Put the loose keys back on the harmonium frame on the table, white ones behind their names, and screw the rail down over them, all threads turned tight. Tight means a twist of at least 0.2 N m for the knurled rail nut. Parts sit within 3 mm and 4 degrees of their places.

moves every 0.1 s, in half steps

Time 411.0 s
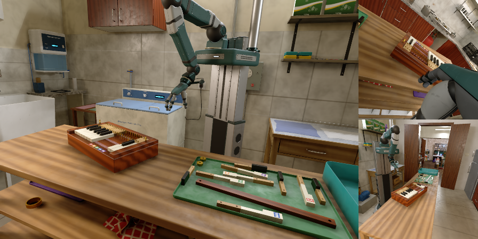C515 R497558513500600500421500439096t515488623i521606624m504606625e484428508

hold
Rm500498500
Ri498500500m500481499
Ri496500500m500456485
Ri495500500m501445462
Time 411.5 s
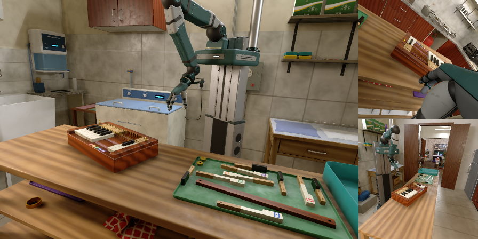C515 R497558513500600500421500439086t515488623i518605624m504572617e484428508

Rm502459456
Ri498500500m502482469
Rm501496487
Rm500499494
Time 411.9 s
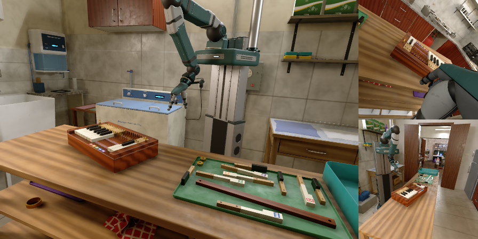C515 R497558513500600500421500439072t515488623i516605624m506544579e484428508

Rt500501500i499499500m500500495
R486498488t500511501i499489501
R461498467t500514501
R445482460496506498500t500515501i500486501
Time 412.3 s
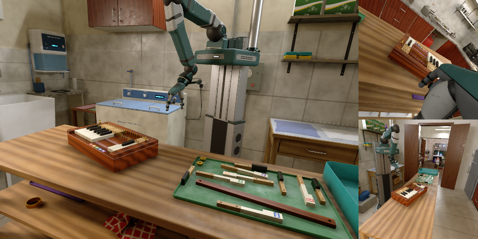C515 R491558508500600499421500439055t515499624i515595625m506544574e485425508

R437456466492516496500t500513500i501487500
R437432478488524496500t500513500i501487500
R446422490486528494500t500513500i500488500
R450418497486530494500t500512500i500488500
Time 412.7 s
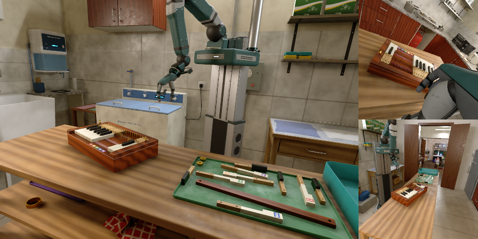C515 R479544504503599490411498455031t515515624i515578625m506544574e489407516

R452416499484530494500t500510500i500488500
R452414499484528496500t500508500i500488500
R452416499484528496500t500509500i500495500
R452416501484528494500t500503500i500496500
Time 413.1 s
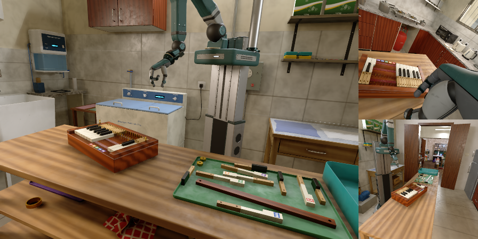C515 R469525503503597477403497475015t515526625i516567625m506544574e499390528

R452416499484528494500t500504500
R452416499484526496500t500503499i500495499
R452416499484526496500t501513496i502486496m500500498
R456422501484524496500t500505499i500495499m500500499
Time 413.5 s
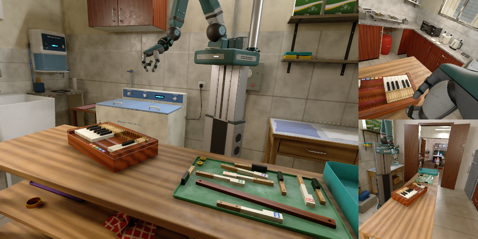C515 R459507502500593464400499495002t516533623i517558623m506544573e512378539

R462434501486520496500t501509498i501492498m500500498
R474456501492512498500t499494502i498508502m500500502
Rm500500502
hold
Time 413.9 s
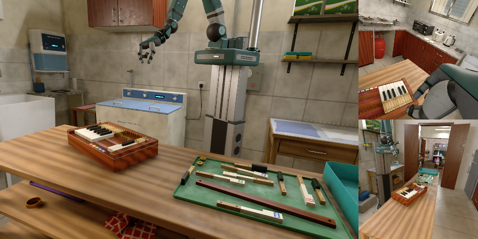C515 R454499502499592460400500503008t515530624i515563625m506544574e519374543

R498500500500500500500
hold
hold
R502504500
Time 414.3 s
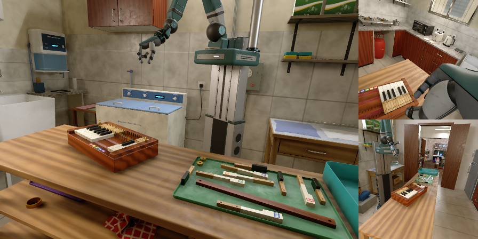C515 R454499502499591460400500503010t515529624i515564625m506544575e519374543

R500510500e500510500
R500518500e502520500
R500526500e502528502
R500534500e500536500
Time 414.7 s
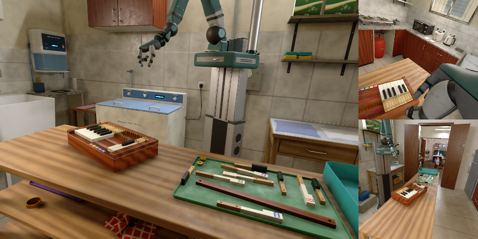C515 R454504502499592460400500503010t515529624i515564625m506544575e519377543

R500544500e496542498
R500552500e492546496
R500552500e492546496
R500548500e494546498
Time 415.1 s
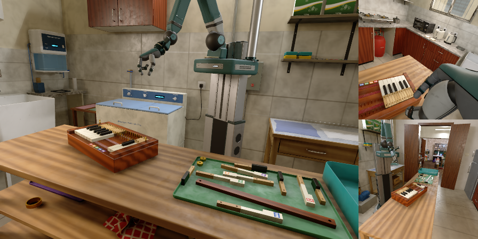C515 R454515502499592460400500503010t515529624i515564625m506544575e517387542

R500542500e500542500
R500540500e502542500
R500542500e500542500
R500540500e502540500
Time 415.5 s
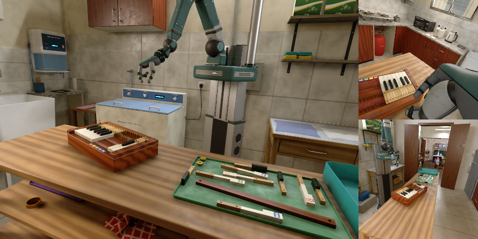C515 R454524502499591460400500503010t515529624i515564625m506544575e517396542

R500540500e500540500
R500540502e500540500
R500540502e502540502
R500542500e502542500
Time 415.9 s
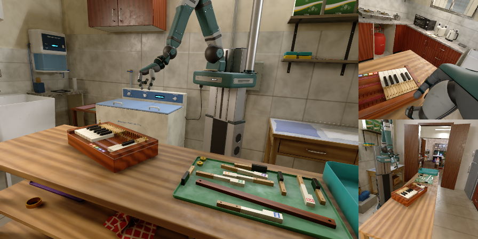C515 R454533502499592460400500503010t515529624i515564625m506544575e517405542

R500540500e502542500
R500542500e500542500
R500540500e502542500
R500540500e500542500
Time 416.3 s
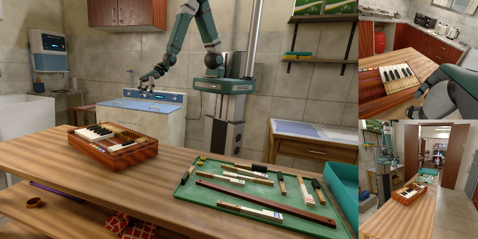C515 R454542502499591460400500503010t515529624i515564625m506544575e517414542

R500542500e498542500
R500542500e498542500
R500540500e500542500
R500538500e502540500
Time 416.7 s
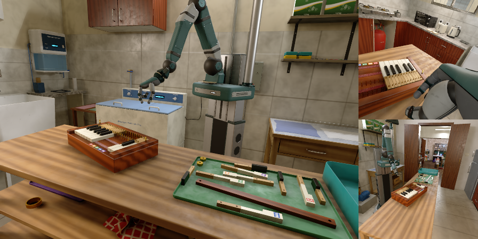C515 R454551502499591460400500503010t515529624i515564625m506544575e517423542

R500540500e500540500
R500540500e500540500
R500540500e500540500
R500538500e502540502
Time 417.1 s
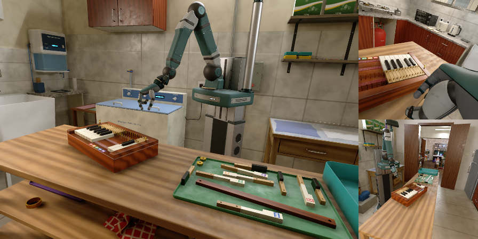C515 R454559502499591460400500503010t515529624i515564625m506544575e517432542

R500538500e504540502
R500532500e510538506
R500524502e510530506
R500514502e506518504
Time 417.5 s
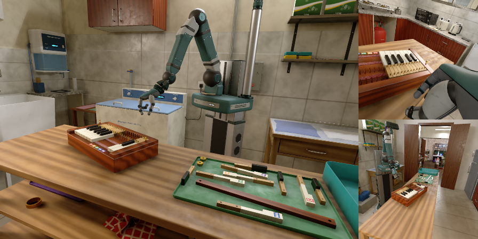C515 R454565502499592460400500503010t515529624i515564625m506544575e519439543

hold
hold
hold
R500502500 B501500504
B504500515
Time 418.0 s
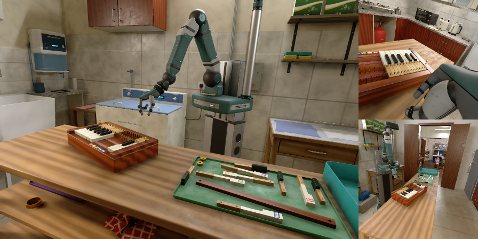C515 R455566502499592460400500502010t515529624i515564625m506544575e519440543

B507500530
R500502498 B511500544
B514501556
R500500498 B516501566
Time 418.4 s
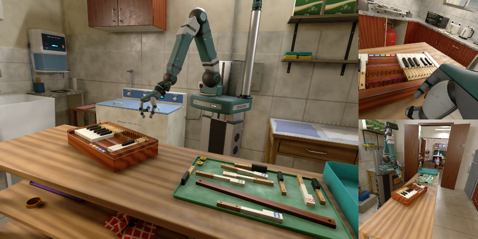C515 R460566486504591460400500490010t515529624i515564625m506544575e519440535

B517501571
R502500498 B518501574
B518501573
B517501570
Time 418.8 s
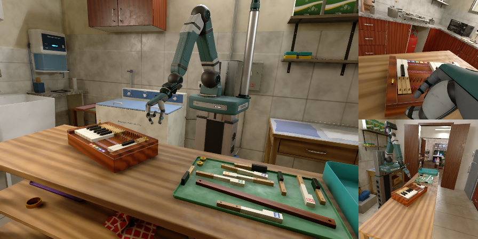C515 R474566461512591461405500469010t515529624i515564625m506544575e521440522

B515501563
R500500502 B513501553
B510501541
B507500527
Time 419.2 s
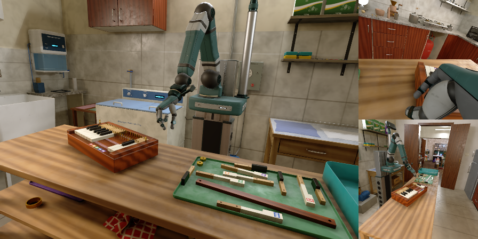C515 R488566445519591464411500454010t515529624i515564625m506544575e525440512

R498500500 B503500512
R498500502 B501500511
B501500524
R502500500 B502500542
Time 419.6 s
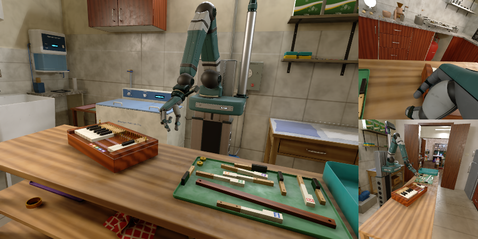C515 R493566441520591465414500450010t515529624i515564625m506544575e527440510

B502500554
B502500557
R500498500 B502500551
B501500536
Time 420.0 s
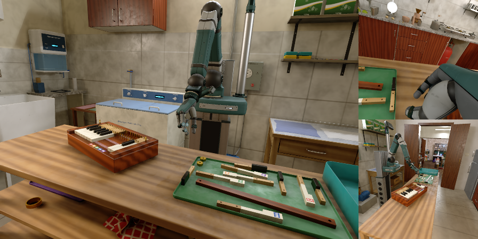C515 R512566433526591469423500436010t515529624i515564625m506544575e533440506

R500500500 B501500518
B501500511
R498500500 B501500520
B500500538
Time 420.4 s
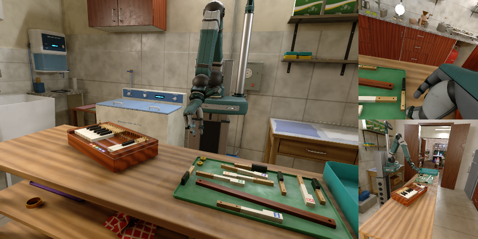C515 R518566430527591470427500432010t515529624i515564625m506544575e536440505

R502500500 B501500553
B501500563
B502500567
R502500500 B502500567
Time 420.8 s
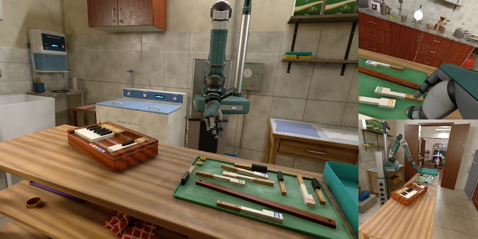C515 R540566426532591476440500420010t515529624i515564625m506544575e544440503

B502500561
R500500500 B501500552
B501500538
R498500500 B500500520
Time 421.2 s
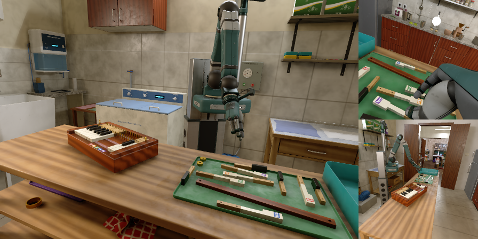C515 R560566426536591481453500412010t515529624i515564625m506544575e552440502

hold
R498500500
hold
hold
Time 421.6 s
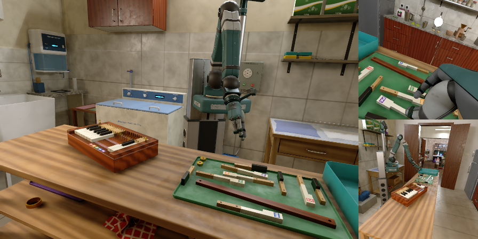C515 R561566426536592481454500411010t515529624i515564625m506544575e552440502

hold
R503522478
R507548456
R507572450500500498500
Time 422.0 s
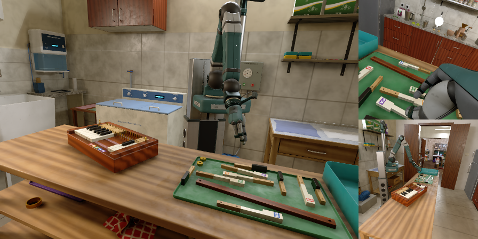C515 R562571422536591481454500411010t515529624i515564625m506544575e552444495

R505580460
R503576478
R500566492
R500540500
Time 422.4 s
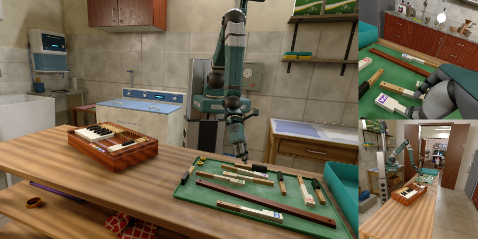C515 R563587416537591481454500411010t515529624i515564625m506544575e553456478

hold
hold
hold
R498514500
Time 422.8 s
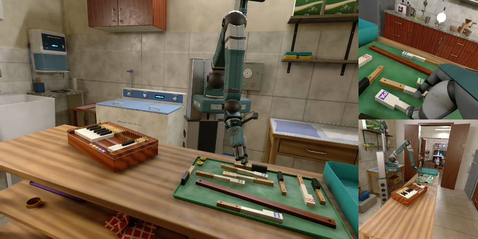C515 R563588416537591481454500411010t515529624i515564625m506544575e553457477

R498528500
R500530498
R500526500
R500522502
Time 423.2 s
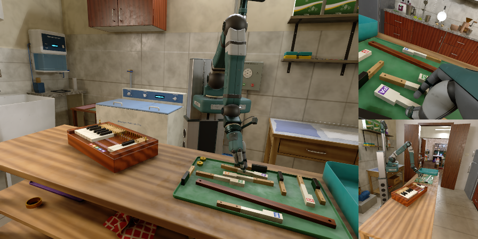C515 R562594416537591481454500411010t515529624i515564625m506544575e553462472

R500516500
R498508500
R498502500
hold
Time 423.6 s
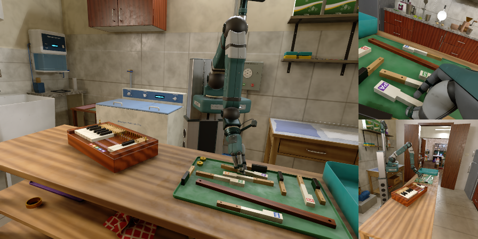C515 R562596416537591481454500411010t515529624i515564625m506544575e553463471

Rt500505500i500496500
hold
Rt500505500i500496500
Rt500504500i500496500
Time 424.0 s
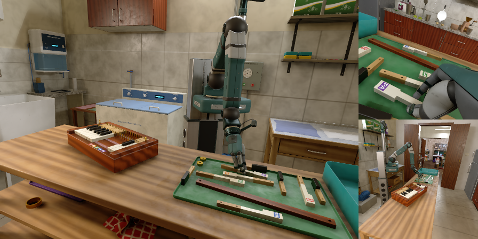C515 R562596416537591481454500411003t515534624i516560625m506544575e553463471

Rt500504500i500496500
Rt501500500i500499500
Rt501504499i501496499m500500499
Rt500508497i501493497m500500497
Rt500509497i501492497
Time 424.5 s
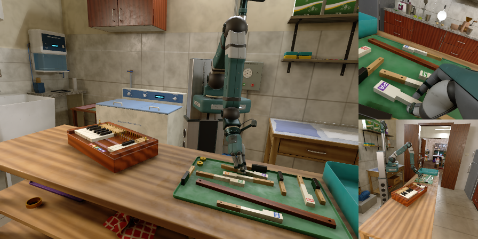C515 R562596416537591481454500411001t515535624i516558625m506544574e553463471

Rt500510497i501491497m500500497
Rm500500497
Rt501509498m500500497
Rm500500497
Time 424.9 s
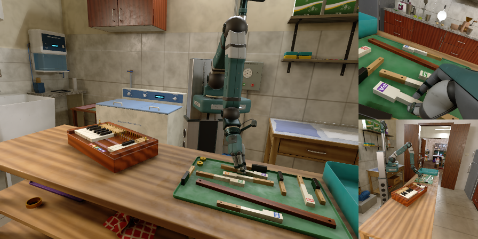C515 R562596416537591481454500411001t515536624i516558625m506544569e553463471

R500496500
R496478500500500502500m500500497
R486460502502498504500
R458456507510494514500
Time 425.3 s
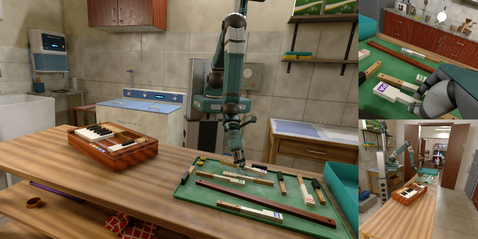C515 R560591417534592483455500411001t515536624i516558625m506544566e552460474

R428460512519490523500m500500497
R412466513523486525500
R406468515525484525500
R405472519527482523500m500501498
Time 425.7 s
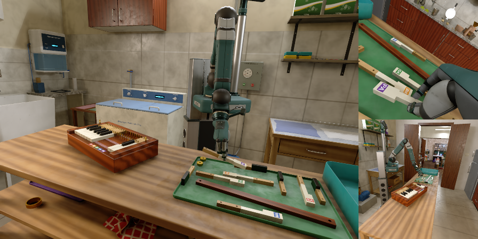C515 R541584420518598501463508407001t515536624i516558625m507544564e545451484

R403474523527482521500
R403474527529480519500
R403476531528478515500
R403476535528478513500
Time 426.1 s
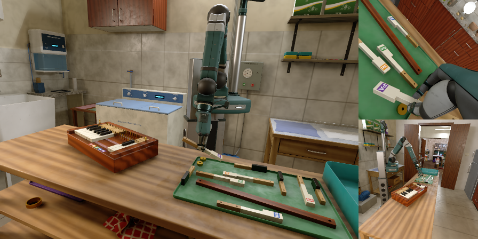C515 R521579427503597523476523406001t515536624i516558625m507545562e538448490

R403478539528476509500
R405480543530474507500
R407480547530472503500
R409482551528472501500
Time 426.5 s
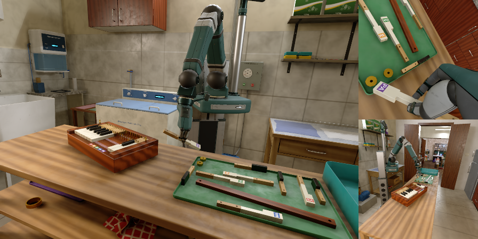C515 R502574437493590542492542410001t515536624i516558625m507545562e531448493

R412482555526472497500
R414484559526472493500
R418484562524472491500
R420486566522472487500
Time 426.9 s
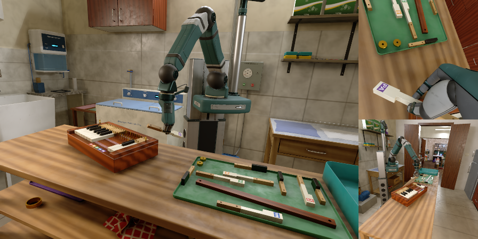C515 R484570450487582556512557419001t515536624i516558625m507545562e523449495

R424486568520472485500
R428488570519470481500
R430488572515470480500
R434490576513472478500
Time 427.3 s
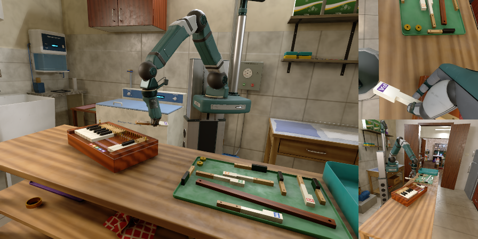C515 R468567467484576562537563432001t515536624i516558625m507545562e514452498

R438490580511474476500
R442492582507474474500
R446492580505474472500
R450492583501476470500
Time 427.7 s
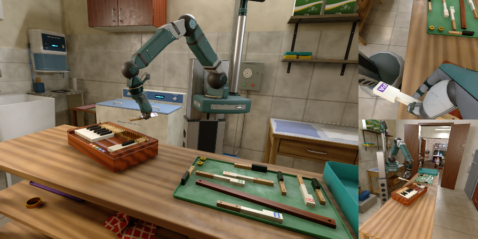C515 R455564485487577563561556444001t515536624i516558625m507545562e503456504

R452494585499478468500t502509497
R456494587495478468500
R459496589491480468500
R463496591487482468500
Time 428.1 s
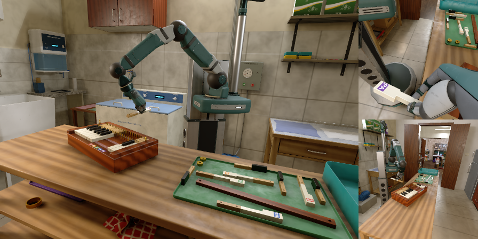C515 R446563506496582557580537452001t515536624i516558625m507545562e493461512

R469498593485484468500
R471498595481484469500
R473500595477486469500
R478500583479490473500
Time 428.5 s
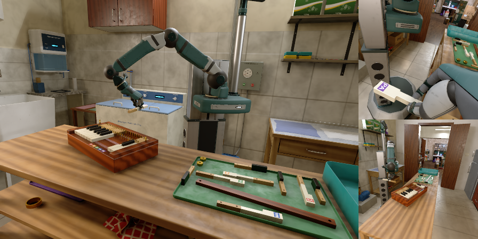C515 R440563527511589544590510458001t515536624i516558625m507545562e484469523

R482500567481492479500
R491500534490496488500
R498502508
hold
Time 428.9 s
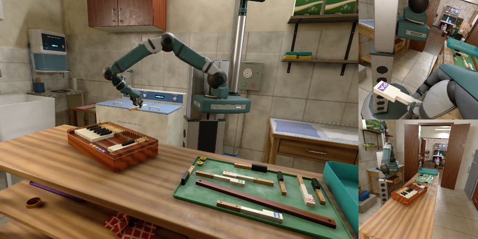C515 R439563534517591538592500460001t515536624i516558625m507545562e480473529

hold
R500500498
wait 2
R500500498
hold
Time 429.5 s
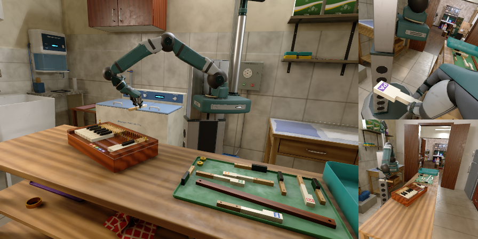C515 R439563533517591538592500460001t515536624i516558625m507545562e480473529

hold
hold
B500500503
B499500509
B498500518
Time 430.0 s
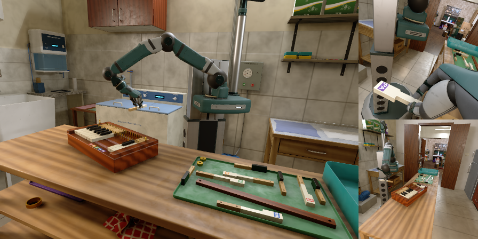C515 R439563532516591538592500461001t515536624i516558625m507545562e480473528

B497500527
B497500536
R500498498 B496500544
B495500552
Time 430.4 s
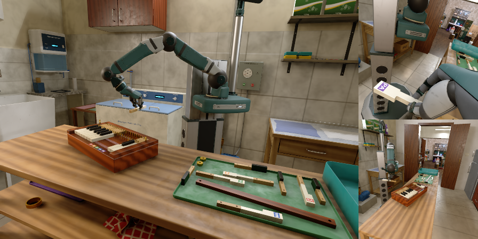C515 R441563522512591540596500470001t515536624i516558625m507545562e482473523

B494500558
B494500564
R502500498 B493500570
B492499575
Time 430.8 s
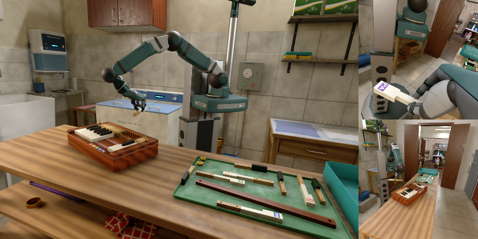C515 R447563505504591542599500489001t515536624i516558625m507545562e488473513

B492499579
B492499581
B492499582
B492499583
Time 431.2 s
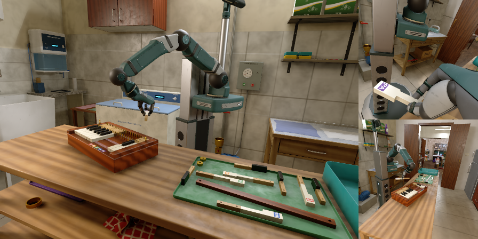C515 R460563485494591541599500513001t515536624i516558625m507545562e498473503

B492499582
R500500500 B492499580
B492499578
B493499574
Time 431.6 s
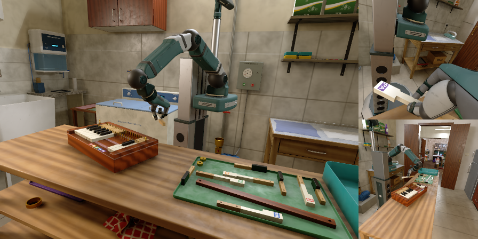C515 R477563469484591539593500537001t515536624i516558625m507545562e510473495

B493499569
B494499564
B494500557
B495500549
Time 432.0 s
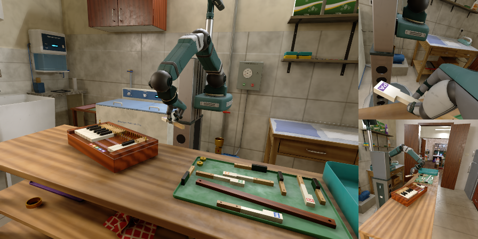C515 R494563459477591535584500554001t515536624i516558625m507545562e520473491

R498500500 B496500542
B497500534
B498500526
R498500502 B498500517
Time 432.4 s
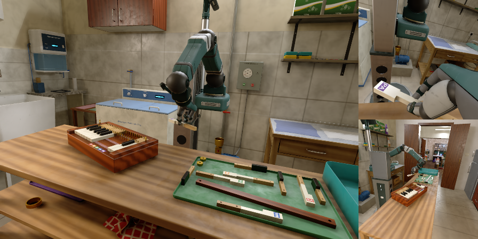C515 R503563455474591533578500562001t515536624i516558625m507545562e526473490

hold
hold
hold
hold
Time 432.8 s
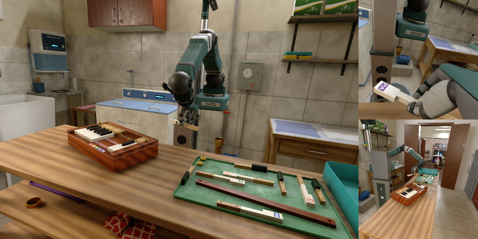C515 R504563455473591532577500563001t515536624i516558625m507545562e526473490

B499500500
B494500500
B486500499
B478500497
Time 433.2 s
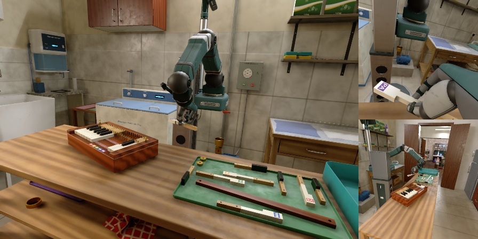C515 R502563456473591532577500563001t515536624i516558625m507545562e524473491

B470500495
B463500494
B457500494
B451500493
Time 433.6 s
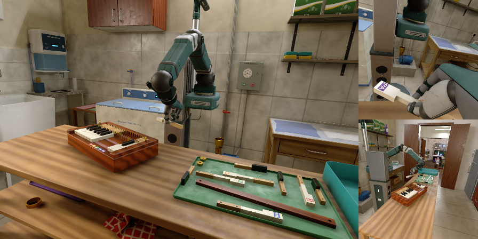C515 R486563461474591533578500562001t515536624i516558625m507545562e508473495

B444501492
B440501492
B436501493
B433500493
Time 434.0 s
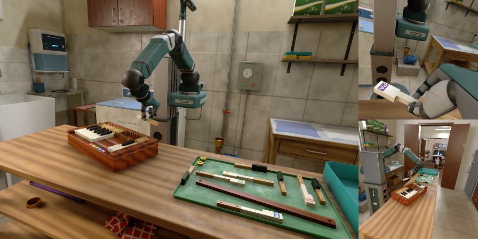C515 R459563469475591533580500560001t515536624i516558625m507545562e482473503

B430501492
B428501491
B427501492
B428500493
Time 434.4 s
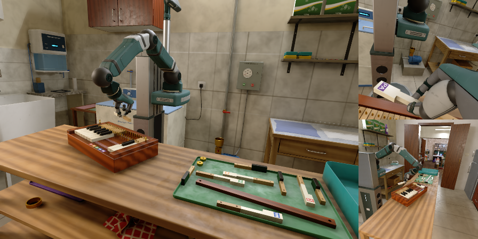C515 R427563480476591534581500558001t515536624i516558625m507545562e452473513

B429501492
B430501491
B433501492
B437500493
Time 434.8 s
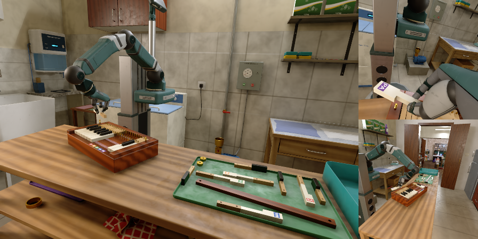C515 R396563492477591534583500556001t515536624i516558625m507545562e421473524

B442500494
B446500493
B452500493
B458500494
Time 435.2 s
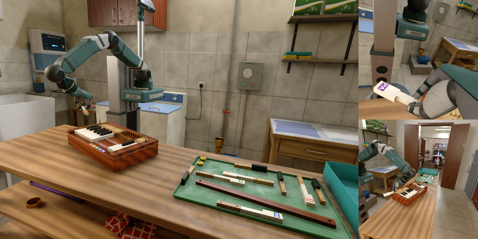C515 R372563501477591535584500555001t515536624i516558625m507545562e398473533

B465500495
B473500496
B481500498
B488500499
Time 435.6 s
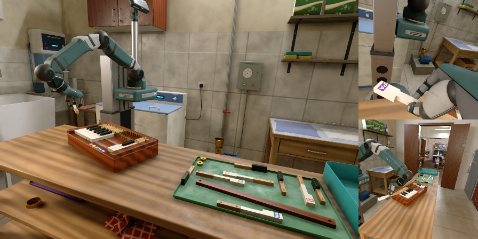C515 R359563506478591535584500554001t515536624i516558625m507545562e386473538

hold
hold
hold
hold
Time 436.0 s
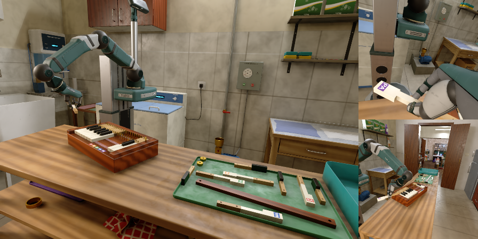C515 R359563507477591535584500554001t515536624i516558625m507545562e385473538

hold
R500528500
R500558500
R498578498
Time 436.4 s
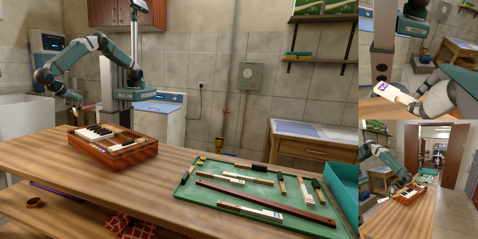C515 R359569507478591535584500554001t515536624i516558625m507545562e384477537

R498584498
R500586500
R500582500
R500568500
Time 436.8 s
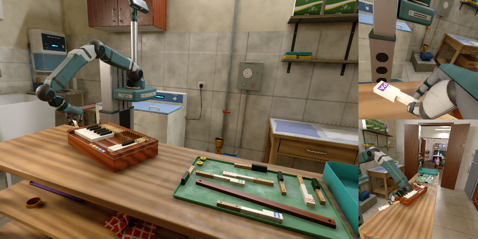C515 R358587506478591536584500554001t515536624i516558625m507545562e382488532

R500552500
R500534500t500508497
R500522500
R500514500
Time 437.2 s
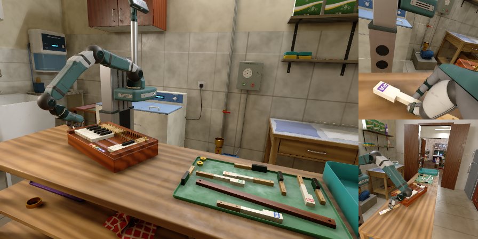C515 R358596506478591535584500554001t515536624i516558625m507545562e381494530

R500508500
R500504500
hold
hold
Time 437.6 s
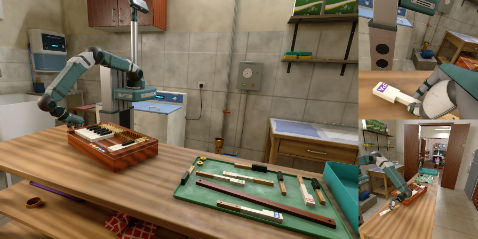C515 R358597506478591535584500554001t515535624i516558625m507545562e381494530

hold
hold
hold
R498500502
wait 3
Rt501504499i501496499
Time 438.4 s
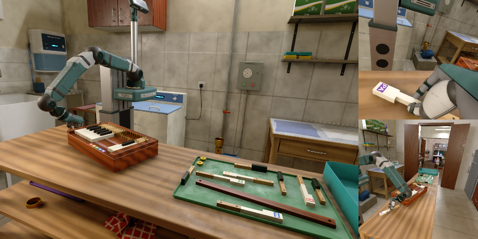C515 R358597506478591535584500554001t515535624i516558625m507545562e380494530

Rt500499500i500499500
Rt500498500i500502500
Rt500496500i499504500
Rt500495500i499506500m500500502
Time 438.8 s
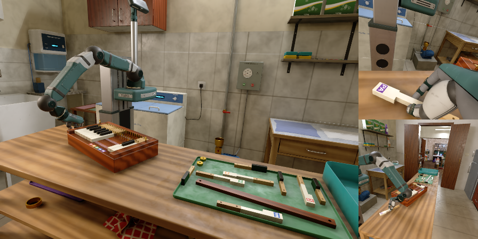C515 R358597506478591535584500554005t515533624i516560625m507545562e380494530

Rm500497504
Ri500503500m500499505
Rm500499507
R500490500498502502500m500500506
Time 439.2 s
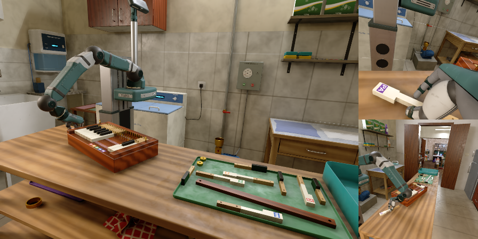C515 R358597506478591535584500554011t515529624i515565625m507544568e380494530

R502472500498506508500m500501504
R502464500497518520500m500500502
R504474500495534536500m499500502
R504486498491544544500
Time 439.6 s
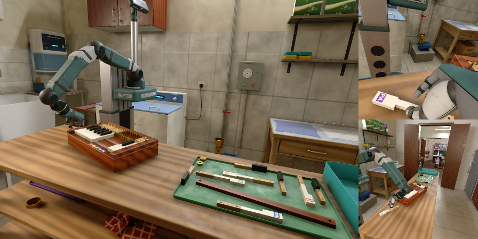C515 R358591506469588536590515541011t515529624i515565625m507543572e382486533

R504490496489548544500m500500502
R502492498489550540500
R500494498487552538500
R498496498485554534500
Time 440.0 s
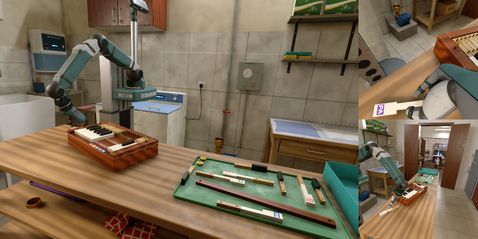C515 R359589506458579544589545504011t515529624i515565625m507543574e385477536

R498496498485556532500
R498496500483558531500
R498494500481558527500
R496494498481558525500
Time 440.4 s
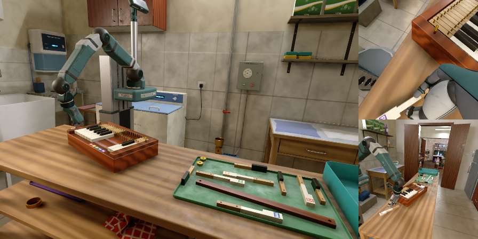C515 R359588505461576552570562463011t515529624i515565625m507543574e387469541

R496494498481558521500
R498494498479560519500
R498494500476560517500
R498494500474560515500
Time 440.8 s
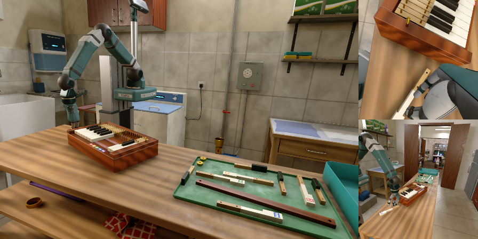C515 R359587505474579555536561429011t515529624i515565625m507543574e388462546

R498494500474560513500
R498494500474560509500
R498492502472560507500
R498492502470560505500
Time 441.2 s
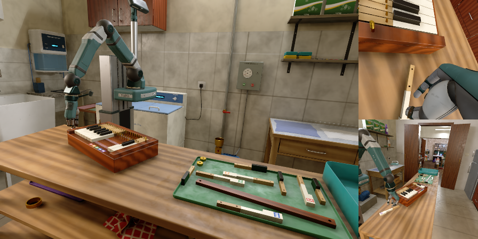C515 R359586505491588546495546411011t515529624i515565625m507543574e389456552

R498494504468558503500
R498496504468558501500
R498496504466556499500
R498496504464556497500
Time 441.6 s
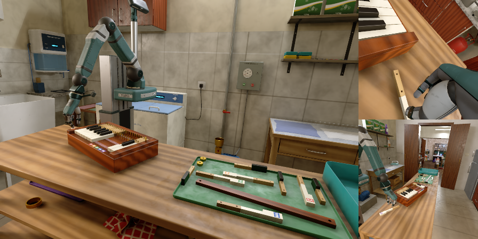C515 R359586505506597524456524413011t515529624i515565625m507543574e390452557

R498496506464554495500
R500498506462552491500
R500502506460552491500
R498510506464544491500
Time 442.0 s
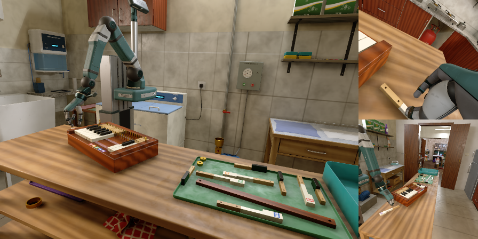C515 R360585504515598491426505433011t515529624i515565625m507543574e390451559

R498524506472532491500
R500526504482520495500
hold
R500504500498502500500
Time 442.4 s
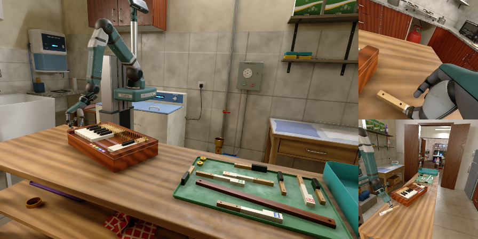C515 R360589504516595474416500446011t515529624i515565625m507543574e387455556

hold
hold
R500514500504494502500
R500526502508490504500
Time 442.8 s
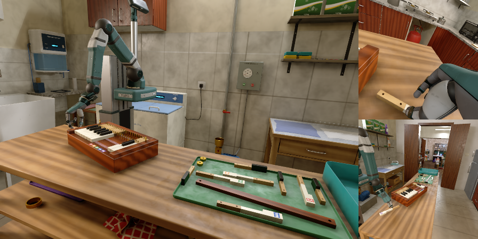C515 R360590505516596475416500445011t515529624i515565625m507543574e386456555

R498532502506492504500
R498530500
R500524500
R500516500
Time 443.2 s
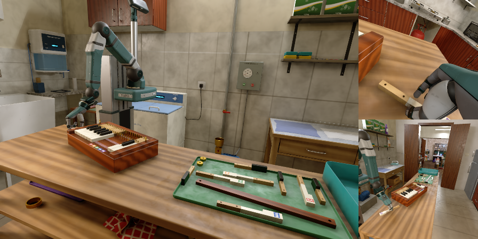C515 R359596505515596479418500442011t515529624i515565625m507543574e384460551

hold
R500502500
Rt500504500i500495500
hold
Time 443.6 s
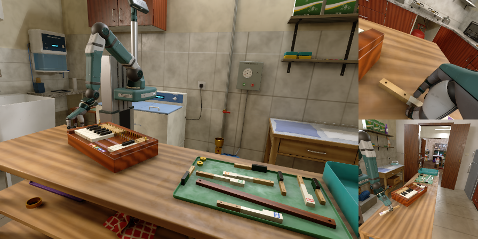C515 R359598505515596479418500442010t515529624i515564626m507543574e383461550

Rt500504500i500494500
Rt501504500i501494500
Ri501494500
Rt500501500i500497500
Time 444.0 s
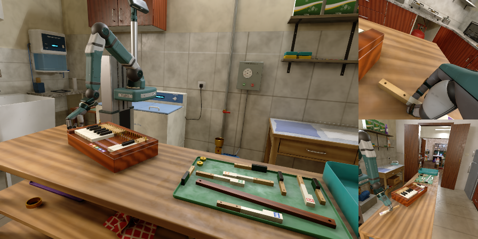C515 R359598505515596479418500442002t515533624i516558626m507543574e383461550

Rt500503499i500496498m500500499
Rt500507498i501492497m500500497
Rt501509497i502491496
Rt501510497m500500497
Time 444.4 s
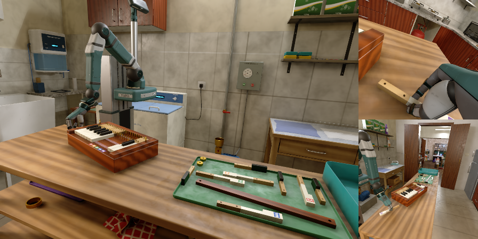C515 R359598505515596479418500442001t515534624i516557625m507544572e383461550

Rm500500497
Rm500500497
Rm500500497
R500500500500498502500
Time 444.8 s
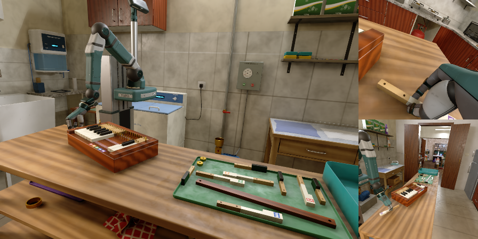C515 R359598505515596479418500442001t515534624i517557625m507544568e383461550

R500498498506488506500i501491498m500500497
R502498498514476512500
R502498496516472514500m500500497
R504500496516470516500
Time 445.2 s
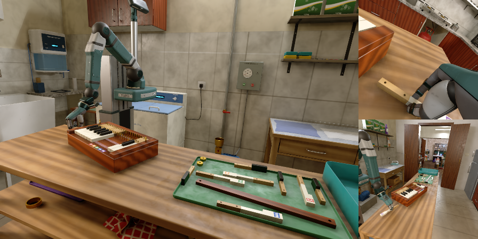C515 R359597505511599488427500431001t515534624i516557626m507544565e384461551

R504500498514470516500
R504500498512470516500m500501498
R504500498513470518500
R504500498513470518500
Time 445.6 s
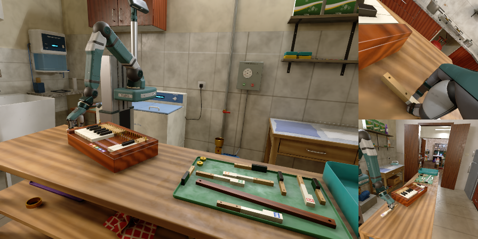C515 R360597505500600500445499417002t516534624i516557626m507545563e385460550

R504500498511470518500
R504500498509470518500
R504500498509470520500
R504500500507470520500
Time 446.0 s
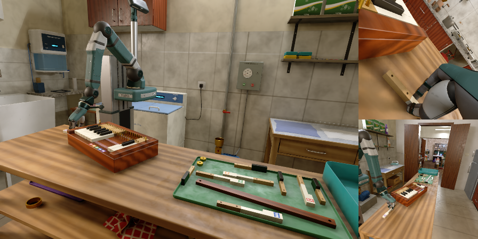C515 R360597504485599505465500406002t516534624i516557626m507545563e387460550

R506502500507470522500
R506502500505470522500
R504502500505472522500
R504502502503472524500
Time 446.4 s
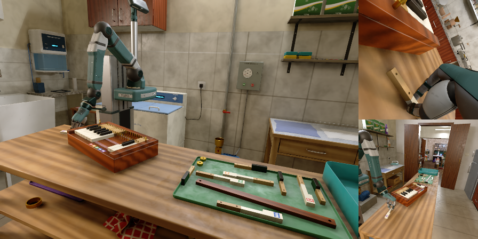C515 R360597504468595504486500401002t516534624i516557626m507545563e387461548

R504502502503474524500
R504502502501474526500
R506502502499474526500
R506502504499476526500
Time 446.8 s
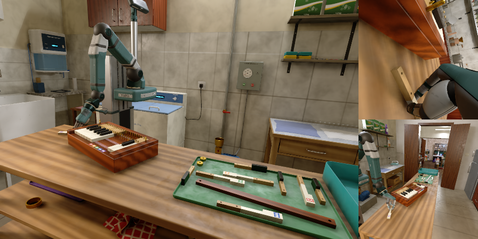C515 R360598505450587497506500400001t515535624i516556626m507545563e388463546

R504504504497478528500
R504504504495478530500
R504504502493480530500
R504504502493482528500
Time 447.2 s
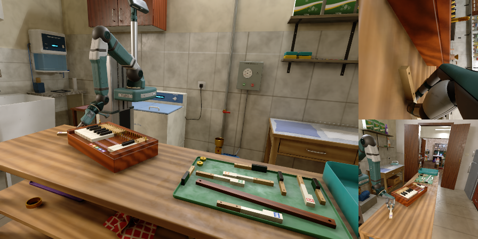C515 R361598505435574485522499402000t515535624i516556626m507545563e387468542

R502504502497488518500
hold
hold
hold
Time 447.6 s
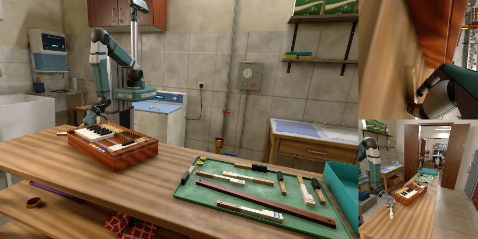C515 R361598505430568480527500404001t515535624i516557626m507545563e386471540

hold
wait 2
R498502500
hold
R498500500500500500500
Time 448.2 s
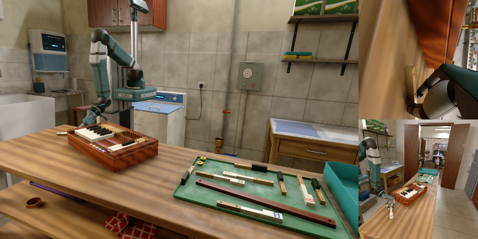C515 R361598505430568480527500404001t515535624i516557626m507545563e386471540

hold
R500490500
R500468500
R500442500
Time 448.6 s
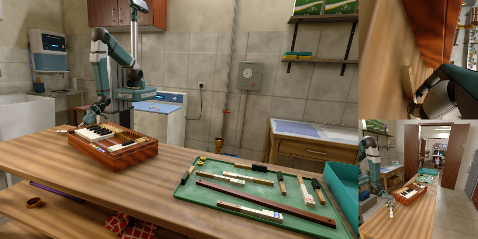C515 R360595505430568481527500404001t515535624i516557626m507545563e387468542

R500418500t502508498
R502406498
R504402496500498500500
R520418483500494500500
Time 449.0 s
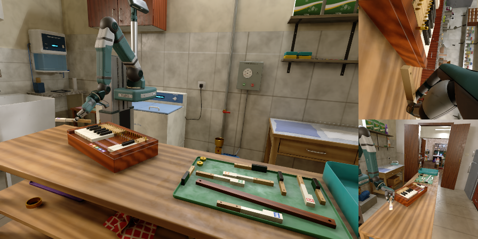C515 R361576504430568480527500404002t516534624i516557626m507545563e395451557

R547444463500488498500
R567472448502482496500
R574488440502480496500
R578494438502480494500
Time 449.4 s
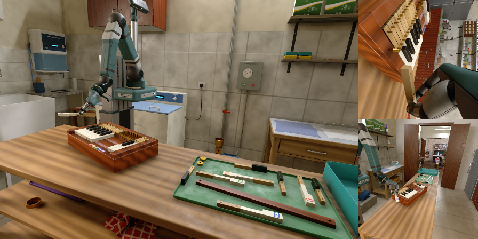C515 R373568494434570472539500408002t516534624i516557626m507545563e404445562

R582496438502480494500
R584496438502480496500
R584498442500480496500
R586498441500482496500
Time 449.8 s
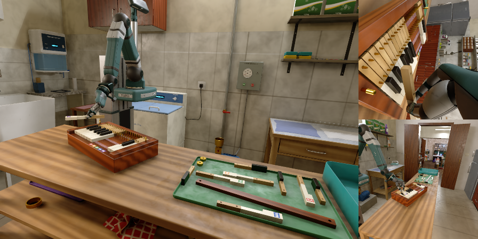C515 R390567481441572464552500414002t516534624i516557626m507545563e411446558

R586496443502482496500
R588496443502482496500
R588498445502482496500
R589498447502484496500
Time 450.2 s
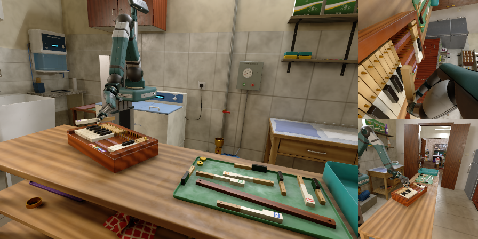C515 R408567469448574458562500422002t516534624i516557626m507545563e417448554

R591496449502484496500
R593496451502484496500
R593496451502484496500
R593498451502484498500
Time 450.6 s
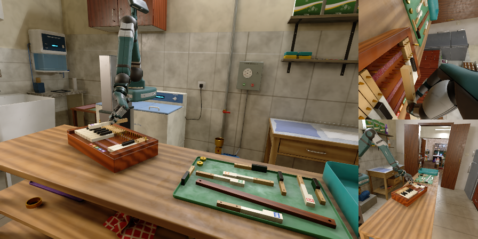C515 R426566458454576454571500429002t516534624i516557626m507545563e424451550

R593498451502486498500
R587498455502488496500
R575498464502490498500
R553496474500492498500
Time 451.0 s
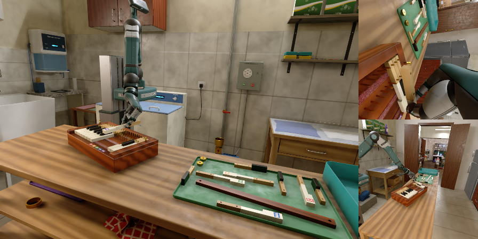C515 R444566448460578452577500436002t516534624i516557626m507545563e430455546

R528498489
hold
hold
hold
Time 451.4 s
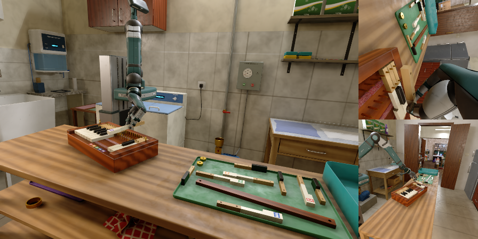C515 R447565446461578451578499437002t516534624i516557626m507545563e431456545

R500500500
R498504500
R490524494494496506500
R482544491490492512500t500509497i501491496
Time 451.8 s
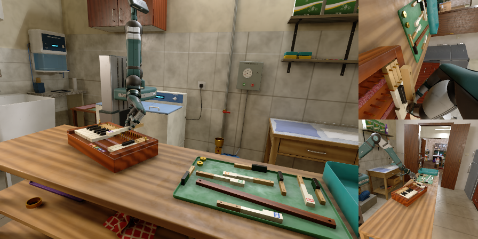C515 R446569445460575448579500439002t516534624i516557626m507545563e431458544

R484548492492492510500
R492540496496496506500
R496522500
R498508500498500500500
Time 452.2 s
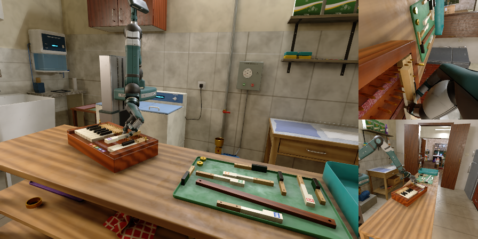C515 R444576444458572445581502441002t515534624i516557625m507545563e432463539

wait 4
R500498500
hold
R502498500
hold
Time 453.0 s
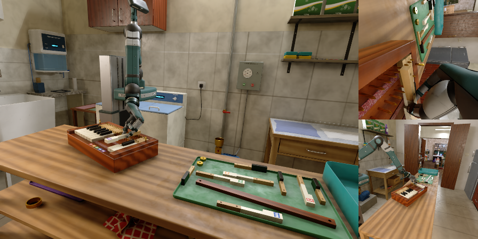C515 R444575444458572445581501441002t515534624i516557625m507545563e432463539

hold
hold
R498502502500504494500
R496506502500508490500
hold
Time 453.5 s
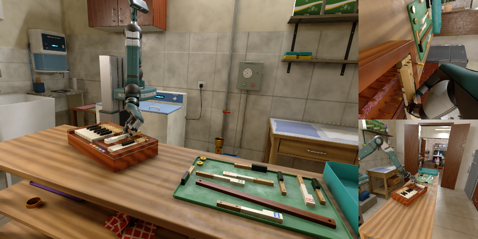C515 R444576445459573446579498438002t515534624i516557625m507545563e431463538

R498506500500502498500
R500506500
R500508500
R500508500
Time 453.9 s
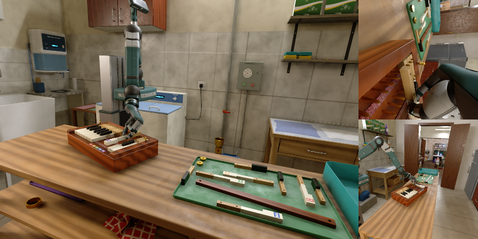C515 R444577445460574446578497438002t515534624i516557625m507545563e432464538

R500510500
R500510500
R500510500
R500506500
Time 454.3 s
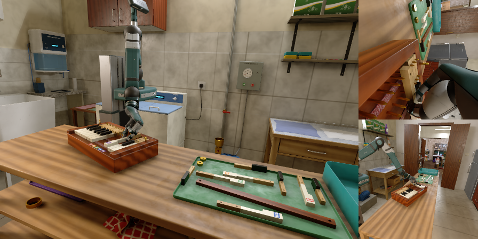C515 R444580445460574446578497438002t515534624i516557625m507545563e432465536

hold
hold
Rt501504499i501496499
Rt499500500i500499500
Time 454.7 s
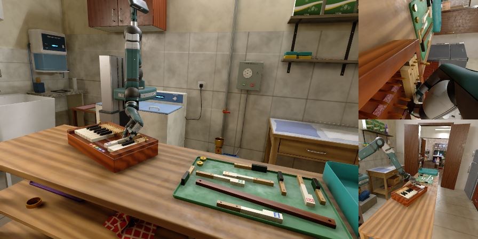C515 R444580445460574446578497438002t515534624i516557625m507545563e432466536

Rt500498500i500502500
Rt500496500i499504500
Rt500496500i499504500
Ri499505500m500500501
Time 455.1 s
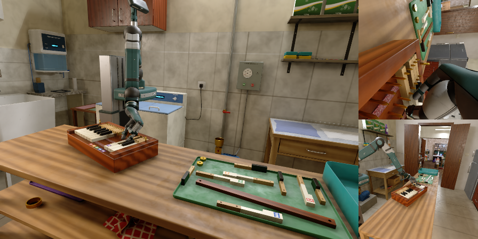C515 R444580445460574446578497438008t515530624i515561626m507545563e432465536

Rt500499500m500500502
Ri500503500m500499507
hold
hold
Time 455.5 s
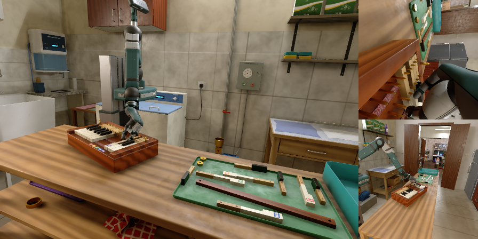C515 R444580445460574446578497438009t515529624i515563625m507544569e432465536

R500488500i500503500
R502466500
R500444500i499501500m500500502
R500432502
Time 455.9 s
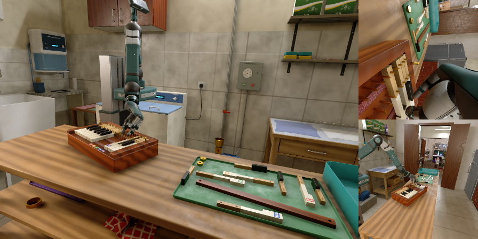C515 R444571445460574446578497438010t515529624i515566625m507544571e431461540

R500444502i500499500m499500502
R500472500m499500502
Rm500500502
Rm500500502
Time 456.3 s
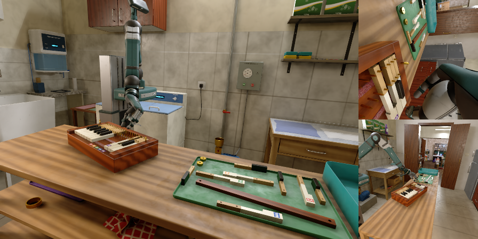C515 R444566445460574446578497438010t515529624i515565625m506543573e430457544

hold
R516500500502498500500
R544500499504494498500
R570500498504490498500
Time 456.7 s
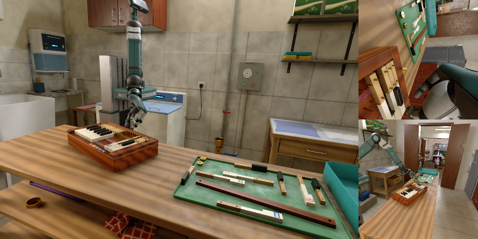C515 R450566445462575446580498440010t515529624i515565625m506543574e432457544

R586500500506488498500
R594498491506488498500
R593500479506488498500
R589500469506490498500
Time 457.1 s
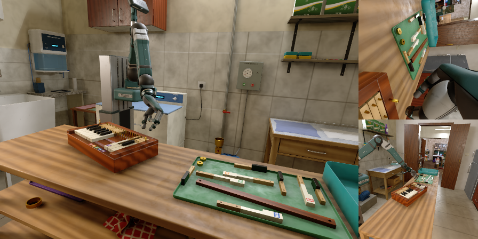C515 R469566441467578447585500447010t515529624i515565625m506543574e439461542

R587500461506492498500
R587498457504492498500
R587498453502492498500
R579500458502494498500
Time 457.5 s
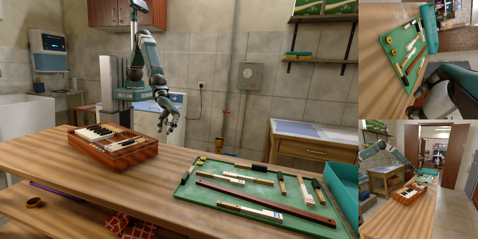C515 R487566431471580448588500452010t515529624i515565625m506543574e446469537

R567500466502494498500
R547500477502496500500
R524498489
R508500500
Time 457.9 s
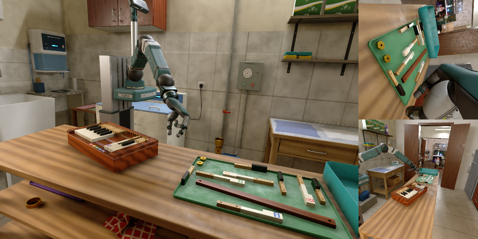C515 R495566427472581448589501454010t515529624i515565625m506543574e450477534

hold
hold
hold
hold
B505500500
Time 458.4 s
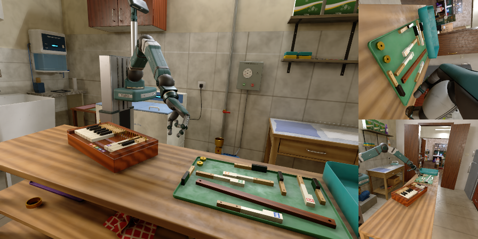C515 R495566427473581448589501454010t515529624i515565625m506543574e450476534

B514500502
B525500504
R504502498500500500500 B535500505
B543500506
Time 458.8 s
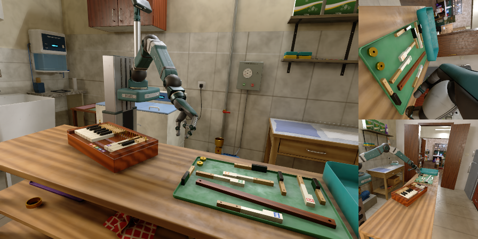C515 R505566425473581448589500455010t515529624i515565625m506543574e460476531

B551500507
B558501508
B564501509
B567501509
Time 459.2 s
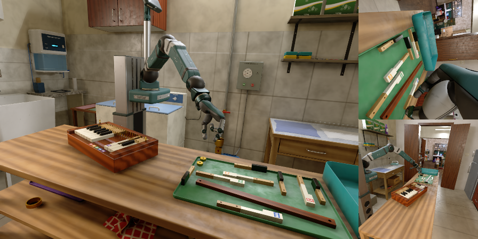C515 R532566418474581447590500457010t515529624i515565625m506543574e484476523

B568501508
B569501508
B567500508
B565500508
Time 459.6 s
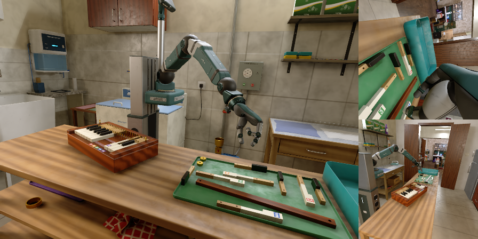C515 R564566410476581446591500459010t515529624i515565625m506543574e513476514

B561500509
B555501508
B546500507
B538500504
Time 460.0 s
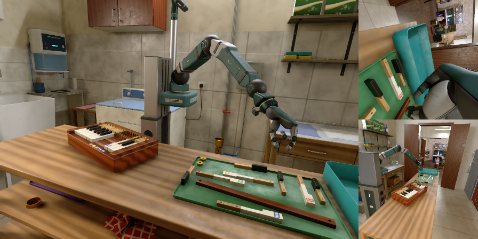C515 R591566405477581446592501461010t515529624i515565625m506543574e538476508

B529500503
B520500503
B509500502
hold
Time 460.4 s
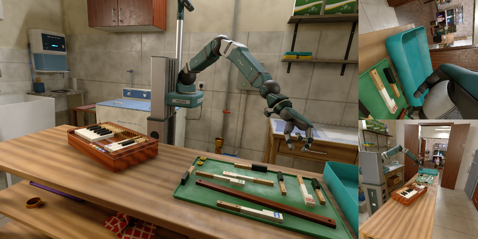C515 R601566403477581446593501462010t515529624i515565625m506543574e547476506

hold
hold
hold
R511522482
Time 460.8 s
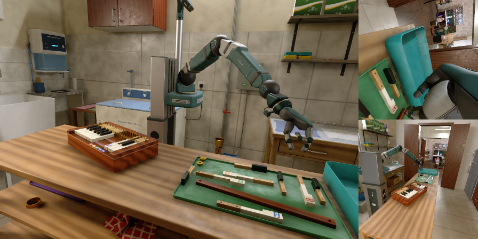C515 R600566403477581446593500462010t515529624i515565625m506543574e547476506

R521546463
R527572457
R523582465
R513578482
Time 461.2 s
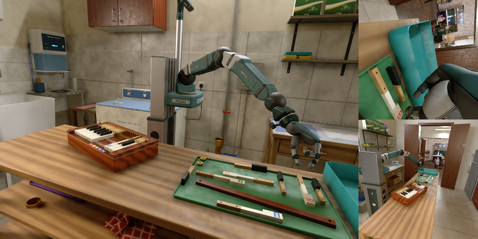C515 R605579395477581446592501462010t515529624i515565625m506543574e550493499

R506568494
R502540500
R502514502
R500502502498500500500
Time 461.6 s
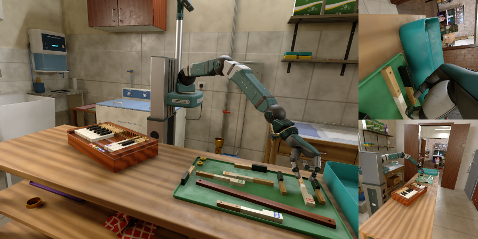C515 R606588394477581446593500462010t515529624i515565625m506543574e551500498

hold
hold
R500498500500500500500
hold
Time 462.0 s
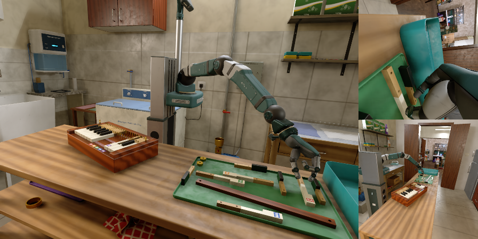C515 R606588394478581445593500462010t515529624i515565625m506543574e551500498

hold
R502500500
hold
hold
hold
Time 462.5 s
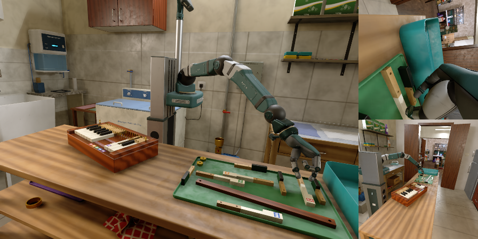C515 R606588394478581445593500462010t515529624i515565625m506543574e551500498

R500512502
R498526502
R500532500
R500528498
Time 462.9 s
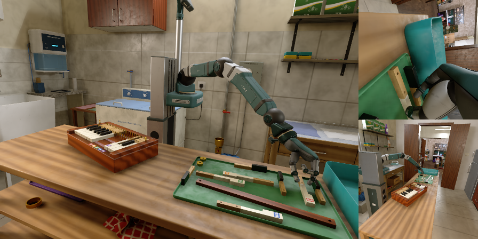C515 R606593394478581445593500462010t515529624i515565625m506543574e552503497

R500522500
R500514500
R500508502
hold
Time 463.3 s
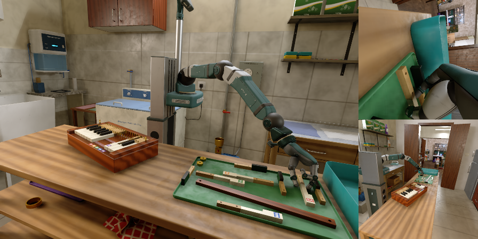C515 R606596394478581445593500462010t515529624i515565625m506543574e552506497

R500500500
Rt500504500i500496500
hold
Rt500504500i500496500
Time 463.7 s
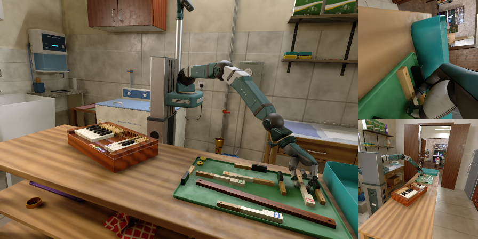C515 R606596394478581445593500462005t515532624i515562625m506543574e552506497

Rt500504500i500495500
Ri500495500
Rt500501500i500497500
Rt500503499i500497499
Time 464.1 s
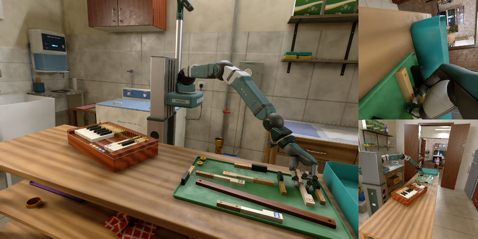C515 R606596394478581445593500462003t515534625i516559626m506543574e552506497

Rt501507497i501493497m500500497
Rt501509497i501492497
Rt501509497i502491497m500500497
Rt501509498m500500497
Rm500500497
Rm500500497
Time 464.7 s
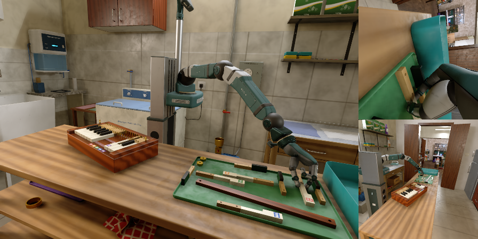C515 R606596394478581445593500462001t515535624i516558625m506544569e552506497

hold
Rm500500497
hold
R500502500
Rm500500497
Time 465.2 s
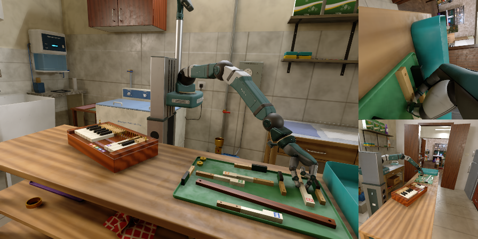C515 R606596394478581445593500462001t516535624i517558625m506544566e552506497

hold
hold
R500478500m500501499
R500452500
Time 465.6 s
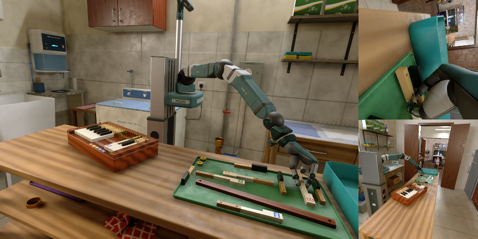C515 R606593394478581445593500462001t515535624i517558625m506544563e552505497

R500424500
R500408502
R492402506
R478410515500502500500
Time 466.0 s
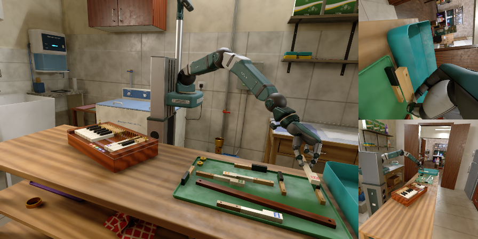C515 R605574395478580445593500462002t515535624i517558625m506545563e550492500

R453436531500504500500
R429468550500506500500
R418488558502508500500
R416494558502508500500
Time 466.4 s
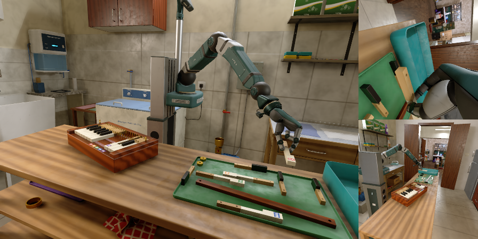C515 R590568406476581446591499458002t515535624i517558625m506545563e543473506

R414496559502508502500
R414496559500508502500
R412496559500508500500
R412498559502510500500
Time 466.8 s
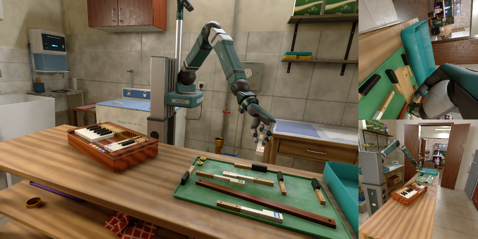C515 R572567419473580447588499453002t515535624i517558625m506545563e536460513

R412498557502510502500
R414496557502510502500
R423496550502510500500
R437498540500508500500
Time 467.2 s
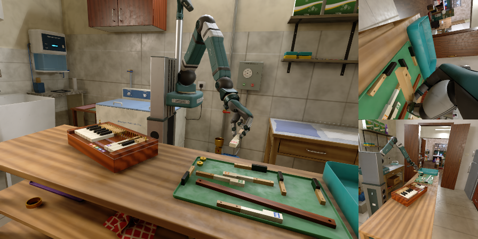C515 R556566431469581450585499447002t515535624i517558625m506545563e528452520

R461500521
R484502506502502502500
Rt502509497i500492497
hold
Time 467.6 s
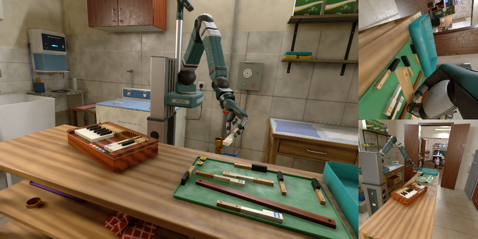C515 R553566433468581450584500446001t516535624i516558625m506545563e527450522

hold
hold
B498500500
B492500499
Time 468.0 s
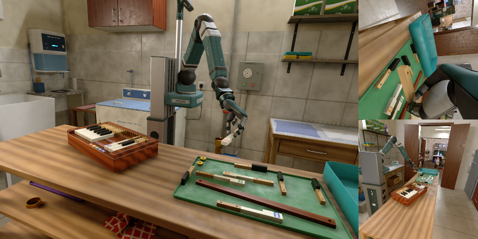C515 R552566433468581451584500446001t516536624i516559625m506545563e526450522

B483500498
R496498502 B474500496
B466500495
B458500494
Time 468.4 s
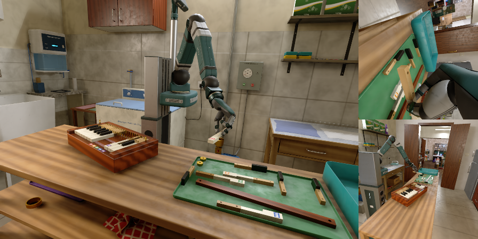C515 R539566436467581451583500445001t516536624i516559625m506545563e516450525

B451500493
B444501492
B439501491
B434501492
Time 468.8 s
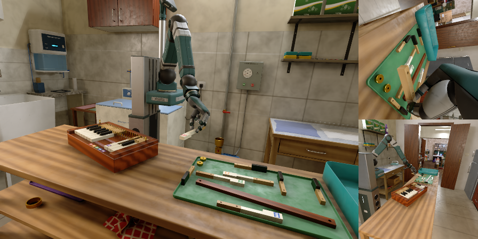C515 R512566443466581452582500443001t516536624i516559625m506545563e493450532

Rt500508498 B432501492
B430501491
B430501491
B430501491
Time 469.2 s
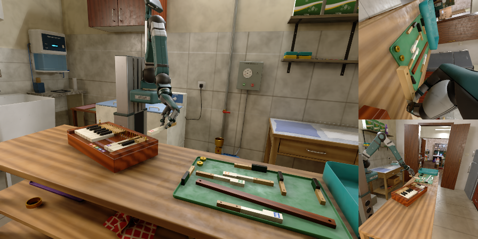C515 R480566452464581453580500440002t516535624i516559625m506545563e463450541

B431500492
B434500492
B439500491
B444501491
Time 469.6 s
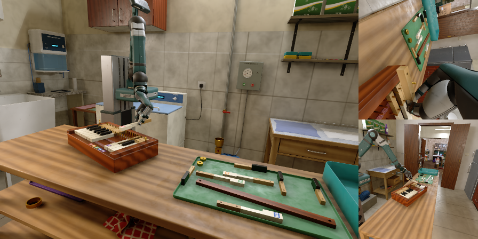C515 R450566461463581454579500438002t516535624i516559625m506545563e435450551

B450500493
B456500495
B464500495
B473500495
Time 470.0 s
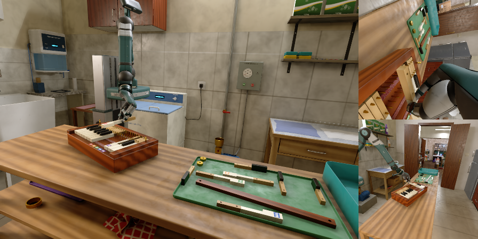C515 R431566468463581454578500437002t516535624i516559625m506545563e417450558

B482500497
B490500499
hold
hold
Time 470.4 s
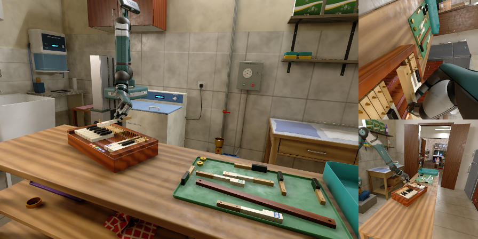C515 R428566469462581454577500437002t516535624i516559625m506545563e412450560

R500502496
R493512482498500502500
R489524468498500504500
R489532462498500504500
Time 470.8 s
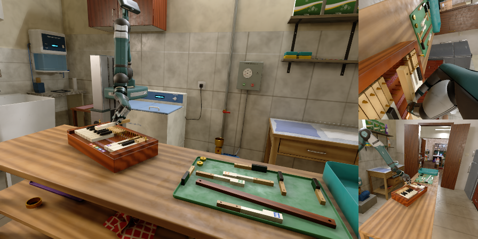C515 R426569464461580454577501437002t516535624i516559625m506545563e412453557

R489532466496500504500
R493530480
R498526492
R500516498
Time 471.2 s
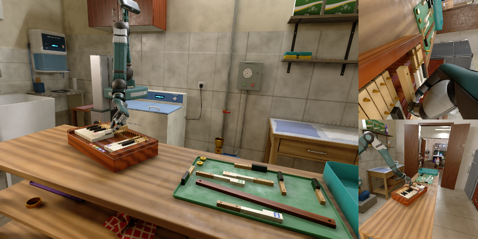C515 R425575460460578453577501437002t516535624i516559625m506545563e412458551

hold
hold
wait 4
R498498500
hold
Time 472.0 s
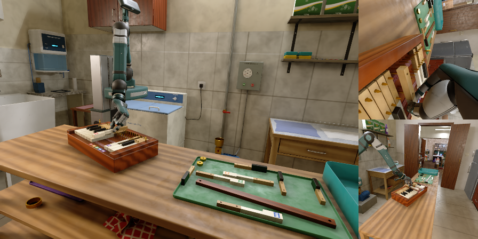C515 R425575460460578453577501437002t516535624i516559625m506545563e412459550

hold
hold
R500504500
R500508502
R500508502
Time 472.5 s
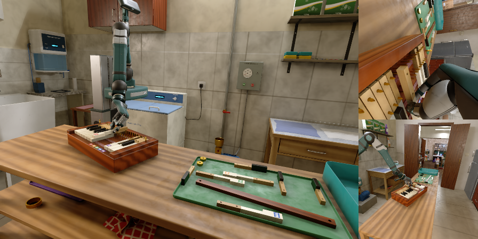C515 R425577461460578453577501437002t516535624i516559625m506545563e412459550

R500508500
R500508500
R500510500t499508497
R500508500
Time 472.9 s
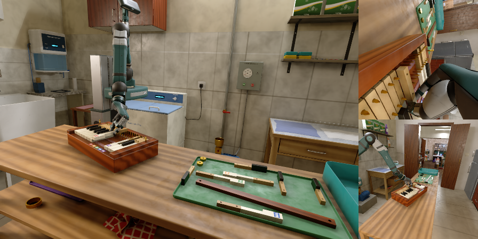C515 R425578461460578453577501437001t515535624i516559625m506545563e412460549

R500506500
hold
hold
hold
Rt501504499i501496499
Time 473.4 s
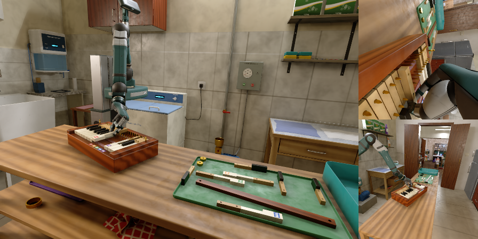C515 R425579461460578453577501437001t515536624i516559625m506545563e413461548

Rt500499500i500499500
Rt500498500i500502500
Rt500495500i500504500
hold
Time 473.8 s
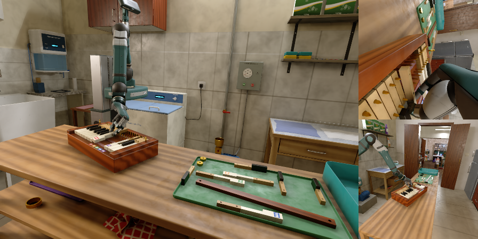C515 R425579460460578453577501437004t515535623i516562625m506545563e413461548

hold
Rt500495501
Rt500495501
R500490502t500494501
R500468502t500493502
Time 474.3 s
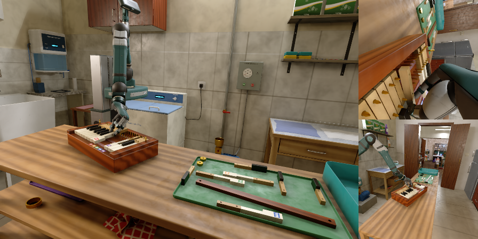C515 R425578460460578453577501437006t515533623i516564626m506545563e412460549

R500448502
R500434500500500502500t500498501m500500502
R500448498t500501500i499501500m500499507
R500474498m500499505
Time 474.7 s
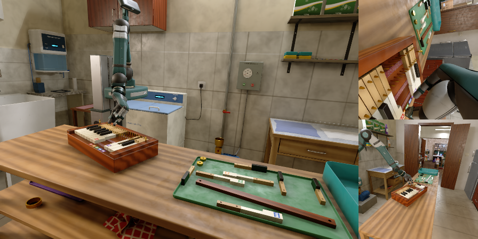C515 R425567461460578452578502437011t515528625i516564626m507544565e411454555

R500494498500500500500m500497505
Rm500498504
hold
R502500498502506494500
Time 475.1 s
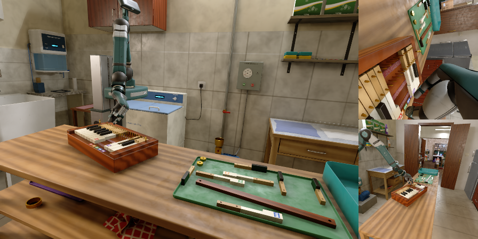C515 R425566460460578453578502437009t515529624i515565626m507542571e411454556

R510498490503514482500m500501502
R516498484505520474500
R518498483507522472500
R516498484505524472500m500501501
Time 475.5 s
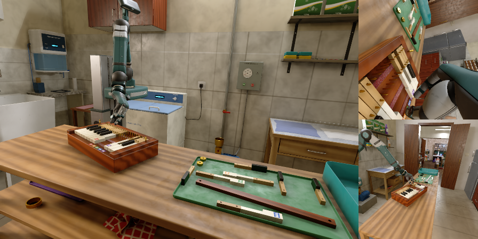C515 R428566458467586461568492427010t515529624i515565626m507542573e412455555

R516498484505524472500
R516498484505522472500m499501501
R516498484505522474500
R516498484505522472500
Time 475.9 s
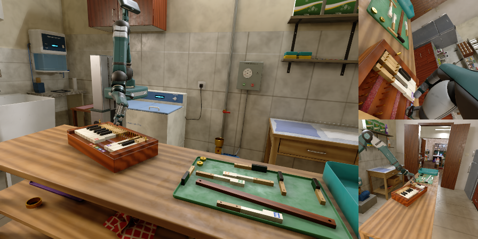C515 R432566455480593469552483416010t515529624i515565626m506543574e412456553

R516500486507524472500
R516500484507524472500
R516500484505522472500
R516500486505522474500
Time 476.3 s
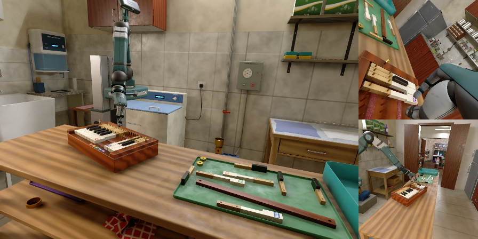C515 R435566451495597476532479408010t515529624i515565626m506543574e413458551

R516500486505522474500
R516498484505524472500
R514500484505524472500
R514500486505524472500
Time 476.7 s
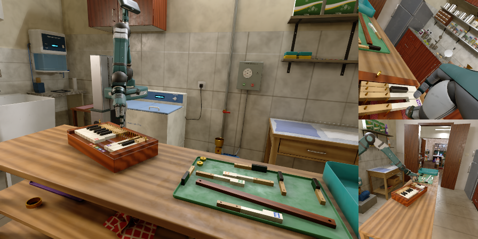C515 R439566448511597479511478403010t515529624i515565626m506543574e413460549

R516502486505522474500
R516500486505522474500
R514500486507524472500
R514502486507524472500
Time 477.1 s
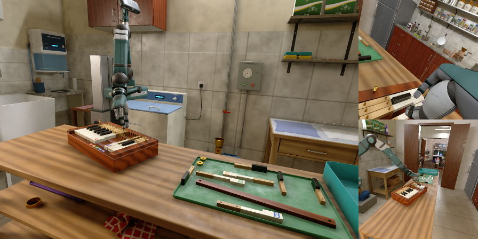C515 R443566445528594481490483402010t515529624i515565626m506543574e414463547

R516502486505522472500
R516502486505522474500
R514500486505522474500
R514500486507524472500
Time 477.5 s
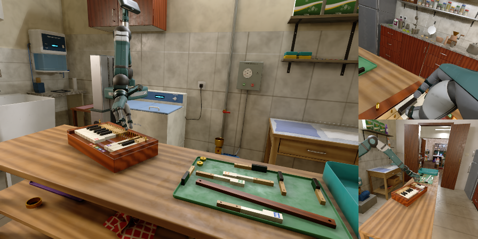C515 R447566442543588479471491405010t515529624i515565626m506543574e415465545

R514502486507524472500
R512502488503518478500
R506502496502508490500
hold
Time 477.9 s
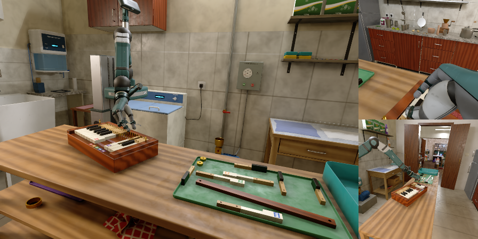C515 R450566439553581476458500409010t515529624i515565626m506543574e416467544

hold
hold
B502500500
B508500501
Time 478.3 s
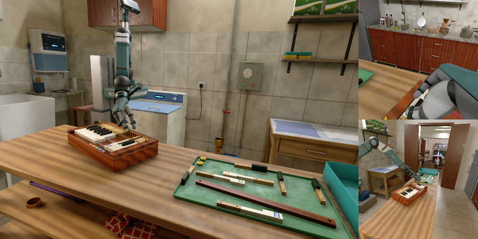C515 R450566439553581476458500409010t515529624i515565626m506543574e416467544

B518500503
B529500505
B539500506
B547500508
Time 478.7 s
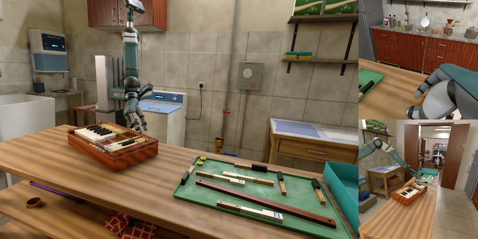C515 R465566435553581477460500408010t515529624i515565626m506543574e428467539

R500500498 B554501509
B560501510
B564501509
Ri501500500 B567501509
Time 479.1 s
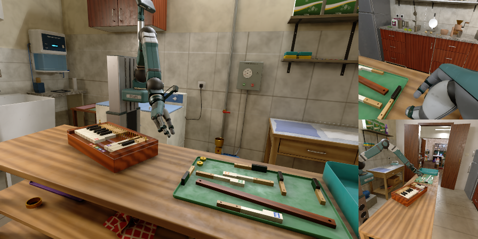C515 R494566427554581478463500407010t515529624i515565626m506543574e453467531

B569501510
Ri500500499 B569501510
Ri499500500 B568501510
B565500509
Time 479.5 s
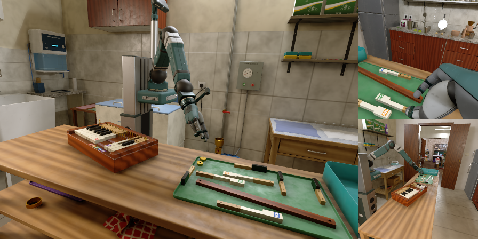C515 R527566419554581480466500406010t515529624i515565625m506543574e483467521

B560500508
B553500509
B546500509
B538500506
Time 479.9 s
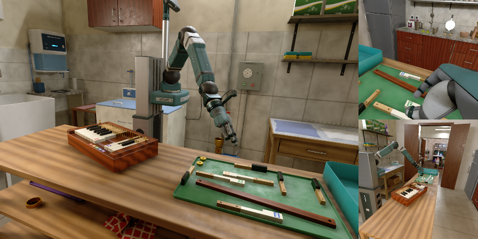C515 R552566413555581481468500405010t515529624i515565626m506543574e506467515

B529500505
B519500503
B508500502
R498498502
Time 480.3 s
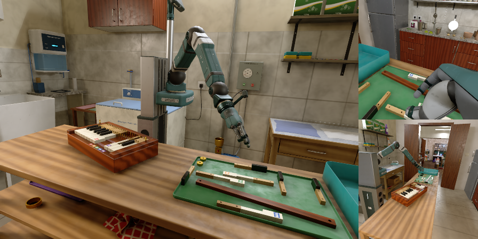C515 R560566412555582482468500405010t515529624i515565626m506543574e515467512

hold
hold
hold
R507522480
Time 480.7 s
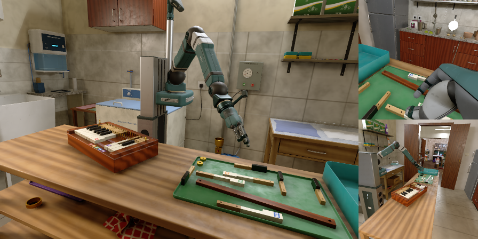C515 R560566412555581482468500405010t515529624i515565626m506543574e515467512

R515548462
R517572457
R513582466
R507576482
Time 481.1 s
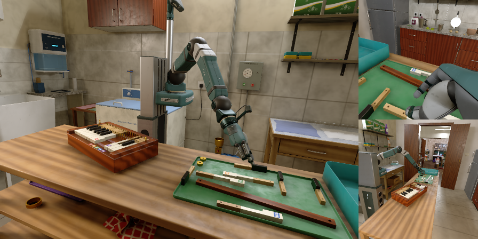C515 R563582404555582482469501405010t515529624i515565626m506543574e518480504

R502566494
R498540500
R498514500
hold
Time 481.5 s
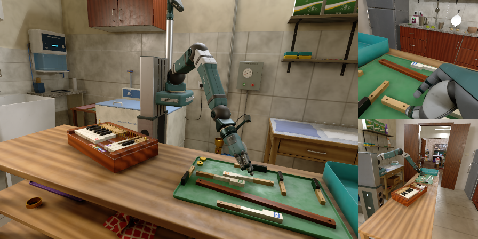C515 R563589403555581482469500405010t515529624i515565626m506543574e519487501

hold
R498514500500498502500
R498526500
R498530500
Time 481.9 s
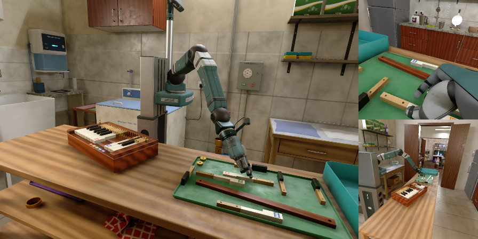C515 R563592403555582482469500405010t515529624i515565626m506543574e519489501

R500526500
R500522500
R500514500500500500500
R500508500
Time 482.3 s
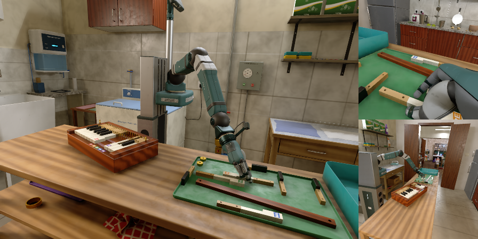C515 R563596403555582482469500405010t515529624i515565626m506543574e520492500

hold
hold
Rt501505500i501494500
hold
Rt500505500i500493500
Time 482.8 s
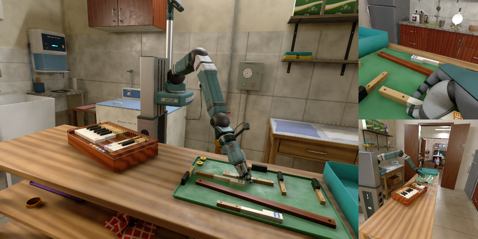C515 R563597403555582482469500405005t515532625i516561626m506543574e520493499

Rt500505500i500494500
Rt500501499i500498499
Rt500504499i501494498m500500499
Rt501509497i502491496m501500497
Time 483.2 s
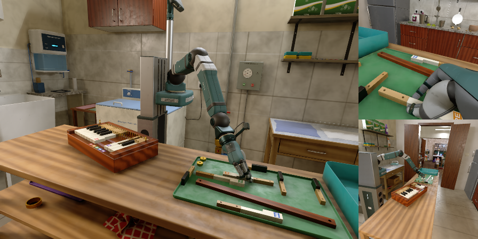C515 R563597403555582482469500405003t515533625i516558626m506544574e520493499

Rt501510497
Rt501511497i501491497m500500497
Rt501510497m500500497
Rm500500497
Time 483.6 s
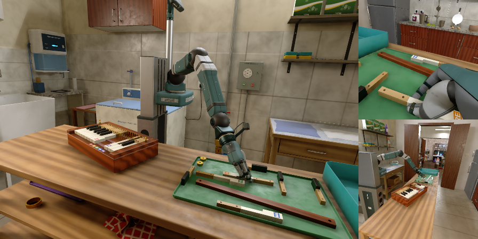C515 R563597403555582482469500405001t515535624i516558625m506544570e520493499

Rm500500497
hold
R498496500m500500497
R486474500500502500500
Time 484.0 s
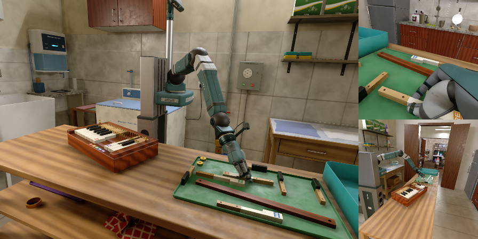C515 R563596403554582482469500405001t515535624i516558625m506544566e520493500

R470454501500504500500
R442456504500508500500m500500497
R416470504500512500500
R404480505500514500500
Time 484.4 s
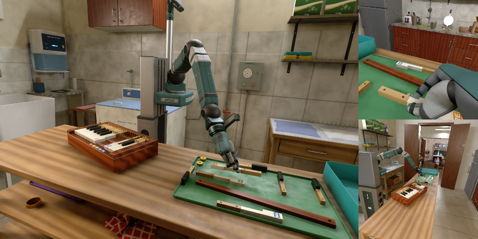C515 R549588404553582478462500407001t515535624i516558625m507544563e514484501

R402482505502516500500
R402484505502516500500
R402484503500516500500
R402486501500516500500
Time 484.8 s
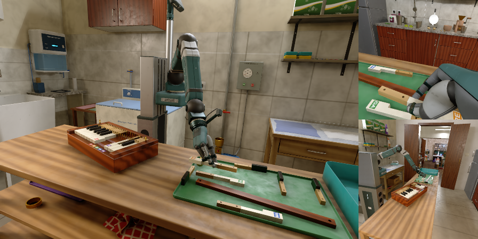C515 R528584405551582472452500412001t515535624i516558625m507544563e505477503

R400490499500516500500
R400496491500516500500
R402506485500516500500
R401512481500516500500
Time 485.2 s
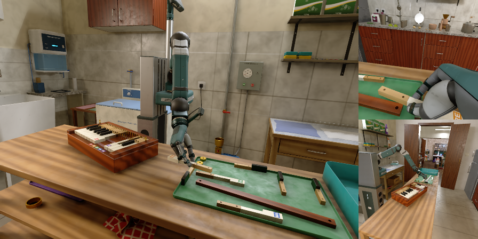C515 R507584402547581466441500419001t515535624i516558625m507544563e496476503

R401516479500516500500
R401514477500516500500
R401516477500514502500
R403516479500514502500
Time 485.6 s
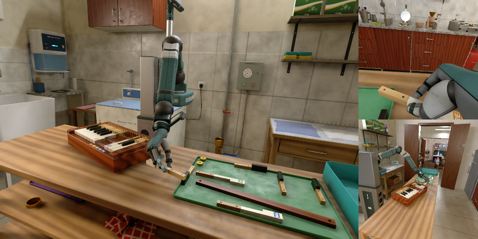C515 R486588397543582461433500426001t515535624i516558625m507544563e487480500

R411520481500514500500
R436530486500510500500
R464538493500506500500
R484532498
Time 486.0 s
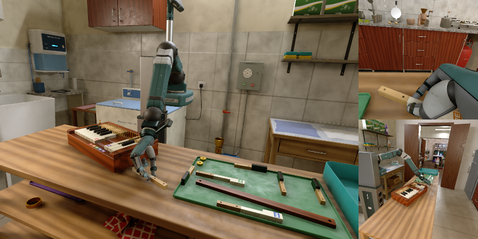C515 R475594395540582459428501430001t515535624i516558625m507544563e482487498

R492522500
R496512502
R500510500500498502500
R502504498508490510500
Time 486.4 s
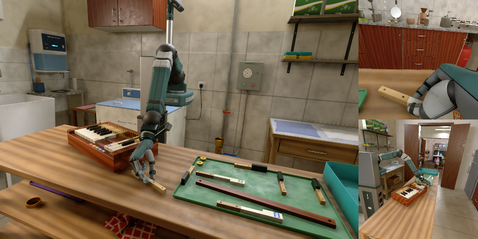C515 R475597395540583460429500430001t515535624i516558625m507544563e481490497

R502500496517482518500
R502496496519478521500
R502496498517476522500
R502496496515474522500
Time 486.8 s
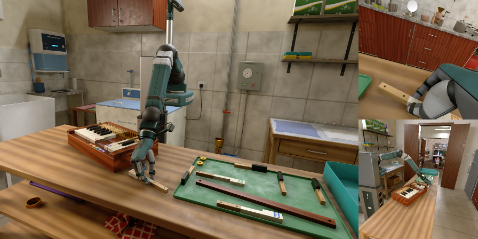C515 R475597394532592477442500419001t515535624i516558625m507544563e481491497

R502496496515472522500
R504498496513472522500
R504498496511472522500
R504498498511470522500
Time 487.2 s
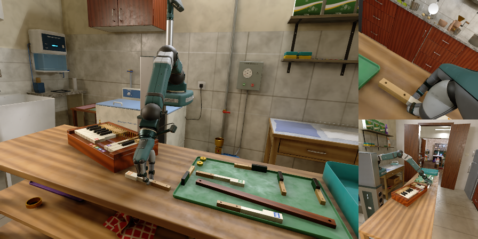C515 R475597394519598491460500408001t515535624i516558625m507544563e482492496

R504498498509470522500
R504500498507470522500
R504500498505470520500
R504498500505470520500
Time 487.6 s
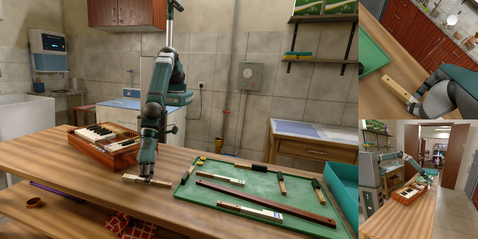C515 R475597394504600499482500402001t515535624i516558625m507544563e483494495

R504500500503470522500
R506500500501470522500
R506500500501470522500
R504498500501470522500
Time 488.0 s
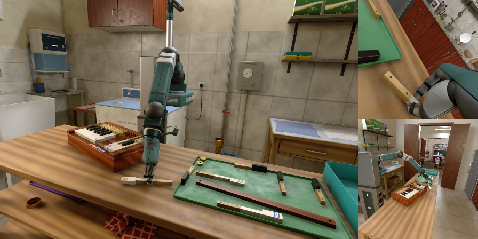C515 R476597394488599499505500400001t515535624i516558625m507544563e484494495

R502500502499470522500
R504500502497472522500
R504500502495472522500
R504500502493472522500
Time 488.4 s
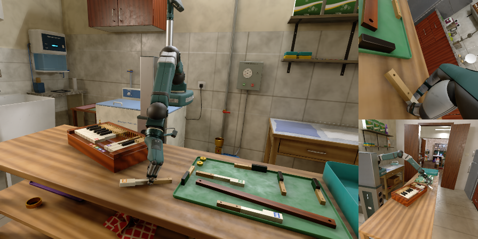C515 R476597394473596492526499404001t515535624i516558625m507544563e485493495

R504502504493472524500
R504502504493472524500
R504502504491474524500
R502502504489474524500
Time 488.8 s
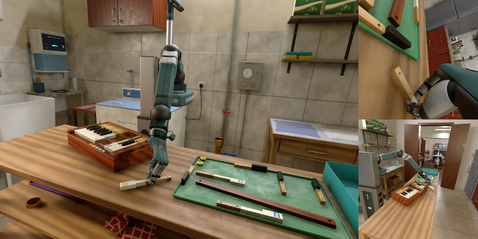C515 R476597394459589479546500411001t515535624i516558625m507544563e486491496

R502502506487476524500
R502504506485478524500
R502504506483478525500
R502504504481480525500
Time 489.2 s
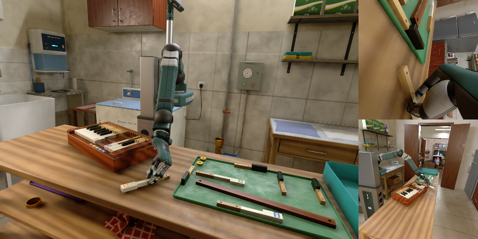C515 R476597395448576461560500420001t515535624i516558625m507544563e487490496

R502504504481482525500
R500504504488488516500
R500502502
hold
hold
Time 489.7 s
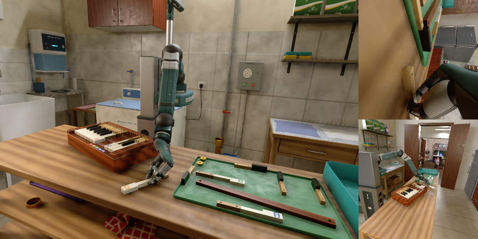C515 R476597395444568453565500424001t515535624i516558625m507544563e488490496

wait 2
R500500498
hold
R502500500
hold
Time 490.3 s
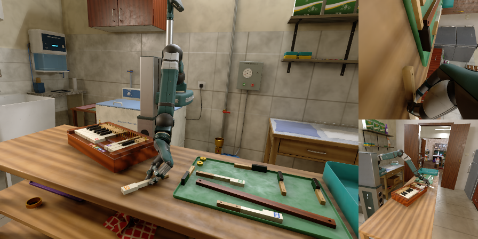C515 R476597395444568453565500424000t515535624i516557625m507544563e488491496

hold
R500478500
R500454500
R498430500
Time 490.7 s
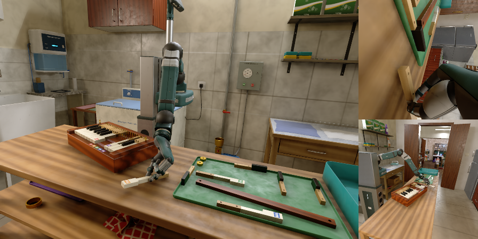C515 R476593394444568452565500424000t515536624i516557625m507544563e488487497

R500416502
R502406502
R508408510
R529432531502498498500
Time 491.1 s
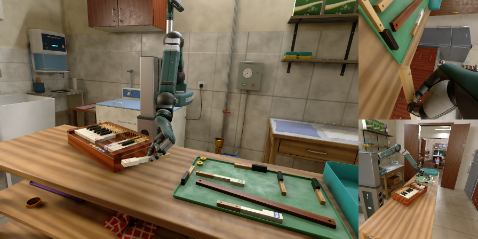C515 R477574395445568452566500424000t515536624i516557625m507544563e489474504

R549458551502494498500
R562480562504492498500
R566490568504492496500
R568496570504492496500
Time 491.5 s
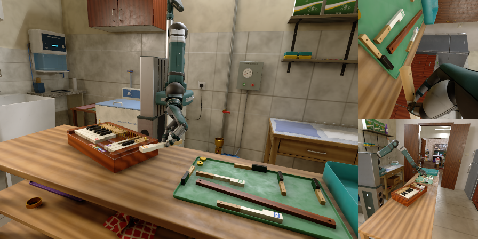C515 R490568408449570451569500428000t515536624i516557625m507544563e494463512

R570496568504490496500
R570496566504490496500
R572496566504488496500
R578496560506488498500
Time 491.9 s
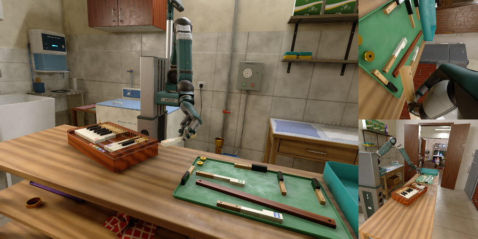C515 R505567422455573448575499434000t515536624i516557625m507544563e499456519

R582496554506486496500
R583496550506486496500
R583496548506486496500
R575496544506488496500
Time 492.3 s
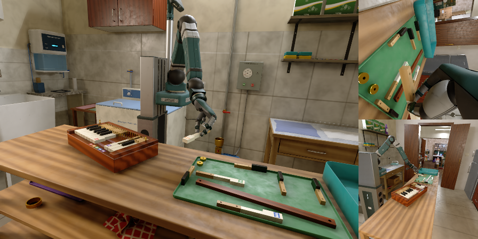C515 R522566433462576447581500442000t515536624i516557625m507544563e505452525

R563496534506490498500
R539498519504494498500
hold
hold
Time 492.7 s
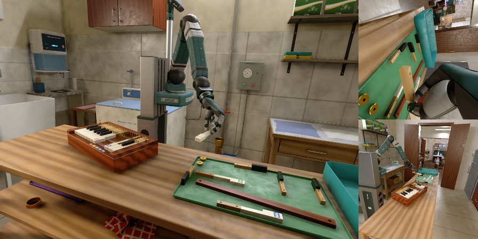C515 R531566438466578447584500445000t515536624i516557625m507544563e508450527

hold
B498500500
R500500502 B491500499
B481500497
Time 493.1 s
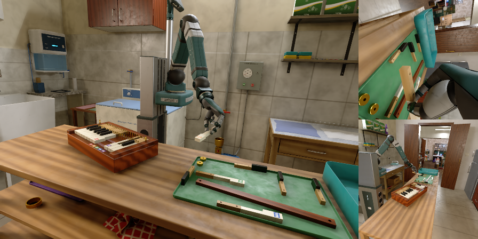C515 R530566438465578447584500445000t515536624i516557625m507544563e506450528

B471500494
B462500492
B453500491
B446501490
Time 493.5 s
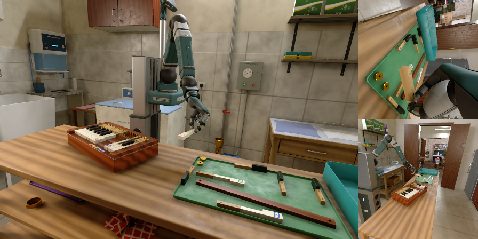C515 R512566442464578448583500444000t515536624i516557625m507544563e491450532

R498498500 B440501488
B435501489
B433501490
B431501488
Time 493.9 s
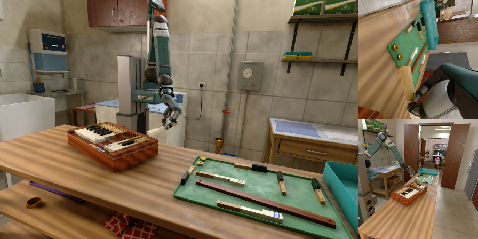C515 R481566450463578449581500441000t515536624i516557625m507544563e463450541

B431501488
B433501489
B436501489
B441501490
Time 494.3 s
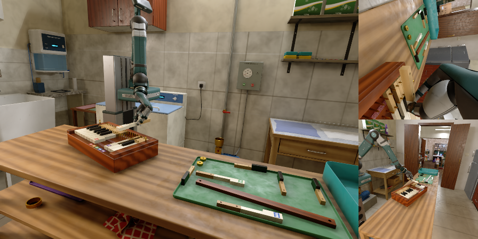C515 R449565459461578451578500438000t515536624i516557625m507544563e434450551

B447500491
B454500493
B462500493
B471500494
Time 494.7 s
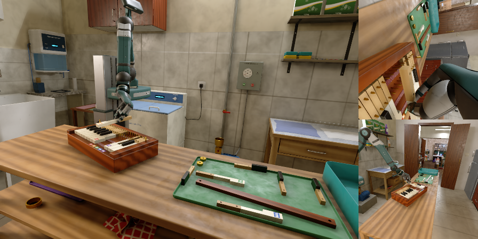C515 R427565466460578452577500436000t515536624i516557625m507544563e414450558

B481500496
B491500498
hold
hold
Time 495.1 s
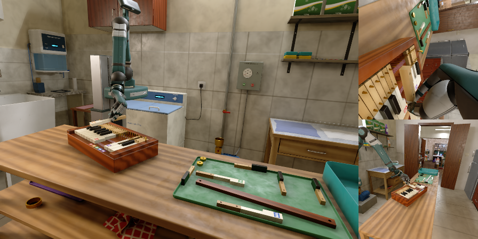C515 R421565468460578452577500436000t515536624i516557625m507544563e409450560

hold
hold
R517510479496498500500
R535522457494494500500
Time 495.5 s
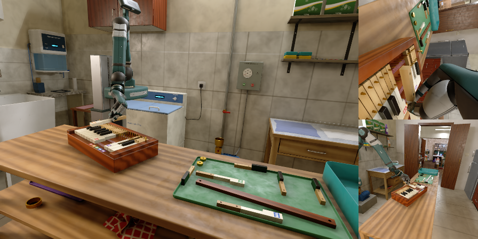C515 R422566467460577451577499436000t515536624i516557625m507544563e410452559

R541530449494494500500
R539532451492494500500
R527532469
R516532486498498500500
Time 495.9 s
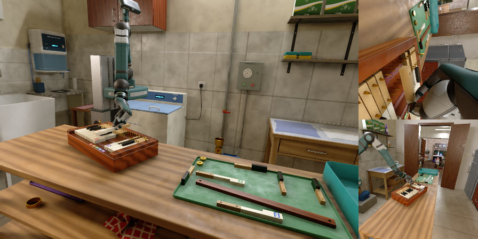C515 R430573457462575446580497439000t515536624i516557625m507544563e414460550

R508520496
hold
R502500502498500500500
hold
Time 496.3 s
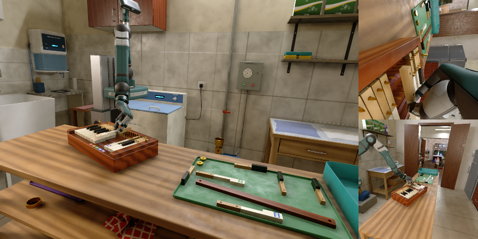C515 R430575456462575446580496440000t515536624i516557625m507544563e414462548

R500500500
hold
R500502502498500500500
R500506502496500500500
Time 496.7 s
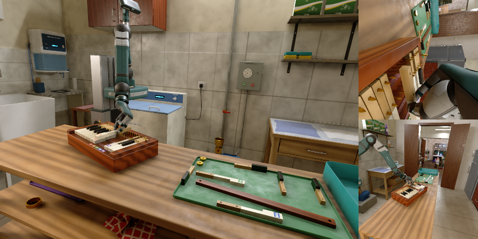C515 R430576456462574445580496440000t515536624i516557625m507544563e414462548

R500508502496500500500
R500508500
R500508500
R500510500
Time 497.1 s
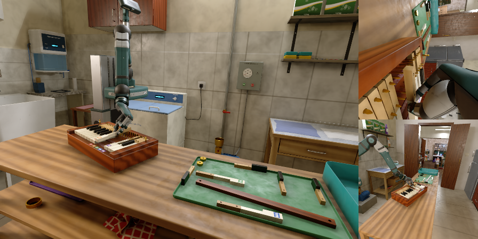C515 R430577456463574444580495440000t515536624i516557625m507544563e415463547

R502512500
R502514500
R500510502500500500500
hold
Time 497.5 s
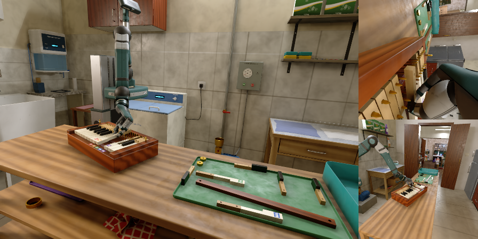C515 R431580456463574444580495440000t515536624i516557625m507544563e415465546

hold
hold
hold
hold
Rt501504499i501495499m500501500
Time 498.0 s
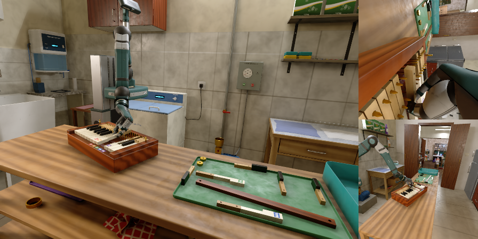C515 R430580456463574444580495440001t515535624i516558626m507544563e415465546

Rt500501500i500499500m500500499
Rt500498500i500502500m500499500
Rt500496500i499504500m500499500
Rt500494499i499506499m500500502
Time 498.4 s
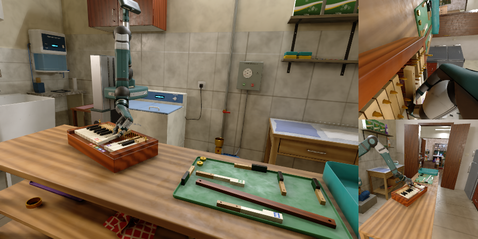C515 R431580456463574444580495440006t515532624i515561626m507544563e415465546

Rt500495500m500500504
Rt500498500m500500508
Rt501498501i500501500
R500488500
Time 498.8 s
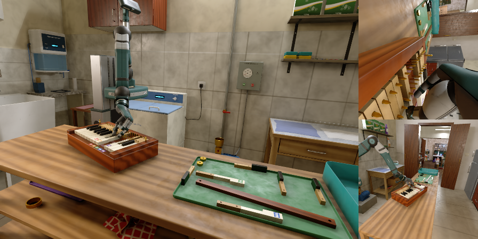C515 R431580456463574444580495440010t515530624i515566625m507543570e415465546

R500464500m500500502
R500444500m499500502
R500432500m499500502
R500444500t500501500m500500502
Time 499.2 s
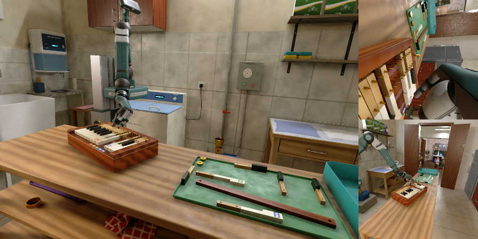C515 R431568456463573443580495440011t515528625i515565625m506543573e414458552

R500472500m500500502
hold
hold
hold
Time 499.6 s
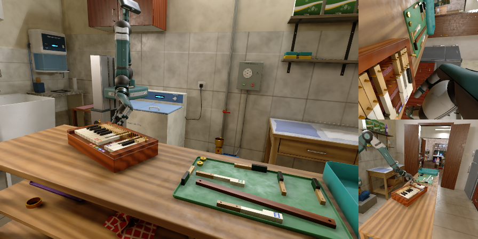C515 R431566456463574444580495440010t515529625i515565625m506543574e413456554

R508498490504508488500
R515498480507516476500
R519498475507520470500
R519498477507520470500
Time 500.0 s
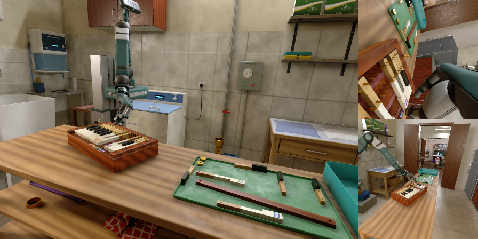C515 R434566452470582451571485431010t515529625i515565625m506543574e414458552

R517498479507520472500
R517498477507520472500
R519498477507520470500
R519498477507520470500
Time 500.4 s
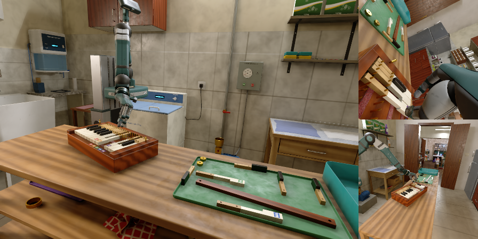C515 R438566448482590460555475420010t515529625i515565625m506543574e415460550

R517498477507520472500
R517498477507520472500
R517498477507520472500
R517500477507520470500
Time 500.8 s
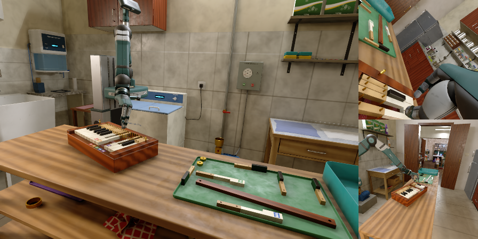C515 R442566443496594467536470412010t515529625i515565625m506543574e415463547

R517500477507520470500
R517500477507520472500
R517500477507520472500
R515500480507520472500
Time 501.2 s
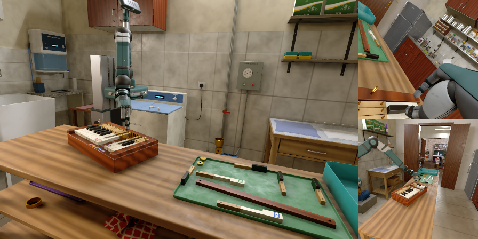C515 R447566439512595472516470406010t515529625i515565625m506543574e416466545

R515500480507520472500
R517500477507520472500
R517500477507522470500
R515500480507522470500
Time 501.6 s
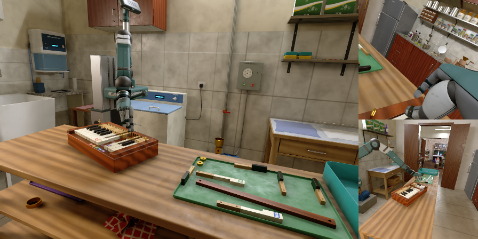C515 R451566434529592474494474404010t515529625i515565625m506543574e417470542

R515500480507520472500
R517502479509520472500
R517502477509520472500
R517502479507520472500
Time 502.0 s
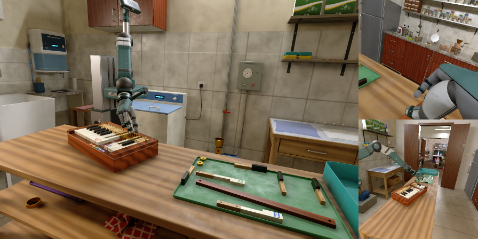C515 R455566429544586474475484404010t515529625i515565625m506543574e418474540

R517502479507520472500
R517500479507520472500
R517502479507520472500
R515502482507520474500
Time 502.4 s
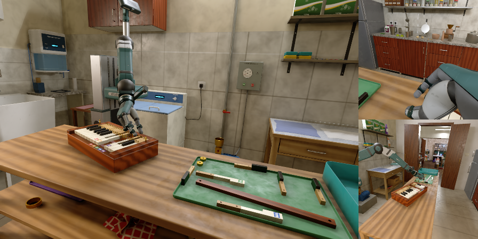C515 R460566425557577471459496409010t515529625i515565625m506543574e420478538

R508502488506512484500
R502498496502504494500
hold
hold
hold
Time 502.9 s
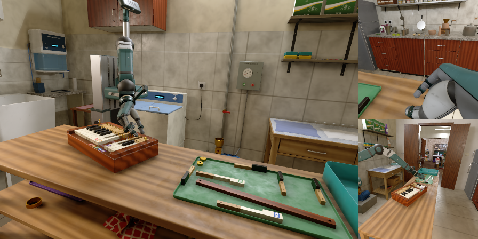C515 R461566424560575470456500410010t515529625i515565625m506543574e420480537

hold
B503500501
B513500504
R502502498500500500500 B527500508
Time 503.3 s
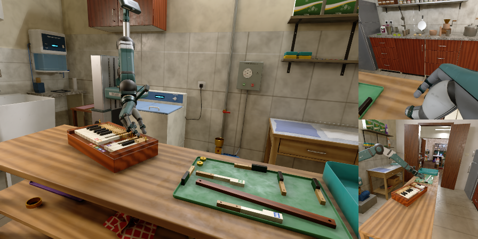C515 R464565423560574471456500410010t515529625i515565625m506543574e423480536

B541500512
B551501515
B558501517
B561501517
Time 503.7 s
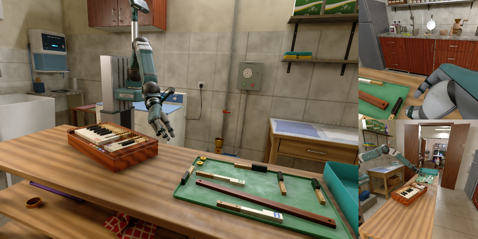C515 R494566417561574473460500408010t515529625i515565625m506543574e445480529

B560501516
B555501516
R498498502 B548501513
B537500510
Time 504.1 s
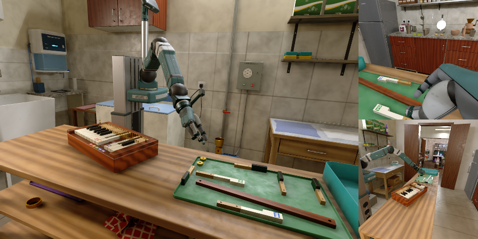C515 R524566413562575476464500407010t515529625i515565625m506543574e470480523

B523500506
hold
hold
hold
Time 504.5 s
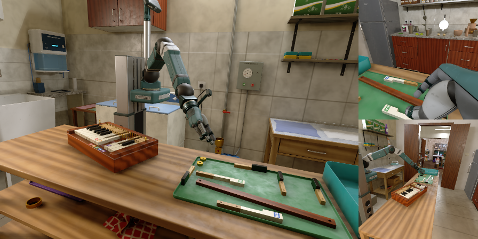C515 R528566413563574477465500406010t515529625i515565625m506543574e477480521

hold
R504506496
R509522482
R519546465
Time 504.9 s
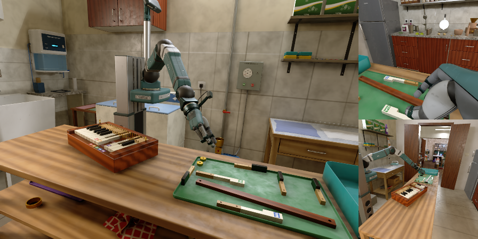C515 R530569410563575477465500406010t515529625i515565625m506543574e477483520

R525570461
R521582467
R509578482498500500500
R502566494
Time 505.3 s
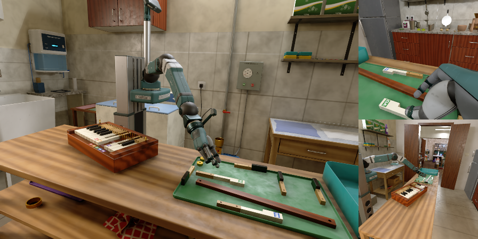C515 R533586405563575478466500406010t515529625i515565625m506543574e480501515

R500538498
R498514500
hold
R498500500
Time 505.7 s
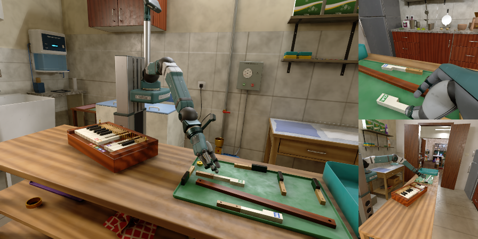C515 R533589405563574477466500406010t515529625i515565625m506543574e480505514

R500502498
R500514500
R500524502
R500528502
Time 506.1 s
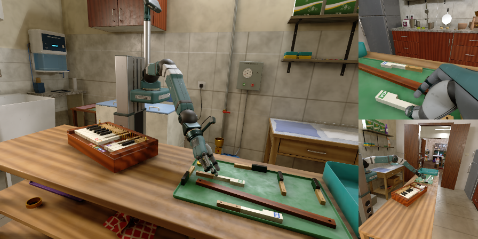C515 R533592405563575477466500406010t515529625i515565625m506543574e480507514

R500526500500500500500
R500522500
R500516500
R500508500
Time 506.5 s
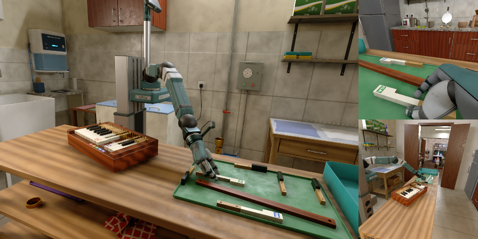C515 R533597405563575477466500406010t515529625i515565625m506543574e481511513

hold
hold
Rt499506500i500496500
hold
Rt500505500i500495500
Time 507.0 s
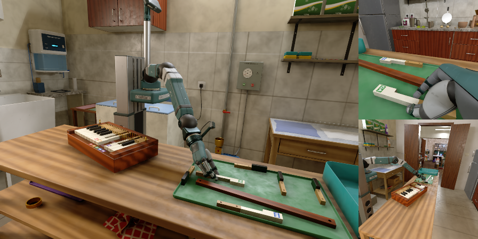C515 R533597405563575477466500406004t515534625i515562625m506543574e481511513

Rt500505500i500495500
Rt500505500i500495500
Rt500502499i500498499
Rt501505498i501495498m500500499
Rt501509496i502491496m500500497
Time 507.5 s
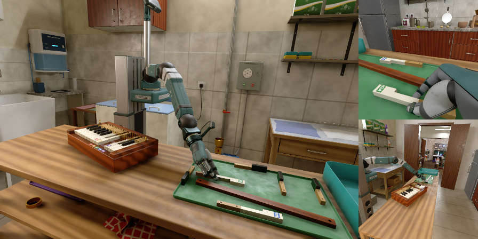C515 R533597405563575477466500406001t515535625i516560625m506543574e481511513

hold
Rt501509497i501492498m500500497
Rt500506498i500495499m500500497
Rt500504499i500497499m500500497
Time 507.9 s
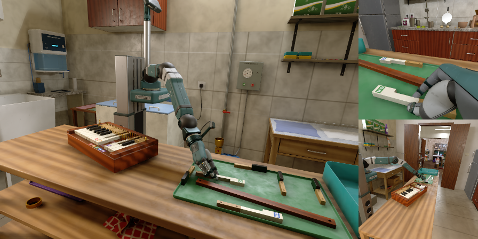C515 R533597405563575477466500406001t515536624i516560625m506543570e481511513

Rm500500497
R498496500
R496478502500500502500
R488456504502498506500
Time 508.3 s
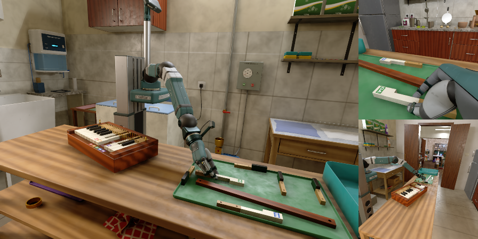C515 R533595405562575477466500406001t515536624i516560625m506544568e480509513

R462444513507492518500
R435442520509486530500i501495499
R421442526511482536500
R417446528515480538500t501505499
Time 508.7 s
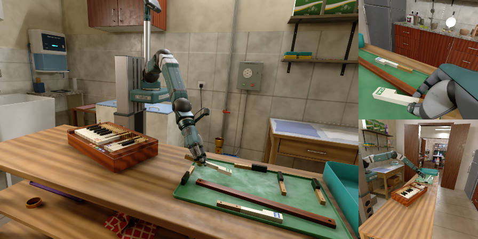C515 R520584409549586486474499403001t515536624i516560625m506543567e475493515

R417448528517478536500t501506498i501494498m500501499
R415448526517478536500t501508498i501493498m500501498
R415448526517476534500i501492498m500500497
R415450528519476531500t501509497i501491497m500500497
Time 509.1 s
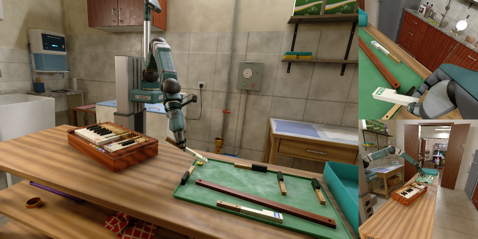C515 R502573416527596502489506401001t515536624i516560625m506544566e468480519

R415452528521474529500m500501498
R415454530523470529500m500501498
R413458535525466529500
R413464539529462527500
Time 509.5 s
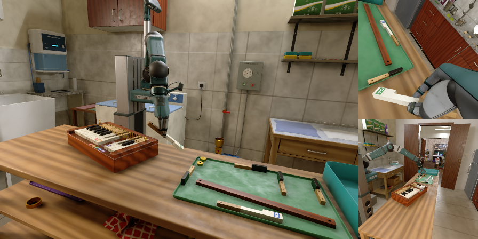C515 R483563423503598521508520402001t515536624i516559625m506545563e461473521

R415466542531460525500
R413468543531458521500
R413468545533458517500
R411470545534456513500
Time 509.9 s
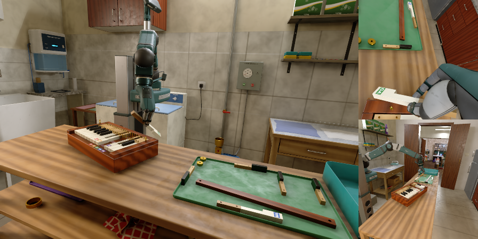C515 R464556433479590538530543415001t515536624i516559625m506545563e455472521

R411476547534454509500
R413480551536450505500
R416488556538448501500
R416496560540446495500
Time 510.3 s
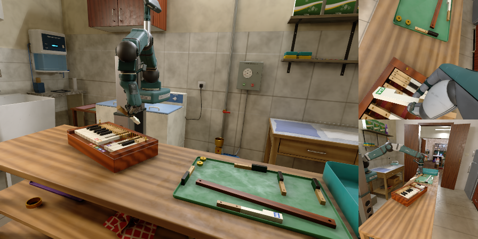C515 R445552444459578548554563444001t515536624i516559625m506545563e449474520

R418500562542446489500
R418500564542446483500
R420506566539448477500
R426510566539450471500
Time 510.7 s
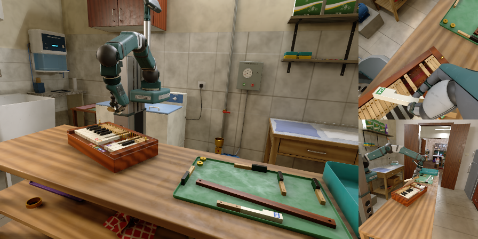C515 R426552458448569550575565488001t515536624i516559625m506545563e440477518

R430520568537450465500
R436530568535454459500
R438534568533458455500
R438536568531462449500
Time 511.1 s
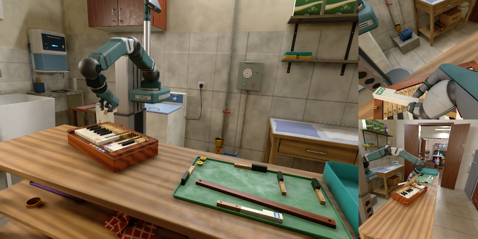C515 R411557473452572550587538530001t515536624i516559625m506545563e431482517

R444532560527470451500
R453526549521478457500
R475516529511488474500
R492506510504496490500t502507498i501493498
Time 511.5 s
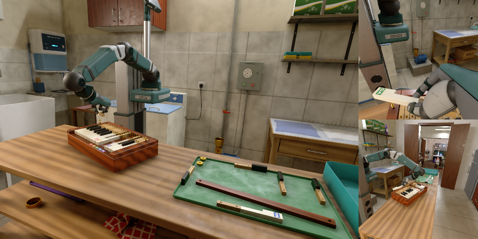C515 R402563483465577553587506548001t515536624i516559625m506545563e423488517

Rt501504499i500496499m500500501
Ri500497499m500499502
Rm500499503
R502500500m500499503
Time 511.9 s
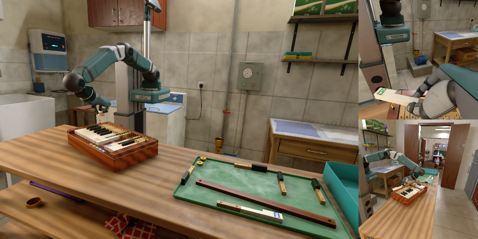C515 R402563483466577553587505549001t516536624i516560625m507544564e423489517

Rm500500503
R504500500500500500500
hold
hold
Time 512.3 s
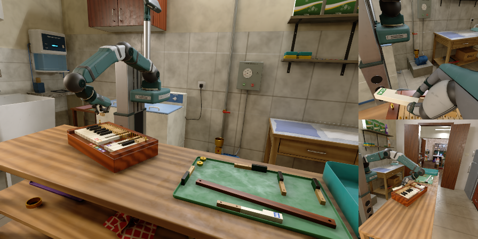C515 R402563483465577553587505549001t516536624i516560625m507544567e423488517

hold
B499500499
B491500493
B476500482
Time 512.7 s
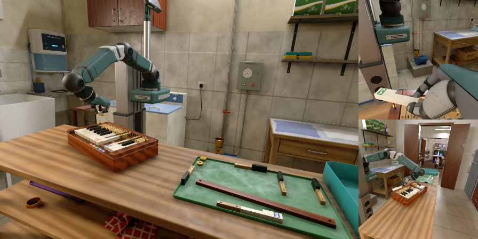C515 R400563484465577554588506548001t516536624i516560625m507544567e422488517

R494500502 B461501470
R490500504 B451502461
B448502458
B452502463
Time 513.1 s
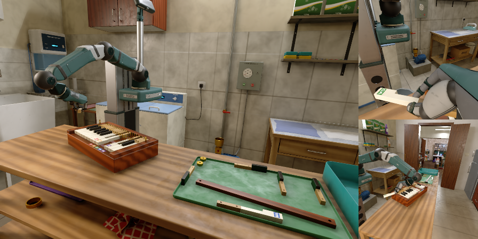C515 R367563497472577557592505538001t516536624i516560625m507544567e396488526

B462501471
B477501483
hold
Rt500503500i501495499
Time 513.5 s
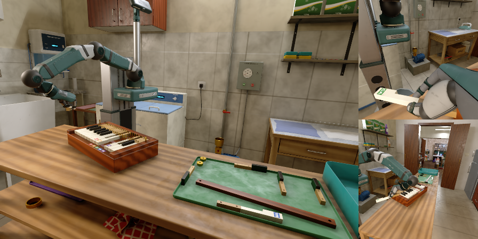C515 R355563503475577558594505533001t516536624i516560625m507544567e381488533

hold
hold
hold
hold
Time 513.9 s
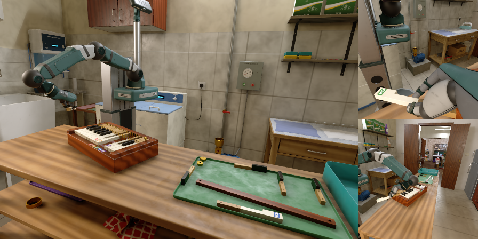C515 R355563503475577558594505534002t515535625i516559625m507544567e382488532

R502528500502500500500
R500558502504500498500
R500580500506500496500
R502586500506500496500
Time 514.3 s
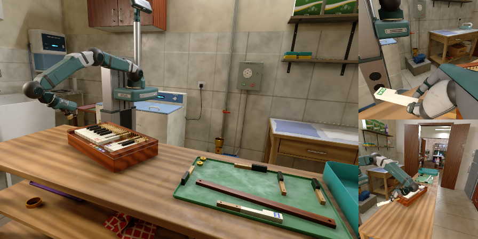C515 R356576503476576561594503534002t515535625i516559625m507544567e380497530

R504590502504500498500
R502584502504500498500t500506498
R502570500t500505498
R500552500i500496499
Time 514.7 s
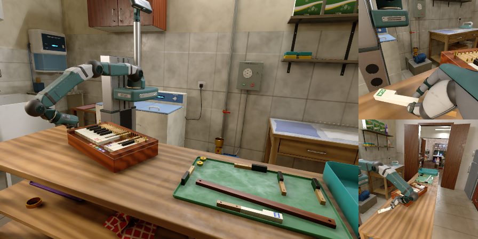C515 R356592503477574563594500534001t515535624i516560625m507544567e379513528

R502534500t501504499
R500522500
R500514500
R500510500
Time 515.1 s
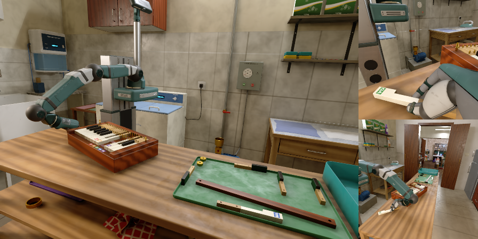C515 R356597503477574563594500534002t515535624i516560626m507544567e379518527

R500506500
hold
hold
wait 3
R498498502
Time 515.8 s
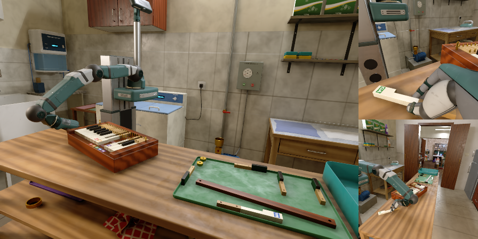C515 R356597503477574563594501534002t515535625i516560626m507544567e379518527

hold
hold
hold
Rt500502499i500498499
R500500500t499500500i500499500
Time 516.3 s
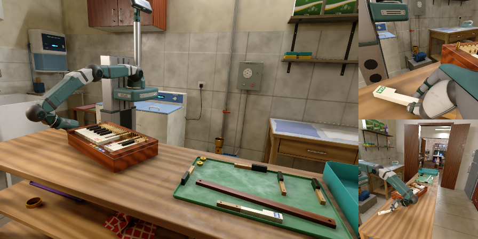C515 R356597504477574563594500534002t515535624i516560625m507544567e379518528

Rt500498500i500502500
Rt500496500i499504500
Rt501493500i500506500m500500502
R500500500t500495500i499504500
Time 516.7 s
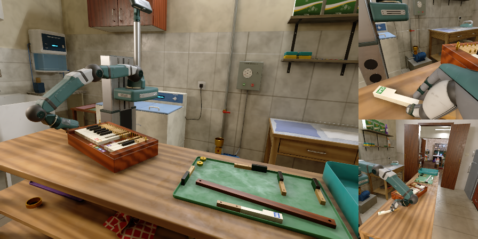C515 R356597503477574563594500534008t515531625i515564625m507544568e379518528

Ri500502500m500500502
Rm500500502
R500490500500502502500m500500502
R500472500498506510500m500500502
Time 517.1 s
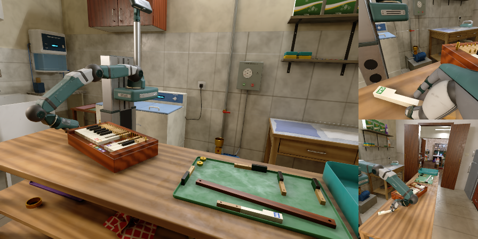C515 R356597503477574563594501533011t515528625i515566626m507544571e379517528

R500466502497516524500m500500502
R500474504493528540500m499500502
R500484504489538550500
R498488504487542550500m500500502
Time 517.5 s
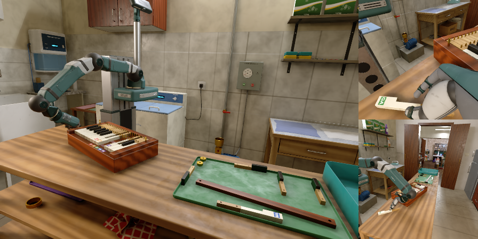C515 R356591504470570565595528515012t515528625i515566626m506544573e380501529

R496490504487546548500
R496492502485548544500
R494494502485550542500
R494494504483552539500
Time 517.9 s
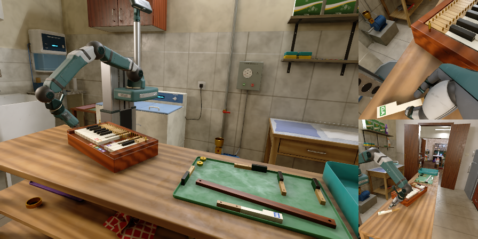C515 R356589504470566569579558479012t515528625i515566626m507544574e381486534

R492494506481554537500
R494494506481556535500
R494494504481556531500
R494494504479556529500
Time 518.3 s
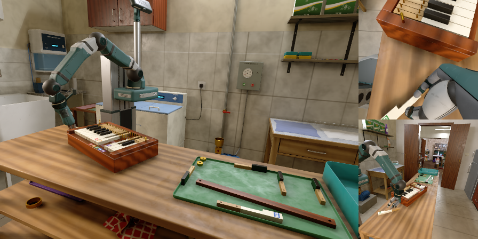C515 R355588505482569570546569444012t515528625i515566626m507544574e382474540

R494492506477558527500
R494492506475558523500
R494492506475558521500
R496492506473558519500
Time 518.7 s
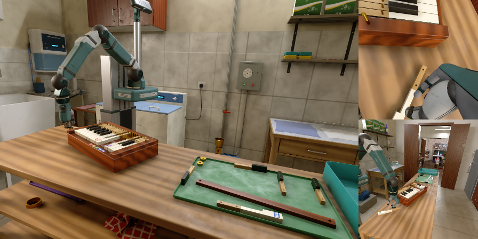C515 R355587506498579561504561421012t515528625i515566626m507544574e384464548

R496492508470560515500
R496492508470558513500
R496494508468558511500
R496494508466558509500
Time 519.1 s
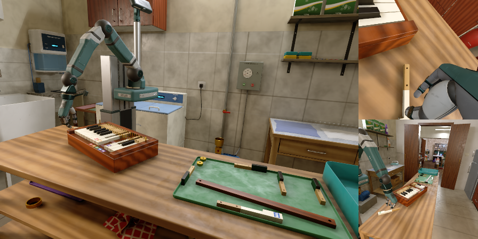C515 R354586507512591539462541417012t515528625i515566626m507544574e386456555

R498494510464556505500
R498494512462556503500
R498496512460554501500
R498498512458552499500
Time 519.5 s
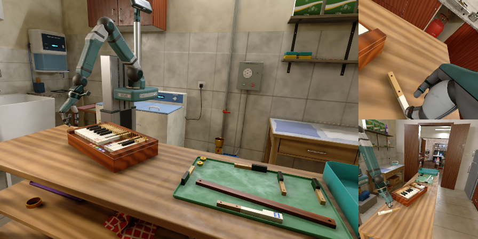C515 R354585507519598505428518432012t515528625i515566626m507544574e388452561

R498500510456550497500
R498504510454550495500
R498512510458542495500
R498524510468530495500
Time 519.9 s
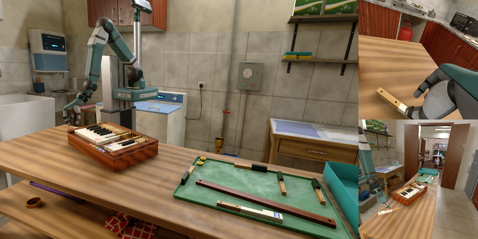C515 R354586508517593467409502459012t515528625i515566626m507544574e386453560

R500526506480518497500
R500516502490508498500
hold
hold
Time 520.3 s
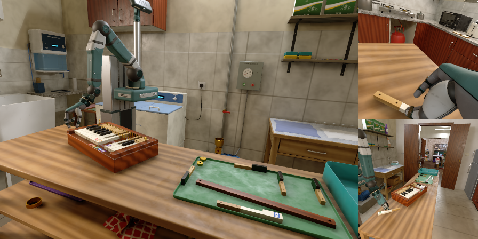C515 R354589508515589457406500466012t515528625i515566626m507544574e382457557

hold
R500512500502496502500i500499500
R500526502504494502500
R500532502504496502500
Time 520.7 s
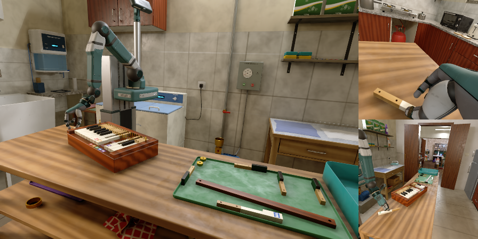C515 R354592509515590459407500465011t515528625i515565626m507544574e381459555

R500530500
R500522500
R500516500
hold
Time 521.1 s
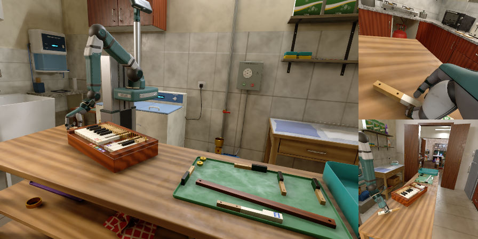C515 R354597509515590460407500464011t515528625i515565626m507544574e379464552

hold
R500500500
Rt500506500i500495500
hold
Ri500494500
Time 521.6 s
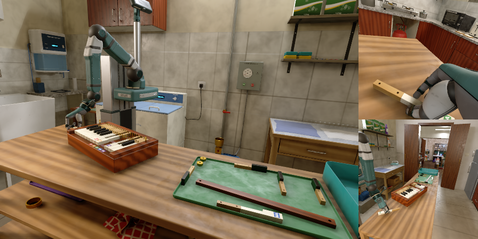C515 R354597509515590460407500464006t515532625i515562626m507544574e378464552

Rt500505500i501494500
Rt500505500i501494500
Rt500503499i500496499
Rt501507497i501493497m500500498
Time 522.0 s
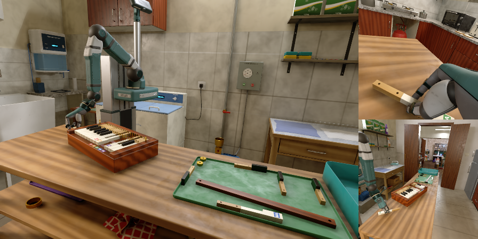C515 R354597509515590460407500464002t515534625i516559627m507544574e378464552

Rt501510496i502490496m500500497
Ri502491497m500500497
Rt501510497i502490497m500500497
Ri501490497m500500497
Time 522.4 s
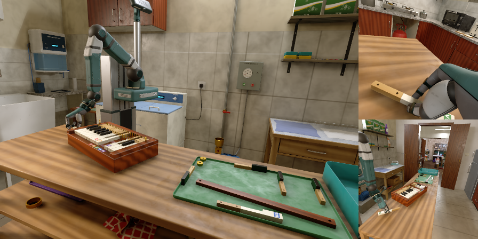C515 R354597509515590460407500464001t515535624i516558626m507544571e378464552

Rm500500497
hold
R500500500506494502500m500500497
R500498498514484506500
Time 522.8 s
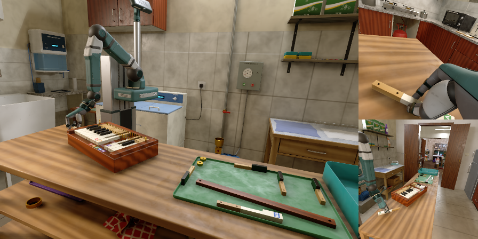C515 R354597509515591462407500462001t515535624i516558626m507544568e379464552

R500498496520476509500
R500498494522474511500m500500497
R502498496520472511500
R502498496518472511500
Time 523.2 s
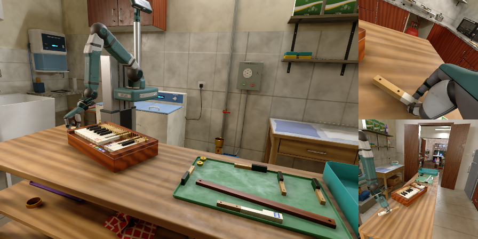C515 R354597509514597479416500446001t516535624i516558626m507544564e381461553

R502498496518472513500
R502498496516470514500
R502500496516470514500
R502500496514470514500
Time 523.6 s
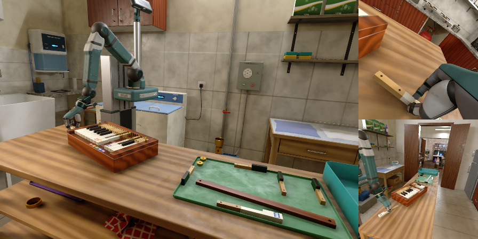C515 R354597508507600494430500429001t516535624i516557626m507544564e382460553

R502498496512470516500
R504500498512470516500
R504500498510470516500
R504500498511472518500
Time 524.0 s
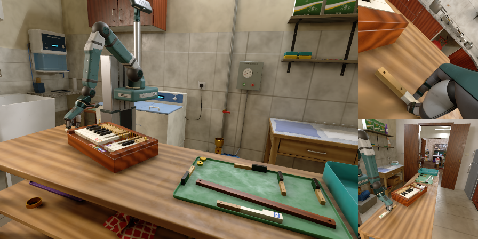C515 R354597508495600503447500415000t516536624i516557626m507544564e383460553

R504500498509472518500
R506500500509470520500
R506500500509470520500
R504500500507472520500
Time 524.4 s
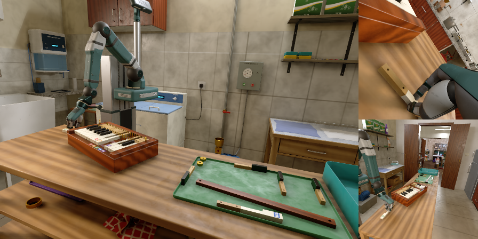C515 R354597508479598507467500405000t516537624i516556625m507544564e384460552

R504502500507472520500
R504502500505472522500
R506502502503474524500
R506502502503474524500
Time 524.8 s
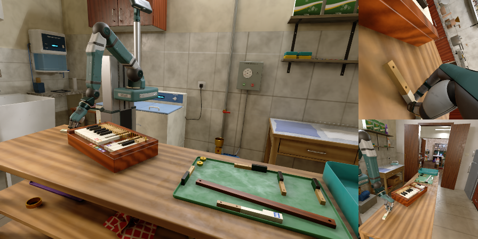C515 R354597508462593505487500401000t516537624i516556625m507544564e385461550

R504502502503474526500
R504502502501476526500
R506502502499476526500
R504502502497478528500
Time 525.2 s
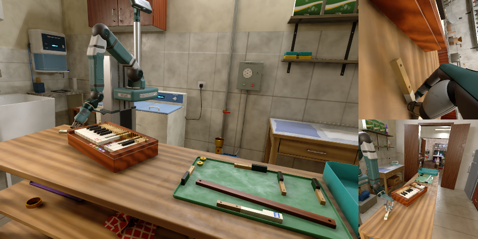C515 R355597508445584497506500400000t516538623i516555625m507544564e385464548

R504504504497478530500
R504506504497480530500
R504504502495482530500
R504504502493484530500
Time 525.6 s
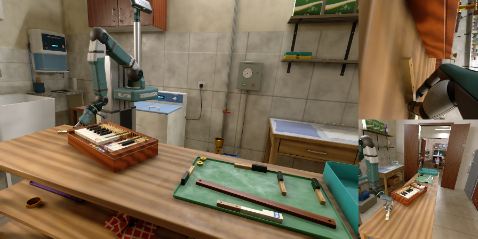C515 R355598508429569485521500402000t516538623i516555625m507544564e383470543

R502504504493488524500
R500502502496494512500
hold
R500500500
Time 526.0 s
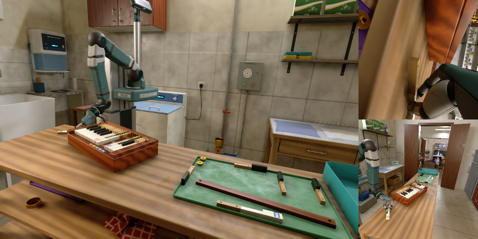C515 R355598508423561479526500403000t516537624i516556625m507544564e382474540

hold
R500488500
R500466500
R500440500
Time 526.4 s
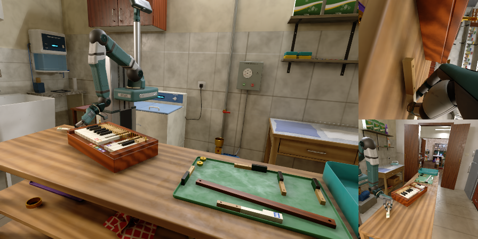C515 R355593508423561479526500403000t515536624i516557626m507544564e383471542

R500416500
R500404494
R500402484500498500500
R517420473500494500500
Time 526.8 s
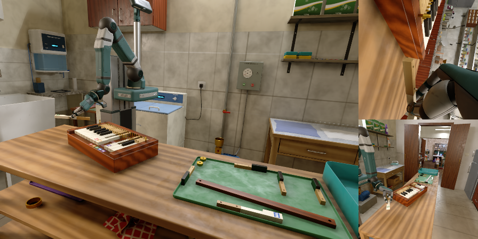C515 R356573506423561478527500404001t515535624i516558626m507544564e392453556

R549448461500486498500
R573474450502480496500
R582488444502478496500
R584494444502478494500
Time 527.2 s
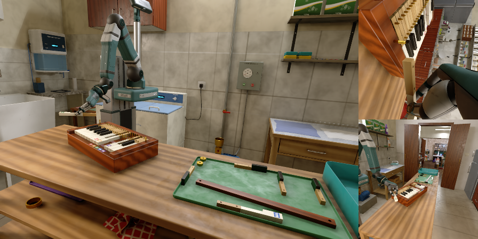C515 R370568495429563468541500409001t515535624i516558626m507544564e402447560

R586496441502478494500
R586496437502478496500
R588498437502478496500
R588498437502480496500
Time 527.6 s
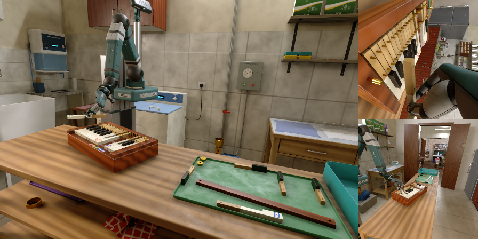C515 R388567482437566459554500416001t515535624i516558626m507544564e409447558

R588496437502480496500
R588496439502482496500
R590496441502482496500
R592498441502482496500
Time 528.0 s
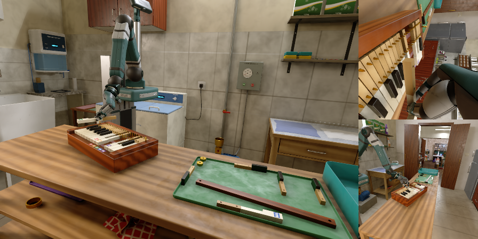C515 R406566469444568452565500424001t515535624i516558626m507544564e416448554

R592498443502482496500
R590496445502484496500
R591496447502484496500
R587496449502486498500
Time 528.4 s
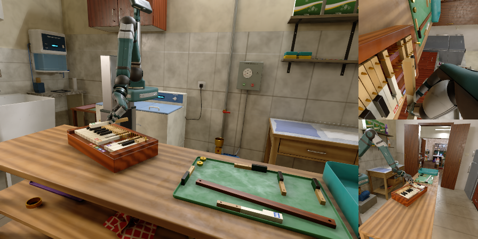C515 R425565457452570447574500432001t515535624i516558626m507544564e423451550

R577498456502488498500
R553498468500492498500
R528500487
R510500498500498500500
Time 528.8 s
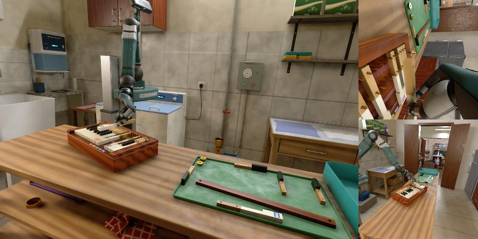C515 R433566452455571446577500436001t515535624i516558626m507544564e427454547

hold
hold
R504522492496496504500
R504544486492492510500
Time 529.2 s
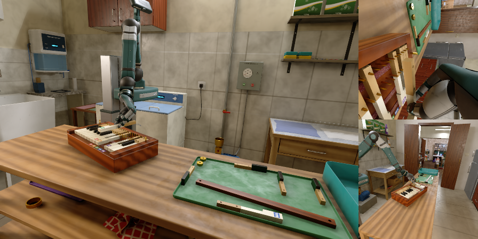C515 R434568450454569443578501438001t515535624i516558626m507544564e427455546

R504550488494492508500
R502540494496496504500
R502520500
hold
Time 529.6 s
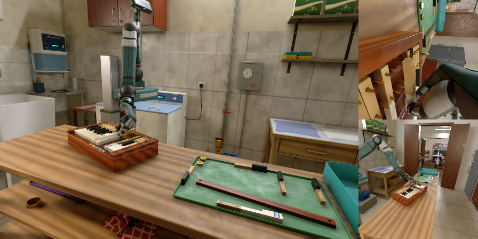C515 R434575449454566441580502440001t515535624i516558626m507544564e428461540

R500500500
hold
R500500500
hold
R500500500
R498502500t501509498i502489496m500501499
R496504500
R498504500
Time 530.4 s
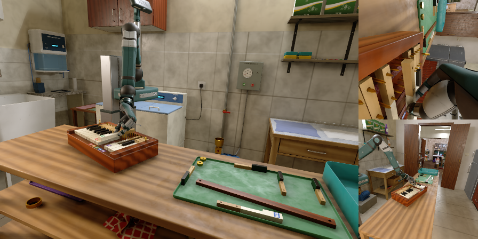C515 R434576449454566441580502440002t515534625i516557626m507545563e428462540

R500504500
R500506500
R500508500
R500510500
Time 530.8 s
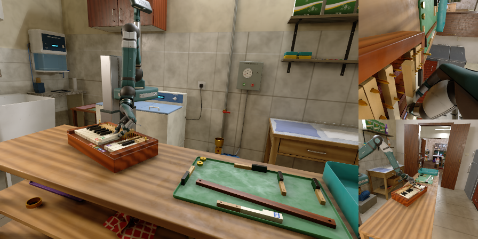C515 R434577449454566441580502440002t515534625i516557625m507545563e428462539

R500512500
R500514500
R500510500
R500508502500500500500
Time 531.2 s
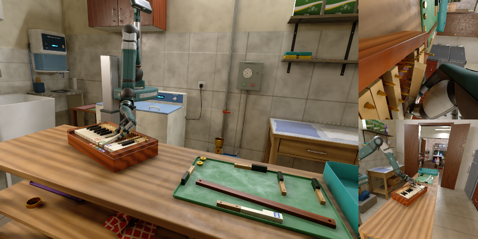C515 R434579449454566440580501440002t514534625i516557625m507545563e428464538

R500506500t503511497i501491497
hold
hold
R500486500
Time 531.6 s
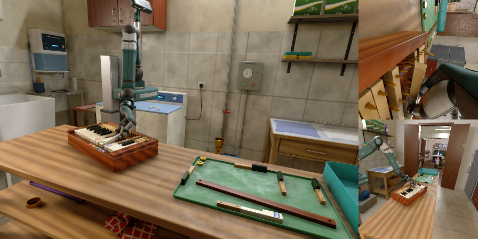C515 R434579449454566440580501440002t514534625i516557625m507545563e428464538

R500472500
R500474500
hold
hold
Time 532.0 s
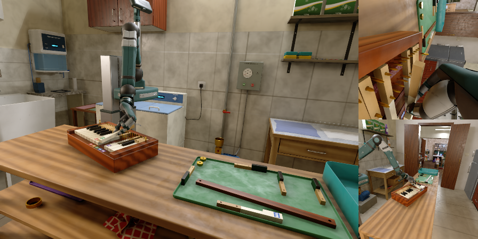C515 R434575449454566441580502440002t516534625i516557625m507545563e428461540

hold
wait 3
R498500500
hold
hold
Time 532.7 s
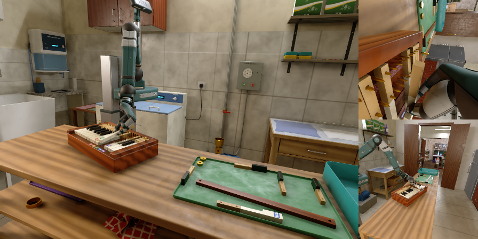C515 R434575449454566441580502439002t516534625i516557625m507545563e428461540

hold
B503500505
B510500519
R504500500 B519501534
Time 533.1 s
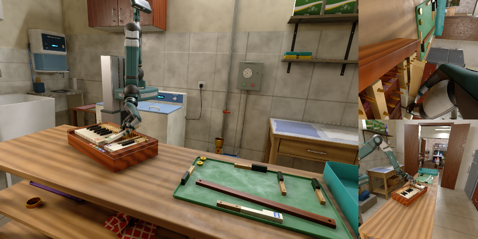C515 R444575449457566438582501443002t516534625i516557625m507545563e432461540

B524501539
B522500531
B514500517
R496498498 B507500500
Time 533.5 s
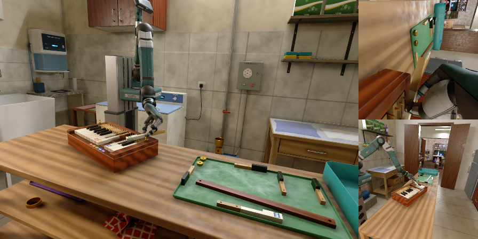C515 R464575450462566435587502450003t519533625i516558626m507545563e446461539

B510499481
Rt496510497 B518499464
B524499454
R506502496 B522499455
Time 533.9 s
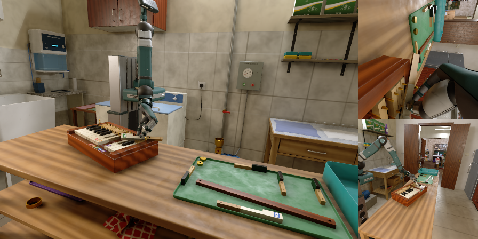C515 R457574443456566439582502443000t518538624i517552624m507545563e447461535

B514499467
Rt498504499i500498499m500500501
R502508494t500504499i500497499
Rt502504499i500498499
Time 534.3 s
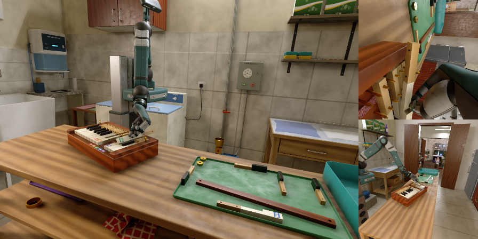C515 R451574440453566441579502439000t514540623i517551624m507545563e446461532

Rt502503499i500498500
Rt502504499i501497499
Rt503506498i501496498
Ri501496498
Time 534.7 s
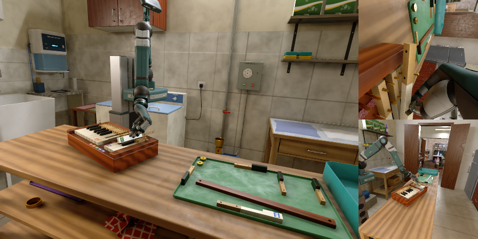C515 R452574440453566441579502439000t513539623i517551623m507545564e447461532

Rm500500499
hold
Ri500496499
R500494500t503503499i500499500m500500499
R500482500t502501500i499501501m500499501
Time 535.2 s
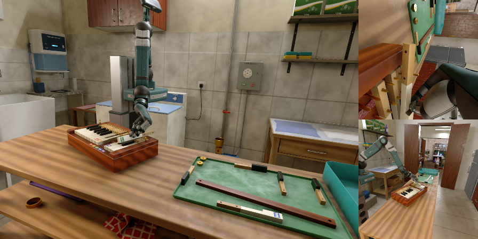C515 R452574440453566441580502439000t514540623i517551624m507545563e447461532

R498476500498504496500t502500501i500502501m500500502
R492474500496508488500t501495501i499507501m500500504
R486480498493514482500t501490501i499512501m499499508
R482488499491518476500t500489500i499512500m500497507
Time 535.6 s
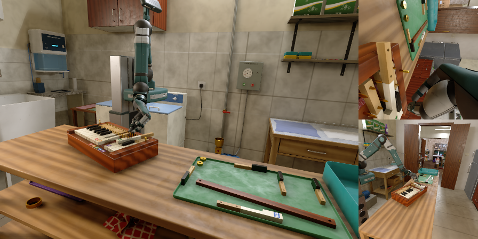C515 R451569440455567441576494435001t515535624i516558625m507544567e446458535

R478492499489518474500t500492500m500499506
R478494499489518474500i499504500m500500503
R484496498491514478500
R490498500m500500502
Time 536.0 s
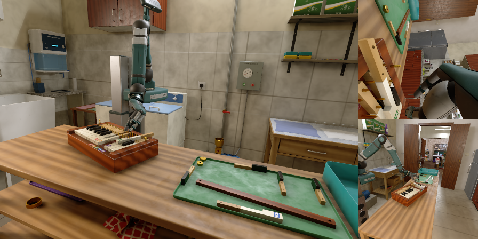C515 R447568440460571442564476427012t515528624i515566625m506543573e443458534

R496500500
R500500500500500500500
R500500500
R506502506506500500500t500502500i500497500m500501500
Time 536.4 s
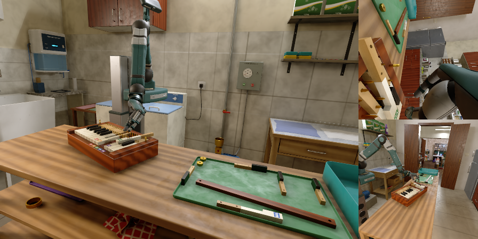C515 R447568440461572442563476427012t515527624i515566625m507543574e443458534

R514504516518498501500t500506499i501494499m500500498
R523506523526496501500t500502500i500498500m499500500
R527506525528496501500t500499500i500501500
R529508525528494501500
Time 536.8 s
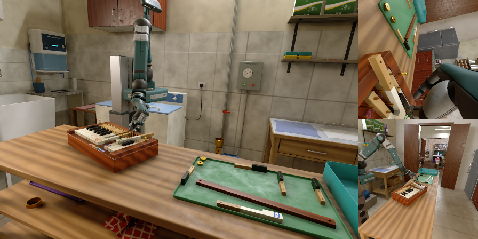C515 R452570445462581455566490425009t515530624i515564625m506543574e445455537

R529506525530494503500
R523504519524496501500
R512502510
hold
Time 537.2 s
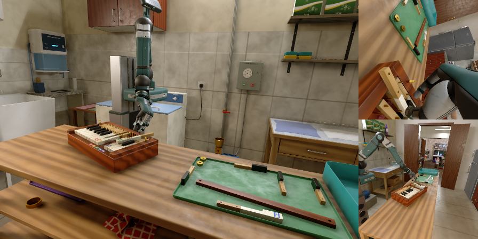C515 R455571449462585465567500426010t515529624i515564625m506543574e446454539

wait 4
R502500498
hold
hold
hold
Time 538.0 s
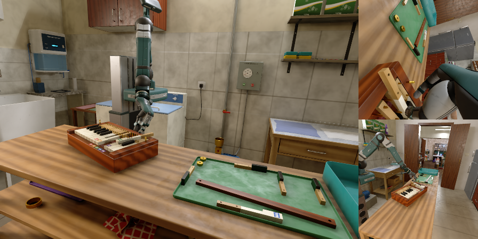C515 R456571449462586465567500426010t515529624i515564625m506543574e446454539

R498514502
R498526502
R498530500
R500526500
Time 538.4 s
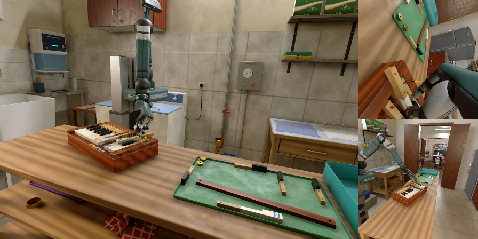C515 R455575449462585465567500426010t515529624i515564625m506543574e447456537

R500520500
R500514502
R500506500
R500502500
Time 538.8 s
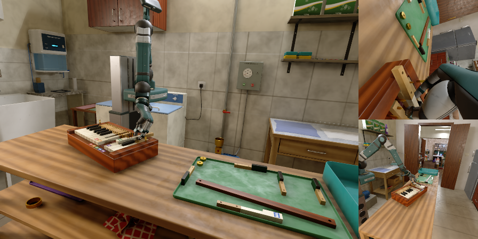C515 R455578449462585465567500426010t515529624i515564625m506543574e447458535

Rt500504500i500496500
hold
Ri500496500
Rt500503500i500496500
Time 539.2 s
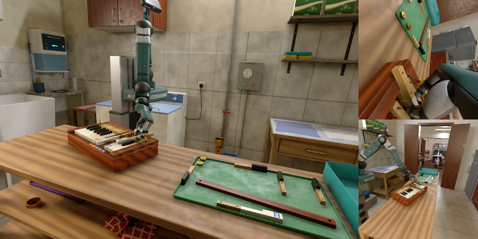C515 R455578449462585465567500426005t515532624i516561625m506543574e447458535

Rt500503500i501496500
Rt500503500i501495500
Rt499500500i500498500
Rt500504499i500495498m500500499
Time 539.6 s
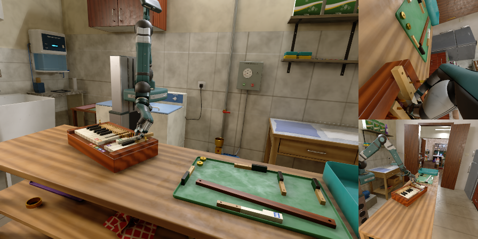C515 R455578449462585465567500426003t515533624i516559626m506543574e447458535

Rt501508497i501491496m501500497
hold
Rt501509497i501492497m500500497
Ri501492498m500500497
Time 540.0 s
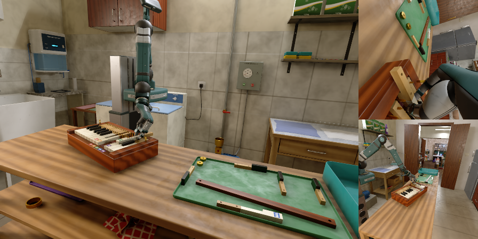C515 R455578449462585465567500426002t515534624i516557625m506543571e447458535

Rt501509498m500500497
Rm500500497
hold
Rm500500497
R500498500
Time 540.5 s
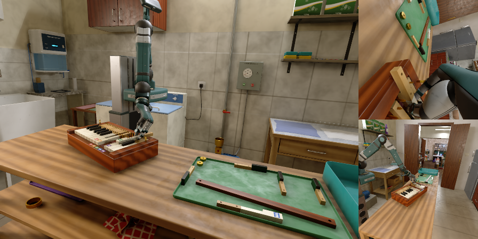C515 R455578449462585465567500426002t515534624i516557625m506544567e447458535

R500494500
R500490500m500500497
R500484500
R500478500
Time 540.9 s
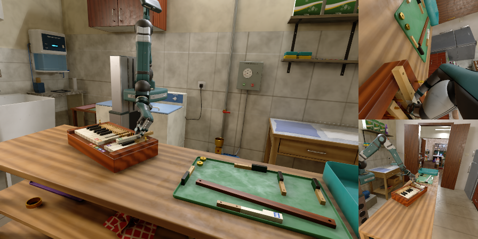C515 R456576449462585465567500426002t515534624i516558626m507544564e447457536

R496470498m500501499
R486466486500502500500
R471464471500506500500
R455472453502510500500
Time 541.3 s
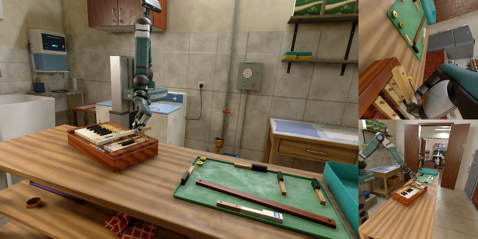C515 R453570446461585466566500425002t515534624i516558626m507545563e445454539

R444480442500512500500
R448486445500510500500
R457490457500508500500
R473494475
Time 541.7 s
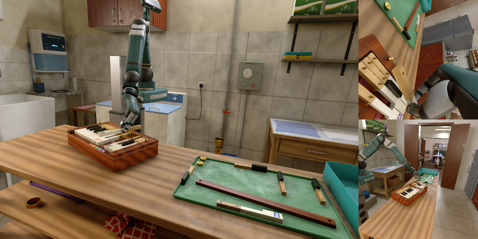C515 R442566435459586469560500420002t515534624i516558626m507545563e441457535

hold
R498498500
hold
hold
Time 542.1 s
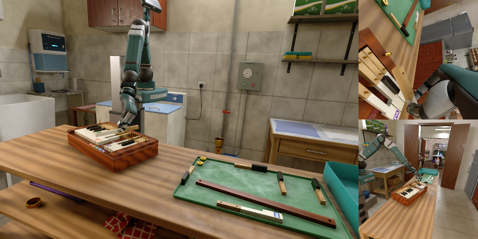C515 R441566434458586469559500420002t515534624i516558626m507545563e441457535

hold
B497500502
B486500510
B471500519
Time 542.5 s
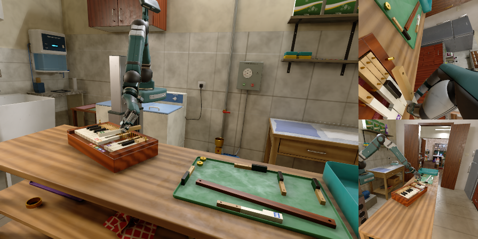C515 R444566436459585468562501422002t515534624i516558626m507545563e440457536

B458499523
R496498502 B448499528
R502500500 B443499534
B442499536
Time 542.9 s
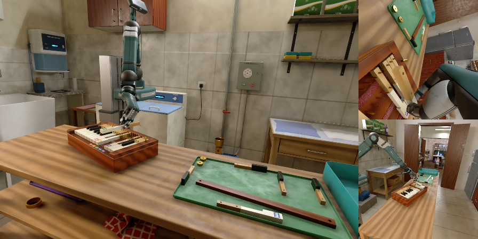C515 R440566449463586464570500429002t515534624i516558626m507545563e428458547

B445499535
B452500530
B463501523
B478501515
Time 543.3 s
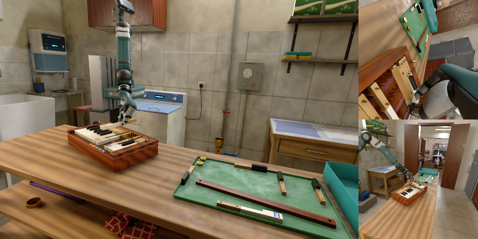C515 R435566458466586461576500435002t515534624i516558626m507545563e414458556

R502502498
hold
hold
R498498500500500500500
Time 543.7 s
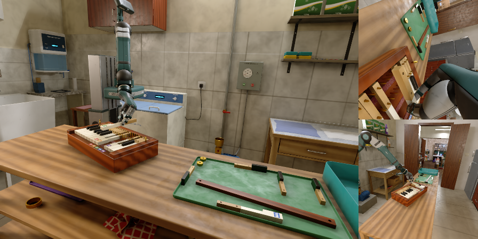C515 R436566458466585461576500435002t515534624i516558626m507545563e413458556

hold
hold
hold
hold
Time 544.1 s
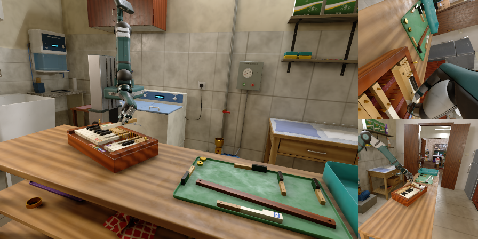C515 R436566459466585461576500436002t515534624i516558626m507545563e413458557

hold
R500512484498500500500 B500500500
R499526468494500500500
R497534462494500500500
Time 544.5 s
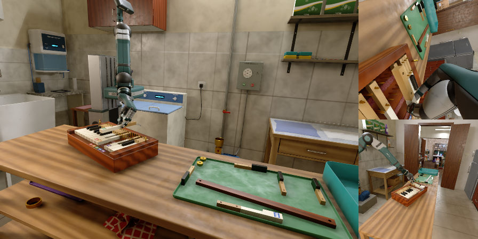C515 R436569454466584459576499435002t515534624i516558626m507545563e413460554

R497532468494500500500
R499528482
R500526494
hold
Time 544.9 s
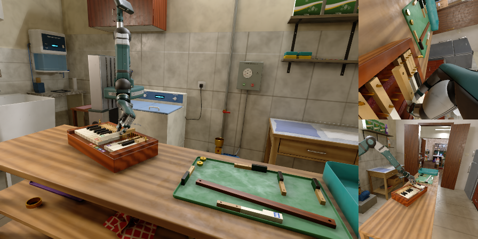C515 R436575451466584457576498435002t515534624i516558626m507545563e414466549

R500504500
hold
hold
R500504500
R500508502t502509497
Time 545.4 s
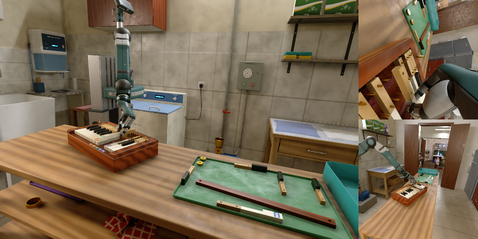C515 R436576451466584457576498435002t515534624i516558626m507545563e414467548

R500508502
R500508500
R500508500
R500510500
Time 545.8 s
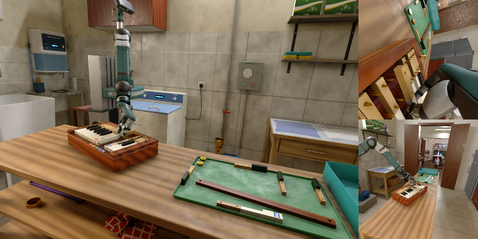C515 R436578451466584457576498435002t516534624i516558626m507545563e414468548

R500512500
R500512500
R500508500
hold
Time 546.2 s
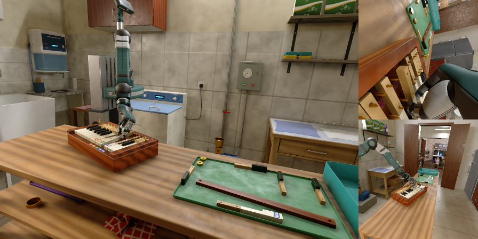C515 R436580451466584457576498435002t516534624i516558626m507545563e415469547

hold
hold
Rt501504499i501496499
Rt501500500i500499500
Rt500498500i500502500
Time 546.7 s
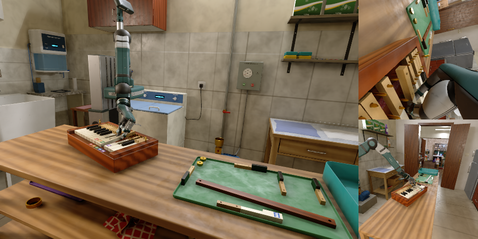C515 R436580451466584457576498435004t516533624i516558626m507545563e415469547

Rt500496500i499504500
Rt500496500i499505500
Ri499505500m500500501
hold
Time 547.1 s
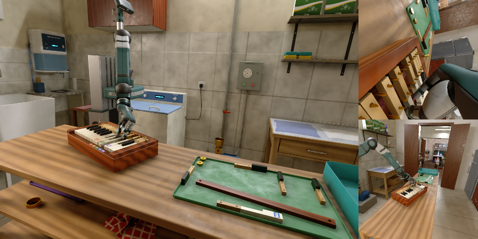C515 R436580451466584457576498435009t516530624i515564626m507545564e415469547

hold
R500488500
R500468500
R500454498502506494500t500504501i501494500m500499510
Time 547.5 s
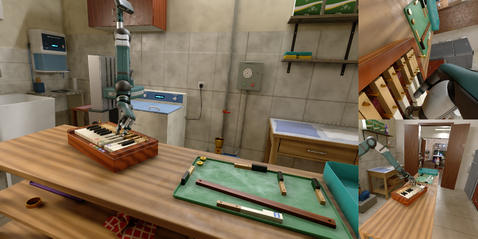C515 R436576451466584457576497435011t516529624i515564626m507545564e414467548

R502454492506516484500
R502466486509522478500t500505500i501493500
R502478484509524478500t500506500i501493500
R502484484509524476500t499506500i500494500
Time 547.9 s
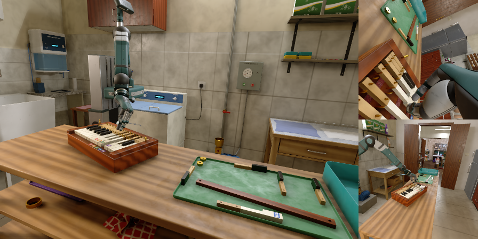C515 R436569448474591467564491424000t516535625i516556626m507544574e413465550

R502490486509526476500t499505499i500493499
R502492486509526476500t500506499i501495499
R502494486511526476500t500503499
R502494484509526476500t500506498i501494498m500500499
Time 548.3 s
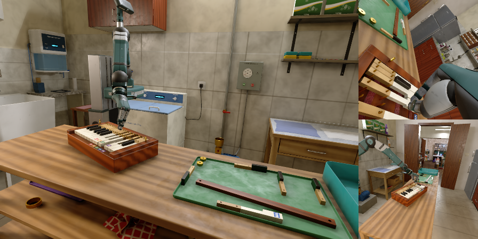C515 R437568446486597479545487412000t515540624i517552626m507544574e412466549

R502494484509526478500t501505499m500500497
R502496486509526478500t500503499i500495498
R502496486509526478500m500500497
R502496486509526478500i501496499m500500497
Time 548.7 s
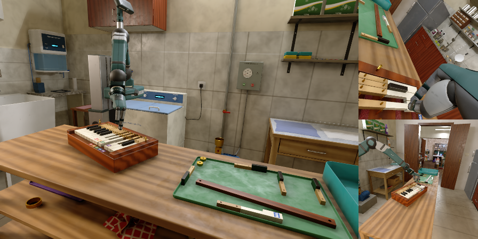C515 R438567443500599487525488404000t515540624i517551625m507544570e412468547

R502496486507526478500
R502498486507526478500
R500498486509526478500
R500498486509528478500
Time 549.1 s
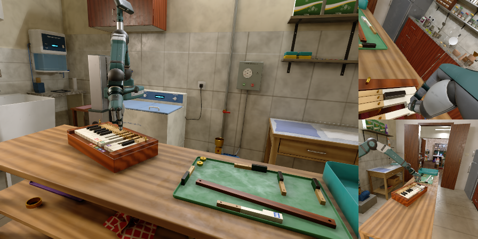C515 R439566440514599492504492400000t515539624i517551625m507544569e412470545

R502496486507528478500
R502498488507528478500
R502498488509528478500
R500500490508520484500i500497499
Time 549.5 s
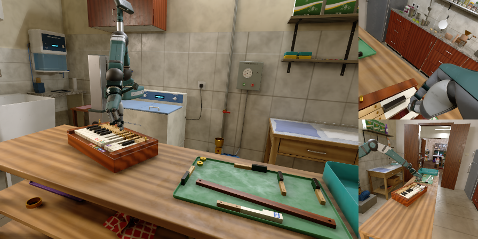C515 R440566437529596494483499402000t515539624i517551625m507544569e411472544

R498498494502510492500
hold
Ri501497499
hold
hold
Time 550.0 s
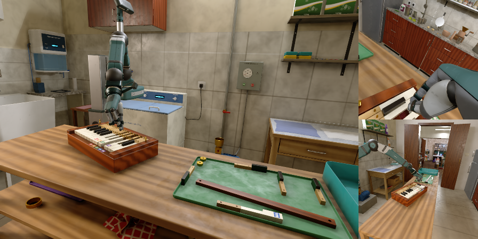C515 R440566437531595493480500402000t515539624i517550625m507544569e411472544

Ri500499500
hold
Ri500498499m500500501
Rm499500500 B504500496
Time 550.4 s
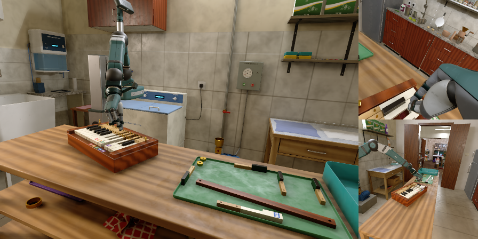C515 R440566437531595493480500402000t515539624i517551625m507544569e411472544

B515500485
Rm500500499 B529499471
B536499464
R502502498i501497499 B532499470
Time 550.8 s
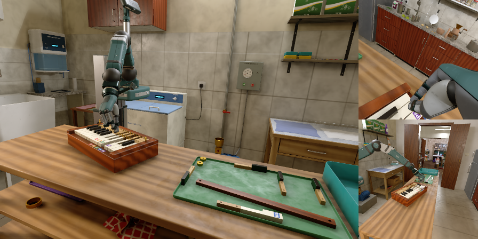C515 R437566429530595491472500404000t515540624i517551625m506544568e416472539

B518500483
R496498502 B508500495
B508500500
B517500500
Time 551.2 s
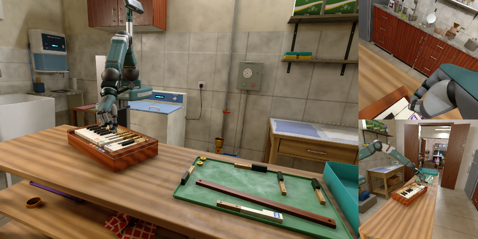C515 R437566427530595490470500405000t515540624i518551625m506544568e419472536

B526500499
B534500499
B541500498
B548500497
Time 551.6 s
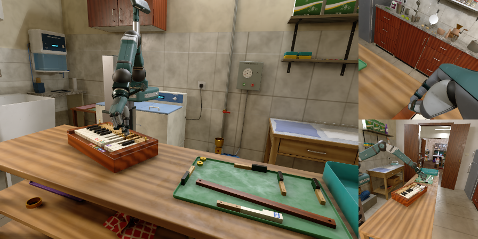C515 R451566421530595490470500405000t515540624i518551625m506544568e432472531

R502500500 B554500497
B559500497
B563500496
B567499496
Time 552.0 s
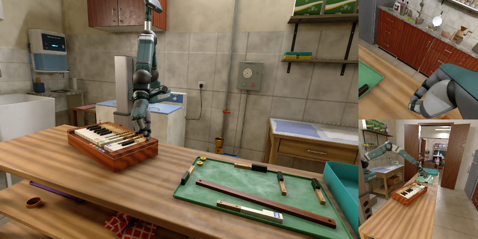C515 R474566411530595490469500405000t515540624i518551625m506544568e454472522

B570499496
B572500498
B572500498
B571500496
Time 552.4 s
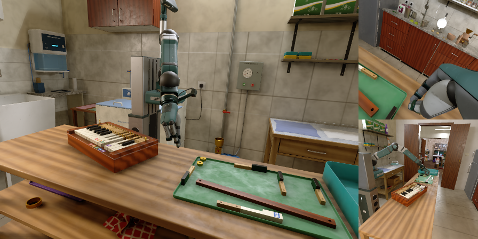C515 R500566399530595490468500405000t515540624i518551625m506544568e482472510

B570500496
B568500497
B565500496
Ri500498499 B561499496
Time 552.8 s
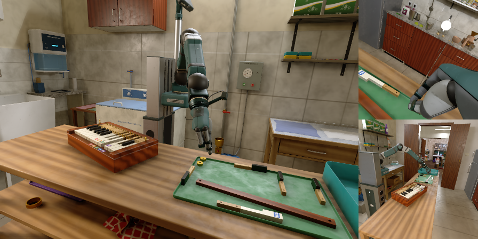C515 R525566388530595489467500406000t515540624i518551625m506544568e508472499

B556499497
B550500499
B543500500
B536500498
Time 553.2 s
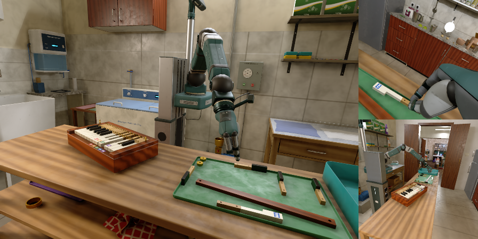C515 R543566380529595489467500406000t515540624i517552625m506544568e528472490

B529500498
B521500499
B512500500
hold
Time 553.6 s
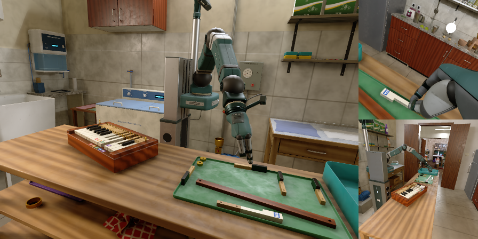C515 R550566376529595489466500406000t515540624i517552625m506544568e536472487

hold
Ri500497499
hold
hold
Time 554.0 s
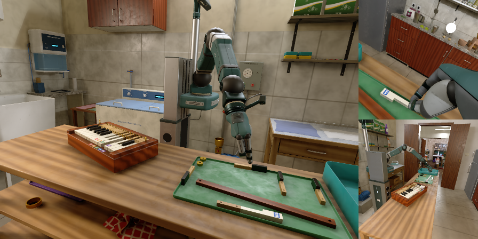C515 R549566377530595489466500406000t515540624i517552625m506544568e536472487

hold
R500502496
R501514480
R501528460
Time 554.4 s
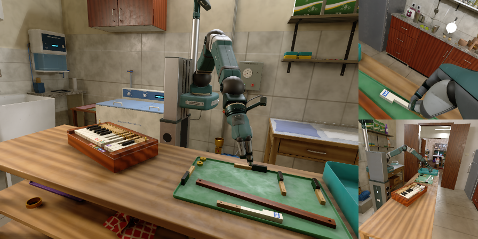C515 R549568374530595489466500406000t515540624i517552625m506544568e536474485

R500538444
R500546440500498502500
R501558450
R499568466500500500500
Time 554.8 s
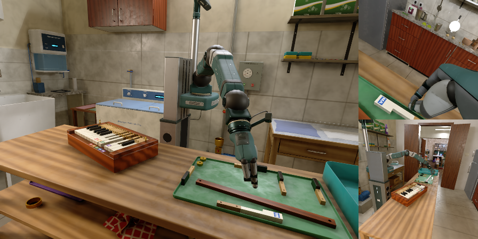C515 R550579363529595491467500405000t515540624i517552625m506544568e537491477

R499564482
R500552494
R500530500
hold
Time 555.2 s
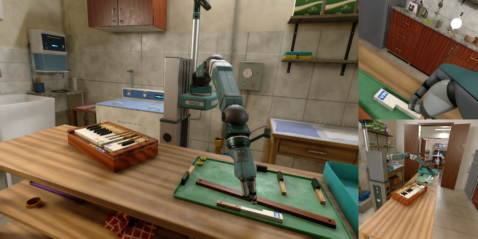C515 R550588361529595490467500406000t515540624i517552625m506544568e537501475

R498500500
hold
hold
hold
R500510500
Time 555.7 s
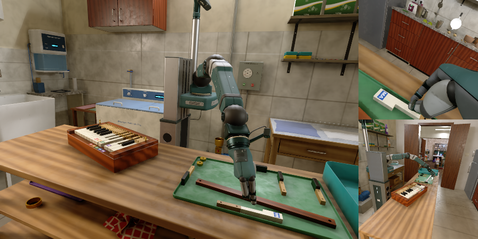C515 R549588361529595490467500406000t515540624i517552625m506544568e537501475

R500520502
R500524502
R500522500
R500516500
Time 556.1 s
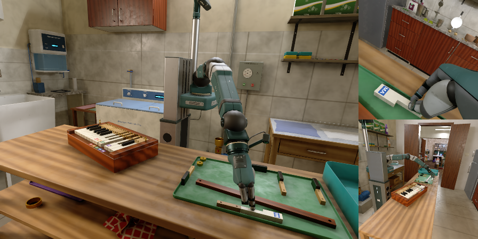C515 R549593361529595490467500406000t515540624i517552625m506544568e537504474

R500510502
R502506506
R504502510
R504500512t500505498i501493498
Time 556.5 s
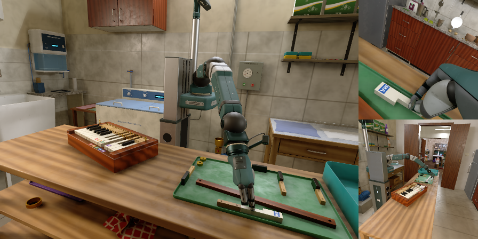C515 R550594363529595490467500406000t515540624i517552625m506544568e537504474

R504500512t501509497i502489496m500500499
R504500512t501510497i502488496m500500498
R504500514500500500500t501509498i501491497m500500497
R504500512i501490496m500500497
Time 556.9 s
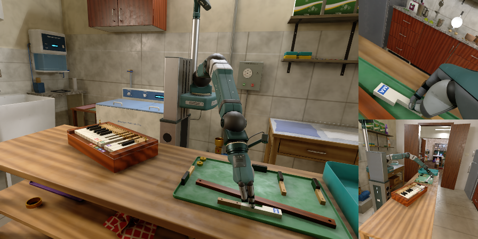C515 R551594365529595490467500406000t515541624i517551626m506544566e537500475

R504500512t501509497
R504498508t501511497i501489496m500501498
R502494502t502511496i502488495
R500488500t501508498i501491497
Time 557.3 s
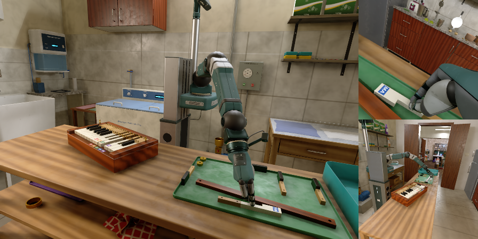C515 R551593366529595490467500406000t514541624i518551625m506545563e537498475

R500482500t502510497i502489496
R500476500t502512496i501488495m500500499
R500474500i502487495
R500482500t502514494i502485494
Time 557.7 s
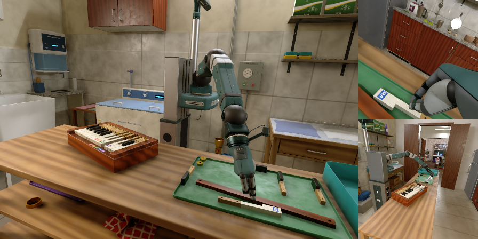C515 R551588366529595490467500406000t514542624i518551626m506545563e537495476

Rt502516494i502484493
Rt502511496i501487495m500501499
Rt501503499i499496499m500501498
Rt501501499i499498499m500501500
R498502502t501498499i499501500m500499503
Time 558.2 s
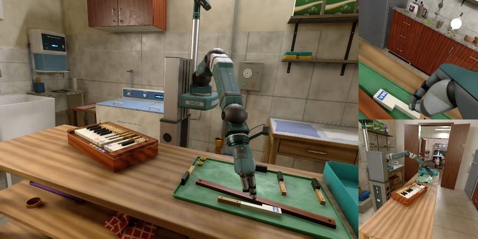C515 R551588366529595490467500406000t514540624i518550625m506546561e537495476

R496504504t501492500i499512502m500500507
R496502502t501489499i499517501m500499508
Rt500490500i498517501m500500506
Rt500494500i497511499m500500505
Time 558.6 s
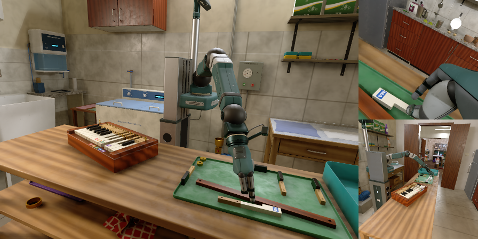C515 R551588367529595490467500406009t515530624i517563627m506545570e537494476

Ri498503499m500499505
R500502502m500500502
R500514502m500499501
R500526500m500499501
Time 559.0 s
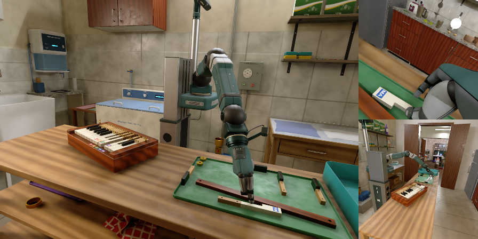C515 R551589367529595490467500406013t515528624i515566626m507544573e537495476

R500530500t500501500
R500526500
R500522500
R500516500
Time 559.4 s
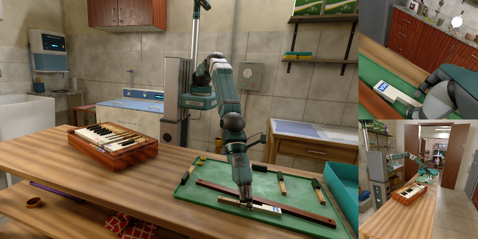C515 R551595367529595490467500406011t515528624i515566626m507543575e537499475

R500508500
hold
hold
Rt500504500i500495500
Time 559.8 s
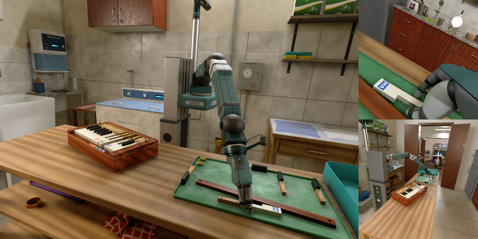C515 R551596367529595490467500406011t515529624i515566626m507543575e537500475

hold
Ri500494500
Rt500503500i500494500
Rt500503500i501494500
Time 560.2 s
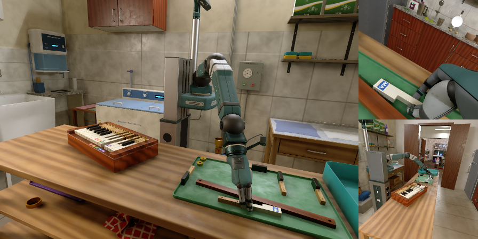C515 R551596367529595490467500406003t515533624i516559626m507543575e537500475

Rt500503501i501494500
Rt500501500i500496499
Rt501505498i501493497m500500498
Rt501509497i502490496m500500497
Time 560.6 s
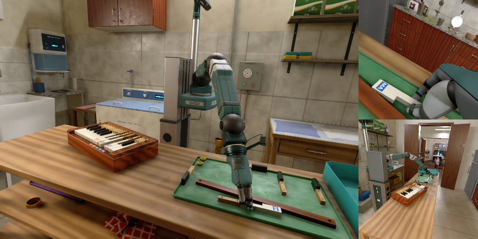C515 R551596367529595490467500406002t515533624i516556626m507543574e537500475

Rm500500497
Rt501510497i502490497m500500497
Rm500500497
Ri501490497m500500497
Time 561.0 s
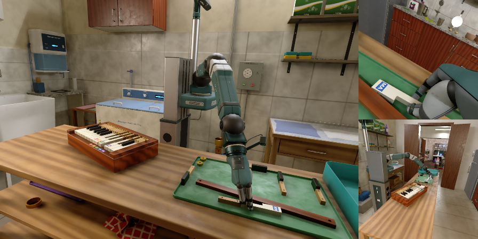C515 R551597367529595490467500406001t515534624i517556626m507543570e537500475

hold
Rm500500497
R498488502500498502500
R494468504
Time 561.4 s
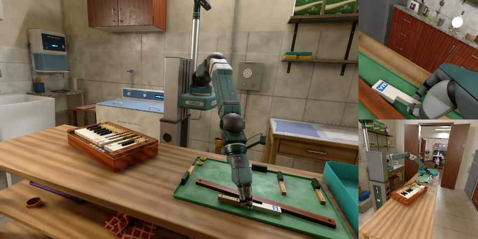C515 R550595367529595490468500405001t515534624i516556626m507543567e537499475

R476454515506492510500m500500497
R451454531515480522500
R431460542521472529500
R423466548525468529500m500501498
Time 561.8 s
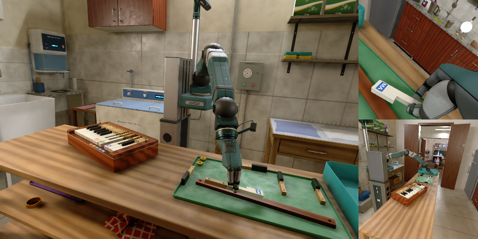C515 R538586375514599504482506402001t515534624i516556626m507544564e534490478

R419470550525466527500
R419470550525464525500
R417470550527462523500
R417472552529460521500
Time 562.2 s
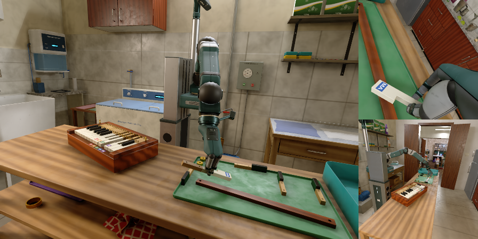C515 R521580386492597523506523403002t515534624i516556626m507545563e527483481

R420474556531458519500
R422476558530454515500
R422476560530452513500
R422476562532450509500
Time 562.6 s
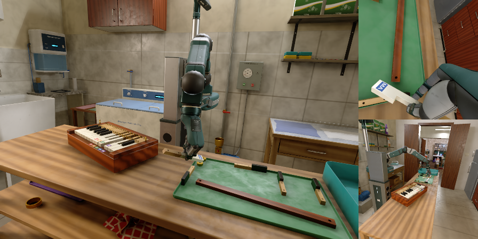C515 R504574400471588536533545417002t515534624i516556626m507545563e521480483

R422478562532450505500
R422478564532448501500
R422478566532446497500
R424480568532444491500
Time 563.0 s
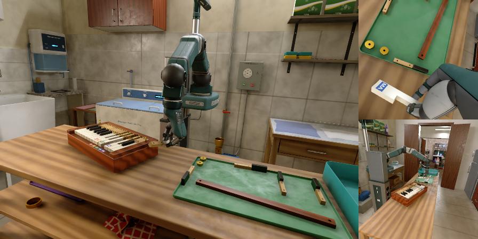C515 R487569414455580540560560447002t515534624i516556626m507545563e513479485

R424482570532442487500
R426484572529442481500
R428484574529444475500
R428486576527444471500
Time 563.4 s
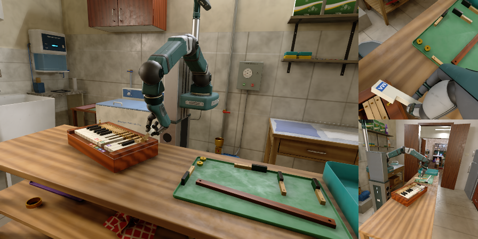C515 R470566429450579536582556491002t515534624i516556626m507545563e505480487

R430488574523446465500
R434490574521448459500
R436492574519450455500
R438494574513452452500
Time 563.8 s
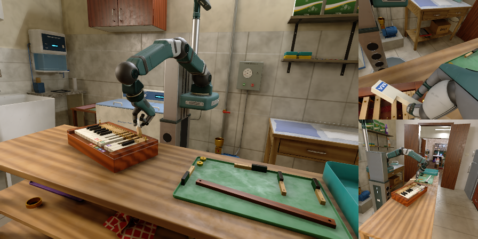C515 R456564445463588530591528530002t515534624i516556626m507545563e494484490

R442494570509458450500
R448496562507466452500
R463498543503478464500
R485500518502490484500
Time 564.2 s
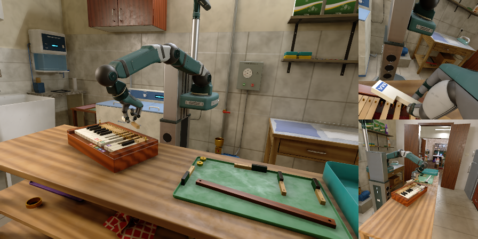C515 R446563457484595526586501551002t515534624i516556626m507545563e484490494

hold
R506500498500500500500
hold
R500500500500500500500
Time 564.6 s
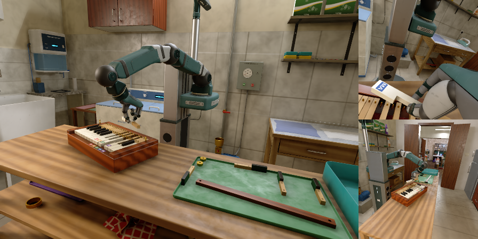C515 R447563457484595526586500551002t515534624i516556626m507545563e484490494

B498500500
B492500500
R500500500 B484500501
B475500502
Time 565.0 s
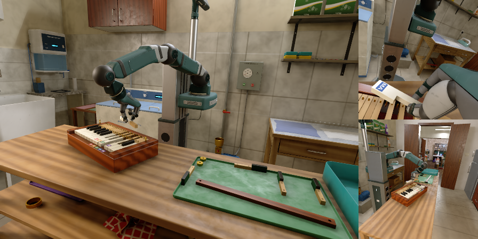C515 R443563458484595526586500551002t515534624i516556626m507545563e481490495

B467500503
B459500503
B452500503
B446500504
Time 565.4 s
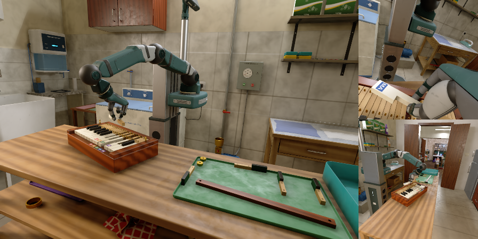C515 R427563465484595526586500552002t515534624i516556626m507545563e466490502

B441500504
B436500505
B432500505
B430499505
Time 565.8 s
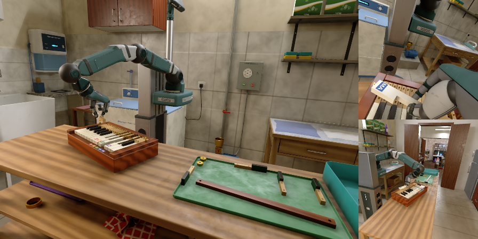C515 R402563475484595526585500553002t515534624i516556626m507545563e442490511

B429499505
B428500504
B430500503
B432500504
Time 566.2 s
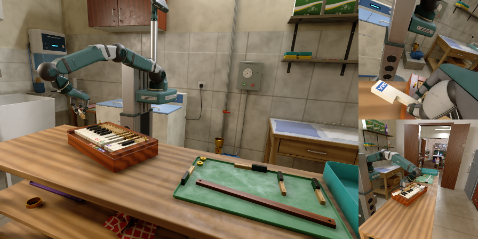C515 R375563485483595526584500554002t515534624i516556626m507545563e415490522

B435500505
B439500504
B444500504
B451500504
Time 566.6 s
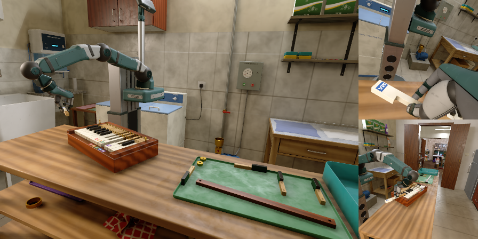C515 R352563494483595525584500555002t515534624i516556626m507545563e391490531

B458500503
B465500502
B472500502
B481500502
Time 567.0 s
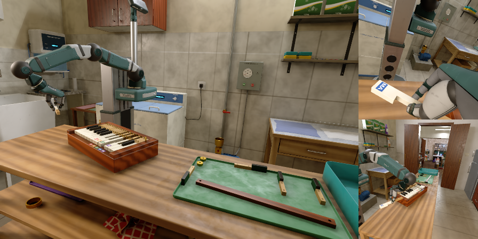C515 R340563498483595525583500556002t515534624i516556626m507545563e377490537

B490500501
hold
hold
hold
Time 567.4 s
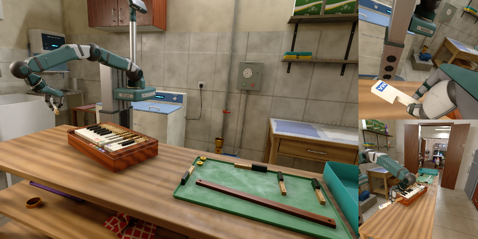C515 R339563498483595525583500556002t515534624i516556626m507545563e374490537

hold
R500528500
R500558500
R498578500
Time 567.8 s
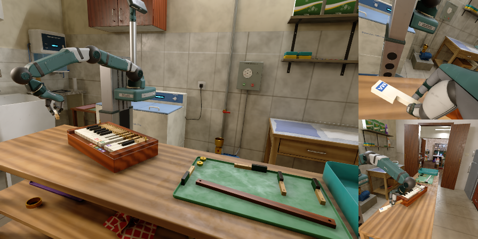C515 R339572498483595526583500556002t515534624i516556626m507545563e374494537

R498584502
R498586502
R500580502
R500568500
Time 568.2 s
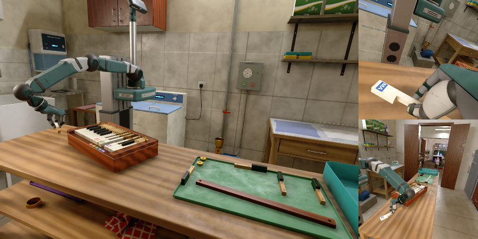C515 R339589499483595526583500555002t515534624i516556626m507545563e372505535

R500552500
R500534500
R500522500
R500514500
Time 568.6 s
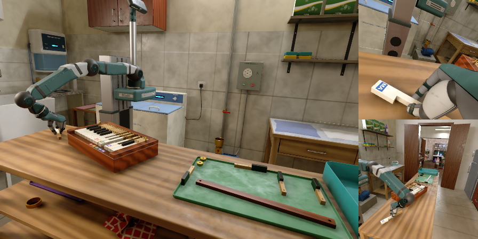C515 R339596499483595525583500555002t515534624i516556626m507545563e372511534

R502510500
hold
hold
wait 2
Rt501507498i501493498
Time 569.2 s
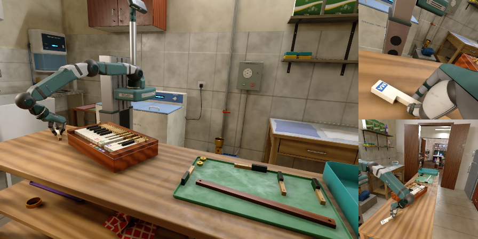C515 R339597498483595525583500556002t515534624i516556626m507545563e372512534

R500500500t500502499i500498499
Rt500499500i500501500
Rt500497500i500503500
Rt500495500i499505500
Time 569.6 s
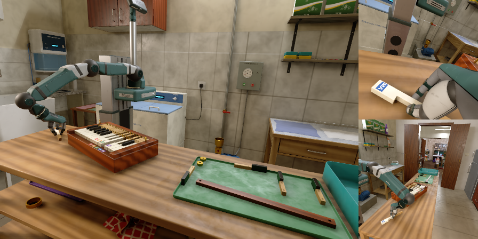C515 R339597498483595525583500556004t515532624i516558626m507545563e372512534

Rt500492500i499510499m500501504
Rt500496500i499507499m500499504
Rt500500501m500499508
R500496500t500502500m500500505
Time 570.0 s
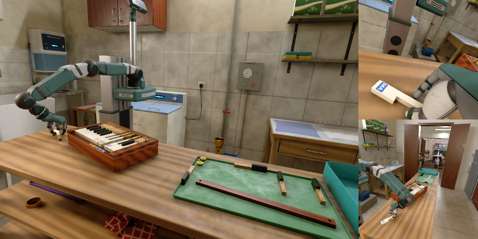C515 R339597498483595525583500556014t515526624i515566625m507544568e372512534

R500482500500506506500i500499500m499501504
R500468500500512514500m499500502
R502468500499526526500m500500502
R504480500497540538500m500500502
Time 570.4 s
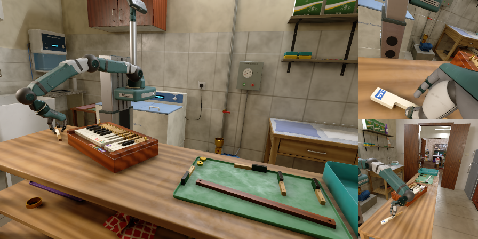C515 R339592498476593527588509547012t515528624i515566625m506544572e373504534

R504488500495548542500m500500502
R502492500493552542500
R500494500491554538500m500500501
R500494500491554536500m500500501
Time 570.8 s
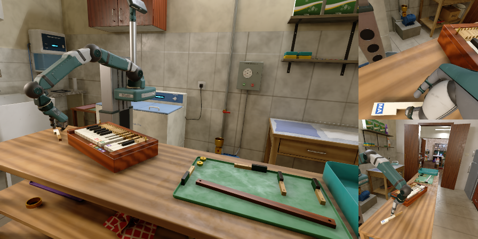C515 R339590498460584536591539511011t515528624i515565625m506544573e375490537

R498494500489554532500
R498494500487556530500
R496496500485558528500
R496496500485558526500
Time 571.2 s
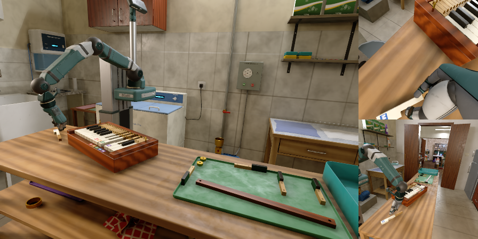C515 R339589498459578546576558470011t515528624i515565625m506544574e377481540

R496494500483558523500
R496494502483560521500
R496494502481560519500
R496494500478560517500
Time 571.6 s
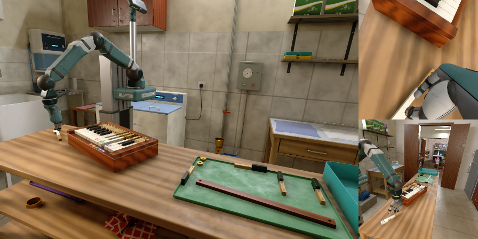C515 R339588499469579553545561435011t515528624i515565625m506544574e378473545

R498494500476560515500
R498494502476560513500
R496494502474560509500
R496494502472560507500
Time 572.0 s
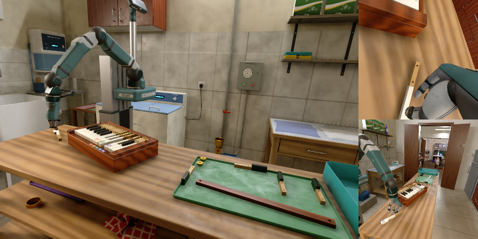C515 R339587499484586548504550413011t515528624i515565625m506544574e380466550

R498494502472558505500
R498492504470558503500
R496494506468558503500
R496494506466556501500
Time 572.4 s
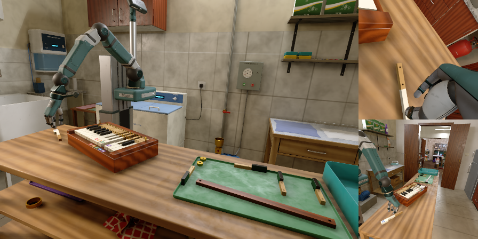C515 R339586499500595532464529412011t515528624i515565625m506544574e381461555

R498496506464556499500
R500498506464554495500
R498500508462554493500
R498504508462550493500
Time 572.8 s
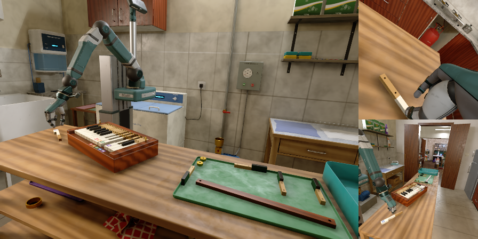C515 R339585499510599503431509429011t515528624i515565625m506544574e382457558

R498516508468538495500
R500526506478526495500
R500520502488514496500
hold
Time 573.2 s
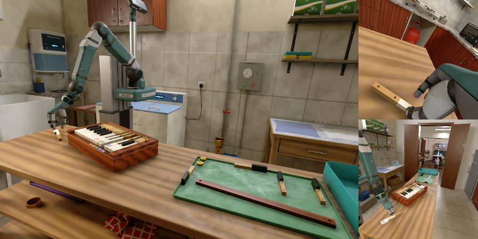C515 R339589499512598483417500444011t515528624i515565625m506544574e380460557

hold
hold
hold
R496514498502496502500
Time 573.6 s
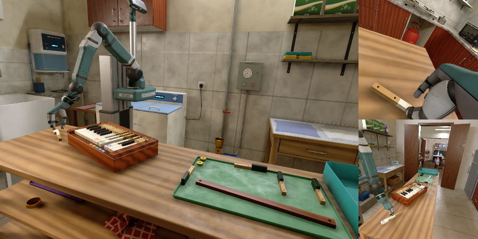C515 R338589499512598483417500444011t515528624i515565625m506544574e380460557

R496528498504494504500t501505499i501496499m500500499
R496532498t501500500i500499500m500500501
R498528500t500503499i500497499m500500499
R500522502t500506499i500494499m500500497
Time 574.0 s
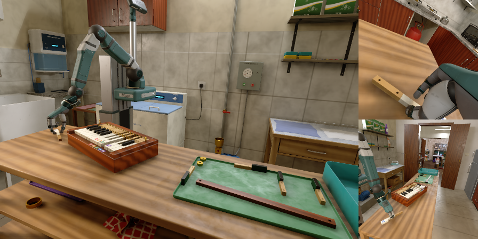C515 R338596499511598485419500442008t515531624i515563625m506544574e377464554

R500516500t500499501i500501501m500500501
R500510500t500497501m500500502
Rm500500502
hold
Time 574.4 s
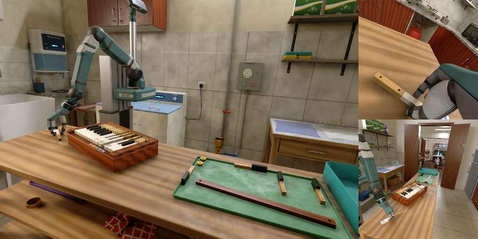C515 R338598499511598484419500442010t515529624i516564626m506543574e376466553

Rt500505500i500494500
hold
Rt500505500i501493500
Rt500504500i501493500
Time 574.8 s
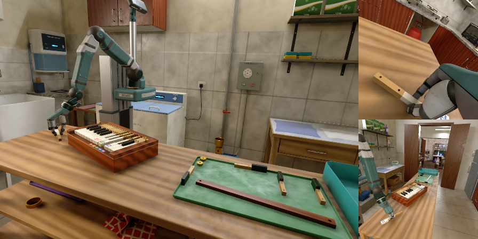C515 R338598499511598484418500442003t515534625i516559626m506543574e376466553

Rt500501500i501497499
Rt500505498i501494497m500500499
Rt501510497i502491496m500500497
Ri501491497
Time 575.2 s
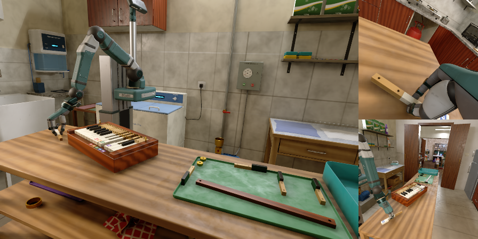C515 R338598499511598484418500442001t515534624i517557625m506544573e376466553

Rm500500497
Rm500500497
Rm500500497
hold
Rm500500497
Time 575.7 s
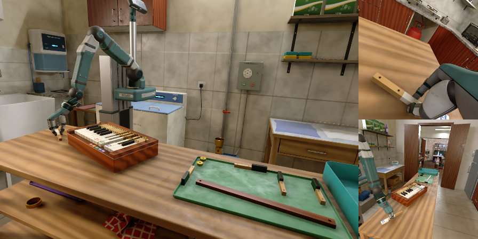C515 R338598499511598484419500442001t515534624i516557626m507544569e376466553

R500498500502498500500
R502498498508488506500
R502500496512478512500m500500497
R502500496514472514500
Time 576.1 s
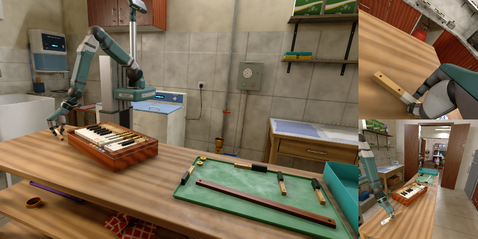C515 R338598499507599492426500433001t515534624i516557626m507544565e376466553

R502500496514472514500
R504498498514472514500m500501498
R504498498514470516500
R504500498513470518500
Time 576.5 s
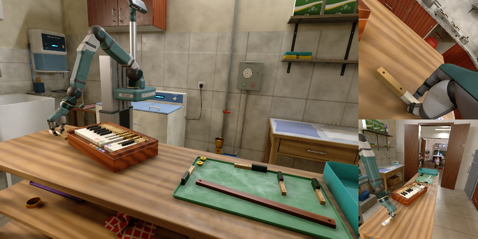C515 R338597499496600503442500419002t515534624i516557626m507545563e377465553

R504500498511472518500
R504500498511472518500
R504500498511472518500
R504502500509472518500
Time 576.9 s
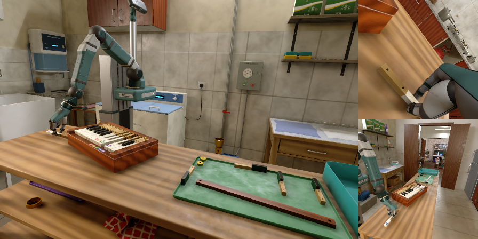C515 R338597499482598508460500408002t515534624i516557626m507545563e378465552

R504502500507472520500
R504500500507472520500
R504500500507474522500
R506502502505474522500
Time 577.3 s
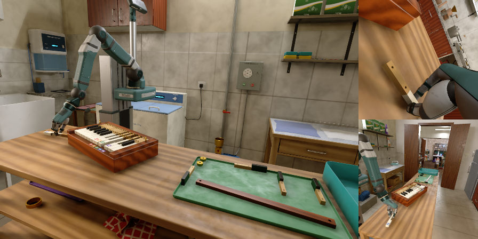C515 R338597499465593507480500402002t516534624i516557626m507545563e379465551

R506502502505474524500
R504502502503476524500
R504502502501476524500
R504504502501478526500
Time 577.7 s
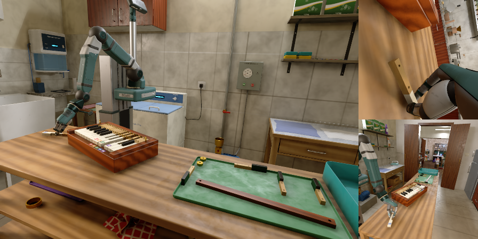C515 R339597499448585501498500400002t516534624i516557626m507545563e380467550

R506504504501478528500
R504504502499478528500
R504504502497480530500
R504504504495482530500
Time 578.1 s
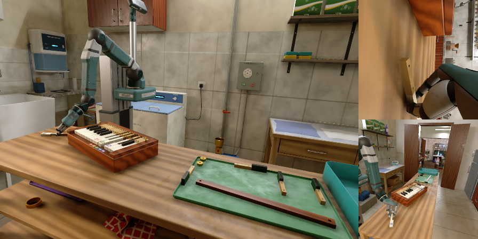C515 R339598499431572491513500401001t516534624i516557626m507545563e379470547

R504502504495484528500
R502502502499490518500
hold
hold
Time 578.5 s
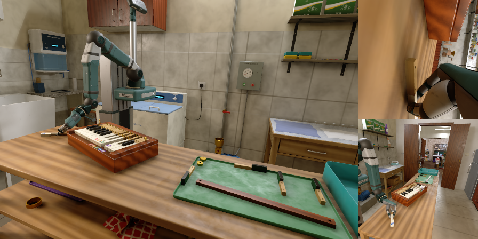C515 R339598499425564486519501402000t516535624i516556625m507545563e378473545

hold
hold
R500478500
R500452500t501509497i501492497
R500426502
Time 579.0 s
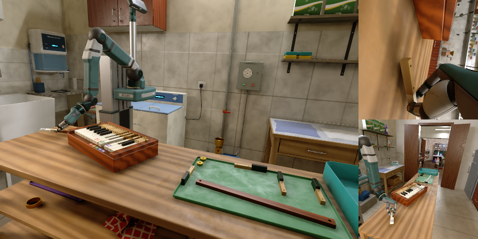C515 R339591499425564486519501402000t516536624i516556625m507545563e380469547

R500408500
R506400496
R518406489500496498500
R543434475500490498500
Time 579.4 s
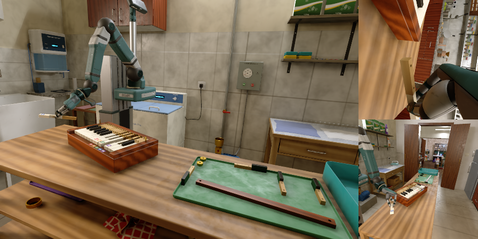C515 R342571497425565484521500402000t516536624i516556625m507545563e389453559

R569464460500484498500
R585486452502480496500
R591494449502480496500
R593496449500480496500
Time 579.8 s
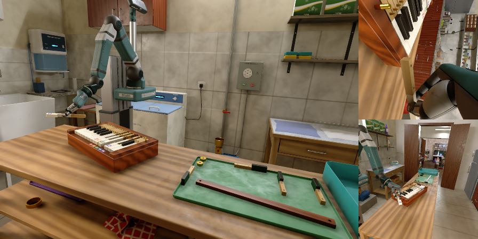C515 R360568487430567474535501406000t516536624i516556625m507545563e398449559

R593496449502480496500
R595496449502478496500
R595498451502480496500
R595498451502480496500
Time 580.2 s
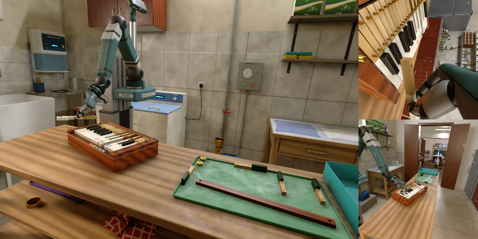C515 R379567476436569466548501412000t516536624i516556625m507545563e405449557

R597496451502480496500
R597496453502480496500
R597498453502480496500
R597498455502482496500
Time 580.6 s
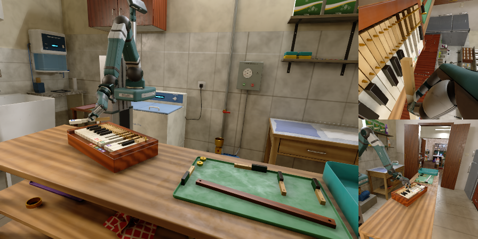C515 R399567466443571458560501420000t516536624i516556625m507545563e413450554

R599498455502482496500
R599496457502482498500
R599496459502482498500
R599496461502484498500
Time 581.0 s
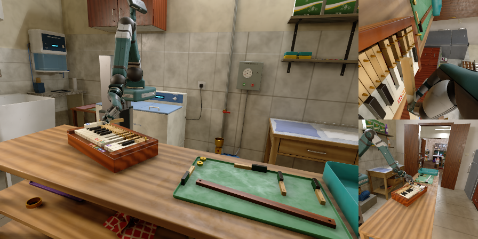C515 R419566456450573452570501429000t516536624i516556625m507545563e420452551

R597496461502484498500
R587498465500486498500
R573498472500488498500
R546498485
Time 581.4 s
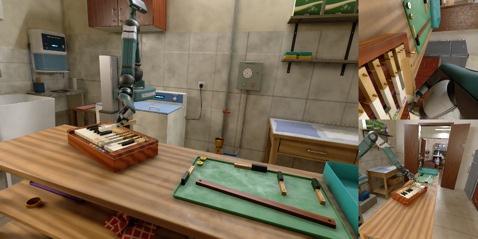C515 R435566449456574449577501436000t516536624i516556625m507545563e427455548

hold
hold
R502500500
R500500498 B499500500
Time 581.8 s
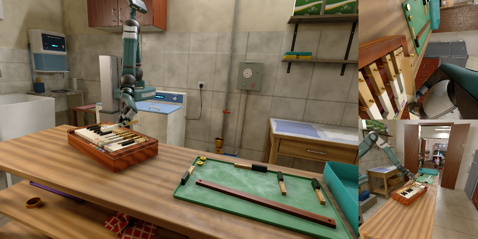C515 R436566449456574448577501436000t516536624i516556625m507545563e427456547

B490500497
B476500492
B466500487
B466500487
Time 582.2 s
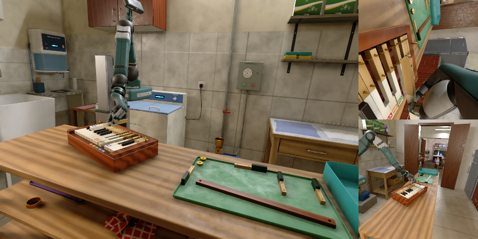C515 R422566452455574450575501434000t516536624i516556625m507545563e418456550

B477500490
hold
hold
hold
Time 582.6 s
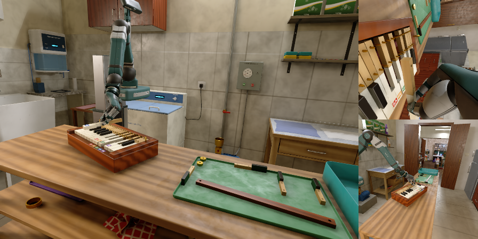C515 R417566453454574450574501433000t516536624i516556625m507545563e412456552

hold
hold
hold
R524508493498496500500
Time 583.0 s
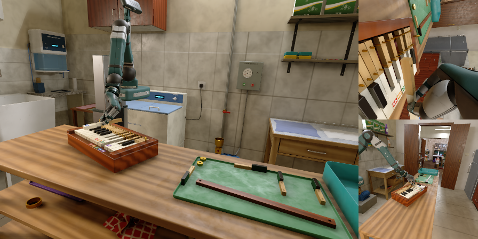C515 R417566453454574450575501433000t516536624i516556625m507545563e412456552

R546514487498492500500
R561520480496490498500
R569522478496490498500
R566524482496490498500
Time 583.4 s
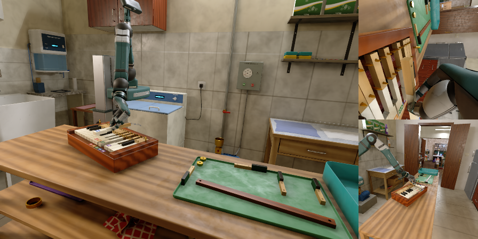C515 R430570448459573445579499439000t516536624i516556625m507545563e416460548

R556524484496490500500
R534526491
R516526498
R506516500
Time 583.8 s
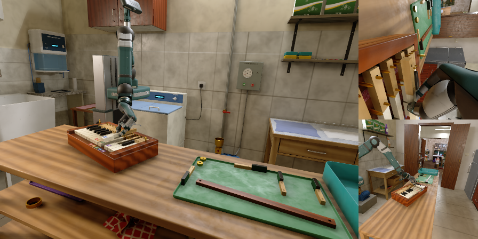C515 R436576446461572443581498442000t516536624i516556625m507545563e420465544

hold
R502500502
hold
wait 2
R500502500
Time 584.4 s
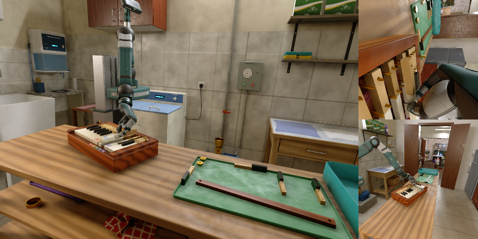C515 R436576447461572442581498442000t516536624i516556625m507545563e420466543

R500506500498502498500
R500508500
R498508500500500500500
R500508500
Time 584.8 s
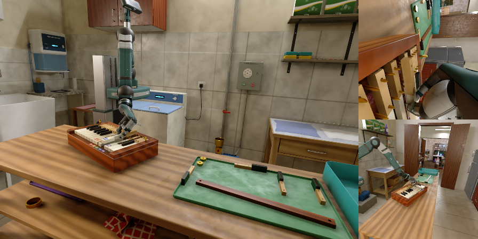C515 R436577446461572442581497442000t516536624i516556625m507545563e420467543

R500510500
R500510500
R500508502
R500506502
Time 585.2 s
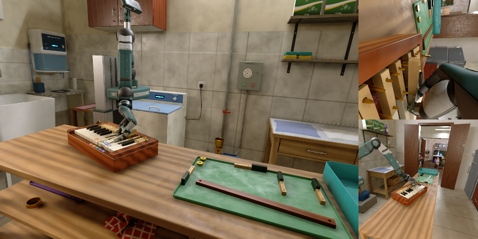C515 R436579446461572442581497442000t515536624i516556625m507545563e420468542

hold
hold
hold
R500486500
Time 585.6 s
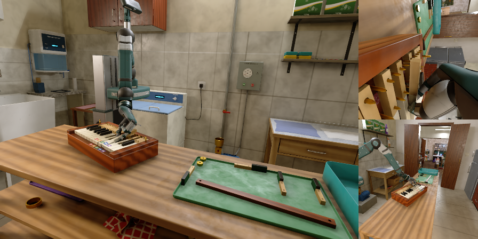C515 R436579447461572442581497442000t514536624i516558626m507545563e420468542

R500472500
R500476500
hold
R500498500
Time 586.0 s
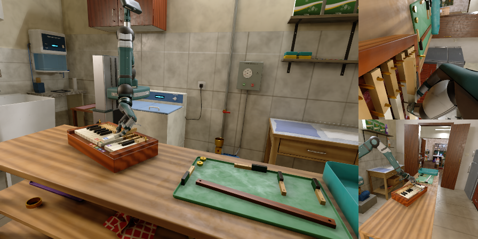C515 R436576447461572442581497442001t515535624i516558626m507545563e420466543

hold
R500500500498500498500
R500504500492502494500
R498510500486504492500
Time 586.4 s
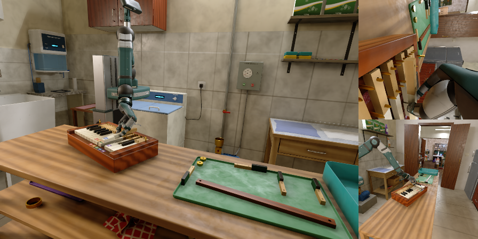C515 R436576447462571441581494441001t515535624i516558626m507545563e420466543

R498510500488502494500
R500508500
R500506500
R500506500
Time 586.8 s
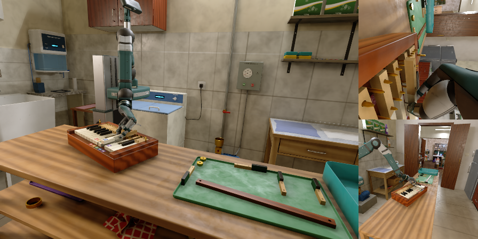C515 R436577446463569437580489441001t515535624i516558626m507545563e420468542

R500508500
R500510500
R500510500
R500510500
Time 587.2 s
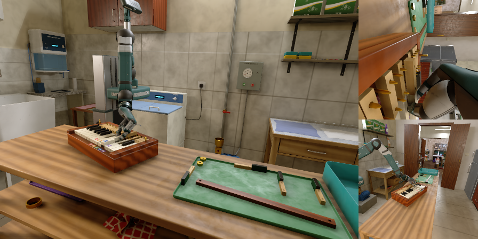C515 R436579446463569437580489441001t515535624i516558626m507545563e420469541

hold
Rt504509498
hold
hold
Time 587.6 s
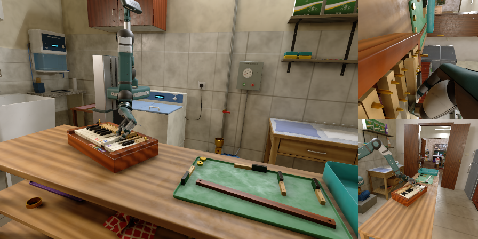C515 R436579447463568437580489441000t514536624i516558626m507545563e421469541

Rt503504499i501494499
Rt500499500i500499500
Rt500497500i500502500
Rt500495500i499503499
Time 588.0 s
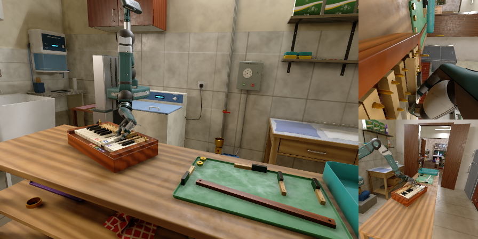C515 R436580447463568437580489441002t512535624i516560626m507545563e421470541

Rt502493500i500506499m500500502
Rt503492501m500500504
Rt504491502i500503500m500499504
Rt505491502m500499507
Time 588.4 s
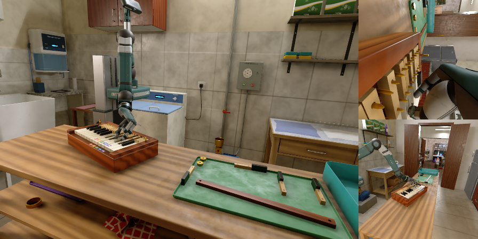C515 R436580446463568437580489441009t512531623i516565625m507545566e421470541

R500498502t506491502m500500504
R500484502m499501504
R500468502t506494501m499500502
R500452500t501502500m500500502
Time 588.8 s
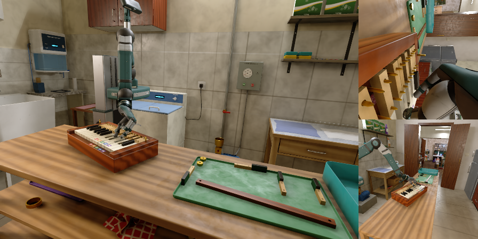C515 R436576446463569437580489441017t518523625i515565626m506544571e420467542

R500446500t498505500m500500502
R500450500m500500502
R500466500
R498484500
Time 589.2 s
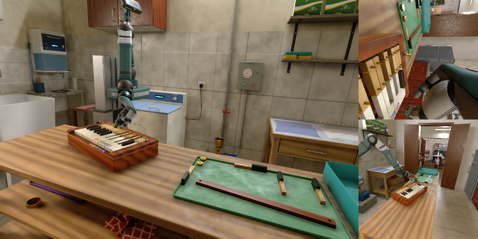C515 R436566446463569437580489441012t516528625i515565626m506544574e419461547

hold
hold
hold
R530500507504496500500
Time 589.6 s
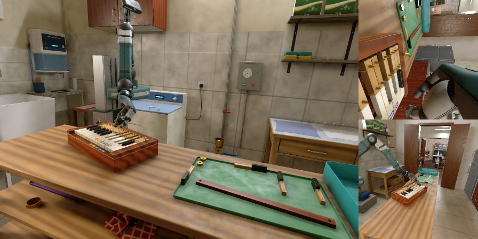C515 R437566447463569438580489441012t516528625i515565626m506544574e419461548

R562500514508490500500
R583498518508486502500
R591498517508484502500
R596498507510484502500
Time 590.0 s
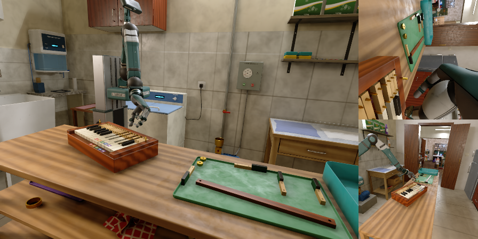C515 R454566450469572438586493449012t516528625i515565626m506544574e425460549

R598500497510486502500
R596500483508488500500
R595500473506488500500
R593498469506488502500
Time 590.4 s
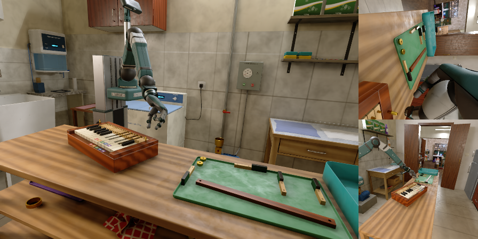C515 R474566445474576440590497457012t516528625i515565626m506544574e432465548

R591498469506490502500
R581498474504490502500
R567500480504492502500
R542500491
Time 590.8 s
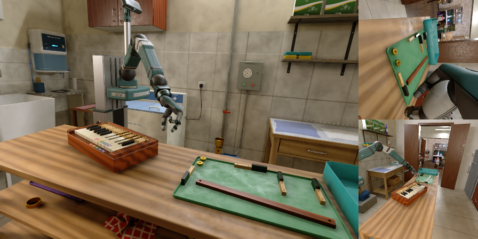C515 R490566440476578442593501462012t516528625i515565626m506544574e439474544

hold
hold
hold
hold
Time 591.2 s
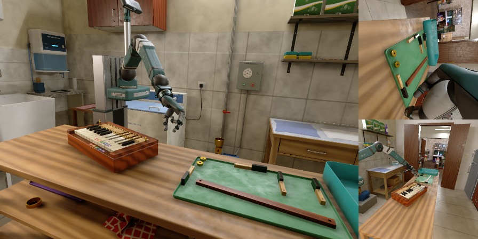C515 R490566440476578442593500462012t516528625i515565626m506544574e440475544

hold
B502500500
B509500500
B519500501
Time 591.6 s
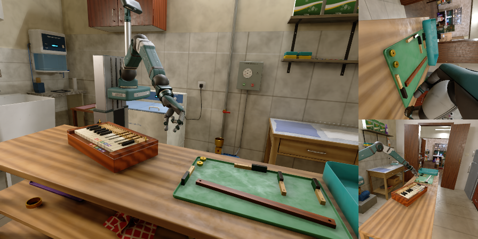C515 R492565439476578442593500462012t516528625i515565626m506544574e441475543

B530500504
B540500506
B548501506
B555501506
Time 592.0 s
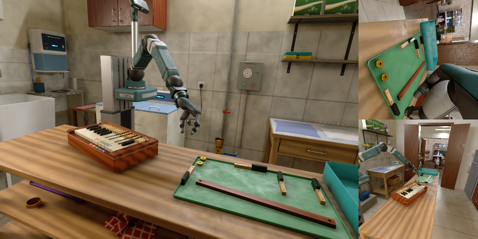C515 R511566433477578441593500463012t516528625i515565626m506544574e457475538

B561501505
B565501504
B568501504
B569500503
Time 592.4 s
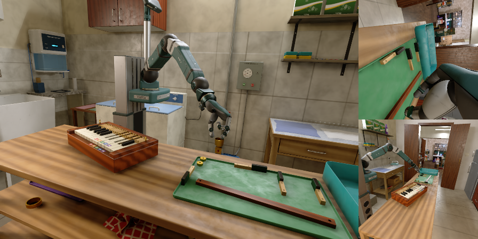C515 R540566424478578441594500465012t516528625i515565626m506544574e483475529

B568500503
B567500504
B563501505
B558501504
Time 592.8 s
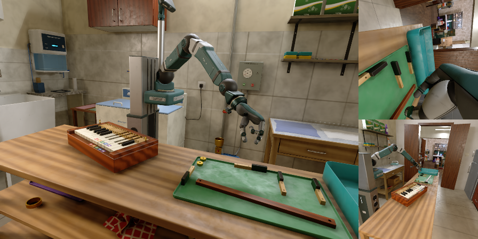C515 R569566416478578441594500466012t516528625i515565626m506544574e511475519

R498498500 B551500502
B543500501
B534500502
B525500502
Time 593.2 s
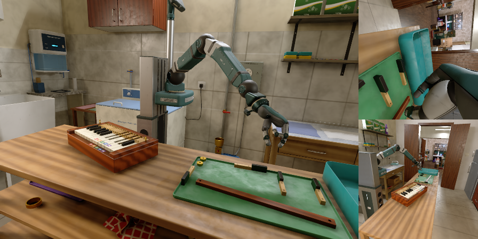C515 R585566410478578441594500466012t516528625i515565626m506544574e529475513

B514500501
hold
hold
hold
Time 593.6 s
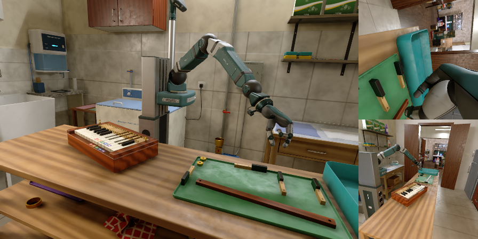C515 R588565410479578441594500467012t516528625i515565626m506544574e533475512

hold
R509524482
R513548466498500500500
R515570462
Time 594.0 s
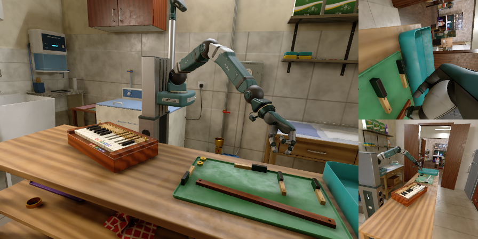C515 R589572405478577440594500466012t516528625i515565626m506544574e534481509

R513578470496498500500
R508574484
R504562496
R502536500
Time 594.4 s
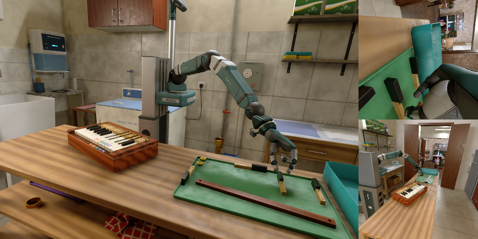C515 R591587402479577439594500467012t516528625i515565626m506544574e537495504

R502512502
hold
hold
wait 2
R502510500
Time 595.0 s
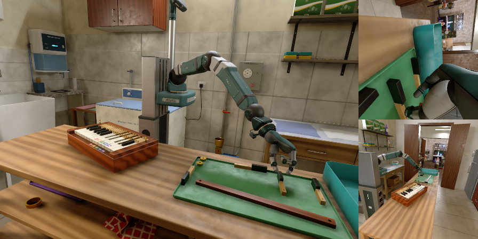C515 R591588402479576439594500467012t516528625i515565626m506544574e537496504

R502522500
R502526500
R500522500
R500516500
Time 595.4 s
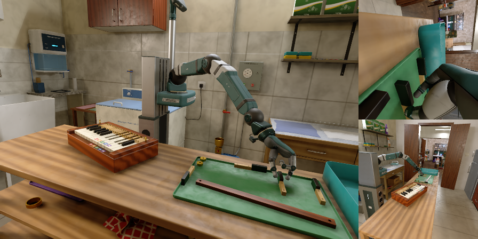C515 R591593402479576439594500467012t516528625i515565626m506544574e537499503

R500512500
hold
hold
Rt499507499i500495500
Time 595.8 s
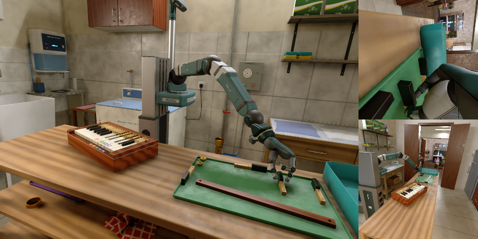C515 R591594402479576439594500467011t516528625i515565626m506544574e538500503

hold
Ri500494500
Rt500504500i500494500
Ri501494500
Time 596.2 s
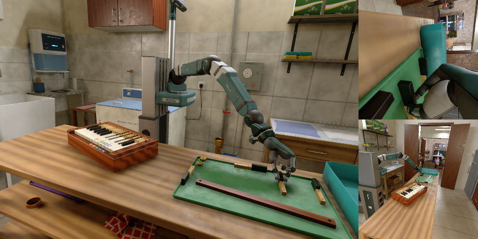C515 R591594402479576439594500467002t515534625i516559626m506544574e538500503

Rt501501500i501497499
Rt501505498i501494497m500500499
Rt501509496i501492496m500500497
Rt501509497i501492497
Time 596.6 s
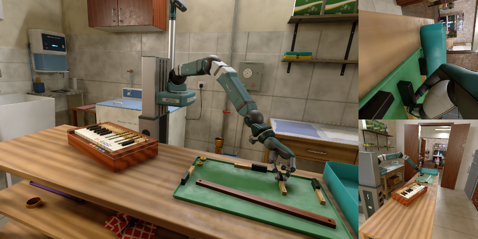C515 R591594402479576439594500467001t515535624i516557625m506544572e538500503

Rt500510497i501492498m500500497
Rm500500497
Rt501509498m500500497
Ri501491497m500500497
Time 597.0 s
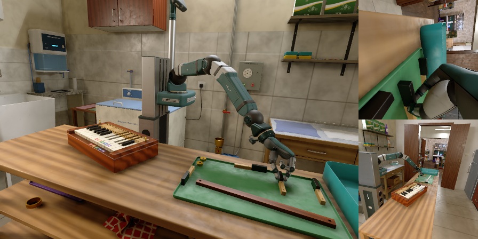C515 R591594402479576439594500467001t515535624i516558626m506544569e538500503

R498496502502502500500
R490474506510508496500m500500497
R478450511518516491500
R460450517530528487500
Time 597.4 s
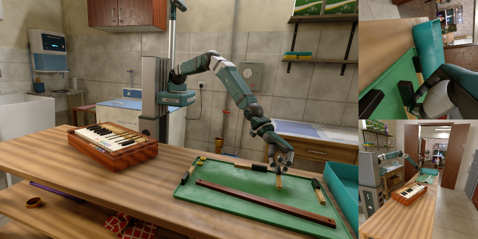C515 R588587404478583448591499459001t515535624i516558626m506544566e536495504

R447464524542540485500m500500497
R441474526546546483500
R439478526544550485500
R437478526544552485500
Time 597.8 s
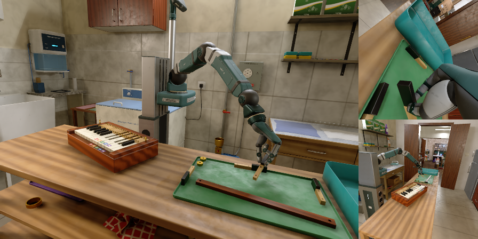C515 R575583411478596485573506431001t515535624i516558626m506545563e531486504

R439478526542554487500
R439482526540554489500
R439482528540556491500
R437484528538558493500
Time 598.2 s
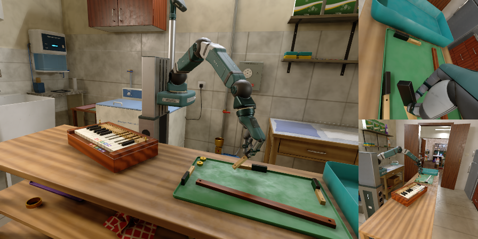C515 R563579419488597521541524412001t515535624i516558626m506545563e525481504

R437484526536558495500
R437484528534558497500
R437484528534560499500
R437486530532560501500
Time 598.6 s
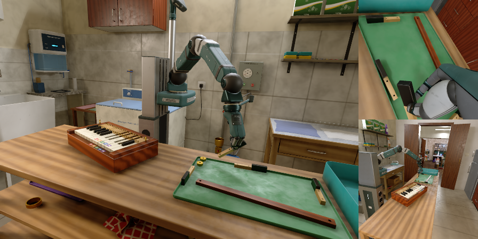C515 R551575426505589546502546411001t515535624i516558626m506545563e519478504

R439488528532560503500
R443494528532562505500
R447500528530562507500
R451506527530560509500
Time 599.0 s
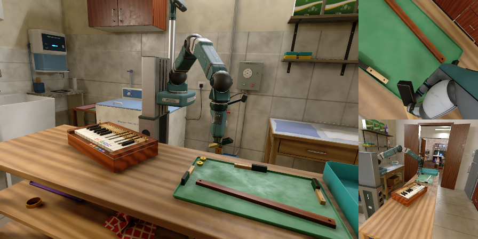C515 R540574432526578557463563431001t515535624i516558626m506545563e514477503

R453510527530560511500
R457516525530560515500
R461518525529558517500
R461520527529556519500
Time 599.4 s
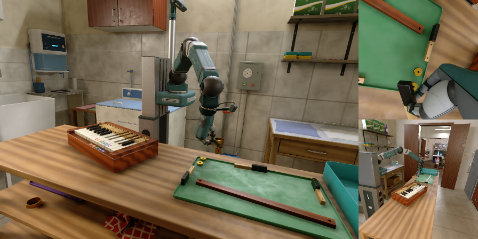C515 R531577438544569557433568469001t515535624i516558626m506545563e510481500

R461518527529556521500
R463518527529556525500
R465516527527554527500
R465518527527552529500
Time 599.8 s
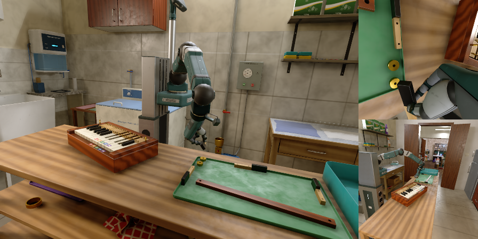C515 R523580443554568550418555513001t515535624i516558626m506545563e507487496

R463516527529552533500
R463518527529550535500
R465518527529548537500
R467520529529546541500
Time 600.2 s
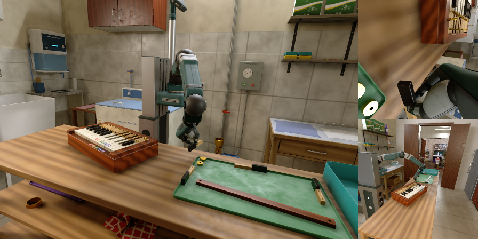C515 R514584449553572545419526554001t515535624i516558626m506545563e504496493

R467522527527542541500
R475532519521530533500
R484540512515518522500
R494536508508508510500
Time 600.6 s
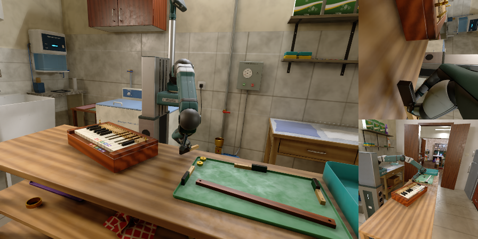C515 R509591453546576545430501571001t515535624i516558626m506545563e502507491

R498524502
R500514500
R500510500
hold
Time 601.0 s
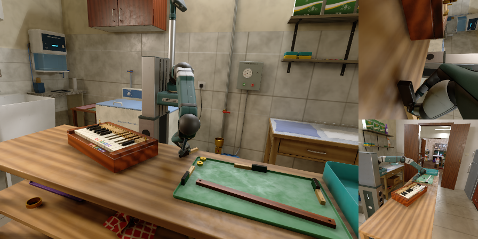C515 R509595453546576546430500571001t515535624i516558626m506545563e501511490

hold
hold
Rt501504499i501496499
Rt501500500i500499500
Rt500498500i500502500
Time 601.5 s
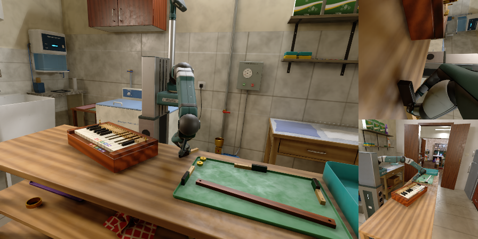C515 R509595453546576545430500571003t515534624i516559626m506545563e501511490

Rt500496500i500504500
Rt499494500i499507500m500500502
Rt500495500i499506500m500497504
Rt500497500m500499507
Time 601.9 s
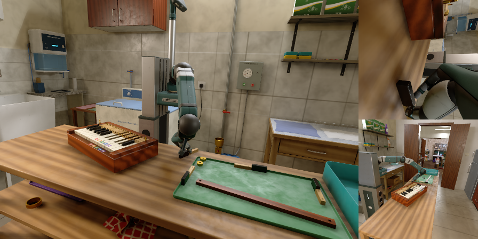C515 R509594453546576545430500571011t515528624i515565626m506543566e501511490

Rm500500504
Rm500500503
Ri500499500m500500502
R500490500498498498500m500500502
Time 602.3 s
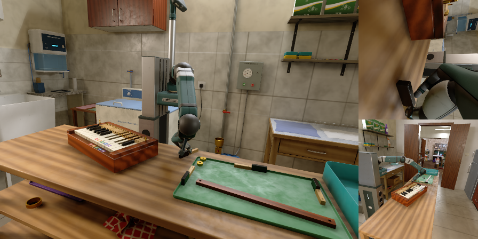C515 R509594453546576545430500571011t515528624i515566626m507543570e501511490

R500472500494494492500m500500502
R500466502485484478500m500500502
R498474502475472465500m500500502
R498484500469462457500m500500502
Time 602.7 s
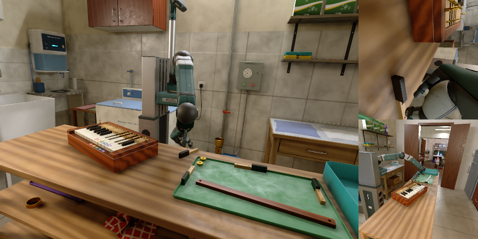C515 R509589453554572543422524558011t515528624i515565626m507543572e500498492

R500490500467458457500m500501502
R502494500467454463500
R502494500465452465500
R502494500465450469500
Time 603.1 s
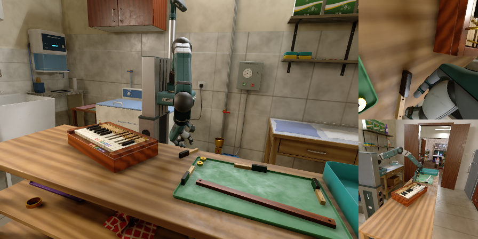C515 R509587453558567545420557519011t515528624i515565626m507543574e499482498

R502494500465448473500
R504496500467446477500
R504494500465442479500
R504494500465442483500
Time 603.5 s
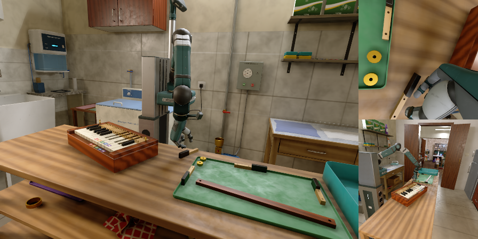C515 R509586453550570551433568471011t515528624i515565626m507543574e498472504

R504494500466442487500
R504494500468442491500
R504494502466440495500
R506494502466440497500
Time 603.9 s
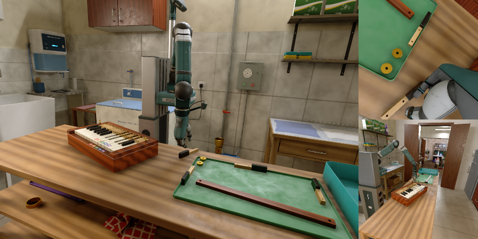C515 R509586453531581550459559431011t515528624i515565626m507543574e499464510

R506494504466440501500
R506494504466440505500
R506494504466442507500
R506494504466442511500
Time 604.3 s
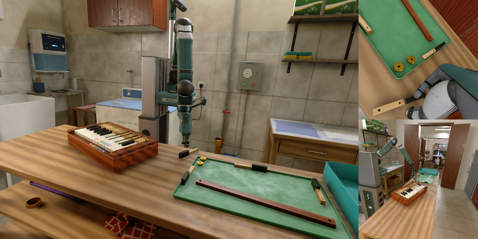C515 R510585453507593537494537407011t515528624i515565626m507543574e500457516

R506494506466442515500
R506496508466444517500
R506496508465444519500
R506498508465446523500
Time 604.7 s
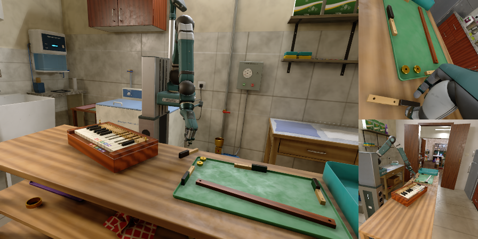C515 R510584454483598509531514406011t515528624i515565626m507543574e501453521

R504500508465448525500
R504502508465450529500
R504504508463450531500
R504514508467458529500
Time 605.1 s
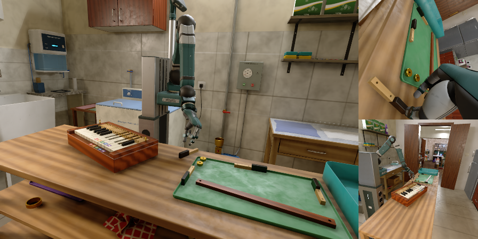C515 R510584454465590474562501421011t515528624i515565626m507543574e503453521

R504526506473470523500
R502526502482482515500
R500516502
R500504502498498502500
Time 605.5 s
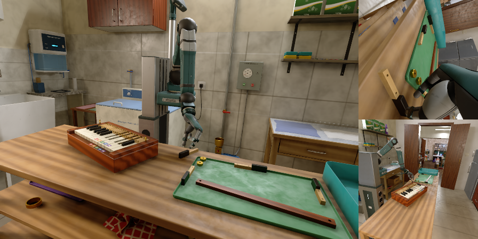C515 R510588454461583461570500429011t515528624i515565626m507543574e504457516

hold
hold
hold
R500512498t500501500
R500524498502500500500
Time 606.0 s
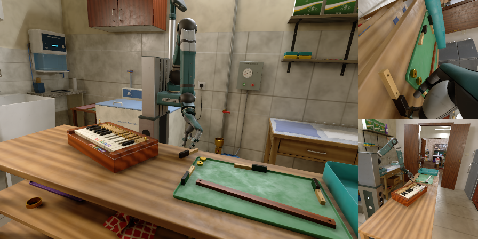C515 R510589454461583461570500429011t515528624i515565626m507543574e504458516

R502526498
R500524500
R500518500
R500514500
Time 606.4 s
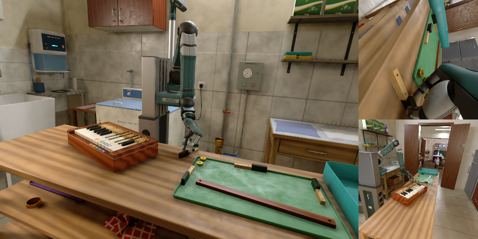C515 R510594454461584462570500429010t515529624i515565626m507543574e505462512

hold
hold
hold
Rt500505500i501493500
hold
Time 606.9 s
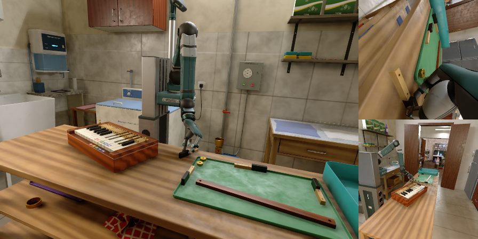C515 R510595454461584462570500429009t515530624i515564626m507543574e505463511

Rt500505500i501493500
Rt500505500i501493500
Rt500501500i500497500
Rt500504499i500494498
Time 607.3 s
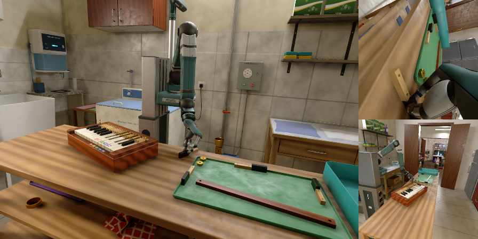C515 R510595454461584462570500429002t515533625i516558627m507543574e505463511

R500502500t501508497i501491496m500500497
Rt501510497i502491496
Rt501511497i502490497m500500497
Rm500500497
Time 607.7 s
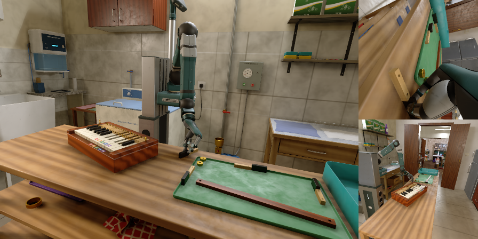C515 R510595454461584462570500429001t515534624i516557626m507544571e505463511

Rm500500497
Ri501489496m500500497
hold
R500488500m500500497
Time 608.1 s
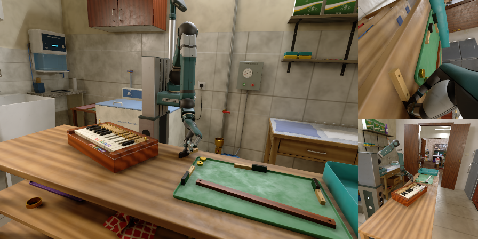C515 R510595454461584462570500429001t515534625i516557626m507544568e505463511

R500466500
R500440500
R500418500m500500497
R504408496500498500500
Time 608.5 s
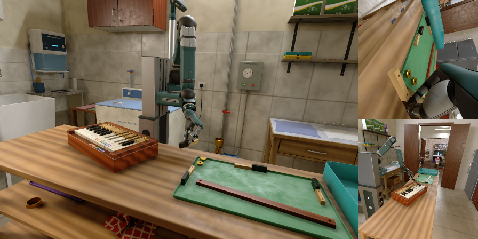C515 R510581454461583461571500429001t515534625i516557626m507544564e504454520

R514406486
R531426469500494500500m500501499
R553456448500490500500
R566480434500488500500
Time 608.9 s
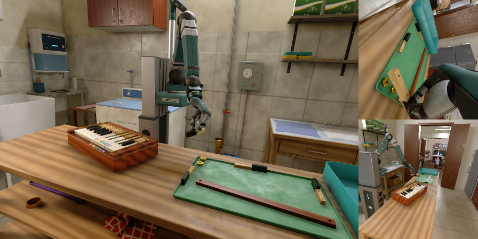C515 R519567445463583459574500433001t515534625i516557626m507545563e504446530

R572490428500488500500
R568492434500490500500
R560492446500492500500
R545494463500494500500
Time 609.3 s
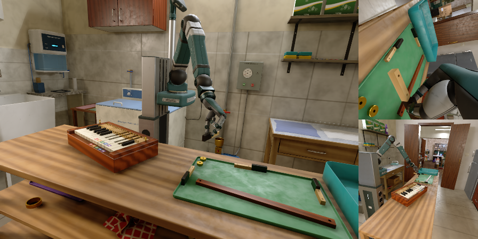C515 R532566432466584457579501438002t515534625i516557626m507545563e509451525

R524498483
hold
R502498502
hold
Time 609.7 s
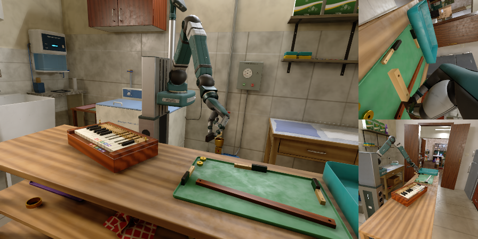C515 R533565431466584457579501439002t515534625i516557626m507545563e510452524

hold
R500500500
B496500500
B487500500
B478500499
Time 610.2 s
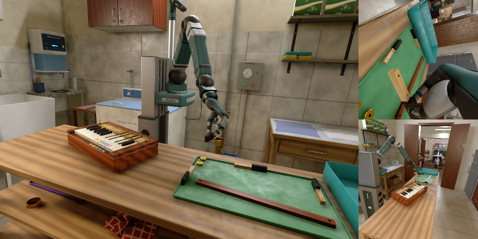C515 R532566432466583457579501439002t515534625i516557626m507545563e508452524

B469500498
B461500498
B453500498
B446500497
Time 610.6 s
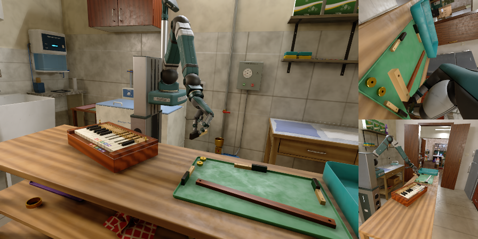C515 R516566437466584457579501439002t515534625i516557626m507545563e493452530

B440500496
B436500496
B433500496
B431500496
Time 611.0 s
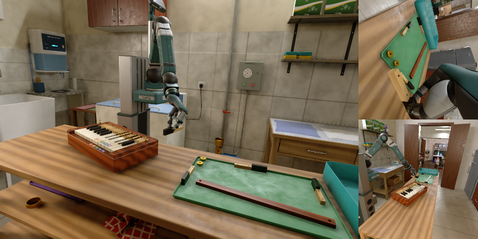C515 R489566446465584457578501438002t515534625i516557626m507545563e467452539

B430500496
B430500496
B431500496
B434500496
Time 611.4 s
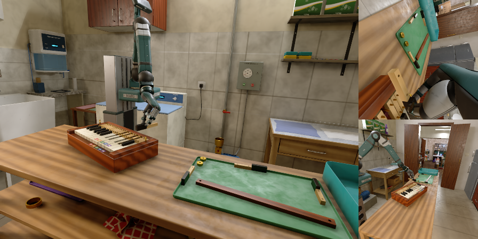C515 R459565456465584458578501437002t515534625i516557626m507545563e438452549

B438500497
B443500497
B448500497
B456500497
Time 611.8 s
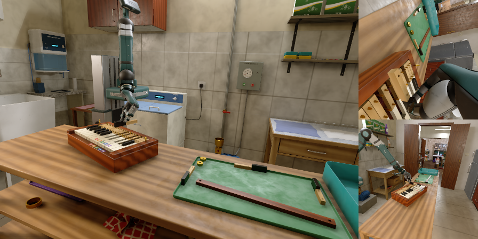C515 R434565465465584458577500436002t515534625i516557626m507545563e415452558

B464500498
B472500499
B481500499
B490500500
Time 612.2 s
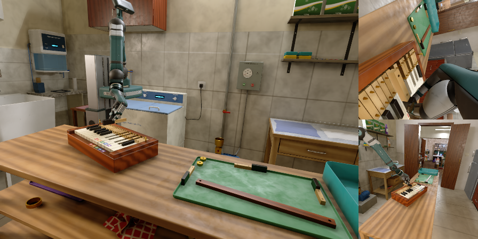C515 R421565469465584458577500436002t515534625i516557626m507545563e402452563

hold
hold
hold
hold
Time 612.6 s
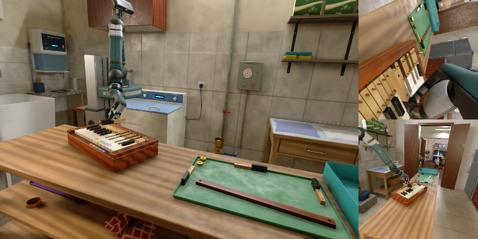C515 R421566470464584458577501436002t515534625i516557626m507545563e402452563

hold
R500500500
hold
hold
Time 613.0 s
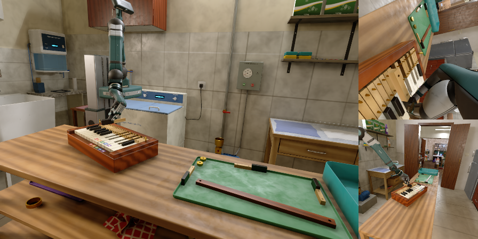C515 R421565470464584458577501436002t515534625i516557626m507545563e402452563

R511508480500500498500
R525516461500500496500
R531522453500500496500
R529522455500500496500
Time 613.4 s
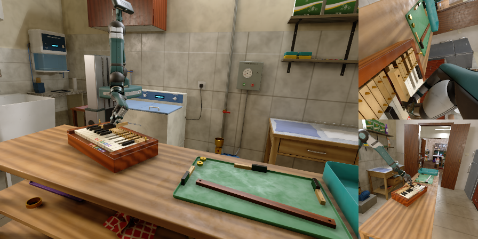C515 R426569462466584458577499436002t515534625i516557626m507545563e404457558

R519522469
R512522486
R506516496
hold
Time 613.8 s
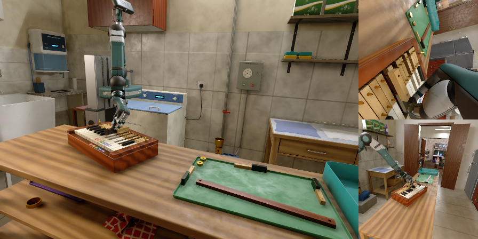C515 R428573458467585458577499436002t515534625i516557626m507545563e406462554

hold
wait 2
R500502500498500498500
R500504500498502498500
R500506500
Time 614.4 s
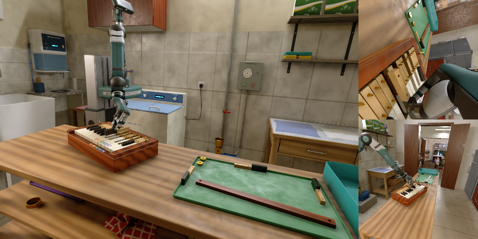C515 R428573458467584458576497435002t515534625i516557626m507545563e406462553

R500508500
R500510500
R500510500
R500512500
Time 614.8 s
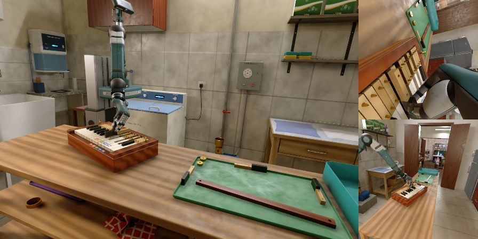C515 R428575458467585458576497435002t515534625i516557626m507545563e406463552

R500512500
R500514500
R500512500t502511497i502491497
R500508500
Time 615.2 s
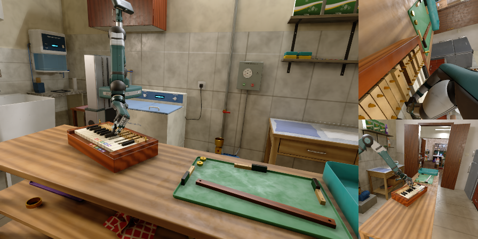C515 R428578458467585458576497435002t515534625i516557626m507545563e406465551

hold
hold
hold
Rt500505499i500495499
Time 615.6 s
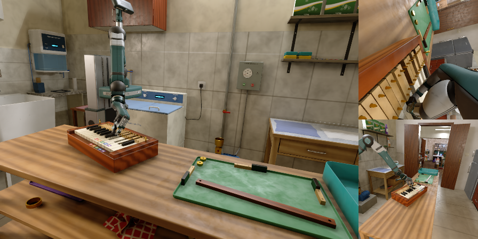C515 R428579458467585458576497435001t516535625i517557626m507545563e406465551

Rt500499500i500499500
Rt500498500i500502500
Rt500496500i500504500
Rt500494499i499508499m500500502
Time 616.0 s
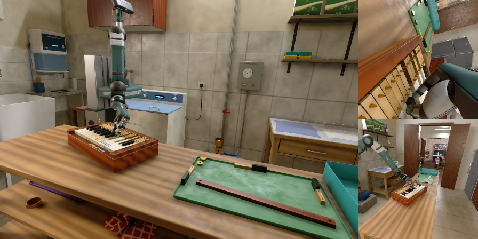C515 R428579458467585458576497435006t515531625i516560626m507545563e406465551

Rt500495500m500497504
Rt500498500i499504499m500500505
Ri499501500m500500504
R500488502t500501500m500500503
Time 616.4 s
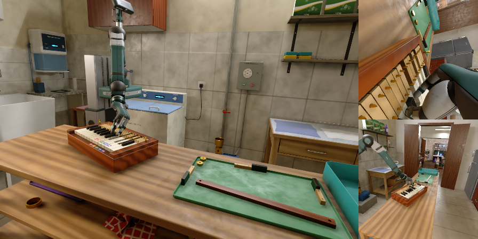C515 R428578458467585458576497435012t515528625i515566625m507544568e406465551

R500468502i500499500m499501504
R500448500m499501504
R500438500
R500450500m500500502
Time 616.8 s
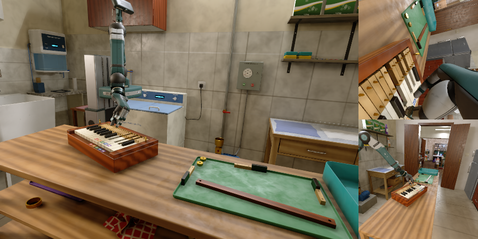C515 R428567458467584457576497435011t515529624i515565625m506544572e405459556

R500476500
R500494500m500500501
Rm500499501
hold
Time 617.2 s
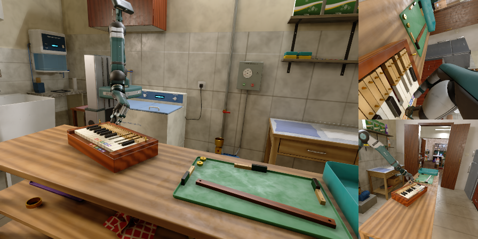C515 R428566459467585458576497435011t515529624i515565625m506544574e405458557

R508500488498496502500
R521502467492492506500m500500501
R534502447488488508500
R542502435486484510500
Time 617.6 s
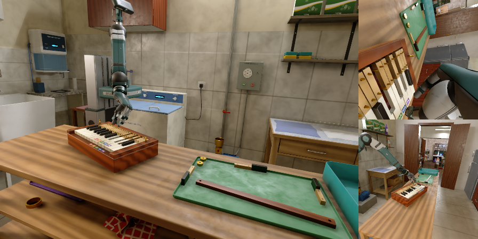C515 R433566450467580451581497441011t515529624i515565625m506543574e406462554

R546502431484484510500
R546502431482484511500
R548502429482484513500
R548502431482484513500
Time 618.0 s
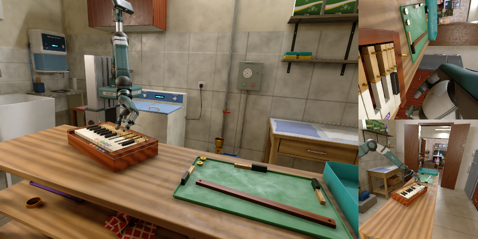C515 R443566434467571438587498451011t515529624i515565625m506543574e411472547

R546502437482486511500
R538500445484488508500
R527500461490492506500
R514500484
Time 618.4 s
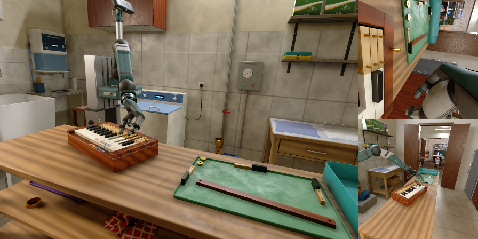C515 R449566424467564430590500457011t515529624i515565625m506543574e414483542

hold
R502498502498500500500
hold
hold
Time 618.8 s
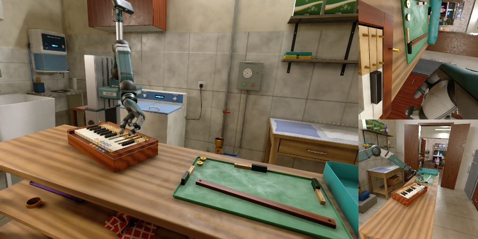C515 R450566424467563430591500458011t515529624i515565625m506543574e415483541

B504500501
B514500503
B529500506
B543500509
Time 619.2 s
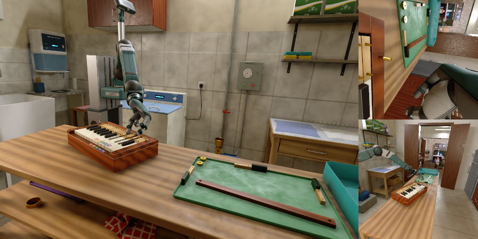C515 R459565422468563429591499459011t515529624i515565625m506543574e421483540

B553501511
B558501512
B558501511
B554500510
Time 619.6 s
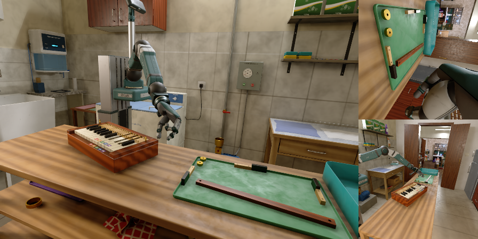C515 R489566416471563428592500462011t515529624i515565625m506543574e446483533

B546500509
B533500507
B518500505
hold
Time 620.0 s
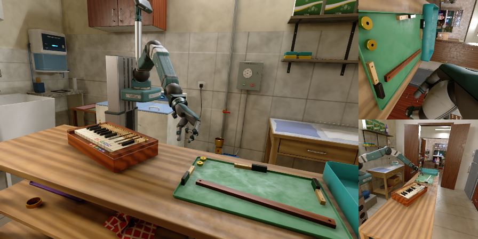C515 R504566413472563428593500464011t515529624i515565625m506543574e461483529

hold
hold
hold
hold
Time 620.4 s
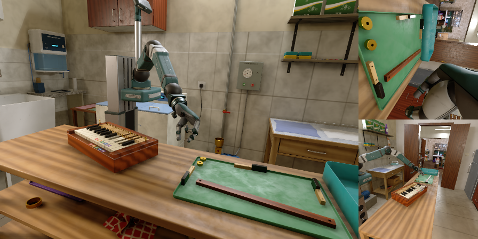C515 R504566413472563428593500464011t515529624i515565625m506543574e461483529

hold
R509522482
R519546461498498502500
R521570457
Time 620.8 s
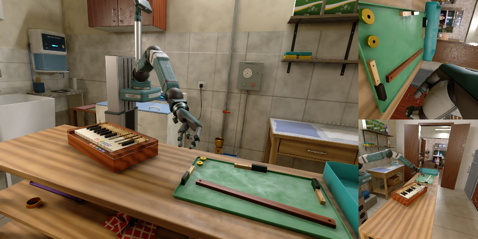C515 R506572408472563427593500464011t515529624i515565625m506543574e462491526

R519578465
R511576482
R506566494
R502538500
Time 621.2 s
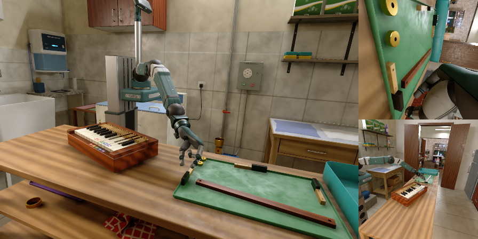C515 R508587404472563427593500464011t515529624i515565625m506543574e464508522

hold
hold
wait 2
R502500500
hold
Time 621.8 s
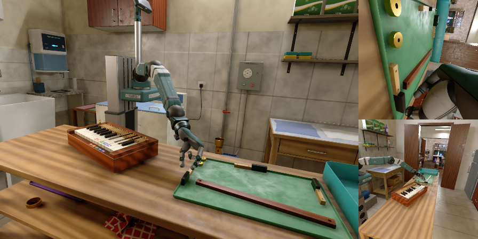C515 R508588405472562427593500464011t515529624i515565625m506543574e464509522

hold
hold
R500510500
R502522502498500500500
R502528502
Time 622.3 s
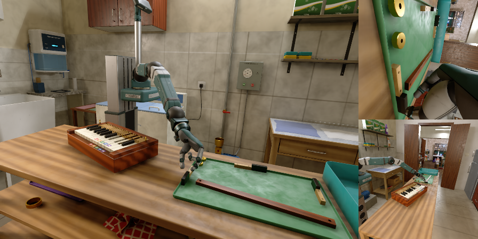C515 R508590405472562427593500464011t515529624i515565625m506543574e464511522

R500524500
R500516500500500500500
R500514500
hold
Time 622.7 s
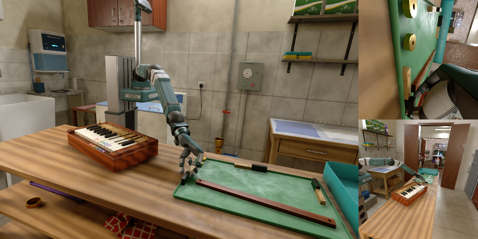C515 R508594405472562426594500465011t515529624i515565625m506543574e465515522

hold
hold
Rt500505500i500495500
hold
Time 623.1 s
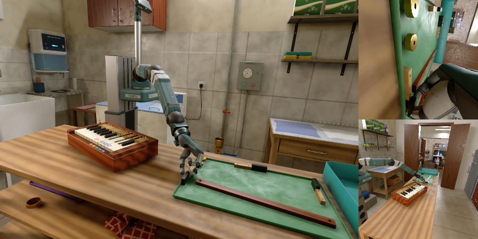C515 R508594405472562426594500465007t515531625i515563626m506543574e465515522

Rt500505500i500495500
Rt500505500i501495500
Rt500505500i501495500
Rt500501500i500499500
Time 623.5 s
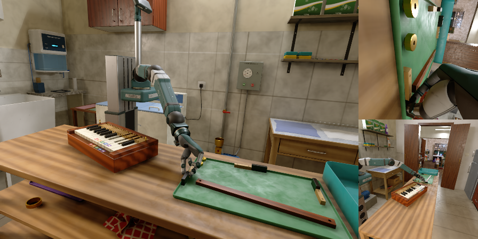C515 R508594405472562426594500465002t515534625i516559626m506543575e465515522

Rt500504498i500495498m500500499
Rt501508497i501491497m500500497
Rt501510497i502491497
Ri502491497m500500497
Rm500500497
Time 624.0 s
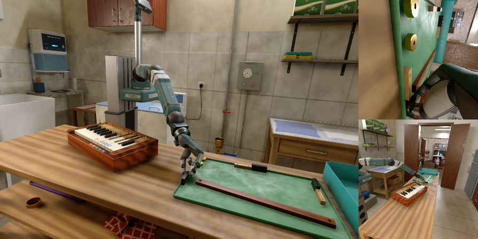C515 R508594405472562426594500465000t515535624i516558626m506544572e465515522

Ri501491497m500500497
Rm500500497
R500488500
R500466500m500500497
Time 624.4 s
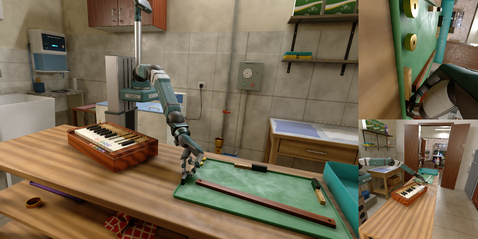C515 R508593405472562426594500465001t515535624i516558625m506544568e465515522

R500438502
R500416502m500500497
R492408506
R476412517500502500500m500500497
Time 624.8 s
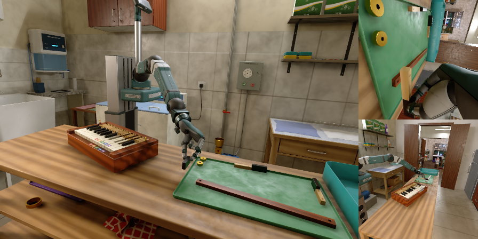C515 R508577405472562426594500465001t515535624i516558625m506544565e464501523

R453434533500504500500
R431466548502506500500
R420488556502508500500
R414498561502508500500
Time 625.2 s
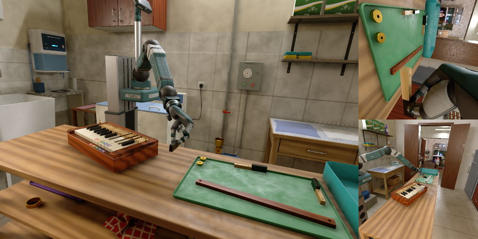C515 R495568415469562427592499461001t515535624i516558625m507544563e458481529

R414500561500508500500
R412500559500510500500
R414500559502510502500
R412498559502510502500
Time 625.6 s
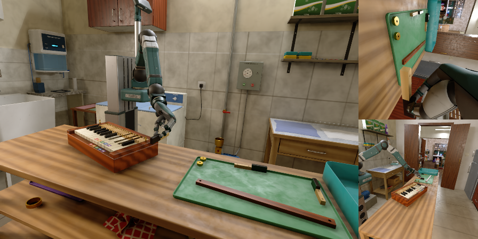C515 R478568428465562429589500455001t515535624i516558625m507544563e451469534

R412498559500512500500
R410498557500512500500
R410498555502512502500
R410498555502514502500
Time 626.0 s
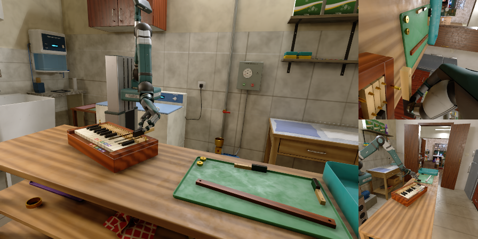C515 R460567441459561433585500448001t515535624i516558625m507544563e444460540

R407498553500514500500
R407498553500516500500
R413498549500514500500
R423498542500514500500
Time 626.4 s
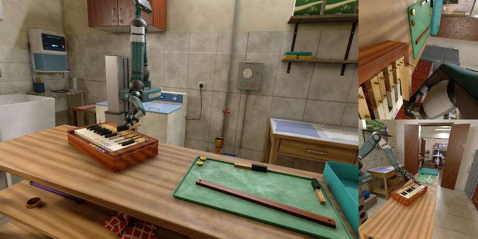C515 R441566453452561437579500439001t515535624i516558625m507544563e437454545

R445498530502510500500
R472500513
hold
R496500498500500502500
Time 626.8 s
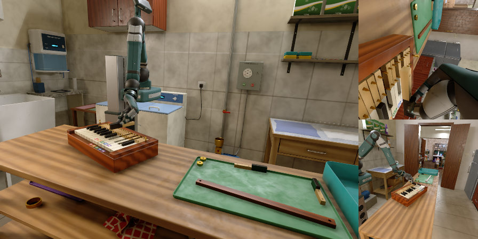C515 R435566457449562440577500436001t515535624i516558625m507544563e435453546

hold
hold
R498516492
R496532484500500502500
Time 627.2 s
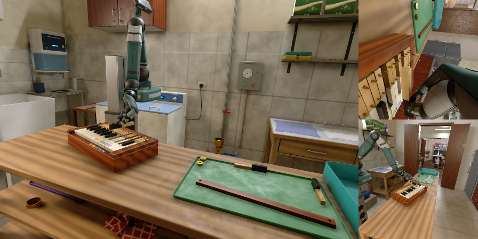C515 R434567456449561440577500436001t515535624i516558625m507544563e435454545

R496536486
R498528494
R500514500t502510497m500501500
R500504500
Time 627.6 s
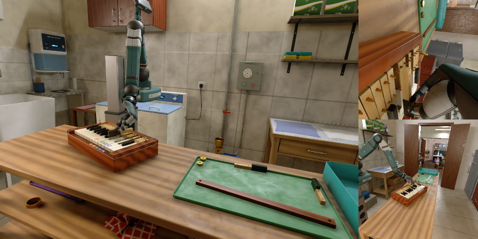C515 R433573454448561440577501436001t515535624i516558625m507544563e435458541

hold
hold
R502500500500498502500
R504502500500496504500
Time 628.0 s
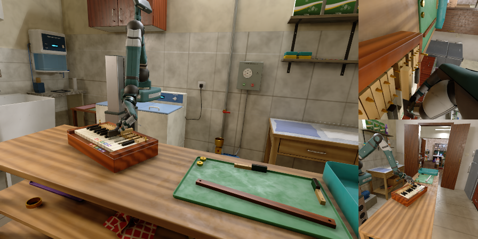C515 R433573454448561440577502436001t516535624i516558625m507545563e435458540

R504504500
R502504500
R500506500
R500508500
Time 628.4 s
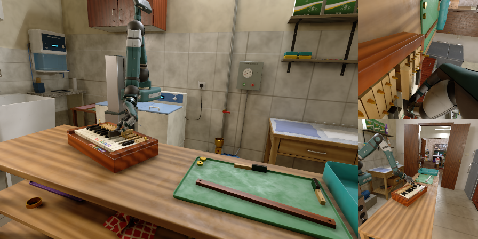C515 R434574454448560439578503437001t516535624i516558625m507545563e435459540

R500508500
R500510500
R500512500
R500512500
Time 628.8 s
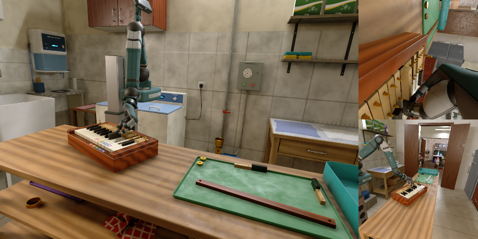C515 R434576454448560439578503437001t516535624i516558625m507545563e435460538

hold
hold
hold
Rt501505499i501496499
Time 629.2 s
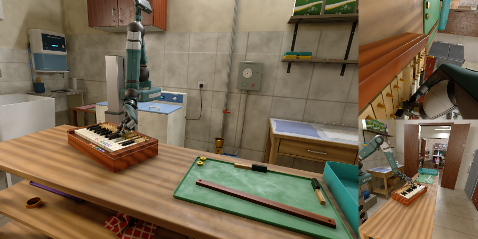C515 R434577454448560439578503437001t516535624i516558625m507545563e435461538

Rt500499500i500499500
Rt500498500i500502500
Rt500496500i499504500
Rt500495500i499506500m500500502
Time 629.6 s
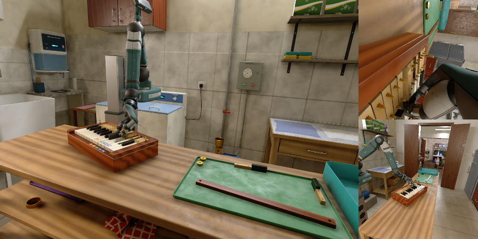C515 R434577454448560439578503437005t515532625i516560626m507545563e435461538

Rm500500504
Rm500499504
Rm500499507
Rm500500504
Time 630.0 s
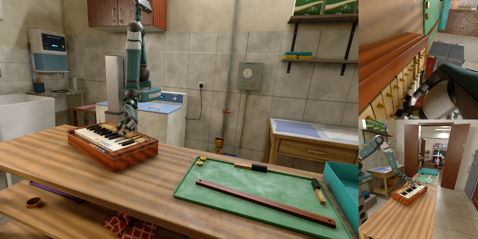C515 R434577454448560439578503437011t515529625i515565626m507544568e435461538

Rm500501504
R500490500m500500502
R500472500m499500502
R500454502m499500502
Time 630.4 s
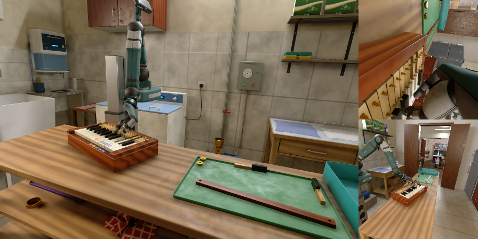C515 R434575454448560439578503437011t515528625i515565626m507544572e435459539

R500444502
R498454500m500500502
hold
hold
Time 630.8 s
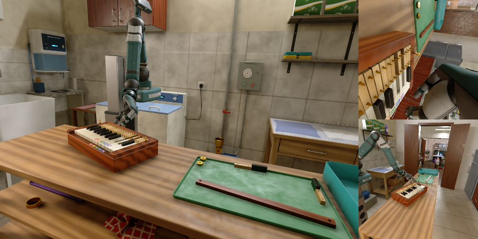C515 R434566454448560439578503437011t515528625i515565626m506544574e435453546

R500500500
hold
R512498504500502492500
R534498507503506478500
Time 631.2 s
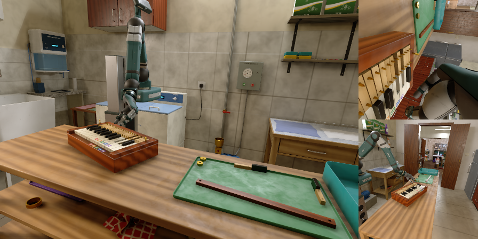C515 R435566454449561439577501436011t515528625i515565626m506544574e435453546

R548498511505510468500
R554498512505512466500
R554496512505512464500
R554496512507512464500
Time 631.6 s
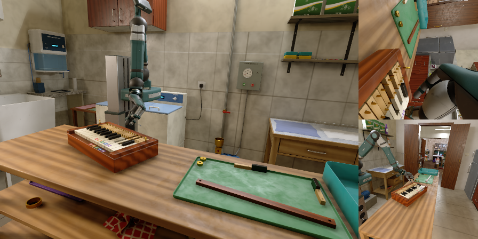C515 R446566457461574446570485430011t515528625i515565626m506544574e438452548

R556498512507512466500
R556498512507512466500
R556498512509512466500
R556500512509512466500
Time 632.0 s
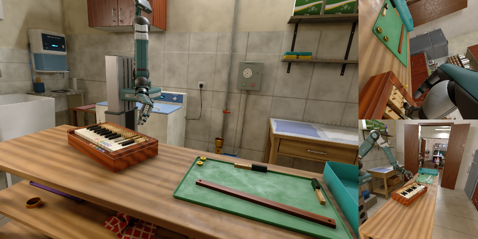C515 R458566460478585453558473423011t515528625i515565626m506544574e441451549

R556500510509512466500
R556498508509514466500
R556498508511514466500
R556500510511514466500
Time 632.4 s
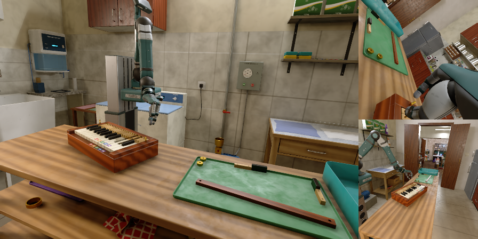C515 R470566462496592461542466416011t515528625i515565626m506544574e445451550

R556500510511512466500
R556500508511512466500
R556500508513514468500
R556500508513512468500
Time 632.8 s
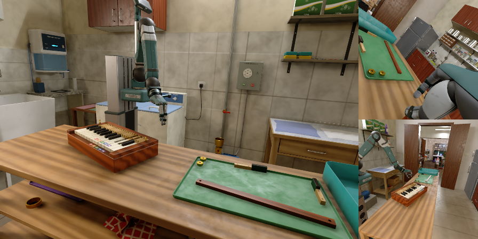C515 R483566464516594469524465409011t515528625i515565626m506544574e449452550

R558500508513512468500
R560502508515514468500
R562502508515514468500
R564500508515512468500
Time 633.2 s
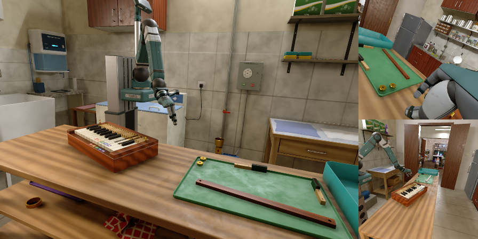C515 R496566466536590476507472404011t515528625i515565626m506544574e453454549

R566500508515512468500
R566502508517512467500
R564504508517512469500
R566502508517512469500
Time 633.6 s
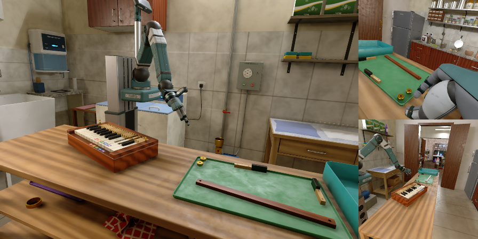C515 R511566468554582482492484402011t515528625i515565626m506544574e458456549

R566502508519514469500
R564502508519512471500
R548502507513510480500
R522500503506504490500
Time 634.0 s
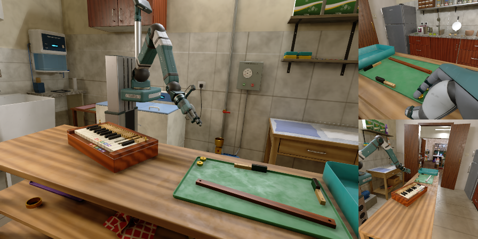C515 R524566469568572487482499402011t515528625i515565626m506544574e464459548

hold
hold
R502500500500500500500
B503500500
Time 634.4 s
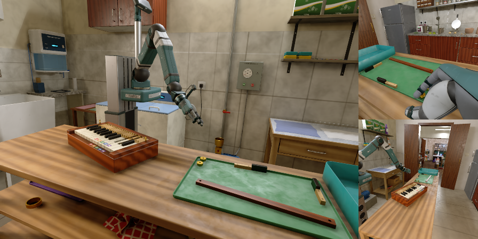C515 R525566469569571487482500402011t515528625i515565626m506544574e464460548

R500500500 B512500497
B524500494
B536500492
B547500490
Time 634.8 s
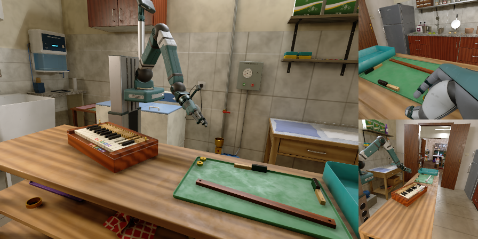C515 R531566465569571486480500402011t515528625i515565626m506544574e472460545

B555499487
B561499485
B564499485
B564499485
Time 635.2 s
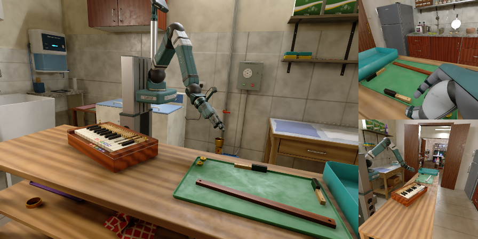C515 R549566451568571483476500403011t515528625i515565626m506544574e493460534

B562499485
B557499486
B550500488
B540500491
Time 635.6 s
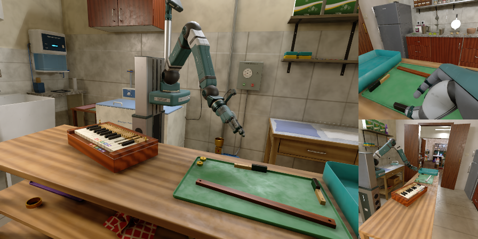C515 R566566437567571480472500404011t515528625i515565626m506544574e513460522

B529500492
B517500494
hold
hold
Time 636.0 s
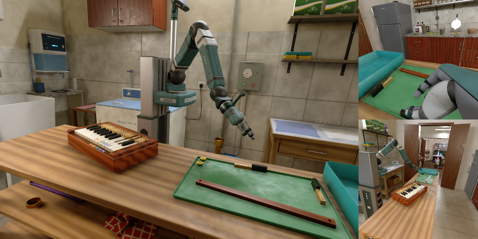C515 R571566433567571479470500405011t515528625i515565626m506544574e520460518

hold
hold
hold
hold
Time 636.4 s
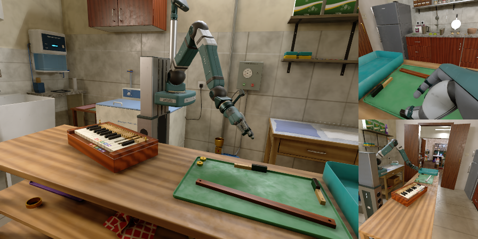C515 R571566433567571479470500405011t515528625i515565626m506544574e520460518

R505520482
R513544462
R515568456502500502500
R511576464
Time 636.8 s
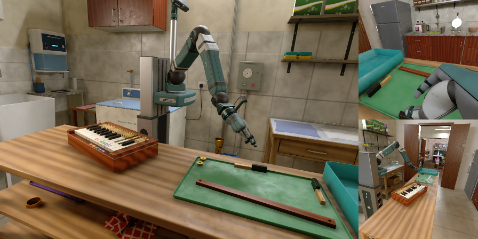C515 R573575426567572479470500405011t515528625i515565626m506544574e522467512

R505574480
R500564492
R498536498
hold
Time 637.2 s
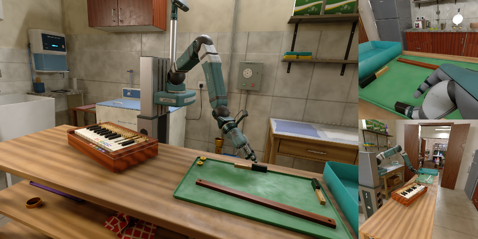C515 R574587424566572479470500405011t515528625i515565626m506544574e525478506

R498500502
hold
hold
hold
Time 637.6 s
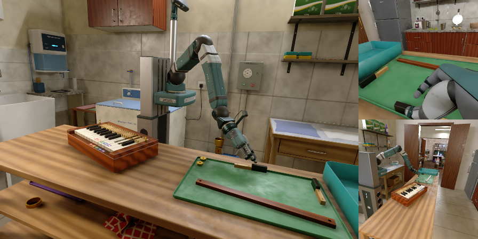C515 R574587424566572479470500405011t515528625i515565626m506544574e525478506

R500512498
R500524498
R500528498
R500524500
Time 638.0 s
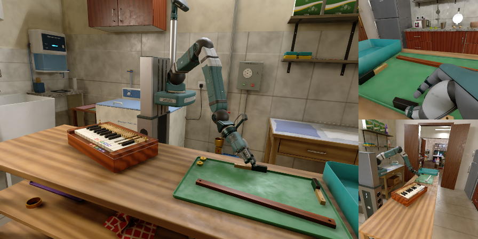C515 R574592424566572479470500405011t515528625i515565626m506544574e526481504

R500518500
R500512500
R500508500
hold
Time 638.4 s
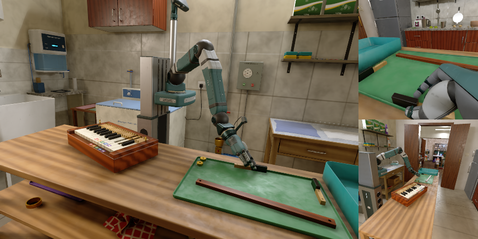C515 R574595424566572479470500405011t515528625i515565626m506544574e526483503

hold
Rt500506500i501493500
hold
Rt500506500i501493500
Rt500505500i501493500
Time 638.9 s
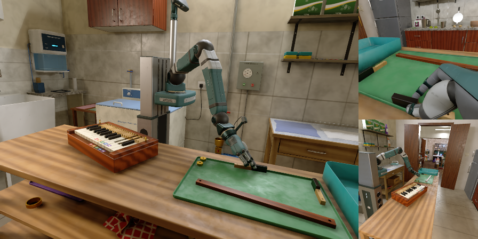C515 R574594424566572479470500405003t515533625i516559626m506544574e526483503

Rt500502499i500497499
Rt500506498i501493497m500500499
Rt500510496i501490495m500500497
hold
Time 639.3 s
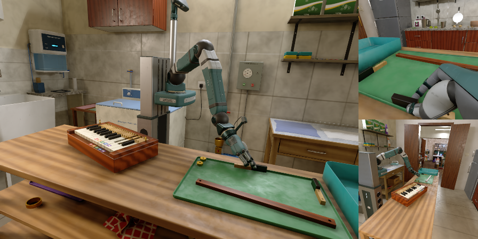C515 R574594424566572479470500405001t515534624i516557625m506544573e526483503

Rt501510497m500500497
Rm500500497
Rm500500497
hold
Ri501491497m500500497
R500494500
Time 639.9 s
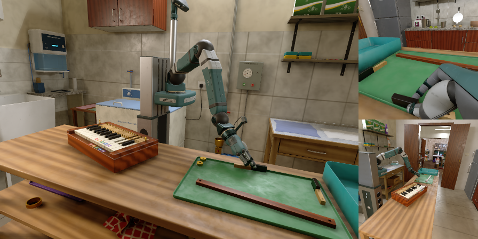C515 R574594424566572479470500405001t515534624i516557625m506544568e526483503

R500466500
R496436502500498504500m500500497
R480428509503490522500
R464438515507478540500
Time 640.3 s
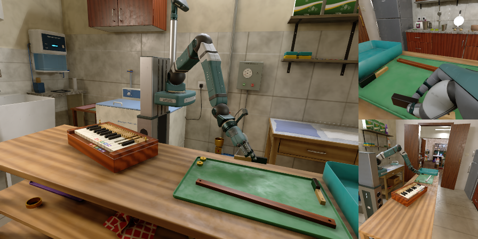C515 R572584424562576481473499404001t515534624i516557625m506545565e523474508

R455462519511470550500m500501498
R451482519512464554500
R449494519514460554500
R449498519515456552500
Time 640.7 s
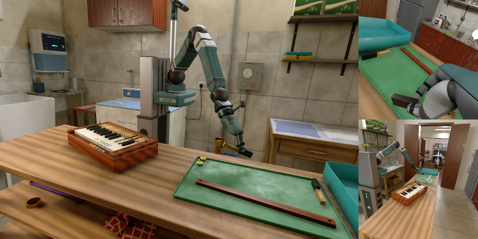C515 R561580429532595501498501400002t515534624i516557625m506546563e518465512

R449498521517454548500
R449500521519452543500
R449500521521450541500
R447502522523448537500
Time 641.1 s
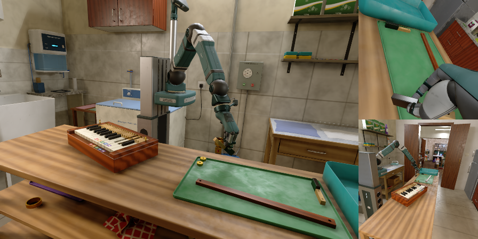C515 R548580435496598519531519407002t515534624i516557625m506546563e515464512

R447502522523448533500
R447502522525446529500
R447504522527444525500
R449504521529442523500
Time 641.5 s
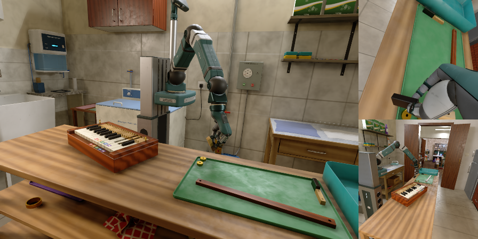C515 R535580440465589528557544430002t515535624i516557625m506546563e513466510

R453504521531442519500
R455504521530442513500
R457504519532442509500
R459504519534442507500
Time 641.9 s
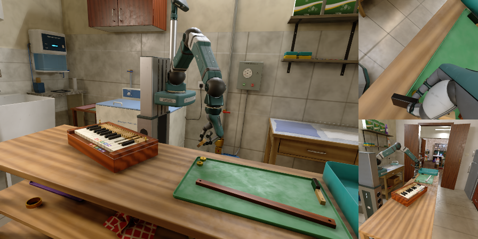C515 R525580445444578526573562472002t515535624i516557625m506546563e512471506

R460502517534442501500
R462502517534442497500
R463502519536444493500
R462502517538446491500
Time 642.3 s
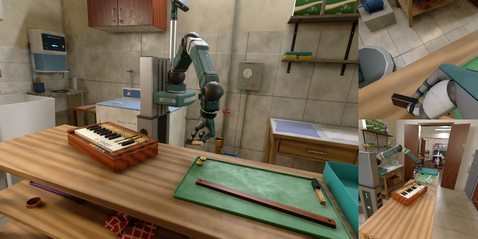C515 R515580448435574518576562521002t515535624i516557625m506546563e510477502

R460502517540446487500
R461500519539448481500
R461500519539450477500
R458500517539454473500
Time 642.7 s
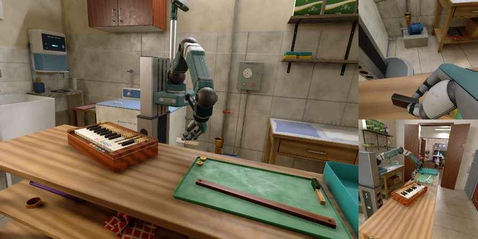C515 R506581452439578515566540564002t515535624i516557625m506546563e507483497

R458502515539458469500
R460506513539462467500
R470520513531470471500
R480532509519482481500
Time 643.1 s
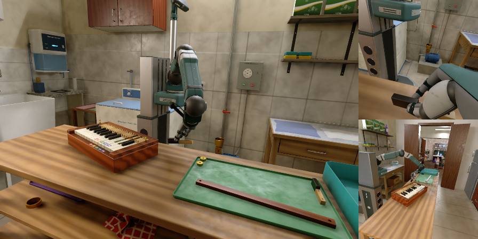C515 R498583455453586521549506587002t515535624i516557625m506546563e502492493

R492530504510492492500
R500522502
R502518500
R502516500
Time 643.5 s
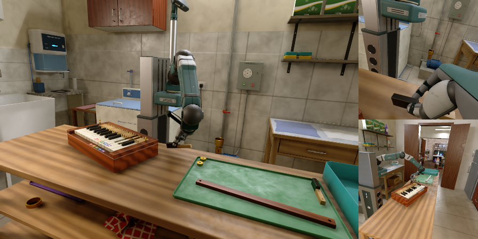C515 R497588456455586523546500589002t515535624i516557625m506546563e502497492

R500518500
R500518500
R500518500
R500518500
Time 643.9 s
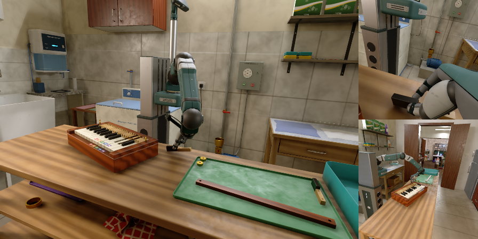C515 R497592456455586523547500589002t515535624i516557625m506546563e502500491

R500514502
R500510500
R500506500
hold
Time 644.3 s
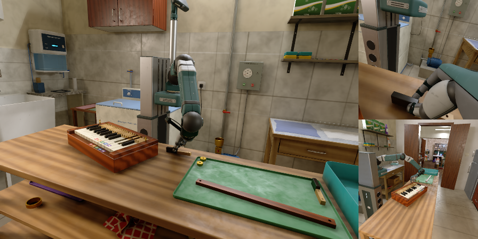C515 R497595456455586523547500589002t515535624i516557625m506546563e502502490

hold
Rt502510497
hold
hold
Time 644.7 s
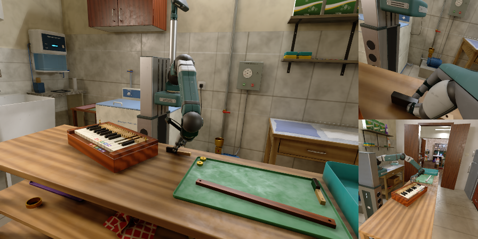C515 R497595456455586523547500589002t515535624i516557625m506546563e502502490

hold
R498500500500500498500
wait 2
R500500500500500500500
hold
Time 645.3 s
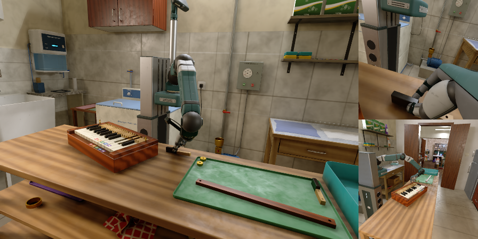C515 R497595456456587523546500589002t516535624i516557625m506546563e502502490

Rt501505499i501495499
Rt499500500i500499500
Rt500498500i500502500
Rt500496500i499504500
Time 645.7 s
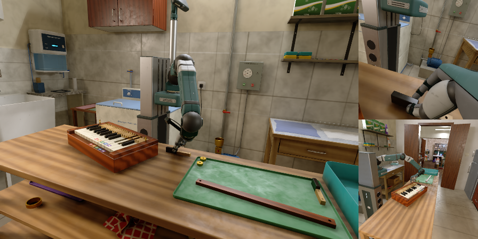C515 R497595456456587523546500589005t515533624i516559626m506546563e502502490

Rt500494500i499507500m500500502
Rt500495500m500497504
Rt500498500m500499504
Rm500499507
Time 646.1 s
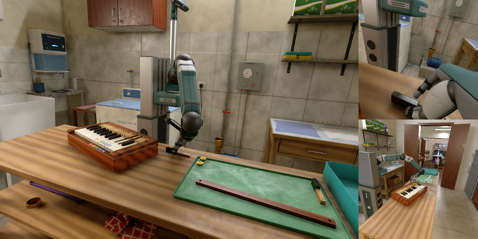C515 R497595456456587523546500589012t515528624i515565626m506544567e502502490

hold
Rm500500505
R500490500498502502500
R500472502494508506500m500500502
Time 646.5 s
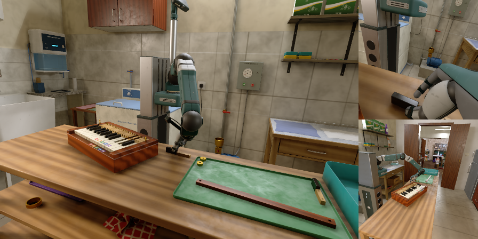C515 R497593456455586523547502588011t515528624i515565626m506544573e502501491

R502466502484518516500
R502476502475532527500
R502486500467542533500
R500492500465546531500
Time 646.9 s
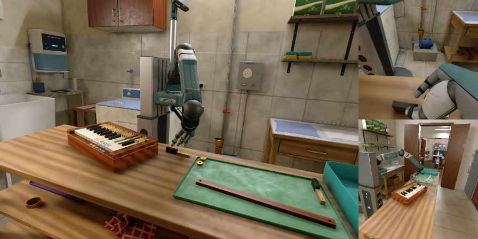C515 R497588456443580519564529571011t515528624i515565626m507543574e502489494

R500494500467550529500
R498494500467552525500
R496496498467552523500
R496496498467554519500
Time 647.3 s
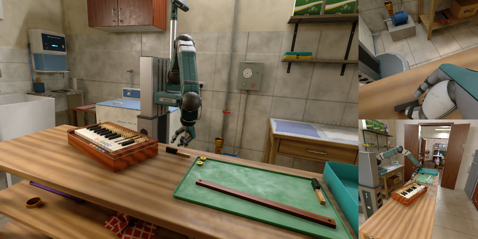C515 R497587456437574524577555532011t515528624i515565626m507543574e501479499

R496496498468556517500
R496496500468558513500
R496496498468558511500
R496494498468558507500
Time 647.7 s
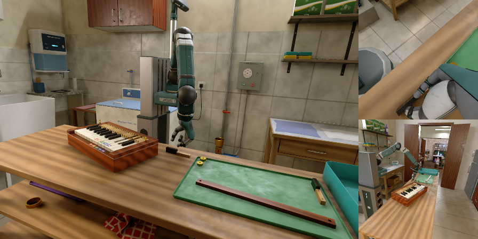C515 R497586456442574533575565484011t515528624i515565626m507543574e499470504

R496494498470558505500
R494494500470560503500
R494494500470560499500
R496494500472560497500
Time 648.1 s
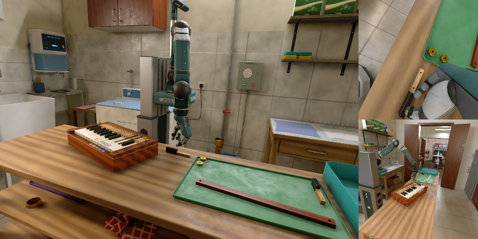C515 R496585456458582538557557441011t515528624i515565626m507543574e497462510

R496494500472558495500
R494494502472558491500
R494494502472560489500
R496494502470558485500
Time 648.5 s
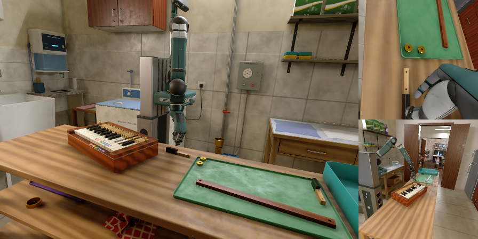C515 R496585456481592534526538412011t515528624i515565626m507543574e494456516

R496496504469556483500
R494496506471556481500
R492496506471556477500
R492498506471554475500
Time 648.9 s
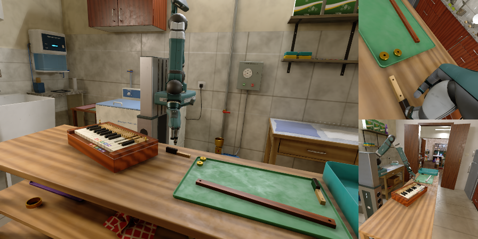C515 R496584456506599516491516402011t515528624i515565626m507543574e493452521

R494500506471552473500
R494504506469552469500
R494512506473544471500
R496524504479532479500
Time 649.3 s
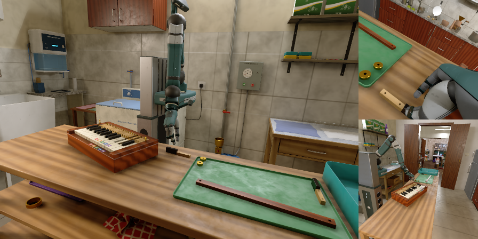C515 R496585457528595490459502409011t515528624i515565626m507543574e491452520

R498526502488518486500
R498516502494508494500
hold
hold
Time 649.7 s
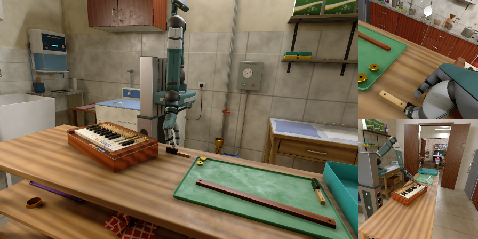C515 R496588457531594484454500411011t515528624i515565626m507543574e491455516

hold
R500512498
R498522498
R498526498
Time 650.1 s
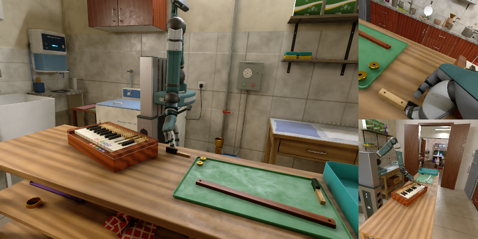C515 R496591456531594484454500411011t515528624i515565626m507543574e491457515

R500522498
R500518500
R500512500
R500506500
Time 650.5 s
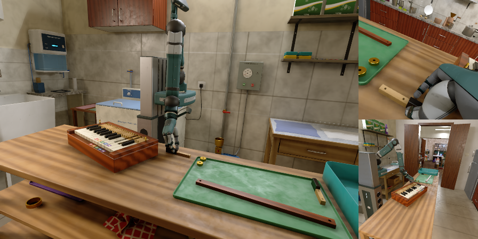C515 R496595456531594484454500411011t515528624i515565626m507543574e490460511

hold
hold
Rt500505500i501493500
hold
Rt500505500i501493500
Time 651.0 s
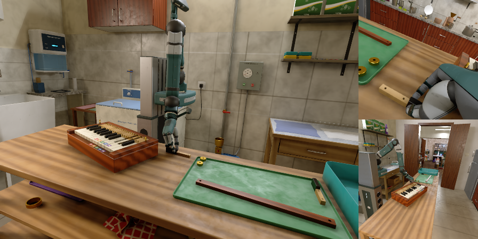C515 R496595456531594484454500411004t515532624i516560626m507543574e490461511

Rt500505500i501493500
Ri501493500
Rt500502499i501495498
Rt500506497i501492496m500500498
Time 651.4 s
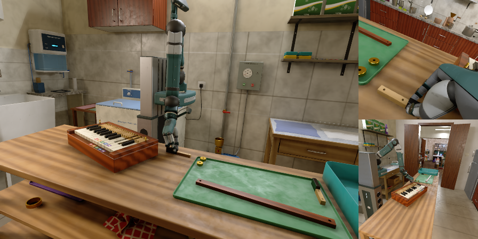C515 R496595456531594484454500411003t515532625i516556626m506544574e490461511

R500502500t501510496i501491495m500500497
Ri501492497m500500497
Rm500500497
Rm500500497
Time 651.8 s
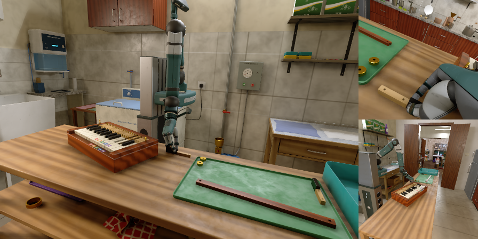C515 R496595456531594484454500411001t515534624i516557626m507544570e490461511

Rt501509498i502490497m500500497
hold
R500500500502494506500m500500497
R502498498506482514500
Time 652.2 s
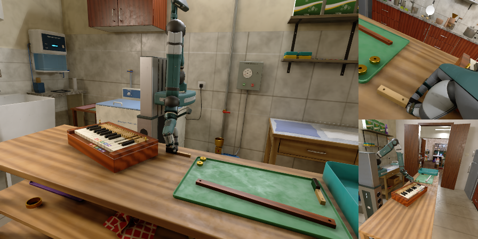C515 R496595456529595486457500410001t515534624i517556626m507544567e490461511

R504498498509474520500
R504498498509472522500m500500497
R504498498507470522500
R504498498505470522500
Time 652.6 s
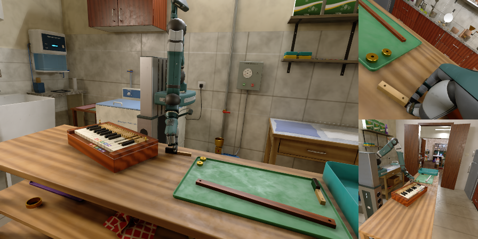C515 R496595456515599496477500403001t515534624i517556626m507544564e491459513

R506500498505470520500m500501499
R506500498503472520500
R504500500503470520500
R504500500501470520500
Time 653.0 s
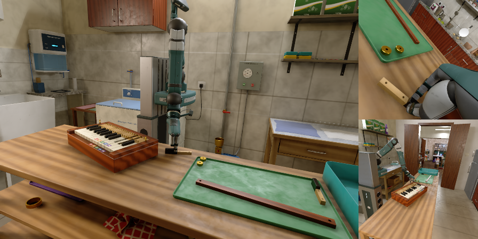C515 R496595456500600500499500400002t515534624i517556626m507545563e492459513

R504500500499470520500
R504500502499470520500
R504500502499470520500
R504500502497470520500
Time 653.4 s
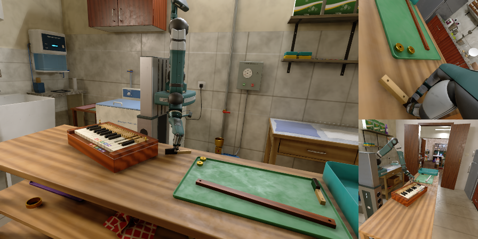C515 R496595456485599497521500402002t515534624i517556626m507545563e494458513

R504500502495470520500
R504502502493472520500
R504502502493472520500
R504502504491472522500
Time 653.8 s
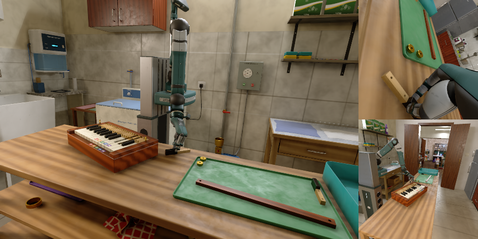C515 R497595456471595487542500409002t515534624i517556626m507545563e495459513

R502502504489472522500
R502502504489474520500
R502502504487474520500
R502502506485476520500
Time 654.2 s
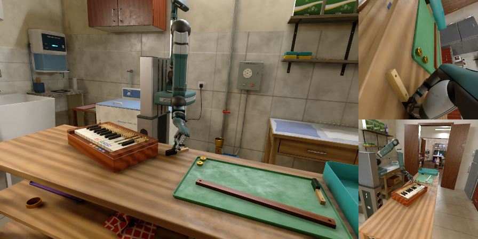C515 R497595456461587472559500419002t515534624i517556626m507545563e496460512

R502502506483476523500
R502504504483478523500
R502504504481478521500
R502504506479480521500
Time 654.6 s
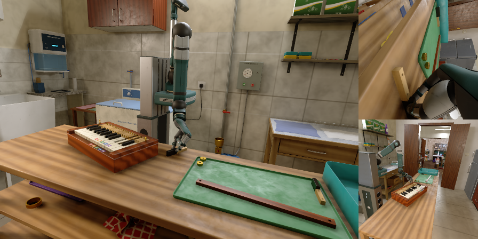C515 R497595457454575453571500430002t515534624i517556626m507545563e498464508

R500504506477482521500t502510497i501491497
R500506504475482521500
R500506502480488517500
R500502502490494508500
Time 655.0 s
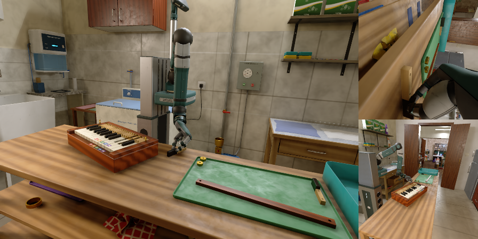C515 R497595457450561438578500438001t516534624i516556626m507545563e499471503

hold
hold
hold
R500482500
R500460500
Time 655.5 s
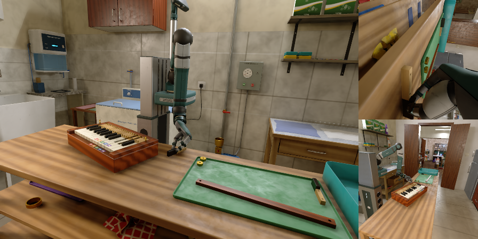C515 R497594457450560438578500438002t516534624i516556626m507545563e499470504

R500436500
R500422500
R500412496
R502414488502500500500
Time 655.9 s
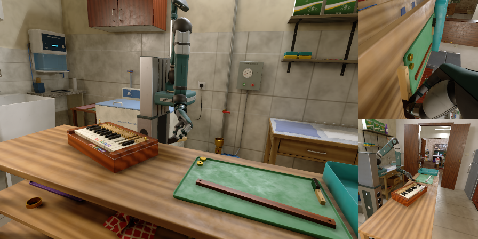C515 R497578457450560437578500438002t516534624i516556626m507545563e498455517

R509432462506502496500
R514454434508502494500
R520472417510504492500
R522482413510504492500
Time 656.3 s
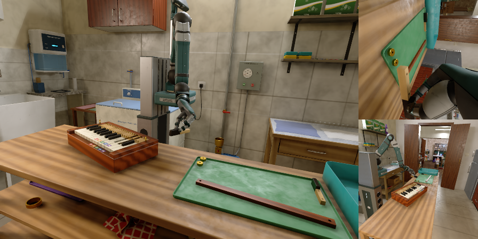C515 R500567444452565442577500437002t516534624i516556626m507545563e498448526

R520488425510504492500
R516490440508502494500
R511494466
R506498490500500498500
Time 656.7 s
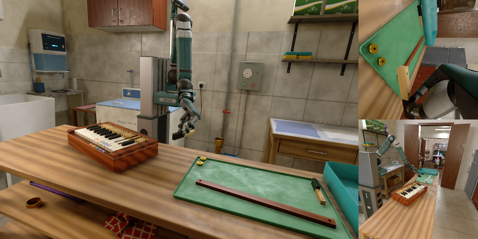C515 R503566432454571447576501435002t516534624i516556626m507545563e498450523

hold
hold
hold
B494500500
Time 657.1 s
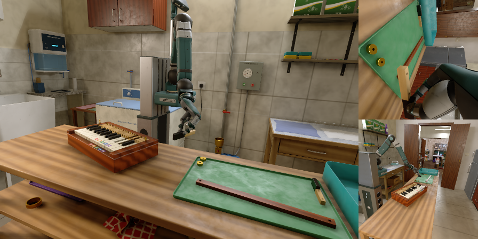C515 R503565432454571446576500435002t516534624i516556626m507545563e499450523

Rt500509498 B484500500
B472500501
B462500502
B453500502
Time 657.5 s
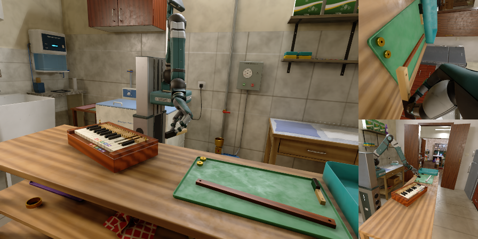C515 R493565436454571446576500435002t516534625i516556626m507545563e489450527

B445500501
B439500501
B435500501
B433500501
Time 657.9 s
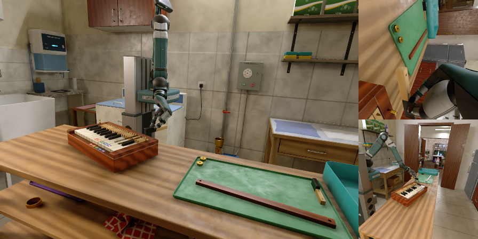C515 R470565447454571446576500435002t516534625i516556626m507545563e466450538

B434500500
B436500500
B440500500
B447500500
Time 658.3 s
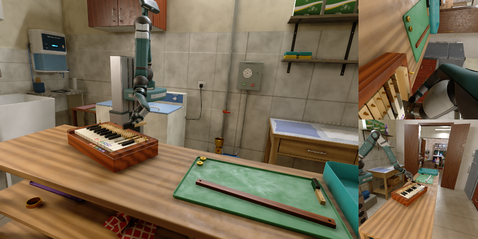C515 R445565459454571446576500435002t516534625i516556626m507545563e441450550

B455500500
B464500500
B474500500
B486500500
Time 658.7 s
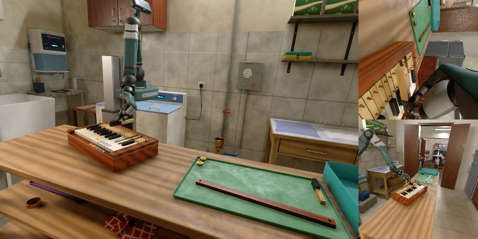C515 R431565466454571446576500435002t516534625i516556626m507545563e427450557

hold
hold
hold
hold
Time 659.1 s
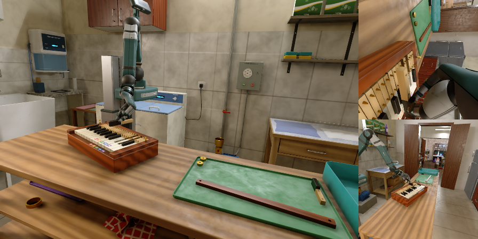C515 R431565466454571446576500435002t516534625i516556626m507545563e426450557

hold
hold
R513506480
R525510457498498498500
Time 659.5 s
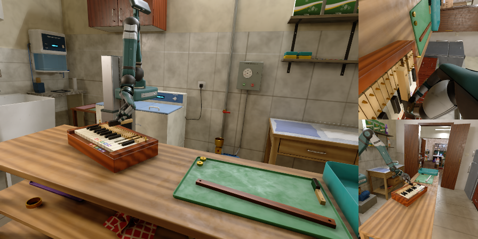C515 R431566465454571446576500435002t516534625i516556626m507545563e426451556

R534514443496496498500t502510497
R540516439496496496500
R538516443
R533516451498498496500
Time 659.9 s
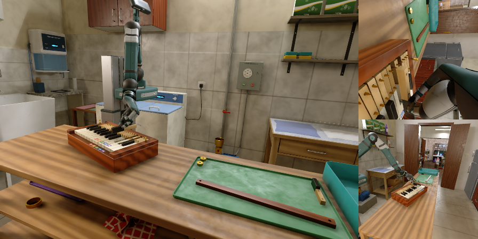C515 R438569452457570444578497437002t516534624i516557626m507545563e429458548

R521520469498498498500
R514522486
R508514496
hold
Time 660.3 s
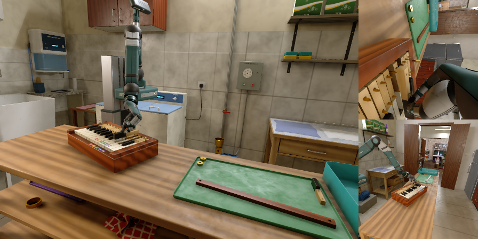C515 R441573447458570443578496438002t516534624i516557626m507545563e430463544

R502500502498500500500
hold
hold
R500500498500498504500
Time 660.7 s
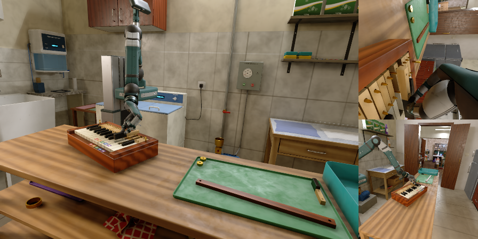C515 R442573448458570442578495438002t516534624i516557626m507545563e431463544

R500500498502496506500
R502502500
R502502500500498502500
R500506500
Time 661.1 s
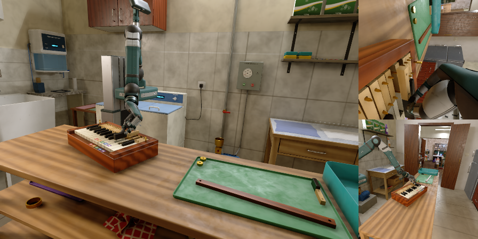C515 R442573447457569442580498440002t516534624i516557626m507545563e431463544

R498508500500500500500
R498510500
R498510500
R500512500
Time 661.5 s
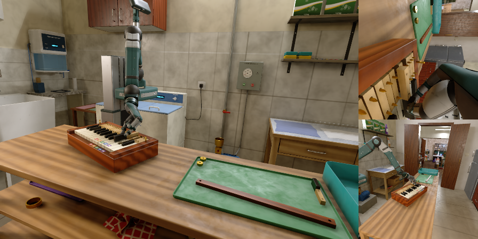C515 R442575447457569442580498439002t516534624i516557626m507545563e431465543

R502512500
R502514500
R500512502
R500508502t500509497
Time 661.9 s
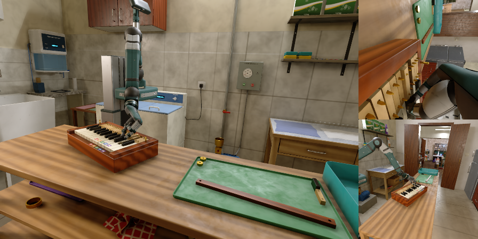C515 R442578447457569442580498440002t516534624i516557626m507545563e431466542

hold
R500500500
hold
Rt501507498i501493498
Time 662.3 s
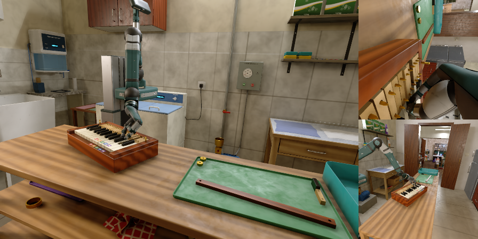C515 R442579447457569442580498440002t516534624i516556626m507545563e431467541

Rt500502499i500498499
Rt500499500i500501500
Rt500497500i500503500
Rt500495500i500505500
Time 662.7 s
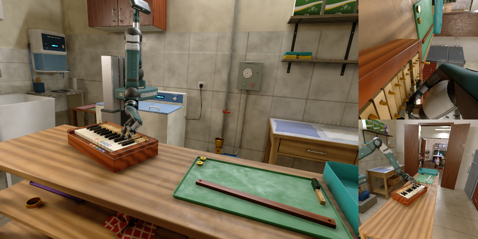C515 R442579447457569442580498440005t516532624i516559626m507545563e431467541

Rt500493500i499508499m500498503
Rt500497500i499506500m500497505
Rt499500500i499503500m500500506
R500496500t500502500m500500504
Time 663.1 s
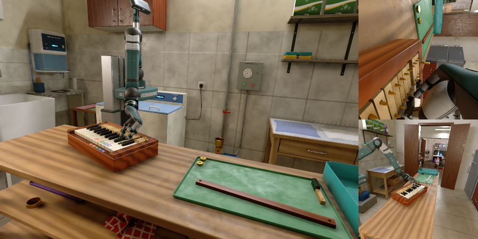C515 R442579447457569442580498440012t515528624i515566626m507543568e431467541

R500478500
R500458500m500500502
R500442500m500500502
R500438500
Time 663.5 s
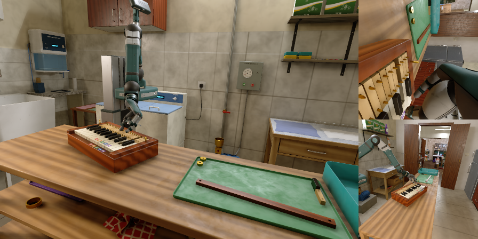C515 R442569447457569442580498440010t515529624i515565626m507543571e431462545

R500460500m499500502
R500486500m499500502
Rm500500502
Rm500501502
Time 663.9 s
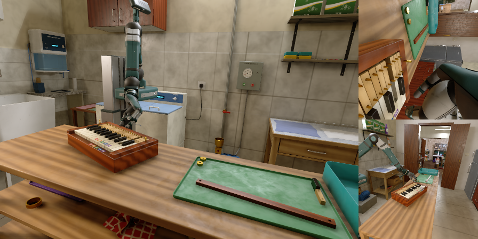C515 R442566447457569442580498440010t515529624i515565626m506543573e430459548

R504500502
R530500509502496500500
R560500516504490498500
R581500522506488498500
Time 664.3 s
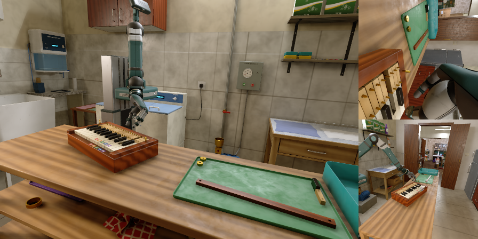C515 R450566450461571441582499443011t515529624i515565626m506544574e432458549

R591498523506486496500
R596498515506486496500
R600500505506486496500
R602500493508488498500
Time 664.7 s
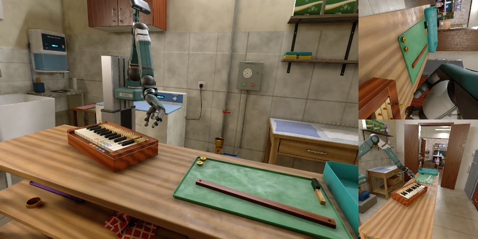C515 R471566452468574441587499452011t515529624i515565626m506544574e440459550

R599500481506488498500
R599498475506488498500
R597500475504490498500
R587500479504492498500
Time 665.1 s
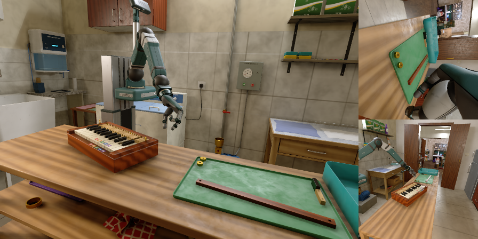C515 R491566446473577442591500458011t515529624i515565626m506544574e448465547

R572500484504494498500
R542498493
R516498500
hold
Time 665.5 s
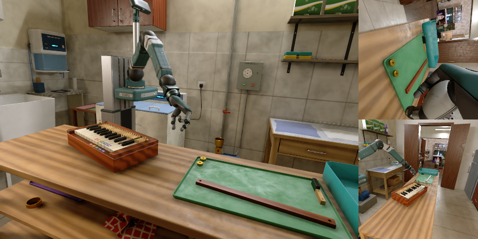C515 R498566444475578443592500460011t515529624i515565626m506544574e451469546

hold
R500500500
B504500501
B512500501
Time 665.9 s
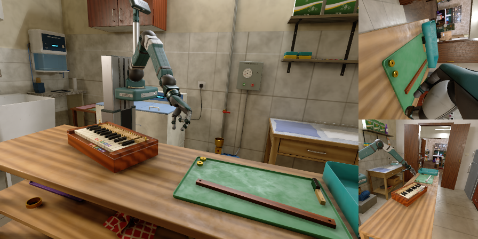C515 R499565444476578442592500460011t515529624i515565626m506544574e452469546

R502502498 B521500501
B530500501
B538500502
B545500503
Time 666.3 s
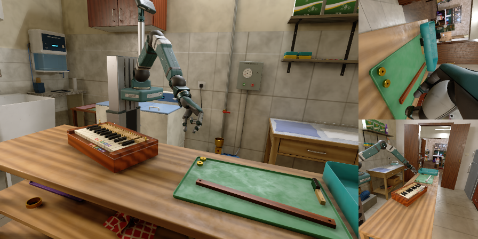C515 R513566439476578442592500461011t515529624i515565626m506544574e463469541

B551500503
B557500503
B563500504
B567500505
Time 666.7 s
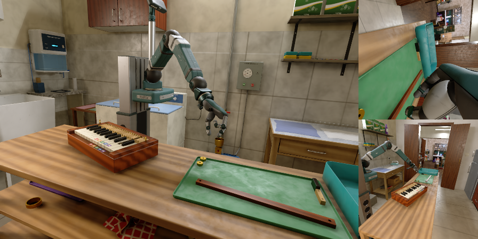C515 R537566429476578442592500462011t515529624i515565626m506544574e486469531

B569500504
B570500504
B571500505
B571501505
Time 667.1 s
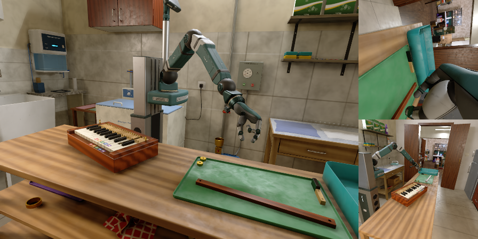C515 R567566418477578442593500463011t515529624i515565626m506544574e514469520

B570501504
B566500502
B561500502
B557500503
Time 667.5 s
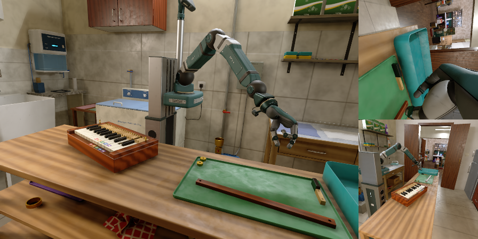C515 R595566408478578442593500464011t515529624i515565626m506544574e541469509

B551500503
B544500503
B537500503
B529500502
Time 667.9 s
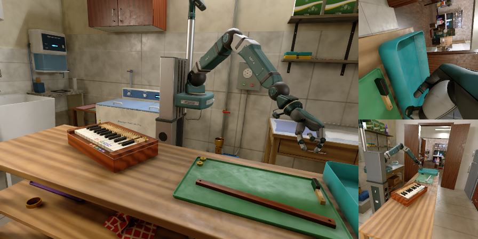C515 R613566402478578441594500465011t515529624i515565626m506544574e560469502

B521500501
B512500501
hold
hold
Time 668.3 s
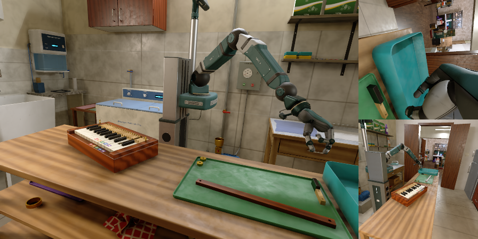C515 R617566401478578441594500465011t515529624i515565626m506544574e565469500

hold
hold
R499524480500502500500
R495546462500504500500
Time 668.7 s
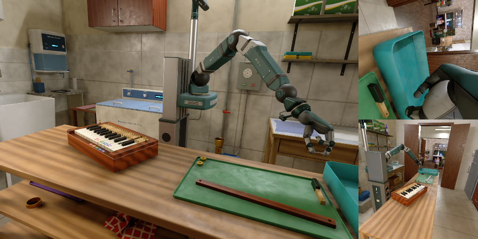C515 R616569398478578442593500464011t515529624i515565626m506544574e565471499

R495568458
R495578466500502500500
R497574482
R500562494
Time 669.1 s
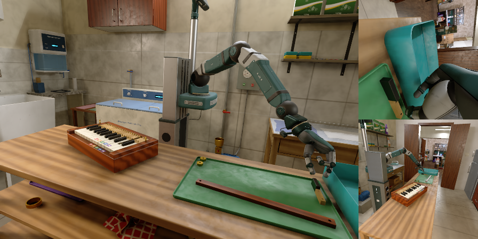C515 R616584392476578442593500462011t515529624i515565626m506544574e567484491

R500536500
hold
R500500502500500500500
hold
R500502500
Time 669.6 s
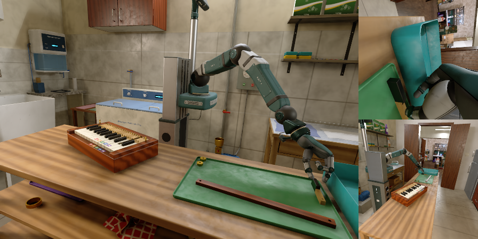C515 R616587392476578442593500462011t515529624i515565626m506544574e568487490

R500512502
R500522502
R502526502
R502522500
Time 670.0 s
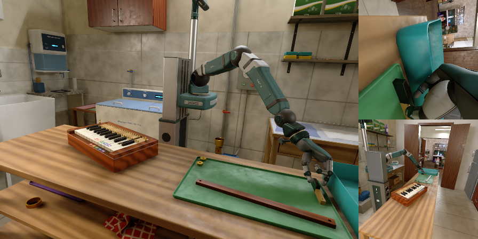C515 R616591392476578442593500462011t515529624i515565626m506544574e569490489

R500516500
R500512500
hold
hold
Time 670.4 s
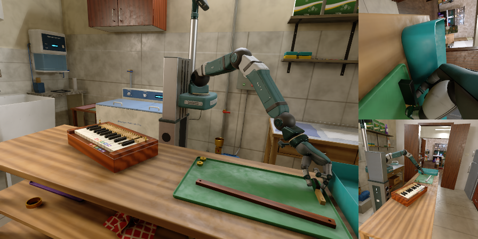C515 R616594392476578442593500462011t515529624i515565626m506544574e569492489

Rt500505500i501494500
hold
Ri501494500
Rt500504500i500494500
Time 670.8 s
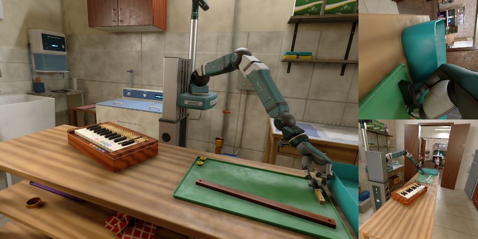C515 R616594392476578442593500462004t515533624i516560626m506544574e569492489

Rt500504500i500497500
Rt500502499i500497498
R500502500t500505498i501493497m500500498
Rt501508497i502490496m500500497
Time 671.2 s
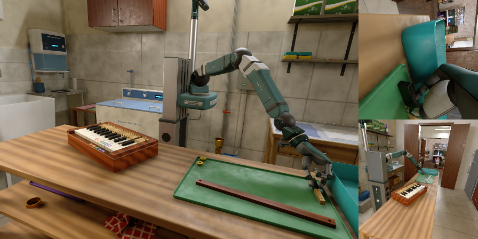C515 R616594392476578442593500462002t515534624i516558625m506544574e569492489

Rt501509497m500500497
Rm500500497
Rm500500497
Rm500500497
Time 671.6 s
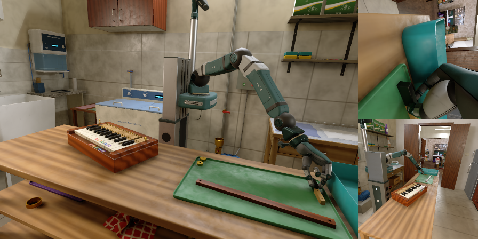C515 R616594392476578442593500462001t515535624i517558625m506544569e569492489

Rm500500497
R498494502
R486474504506506498500m500500497
R470454509516516492500
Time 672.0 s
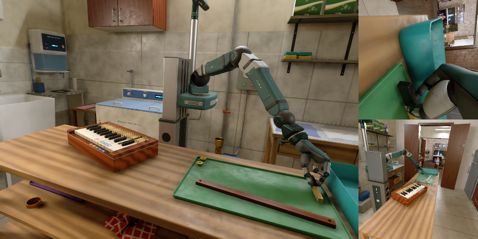C515 R614591393476580445591500460001t515535624i517558625m506544566e568490489

R448454517528530485500m500500497
R429470522538542483500
R419482524542548483500
R417486524542552483500m500501499
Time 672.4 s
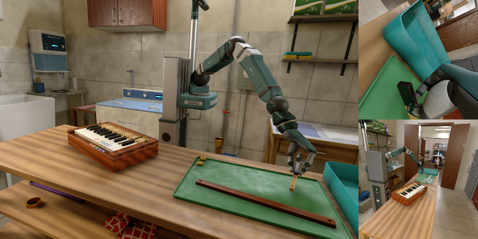C515 R599585399475594477575503434001t515535624i517558625m506544564e562479491

R419486524540554483500
R417486524538554485500
R417488524536556487500
R417490524536558487500
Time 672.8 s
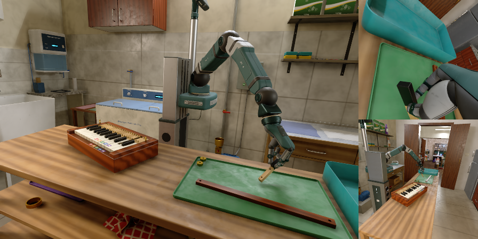C515 R583583406484598511544517412002t515535624i517558625m506545563e554474492

R419490524534558489500
R419492526532560491500
R423492526532560491500
R427496526532560493500
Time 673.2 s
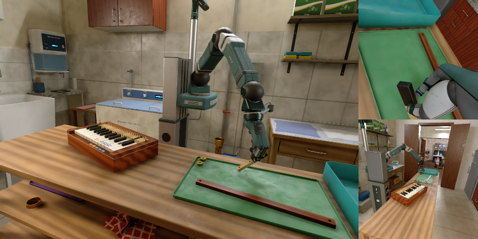C515 R567581413503593537506537407002t515535624i517558625m506545563e546471491

R433500528532560495500
R437500530530560497500
R437500530530560497500
R437502530528560499500t502508498i500492498
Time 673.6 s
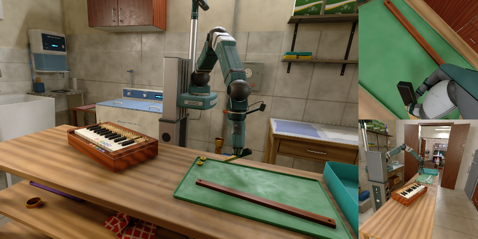C515 R554580420525583550468556423002t515535624i517558625m506545563e540471490

R439502532528562501500
R441502534528562503500
R441502534530560505500
R443502534530558507500
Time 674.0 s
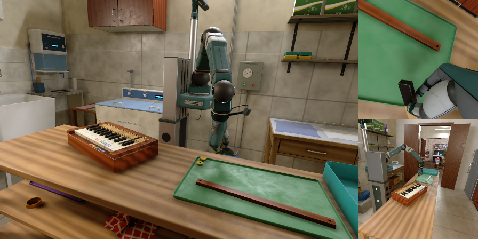C515 R542581427546573550438567459002t516535624i516558626m506545563e533471489

R445504534528560509500
R449504535528560511500
R453506537530558513500
R455508537530556515500
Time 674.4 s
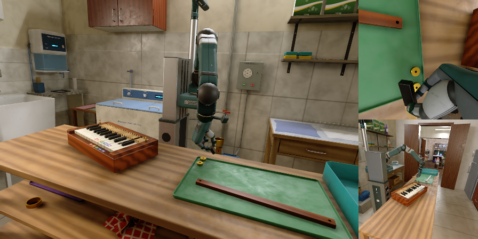C515 R531581435561569540424565505002t516535624i516558626m506545563e526473488

R459510537531556517500
R461510537533554519500
R463510537533554521500
R463510537533552523500
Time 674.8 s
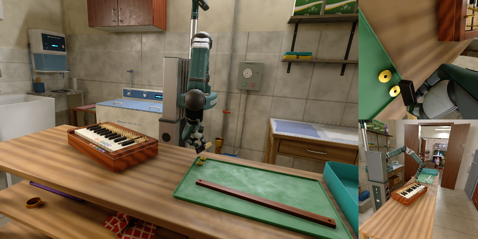C515 R522584443565570530427547549002t516535624i516558626m506545563e521477486

R463510537535552525500
R463510537537550527500
R463512537537548529500
R465516535535544529500
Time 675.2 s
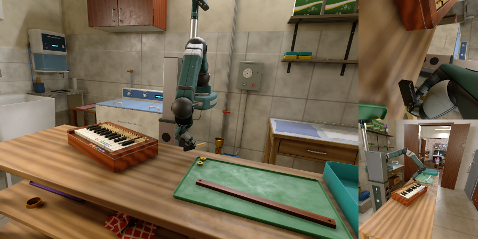C515 R513586451560575526445515582002t516535624i516558626m506545563e515483484

R475528527529532523500
R484538516520520515500
R492534508510510508500t501507498i502491497
R498522504
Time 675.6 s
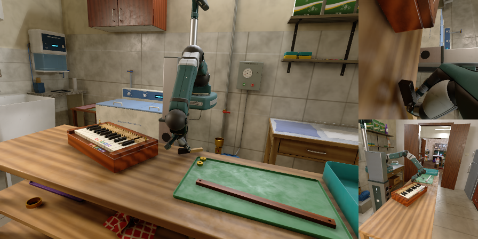C515 R509593454556578528456500590002t516535624i516558626m506545563e512492481

R502514500
R502510500
R502506500
hold
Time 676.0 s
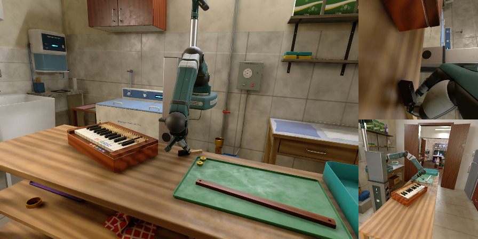C515 R510595454556578528456500590002t516535624i517558626m506545563e512494481

R500500500
hold
Rt500505499i500493498
Rt500502499i500498499
Rt500499500i500501500
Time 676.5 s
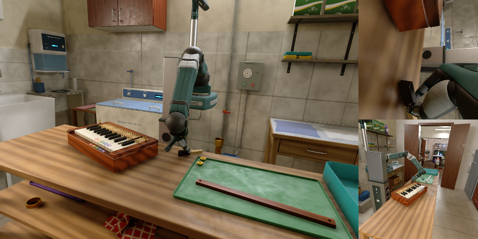C515 R510595454556578528456500590002t516534624i516558626m506545563e512494481

Rt500497500i500503500
Rt500495500i500505500
Rt500494500i499507500m500498503
Rt500497500i499505500m500499503
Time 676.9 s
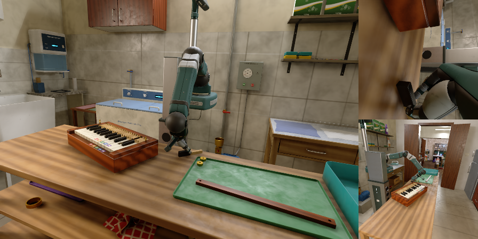C515 R510595454556578528456500590009t515530624i516563626m506545564e512494481

Rm500499507
R500496500
R500482502494496496500
R500466502486490488500m500500502
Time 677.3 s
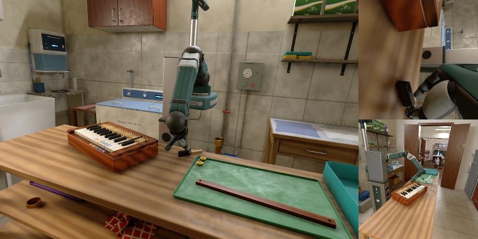C515 R510593454557578527455502589011t515528624i515566626m506543570e512492482

R500468502473478479500m500500502
R498480502461466471500m500500502
R498490500457458469500m500500502
R498492500457456471500m500500502
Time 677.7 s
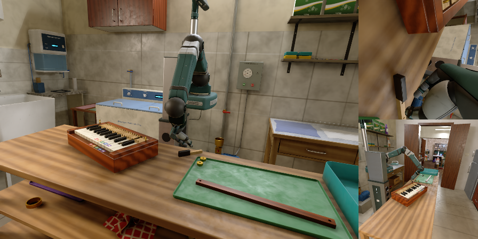C515 R510588454566572522440533573011t515528624i515566626m507543572e511479487

R500494500457452475500m500500502
R502496500457450479500
R502496498459448483500
R502494498460446487500
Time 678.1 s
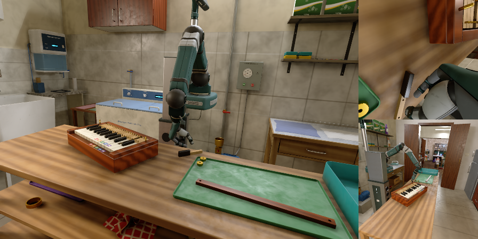C515 R510587454569568526428561532011t515528624i515566626m507543574e512469494

R504494498462444489500
R504494500462444493500
R504494500464442497500
R504494500464440499500
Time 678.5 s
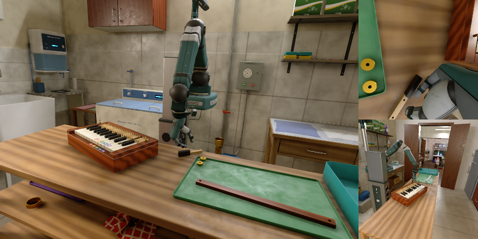C515 R510586454560573534428567483011t515528624i515566626m507543574e514461500

R504494500466440503500
R504494500468442507500
R506494500468440509500
R506494502470440513500
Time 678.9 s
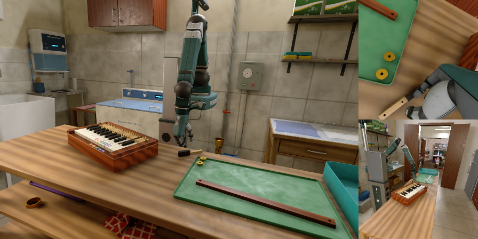C515 R510586454540584537444555438011t515528624i515566626m507543574e516455506

R506494502470440517500
R506494502471442519500
R508494504473442521500
R508496504473442525500
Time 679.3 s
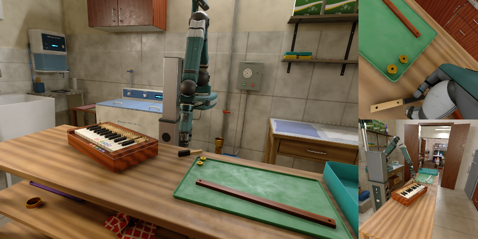C515 R510585454512595530472532409011t515528624i515566626m507543574e519450511

R508496504473444527500
R508498506475446531500
R508498506475446533500
R508500506473448537500
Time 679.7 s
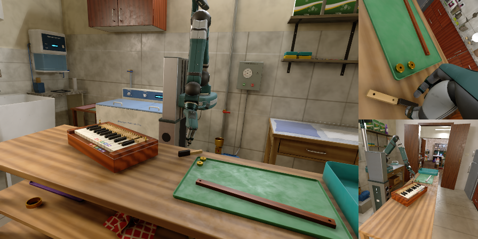C515 R511584455481598509508511401011t515528624i515566626m507543574e521448513

R508504506473450539500
R506508506475454539500
R506520504481464533500
R504528504487474524500
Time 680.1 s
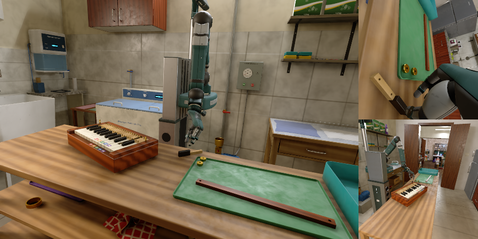C515 R511586455457588482539501408011t515528624i515566626m507543574e522451509

R502520502492486514500
R500508502
hold
hold
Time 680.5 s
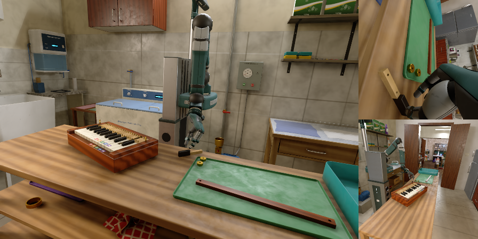C515 R511588455452585476545500410011t515528624i515566626m507543574e522454505

R502512498i500498499
R502524498i500499499
R502526498i500499500
R502522498
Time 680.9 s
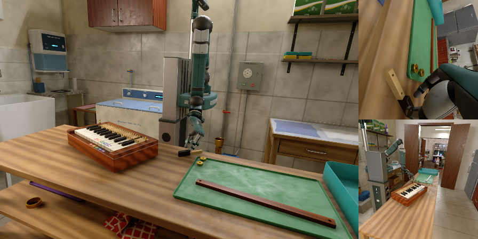C515 R511592455453585477545500410010t515528624i515565625m507543574e522458501

R502518500
R500514502
R500506500
R500502500
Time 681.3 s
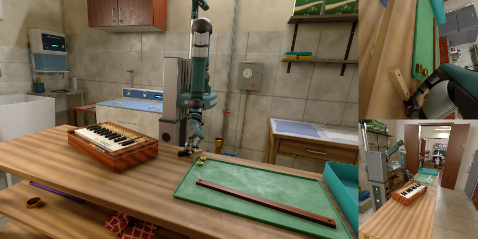C515 R511595455453585477545500410010t515528624i515565625m507543574e521460499

Rt499504500i500495500
hold
Rt500504500i501494500
Rt500504500i500494500
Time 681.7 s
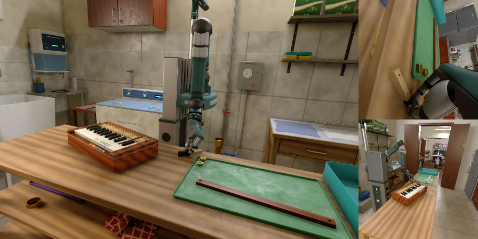C515 R511595455453585477545500410004t515532624i516560626m507543574e521460499

Ri500494500
Rt500499500i500498499
Rt501503499i501495498m500500499
Rt501508498i501492497m500500497
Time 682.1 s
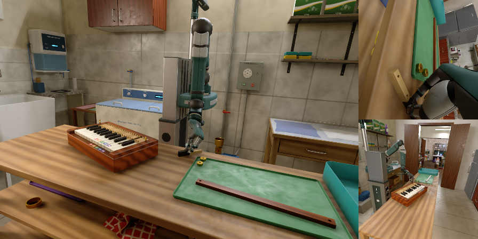C515 R511595455453585477545500410003t515532624i516557625m507543574e521460499

Rt501510497
Rt501510497i501492497m500500497
Ri502491497m500500497
Rm500500497
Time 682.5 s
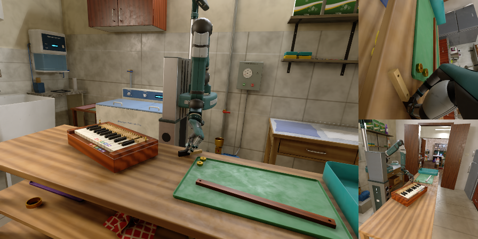C515 R511595455453585477545500410001t515534624i516557625m507543570e521460499

Rm500500497
R500496500
R500476500m500500497
R500452500
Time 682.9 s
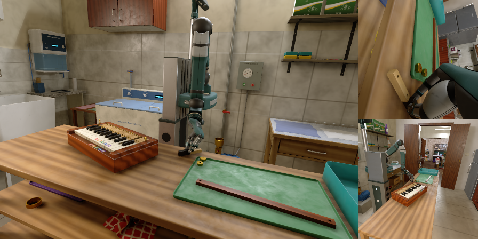C515 R511593454453585477545500410001t515534624i517557626m507544567e522459500

R500426500m500500497
R502408498
R514404490500496500500
R529416477500492500500m500501498
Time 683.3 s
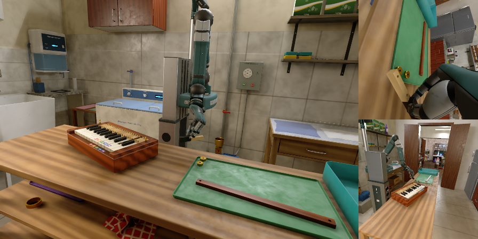C515 R513575454453585476546500411001t515534624i517557626m507544564e525445518

R553446458500486500500
R572476444500480500500
R582492438500480500500
R586496435500480498500
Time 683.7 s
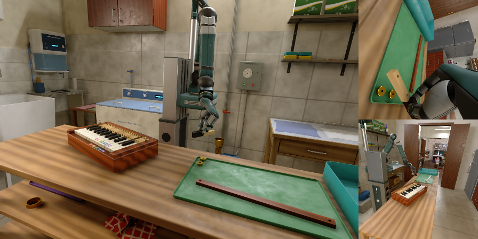C515 R526568443456585470556500417001t515534624i517557626m507545563e530443521

R588496437500480498500
R588496437500482500500
R590496437500482500500
R590496439498484500500
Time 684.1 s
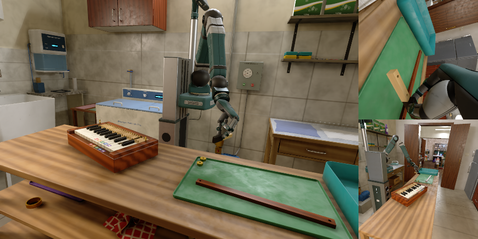C515 R544567429461585465567501426001t515534624i517557626m507545563e536447515

R590496439498484498500
R588498439500486498500
R588498439500486500500
R586496439498486500500
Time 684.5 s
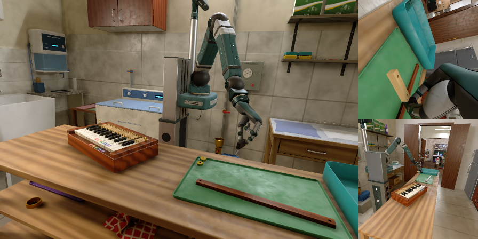C515 R562566415465585461575500434001t515534624i517557626m507545563e543452508

R579496448498488500500
R565498458500492498500
R539500477500496498500
hold
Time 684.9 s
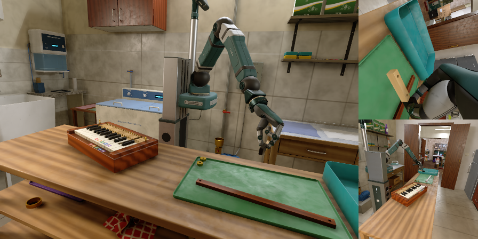C515 R575566406468585459579500438001t515534624i517557626m507545563e548457503

R504498500t502508498
hold
hold
B496500500
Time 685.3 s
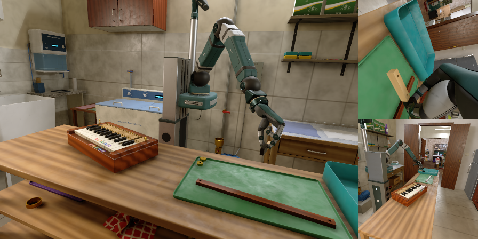C515 R575565406468585459579500438002t516534624i517556626m507545563e548458503

B489500499
B480500499
B472500498
B465500497
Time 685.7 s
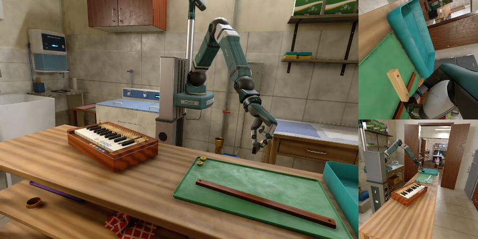C515 R568565409468585459579500438002t516534624i517556626m507545563e541458506

B458500496
B451500496
B446500496
B441500496
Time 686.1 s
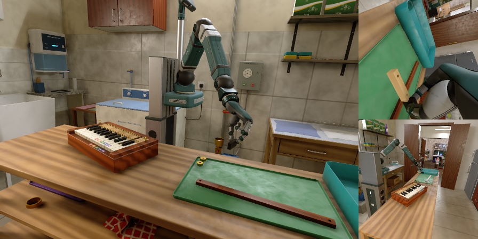C515 R547565416467585459578500437002t516534624i517556626m507545563e522458514

B436500495
B432500495
B430501495
B429501494
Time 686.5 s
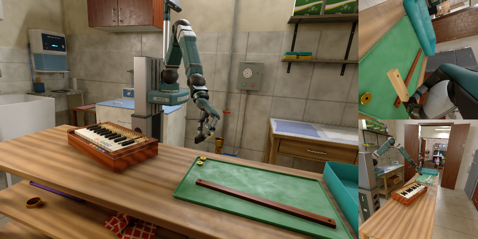C515 R518565426467585459577500436002t516534624i517556626m507545563e494458525

B428500496
B428500497
B429500495
B432501494
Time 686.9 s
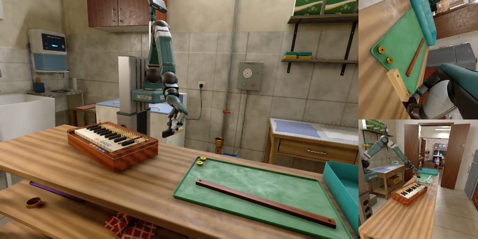C515 R488565438466585460576500435002t516534624i517556626m507545563e465458537

B435500495
B439500497
B443500497
B449500496
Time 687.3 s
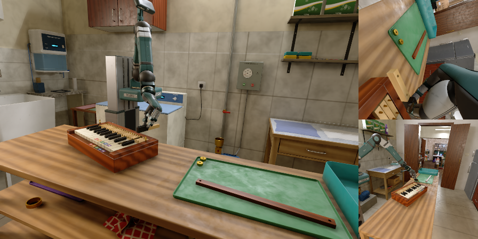C515 R462565449466585460575500434002t516534624i517556626m507545563e441458548

B456500496
B463500497
B470500497
B477500498
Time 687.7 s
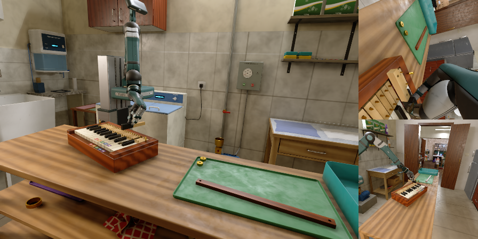C515 R446565456465585461575500434002t516534624i517556626m507545563e425458555

B486500499
B494500500
hold
hold
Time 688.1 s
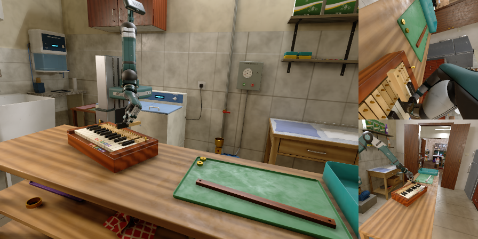C515 R442565457465585461575500433002t516534624i517556626m507545563e421458556

hold
hold
R509508476
R519516449498498500500
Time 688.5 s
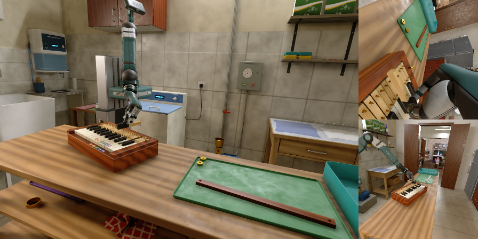C515 R442566455465585461575499433002t516534624i517556626m507545563e422459555

R522522437496498500500
R520522441
R515522462498498500500
R509524480t502509497i500492497
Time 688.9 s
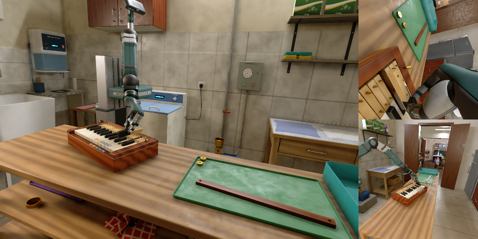C515 R446571444466585459575499434002t516534624i517556626m507545563e424468548

R504516492
hold
hold
hold
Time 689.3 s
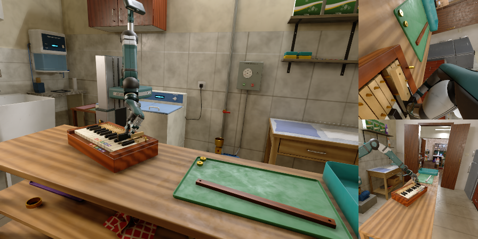C515 R447573443466584459576499435001t516534624i516557625m507545563e424470546

hold
hold
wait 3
R500500500502490510500
R502498500507484520500
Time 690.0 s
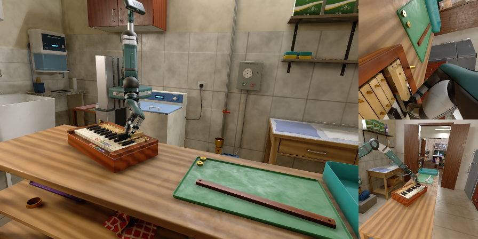C515 R447573443463583458578503438001t516534624i516557625m507545563e425470546

R502498500506488514500
hold
hold
R502504502500498502500t500508498i502491497
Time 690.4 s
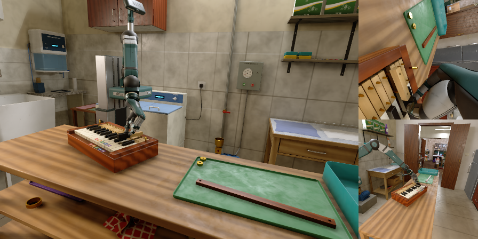C515 R447572443461582458580508441001t516534624i516557625m507545563e425470546

R502508502
R500510500500498502500
R500510500
R500510500
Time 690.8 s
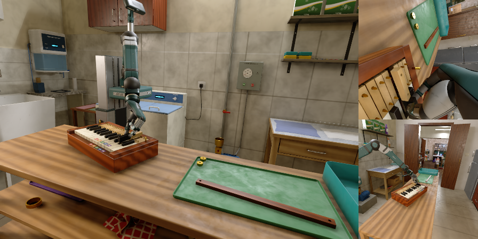C515 R447574443461582458581509442002t515534624i517557626m507545563e425471546

R500510500
R500512502
R500512502
hold
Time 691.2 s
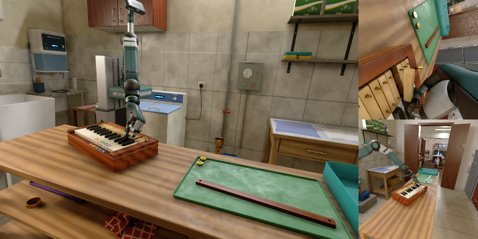C515 R447576442461582458581509442002t514534624i517557625m507545563e425472545

hold
hold
R502486502
R502470502
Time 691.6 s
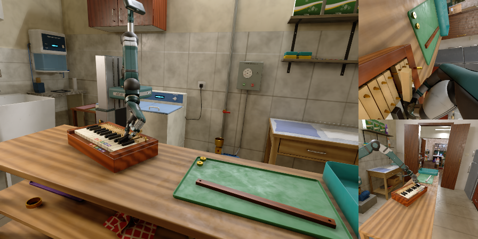C515 R447575443461582458581509442002t515534624i517557625m507545563e425472545

R500474502
hold
hold
Rt503509497
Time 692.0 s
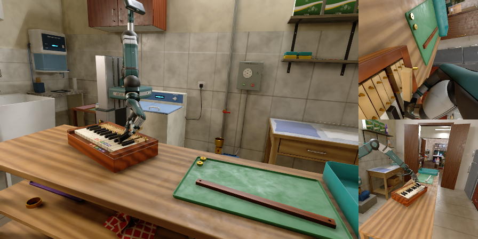C515 R447572443461582458581509442002t515534624i517557625m507545563e425470546

R498496502
R500482508498500500500
R503468520496498500500
R507470552490492500500
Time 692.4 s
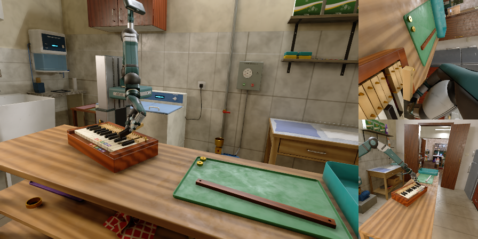C515 R447568446462581455582507443002t516534624i517557625m507545563e425467549

R512484584482488503500
R517494600480486503500
R517498602480486501500
R517500604478486501500
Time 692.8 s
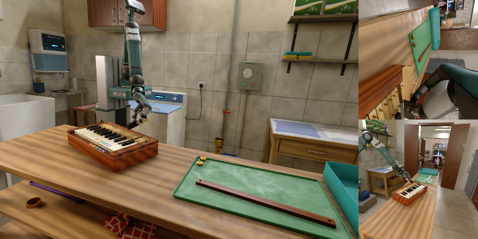C515 R451566466466572440587500451001t516534624i517557625m507545563e425456559

R515500602478484503500
R513500590482486503500
R510500572486490500500
R507502540492494500500
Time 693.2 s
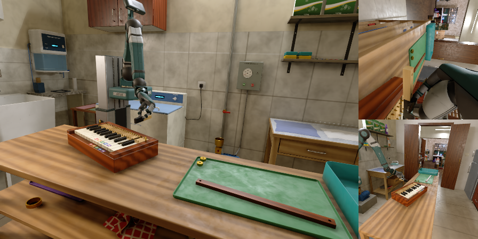C515 R454566484472564428592495460002t516534624i517557625m507545563e427451566

R502502514
hold
R500500498500500500500
B501500499
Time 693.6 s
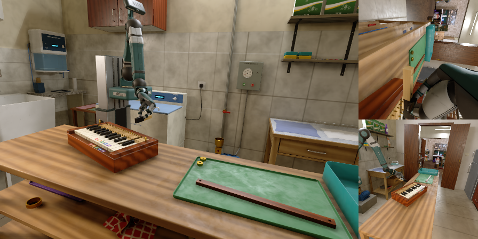C515 R454566484472563428592495460002t516534624i517557625m507545563e427451566

R500500500t501508498 B508500491
B522500477
R502502498 B538499463
B549498452
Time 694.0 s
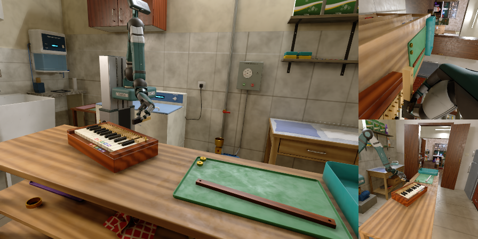C515 R453566475467563430588495453002t516534624i517557625m507545563e431451560

R500502496 B554497446
B555497446
B550498452
B541498461
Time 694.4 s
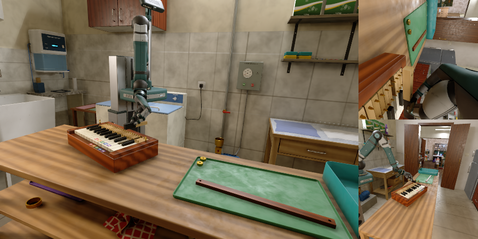C515 R449566456456563436580495440002t516534624i517557625m507545563e441451544

B526499474
B511500491
R500498504
R500498504
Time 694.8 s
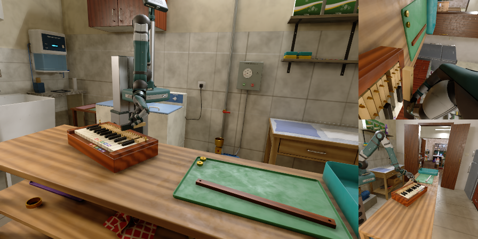C515 R448566452454563437578495438002t516534624i517557625m507545563e444451538

hold
hold
hold
R500502496500500502500
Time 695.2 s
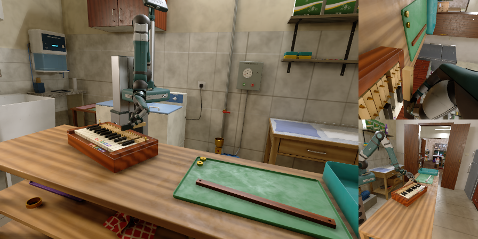C515 R448566452454563437578495438002t516534624i517557625m507545563e443451538

R497514474502496508500
R495528452504494516500
R495536456504494514500
R497534474502496510500
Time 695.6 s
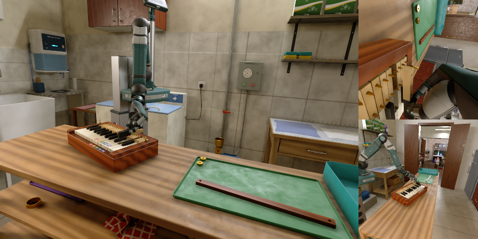C515 R447572444451561437581504441002t516534624i517557625m507545563e444456532

R500520490
hold
R502500500500500500500
Rt500509497
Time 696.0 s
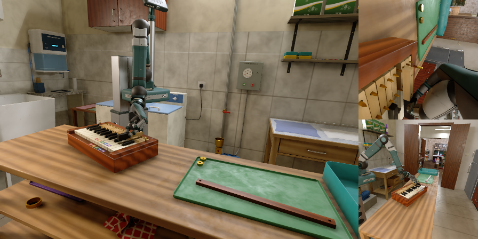C515 R447573443451560437581505442002t516534624i517557625m507545563e444458530

hold
hold
R502502502
R502504502502500500500
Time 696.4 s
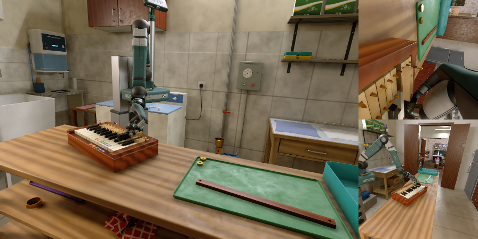C515 R447574444451560437581505442001t515534624i517557625m507545563e444458530

R502504500
R502506500500500500500
R500508500
R500510500
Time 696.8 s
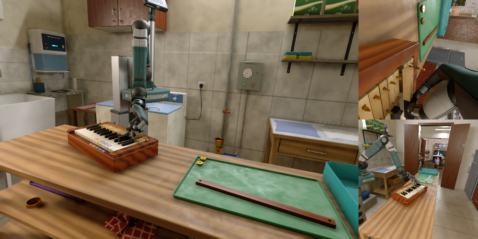C515 R448575443451560437581505442001t515534624i517557626m507545563e444459529

R500508500
R500510500
R500510500
hold
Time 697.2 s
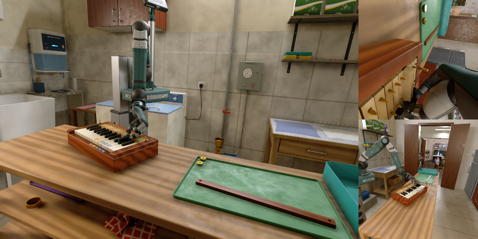C515 R448577443451560437581505442001t515534624i517557626m507545563e444461528

hold
R500500502
hold
hold
hold
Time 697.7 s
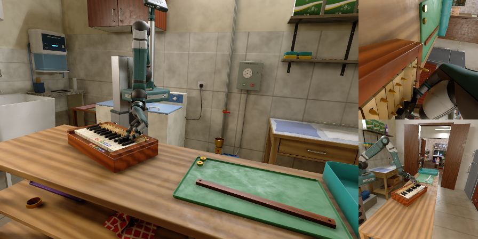C515 R448577443451560437581505442001t515534624i517557626m507545563e444461528

R502500500
hold
R502500502t502508498
hold
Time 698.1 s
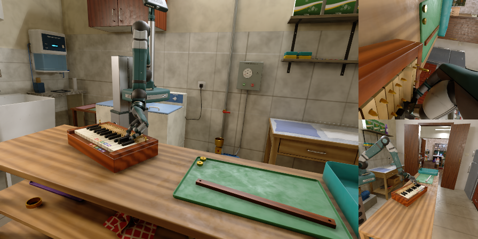C515 R448577443451560437581505442002t515534624i517557625m507545563e444461528

hold
Rt502507498i500493498
Rt501502499i500498499
Rt500499500i500501500
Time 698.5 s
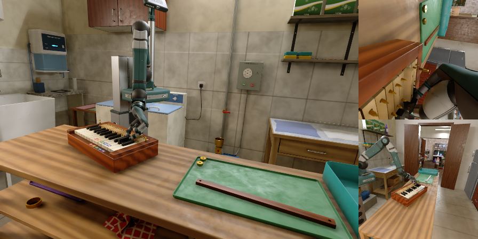C515 R448577443451560437581505442003t515533624i516557626m507545563e444461528

Rt500497500i500503500
Rt500495500i500505500
hold
Rt500499500
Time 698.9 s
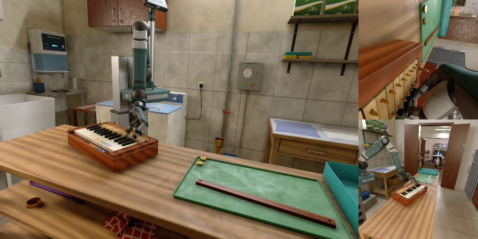C515 R448577444451561437581505442008t515529624i517559625m507545563e444461528

Rt500501500i500505501
R502496500
R502480500i499506501
R502462498t500504501i499499501m499499512
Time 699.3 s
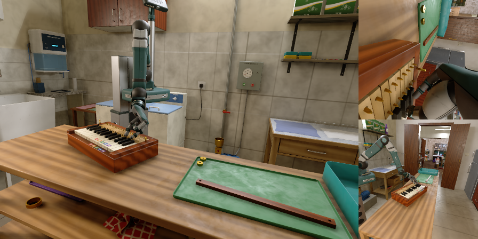C515 R448575444451561437581505442009t515530624i516564626m507544563e444459529

R500448500
R500446500t500505500i500494499
R500464500t500506500i500493500
Rt500506500
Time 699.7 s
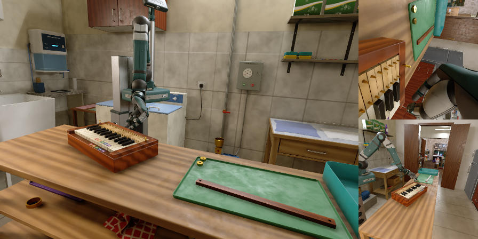C515 R448566444451560437581505442000t515536625i516557626m506543574e444453535

Rt500505500i501494500
Rt500505500i501495499
hold
Rt500497501i500506501m500500504
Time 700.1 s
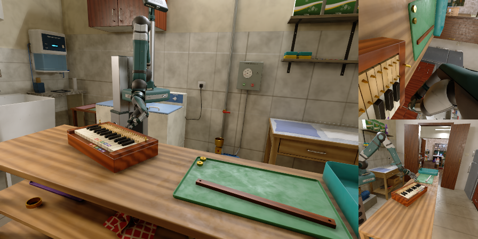C515 R448566444451561437581505442000t515540625i517553626m506543575e444453536

Rt500481503i500524503m499502520
Rt499465501i501540501m499523541
Rt501461499i504540498m500555544
Rt501470497i504525497m501552529
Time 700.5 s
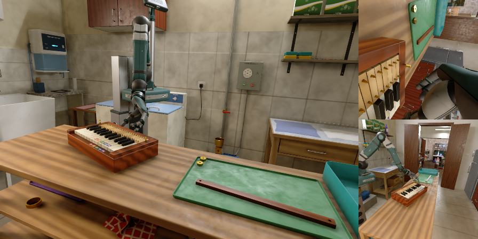C515 R448566444451561437581505442067t515504627i519594627m505578623e444453535

Rt501478496i503514497m501535509
Ri504508498m501517500
Ri503506498m501510499
hold
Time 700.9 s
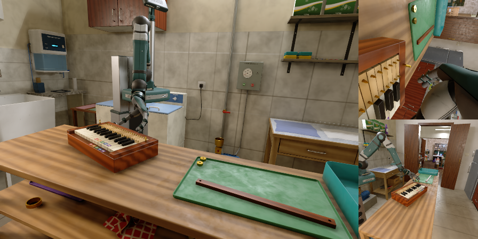C515 R448566444451561437581505442096t516489623i523605624m506605625e444453535

R498500500t500503501i501497501m500497500
R474498503502508496500t500511501i501484501m500488500
R442498508506518490500m500488500
R418498512508526486500t499512500i500489500m500488500
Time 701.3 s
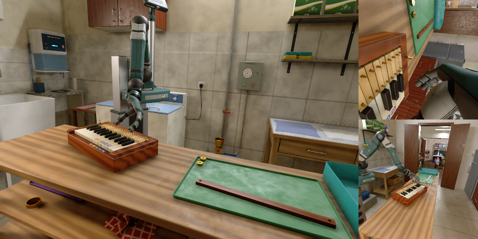C515 R440566445449565443576503435078t516499625i524590625m506594625e441453536

R404498515508530484500t499510500i500489500m500488500
R400498515508532484500t500512500i500488500m500488500
R398498515508532484500t500512500i500489500m500488500
R400498517506532484500t500511500i500494500m500488500
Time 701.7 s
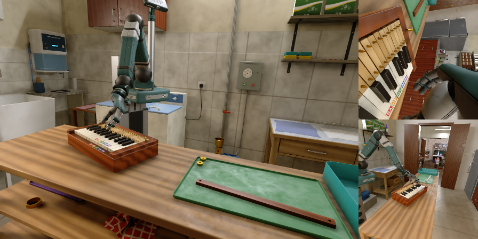C515 R419566449446574459559498419051t515513625i524578626m506579625e433451539

R403498521506532484500t500510500i500495500m500495500
R403498523506532484500t500503500i500495500m500495500
R403496525504532484500t500503500
R403498525504534484500t500501500m500498500
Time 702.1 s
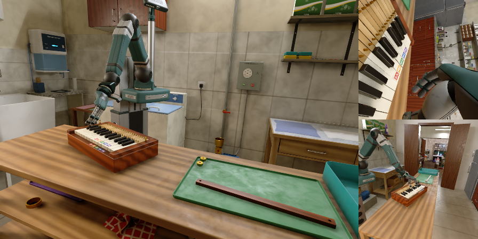C515 R400566454448581474537495407039t515519625i524572626m506573625e426450541

R403498527504532484500t500506499i500497499m500497499
R405498529502532486500t500502500i500501500m500499500
R407498533502532486500i500501500
R407498535502534484500m500501500
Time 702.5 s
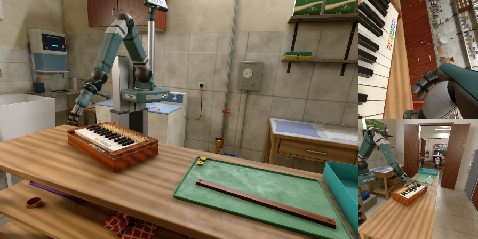C515 R380566461454588488513493401036t515521625i524572625m506572625e419449544

R407498535502534484500
R407498537500534486500
R407498539500534486500
R407498541500534486500
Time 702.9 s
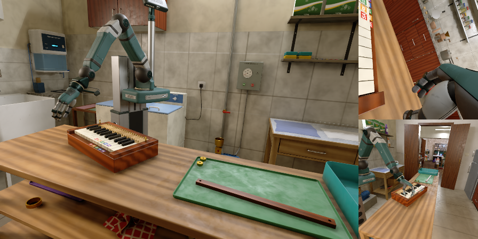C515 R362566469463593498487493401036t515521625i524572625m506572625e412450547

R409500543500532486500
R411500545498534486500
R411498547498534486500
R409498551498534486500
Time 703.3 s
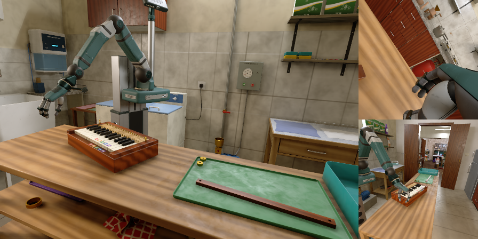C515 R344566478474596505462494408036t515521625i524572625m506572625e405451550

R409498553498534488500
R412500555498534488500
R412500557496534488500
R412498559496534488500
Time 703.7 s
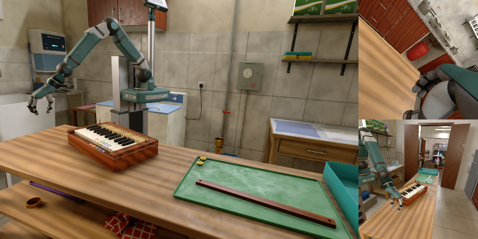C515 R326566490485599507440497420036t515521625i524572625m506572625e397453553

R414498561496532488500
R422498556496530490500
R433500550496526492500
R457500533498516494500
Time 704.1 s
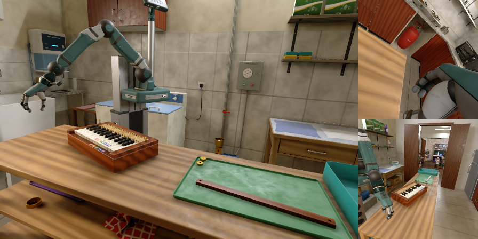C515 R311566500494600506424500435036t515521625i524572625m506572625e390456557

hold
hold
hold
hold
hold
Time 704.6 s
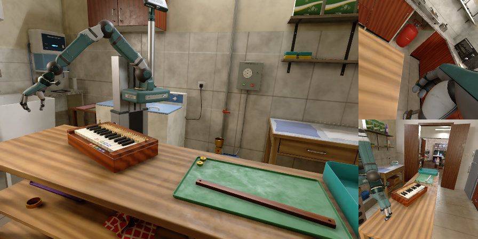C515 R310566501495600507424500435036t515521625i524572625m506572625e389457557

hold
R498500498
hold
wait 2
B500500503
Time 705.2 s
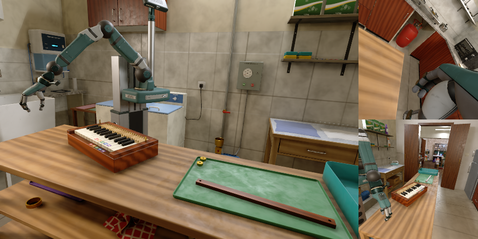C515 R310566501495600507424500435036t515521625i524572625m506572625e388457557

B500500515
B500500532
R502500498 B500500548
B500500559
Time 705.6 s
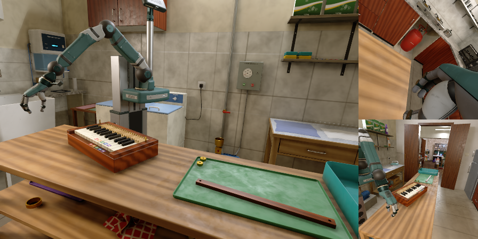C515 R318566491494600506430500429036t515521625i524572625m506572625e392457554

R502500500 B500500564
B500500562
B500500555
B500500541
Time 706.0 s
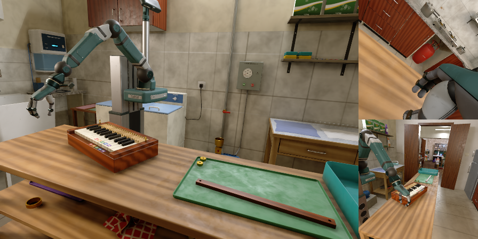C515 R340566474493600505443500417036t515521625i524572625m506572625e401457549

B500500523
hold
R498498502
hold
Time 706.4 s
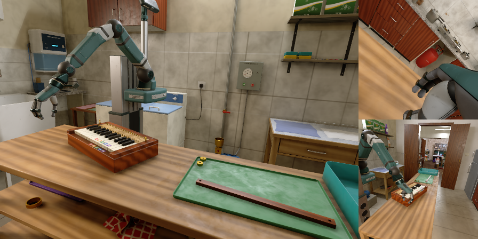C515 R345566470493600505447500415036t515521625i524572625m506572625e403457548

R500500500
hold
hold
hold
B501500500
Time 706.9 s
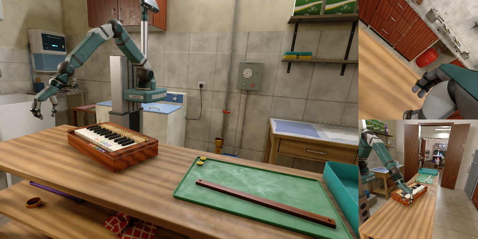C515 R345566471493600505447500415036t515521625i524572625m506572625e403457548

B505500500
B510500501
B515500501
B520500501
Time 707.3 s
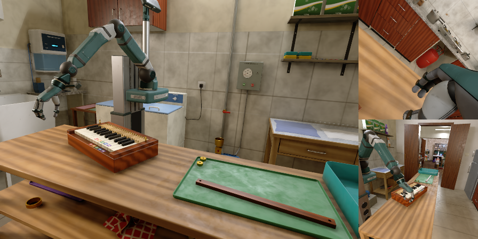C515 R350566468493600505447500415036t515521625i524572625m506572625e407457546

B525500501
B530500501
B536500501
B540500502
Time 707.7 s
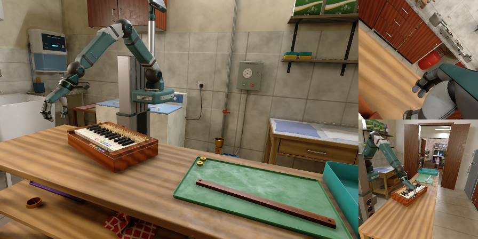C515 R363566463493600505447500415036t515521625i524572625m506572625e418457541

B544500502
B548500503
B552500503
B557500504
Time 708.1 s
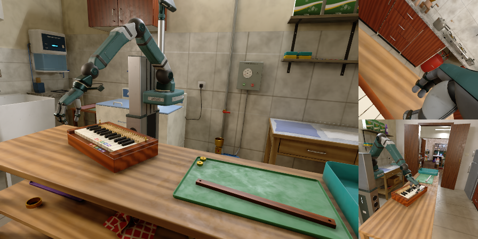C515 R383566454493600505448500415036t515521625i524572625m506572625e438457533

B560500504
B563500504
B565500504
B568500504
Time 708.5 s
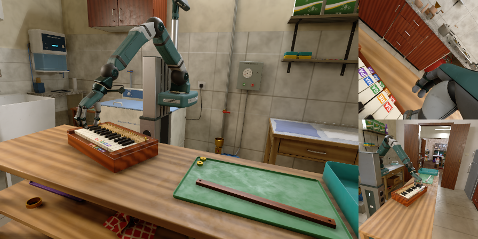C515 R410566442493600505449500414036t515521625i524572625m506572625e463457523

B570500505
B572500505
B574500505
B574500505
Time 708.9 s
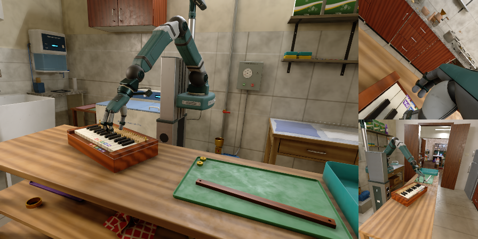C515 R441566430493600505450500413036t515521625i524572625m506572625e492457511

B575501505
B576501505
B576500503
B575500503
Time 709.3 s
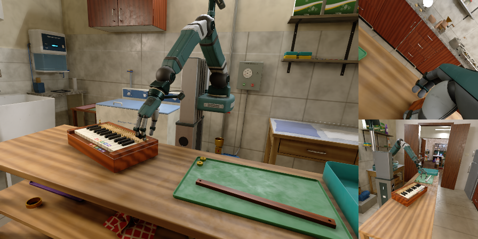C515 R473566417493600504451500413036t515521625i524572625m506572625e523457499

B575500504
B573500505
B571500505
B570500505
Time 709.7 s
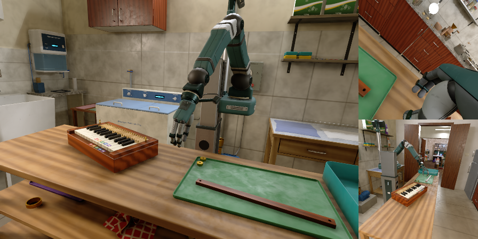C515 R504566405493600504453500412036t515521625i524572625m506572625e554457488

B568500504
B565500504
B563501504
B560501504
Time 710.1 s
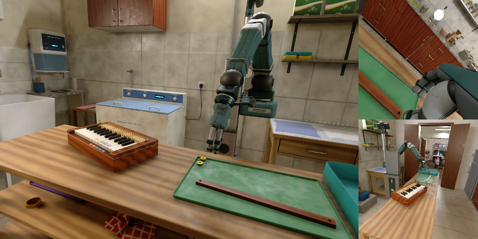C515 R532566395493600504454500411036t515521625i524572625m506572625e581457478

B557500502
B553500501
B548500503
B544500504
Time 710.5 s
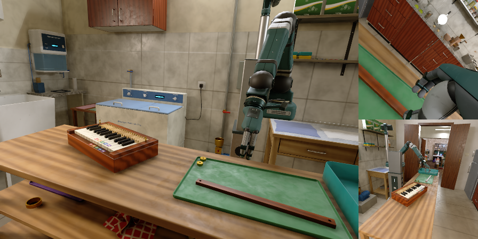C515 R554566387493600504454500411036t515521625i524572625m506572625e603457470

B540500503
B535500502
B530500502
B525500502
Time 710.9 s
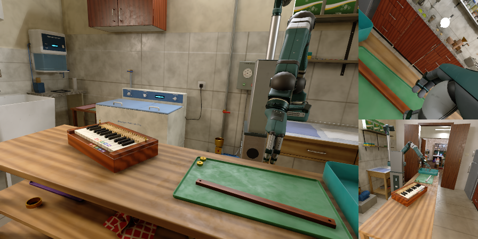C515 R569566382492600504455500411036t515521625i524572625m506572625e618457465

B521500501
B516500501
B510500500
B505500500
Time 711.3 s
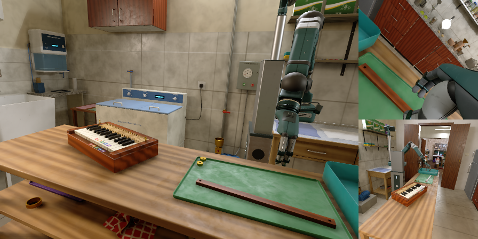C515 R575566380492600504455500411036t515521625i524572625m506572625e625457463

hold
hold
R478514493500500502500
R456530485
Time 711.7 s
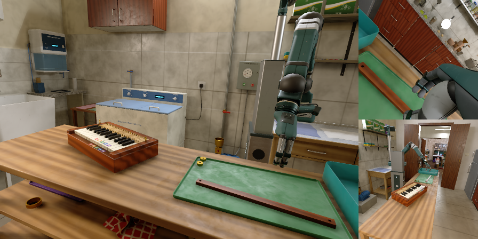C515 R572568379492600504455500411036t515521625i524572625m506572625e625458462

R441542480502502504500
R437548478502500504500
R449560481500500504500
R464570489500500504500
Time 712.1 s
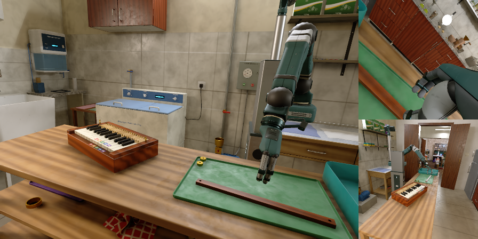C515 R560579375490599506454501411036t515521625i524572625m506572625e617469456

R482568495
R494556498
R500532500
hold
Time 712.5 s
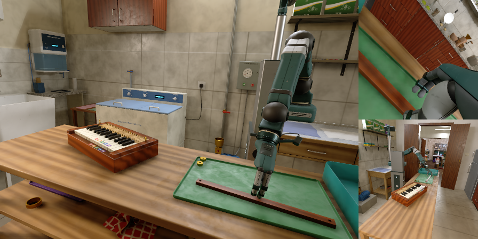C515 R559589375489599506455500411036t515521625i524572625m506572625e613477452

hold
R500500502
R500502500
R500512500
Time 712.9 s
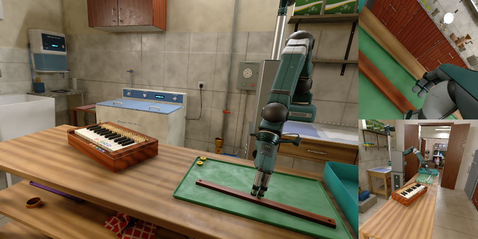C515 R559589375489599506455500411036t515521625i524572625m506572625e613477452

R502524500
R502528500
R502526500
R500520502
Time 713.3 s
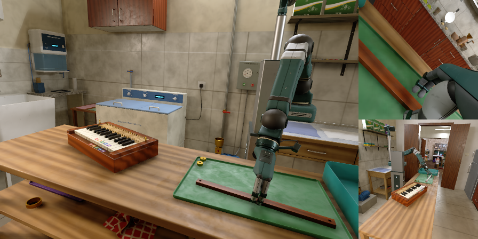C515 R559595375489599506455500411036t515521625i524572625m506572625e612481450

R500514500
R500508500
hold
hold
Rt500506500i500495500m500496500
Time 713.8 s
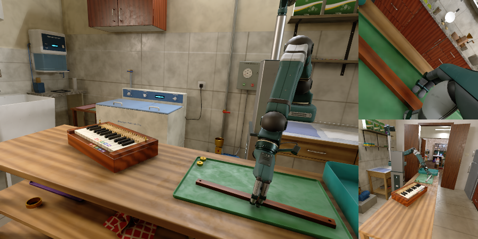C515 R559596375489599506455500411036t515521625i524572625m506572625e612482450

hold
Rt500506500i500495500m500496500
Rt500505500i500495500m500496500
Rt500505500i500495500m500496500
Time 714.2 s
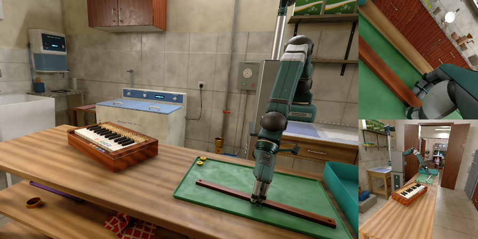C515 R559596375489599506455500411025t515528625i524567625m506568625e612482450

Rt500505500i500495500m500496500
Rt500500499i500499500m500498501
Rt500506498i499497499m500498499
Rt501512496i499494498m500496498
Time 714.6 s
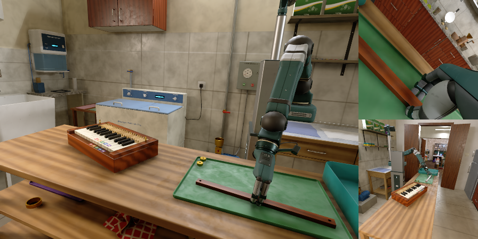C515 R559596375489599506455500411021t515529624i524565626m506565625e612482450

Rt501517495i499492498m500493497
Ri499492498
hold
Rt502514496
Rm499493497
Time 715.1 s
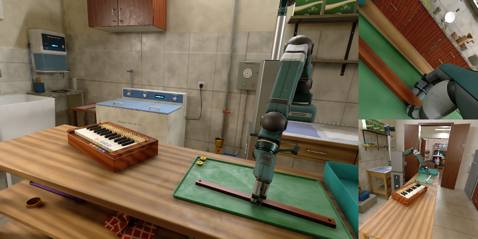C515 R559596375489599506455500411019t515531624i524565625m507565625e612482450

hold
R500498500
R500480500
R498458500
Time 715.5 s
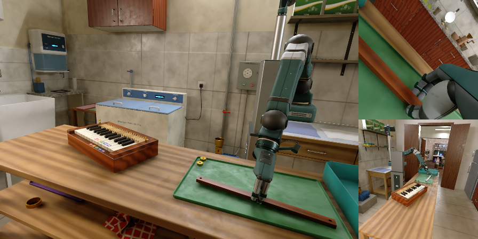C515 R559594375489599506455500411019t515531624i524565625m506565625e612481450

R498430500
R500414502
R504406504
R510410510
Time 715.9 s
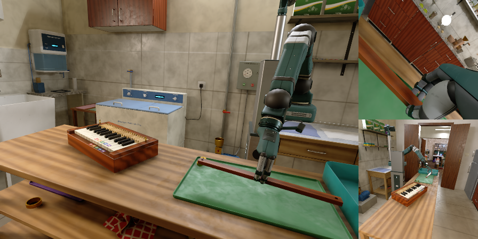C515 R559576376489599506455500411019t515531624i524565625m506565625e616471455

R531430529
R552458553500500498500
R564478564500498498500
R566490566
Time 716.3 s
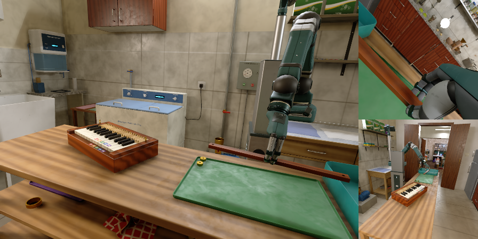C515 R570567386489599505455499410019t515531624i524565625m506565625e623458464

R568494568
R570494568502496498500
R570494568
R568496566500496500500
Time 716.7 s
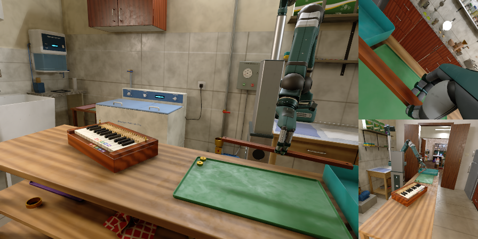C515 R585566401489599505457500410019t515531624i524565625m506565625e631448473

R560496558
R547496547502498498500
R529498527
hold
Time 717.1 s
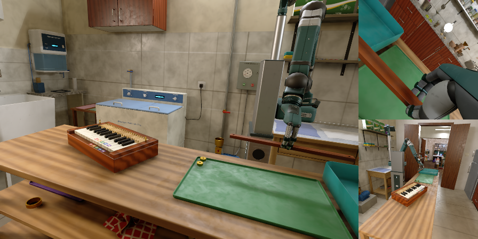C515 R594565409489599504459500409019t515531624i524565625m506565625e637443479

hold
hold
hold
B496500500
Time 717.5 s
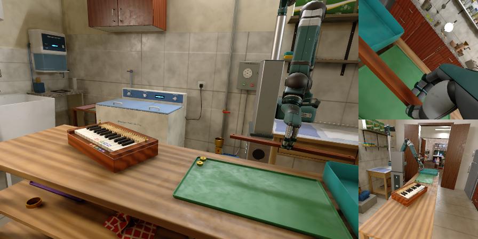C515 R594566409490599505459500409019t515531624i524565625m506565625e637443479

B489500499
B481500498
B473500497
Rt500514496 B465500497
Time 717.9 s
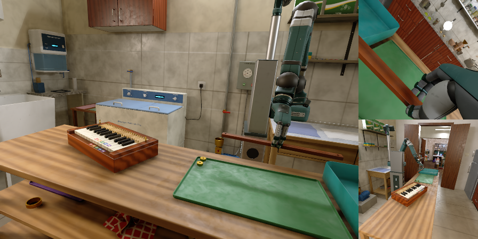C515 R584566412490599505458500409019t515531624i524565625m506565625e629443482

B458500496
R498500502 B451500495
B445500494
B441500494
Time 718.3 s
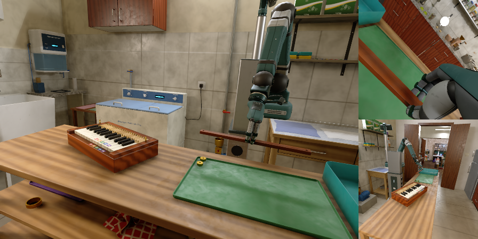C515 R562566420490599505457500410019t514531624i524565625m506565625e610443488

B437500494
B433501493
B429501493
B428500494
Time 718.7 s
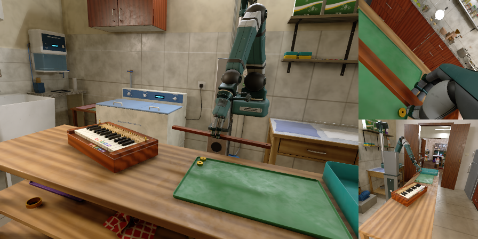C515 R533566431490599505455500411019t514531624i524565625m506565625e582443498

B428500495
B429501493
B429501493
B431500495
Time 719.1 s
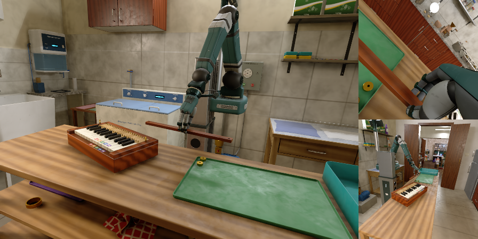C515 R502566443490599505453500412019t514531624i524565625m506565625e553443509

B435500495
B439500493
B443501494
B449500495
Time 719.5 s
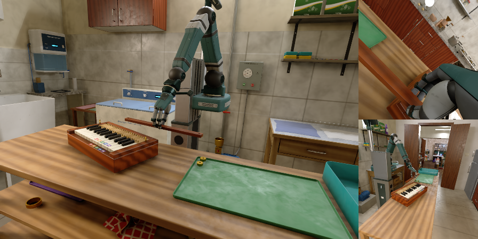C515 R476566454490599506452500412019t514531624i524565625m506565625e527443519

B455500497
B462500497
B469500496
B477500498
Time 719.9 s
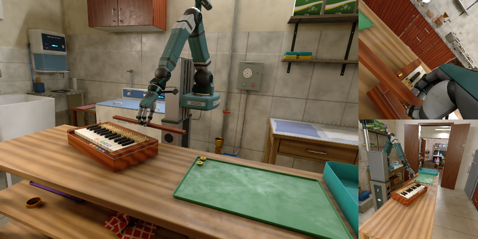C515 R461566460490599506451500413019t514531624i524565625m506565625e511443526

B485500499
Rt502514496 B493500499
B494500491
B488500476
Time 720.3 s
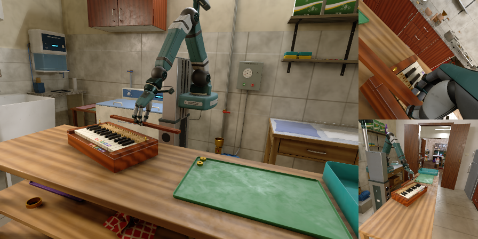C515 R456566463490599506450500414019t515531624i524565625m506565625e507443528

B479501458
R494500502 B473501447
B472502446
B476501455
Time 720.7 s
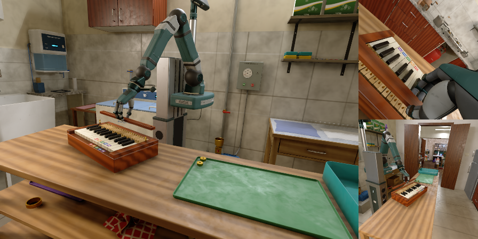C515 R431566479491599507437500422019t515531624i524565625m506565625e492443534

B485501472
hold
R504498498
hold
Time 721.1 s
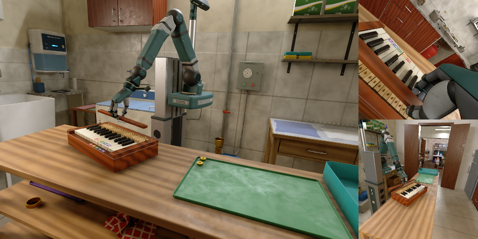C515 R427566482491599508435500424019t515531624i524565625m506565625e487443537

hold
hold
hold
R507506480498500498500
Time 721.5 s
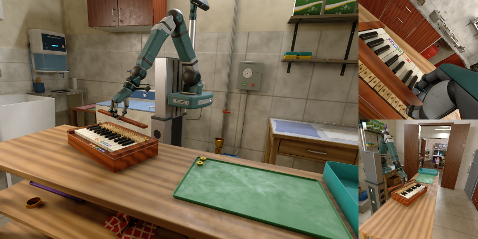C515 R427566482492599507435500424019t515531624i524565625m506565625e488443537

R511512464496498498500
R511514456496498496500
R513512456496498496500
R513508464496498498500
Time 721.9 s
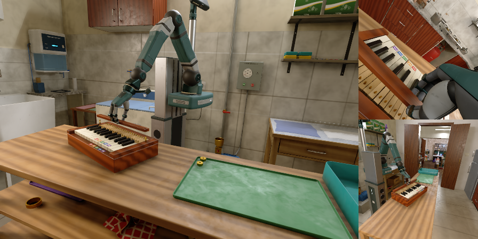C515 R429569472494600505436500423019t515531624i524565625m506565625e486445532

R509506474496500498500
R506504484
hold
hold
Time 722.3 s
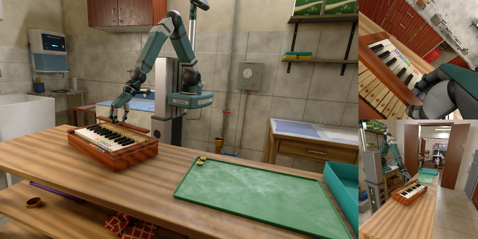C515 R430569470495600503436499423019t515531624i524565625m506565625e485446530

hold
R514488498500496500500
R532478493500492502500
R560480490500486502500
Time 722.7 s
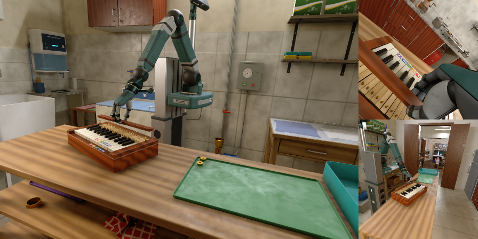C515 R435567469494600503439499421019t515531624i524565625m506565625e488445532

R586490486500480502500
R598496483500474504500
R601498481500472504500
R592498483500476502500
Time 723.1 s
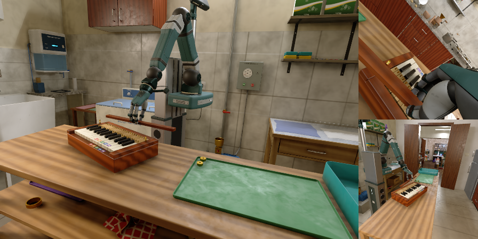C515 R454566466490599502454497411019t515531624i524565625m506565625e496441533

R576498486500480502500
R546500491500488500500
hold
R506500496
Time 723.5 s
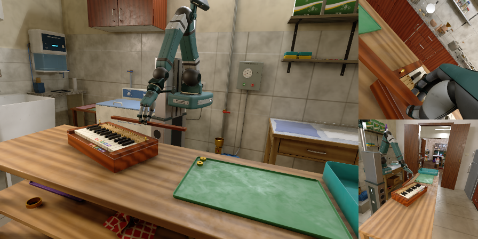C515 R462566464489599501461497408019t515531624i524565625m506565625e500440534

hold
hold
hold
B501500496
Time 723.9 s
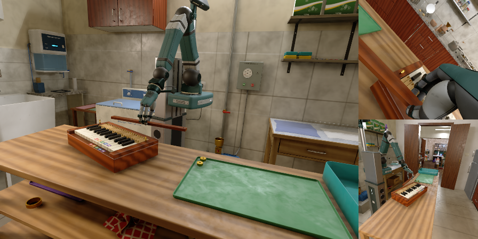C515 R462565464490599501461497408019t515531624i524565625m506565625e500440534

B503500483
R500500500 B505500464
B507500447
R498500502i499491497 B509499437
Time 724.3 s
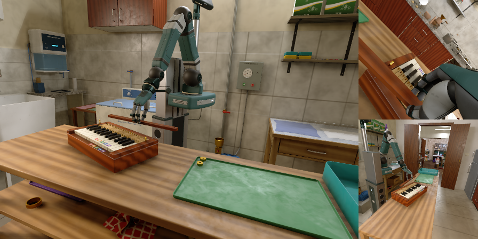C515 R452566468490599502451497413019t515531624i524565625m506565625e498440533

B510499434
B510499437
B508500448
B506500463
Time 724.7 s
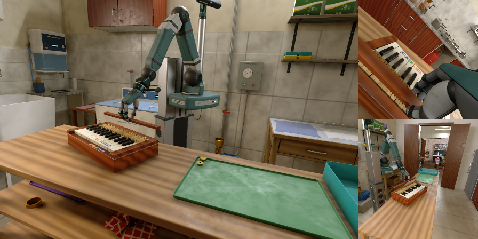C515 R438566476490599504437497423019t515530624i524564625m506565625e494440532

B503500481
R500498500
R502500498
R500500500
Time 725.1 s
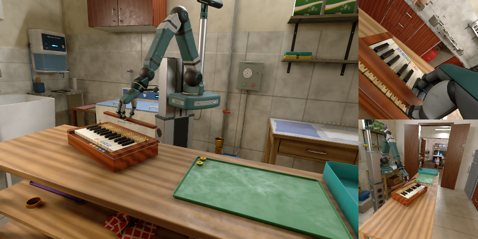C515 R437566477490599504435497424019t515530624i524564625m506565625e494440532

R500500500
hold
hold
hold
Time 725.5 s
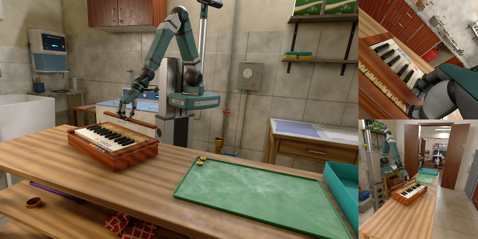C515 R437566477490599504435497424019t515530624i524564625m506565625e494440532

R483510482
R469520467500500498500
R465522463
R473516471500500498500
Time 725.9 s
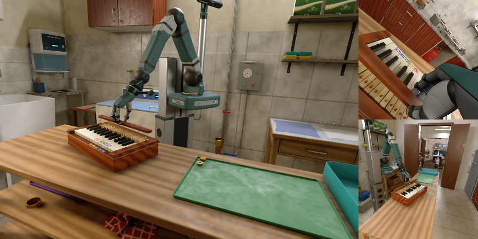C515 R431569471492600505435498424019t515530624i524564625m506565625e489444527

R488508484
R496502494500500500500
hold
hold
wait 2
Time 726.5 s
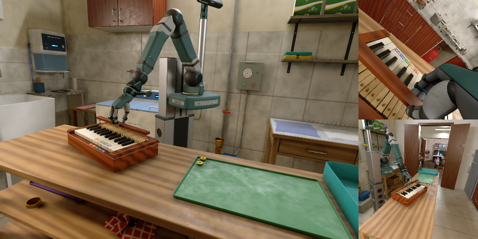C515 R430570469492600505435498424019t515530624i524564625m506565625e487445525

hold
R500498502
hold
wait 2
R500504500502500498500
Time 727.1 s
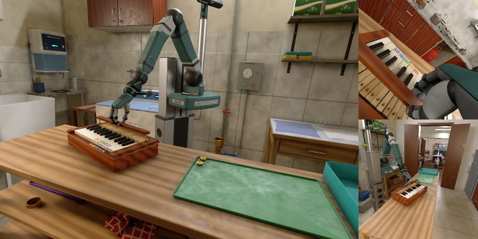C515 R430570470492600505435498424019t515530624i524564625m506565625e487445526

R498506500
R498508500
R500508500
R500508500
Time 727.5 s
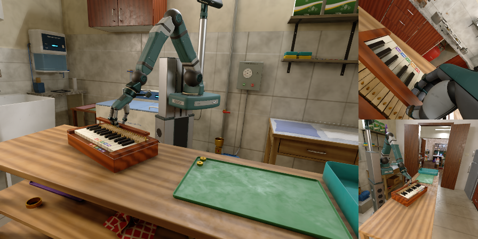C515 R430572470493600506435500424019t515530624i524564625m506565625e486446525

R500508500
R500508500
R500508500
R500510500
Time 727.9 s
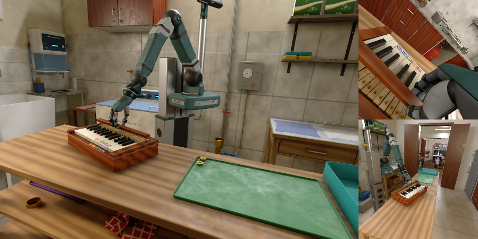C515 R430574470493600506435500424019t515530624i524564625m506565625e485447524

R500512500
R500512500
R502512500
hold
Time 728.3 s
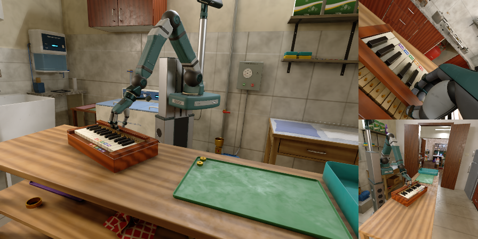C515 R430576470493600506435500424019t515530624i524564625m506565625e483448522

R500502500
hold
hold
Rt502511497i499494498m500495498
Rt501504499i500498499m500498499
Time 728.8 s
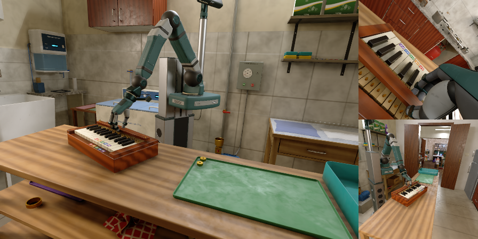C515 R430577470493600506435500424019t515530624i524564625m506565625e483449522

Rt500499500i500501500m500501500
Rt500497500i500503500m500503500
Rt500496500i500504500m500504500
hold
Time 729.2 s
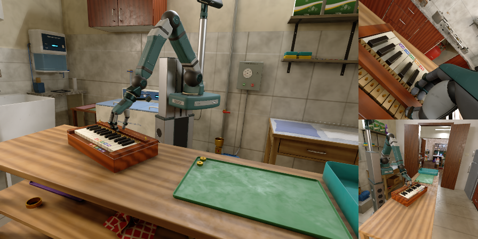C515 R430577470493600506435500424025t515527624i524567625m506568625e483449522

Rt500497500
hold
R500496500i500502500
R502478500
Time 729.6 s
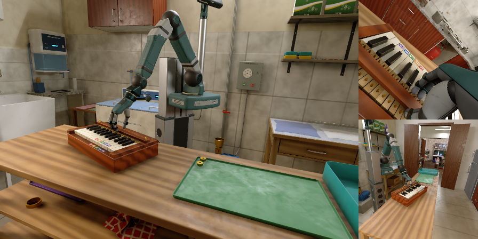C515 R430576470493600506435500424030t515525624i524569625m506569625e483448522

R508458496t500497500i500503500m500502500
R535456481500492498500
R565468464500486498500
R585484454498482498500
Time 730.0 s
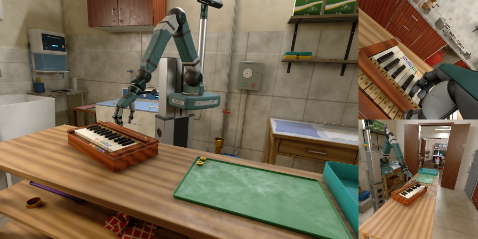C515 R439568465493600505441500420034t515522624i524572625m506571625e490444525

R593494449498480498500
R595498449498480496500
R597500451500478496500
R599502451500478496500
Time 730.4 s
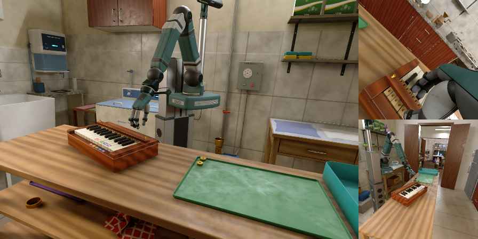C515 R458567455494600503454500411035t515522624i524572625m506571625e498442523

R601500451498478496500
R603500451498478496500
R601500453498478496500
R603500455498478496500
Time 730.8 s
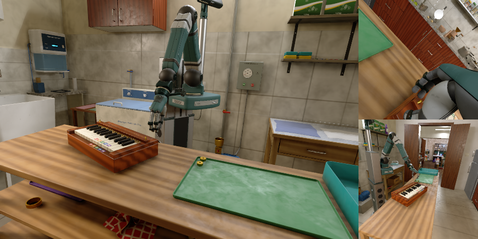C515 R479567445496600502469500405035t515522624i524572625m506571625e504442520

R603500457498478496500
R603500459498478496500
R605500459500478496500
R605502461500480496500
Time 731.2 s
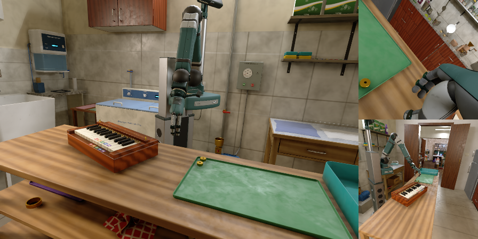C515 R499567437498600501484500401035t515522624i524572625m506571625e510443517

R605504463500480496500
R603514465498480496500
R593532469498482496500
R565560478500488498500
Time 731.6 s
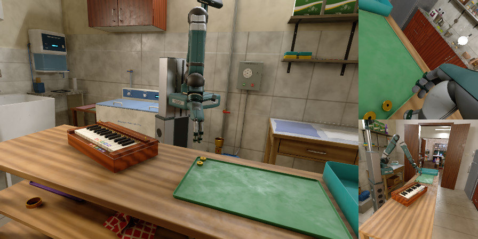C515 R518572430499600500498500400035t515522624i524572625m506571625e517446510

R536584487500494498500
R516582496
R506564500
R502536502
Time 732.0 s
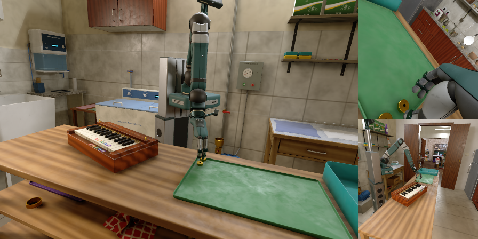C515 R521588429500600500499500400035t515522624i524572625m506571625e518455498

hold
hold
hold
R502514500
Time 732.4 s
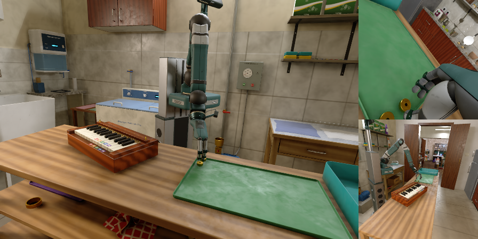C515 R521588429500600500499500400035t515522624i524572625m506571625e518456497

R502530498
R502534498
R502528500
R500520500
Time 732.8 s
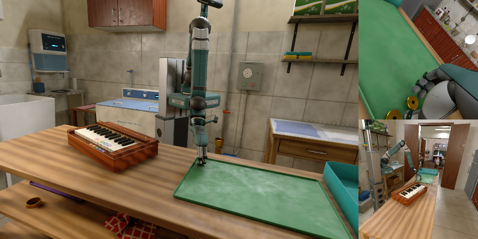C515 R522595429500600500499500400035t515522624i524572625m506571625e518461492

R500514500
R500508500
hold
hold
Rt500505500i500496500m500496500
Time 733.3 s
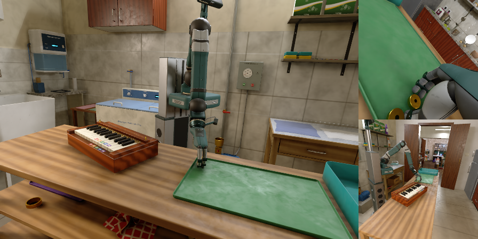C515 R522596429500600500499500400035t515522624i524572625m506571625e518462491

hold
Rt500505500
Rt500504500i500496500m500496500
Rt500504500
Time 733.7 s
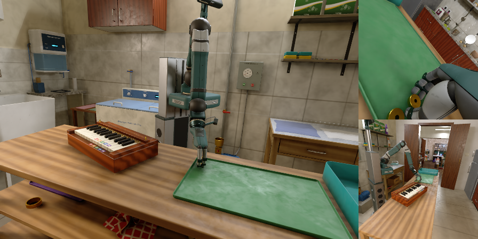C515 R522596429500600500499500400025t515527624i524567625m506567625e518462491

Rt500504500i500496500m500496500
Rt500504500i500496500m500496500
Rt500499500i500498500m500501500
Rt501505498m500499499
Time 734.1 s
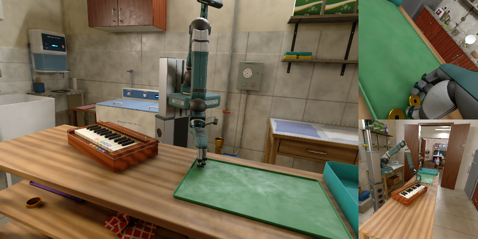C515 R522596429500600500499500400021t515528625i524564625m506565625e518462491

Rt501512497i499497499m500496498
Rt501514496i499495498m500494498
Rt501510498i499496499m500495499
Ri499494499
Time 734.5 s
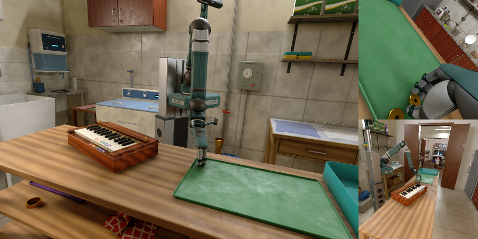C515 R522596429500600500499500400018t515531624i524565625m506564625e518462491

Rm500495498
Rt501510497i499494498
R500496500t501511497
R500478500
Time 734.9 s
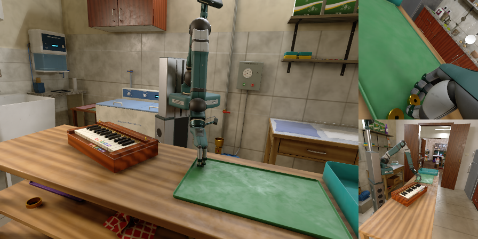C515 R522596429500600500499500400018t515531624i524564625m507564625e518462491

R500456500
R500430500t501512496m499495498
R498412502
R492404504500502500500i499494498m500494498
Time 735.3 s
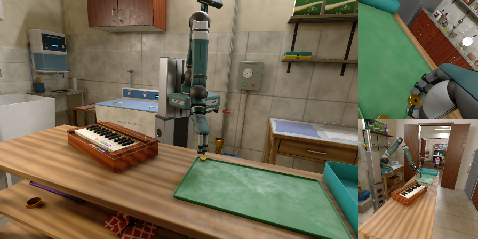C515 R521580429500600500499500400018t515531624i524565625m506564625e518453501

R480408507500504500500t501513496i499493498
R452434517502510500500t501514496i499492498
R425462528502518500500
R409484531500522500500m499493498
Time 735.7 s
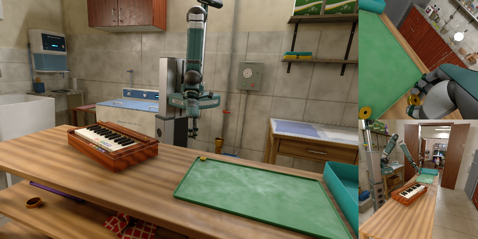C515 R510568433500600500489500401018t515532624i524564625m507564625e515444513

R405496531500522500500
R401500529500524500500
R399500523500524500500
R394500517502524502500
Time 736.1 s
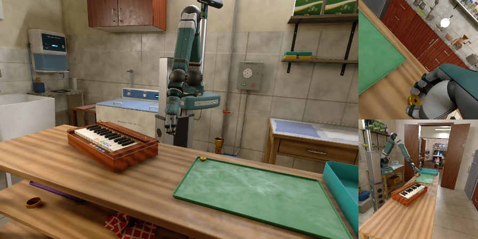C515 R490567439501600500472500404017t515531624i524564625m506564625e509443517

R394502511502522502500
R394502507500522502500
R400504507500522500500
R422514506500516500500
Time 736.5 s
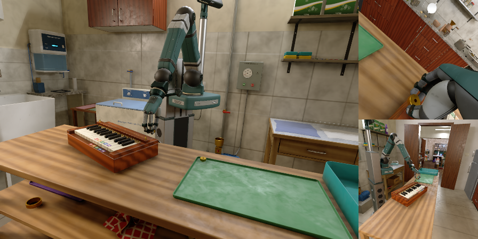C515 R470568440501600500457501410017t515531624i524564625m506564625e501445516

R450524505500510502500
R474518503
hold
R496500502
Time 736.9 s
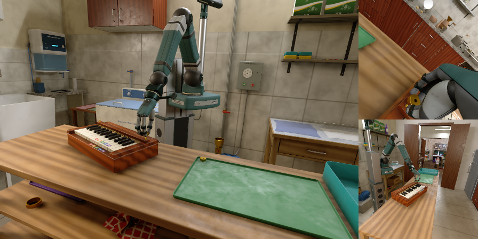C515 R465571441500600500455500411017t515531624i524564625m506564625e498447514

hold
hold
hold
R500504500
R500508498
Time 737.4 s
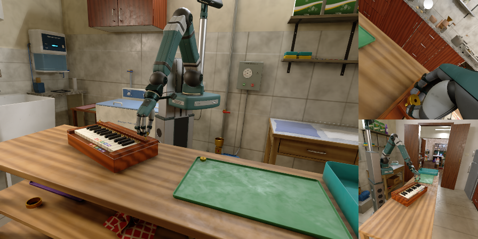C515 R465571441500600500455500411017t515531624i524564625m506564625e498447514

R500510498
R500508500
R500508500
R500510500
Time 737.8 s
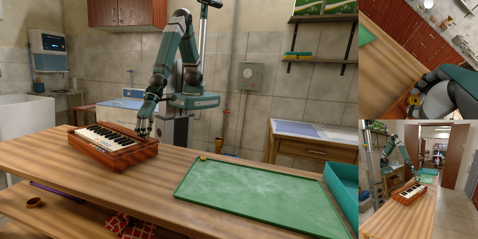C515 R465573441500600500455500411017t515531624i524564625m506563625e497448512

R500508500
R500506500
R500504500
hold
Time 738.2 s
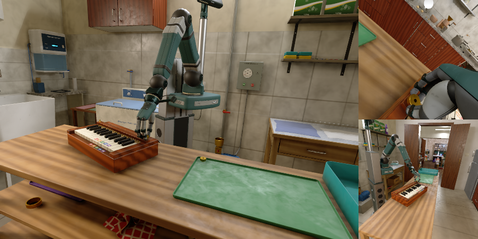C515 R465574441500600500455500411017t515531624i524564625m506563625e497449512

R500504500500500500500
hold
Rt500511497i499495498m500496498
Rt500504499i500498499m500499499
Rt500499500i500501500m500501500
Rt500497500i500503500m500503500
Rt500495500i500505500m500505500
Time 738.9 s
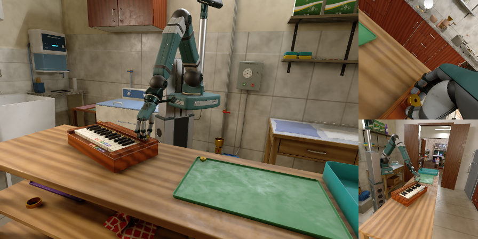C515 R465575441500600500455500411022t515528624i524566625m506565624e497449511

Rt500493500i500507501m500507501
Rt500495500i500504501
hold
R500498500i499500500m501501500
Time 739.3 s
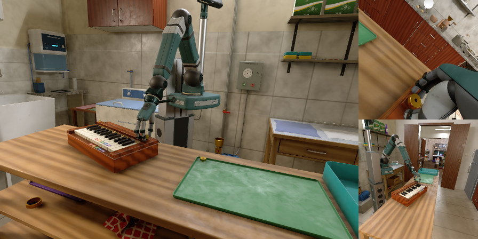C515 R465575441500600500455500411033t515523624i524571626m506571625e497449511

R500490500
R500480500
R500474500
R500474500504494502500
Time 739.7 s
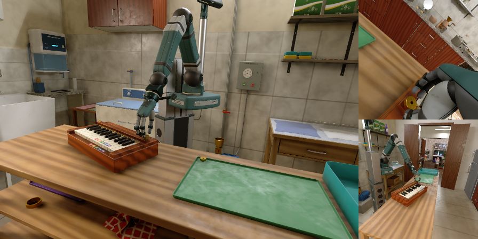C515 R465571441500600500455500411033t515523624i524571626m507571625e498447514

R500478500525462517500
R498486502545426531500
R496490502553404532500
R496490502553398528500
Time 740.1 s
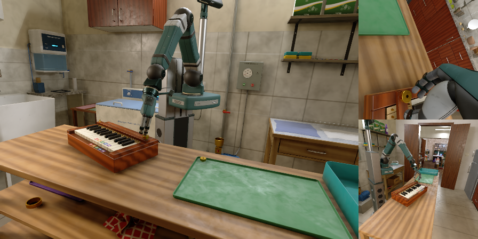C515 R463567442472593524506526404033t515523624i524571626m507571625e499447514

R496490500549396525500
R496490498547394519500
R496494498544392513500
R496494496540390507500
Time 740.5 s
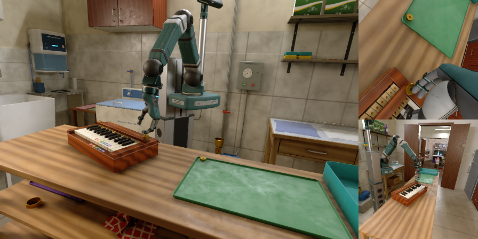C515 R461565442443580518564557448033t515523624i524571626m507571625e498450508

R498496496538388501500
R500498496532388497500
R500502496520386497500
R502508496508384500500
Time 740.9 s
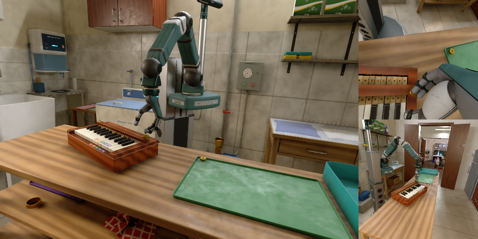C515 R461565439442580482576560523033t515523624i524571626m507571625e498453504

R502510496502382500500
R502510496500392500500
R502506496500432500500
R502502498500474500500
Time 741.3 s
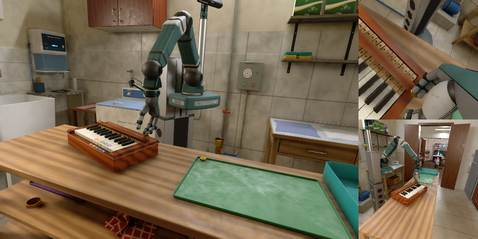C515 R462567437464580452548560564033t515523624i524571626m507571625e498452506

hold
hold
R500510500
R500520500500508500500
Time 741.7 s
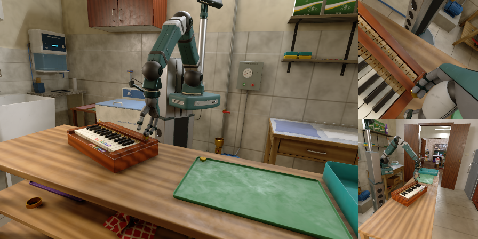C515 R463568437464580452548560564033t515523624i523570625m507571625e498453505

R498516502500550500500
R496510502500596500500
R496508502500618500500
R496508502500622500500i501504501m500504502
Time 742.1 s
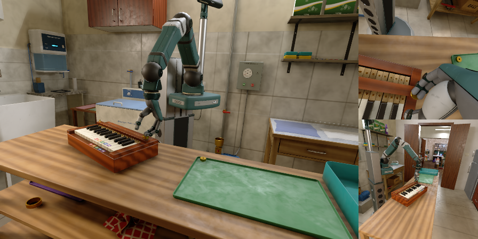C515 R462569440442580486578560520030t515523624i523568625m507568624e497455503

R496508502500622500500i501505501
R496508504500622500500i501506501m500505502
R498508504500622500500i501506501m499506502
R498508506498624500500i501507501
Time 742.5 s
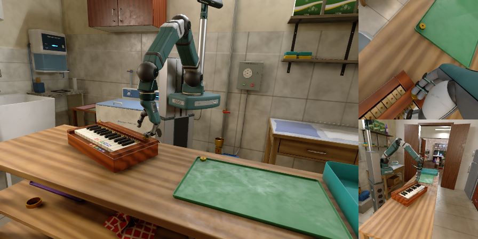C515 R462569442452580536564560452030t515523624i523568625m506568624e495458500

R500508504498622500500m499507502
R502508504500622500500i502507501m500507502
R502510504500622500500i502508501
R502510502500622500500
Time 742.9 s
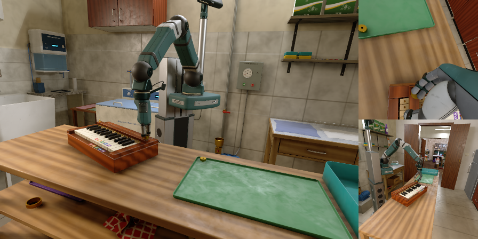C515 R465569444498580560502560420031t515523624i524568625m506569624e493458500

R504508502502622500500m500508503
R504508500502624498500i502509501
R504510500500622500500m500508503
R504510498500622500500i501509501m500509503
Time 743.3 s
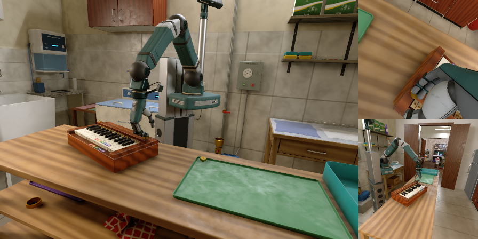C515 R467569442545581538439559448031t515523624i524569625m506569625e492457503

R504510498502624498500
R502510496502624498500i501509501
R502510496502622500500m500510502
R502510496502622500500i501510501
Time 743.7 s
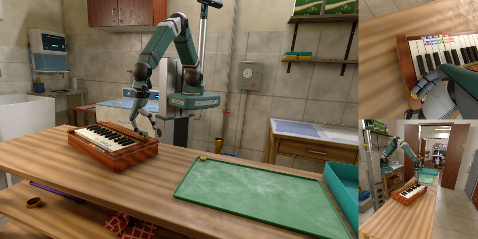C515 R468569439559580488421560515032t515523624i524570625m506570625e493454506

R500510496502622500500i501510502m500510503
R500512496502622500500m500510503
R498512496500622500500
R498512498502622500500
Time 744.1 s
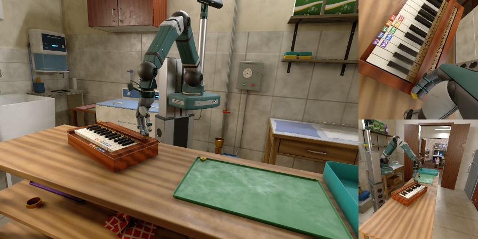C515 R466568437527579446463561570033t515523624i523570625m506571625e495452507

R498512498502622498500
R496512498502614500500m501510502
R498502498500574500500i502510501
R500494500500520500500
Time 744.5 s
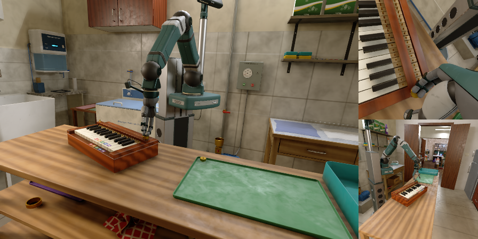C515 R464568436490580440513560579036t515523624i524573626m507574626e497452506

R502496500500456500500
R504500502500406500500i501505500m500504501
R504502504500384500500i500502500m500501500
R504502504500378500500i500501500m500499500
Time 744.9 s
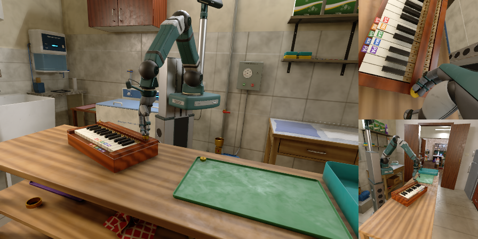C515 R467567437529580447462560570040t515523624i525577626m507577627e496451508

R502502502500378500500i500499500m500498500
R502502502500380500500i500497500m500495499
R502502504498380500500i500496500m500495499
R502500506498378500500
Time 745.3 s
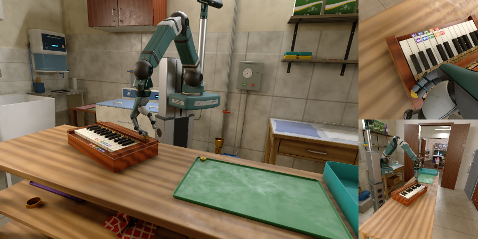C515 R468567440559580490421560513036t515522624i525574626m507573626e493453507

R500500506500380500500i499497499m500498499
R498500506500380500500i499497499
R496500504500380500500
R496500504500380500500
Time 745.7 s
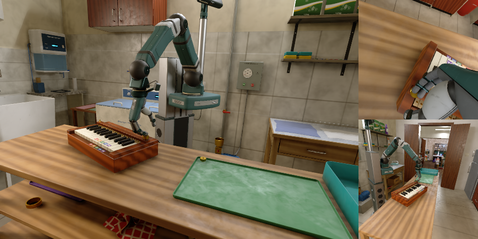C515 R467567443545580540440560447033t515523624i524571625m507571625e492456504

R496500504500378500500
R496500504500378500500
R496500502500380500500
R496500500500380500500
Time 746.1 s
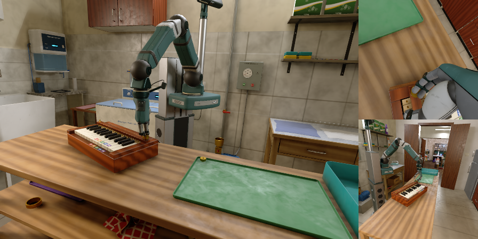C515 R465567444497580560504560420033t515523624i524571625m507571625e493458501

R494500498500380500500
R494500498500378500500
R496500496500378500500
R498500496500380500500
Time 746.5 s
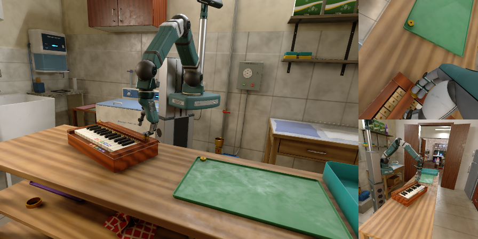C515 R462567442451580535565560453033t515523624i524571625m507571625e495457501

R498500496500380500500
R498500494500378500500
R500500494500378500500
R502500496500380500500
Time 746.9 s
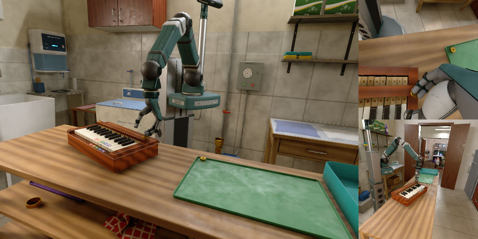C515 R461567439442580483577560522033t515523624i524571625m507571625e497455503

R502500496502380500500
R502500496500388500500
R502500498500430500500
R502500498500474500500
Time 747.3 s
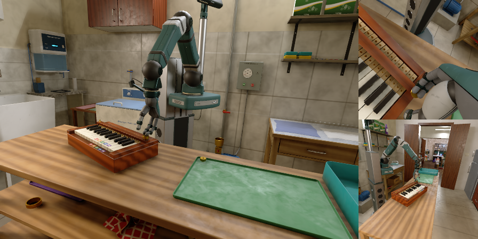C515 R462567437464580452548560564033t515523624i524571625m507571625e498453505

hold
hold
R502510500
R502518498500508500500
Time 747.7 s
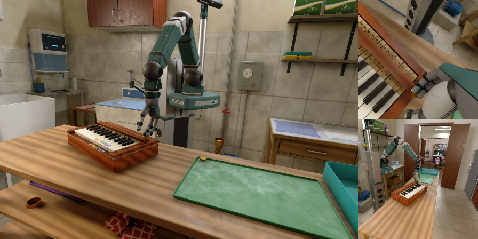C515 R463569437464580452548560564032t515523624i524570625m507570625e498453505

R500514500500548500500
R498510500500594500500i500502501
R496508500500618500500
R496506500500622500500i501505501m500504502
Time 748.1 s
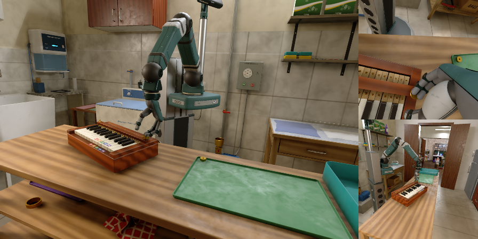C515 R462569439442580485577560520030t515523624i523567625m507568624e497455502

R496508502500622500500m499505502
R498508504500622500500i501506501m499506502
R500508504500624500500i501507501m499506502
R500506504498622500500m500507503
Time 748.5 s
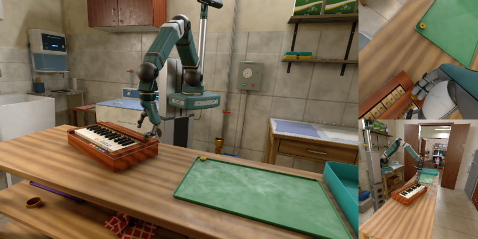C515 R462569442452580537564560452030t515523624i523567625m506568624e495458500

R502506504500622500500i501508502m500508503
R502508504500622500500i501508502m500508503
R504508502500622500500i501508501m500508502
R504508502500622500500i501509501m500509502
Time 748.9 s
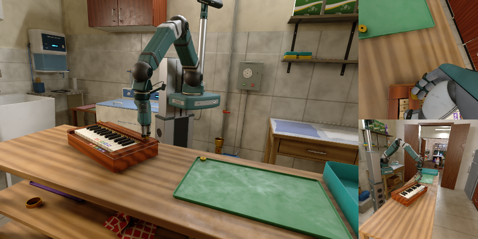C515 R465569443498580560502560420031t515523624i523569625m506569625e493459500

R504510502500622500500i502510501
R506510502502622500500m501509503
R506510500502622498500
R506510498502624500500i502510501m501509503
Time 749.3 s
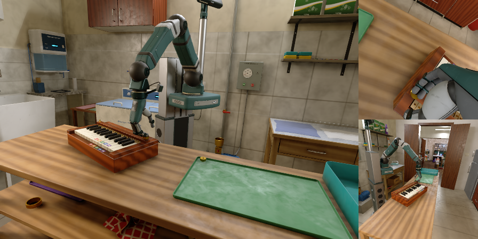C515 R467569442546580538439560448032t515523624i524570625m506570625e492457502

R506510496502624500500
R506512496502622500500
R504512494502620500500
R504512494502620500500m501509502
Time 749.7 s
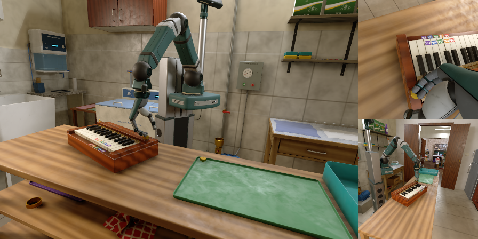C515 R468569440559580488421560515033t515523624i524571625m506570625e493454505

R502512494502622500500
R502512494500622500500
R500512494500622500500
R500512494502624500500i501508502
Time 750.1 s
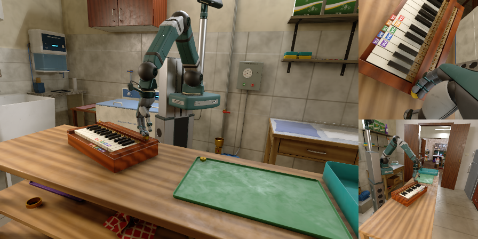C515 R467568437528580446463561570034t515523624i524572625m506571625e495452507

R498514494502622498500m501508503
R498512496500614500500
R500504496500572500500
R500496496500520500500
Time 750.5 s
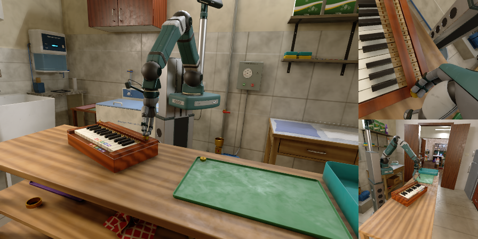C515 R465568436490580441513560579036t515523624i525573626m507574627e497452506

R502496498500456500500m500506501
R504500500500406500500i500504500m499503500
R504502502500384500500
R504502502500380500500i499500499m499499499
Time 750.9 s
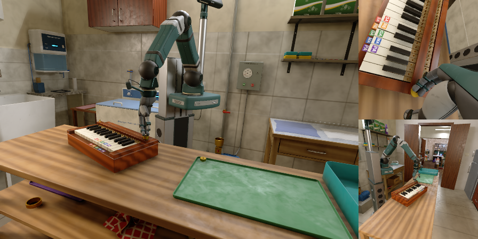C515 R467567437529580448461560570039t515523624i524576627m506577627e496452507

R504502502498378500500i499499499m500498499
R504502504498378500500i500498499m500495499
R502500506500380500500i500497500m500495499
R500500506500380500500i500496500
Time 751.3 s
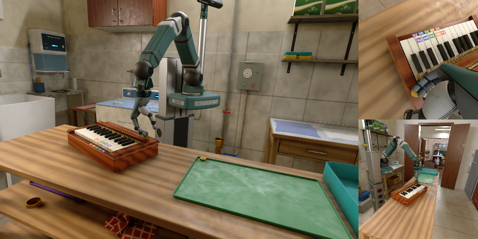C515 R469568439560580490421560513035t515522624i524574626m506572626e494453506

R498500504500380500500
R498500504500380500500
R498500506500378500500
R498500506498380500500
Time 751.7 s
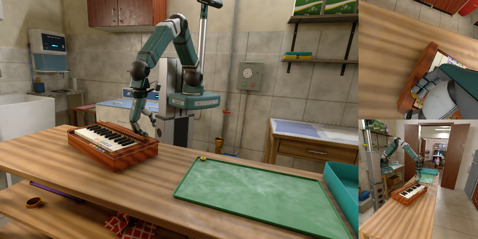C515 R468568442545580540441560447034t515522624i524571626m506571625e492456504

R496500504498380500500
R496500502500378500500
R494500500500380500500
R494500500500380500500
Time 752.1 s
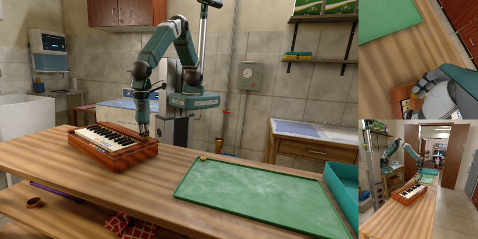C515 R465568443496580560505560420034t515522624i524571626m506571625e493458501

R494500500500378500500
R496500498500380500500
R498500496500380500500
R496500496502380500500
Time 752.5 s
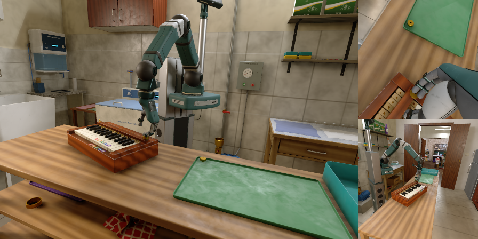C515 R462568442451580534565560454034t515522624i524571626m506571625e495457501

R498500496502380500500
R500500494500380500500
R500500494500380500500
R500498496500378500500
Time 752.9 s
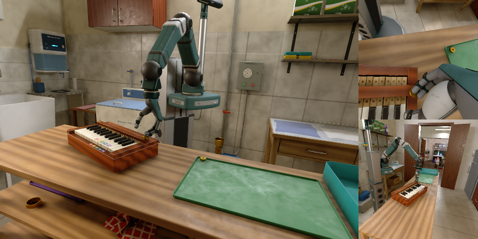C515 R462568439442580483577560522034t515522624i524571626m506571625e497455503

R502500496500380500500
R504500496500388500500
R502500496500430500500
R502500498500474500500
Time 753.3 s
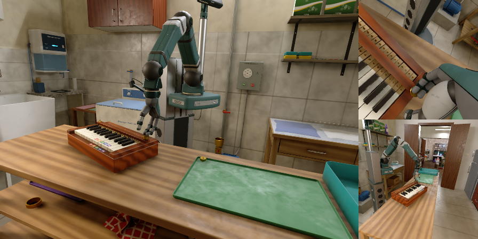C515 R463568437464580451548561564034t515522624i524571626m506571625e498453505

hold
R500500500
R500502502
R500510500
R500518500500508500500
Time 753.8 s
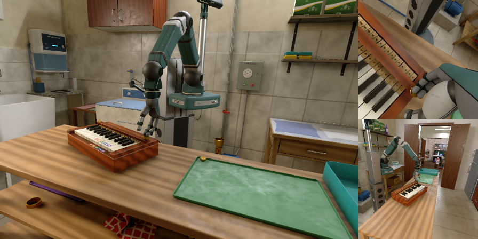C515 R463568437464580451547560564034t515522624i524571626m506571625e498453505

R498514502500550500500
R496510502500594500500
R496508500500616500500
R496508502500622500500i501505501m500504502
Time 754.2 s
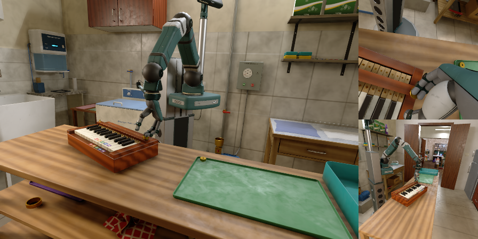C515 R462569439444580478575560529030t515522624i523567625m506568624e497455502

R496508504500624500500i501506501m500505502
R498506504500624500500i501507501m500506502
R500506506500622500500m501507502
R500508506500622500500i501508501
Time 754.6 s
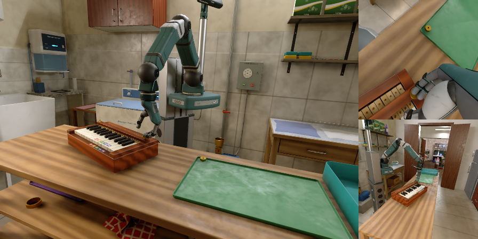C515 R462569442448580531569560459030t515523624i523568625m506568624e495458500

R502508506500622500500m501508502
R504508506500622500500i501508501
R504508504500622500500i502509501
R506508504502622500500m500508503
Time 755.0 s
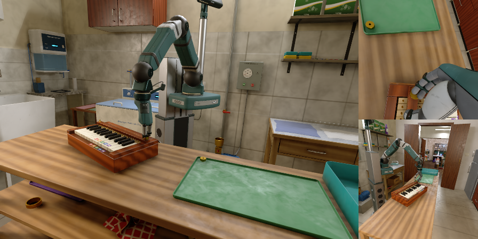C515 R464569443491580559511560420031t515523624i523569625m507569624e493459500

R506508502502622500500i502509501m500508503
R506510502502622500500i502509502m500508503
R508510500502622500500
R508510500502622500500m501508503
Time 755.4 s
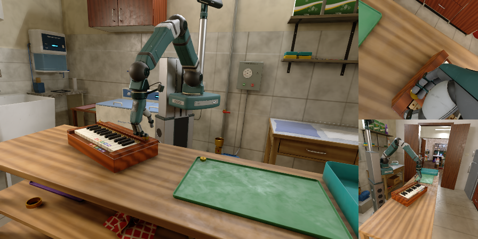C515 R467569442541580543445560441032t515523624i524570625m506570625e491457502

R508512498502622500500
R508512496502622500500i501509501m501508502
R506512494502622498500
R506512494502622498500
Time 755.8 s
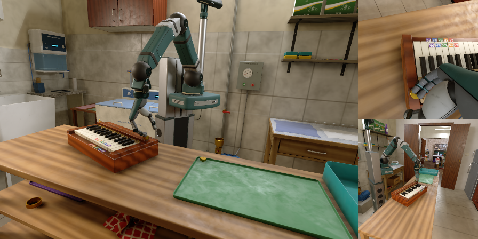C515 R468569440560580494420560506033t515523624i524571626m506571625e493454506

R504514494502622500500
R502514492502622500500
R502514492502622500500
R500514492500622500500m501506502
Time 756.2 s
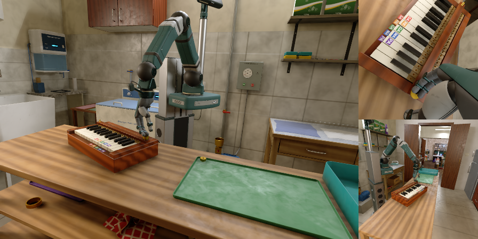C515 R467569437533580450456560566034t515523624i524571626m506572625e495452507

R500514494500622500500
R500512494500614500500i501507501
R500504494500572500500m501505502
R500496494500518500500
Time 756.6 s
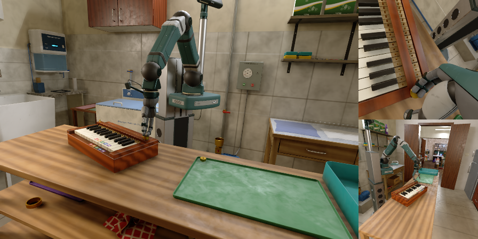C515 R465568437491580440512560579035t515523624i525573626m507573626e497452506

R502496496500456500500
R504498500500408500500i500503500m500501501
R504500502500384500500i500501500
R504502502498378500500i500499499m499496498
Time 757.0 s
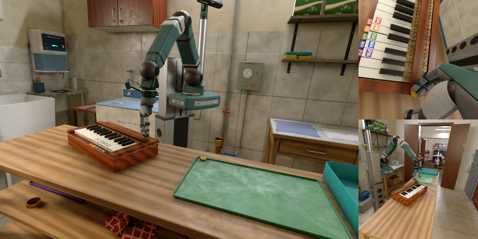C515 R467568437524580445469560574039t515523624i525576626m507576628e496452507

R504502502498380500500i500498500m499495498
R504500504500380500500i500497499
R502500504500378500500i499496500
R502500506500378500500
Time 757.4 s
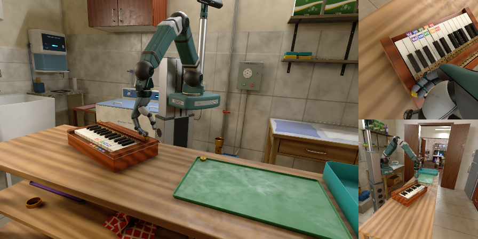C515 R469568439558580484423560522035t515522624i524573625m506571626e493453506

R500500506500380500500
R498500506498380500500i500499500
R498500506500380500500
R496500504500380500500
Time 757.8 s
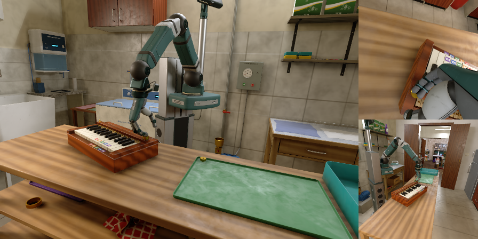C515 R468568442549580535435560454034t515523624i524571626m506571626e492456504

R496500502500378500500
R496500502500380500500
R496500502500380500500
R494500502500380500500
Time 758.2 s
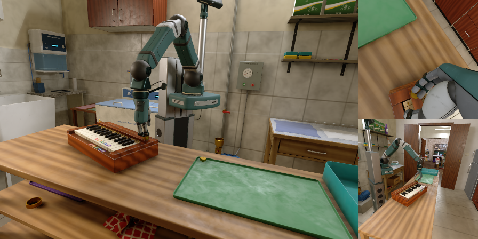C515 R465568444503580560496560420034t515523624i524571626m506571626e493458501

R494500498500378500500
R496500496500380500500
R496500496500380500500
R496500498500380500500
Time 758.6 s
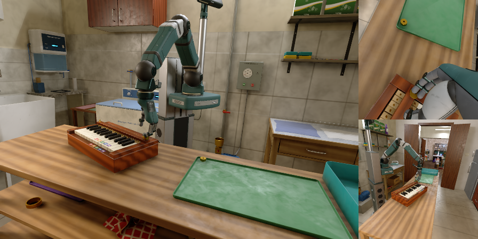C515 R462568442455580540560560447034t515523624i524571626m506571626e495457500

R498500496500380500500
R500500494500380500500
R500500494502380500500
R500500496500380500500
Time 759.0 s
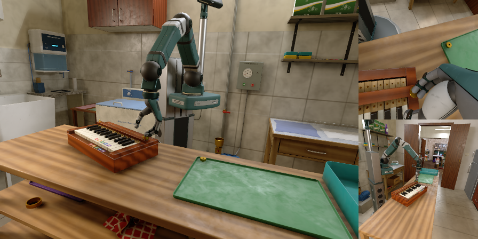C515 R461568439441580490579560513034t515523624i524571626m506571626e497455502

R502500496500380500500
R504500496500386500500
R504500496500428500500
R502500498500474500500
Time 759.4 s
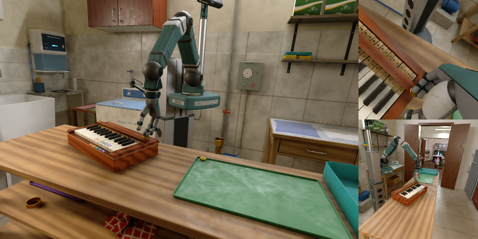C515 R463568437463580452548561563034t515523624i524571626m506571626e498453505

R500500500
hold
hold
hold
R500510500
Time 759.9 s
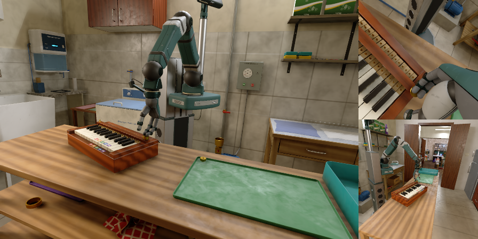C515 R463568437464580451547561564034t515523624i524571626m506571626e498453505

R500518500500508500500
R498514502500550500500
R496510500500594500500
R496508500500616500500m500503501
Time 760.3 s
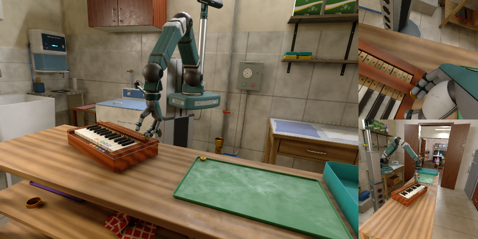C515 R462569438447580472571560537030t515523624i523567625m506568624e497454503

R496508502500622500500i501505500m500504501
R496508504500624500500i501506501m500505502
R498506504500622500500m500506502
R500506506500622500500i501507501m500507502
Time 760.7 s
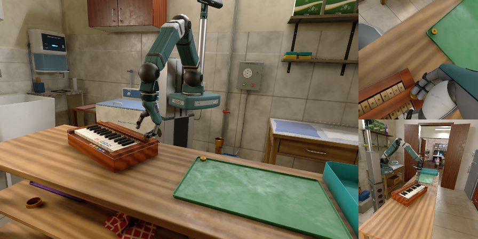C515 R462570441445580525573560468030t515523624i524568625m506568624e496457500

R500508506500622500500i501507501m500507502
R502508504500622500500i501508501m500508502
R504508504500624500500i501508502m500508503
R504508504500622500500m500509503
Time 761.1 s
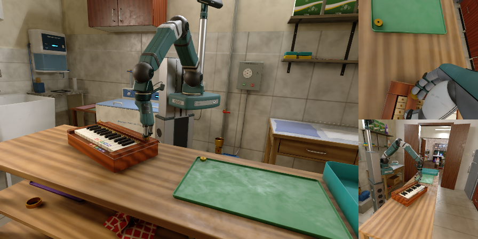C515 R464569443485580558520560422031t515523624i523568625m506568624e493459500

R506508502500622500500i501509502m501509503
R506508502500622500500
R506510500502622500500i501510501m501509502
R506510500502622498500
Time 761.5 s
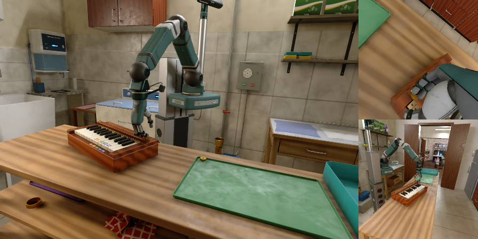C515 R467569443536580548452560436032t515523624i523569625m506569625e492458502

R508510498502622498500i502510501m501509503
R506510496502622500500i502510501m501509503
R506510496502622500500i502510501m501509503
R506512494502622500500
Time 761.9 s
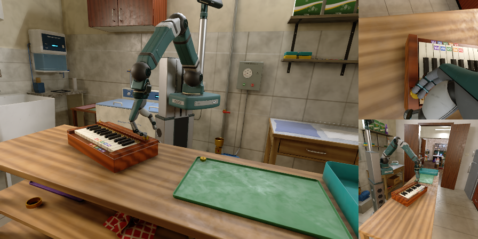C515 R468569440560580501420560497033t515523624i524571625m506571625e492455505

R504512494502622500500
R502512492502622500500
R502512492500622500500
R500512492500622500500
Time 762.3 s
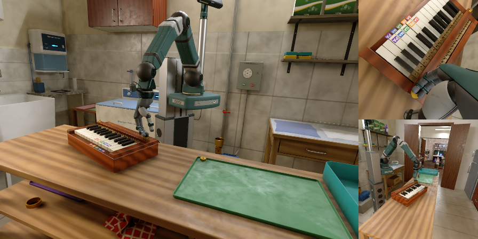C515 R467569438539580454448560560034t515523624i524571625m506571625e494453507

R500514494502622500500
R498514494502622500500m502508502
R498512494500614500500
R498504496500572500500i502508502
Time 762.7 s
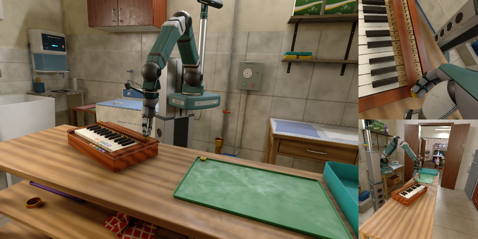C515 R465569437492580440510560579034t515523624i525572625m507572625e497452506

R500496496500520500500i501508502m501507503
R502496498500456500500i501507501m500506502
R504498500498406500500i500505500m499503501
R504500502498384500500i500502500m499501500
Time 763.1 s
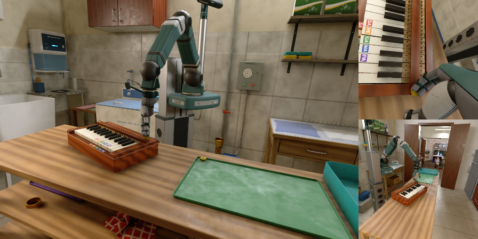C515 R466568436517580442478560577039t515523624i525577626m507577627e497452507

R504502502500378500500m499500500
R502502504500378500500i500498500m500496499
R502502504500378500500i500498500m500495498
R502502504498380500500i499497499m500495498
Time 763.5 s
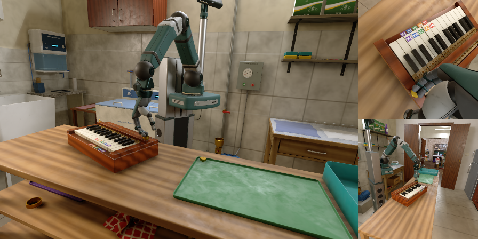C515 R468568439556580477426560530036t515522624i525575626m507573626e494453507

R502500506498380500500i499496499
R500500506500378500500
R498500504500378500500i500498500
R498500504500380500500
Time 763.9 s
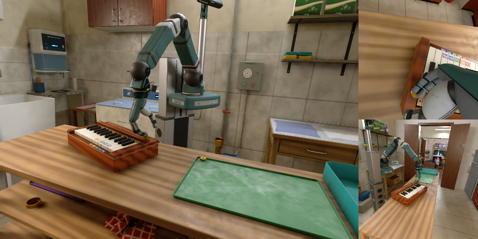C515 R468568442552580530430560461034t515522624i524571626m507571625e492456504

R498500504500380500500
R496500504500380500500
R494500504500380500500
R494500502500380500500
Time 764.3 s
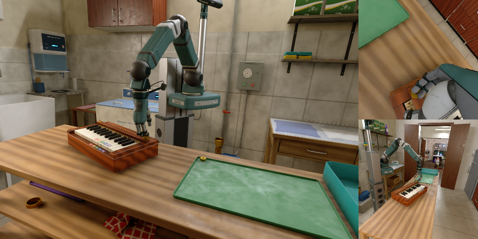C515 R466568444510580559487560421033t515523624i524571626m507571625e492458501

R496500500500380500500
R496500498500380500500
R494500498500380500500
R496500498500378500500
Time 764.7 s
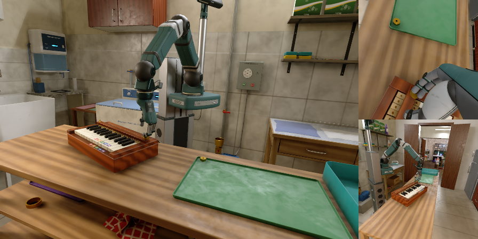C515 R463568443460580545553560440033t515523624i524571626m507571625e494458500

R496500496500378500500
R498500494500380500500
R500500494500380500500
R502500496502378500500
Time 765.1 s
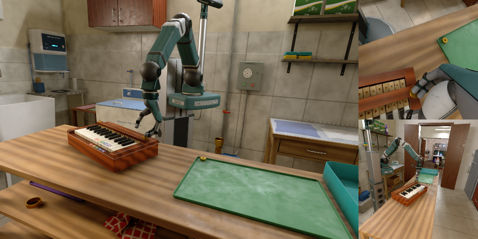C515 R462568440440580496580560505033t515523624i524571626m507571625e497456502

R500498496500380500500
R502500494500380500500
R502500496500388500500
R502500498500430500500
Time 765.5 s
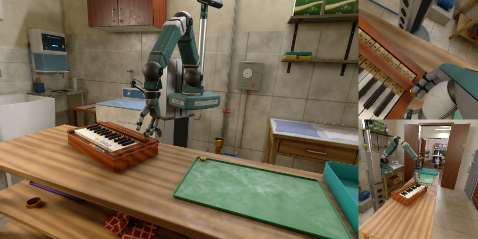C515 R463568437462580453550561562033t515523624i524571626m507571625e498453505

R502500500500474500500
hold
hold
R500510500
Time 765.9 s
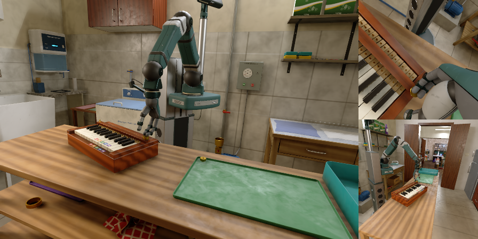C515 R463568437464580451547561564033t515523624i524571626m507571625e498453505

R500518500500510500500
R498516500500550500500
R496510500500594500500
R496508500500616500500m500503501
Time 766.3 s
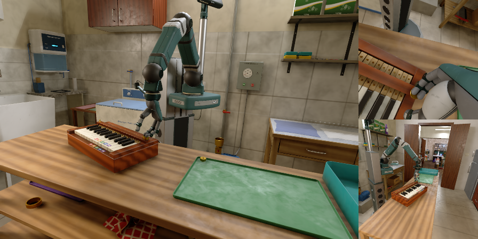C515 R462570438447580472571560537030t515523624i523567625m507568624e497455503

R496508502500622500500i501505501m500504502
R496508504500624500500i501506501m500505502
R496508504500622500500i501507501
R498508504500622500500i501508501m500507503
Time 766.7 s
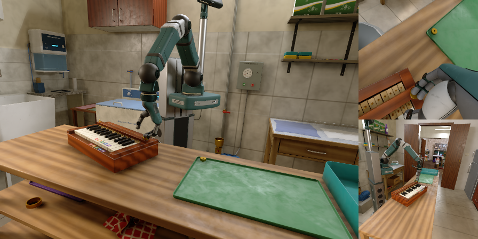C515 R462570441445580525573560468030t515523624i523567625m506567624e496458500

R500508506500622500500
R502510506500622500500i501509501m500508503
R504510504500622500500i501509501m500508503
R504510504500622500500i501510501m500509503
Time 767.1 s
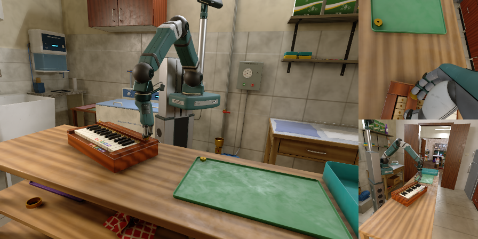C515 R464570443485580558520560422030t515523624i523568624m506567624e493459499

R506510504500622500500i501510502m500510503
R506510502502624500500i501511502m500511503
R506510500502624498500i502511502m501511503
R506512500502622500500m501511503
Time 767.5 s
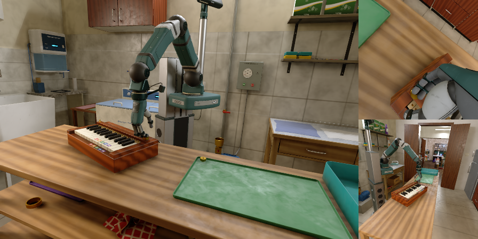C515 R467570443536580547452560436031t515523624i523569625m506569625e491458501

R508512498502622500500i502511502m501511503
R508512496502622500500i502512502m501512503
R506514496502622500500i503512501
R506516494502620500500
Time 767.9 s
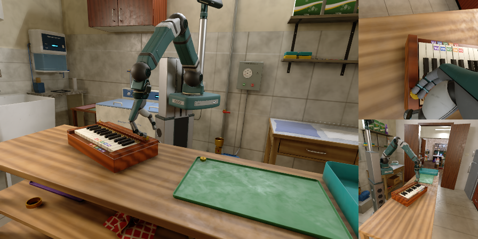C515 R468569440560580501420560497033t515523624i524570625m506571625e492455505

R506516494502622498500m502510503
R506518494502622498500
R506518494502622498500
R504518494502622498500
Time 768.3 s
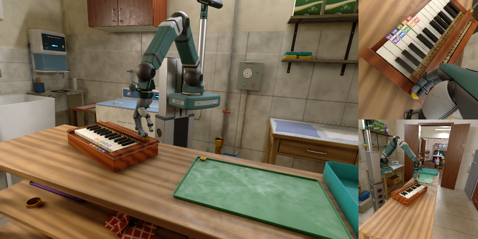C515 R467569437539580454448560560034t515523624i525571625m508571625e494453506

R502518496502622500500m500509503
R502520496502624500500
R502518496500614500500i501510501m499509503
R502506496500574500500i501510502m499509504
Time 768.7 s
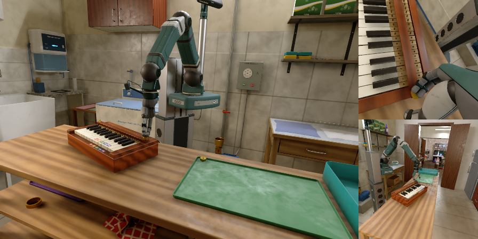C515 R464569437493580440509560579034t515523624i525571625m507571625e496453506

R504494494500520500500i500510502m498509504
R504490496500458500500
R506492500500410500500m499505501
R504494504500388500500i500502500m499501500
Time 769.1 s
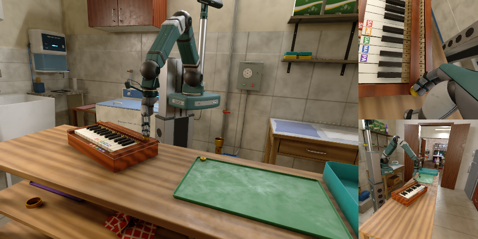C515 R466567436517580442478560577042t515523624i525580627m506579628e497452507

R504494502498384500500i499496499m500495498
R502494502496386502500i499492498m501492497
R504494504492386506500i499492498
R504496504484386514500i500495499
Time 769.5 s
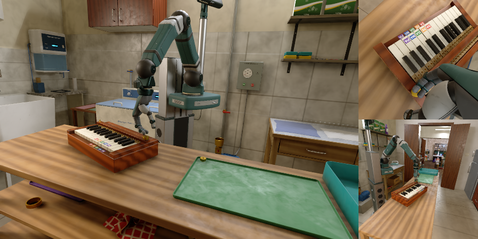C515 R468566438553580471426560531034t515522624i524572625m507572626e495451508

R506498504479390523500i500498500
R506502506477392531500
R504504506479392539500
R502506502481394545500
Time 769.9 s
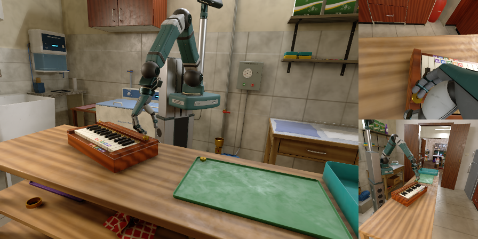C515 R469567440544590499419539457034t515523624i524571625m507571625e497448513

R502510502485396550500
R502512502488398554500
R500512500490400560500
R498512498492404566500
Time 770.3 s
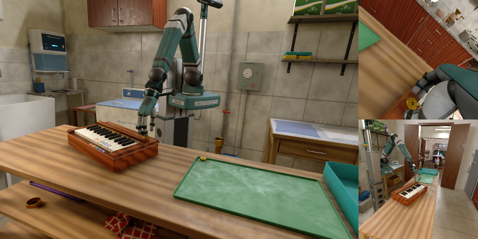C515 R467569441498600508463507407034t515523624i524571625m507571625e499446514

R498512498496414564500
R500508500497448542500
R502504500498482516500
hold
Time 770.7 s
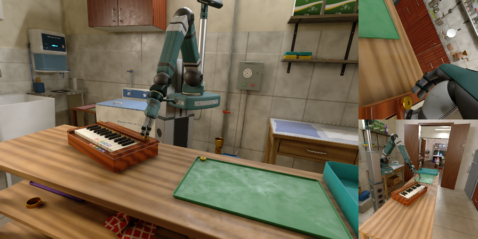C515 R466571440471596501494499400034t515523624i524571625m507571625e500447514

hold
R500512500
R500522502
R500522502
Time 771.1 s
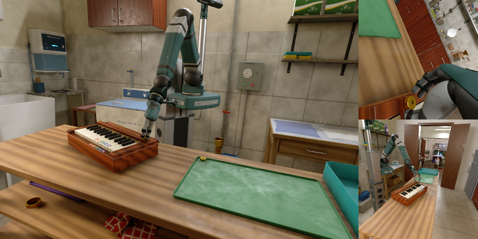C515 R466574440471596502493500400034t515523624i524571625m507571625e499448512

R500516500
R500510500
hold
hold
Rt500504500i500496500m500495500
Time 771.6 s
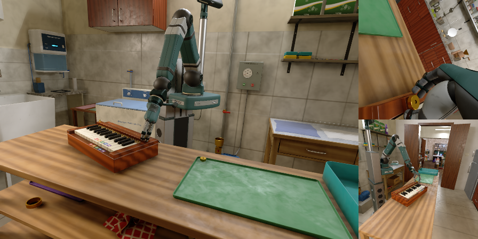C515 R465575440471596502493500400034t515523624i524571625m507571625e498449510

hold
Rt500504500i500496500m500495500
Rt500504500i500496500m500495500
Rt500504500i500496500m500495500
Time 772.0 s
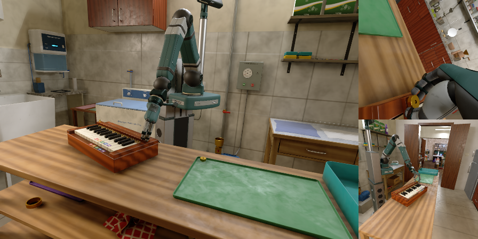C515 R465575440471596502493500400024t515527624i524566625m507565626e498449510

Rt500504500i500496500m500494500
Rt500499500i500496500m500500499
Ri500495500
Rt500508498i500498499m499494498
Rt502520494i499492497m499488496
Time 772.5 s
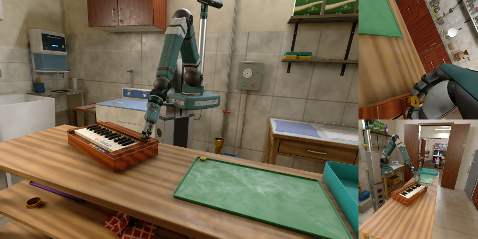C515 R466575440471596502493500400020t515528624i524562626m507564625e498449510

Rt503530488i497487494m499483493
Rt502524491i498489496m499486494
Rt502522492
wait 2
R498500500500512490500
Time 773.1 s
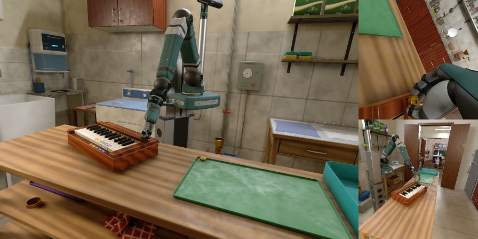C515 R466575440472596502492500400016t515531624i524561625m506563625e498449510

R496498500497524482500
R494498500497530478500t502524491
R494498500495530478500t503527490i498488496m500484493
R494498502493530480500t505530487i498487495m499482491
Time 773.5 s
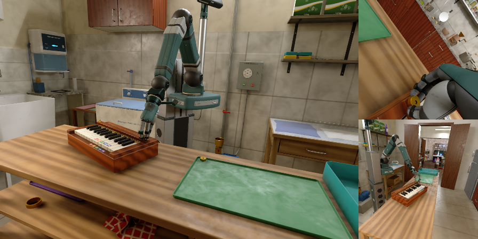C515 R466575440488599503472500404016t513531624i524560624m507563625e497449511

R494500502493530480500t506532486i497487495m499481491
R494500504493532480500
R494498502491532480500
R494498502489532480500
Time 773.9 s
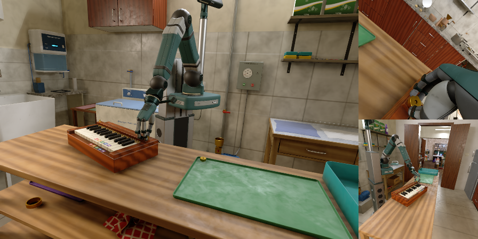C515 R465575440503600498450500413015t510531623i524560625m506563625e497449511

R494500504489530482500
R496500504487530482500t510531487
R496500506485530482500
R496500506485530482500t512531486
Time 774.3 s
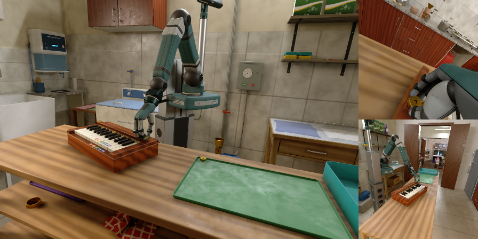C515 R465575440514598486433499426015t510532623i524560625m506563625e496449511

R496500506486528484500
R496502506490518490500
hold
Rt514531487i497485494m499480491
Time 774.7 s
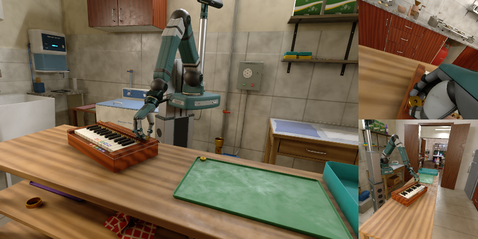C515 R465575440518596479425499433015t509532623i524561625m507563625e495449511

R498500502
Rt511524492i497488496m498485494
Rt503509498i498496499m499495498
Rt499499500i499501500m499501500
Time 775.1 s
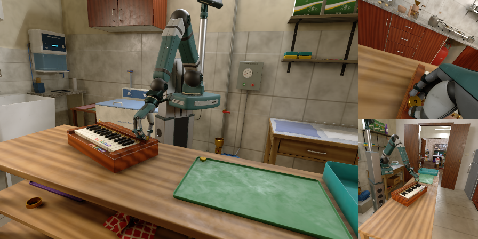C515 R465575440518596479425499433016t509531623i525561626m507564625e495449512

Rt499497500i500503500m500503500
Rt500495499i500505499m500505500
Rt503494500i499506499m500506500
Rt505495501i499506500m500503500
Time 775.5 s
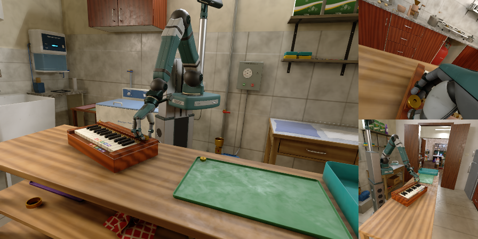C515 R465575441518596479425500434028t511526623i524568625m507570625e495449512

Ri499503500
R500500500502498500500t503499501
R502500498508488506500
R502498496512478514500t501501500
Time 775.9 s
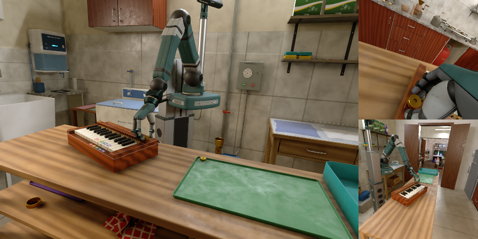C515 R465575441516597484429500429031t514524624i523569625m507570625e495449512

R502498496514472516500
R502500498515470518500
R502500498513470518500
R504498498511470518500
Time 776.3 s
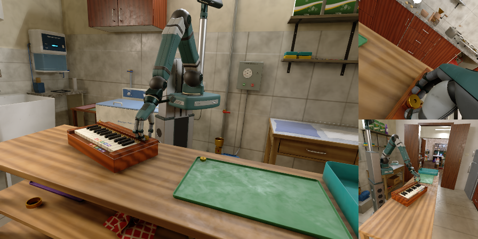C515 R465575440505600496446500416030t515524624i523569625m507570625e496449511

R504498498511470518500
R504500498511470518500
R504500498509470520500
R506500498507470520500
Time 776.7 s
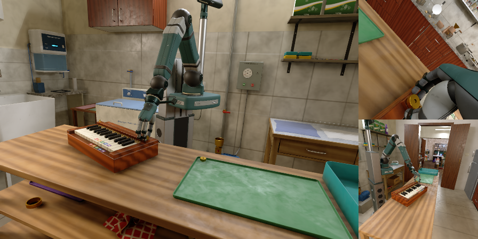C515 R465575440491600503467500406030t515524624i523569625m507570625e497449511

R506500500507470520500
R504502500505470520500
R504502500503472522500
R504500500503474520500
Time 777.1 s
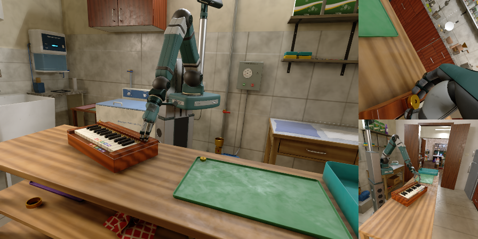C515 R465575440475597502488499401030t515524624i523569625m507570625e498449511

R504500500502484512500
R502500500500494504500
hold
R500500500500500500500t500505500i500497500m500495500
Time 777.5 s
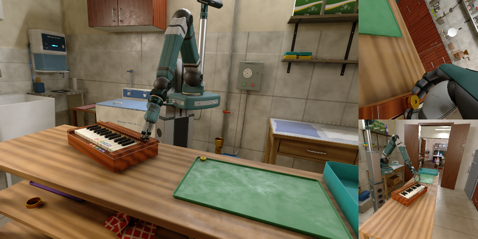C515 R465575440471596502493500400030t515524624i523569625m507570625e498449510

hold
Rm500495500
Rt500504500i500497500m500495500
Rt500499500i500497501m500495500
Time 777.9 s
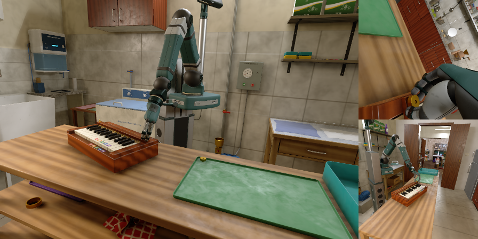C515 R465575440471596502493500400021t515528625i523565625m507564626e498449510

Rm500501500
Ri500496500m500501499
Ri500494500
Rt501507499i500496499m500496499
Rt502520495i499490497m499490497
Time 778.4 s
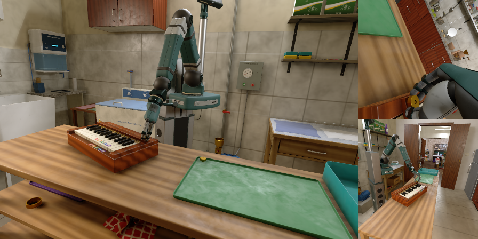C515 R465575440471596502493500400021t515528624i524563626m507564625e498449510

Rt504531488i497485494m499485494
Rt504531487i497484493m499485493
Rt503523491i498487495m500489495
Rt504525490i498486494m500488494
Rt505529488i498485494m499486494
Rt505532486i497483493m499485493
Ri497483494
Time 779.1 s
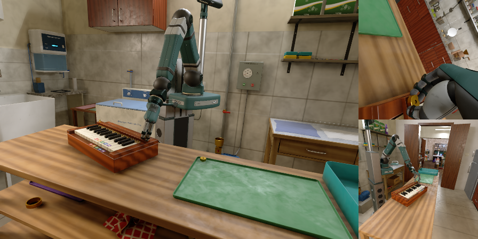C515 R465575440471596502493500400016t514530624i524562625m506562625e498449510

R500498500500502498500
R498498500500512490500
R498498500497522482500
R496498500497528480500
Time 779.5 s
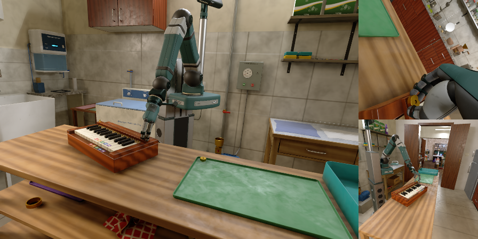C515 R465575440478598503485499401016t512530624i524561625m507562625e498449511

R496498500495530478500
R496498502495530478500t509532486i497485494
R494498502493530480500
R494498502491532480500
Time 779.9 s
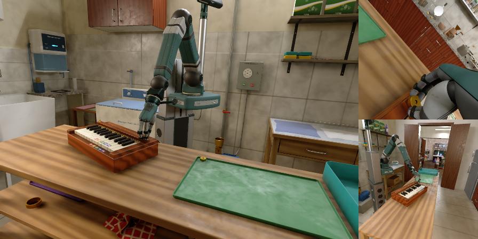C515 R465575440494600502464500407016t512531624i524560625m507563625e497449511

R494498502491532480500t509532486m498483492
R494500504489532480500
R494500504489532482500
R492500506487530482500
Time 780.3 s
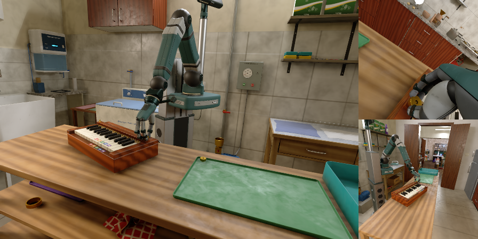C515 R466575440508600494444500417015t513531623i524559625m507564625e496449511

R492500506487532482500
R492500508485532482500
R494500508486530484500i497488495m498481491
R494500506490518490500
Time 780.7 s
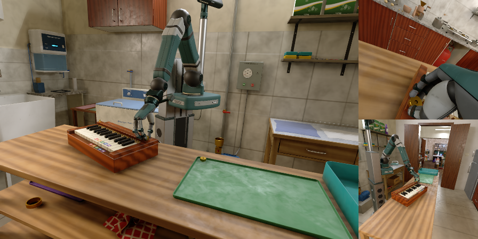C515 R465575440517597481428500431015t511532623i524558625m506565625e496449511

R494500506496508496500t511531487m499480491
R496500504
hold
Rt509523492i497490496m499485494
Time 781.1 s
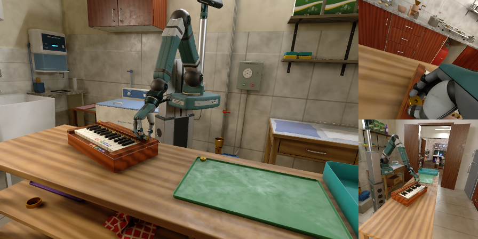C515 R465575440518596479425499433015t512532623i525560625m506564625e495449511

Rt503508498i499496499m499495499
Rt500499500i500501500m500501500
Rt500497500i500503500m500503500
Rt500495500i500505500m500505500
Rt502492500i499510500m500509500
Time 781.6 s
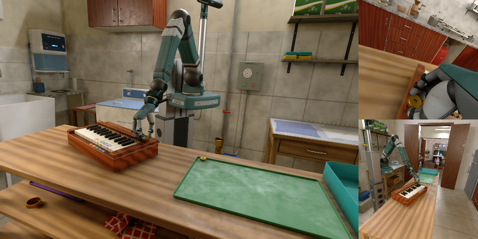C515 R465575441518596479425500434024t511528623i525564625m506569625e495449512

Rt503493500i499510499m501505500
Rt503496501i499506500m501501500
R500496500t502499501i499501500
R502480500
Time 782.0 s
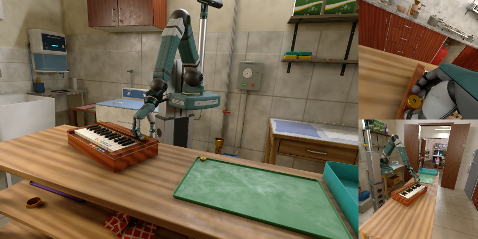C515 R465575441518596479425500434035t515522624i524572625m507572625e495449512

R510462502502496500500t501500500
R540462505504486504500
R570472506504476506500i500501500m500501500
R586486506506470508500
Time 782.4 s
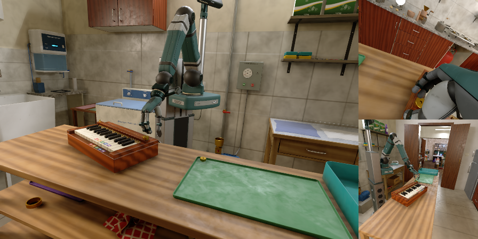C515 R475568442517597484434499425035t515522624i524572625m507572625e501444517

R590496505506468508500
R590500503506466510500
R588500501504466510500
R588500499504466508500
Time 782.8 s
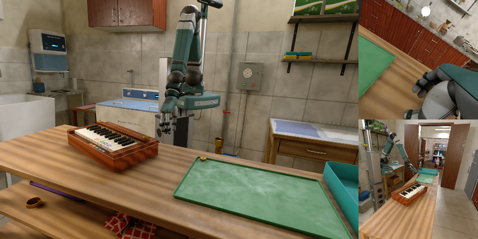C515 R493568443513599491455498411035t515522624i524572625m507572625e508442519

R586500496504466508500
R584500494504466508500
R584500492504466508500
R584500490504466508500
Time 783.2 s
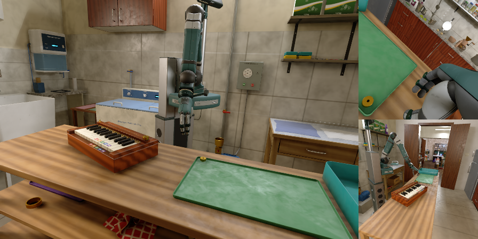C515 R509568442507600497478499402035t515522624i524572625m507572625e514441520

R582502488502468508500
R580518486502468508500
R574538486502470508500
R552562491500480506500
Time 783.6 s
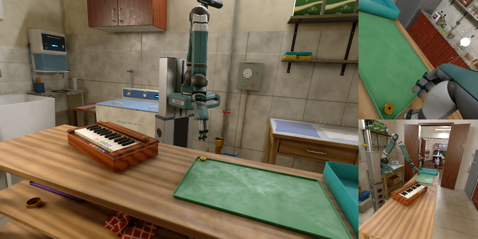C515 R524573439500600500501500400035t515522624i524572625m507572625e519444514

R528580495500490502500
R512576500
R504558500
R502532500
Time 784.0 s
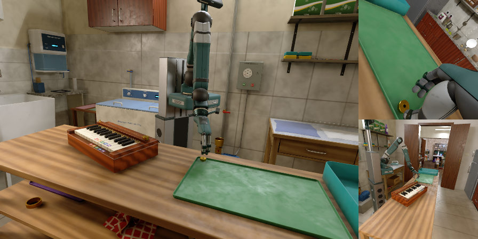C515 R526588439500600500503500400035t515522624i524572625m507572625e520452501

hold
hold
hold
R500496500t500505500i500496500m500496500
R500494498498500500500
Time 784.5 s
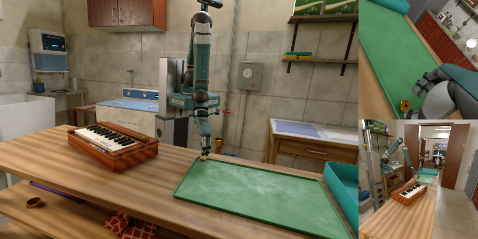C515 R526588439500600500503500400034t515523624i524571625m507572625e520453500

Ri500496500m500496500
Rt500504500i500496500m500496500
Rt500504500i500496500m500496500
Ri500496500m500496500
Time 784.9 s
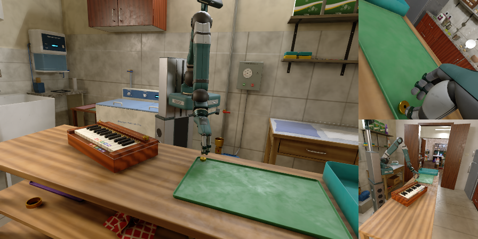C515 R526587439500600499503499400022t516529624i524566625m507566625e520453501

Rt500504500i500496500m500495500
Ri500496500m500496500
Rt499504500i500496500m500495500
Rt499504500i500496500m500495500
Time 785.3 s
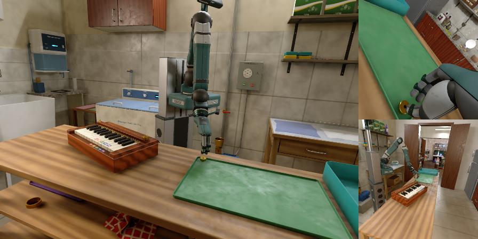C515 R526587439500600499503499400013t515533624i524561625m507561625e520453501

Rt500504500i500496500m500495500
Rt500504500i500495500m500495500
Rt500504500i500495500m500495500
R500504500t500504500i500495500m500495500
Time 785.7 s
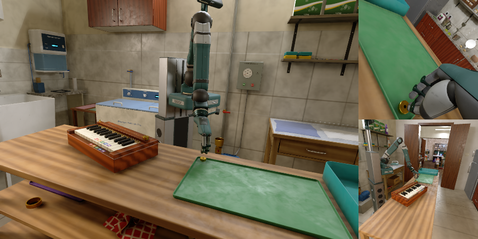C515 R526587439500600499503499400003t515537624i524556625m507554625e520453501

R500514500t500504500i500495500m500496500
R500522500t500504500i500496500
R500522500t500504499i499498499m500498499
R500520500t501509497i499495498m499495498
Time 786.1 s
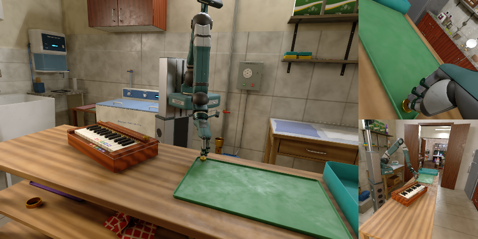C515 R526591439500600499503499400000t515541625i524551625m507551625e520456498

R500516500t501513495i498494498m499493497
R502512498t500504499i500498500m500498499
R504506494t500503499
R506502492
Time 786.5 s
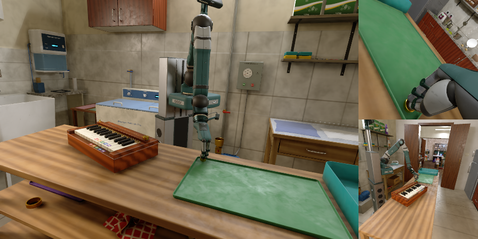C515 R526593438500600499503499400000t515542624i524550626m507550625e521457496

R506502488500498500500t501510497i499496498m499496498
R506502486t502516494i498493497m499493496
R506502486
R506502488500498500500
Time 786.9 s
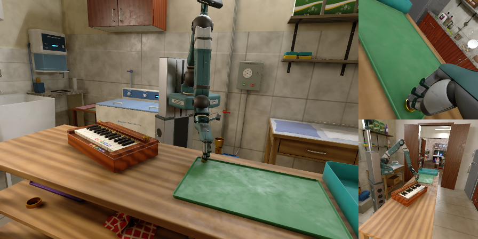C515 R528593436500600499504499400000t515544624i524550625m507550625e521458495

R508502488
R506502490
R502498494
R500494498
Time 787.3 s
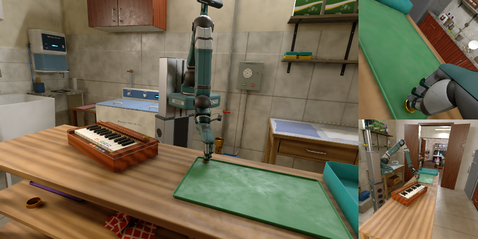C515 R529593434500600499505499400000t515544624i524550625m507550625e522459494

R500486500
R500480500
R500476500
R500476500
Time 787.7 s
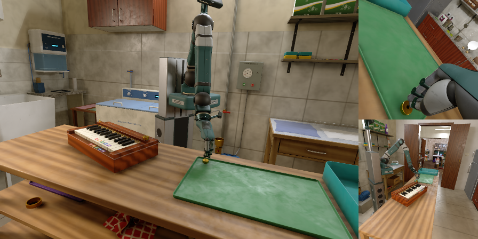C515 R529589434500600499505499400000t515544624i524550625m507550625e522456497

hold
hold
R500500500t501509496i498496498m499496498
Rt500501499i499500500m499499500
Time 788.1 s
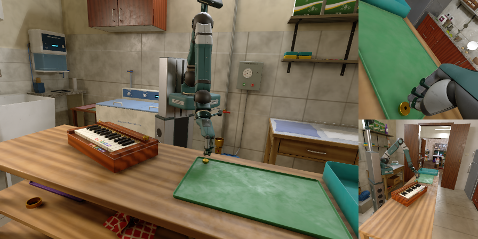C515 R529588434500600499505499400000t515543624i524550625m506550625e522455499

Rt500500499i500501500m499500500
R498500504t501494500i501507501m500507501
R498502508t500485501i501513502m500514501
Rt500480501i501518501m500516501
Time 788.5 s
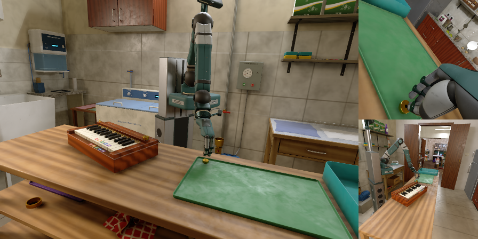C515 R528588435500600499505499400011t516533624i525560627m506559626e521455499

Ri500515500m500516500
Ri499509499
Ri499504499
hold
hold
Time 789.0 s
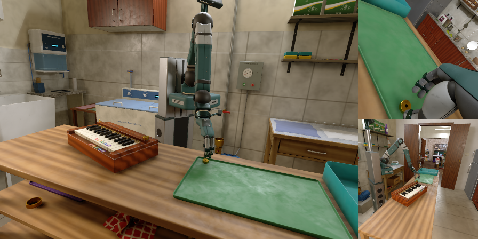C515 R528588435500600499505499400035t515522624i524572626m506572626e521455499

R498512500
R498528500
R498534500502500500500
R500530500
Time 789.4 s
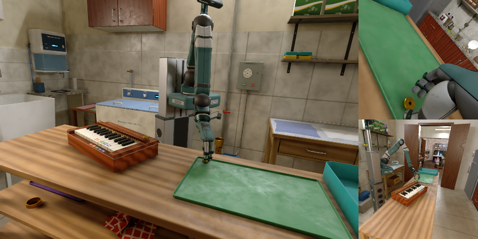C515 R528593435500600500505500400036t515521624i524572626m506572626e521458495

R500522500
R500518500
R500510500
hold
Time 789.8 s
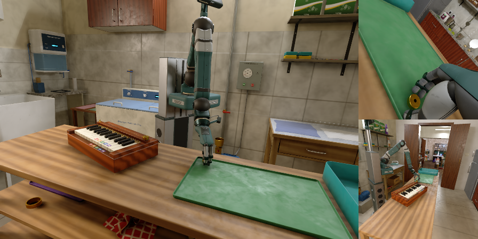C515 R528596435500600500505500400035t515522624i524572626m506572626e522461493

hold
Rt500506500i500494500m500495500
hold
Ri500494500m500494500
Rt500504500i500494500m500494500
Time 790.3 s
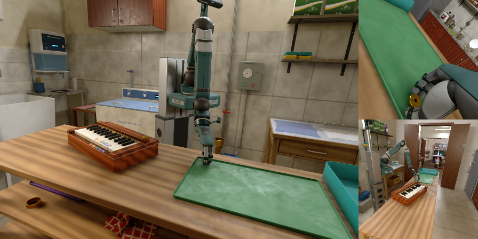C515 R528597435500600500505500400025t515527624i524566626m506567626e522461492

Rt500504500i500494500m500494500
Rt500504500i500494500m500494500
Rt500502499i500498499m500499499
Rt500508498i499496498m500497498
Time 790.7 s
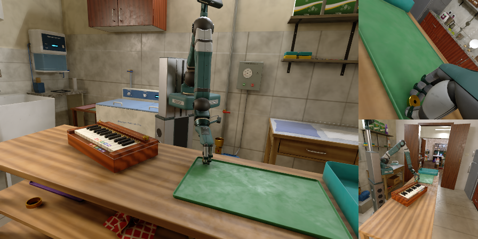C515 R528596435500600500505500400020t515528625i524562626m506563626e522461493

Rt501515496i499494498m500494497
Rt502516495i499493498m500493497
Rt502516495i499492498m500492497
hold
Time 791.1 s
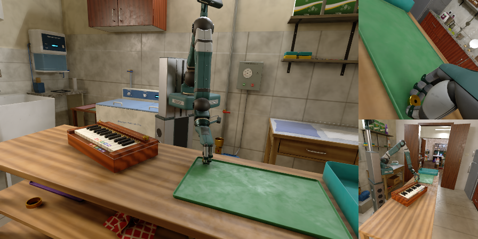C515 R528597435500600500505500400017t515530624i524562626m506563625e522461492

hold
R500476500m499491497
R500450500
R500424500
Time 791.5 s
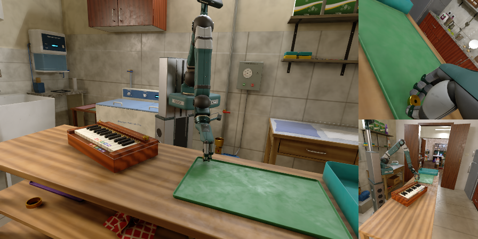C515 R528592435500600500505500400017t515530624i525562626m506563626e521457496

R498408500
R488402500500504500500
R472410503500508500500
R442436506500514500500
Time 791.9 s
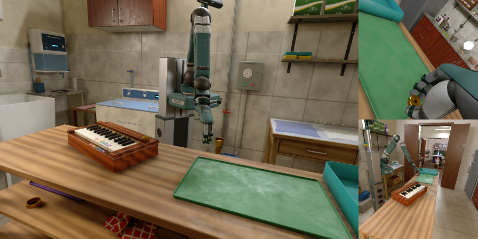C515 R525572435500600500502500400017t515530624i525561626m506563626e520445512

R414468508502520500500
R398490511502524500500
R392496511500524500500
R392500515500524502500
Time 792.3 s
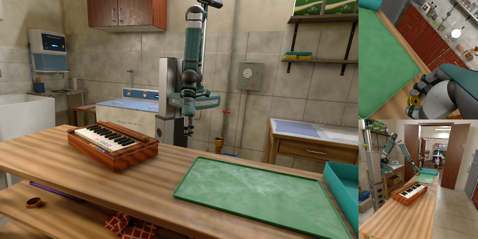C515 R506567437501600500486500401017t515530624i525561626m506563626e513443517

R393502519500526502500
R391502525500526500500
R391500527500526502500
R393500531500526502500
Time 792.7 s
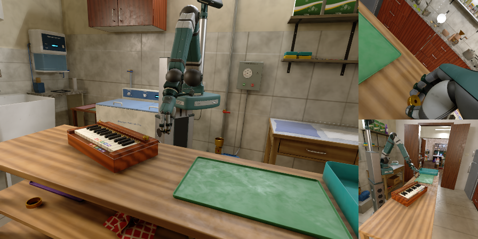C515 R485567442501600500467500406017t515530624i525561626m506563626e506443519

R395502533500526502500
R395502537500526502500i498491497
R395502541500524502500
R397500545502524502500
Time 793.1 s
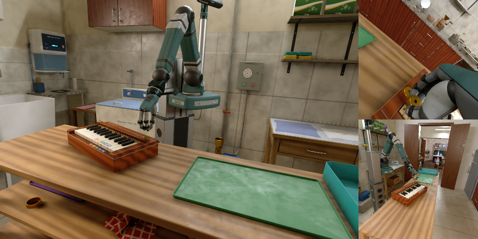C515 R464567449500600500450500413017t515530624i524561626m506563626e500443521

R397500547502526500500
R399502551500526500500
R401502553500524502500
R404500557500524502500
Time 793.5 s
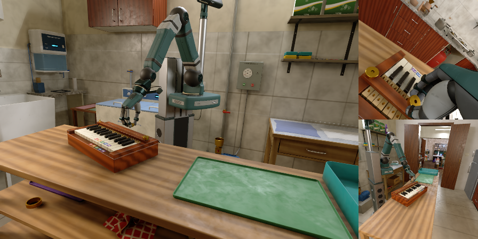C515 R444567459501600500435500424017t515530624i524561625m506563626e493444524

R406500561500524502500
R408502563500524502500
R410502565500524500500
R410500569500524500500
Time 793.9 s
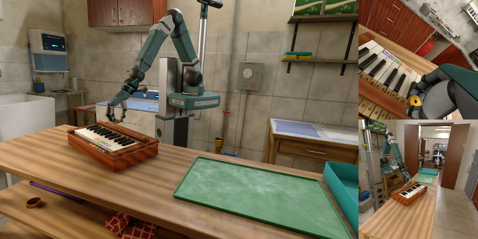C515 R425567471501600500423500436017t515530624i524561625m506563626e486445527

R412500571500522502500
R416502574500522502500
R420502576500522500500
R420502576500522500500
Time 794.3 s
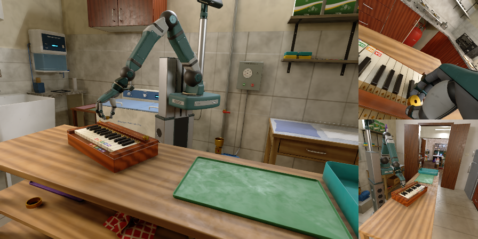C515 R408567486500600500413500450017t515530624i524561625m506563626e479447532

R426504572500520500500
R442514558500514502500
R463522539500508502500
R481516523
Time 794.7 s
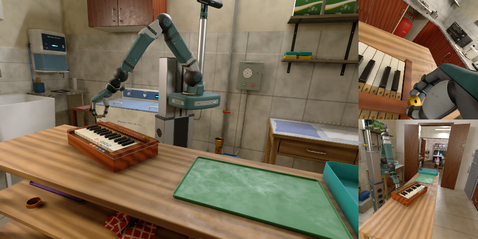C515 R396570497500600500408500460017t515530624i524561625m506563626e473450535

R492506510500502500500
R498500504
hold
R500500500
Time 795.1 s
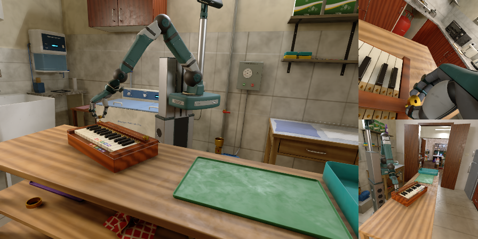C515 R395571499500600500408500461017t515530624i524561625m506563626e472450535

R500504500
R500508500500498502500
R500510500
R500508500500500500500
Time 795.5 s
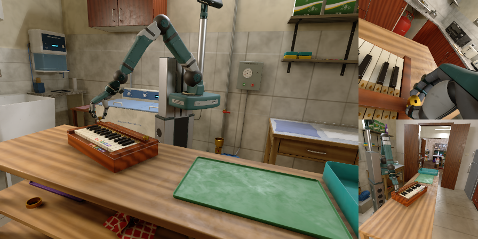C515 R395573499499600500408499461017t515530624i524561625m506563626e471451535

R500508500
R500508500
R500510500
R500508500
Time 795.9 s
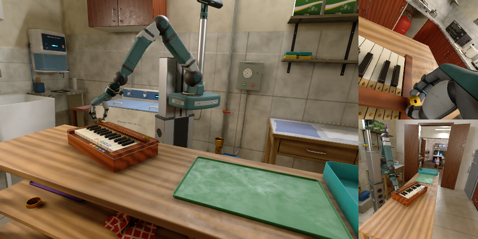C515 R395575498500600500408500461017t516530624i524561625m506562626e470452534

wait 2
Rt501508498i499496499m500496498
Rt499500500i500499500m500499500
Rt500498500i500502500m500502500
Rt500496500i500504500m500504500
Rt500493500i500510500m500509500
hold
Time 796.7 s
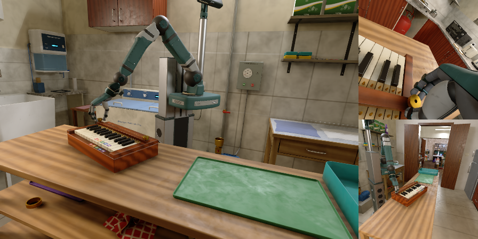C515 R395575499500600500408500461027t515525624i524566626m506567626e470452534

R500500500t500498500i500505500m500504500
hold
R500494500
R500484500
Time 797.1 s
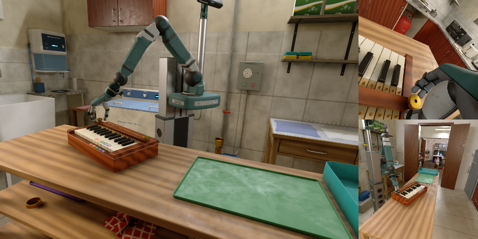C515 R395574499500600500408500461034t515523624i524571626m506571626e470452534

R500478500m501500500
R500474500
R500476502516480498500
R500482504544442495500
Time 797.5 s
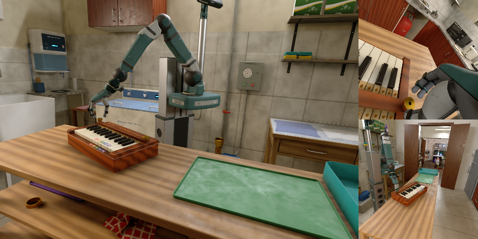C515 R395569499500600504410502456033t515523624i524571626m507571626e473450535

R500488504560414492500
R498490504562402490500
R498490504556396488500
R498490502550394485500
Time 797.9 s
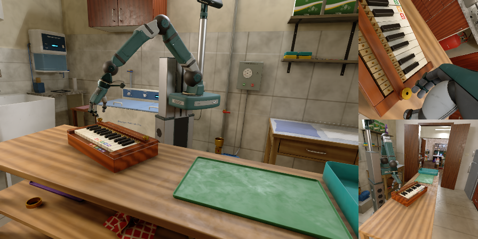C515 R394567502488589543459535416033t515523624i524571626m507571626e471452533

R496492502546394483500
R496494500537392481500
R496496500533388477500
R496496498527388475500
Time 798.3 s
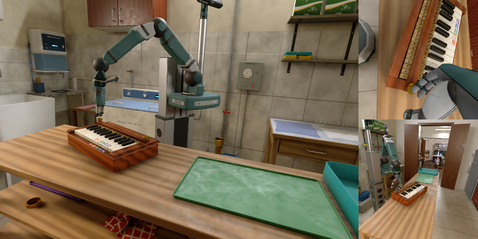C515 R393565502461579548533560428033t515523624i524571626m507571626e466457529

R496500498519388479500
R498504496510386490500
R500508496502382498500
R500510494500382500500
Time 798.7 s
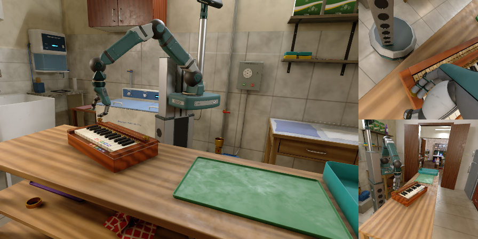C515 R391566500441580511578560485033t515523624i524571626m507571626e465458528

R500510496500410500500
R500504498500456500500
hold
R500500500
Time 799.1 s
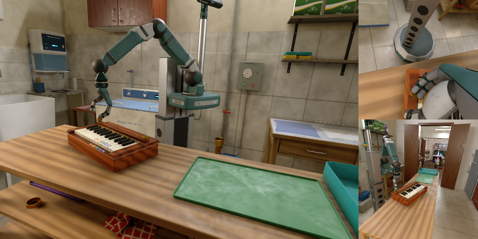C515 R391567498441580486578560518033t515523624i524571626m507571626e466457529

hold
hold
R500510500
R500520500500508500500
R500516502500550500500
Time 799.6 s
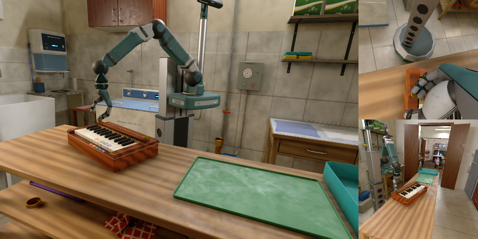C515 R391568498441580488578560516032t515523624i524569625m507569625e465458528

R498510504500594500500i500502500
R498510504500616500500m500503501
R498508504500622500500
R498508504500622500500i500505501m500505502
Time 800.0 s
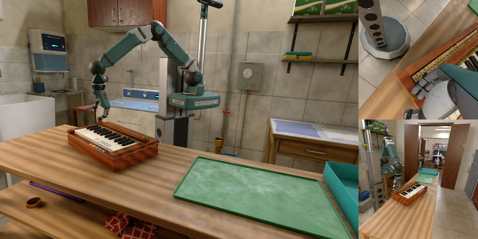C515 R392569501450580533567560457030t515523624i524568625m507568624e463461526

R500508506500622502500
R500508504500622502500i500505501m500505502
R502508504500622500500i500505501m500505502
R502508504500622500500i500506501m500506502
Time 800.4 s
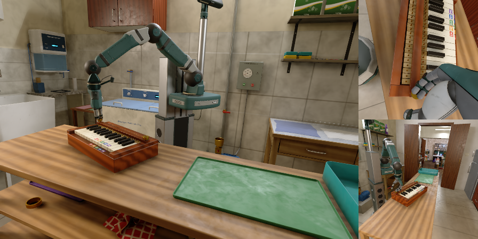C515 R395569502494580560509560421031t515523624i524569625m506569625e460464526

R502510504500622500500
R502510502500622500500m499506502
R502510502500622500500i501506501m499506502
R502510502500624500500m499507502
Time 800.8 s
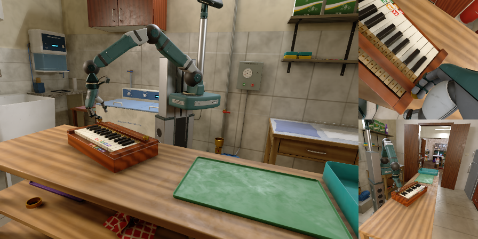C515 R397569501542580543443560443031t515523624i524569625m506569625e459464529

R502510500500624500500i501507501
R502510498500624500500i500508502
R502510498500622498500m500508503
R500510498500622498500
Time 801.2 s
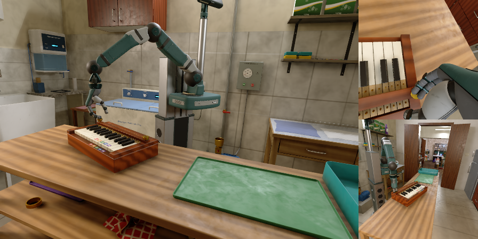C515 R398569498559581493420559509031t515523624i523568625m506569625e460462531

R500510498500624498500i501510501m500509503
R500510498500622498500
R500510498500622498500i502511501
R498510498500622498500m500510503
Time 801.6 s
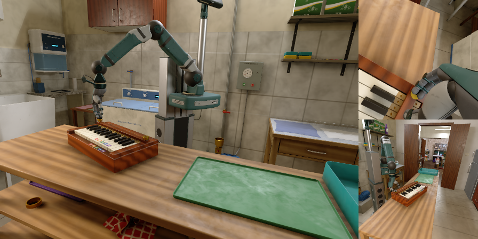C515 R397569496531580449457560567031t515523624i523569625m506569625e463458532

R498510498500624498500
R496510498500622498500i502511501
R496510498500622498500m501510503
R496512500500622498500m501510503
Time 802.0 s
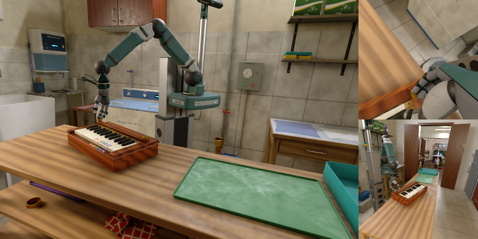C515 R394568496479579443526561575033t515523624i523571625m506570625e465457531

R496510500500614498500i502510501
R496502500500572498500m501510502
R498494500500520500500
R502496500500456500500
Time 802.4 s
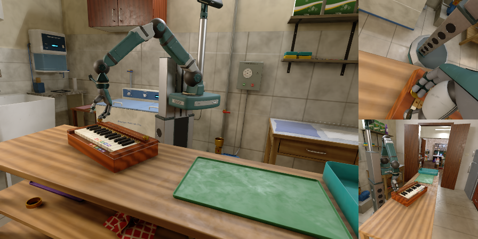C515 R392567496454580461560560552037t515523624i525575626m507575627e466456530

R506500500500406500500i501504501m500504501
R506502500500382500500i500501500m500502500
R504502500500378500500i500500501m500500499
R504502500500378500500i500499500m500498499
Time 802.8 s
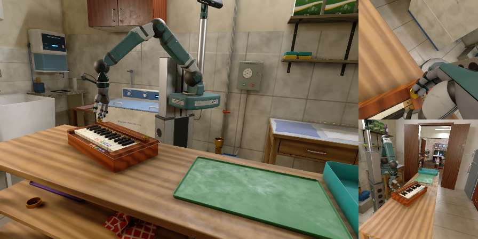C515 R395567495495580440507560580040t515523624i525577626m507578627e465456532

R506502500500380500500i500498500m500496499
R504502502500380500500i500497499m500495499
R504502502500380500500i500497499m500495499
R504500504500378502500i499497499
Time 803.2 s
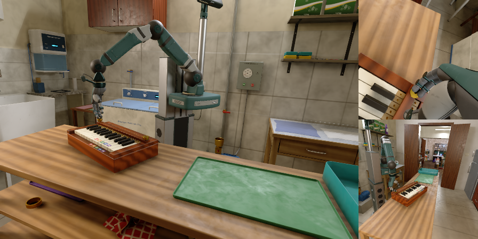C515 R397567496544580458443560555035t515523624i525574626m507572625e462459532

R504500504500378502500i499497500
R502498506500380500500
R500500506500380500500i500499500
R498500506500380500500
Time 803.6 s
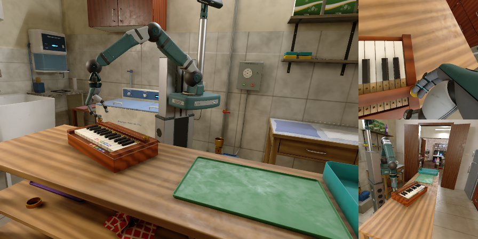C515 R399567499559580508421560489033t515523624i524571626m507571625e460462531

R498500504500380500500
R496500504500380500500
R496500504500380500500
R496500502500378500500
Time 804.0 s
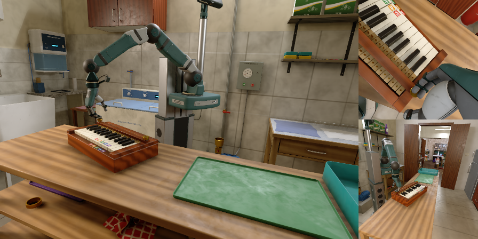C515 R397567502530580552459560431033t515523624i524571625m507571625e459464528

R496500502500380500500
R494500500500380500500
R494500500500380500500
R496500498500380500500
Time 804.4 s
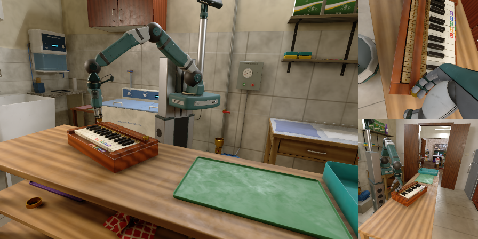C515 R393567502478580556528560425033t515523624i524571625m507571625e461462527

R496500498500378500500
R498500496500378500500
R498500494500380500500
R498500494500380500500
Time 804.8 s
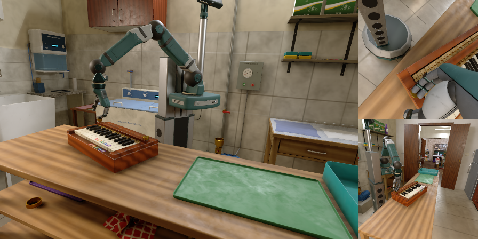C515 R392567500442580518576561475033t515523624i524571625m507571625e464459527

R498498496500388500500
R500500498500430498500
R500500498500474500500
R500500498500496500500
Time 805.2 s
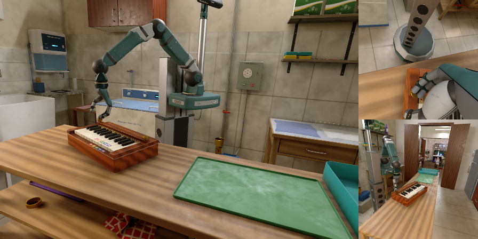C515 R391567498441580486578561518033t515523624i524571625m507571625e466457529

hold
R500502500
R500510498
R500518498500508500500
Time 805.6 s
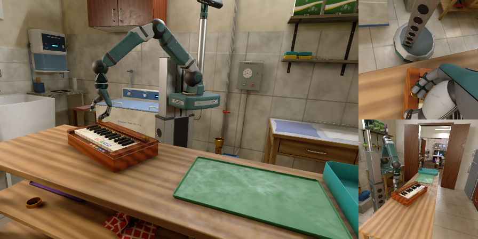C515 R391568498441580486578560518033t515523624i524571625m507571625e465458528

R498514500500550500500
R496510502500594500500
R496508504500616500500m500503501
R498508504500622500500i500504501
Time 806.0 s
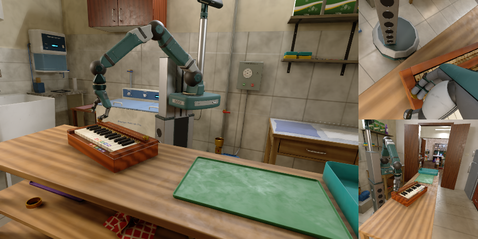C515 R392569500443580520575560473030t515523624i524568625m507568624e463460527

R500508504500622500500m499504502
R500508504500622502500i501506501m499505502
R502508504500622502500
R502508502500622500500i501507501m500506503
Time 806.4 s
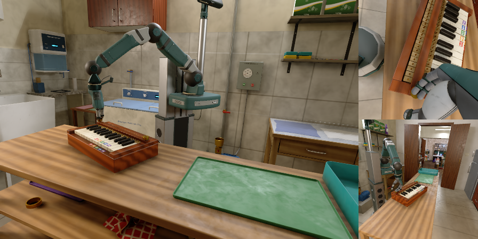C515 R394569502480580557526560424030t515523624i523567625m506568624e460464526

R504508502500622500500i501508501m500507503
R504508500500624500500
R504508500500622500500i501508502m500508503
R504508500500622500500i501509502
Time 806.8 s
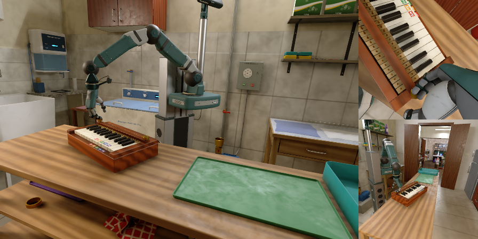C515 R397569501532580551457560432030t515523624i523568625m506568625e458465528

R504508498500622500500m500509503
R504510496500622500500
R502510496500622500500i502510501m500509502
R502510494500622498500m501510502
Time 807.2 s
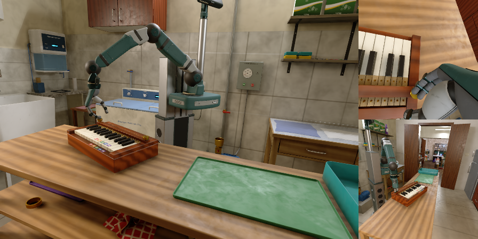C515 R398569499559580506420559491031t515523624i523569625m506569625e459463531

R500510494500622498500
R500510494500624498500i502510501
R500510494500622498500m501510502
R498512494500622498500i502510501
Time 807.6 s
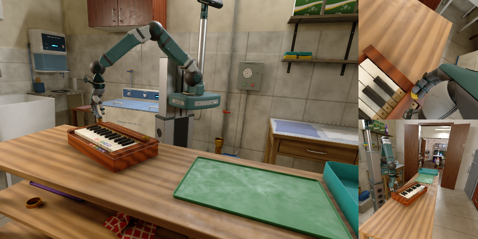C515 R397569496542580457443560556032t515523624i524570625m506571625e462459532

R496512494500622498500
R496512494500622498500
R494512494500622500500
R494512496500622500500m501508503
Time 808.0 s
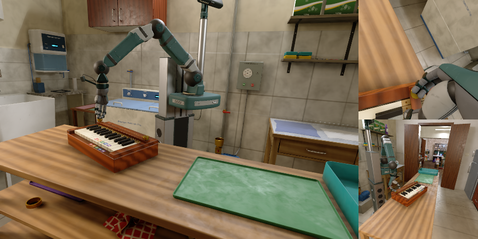C515 R395569495493580440509560579033t515523624i524571625m506571625e465457532

R494512498500622500500
R494512498500612500500
R494504498500572500500
R496496498500520500500i501508501
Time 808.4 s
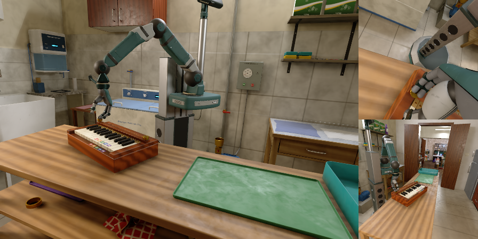C515 R392568496454580461561560552035t515523624i525573626m507573626e466457530

R500496498500456500500m500505501
R502500498500406500500i500504500
R504502500500382500500i500501500m500501500
R504502500500378500500i500499500m500499500
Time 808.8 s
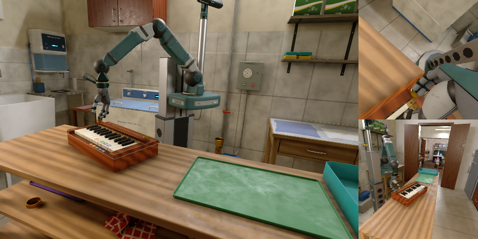C515 R394567495482580443524560576039t515523624i525577626m507577627e465457531

R504502500500378500500i500498500m500497499
R506502500500380502500i500497500m500497499
R506500502498380502500i500497500m500496499
R504500502500380500500i499497500m500497499
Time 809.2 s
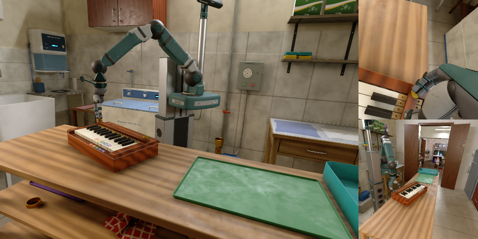C515 R397568495533580450455560566036t515523624i524574626m507574626e463458532

R502500504500380500500i499497499m500497499
R502500506500378500500
R502500506500378500500
R502500504500378500500
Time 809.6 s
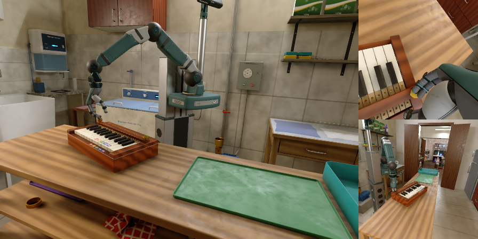C515 R398568498560580495420560507033t515523624i524571625m507571625e460462531

R500500504500380500500
R498500506500380500500
R496500506500380500500
R496500504500380500500
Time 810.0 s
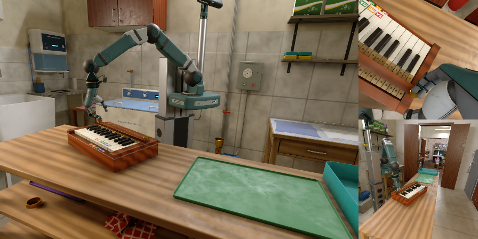C515 R397568501541580544445560442033t515523624i524571625m507571625e459464529

R496500502500380500500
R496500502500380500500
R494500500500380500500
R494500498500378500500
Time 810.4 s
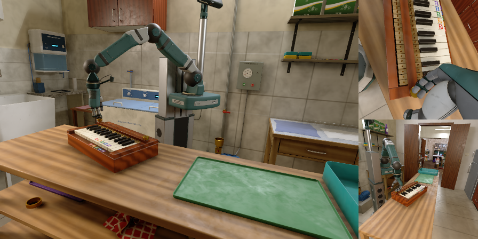C515 R394568502492580560511560421033t515523624i524571625m507571625e460463527

R496500496500378500500
R496500498500380500500
R496500498500380500500
R498498496500380500500
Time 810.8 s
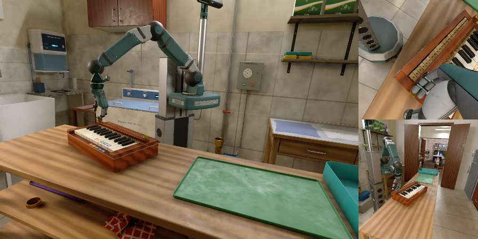C515 R391568500448580530568560459033t515523624i524571625m507571625e463460527

R500500494500380500500
R500500494500388500500
R500500496500430500500
R500500498500474500500
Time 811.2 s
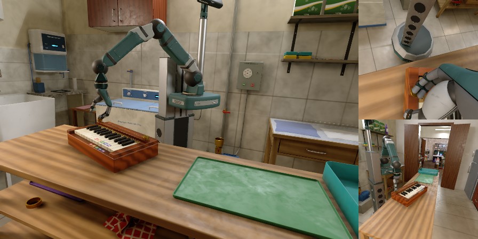C515 R391568498441579487578561516033t515523624i524571625m507571625e465458528

hold
hold
R500510502
R500518502500510500500
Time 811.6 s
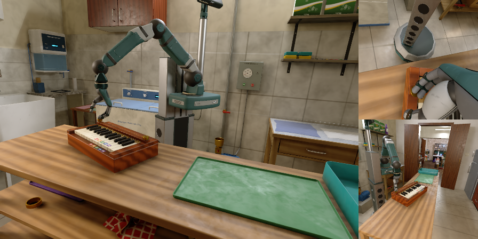C515 R391568498441579486577561518033t515523624i524571625m507571625e465458528

R500514502500550500500
R498510502500594500500m500502501
R498508504500616500500i501503501
R498506504500622500500i501504502m500504502
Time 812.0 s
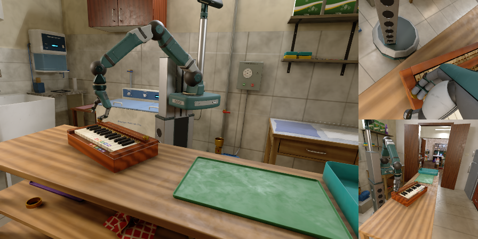C515 R392569500443580520575560473030t515523624i523568624m507568624e463460527

R500506504500622500500i501505502m500505502
R500508504500622500500m500506502
R502508504500622500500i501506501
R502508504500622500500i501507501m499506502
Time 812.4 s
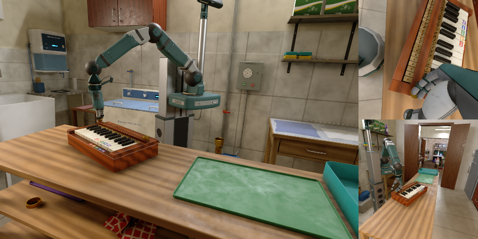C515 R394569502480580557526560425030t515523624i523567625m507568624e460464526

R504508502500622500500i501508501m499507503
R504508500500622500500
R504508500500624500500i502509501m500508503
R504510498500624500500
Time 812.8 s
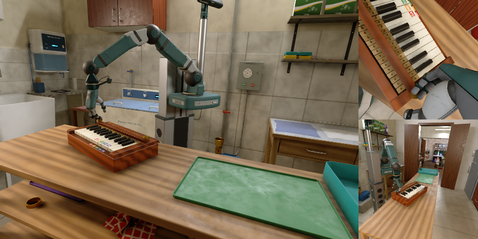C515 R397569501532580551457560432030t515523624i523568625m506569625e458465528

R504510498500622500500i502509501
R504510496500622500500i501510501m500509502
R502510496500622500500
R502510494500622498500i501510501m500510502
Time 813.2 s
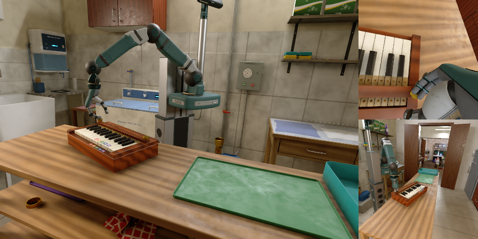C515 R398569499559580506420559491031t515523624i524569625m506569625e459463530

R500510494500622498500i502511501
R500510494500622498500m501510503
R498510494500622498500
R498510494500622498500i502511502m501510503
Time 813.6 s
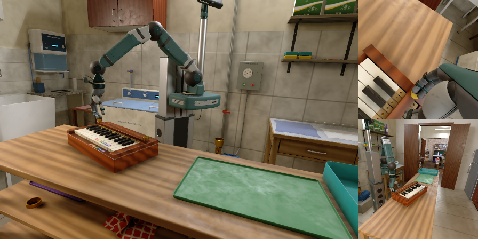C515 R397569496542580457443560556032t515523624i524570625m506570625e462460532

R496510494500622498500
R496512494500622498500m501510503
R494512496500622500500
R494514496500622500500
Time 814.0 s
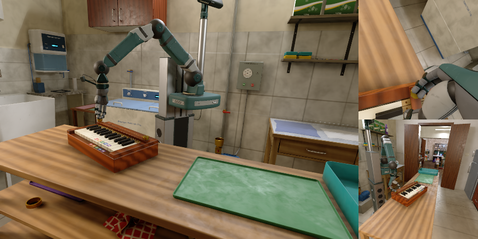C515 R395569495493580440509560579033t515523624i524571626m506571625e465457532

R494514498500622500500
R494512498500614498500
R494504498500572500500
R496496498500518500500i501509501m501508502
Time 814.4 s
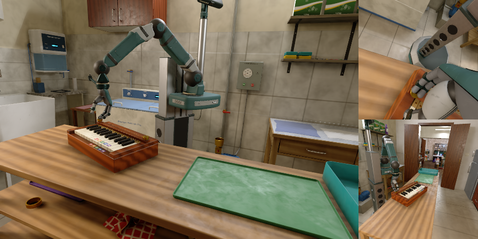C515 R392568496454580461561560552035t515523624i524573626m506573626e466457530

R500496498500456500500
R504500498500406500500i500504500m501503500
R506502500500384500500m500501499
R504502500500378500500i500500499m500499499
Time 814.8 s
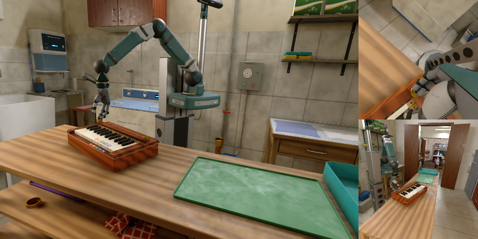C515 R394567495482580443525560576040t515523624i524577626m507578627e465457531

R504502500500378500500i500499499m499496499
R504502500500378502500i500497499m499494499
R506500502498380502500i500497500
R506500504500380500500i500496500m500497499
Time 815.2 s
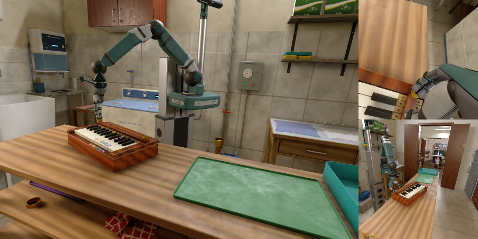C515 R397568495533580450456560566036t515523624i524575625m506572626e463458532

R504500504500378500500i500496500
R502500504500378500500
R500500504500380500500
R500500506500380500500
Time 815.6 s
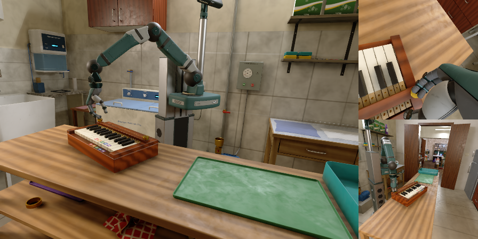C515 R398568498560580495420560507033t515523624i524571625m506571625e460462531

R500500506500380500500
R498500506500380500500
R496500504500380500500
R496500502500378500500
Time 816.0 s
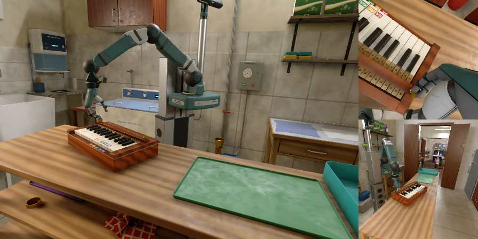C515 R397568501541580543445560442033t515523624i524571625m506571625e459464529

R496500502500378500500
R496500502500380500500
R496500502500380500500
R496500500500378500500
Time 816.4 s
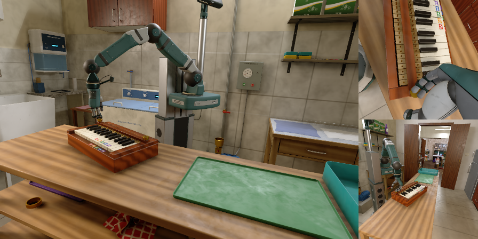C515 R394568502491580559511560421033t515523624i524571625m506571625e460463527

R494500496500380500500
R496500496500380500500
R496500496500380500500
R498498496500380500500
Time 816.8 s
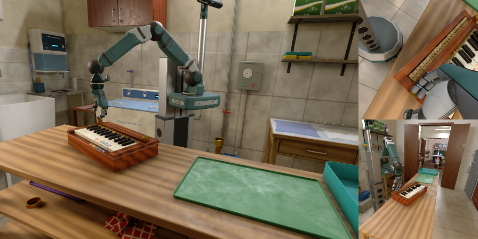C515 R391568500448580531568560459033t515523624i524571625m506571625e463460527

R500500496500380500500
R500500494500388500500
R500500496500428500500
hold
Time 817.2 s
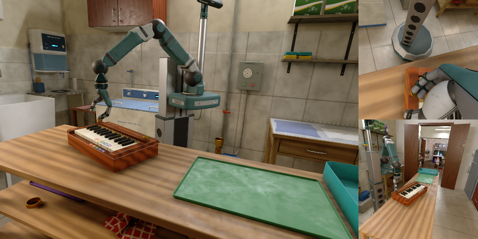C515 R391568498441579487578561517033t515523624i524571625m506571625e465458528

R500500500500496500500
hold
hold
R500510500
R500518500500508500500
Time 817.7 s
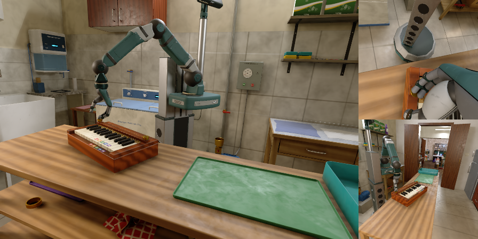C515 R391568498441579486577561518033t515523624i524571625m506571625e465458528

R500514502500550500500
R498510504500594500500
R498508504500616500500i500503501m500503502
R498508504500622500500i500504501
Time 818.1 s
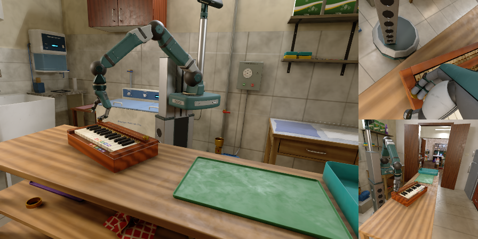C515 R392569500443580520575560473030t515523624i524568625m506568624e463460527

R500508504500622500500i500505501m500504502
R500508504500622500500i500506501m500505502
R500508504500624500500
R502508504500622500500i500507501m500506502
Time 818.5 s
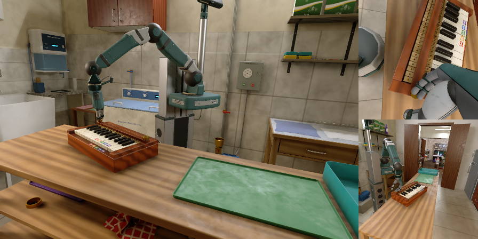C515 R394569502481580557526560424030t515523624i523568625m506568624e460464526

R502508502500622500500m500507502
R504508500500622502500i501508501
R504508500500622502500m500507503
R504508498500624500500i501508501m500508503
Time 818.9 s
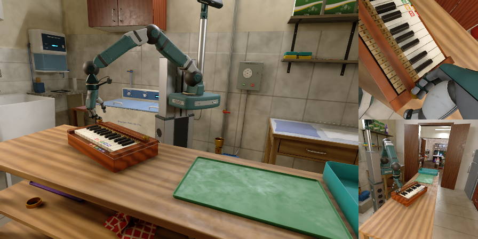C515 R397569501532580551457560432031t515523624i523569625m506569625e458465528

R504508498500622500500i501509502m500508503
R504510498500622500500m500509502
R502510496500622498500
R502510496500622498500i502509501m500509502
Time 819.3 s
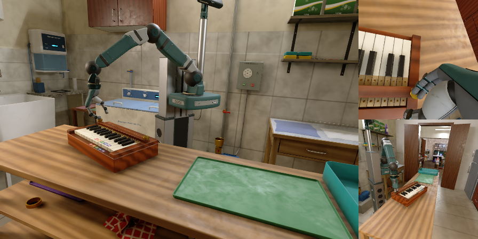C515 R398569499559580506420559491031t515523624i523569625m506570625e459463530

R500510494500622498500i502510501
R500510494500622498500
R500510494500624498500i502510501m500509503
R498512494500622498500
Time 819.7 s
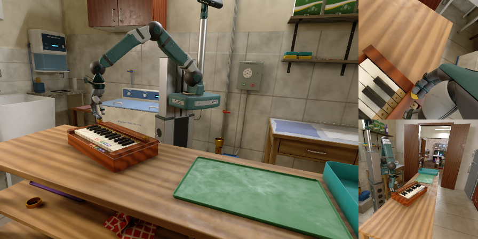C515 R397569496542580457443560557032t515523624i523570625m506570625e462460532

R498512494500622498500i503510501m501509503
R496512494500622498500
R496512494500622498500
R494512496500622500500
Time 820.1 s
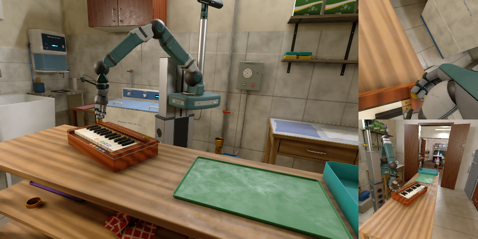C515 R395569495493580440509560579033t515523624i524571625m506571626e464457531

R494512498500622500500
R494512498500614500500
R494504498500572500500
R496496498500520500500
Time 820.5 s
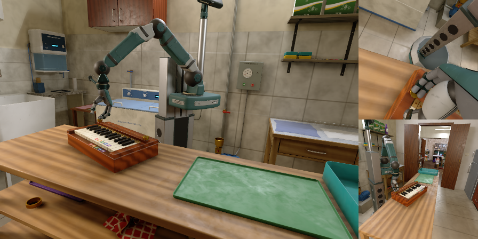C515 R392569496454580461561560552035t515523624i525573626m507573626e466457530

R500496498500456500500i501507501m500506501
R502500498500406500500i500504500
R504502498500382500500i500501500m500501499
R504502498500378500500m500499499
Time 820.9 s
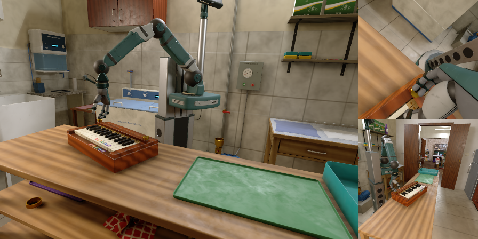C515 R394568495482580443525560576039t515523624i525577626m507577627e465457531

R504502500500378502500i499498500m500498499
R506502500500380502500i499497500m500495499
R506500502500380500500i499497500m500495499
R504500504500378500500i500496499
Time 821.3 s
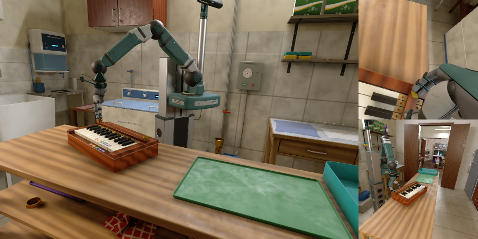C515 R397568495533580450456560567036t515523624i524574626m507573626e463459532

R502500504500378500500
R502500504500380500500m500499500
R502500506500380500500i500499500
R502500506500380500500
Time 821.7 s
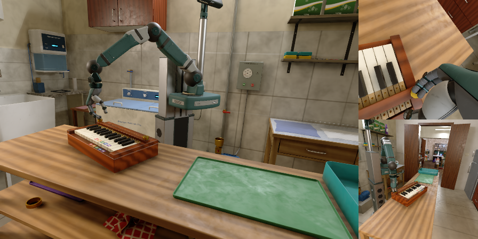C515 R398568498560580495420560507033t515523624i524571625m507571625e460462531

R500500506500380500500
R498500504500378500500
R496500504500380500500
R496500504500380500500
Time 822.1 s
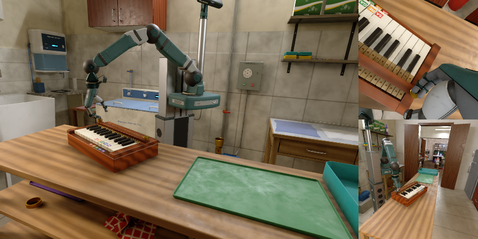C515 R397568501541580544445560442033t515523624i524571625m507571625e459464529

R496500502500378500500
R496500502500380500500
R494500500500380500500
R494500500500380500500
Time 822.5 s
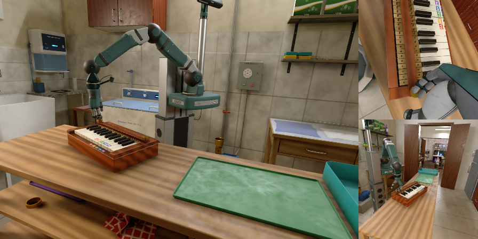C515 R394568502491580560511560421033t515523624i524571625m507571625e460463527

R496500498500380500500
R496500498500380500500
R496500496500380500500
R498498494500380500500
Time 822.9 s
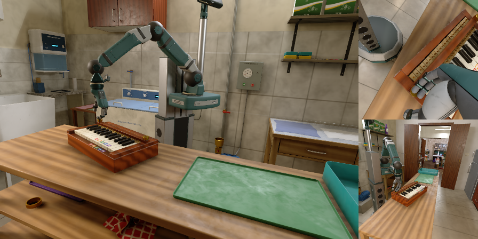C515 R391568500448580531568560459033t515523624i524571625m507571625e463460527

R500500494500380500500
R500500494500388500500
R500500496500430500500
R500500500500474500500
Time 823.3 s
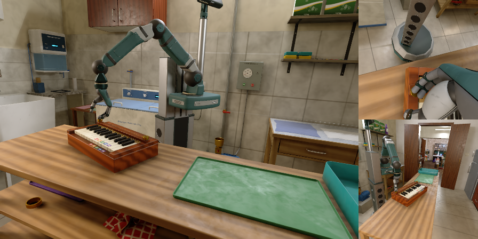C515 R391568498441580487578561516033t515523624i524571625m507571625e465458528

hold
R500500500
R500502500
R500510500
R500516500500508500500
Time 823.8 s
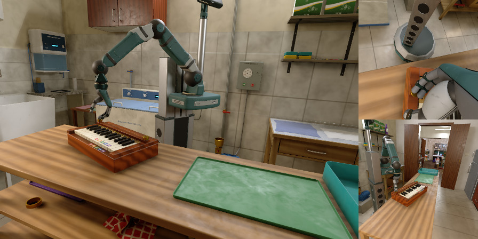C515 R391569498441579486577561518033t515523624i524571625m507571625e465458528

R500514502500550500500
R498510504500594500500
R498508504500616500500i500503501m500503501
R498508504500622500500i500504501m500504502
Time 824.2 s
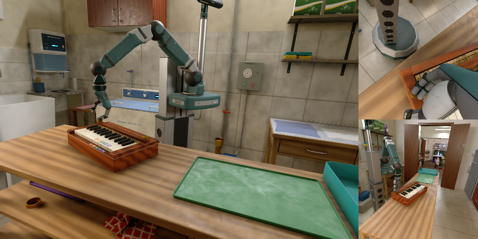C515 R392570500443580520575560473030t515523624i524568625m506568624e463460527

R500508504500622500500i500505501m500505502
R500508504500622500500i500506501
R502508502500622500500i500507501m500506502
R502508502500622500500m500507503
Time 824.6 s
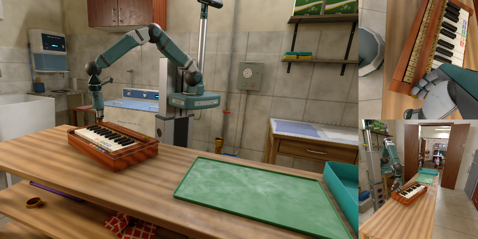C515 R394570502480580557526560425030t515523624i523568625m506568624e460464526

R502510502500622500500i501508502
R504510502500624500500m500508503
R504510500500624500500i501509502m500509503
R504510500500622500500m500509503
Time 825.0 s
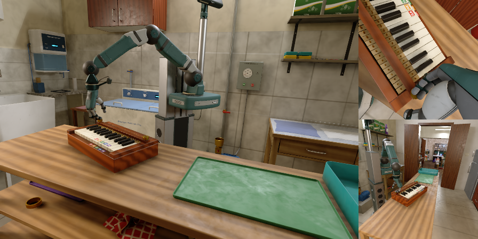C515 R397570501532580551457560433030t515523624i523568625m506568625e458465528

R504512498500622500500i502510501m500510503
R504512496500622500500i502511501m500510503
R502512496500622498500m500511503
R502512496500624498500i502512502
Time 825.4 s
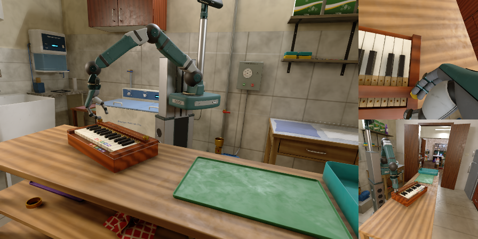C515 R398570499559580506420560491030t515523624i523568625m506568625e459463530

R500512494500622498500i503512502m500512503
R500512494500622498500i503513502m500513503
R500514494500622498500
R498514494500622498500i503513501m501513503
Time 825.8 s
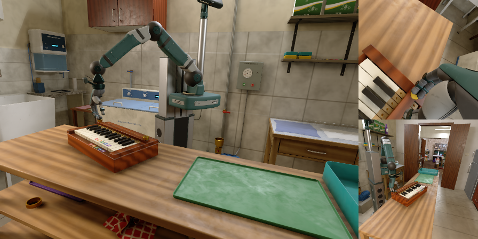C515 R397569496542580457443560556031t515523624i524569625m506569625e462460532

R498516494500622498500i503513501
R498516494500622498500i502513501
R498518494500622498500
R496518492500622498500
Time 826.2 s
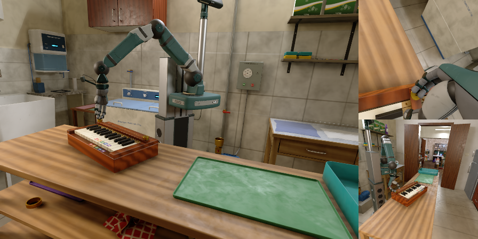C515 R394569496493580440508561579034t515523624i524571625m507572625e464457532

R498520494500622498500
R498518494500614500500
R498506494500574500500i501511501
R498494494500522500500m499509504
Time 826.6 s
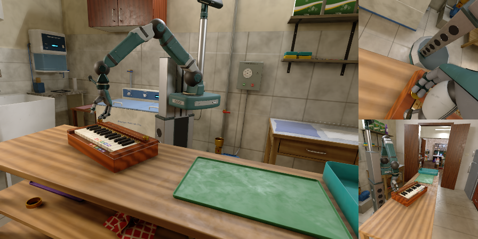C515 R392569497454580461560560552035t515523624i525573626m507574626e465457530

R502492494500458500500m499507503
R506494496500410500500i500505500m499503501
R506494498500388500500i500501500m499500500
R504494500500384502500i499496499m500495498
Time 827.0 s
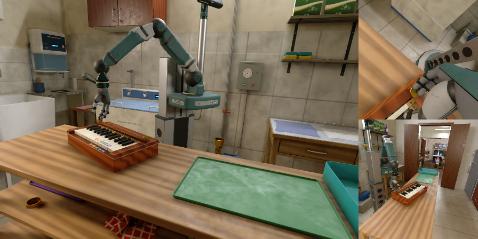C515 R394567495481580443526560576042t515523624i525581626m506579628e466456531

R504494500498384504500i499491499m500493497
R506494500498384508500i499492499m500493498
R506496500499386520500m500496499
R506500500497390532500i500498500
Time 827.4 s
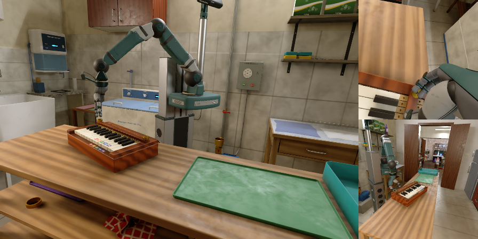C515 R396566495525580446456559567034t515523624i524572625m506571626e466455533

R508502502501390540500i500499500
R506504500507392544500
R504506500515394546500
R504508500521396547500
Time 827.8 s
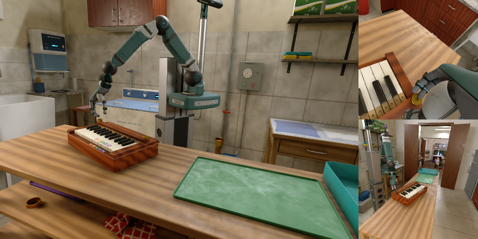C515 R397567496531592476407534511033t515523624i524571625m506571625e470452535

R502510500527398549500
R500512500531402551500
R498514500538406555500
R498512500538414553500
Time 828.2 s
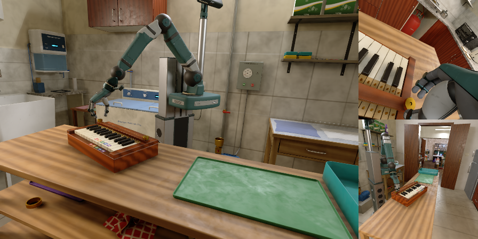C515 R396570498498599512416504446033t515523624i524571625m506571625e473450534

R500508500525448533500
R500502500510482512500
hold
R498500500500500500500
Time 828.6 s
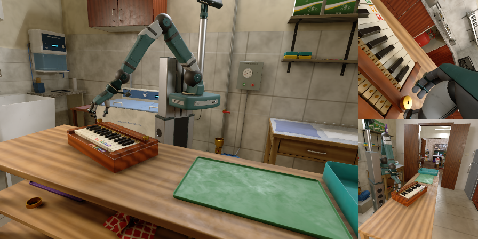C515 R395570498479596520431500428033t515523624i524571625m506571625e473450534

R500502500
R500512500
R500522502
R500522502
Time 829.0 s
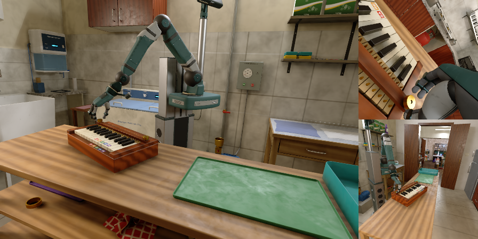C515 R395574499479596520430500428033t515523624i524571625m506571625e472451533

R500516502
R500510500
hold
hold
Rt500504500i500496500m500495500
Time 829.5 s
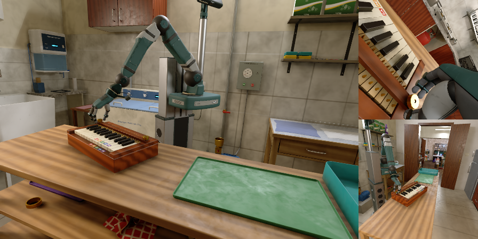C515 R395575499479596520430500428033t515523624i524571625m506571625e470452533

hold
Rt500504500i500495500m500495500
Rt500504500i500495500m500495500
Rt500504500i500495500m500495500
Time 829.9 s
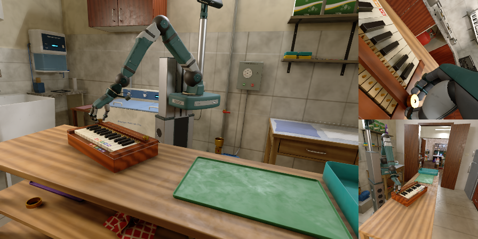C515 R395575499479596520430500428023t515528624i524566625m506565626e470452533

Rt500504500i500495500m500495500
Rt500499500i500501500
Rt501512497i499494498m500494497
Rt502525491i498488496m500489494
Rt502526490i498486495m499488494
Rt502523491i498488496m499490495
Rt502523492i497487496m499489495
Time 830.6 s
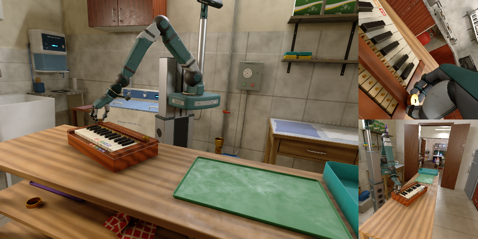C515 R395575499479596520430500428016t515531624i525563625m505561625e470452533

Rt502524491
Ri497487496m500488495
Rt503525491i498486496
R500498502498502500500t503526490i498485495
R498498502492512494500t503527489m500488494
R496498502488522488500t503528489m500487494
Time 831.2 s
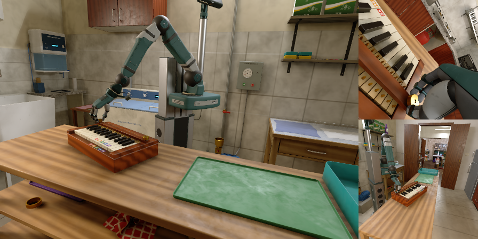C515 R395575499481596519428499431016t515531624i524563625m506561625e470452533

R496498504484528486500
R496498504482530487500t505530487i497484494m500486493
R498498504482530487500t506533486i497483494m499485493
R498498504482530489500
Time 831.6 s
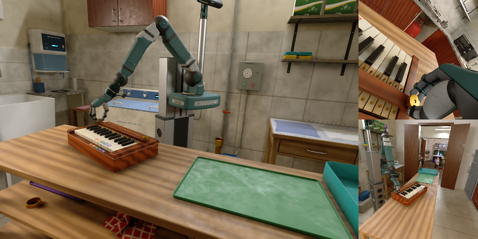C515 R395575499494599509415500448015t512531624i525562625m507561625e469452534

R498498504482530491500t508533486
R498498504482530491500t510532486
R498498506480530493500
R498498506480530495500
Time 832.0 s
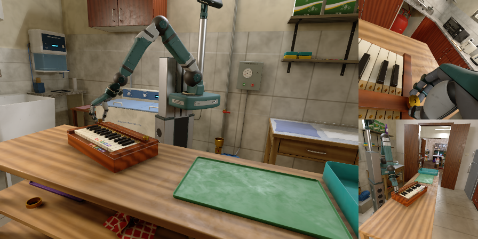C515 R395575499501600495405500468014t510532623i525561625m506561625e469452534

R500500504480530495500t512532485m500484492
R500500504478530495500
R500500506478530497500t514532485
R500500504478528497500
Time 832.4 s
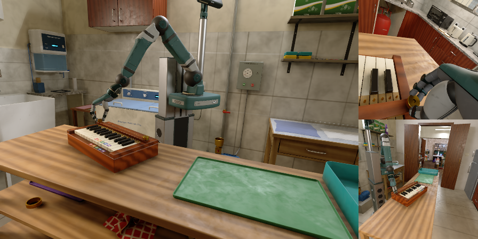C515 R395575499502598479401499489014t509532623i525561625m507561625e469452535

R500500502486518498500
Rt516532486i496484493
hold
hold
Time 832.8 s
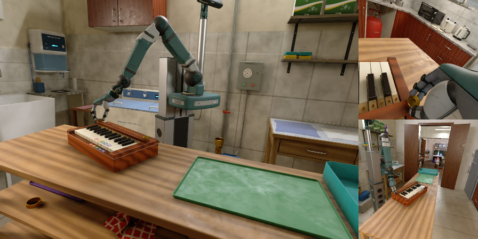C515 R395575499500596473400500497014t509532623i525561625m508562625e469452536

Rt509517495i498492497m498491497
Rt499500500i501500500m500500501
Rt500498500i500502500m500502500
Rt501497500i500504500m501504500
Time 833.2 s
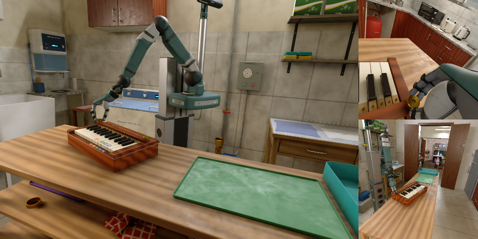C515 R395575499500596473400500497018t508530623i526563625m507563625e469452536

Rt503493500i500508500m500507499
Rt506493501i499507500m500507500
Rt506495501i499504500m499504500
Rt504499500m499501500
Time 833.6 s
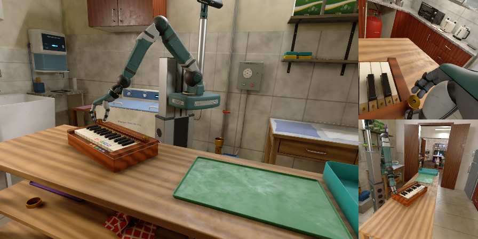C515 R395575499500596473400500497032t514523624i525570625m507570625e469452535

R500500500504494500500t501501500i499500500m499499500
R500500498514482502500t500501500
R500498496520474501500
R500498496522472503500
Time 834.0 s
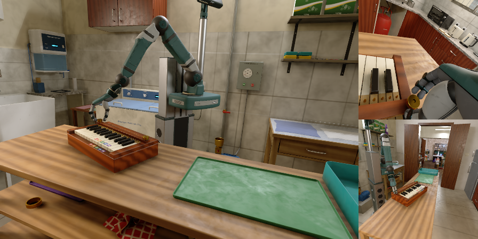C515 R395575499502599484401500484031t515524624i524570625m506569625e469452535

R500498496522470505500
R502500496520470505500
R502500494520470505500
R502500494520470507500
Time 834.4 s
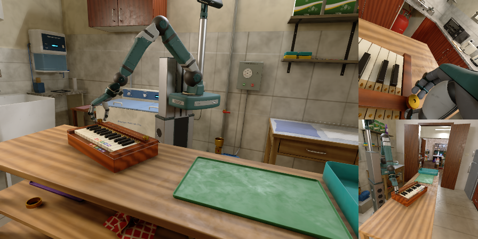C515 R395575499500600500408500462030t515524624i524570625m506569625e469452534

R502500496518470509500
R502500498518470509500
R502500498518470509500
R504500496518470511500
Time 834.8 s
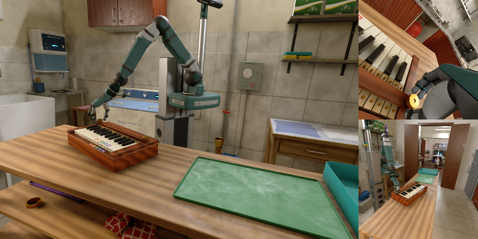C515 R395575499491599513418500442030t515524624i524570625m506569625e470452534

R504500496516470514500
R504500498516472516500
R504502498512478512500
hold
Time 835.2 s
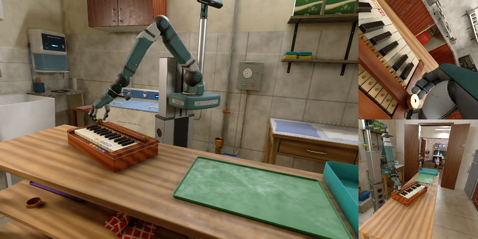C515 R395575499479596520430500428030t515524624i524570625m506569625e470452533

hold
R500498500500500500500
Rt500505500i500495500m500495500
R500500500
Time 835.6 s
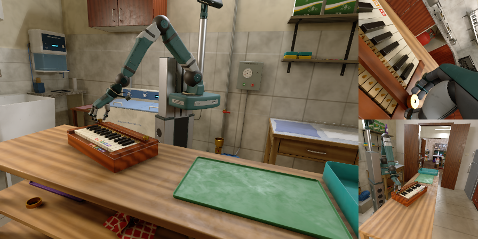C515 R395575499479596520430500428026t515526624i524567625m506567625e470452533

Ri500495500m500495500
Rt500504500i500495500m500495500
Rt500499500i500495500m500495500
Rt501506499i499497499m500497499
Rt502520494i498492497m500492496
Rt504532487i498486494m499487493
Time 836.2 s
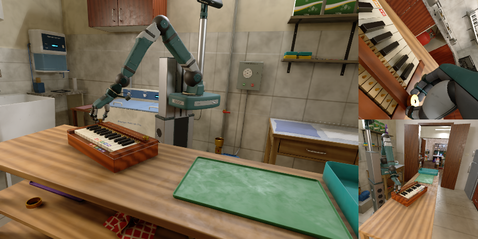C515 R395575499479596520430500428018t515530624i523563625m507563625e470452533

Rt504533485i498485494m499485492
Rt503533486i497483494m499483492
Rt503532486
Ri497483494
hold
R498498502496506496500
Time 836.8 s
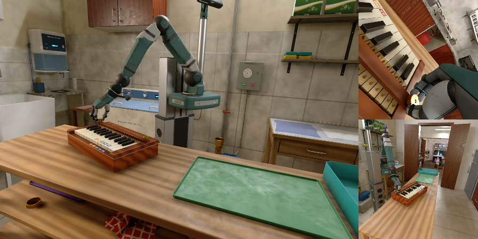C515 R395575499479596520430500429017t516531624i524562625m506562625e470452533

R496498502490518490500
R496498502484526486500
R496498504484528486500
R496498504482530489500
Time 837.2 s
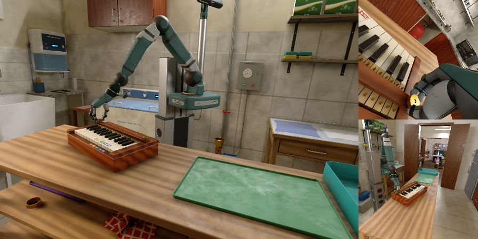C515 R395575499492599512418500443016t513531624i524562625m506562625e470452533

R496498504482530489500
R496498504482530491500
R496498506482530491500
R496498506480532493500t509532486
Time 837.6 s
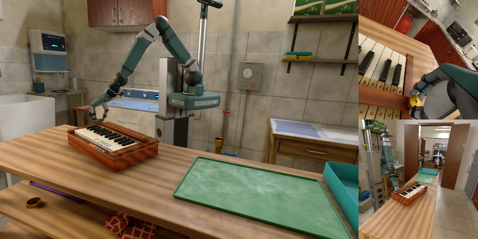C515 R395575498500600499407500463015t509532623i524561625m506562625e469453534

R496498506480532493500
R498498508480530495500t512532486i497486495
R498500508480530495500
R498500508478530497500t515532486i497485494
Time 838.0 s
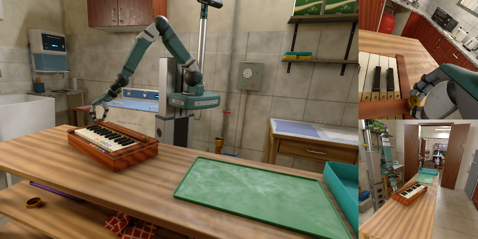C515 R395575499502599483401500484014t508533623i525561625m507562625e469452535

R500500506476530497500
R500500504482524499500
Rt517531486i496484493
R500500502498504500500
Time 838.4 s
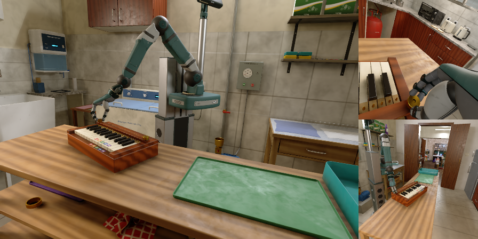C515 R395575499500596473400500497013t507533623i525561625m507562625e469452535

hold
Rt519531486
Rt510516495i497492497m499491496
Rt499500500i500499500m500499500
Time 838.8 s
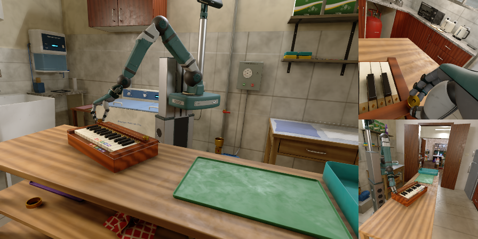C515 R395575499500596473400500497014t508533623i525561625m507562625e469452535

Rt500498500i500502500m500502500
Rt500496500i501504500m500504500
Rt503491501i500509500m500509500
R500500500t507490501i499508500
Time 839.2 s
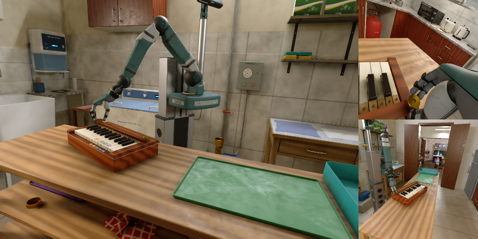C515 R395575499500596473400500498027t508526623i526568625m507569625e469452536

Rt506494501m500504500
Rt505498501
R500488500i499500500m499499500
R500466500
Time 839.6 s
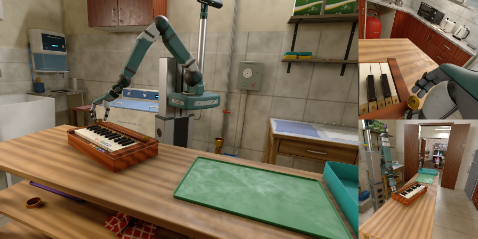C515 R395573499500596473400500498034t514522624i524571625m507571625e469452536

R506442502502496502500t501501500
R518426507506490508500
R532426511510484514500t501492500i500508500m500509500
R540440515513478518500
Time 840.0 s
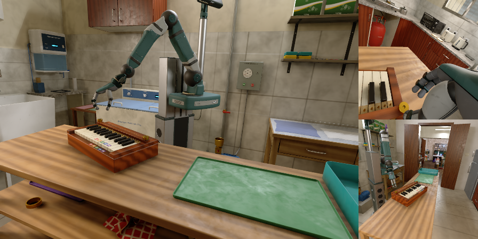C515 R399559501495597477401492488041t515519625i524575625m506575625e481444540

R544454515517476520500i500507500
R544462515517474520500
R546466517519476519500
R546466517517476520500
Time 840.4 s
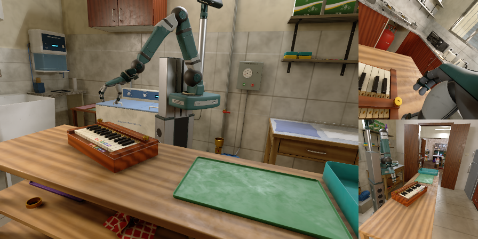C515 R409551506483598488407480469050t515515624i524579625m506580625e494438545

R534474511512482516500
R516488504
R502500500502498500500
hold
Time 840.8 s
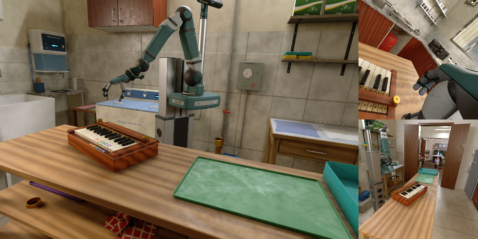C515 R412548507479597492410477463050t515515624i524579625m506580625e500436547

R500500500
hold
hold
hold
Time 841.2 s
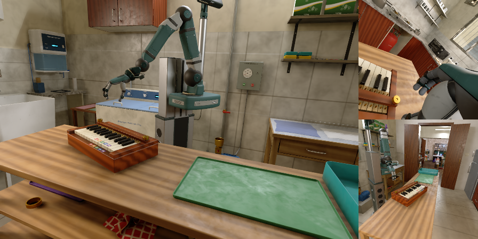C515 R412548507479597492410477463050t515515624i524579625m506580625e500436547

hold
hold
hold
hold
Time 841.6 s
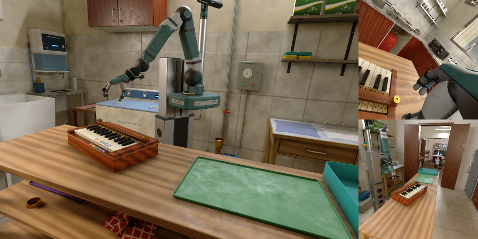C515 R412548507479597492410477463050t515515624i524579625m506580625e500436547

done
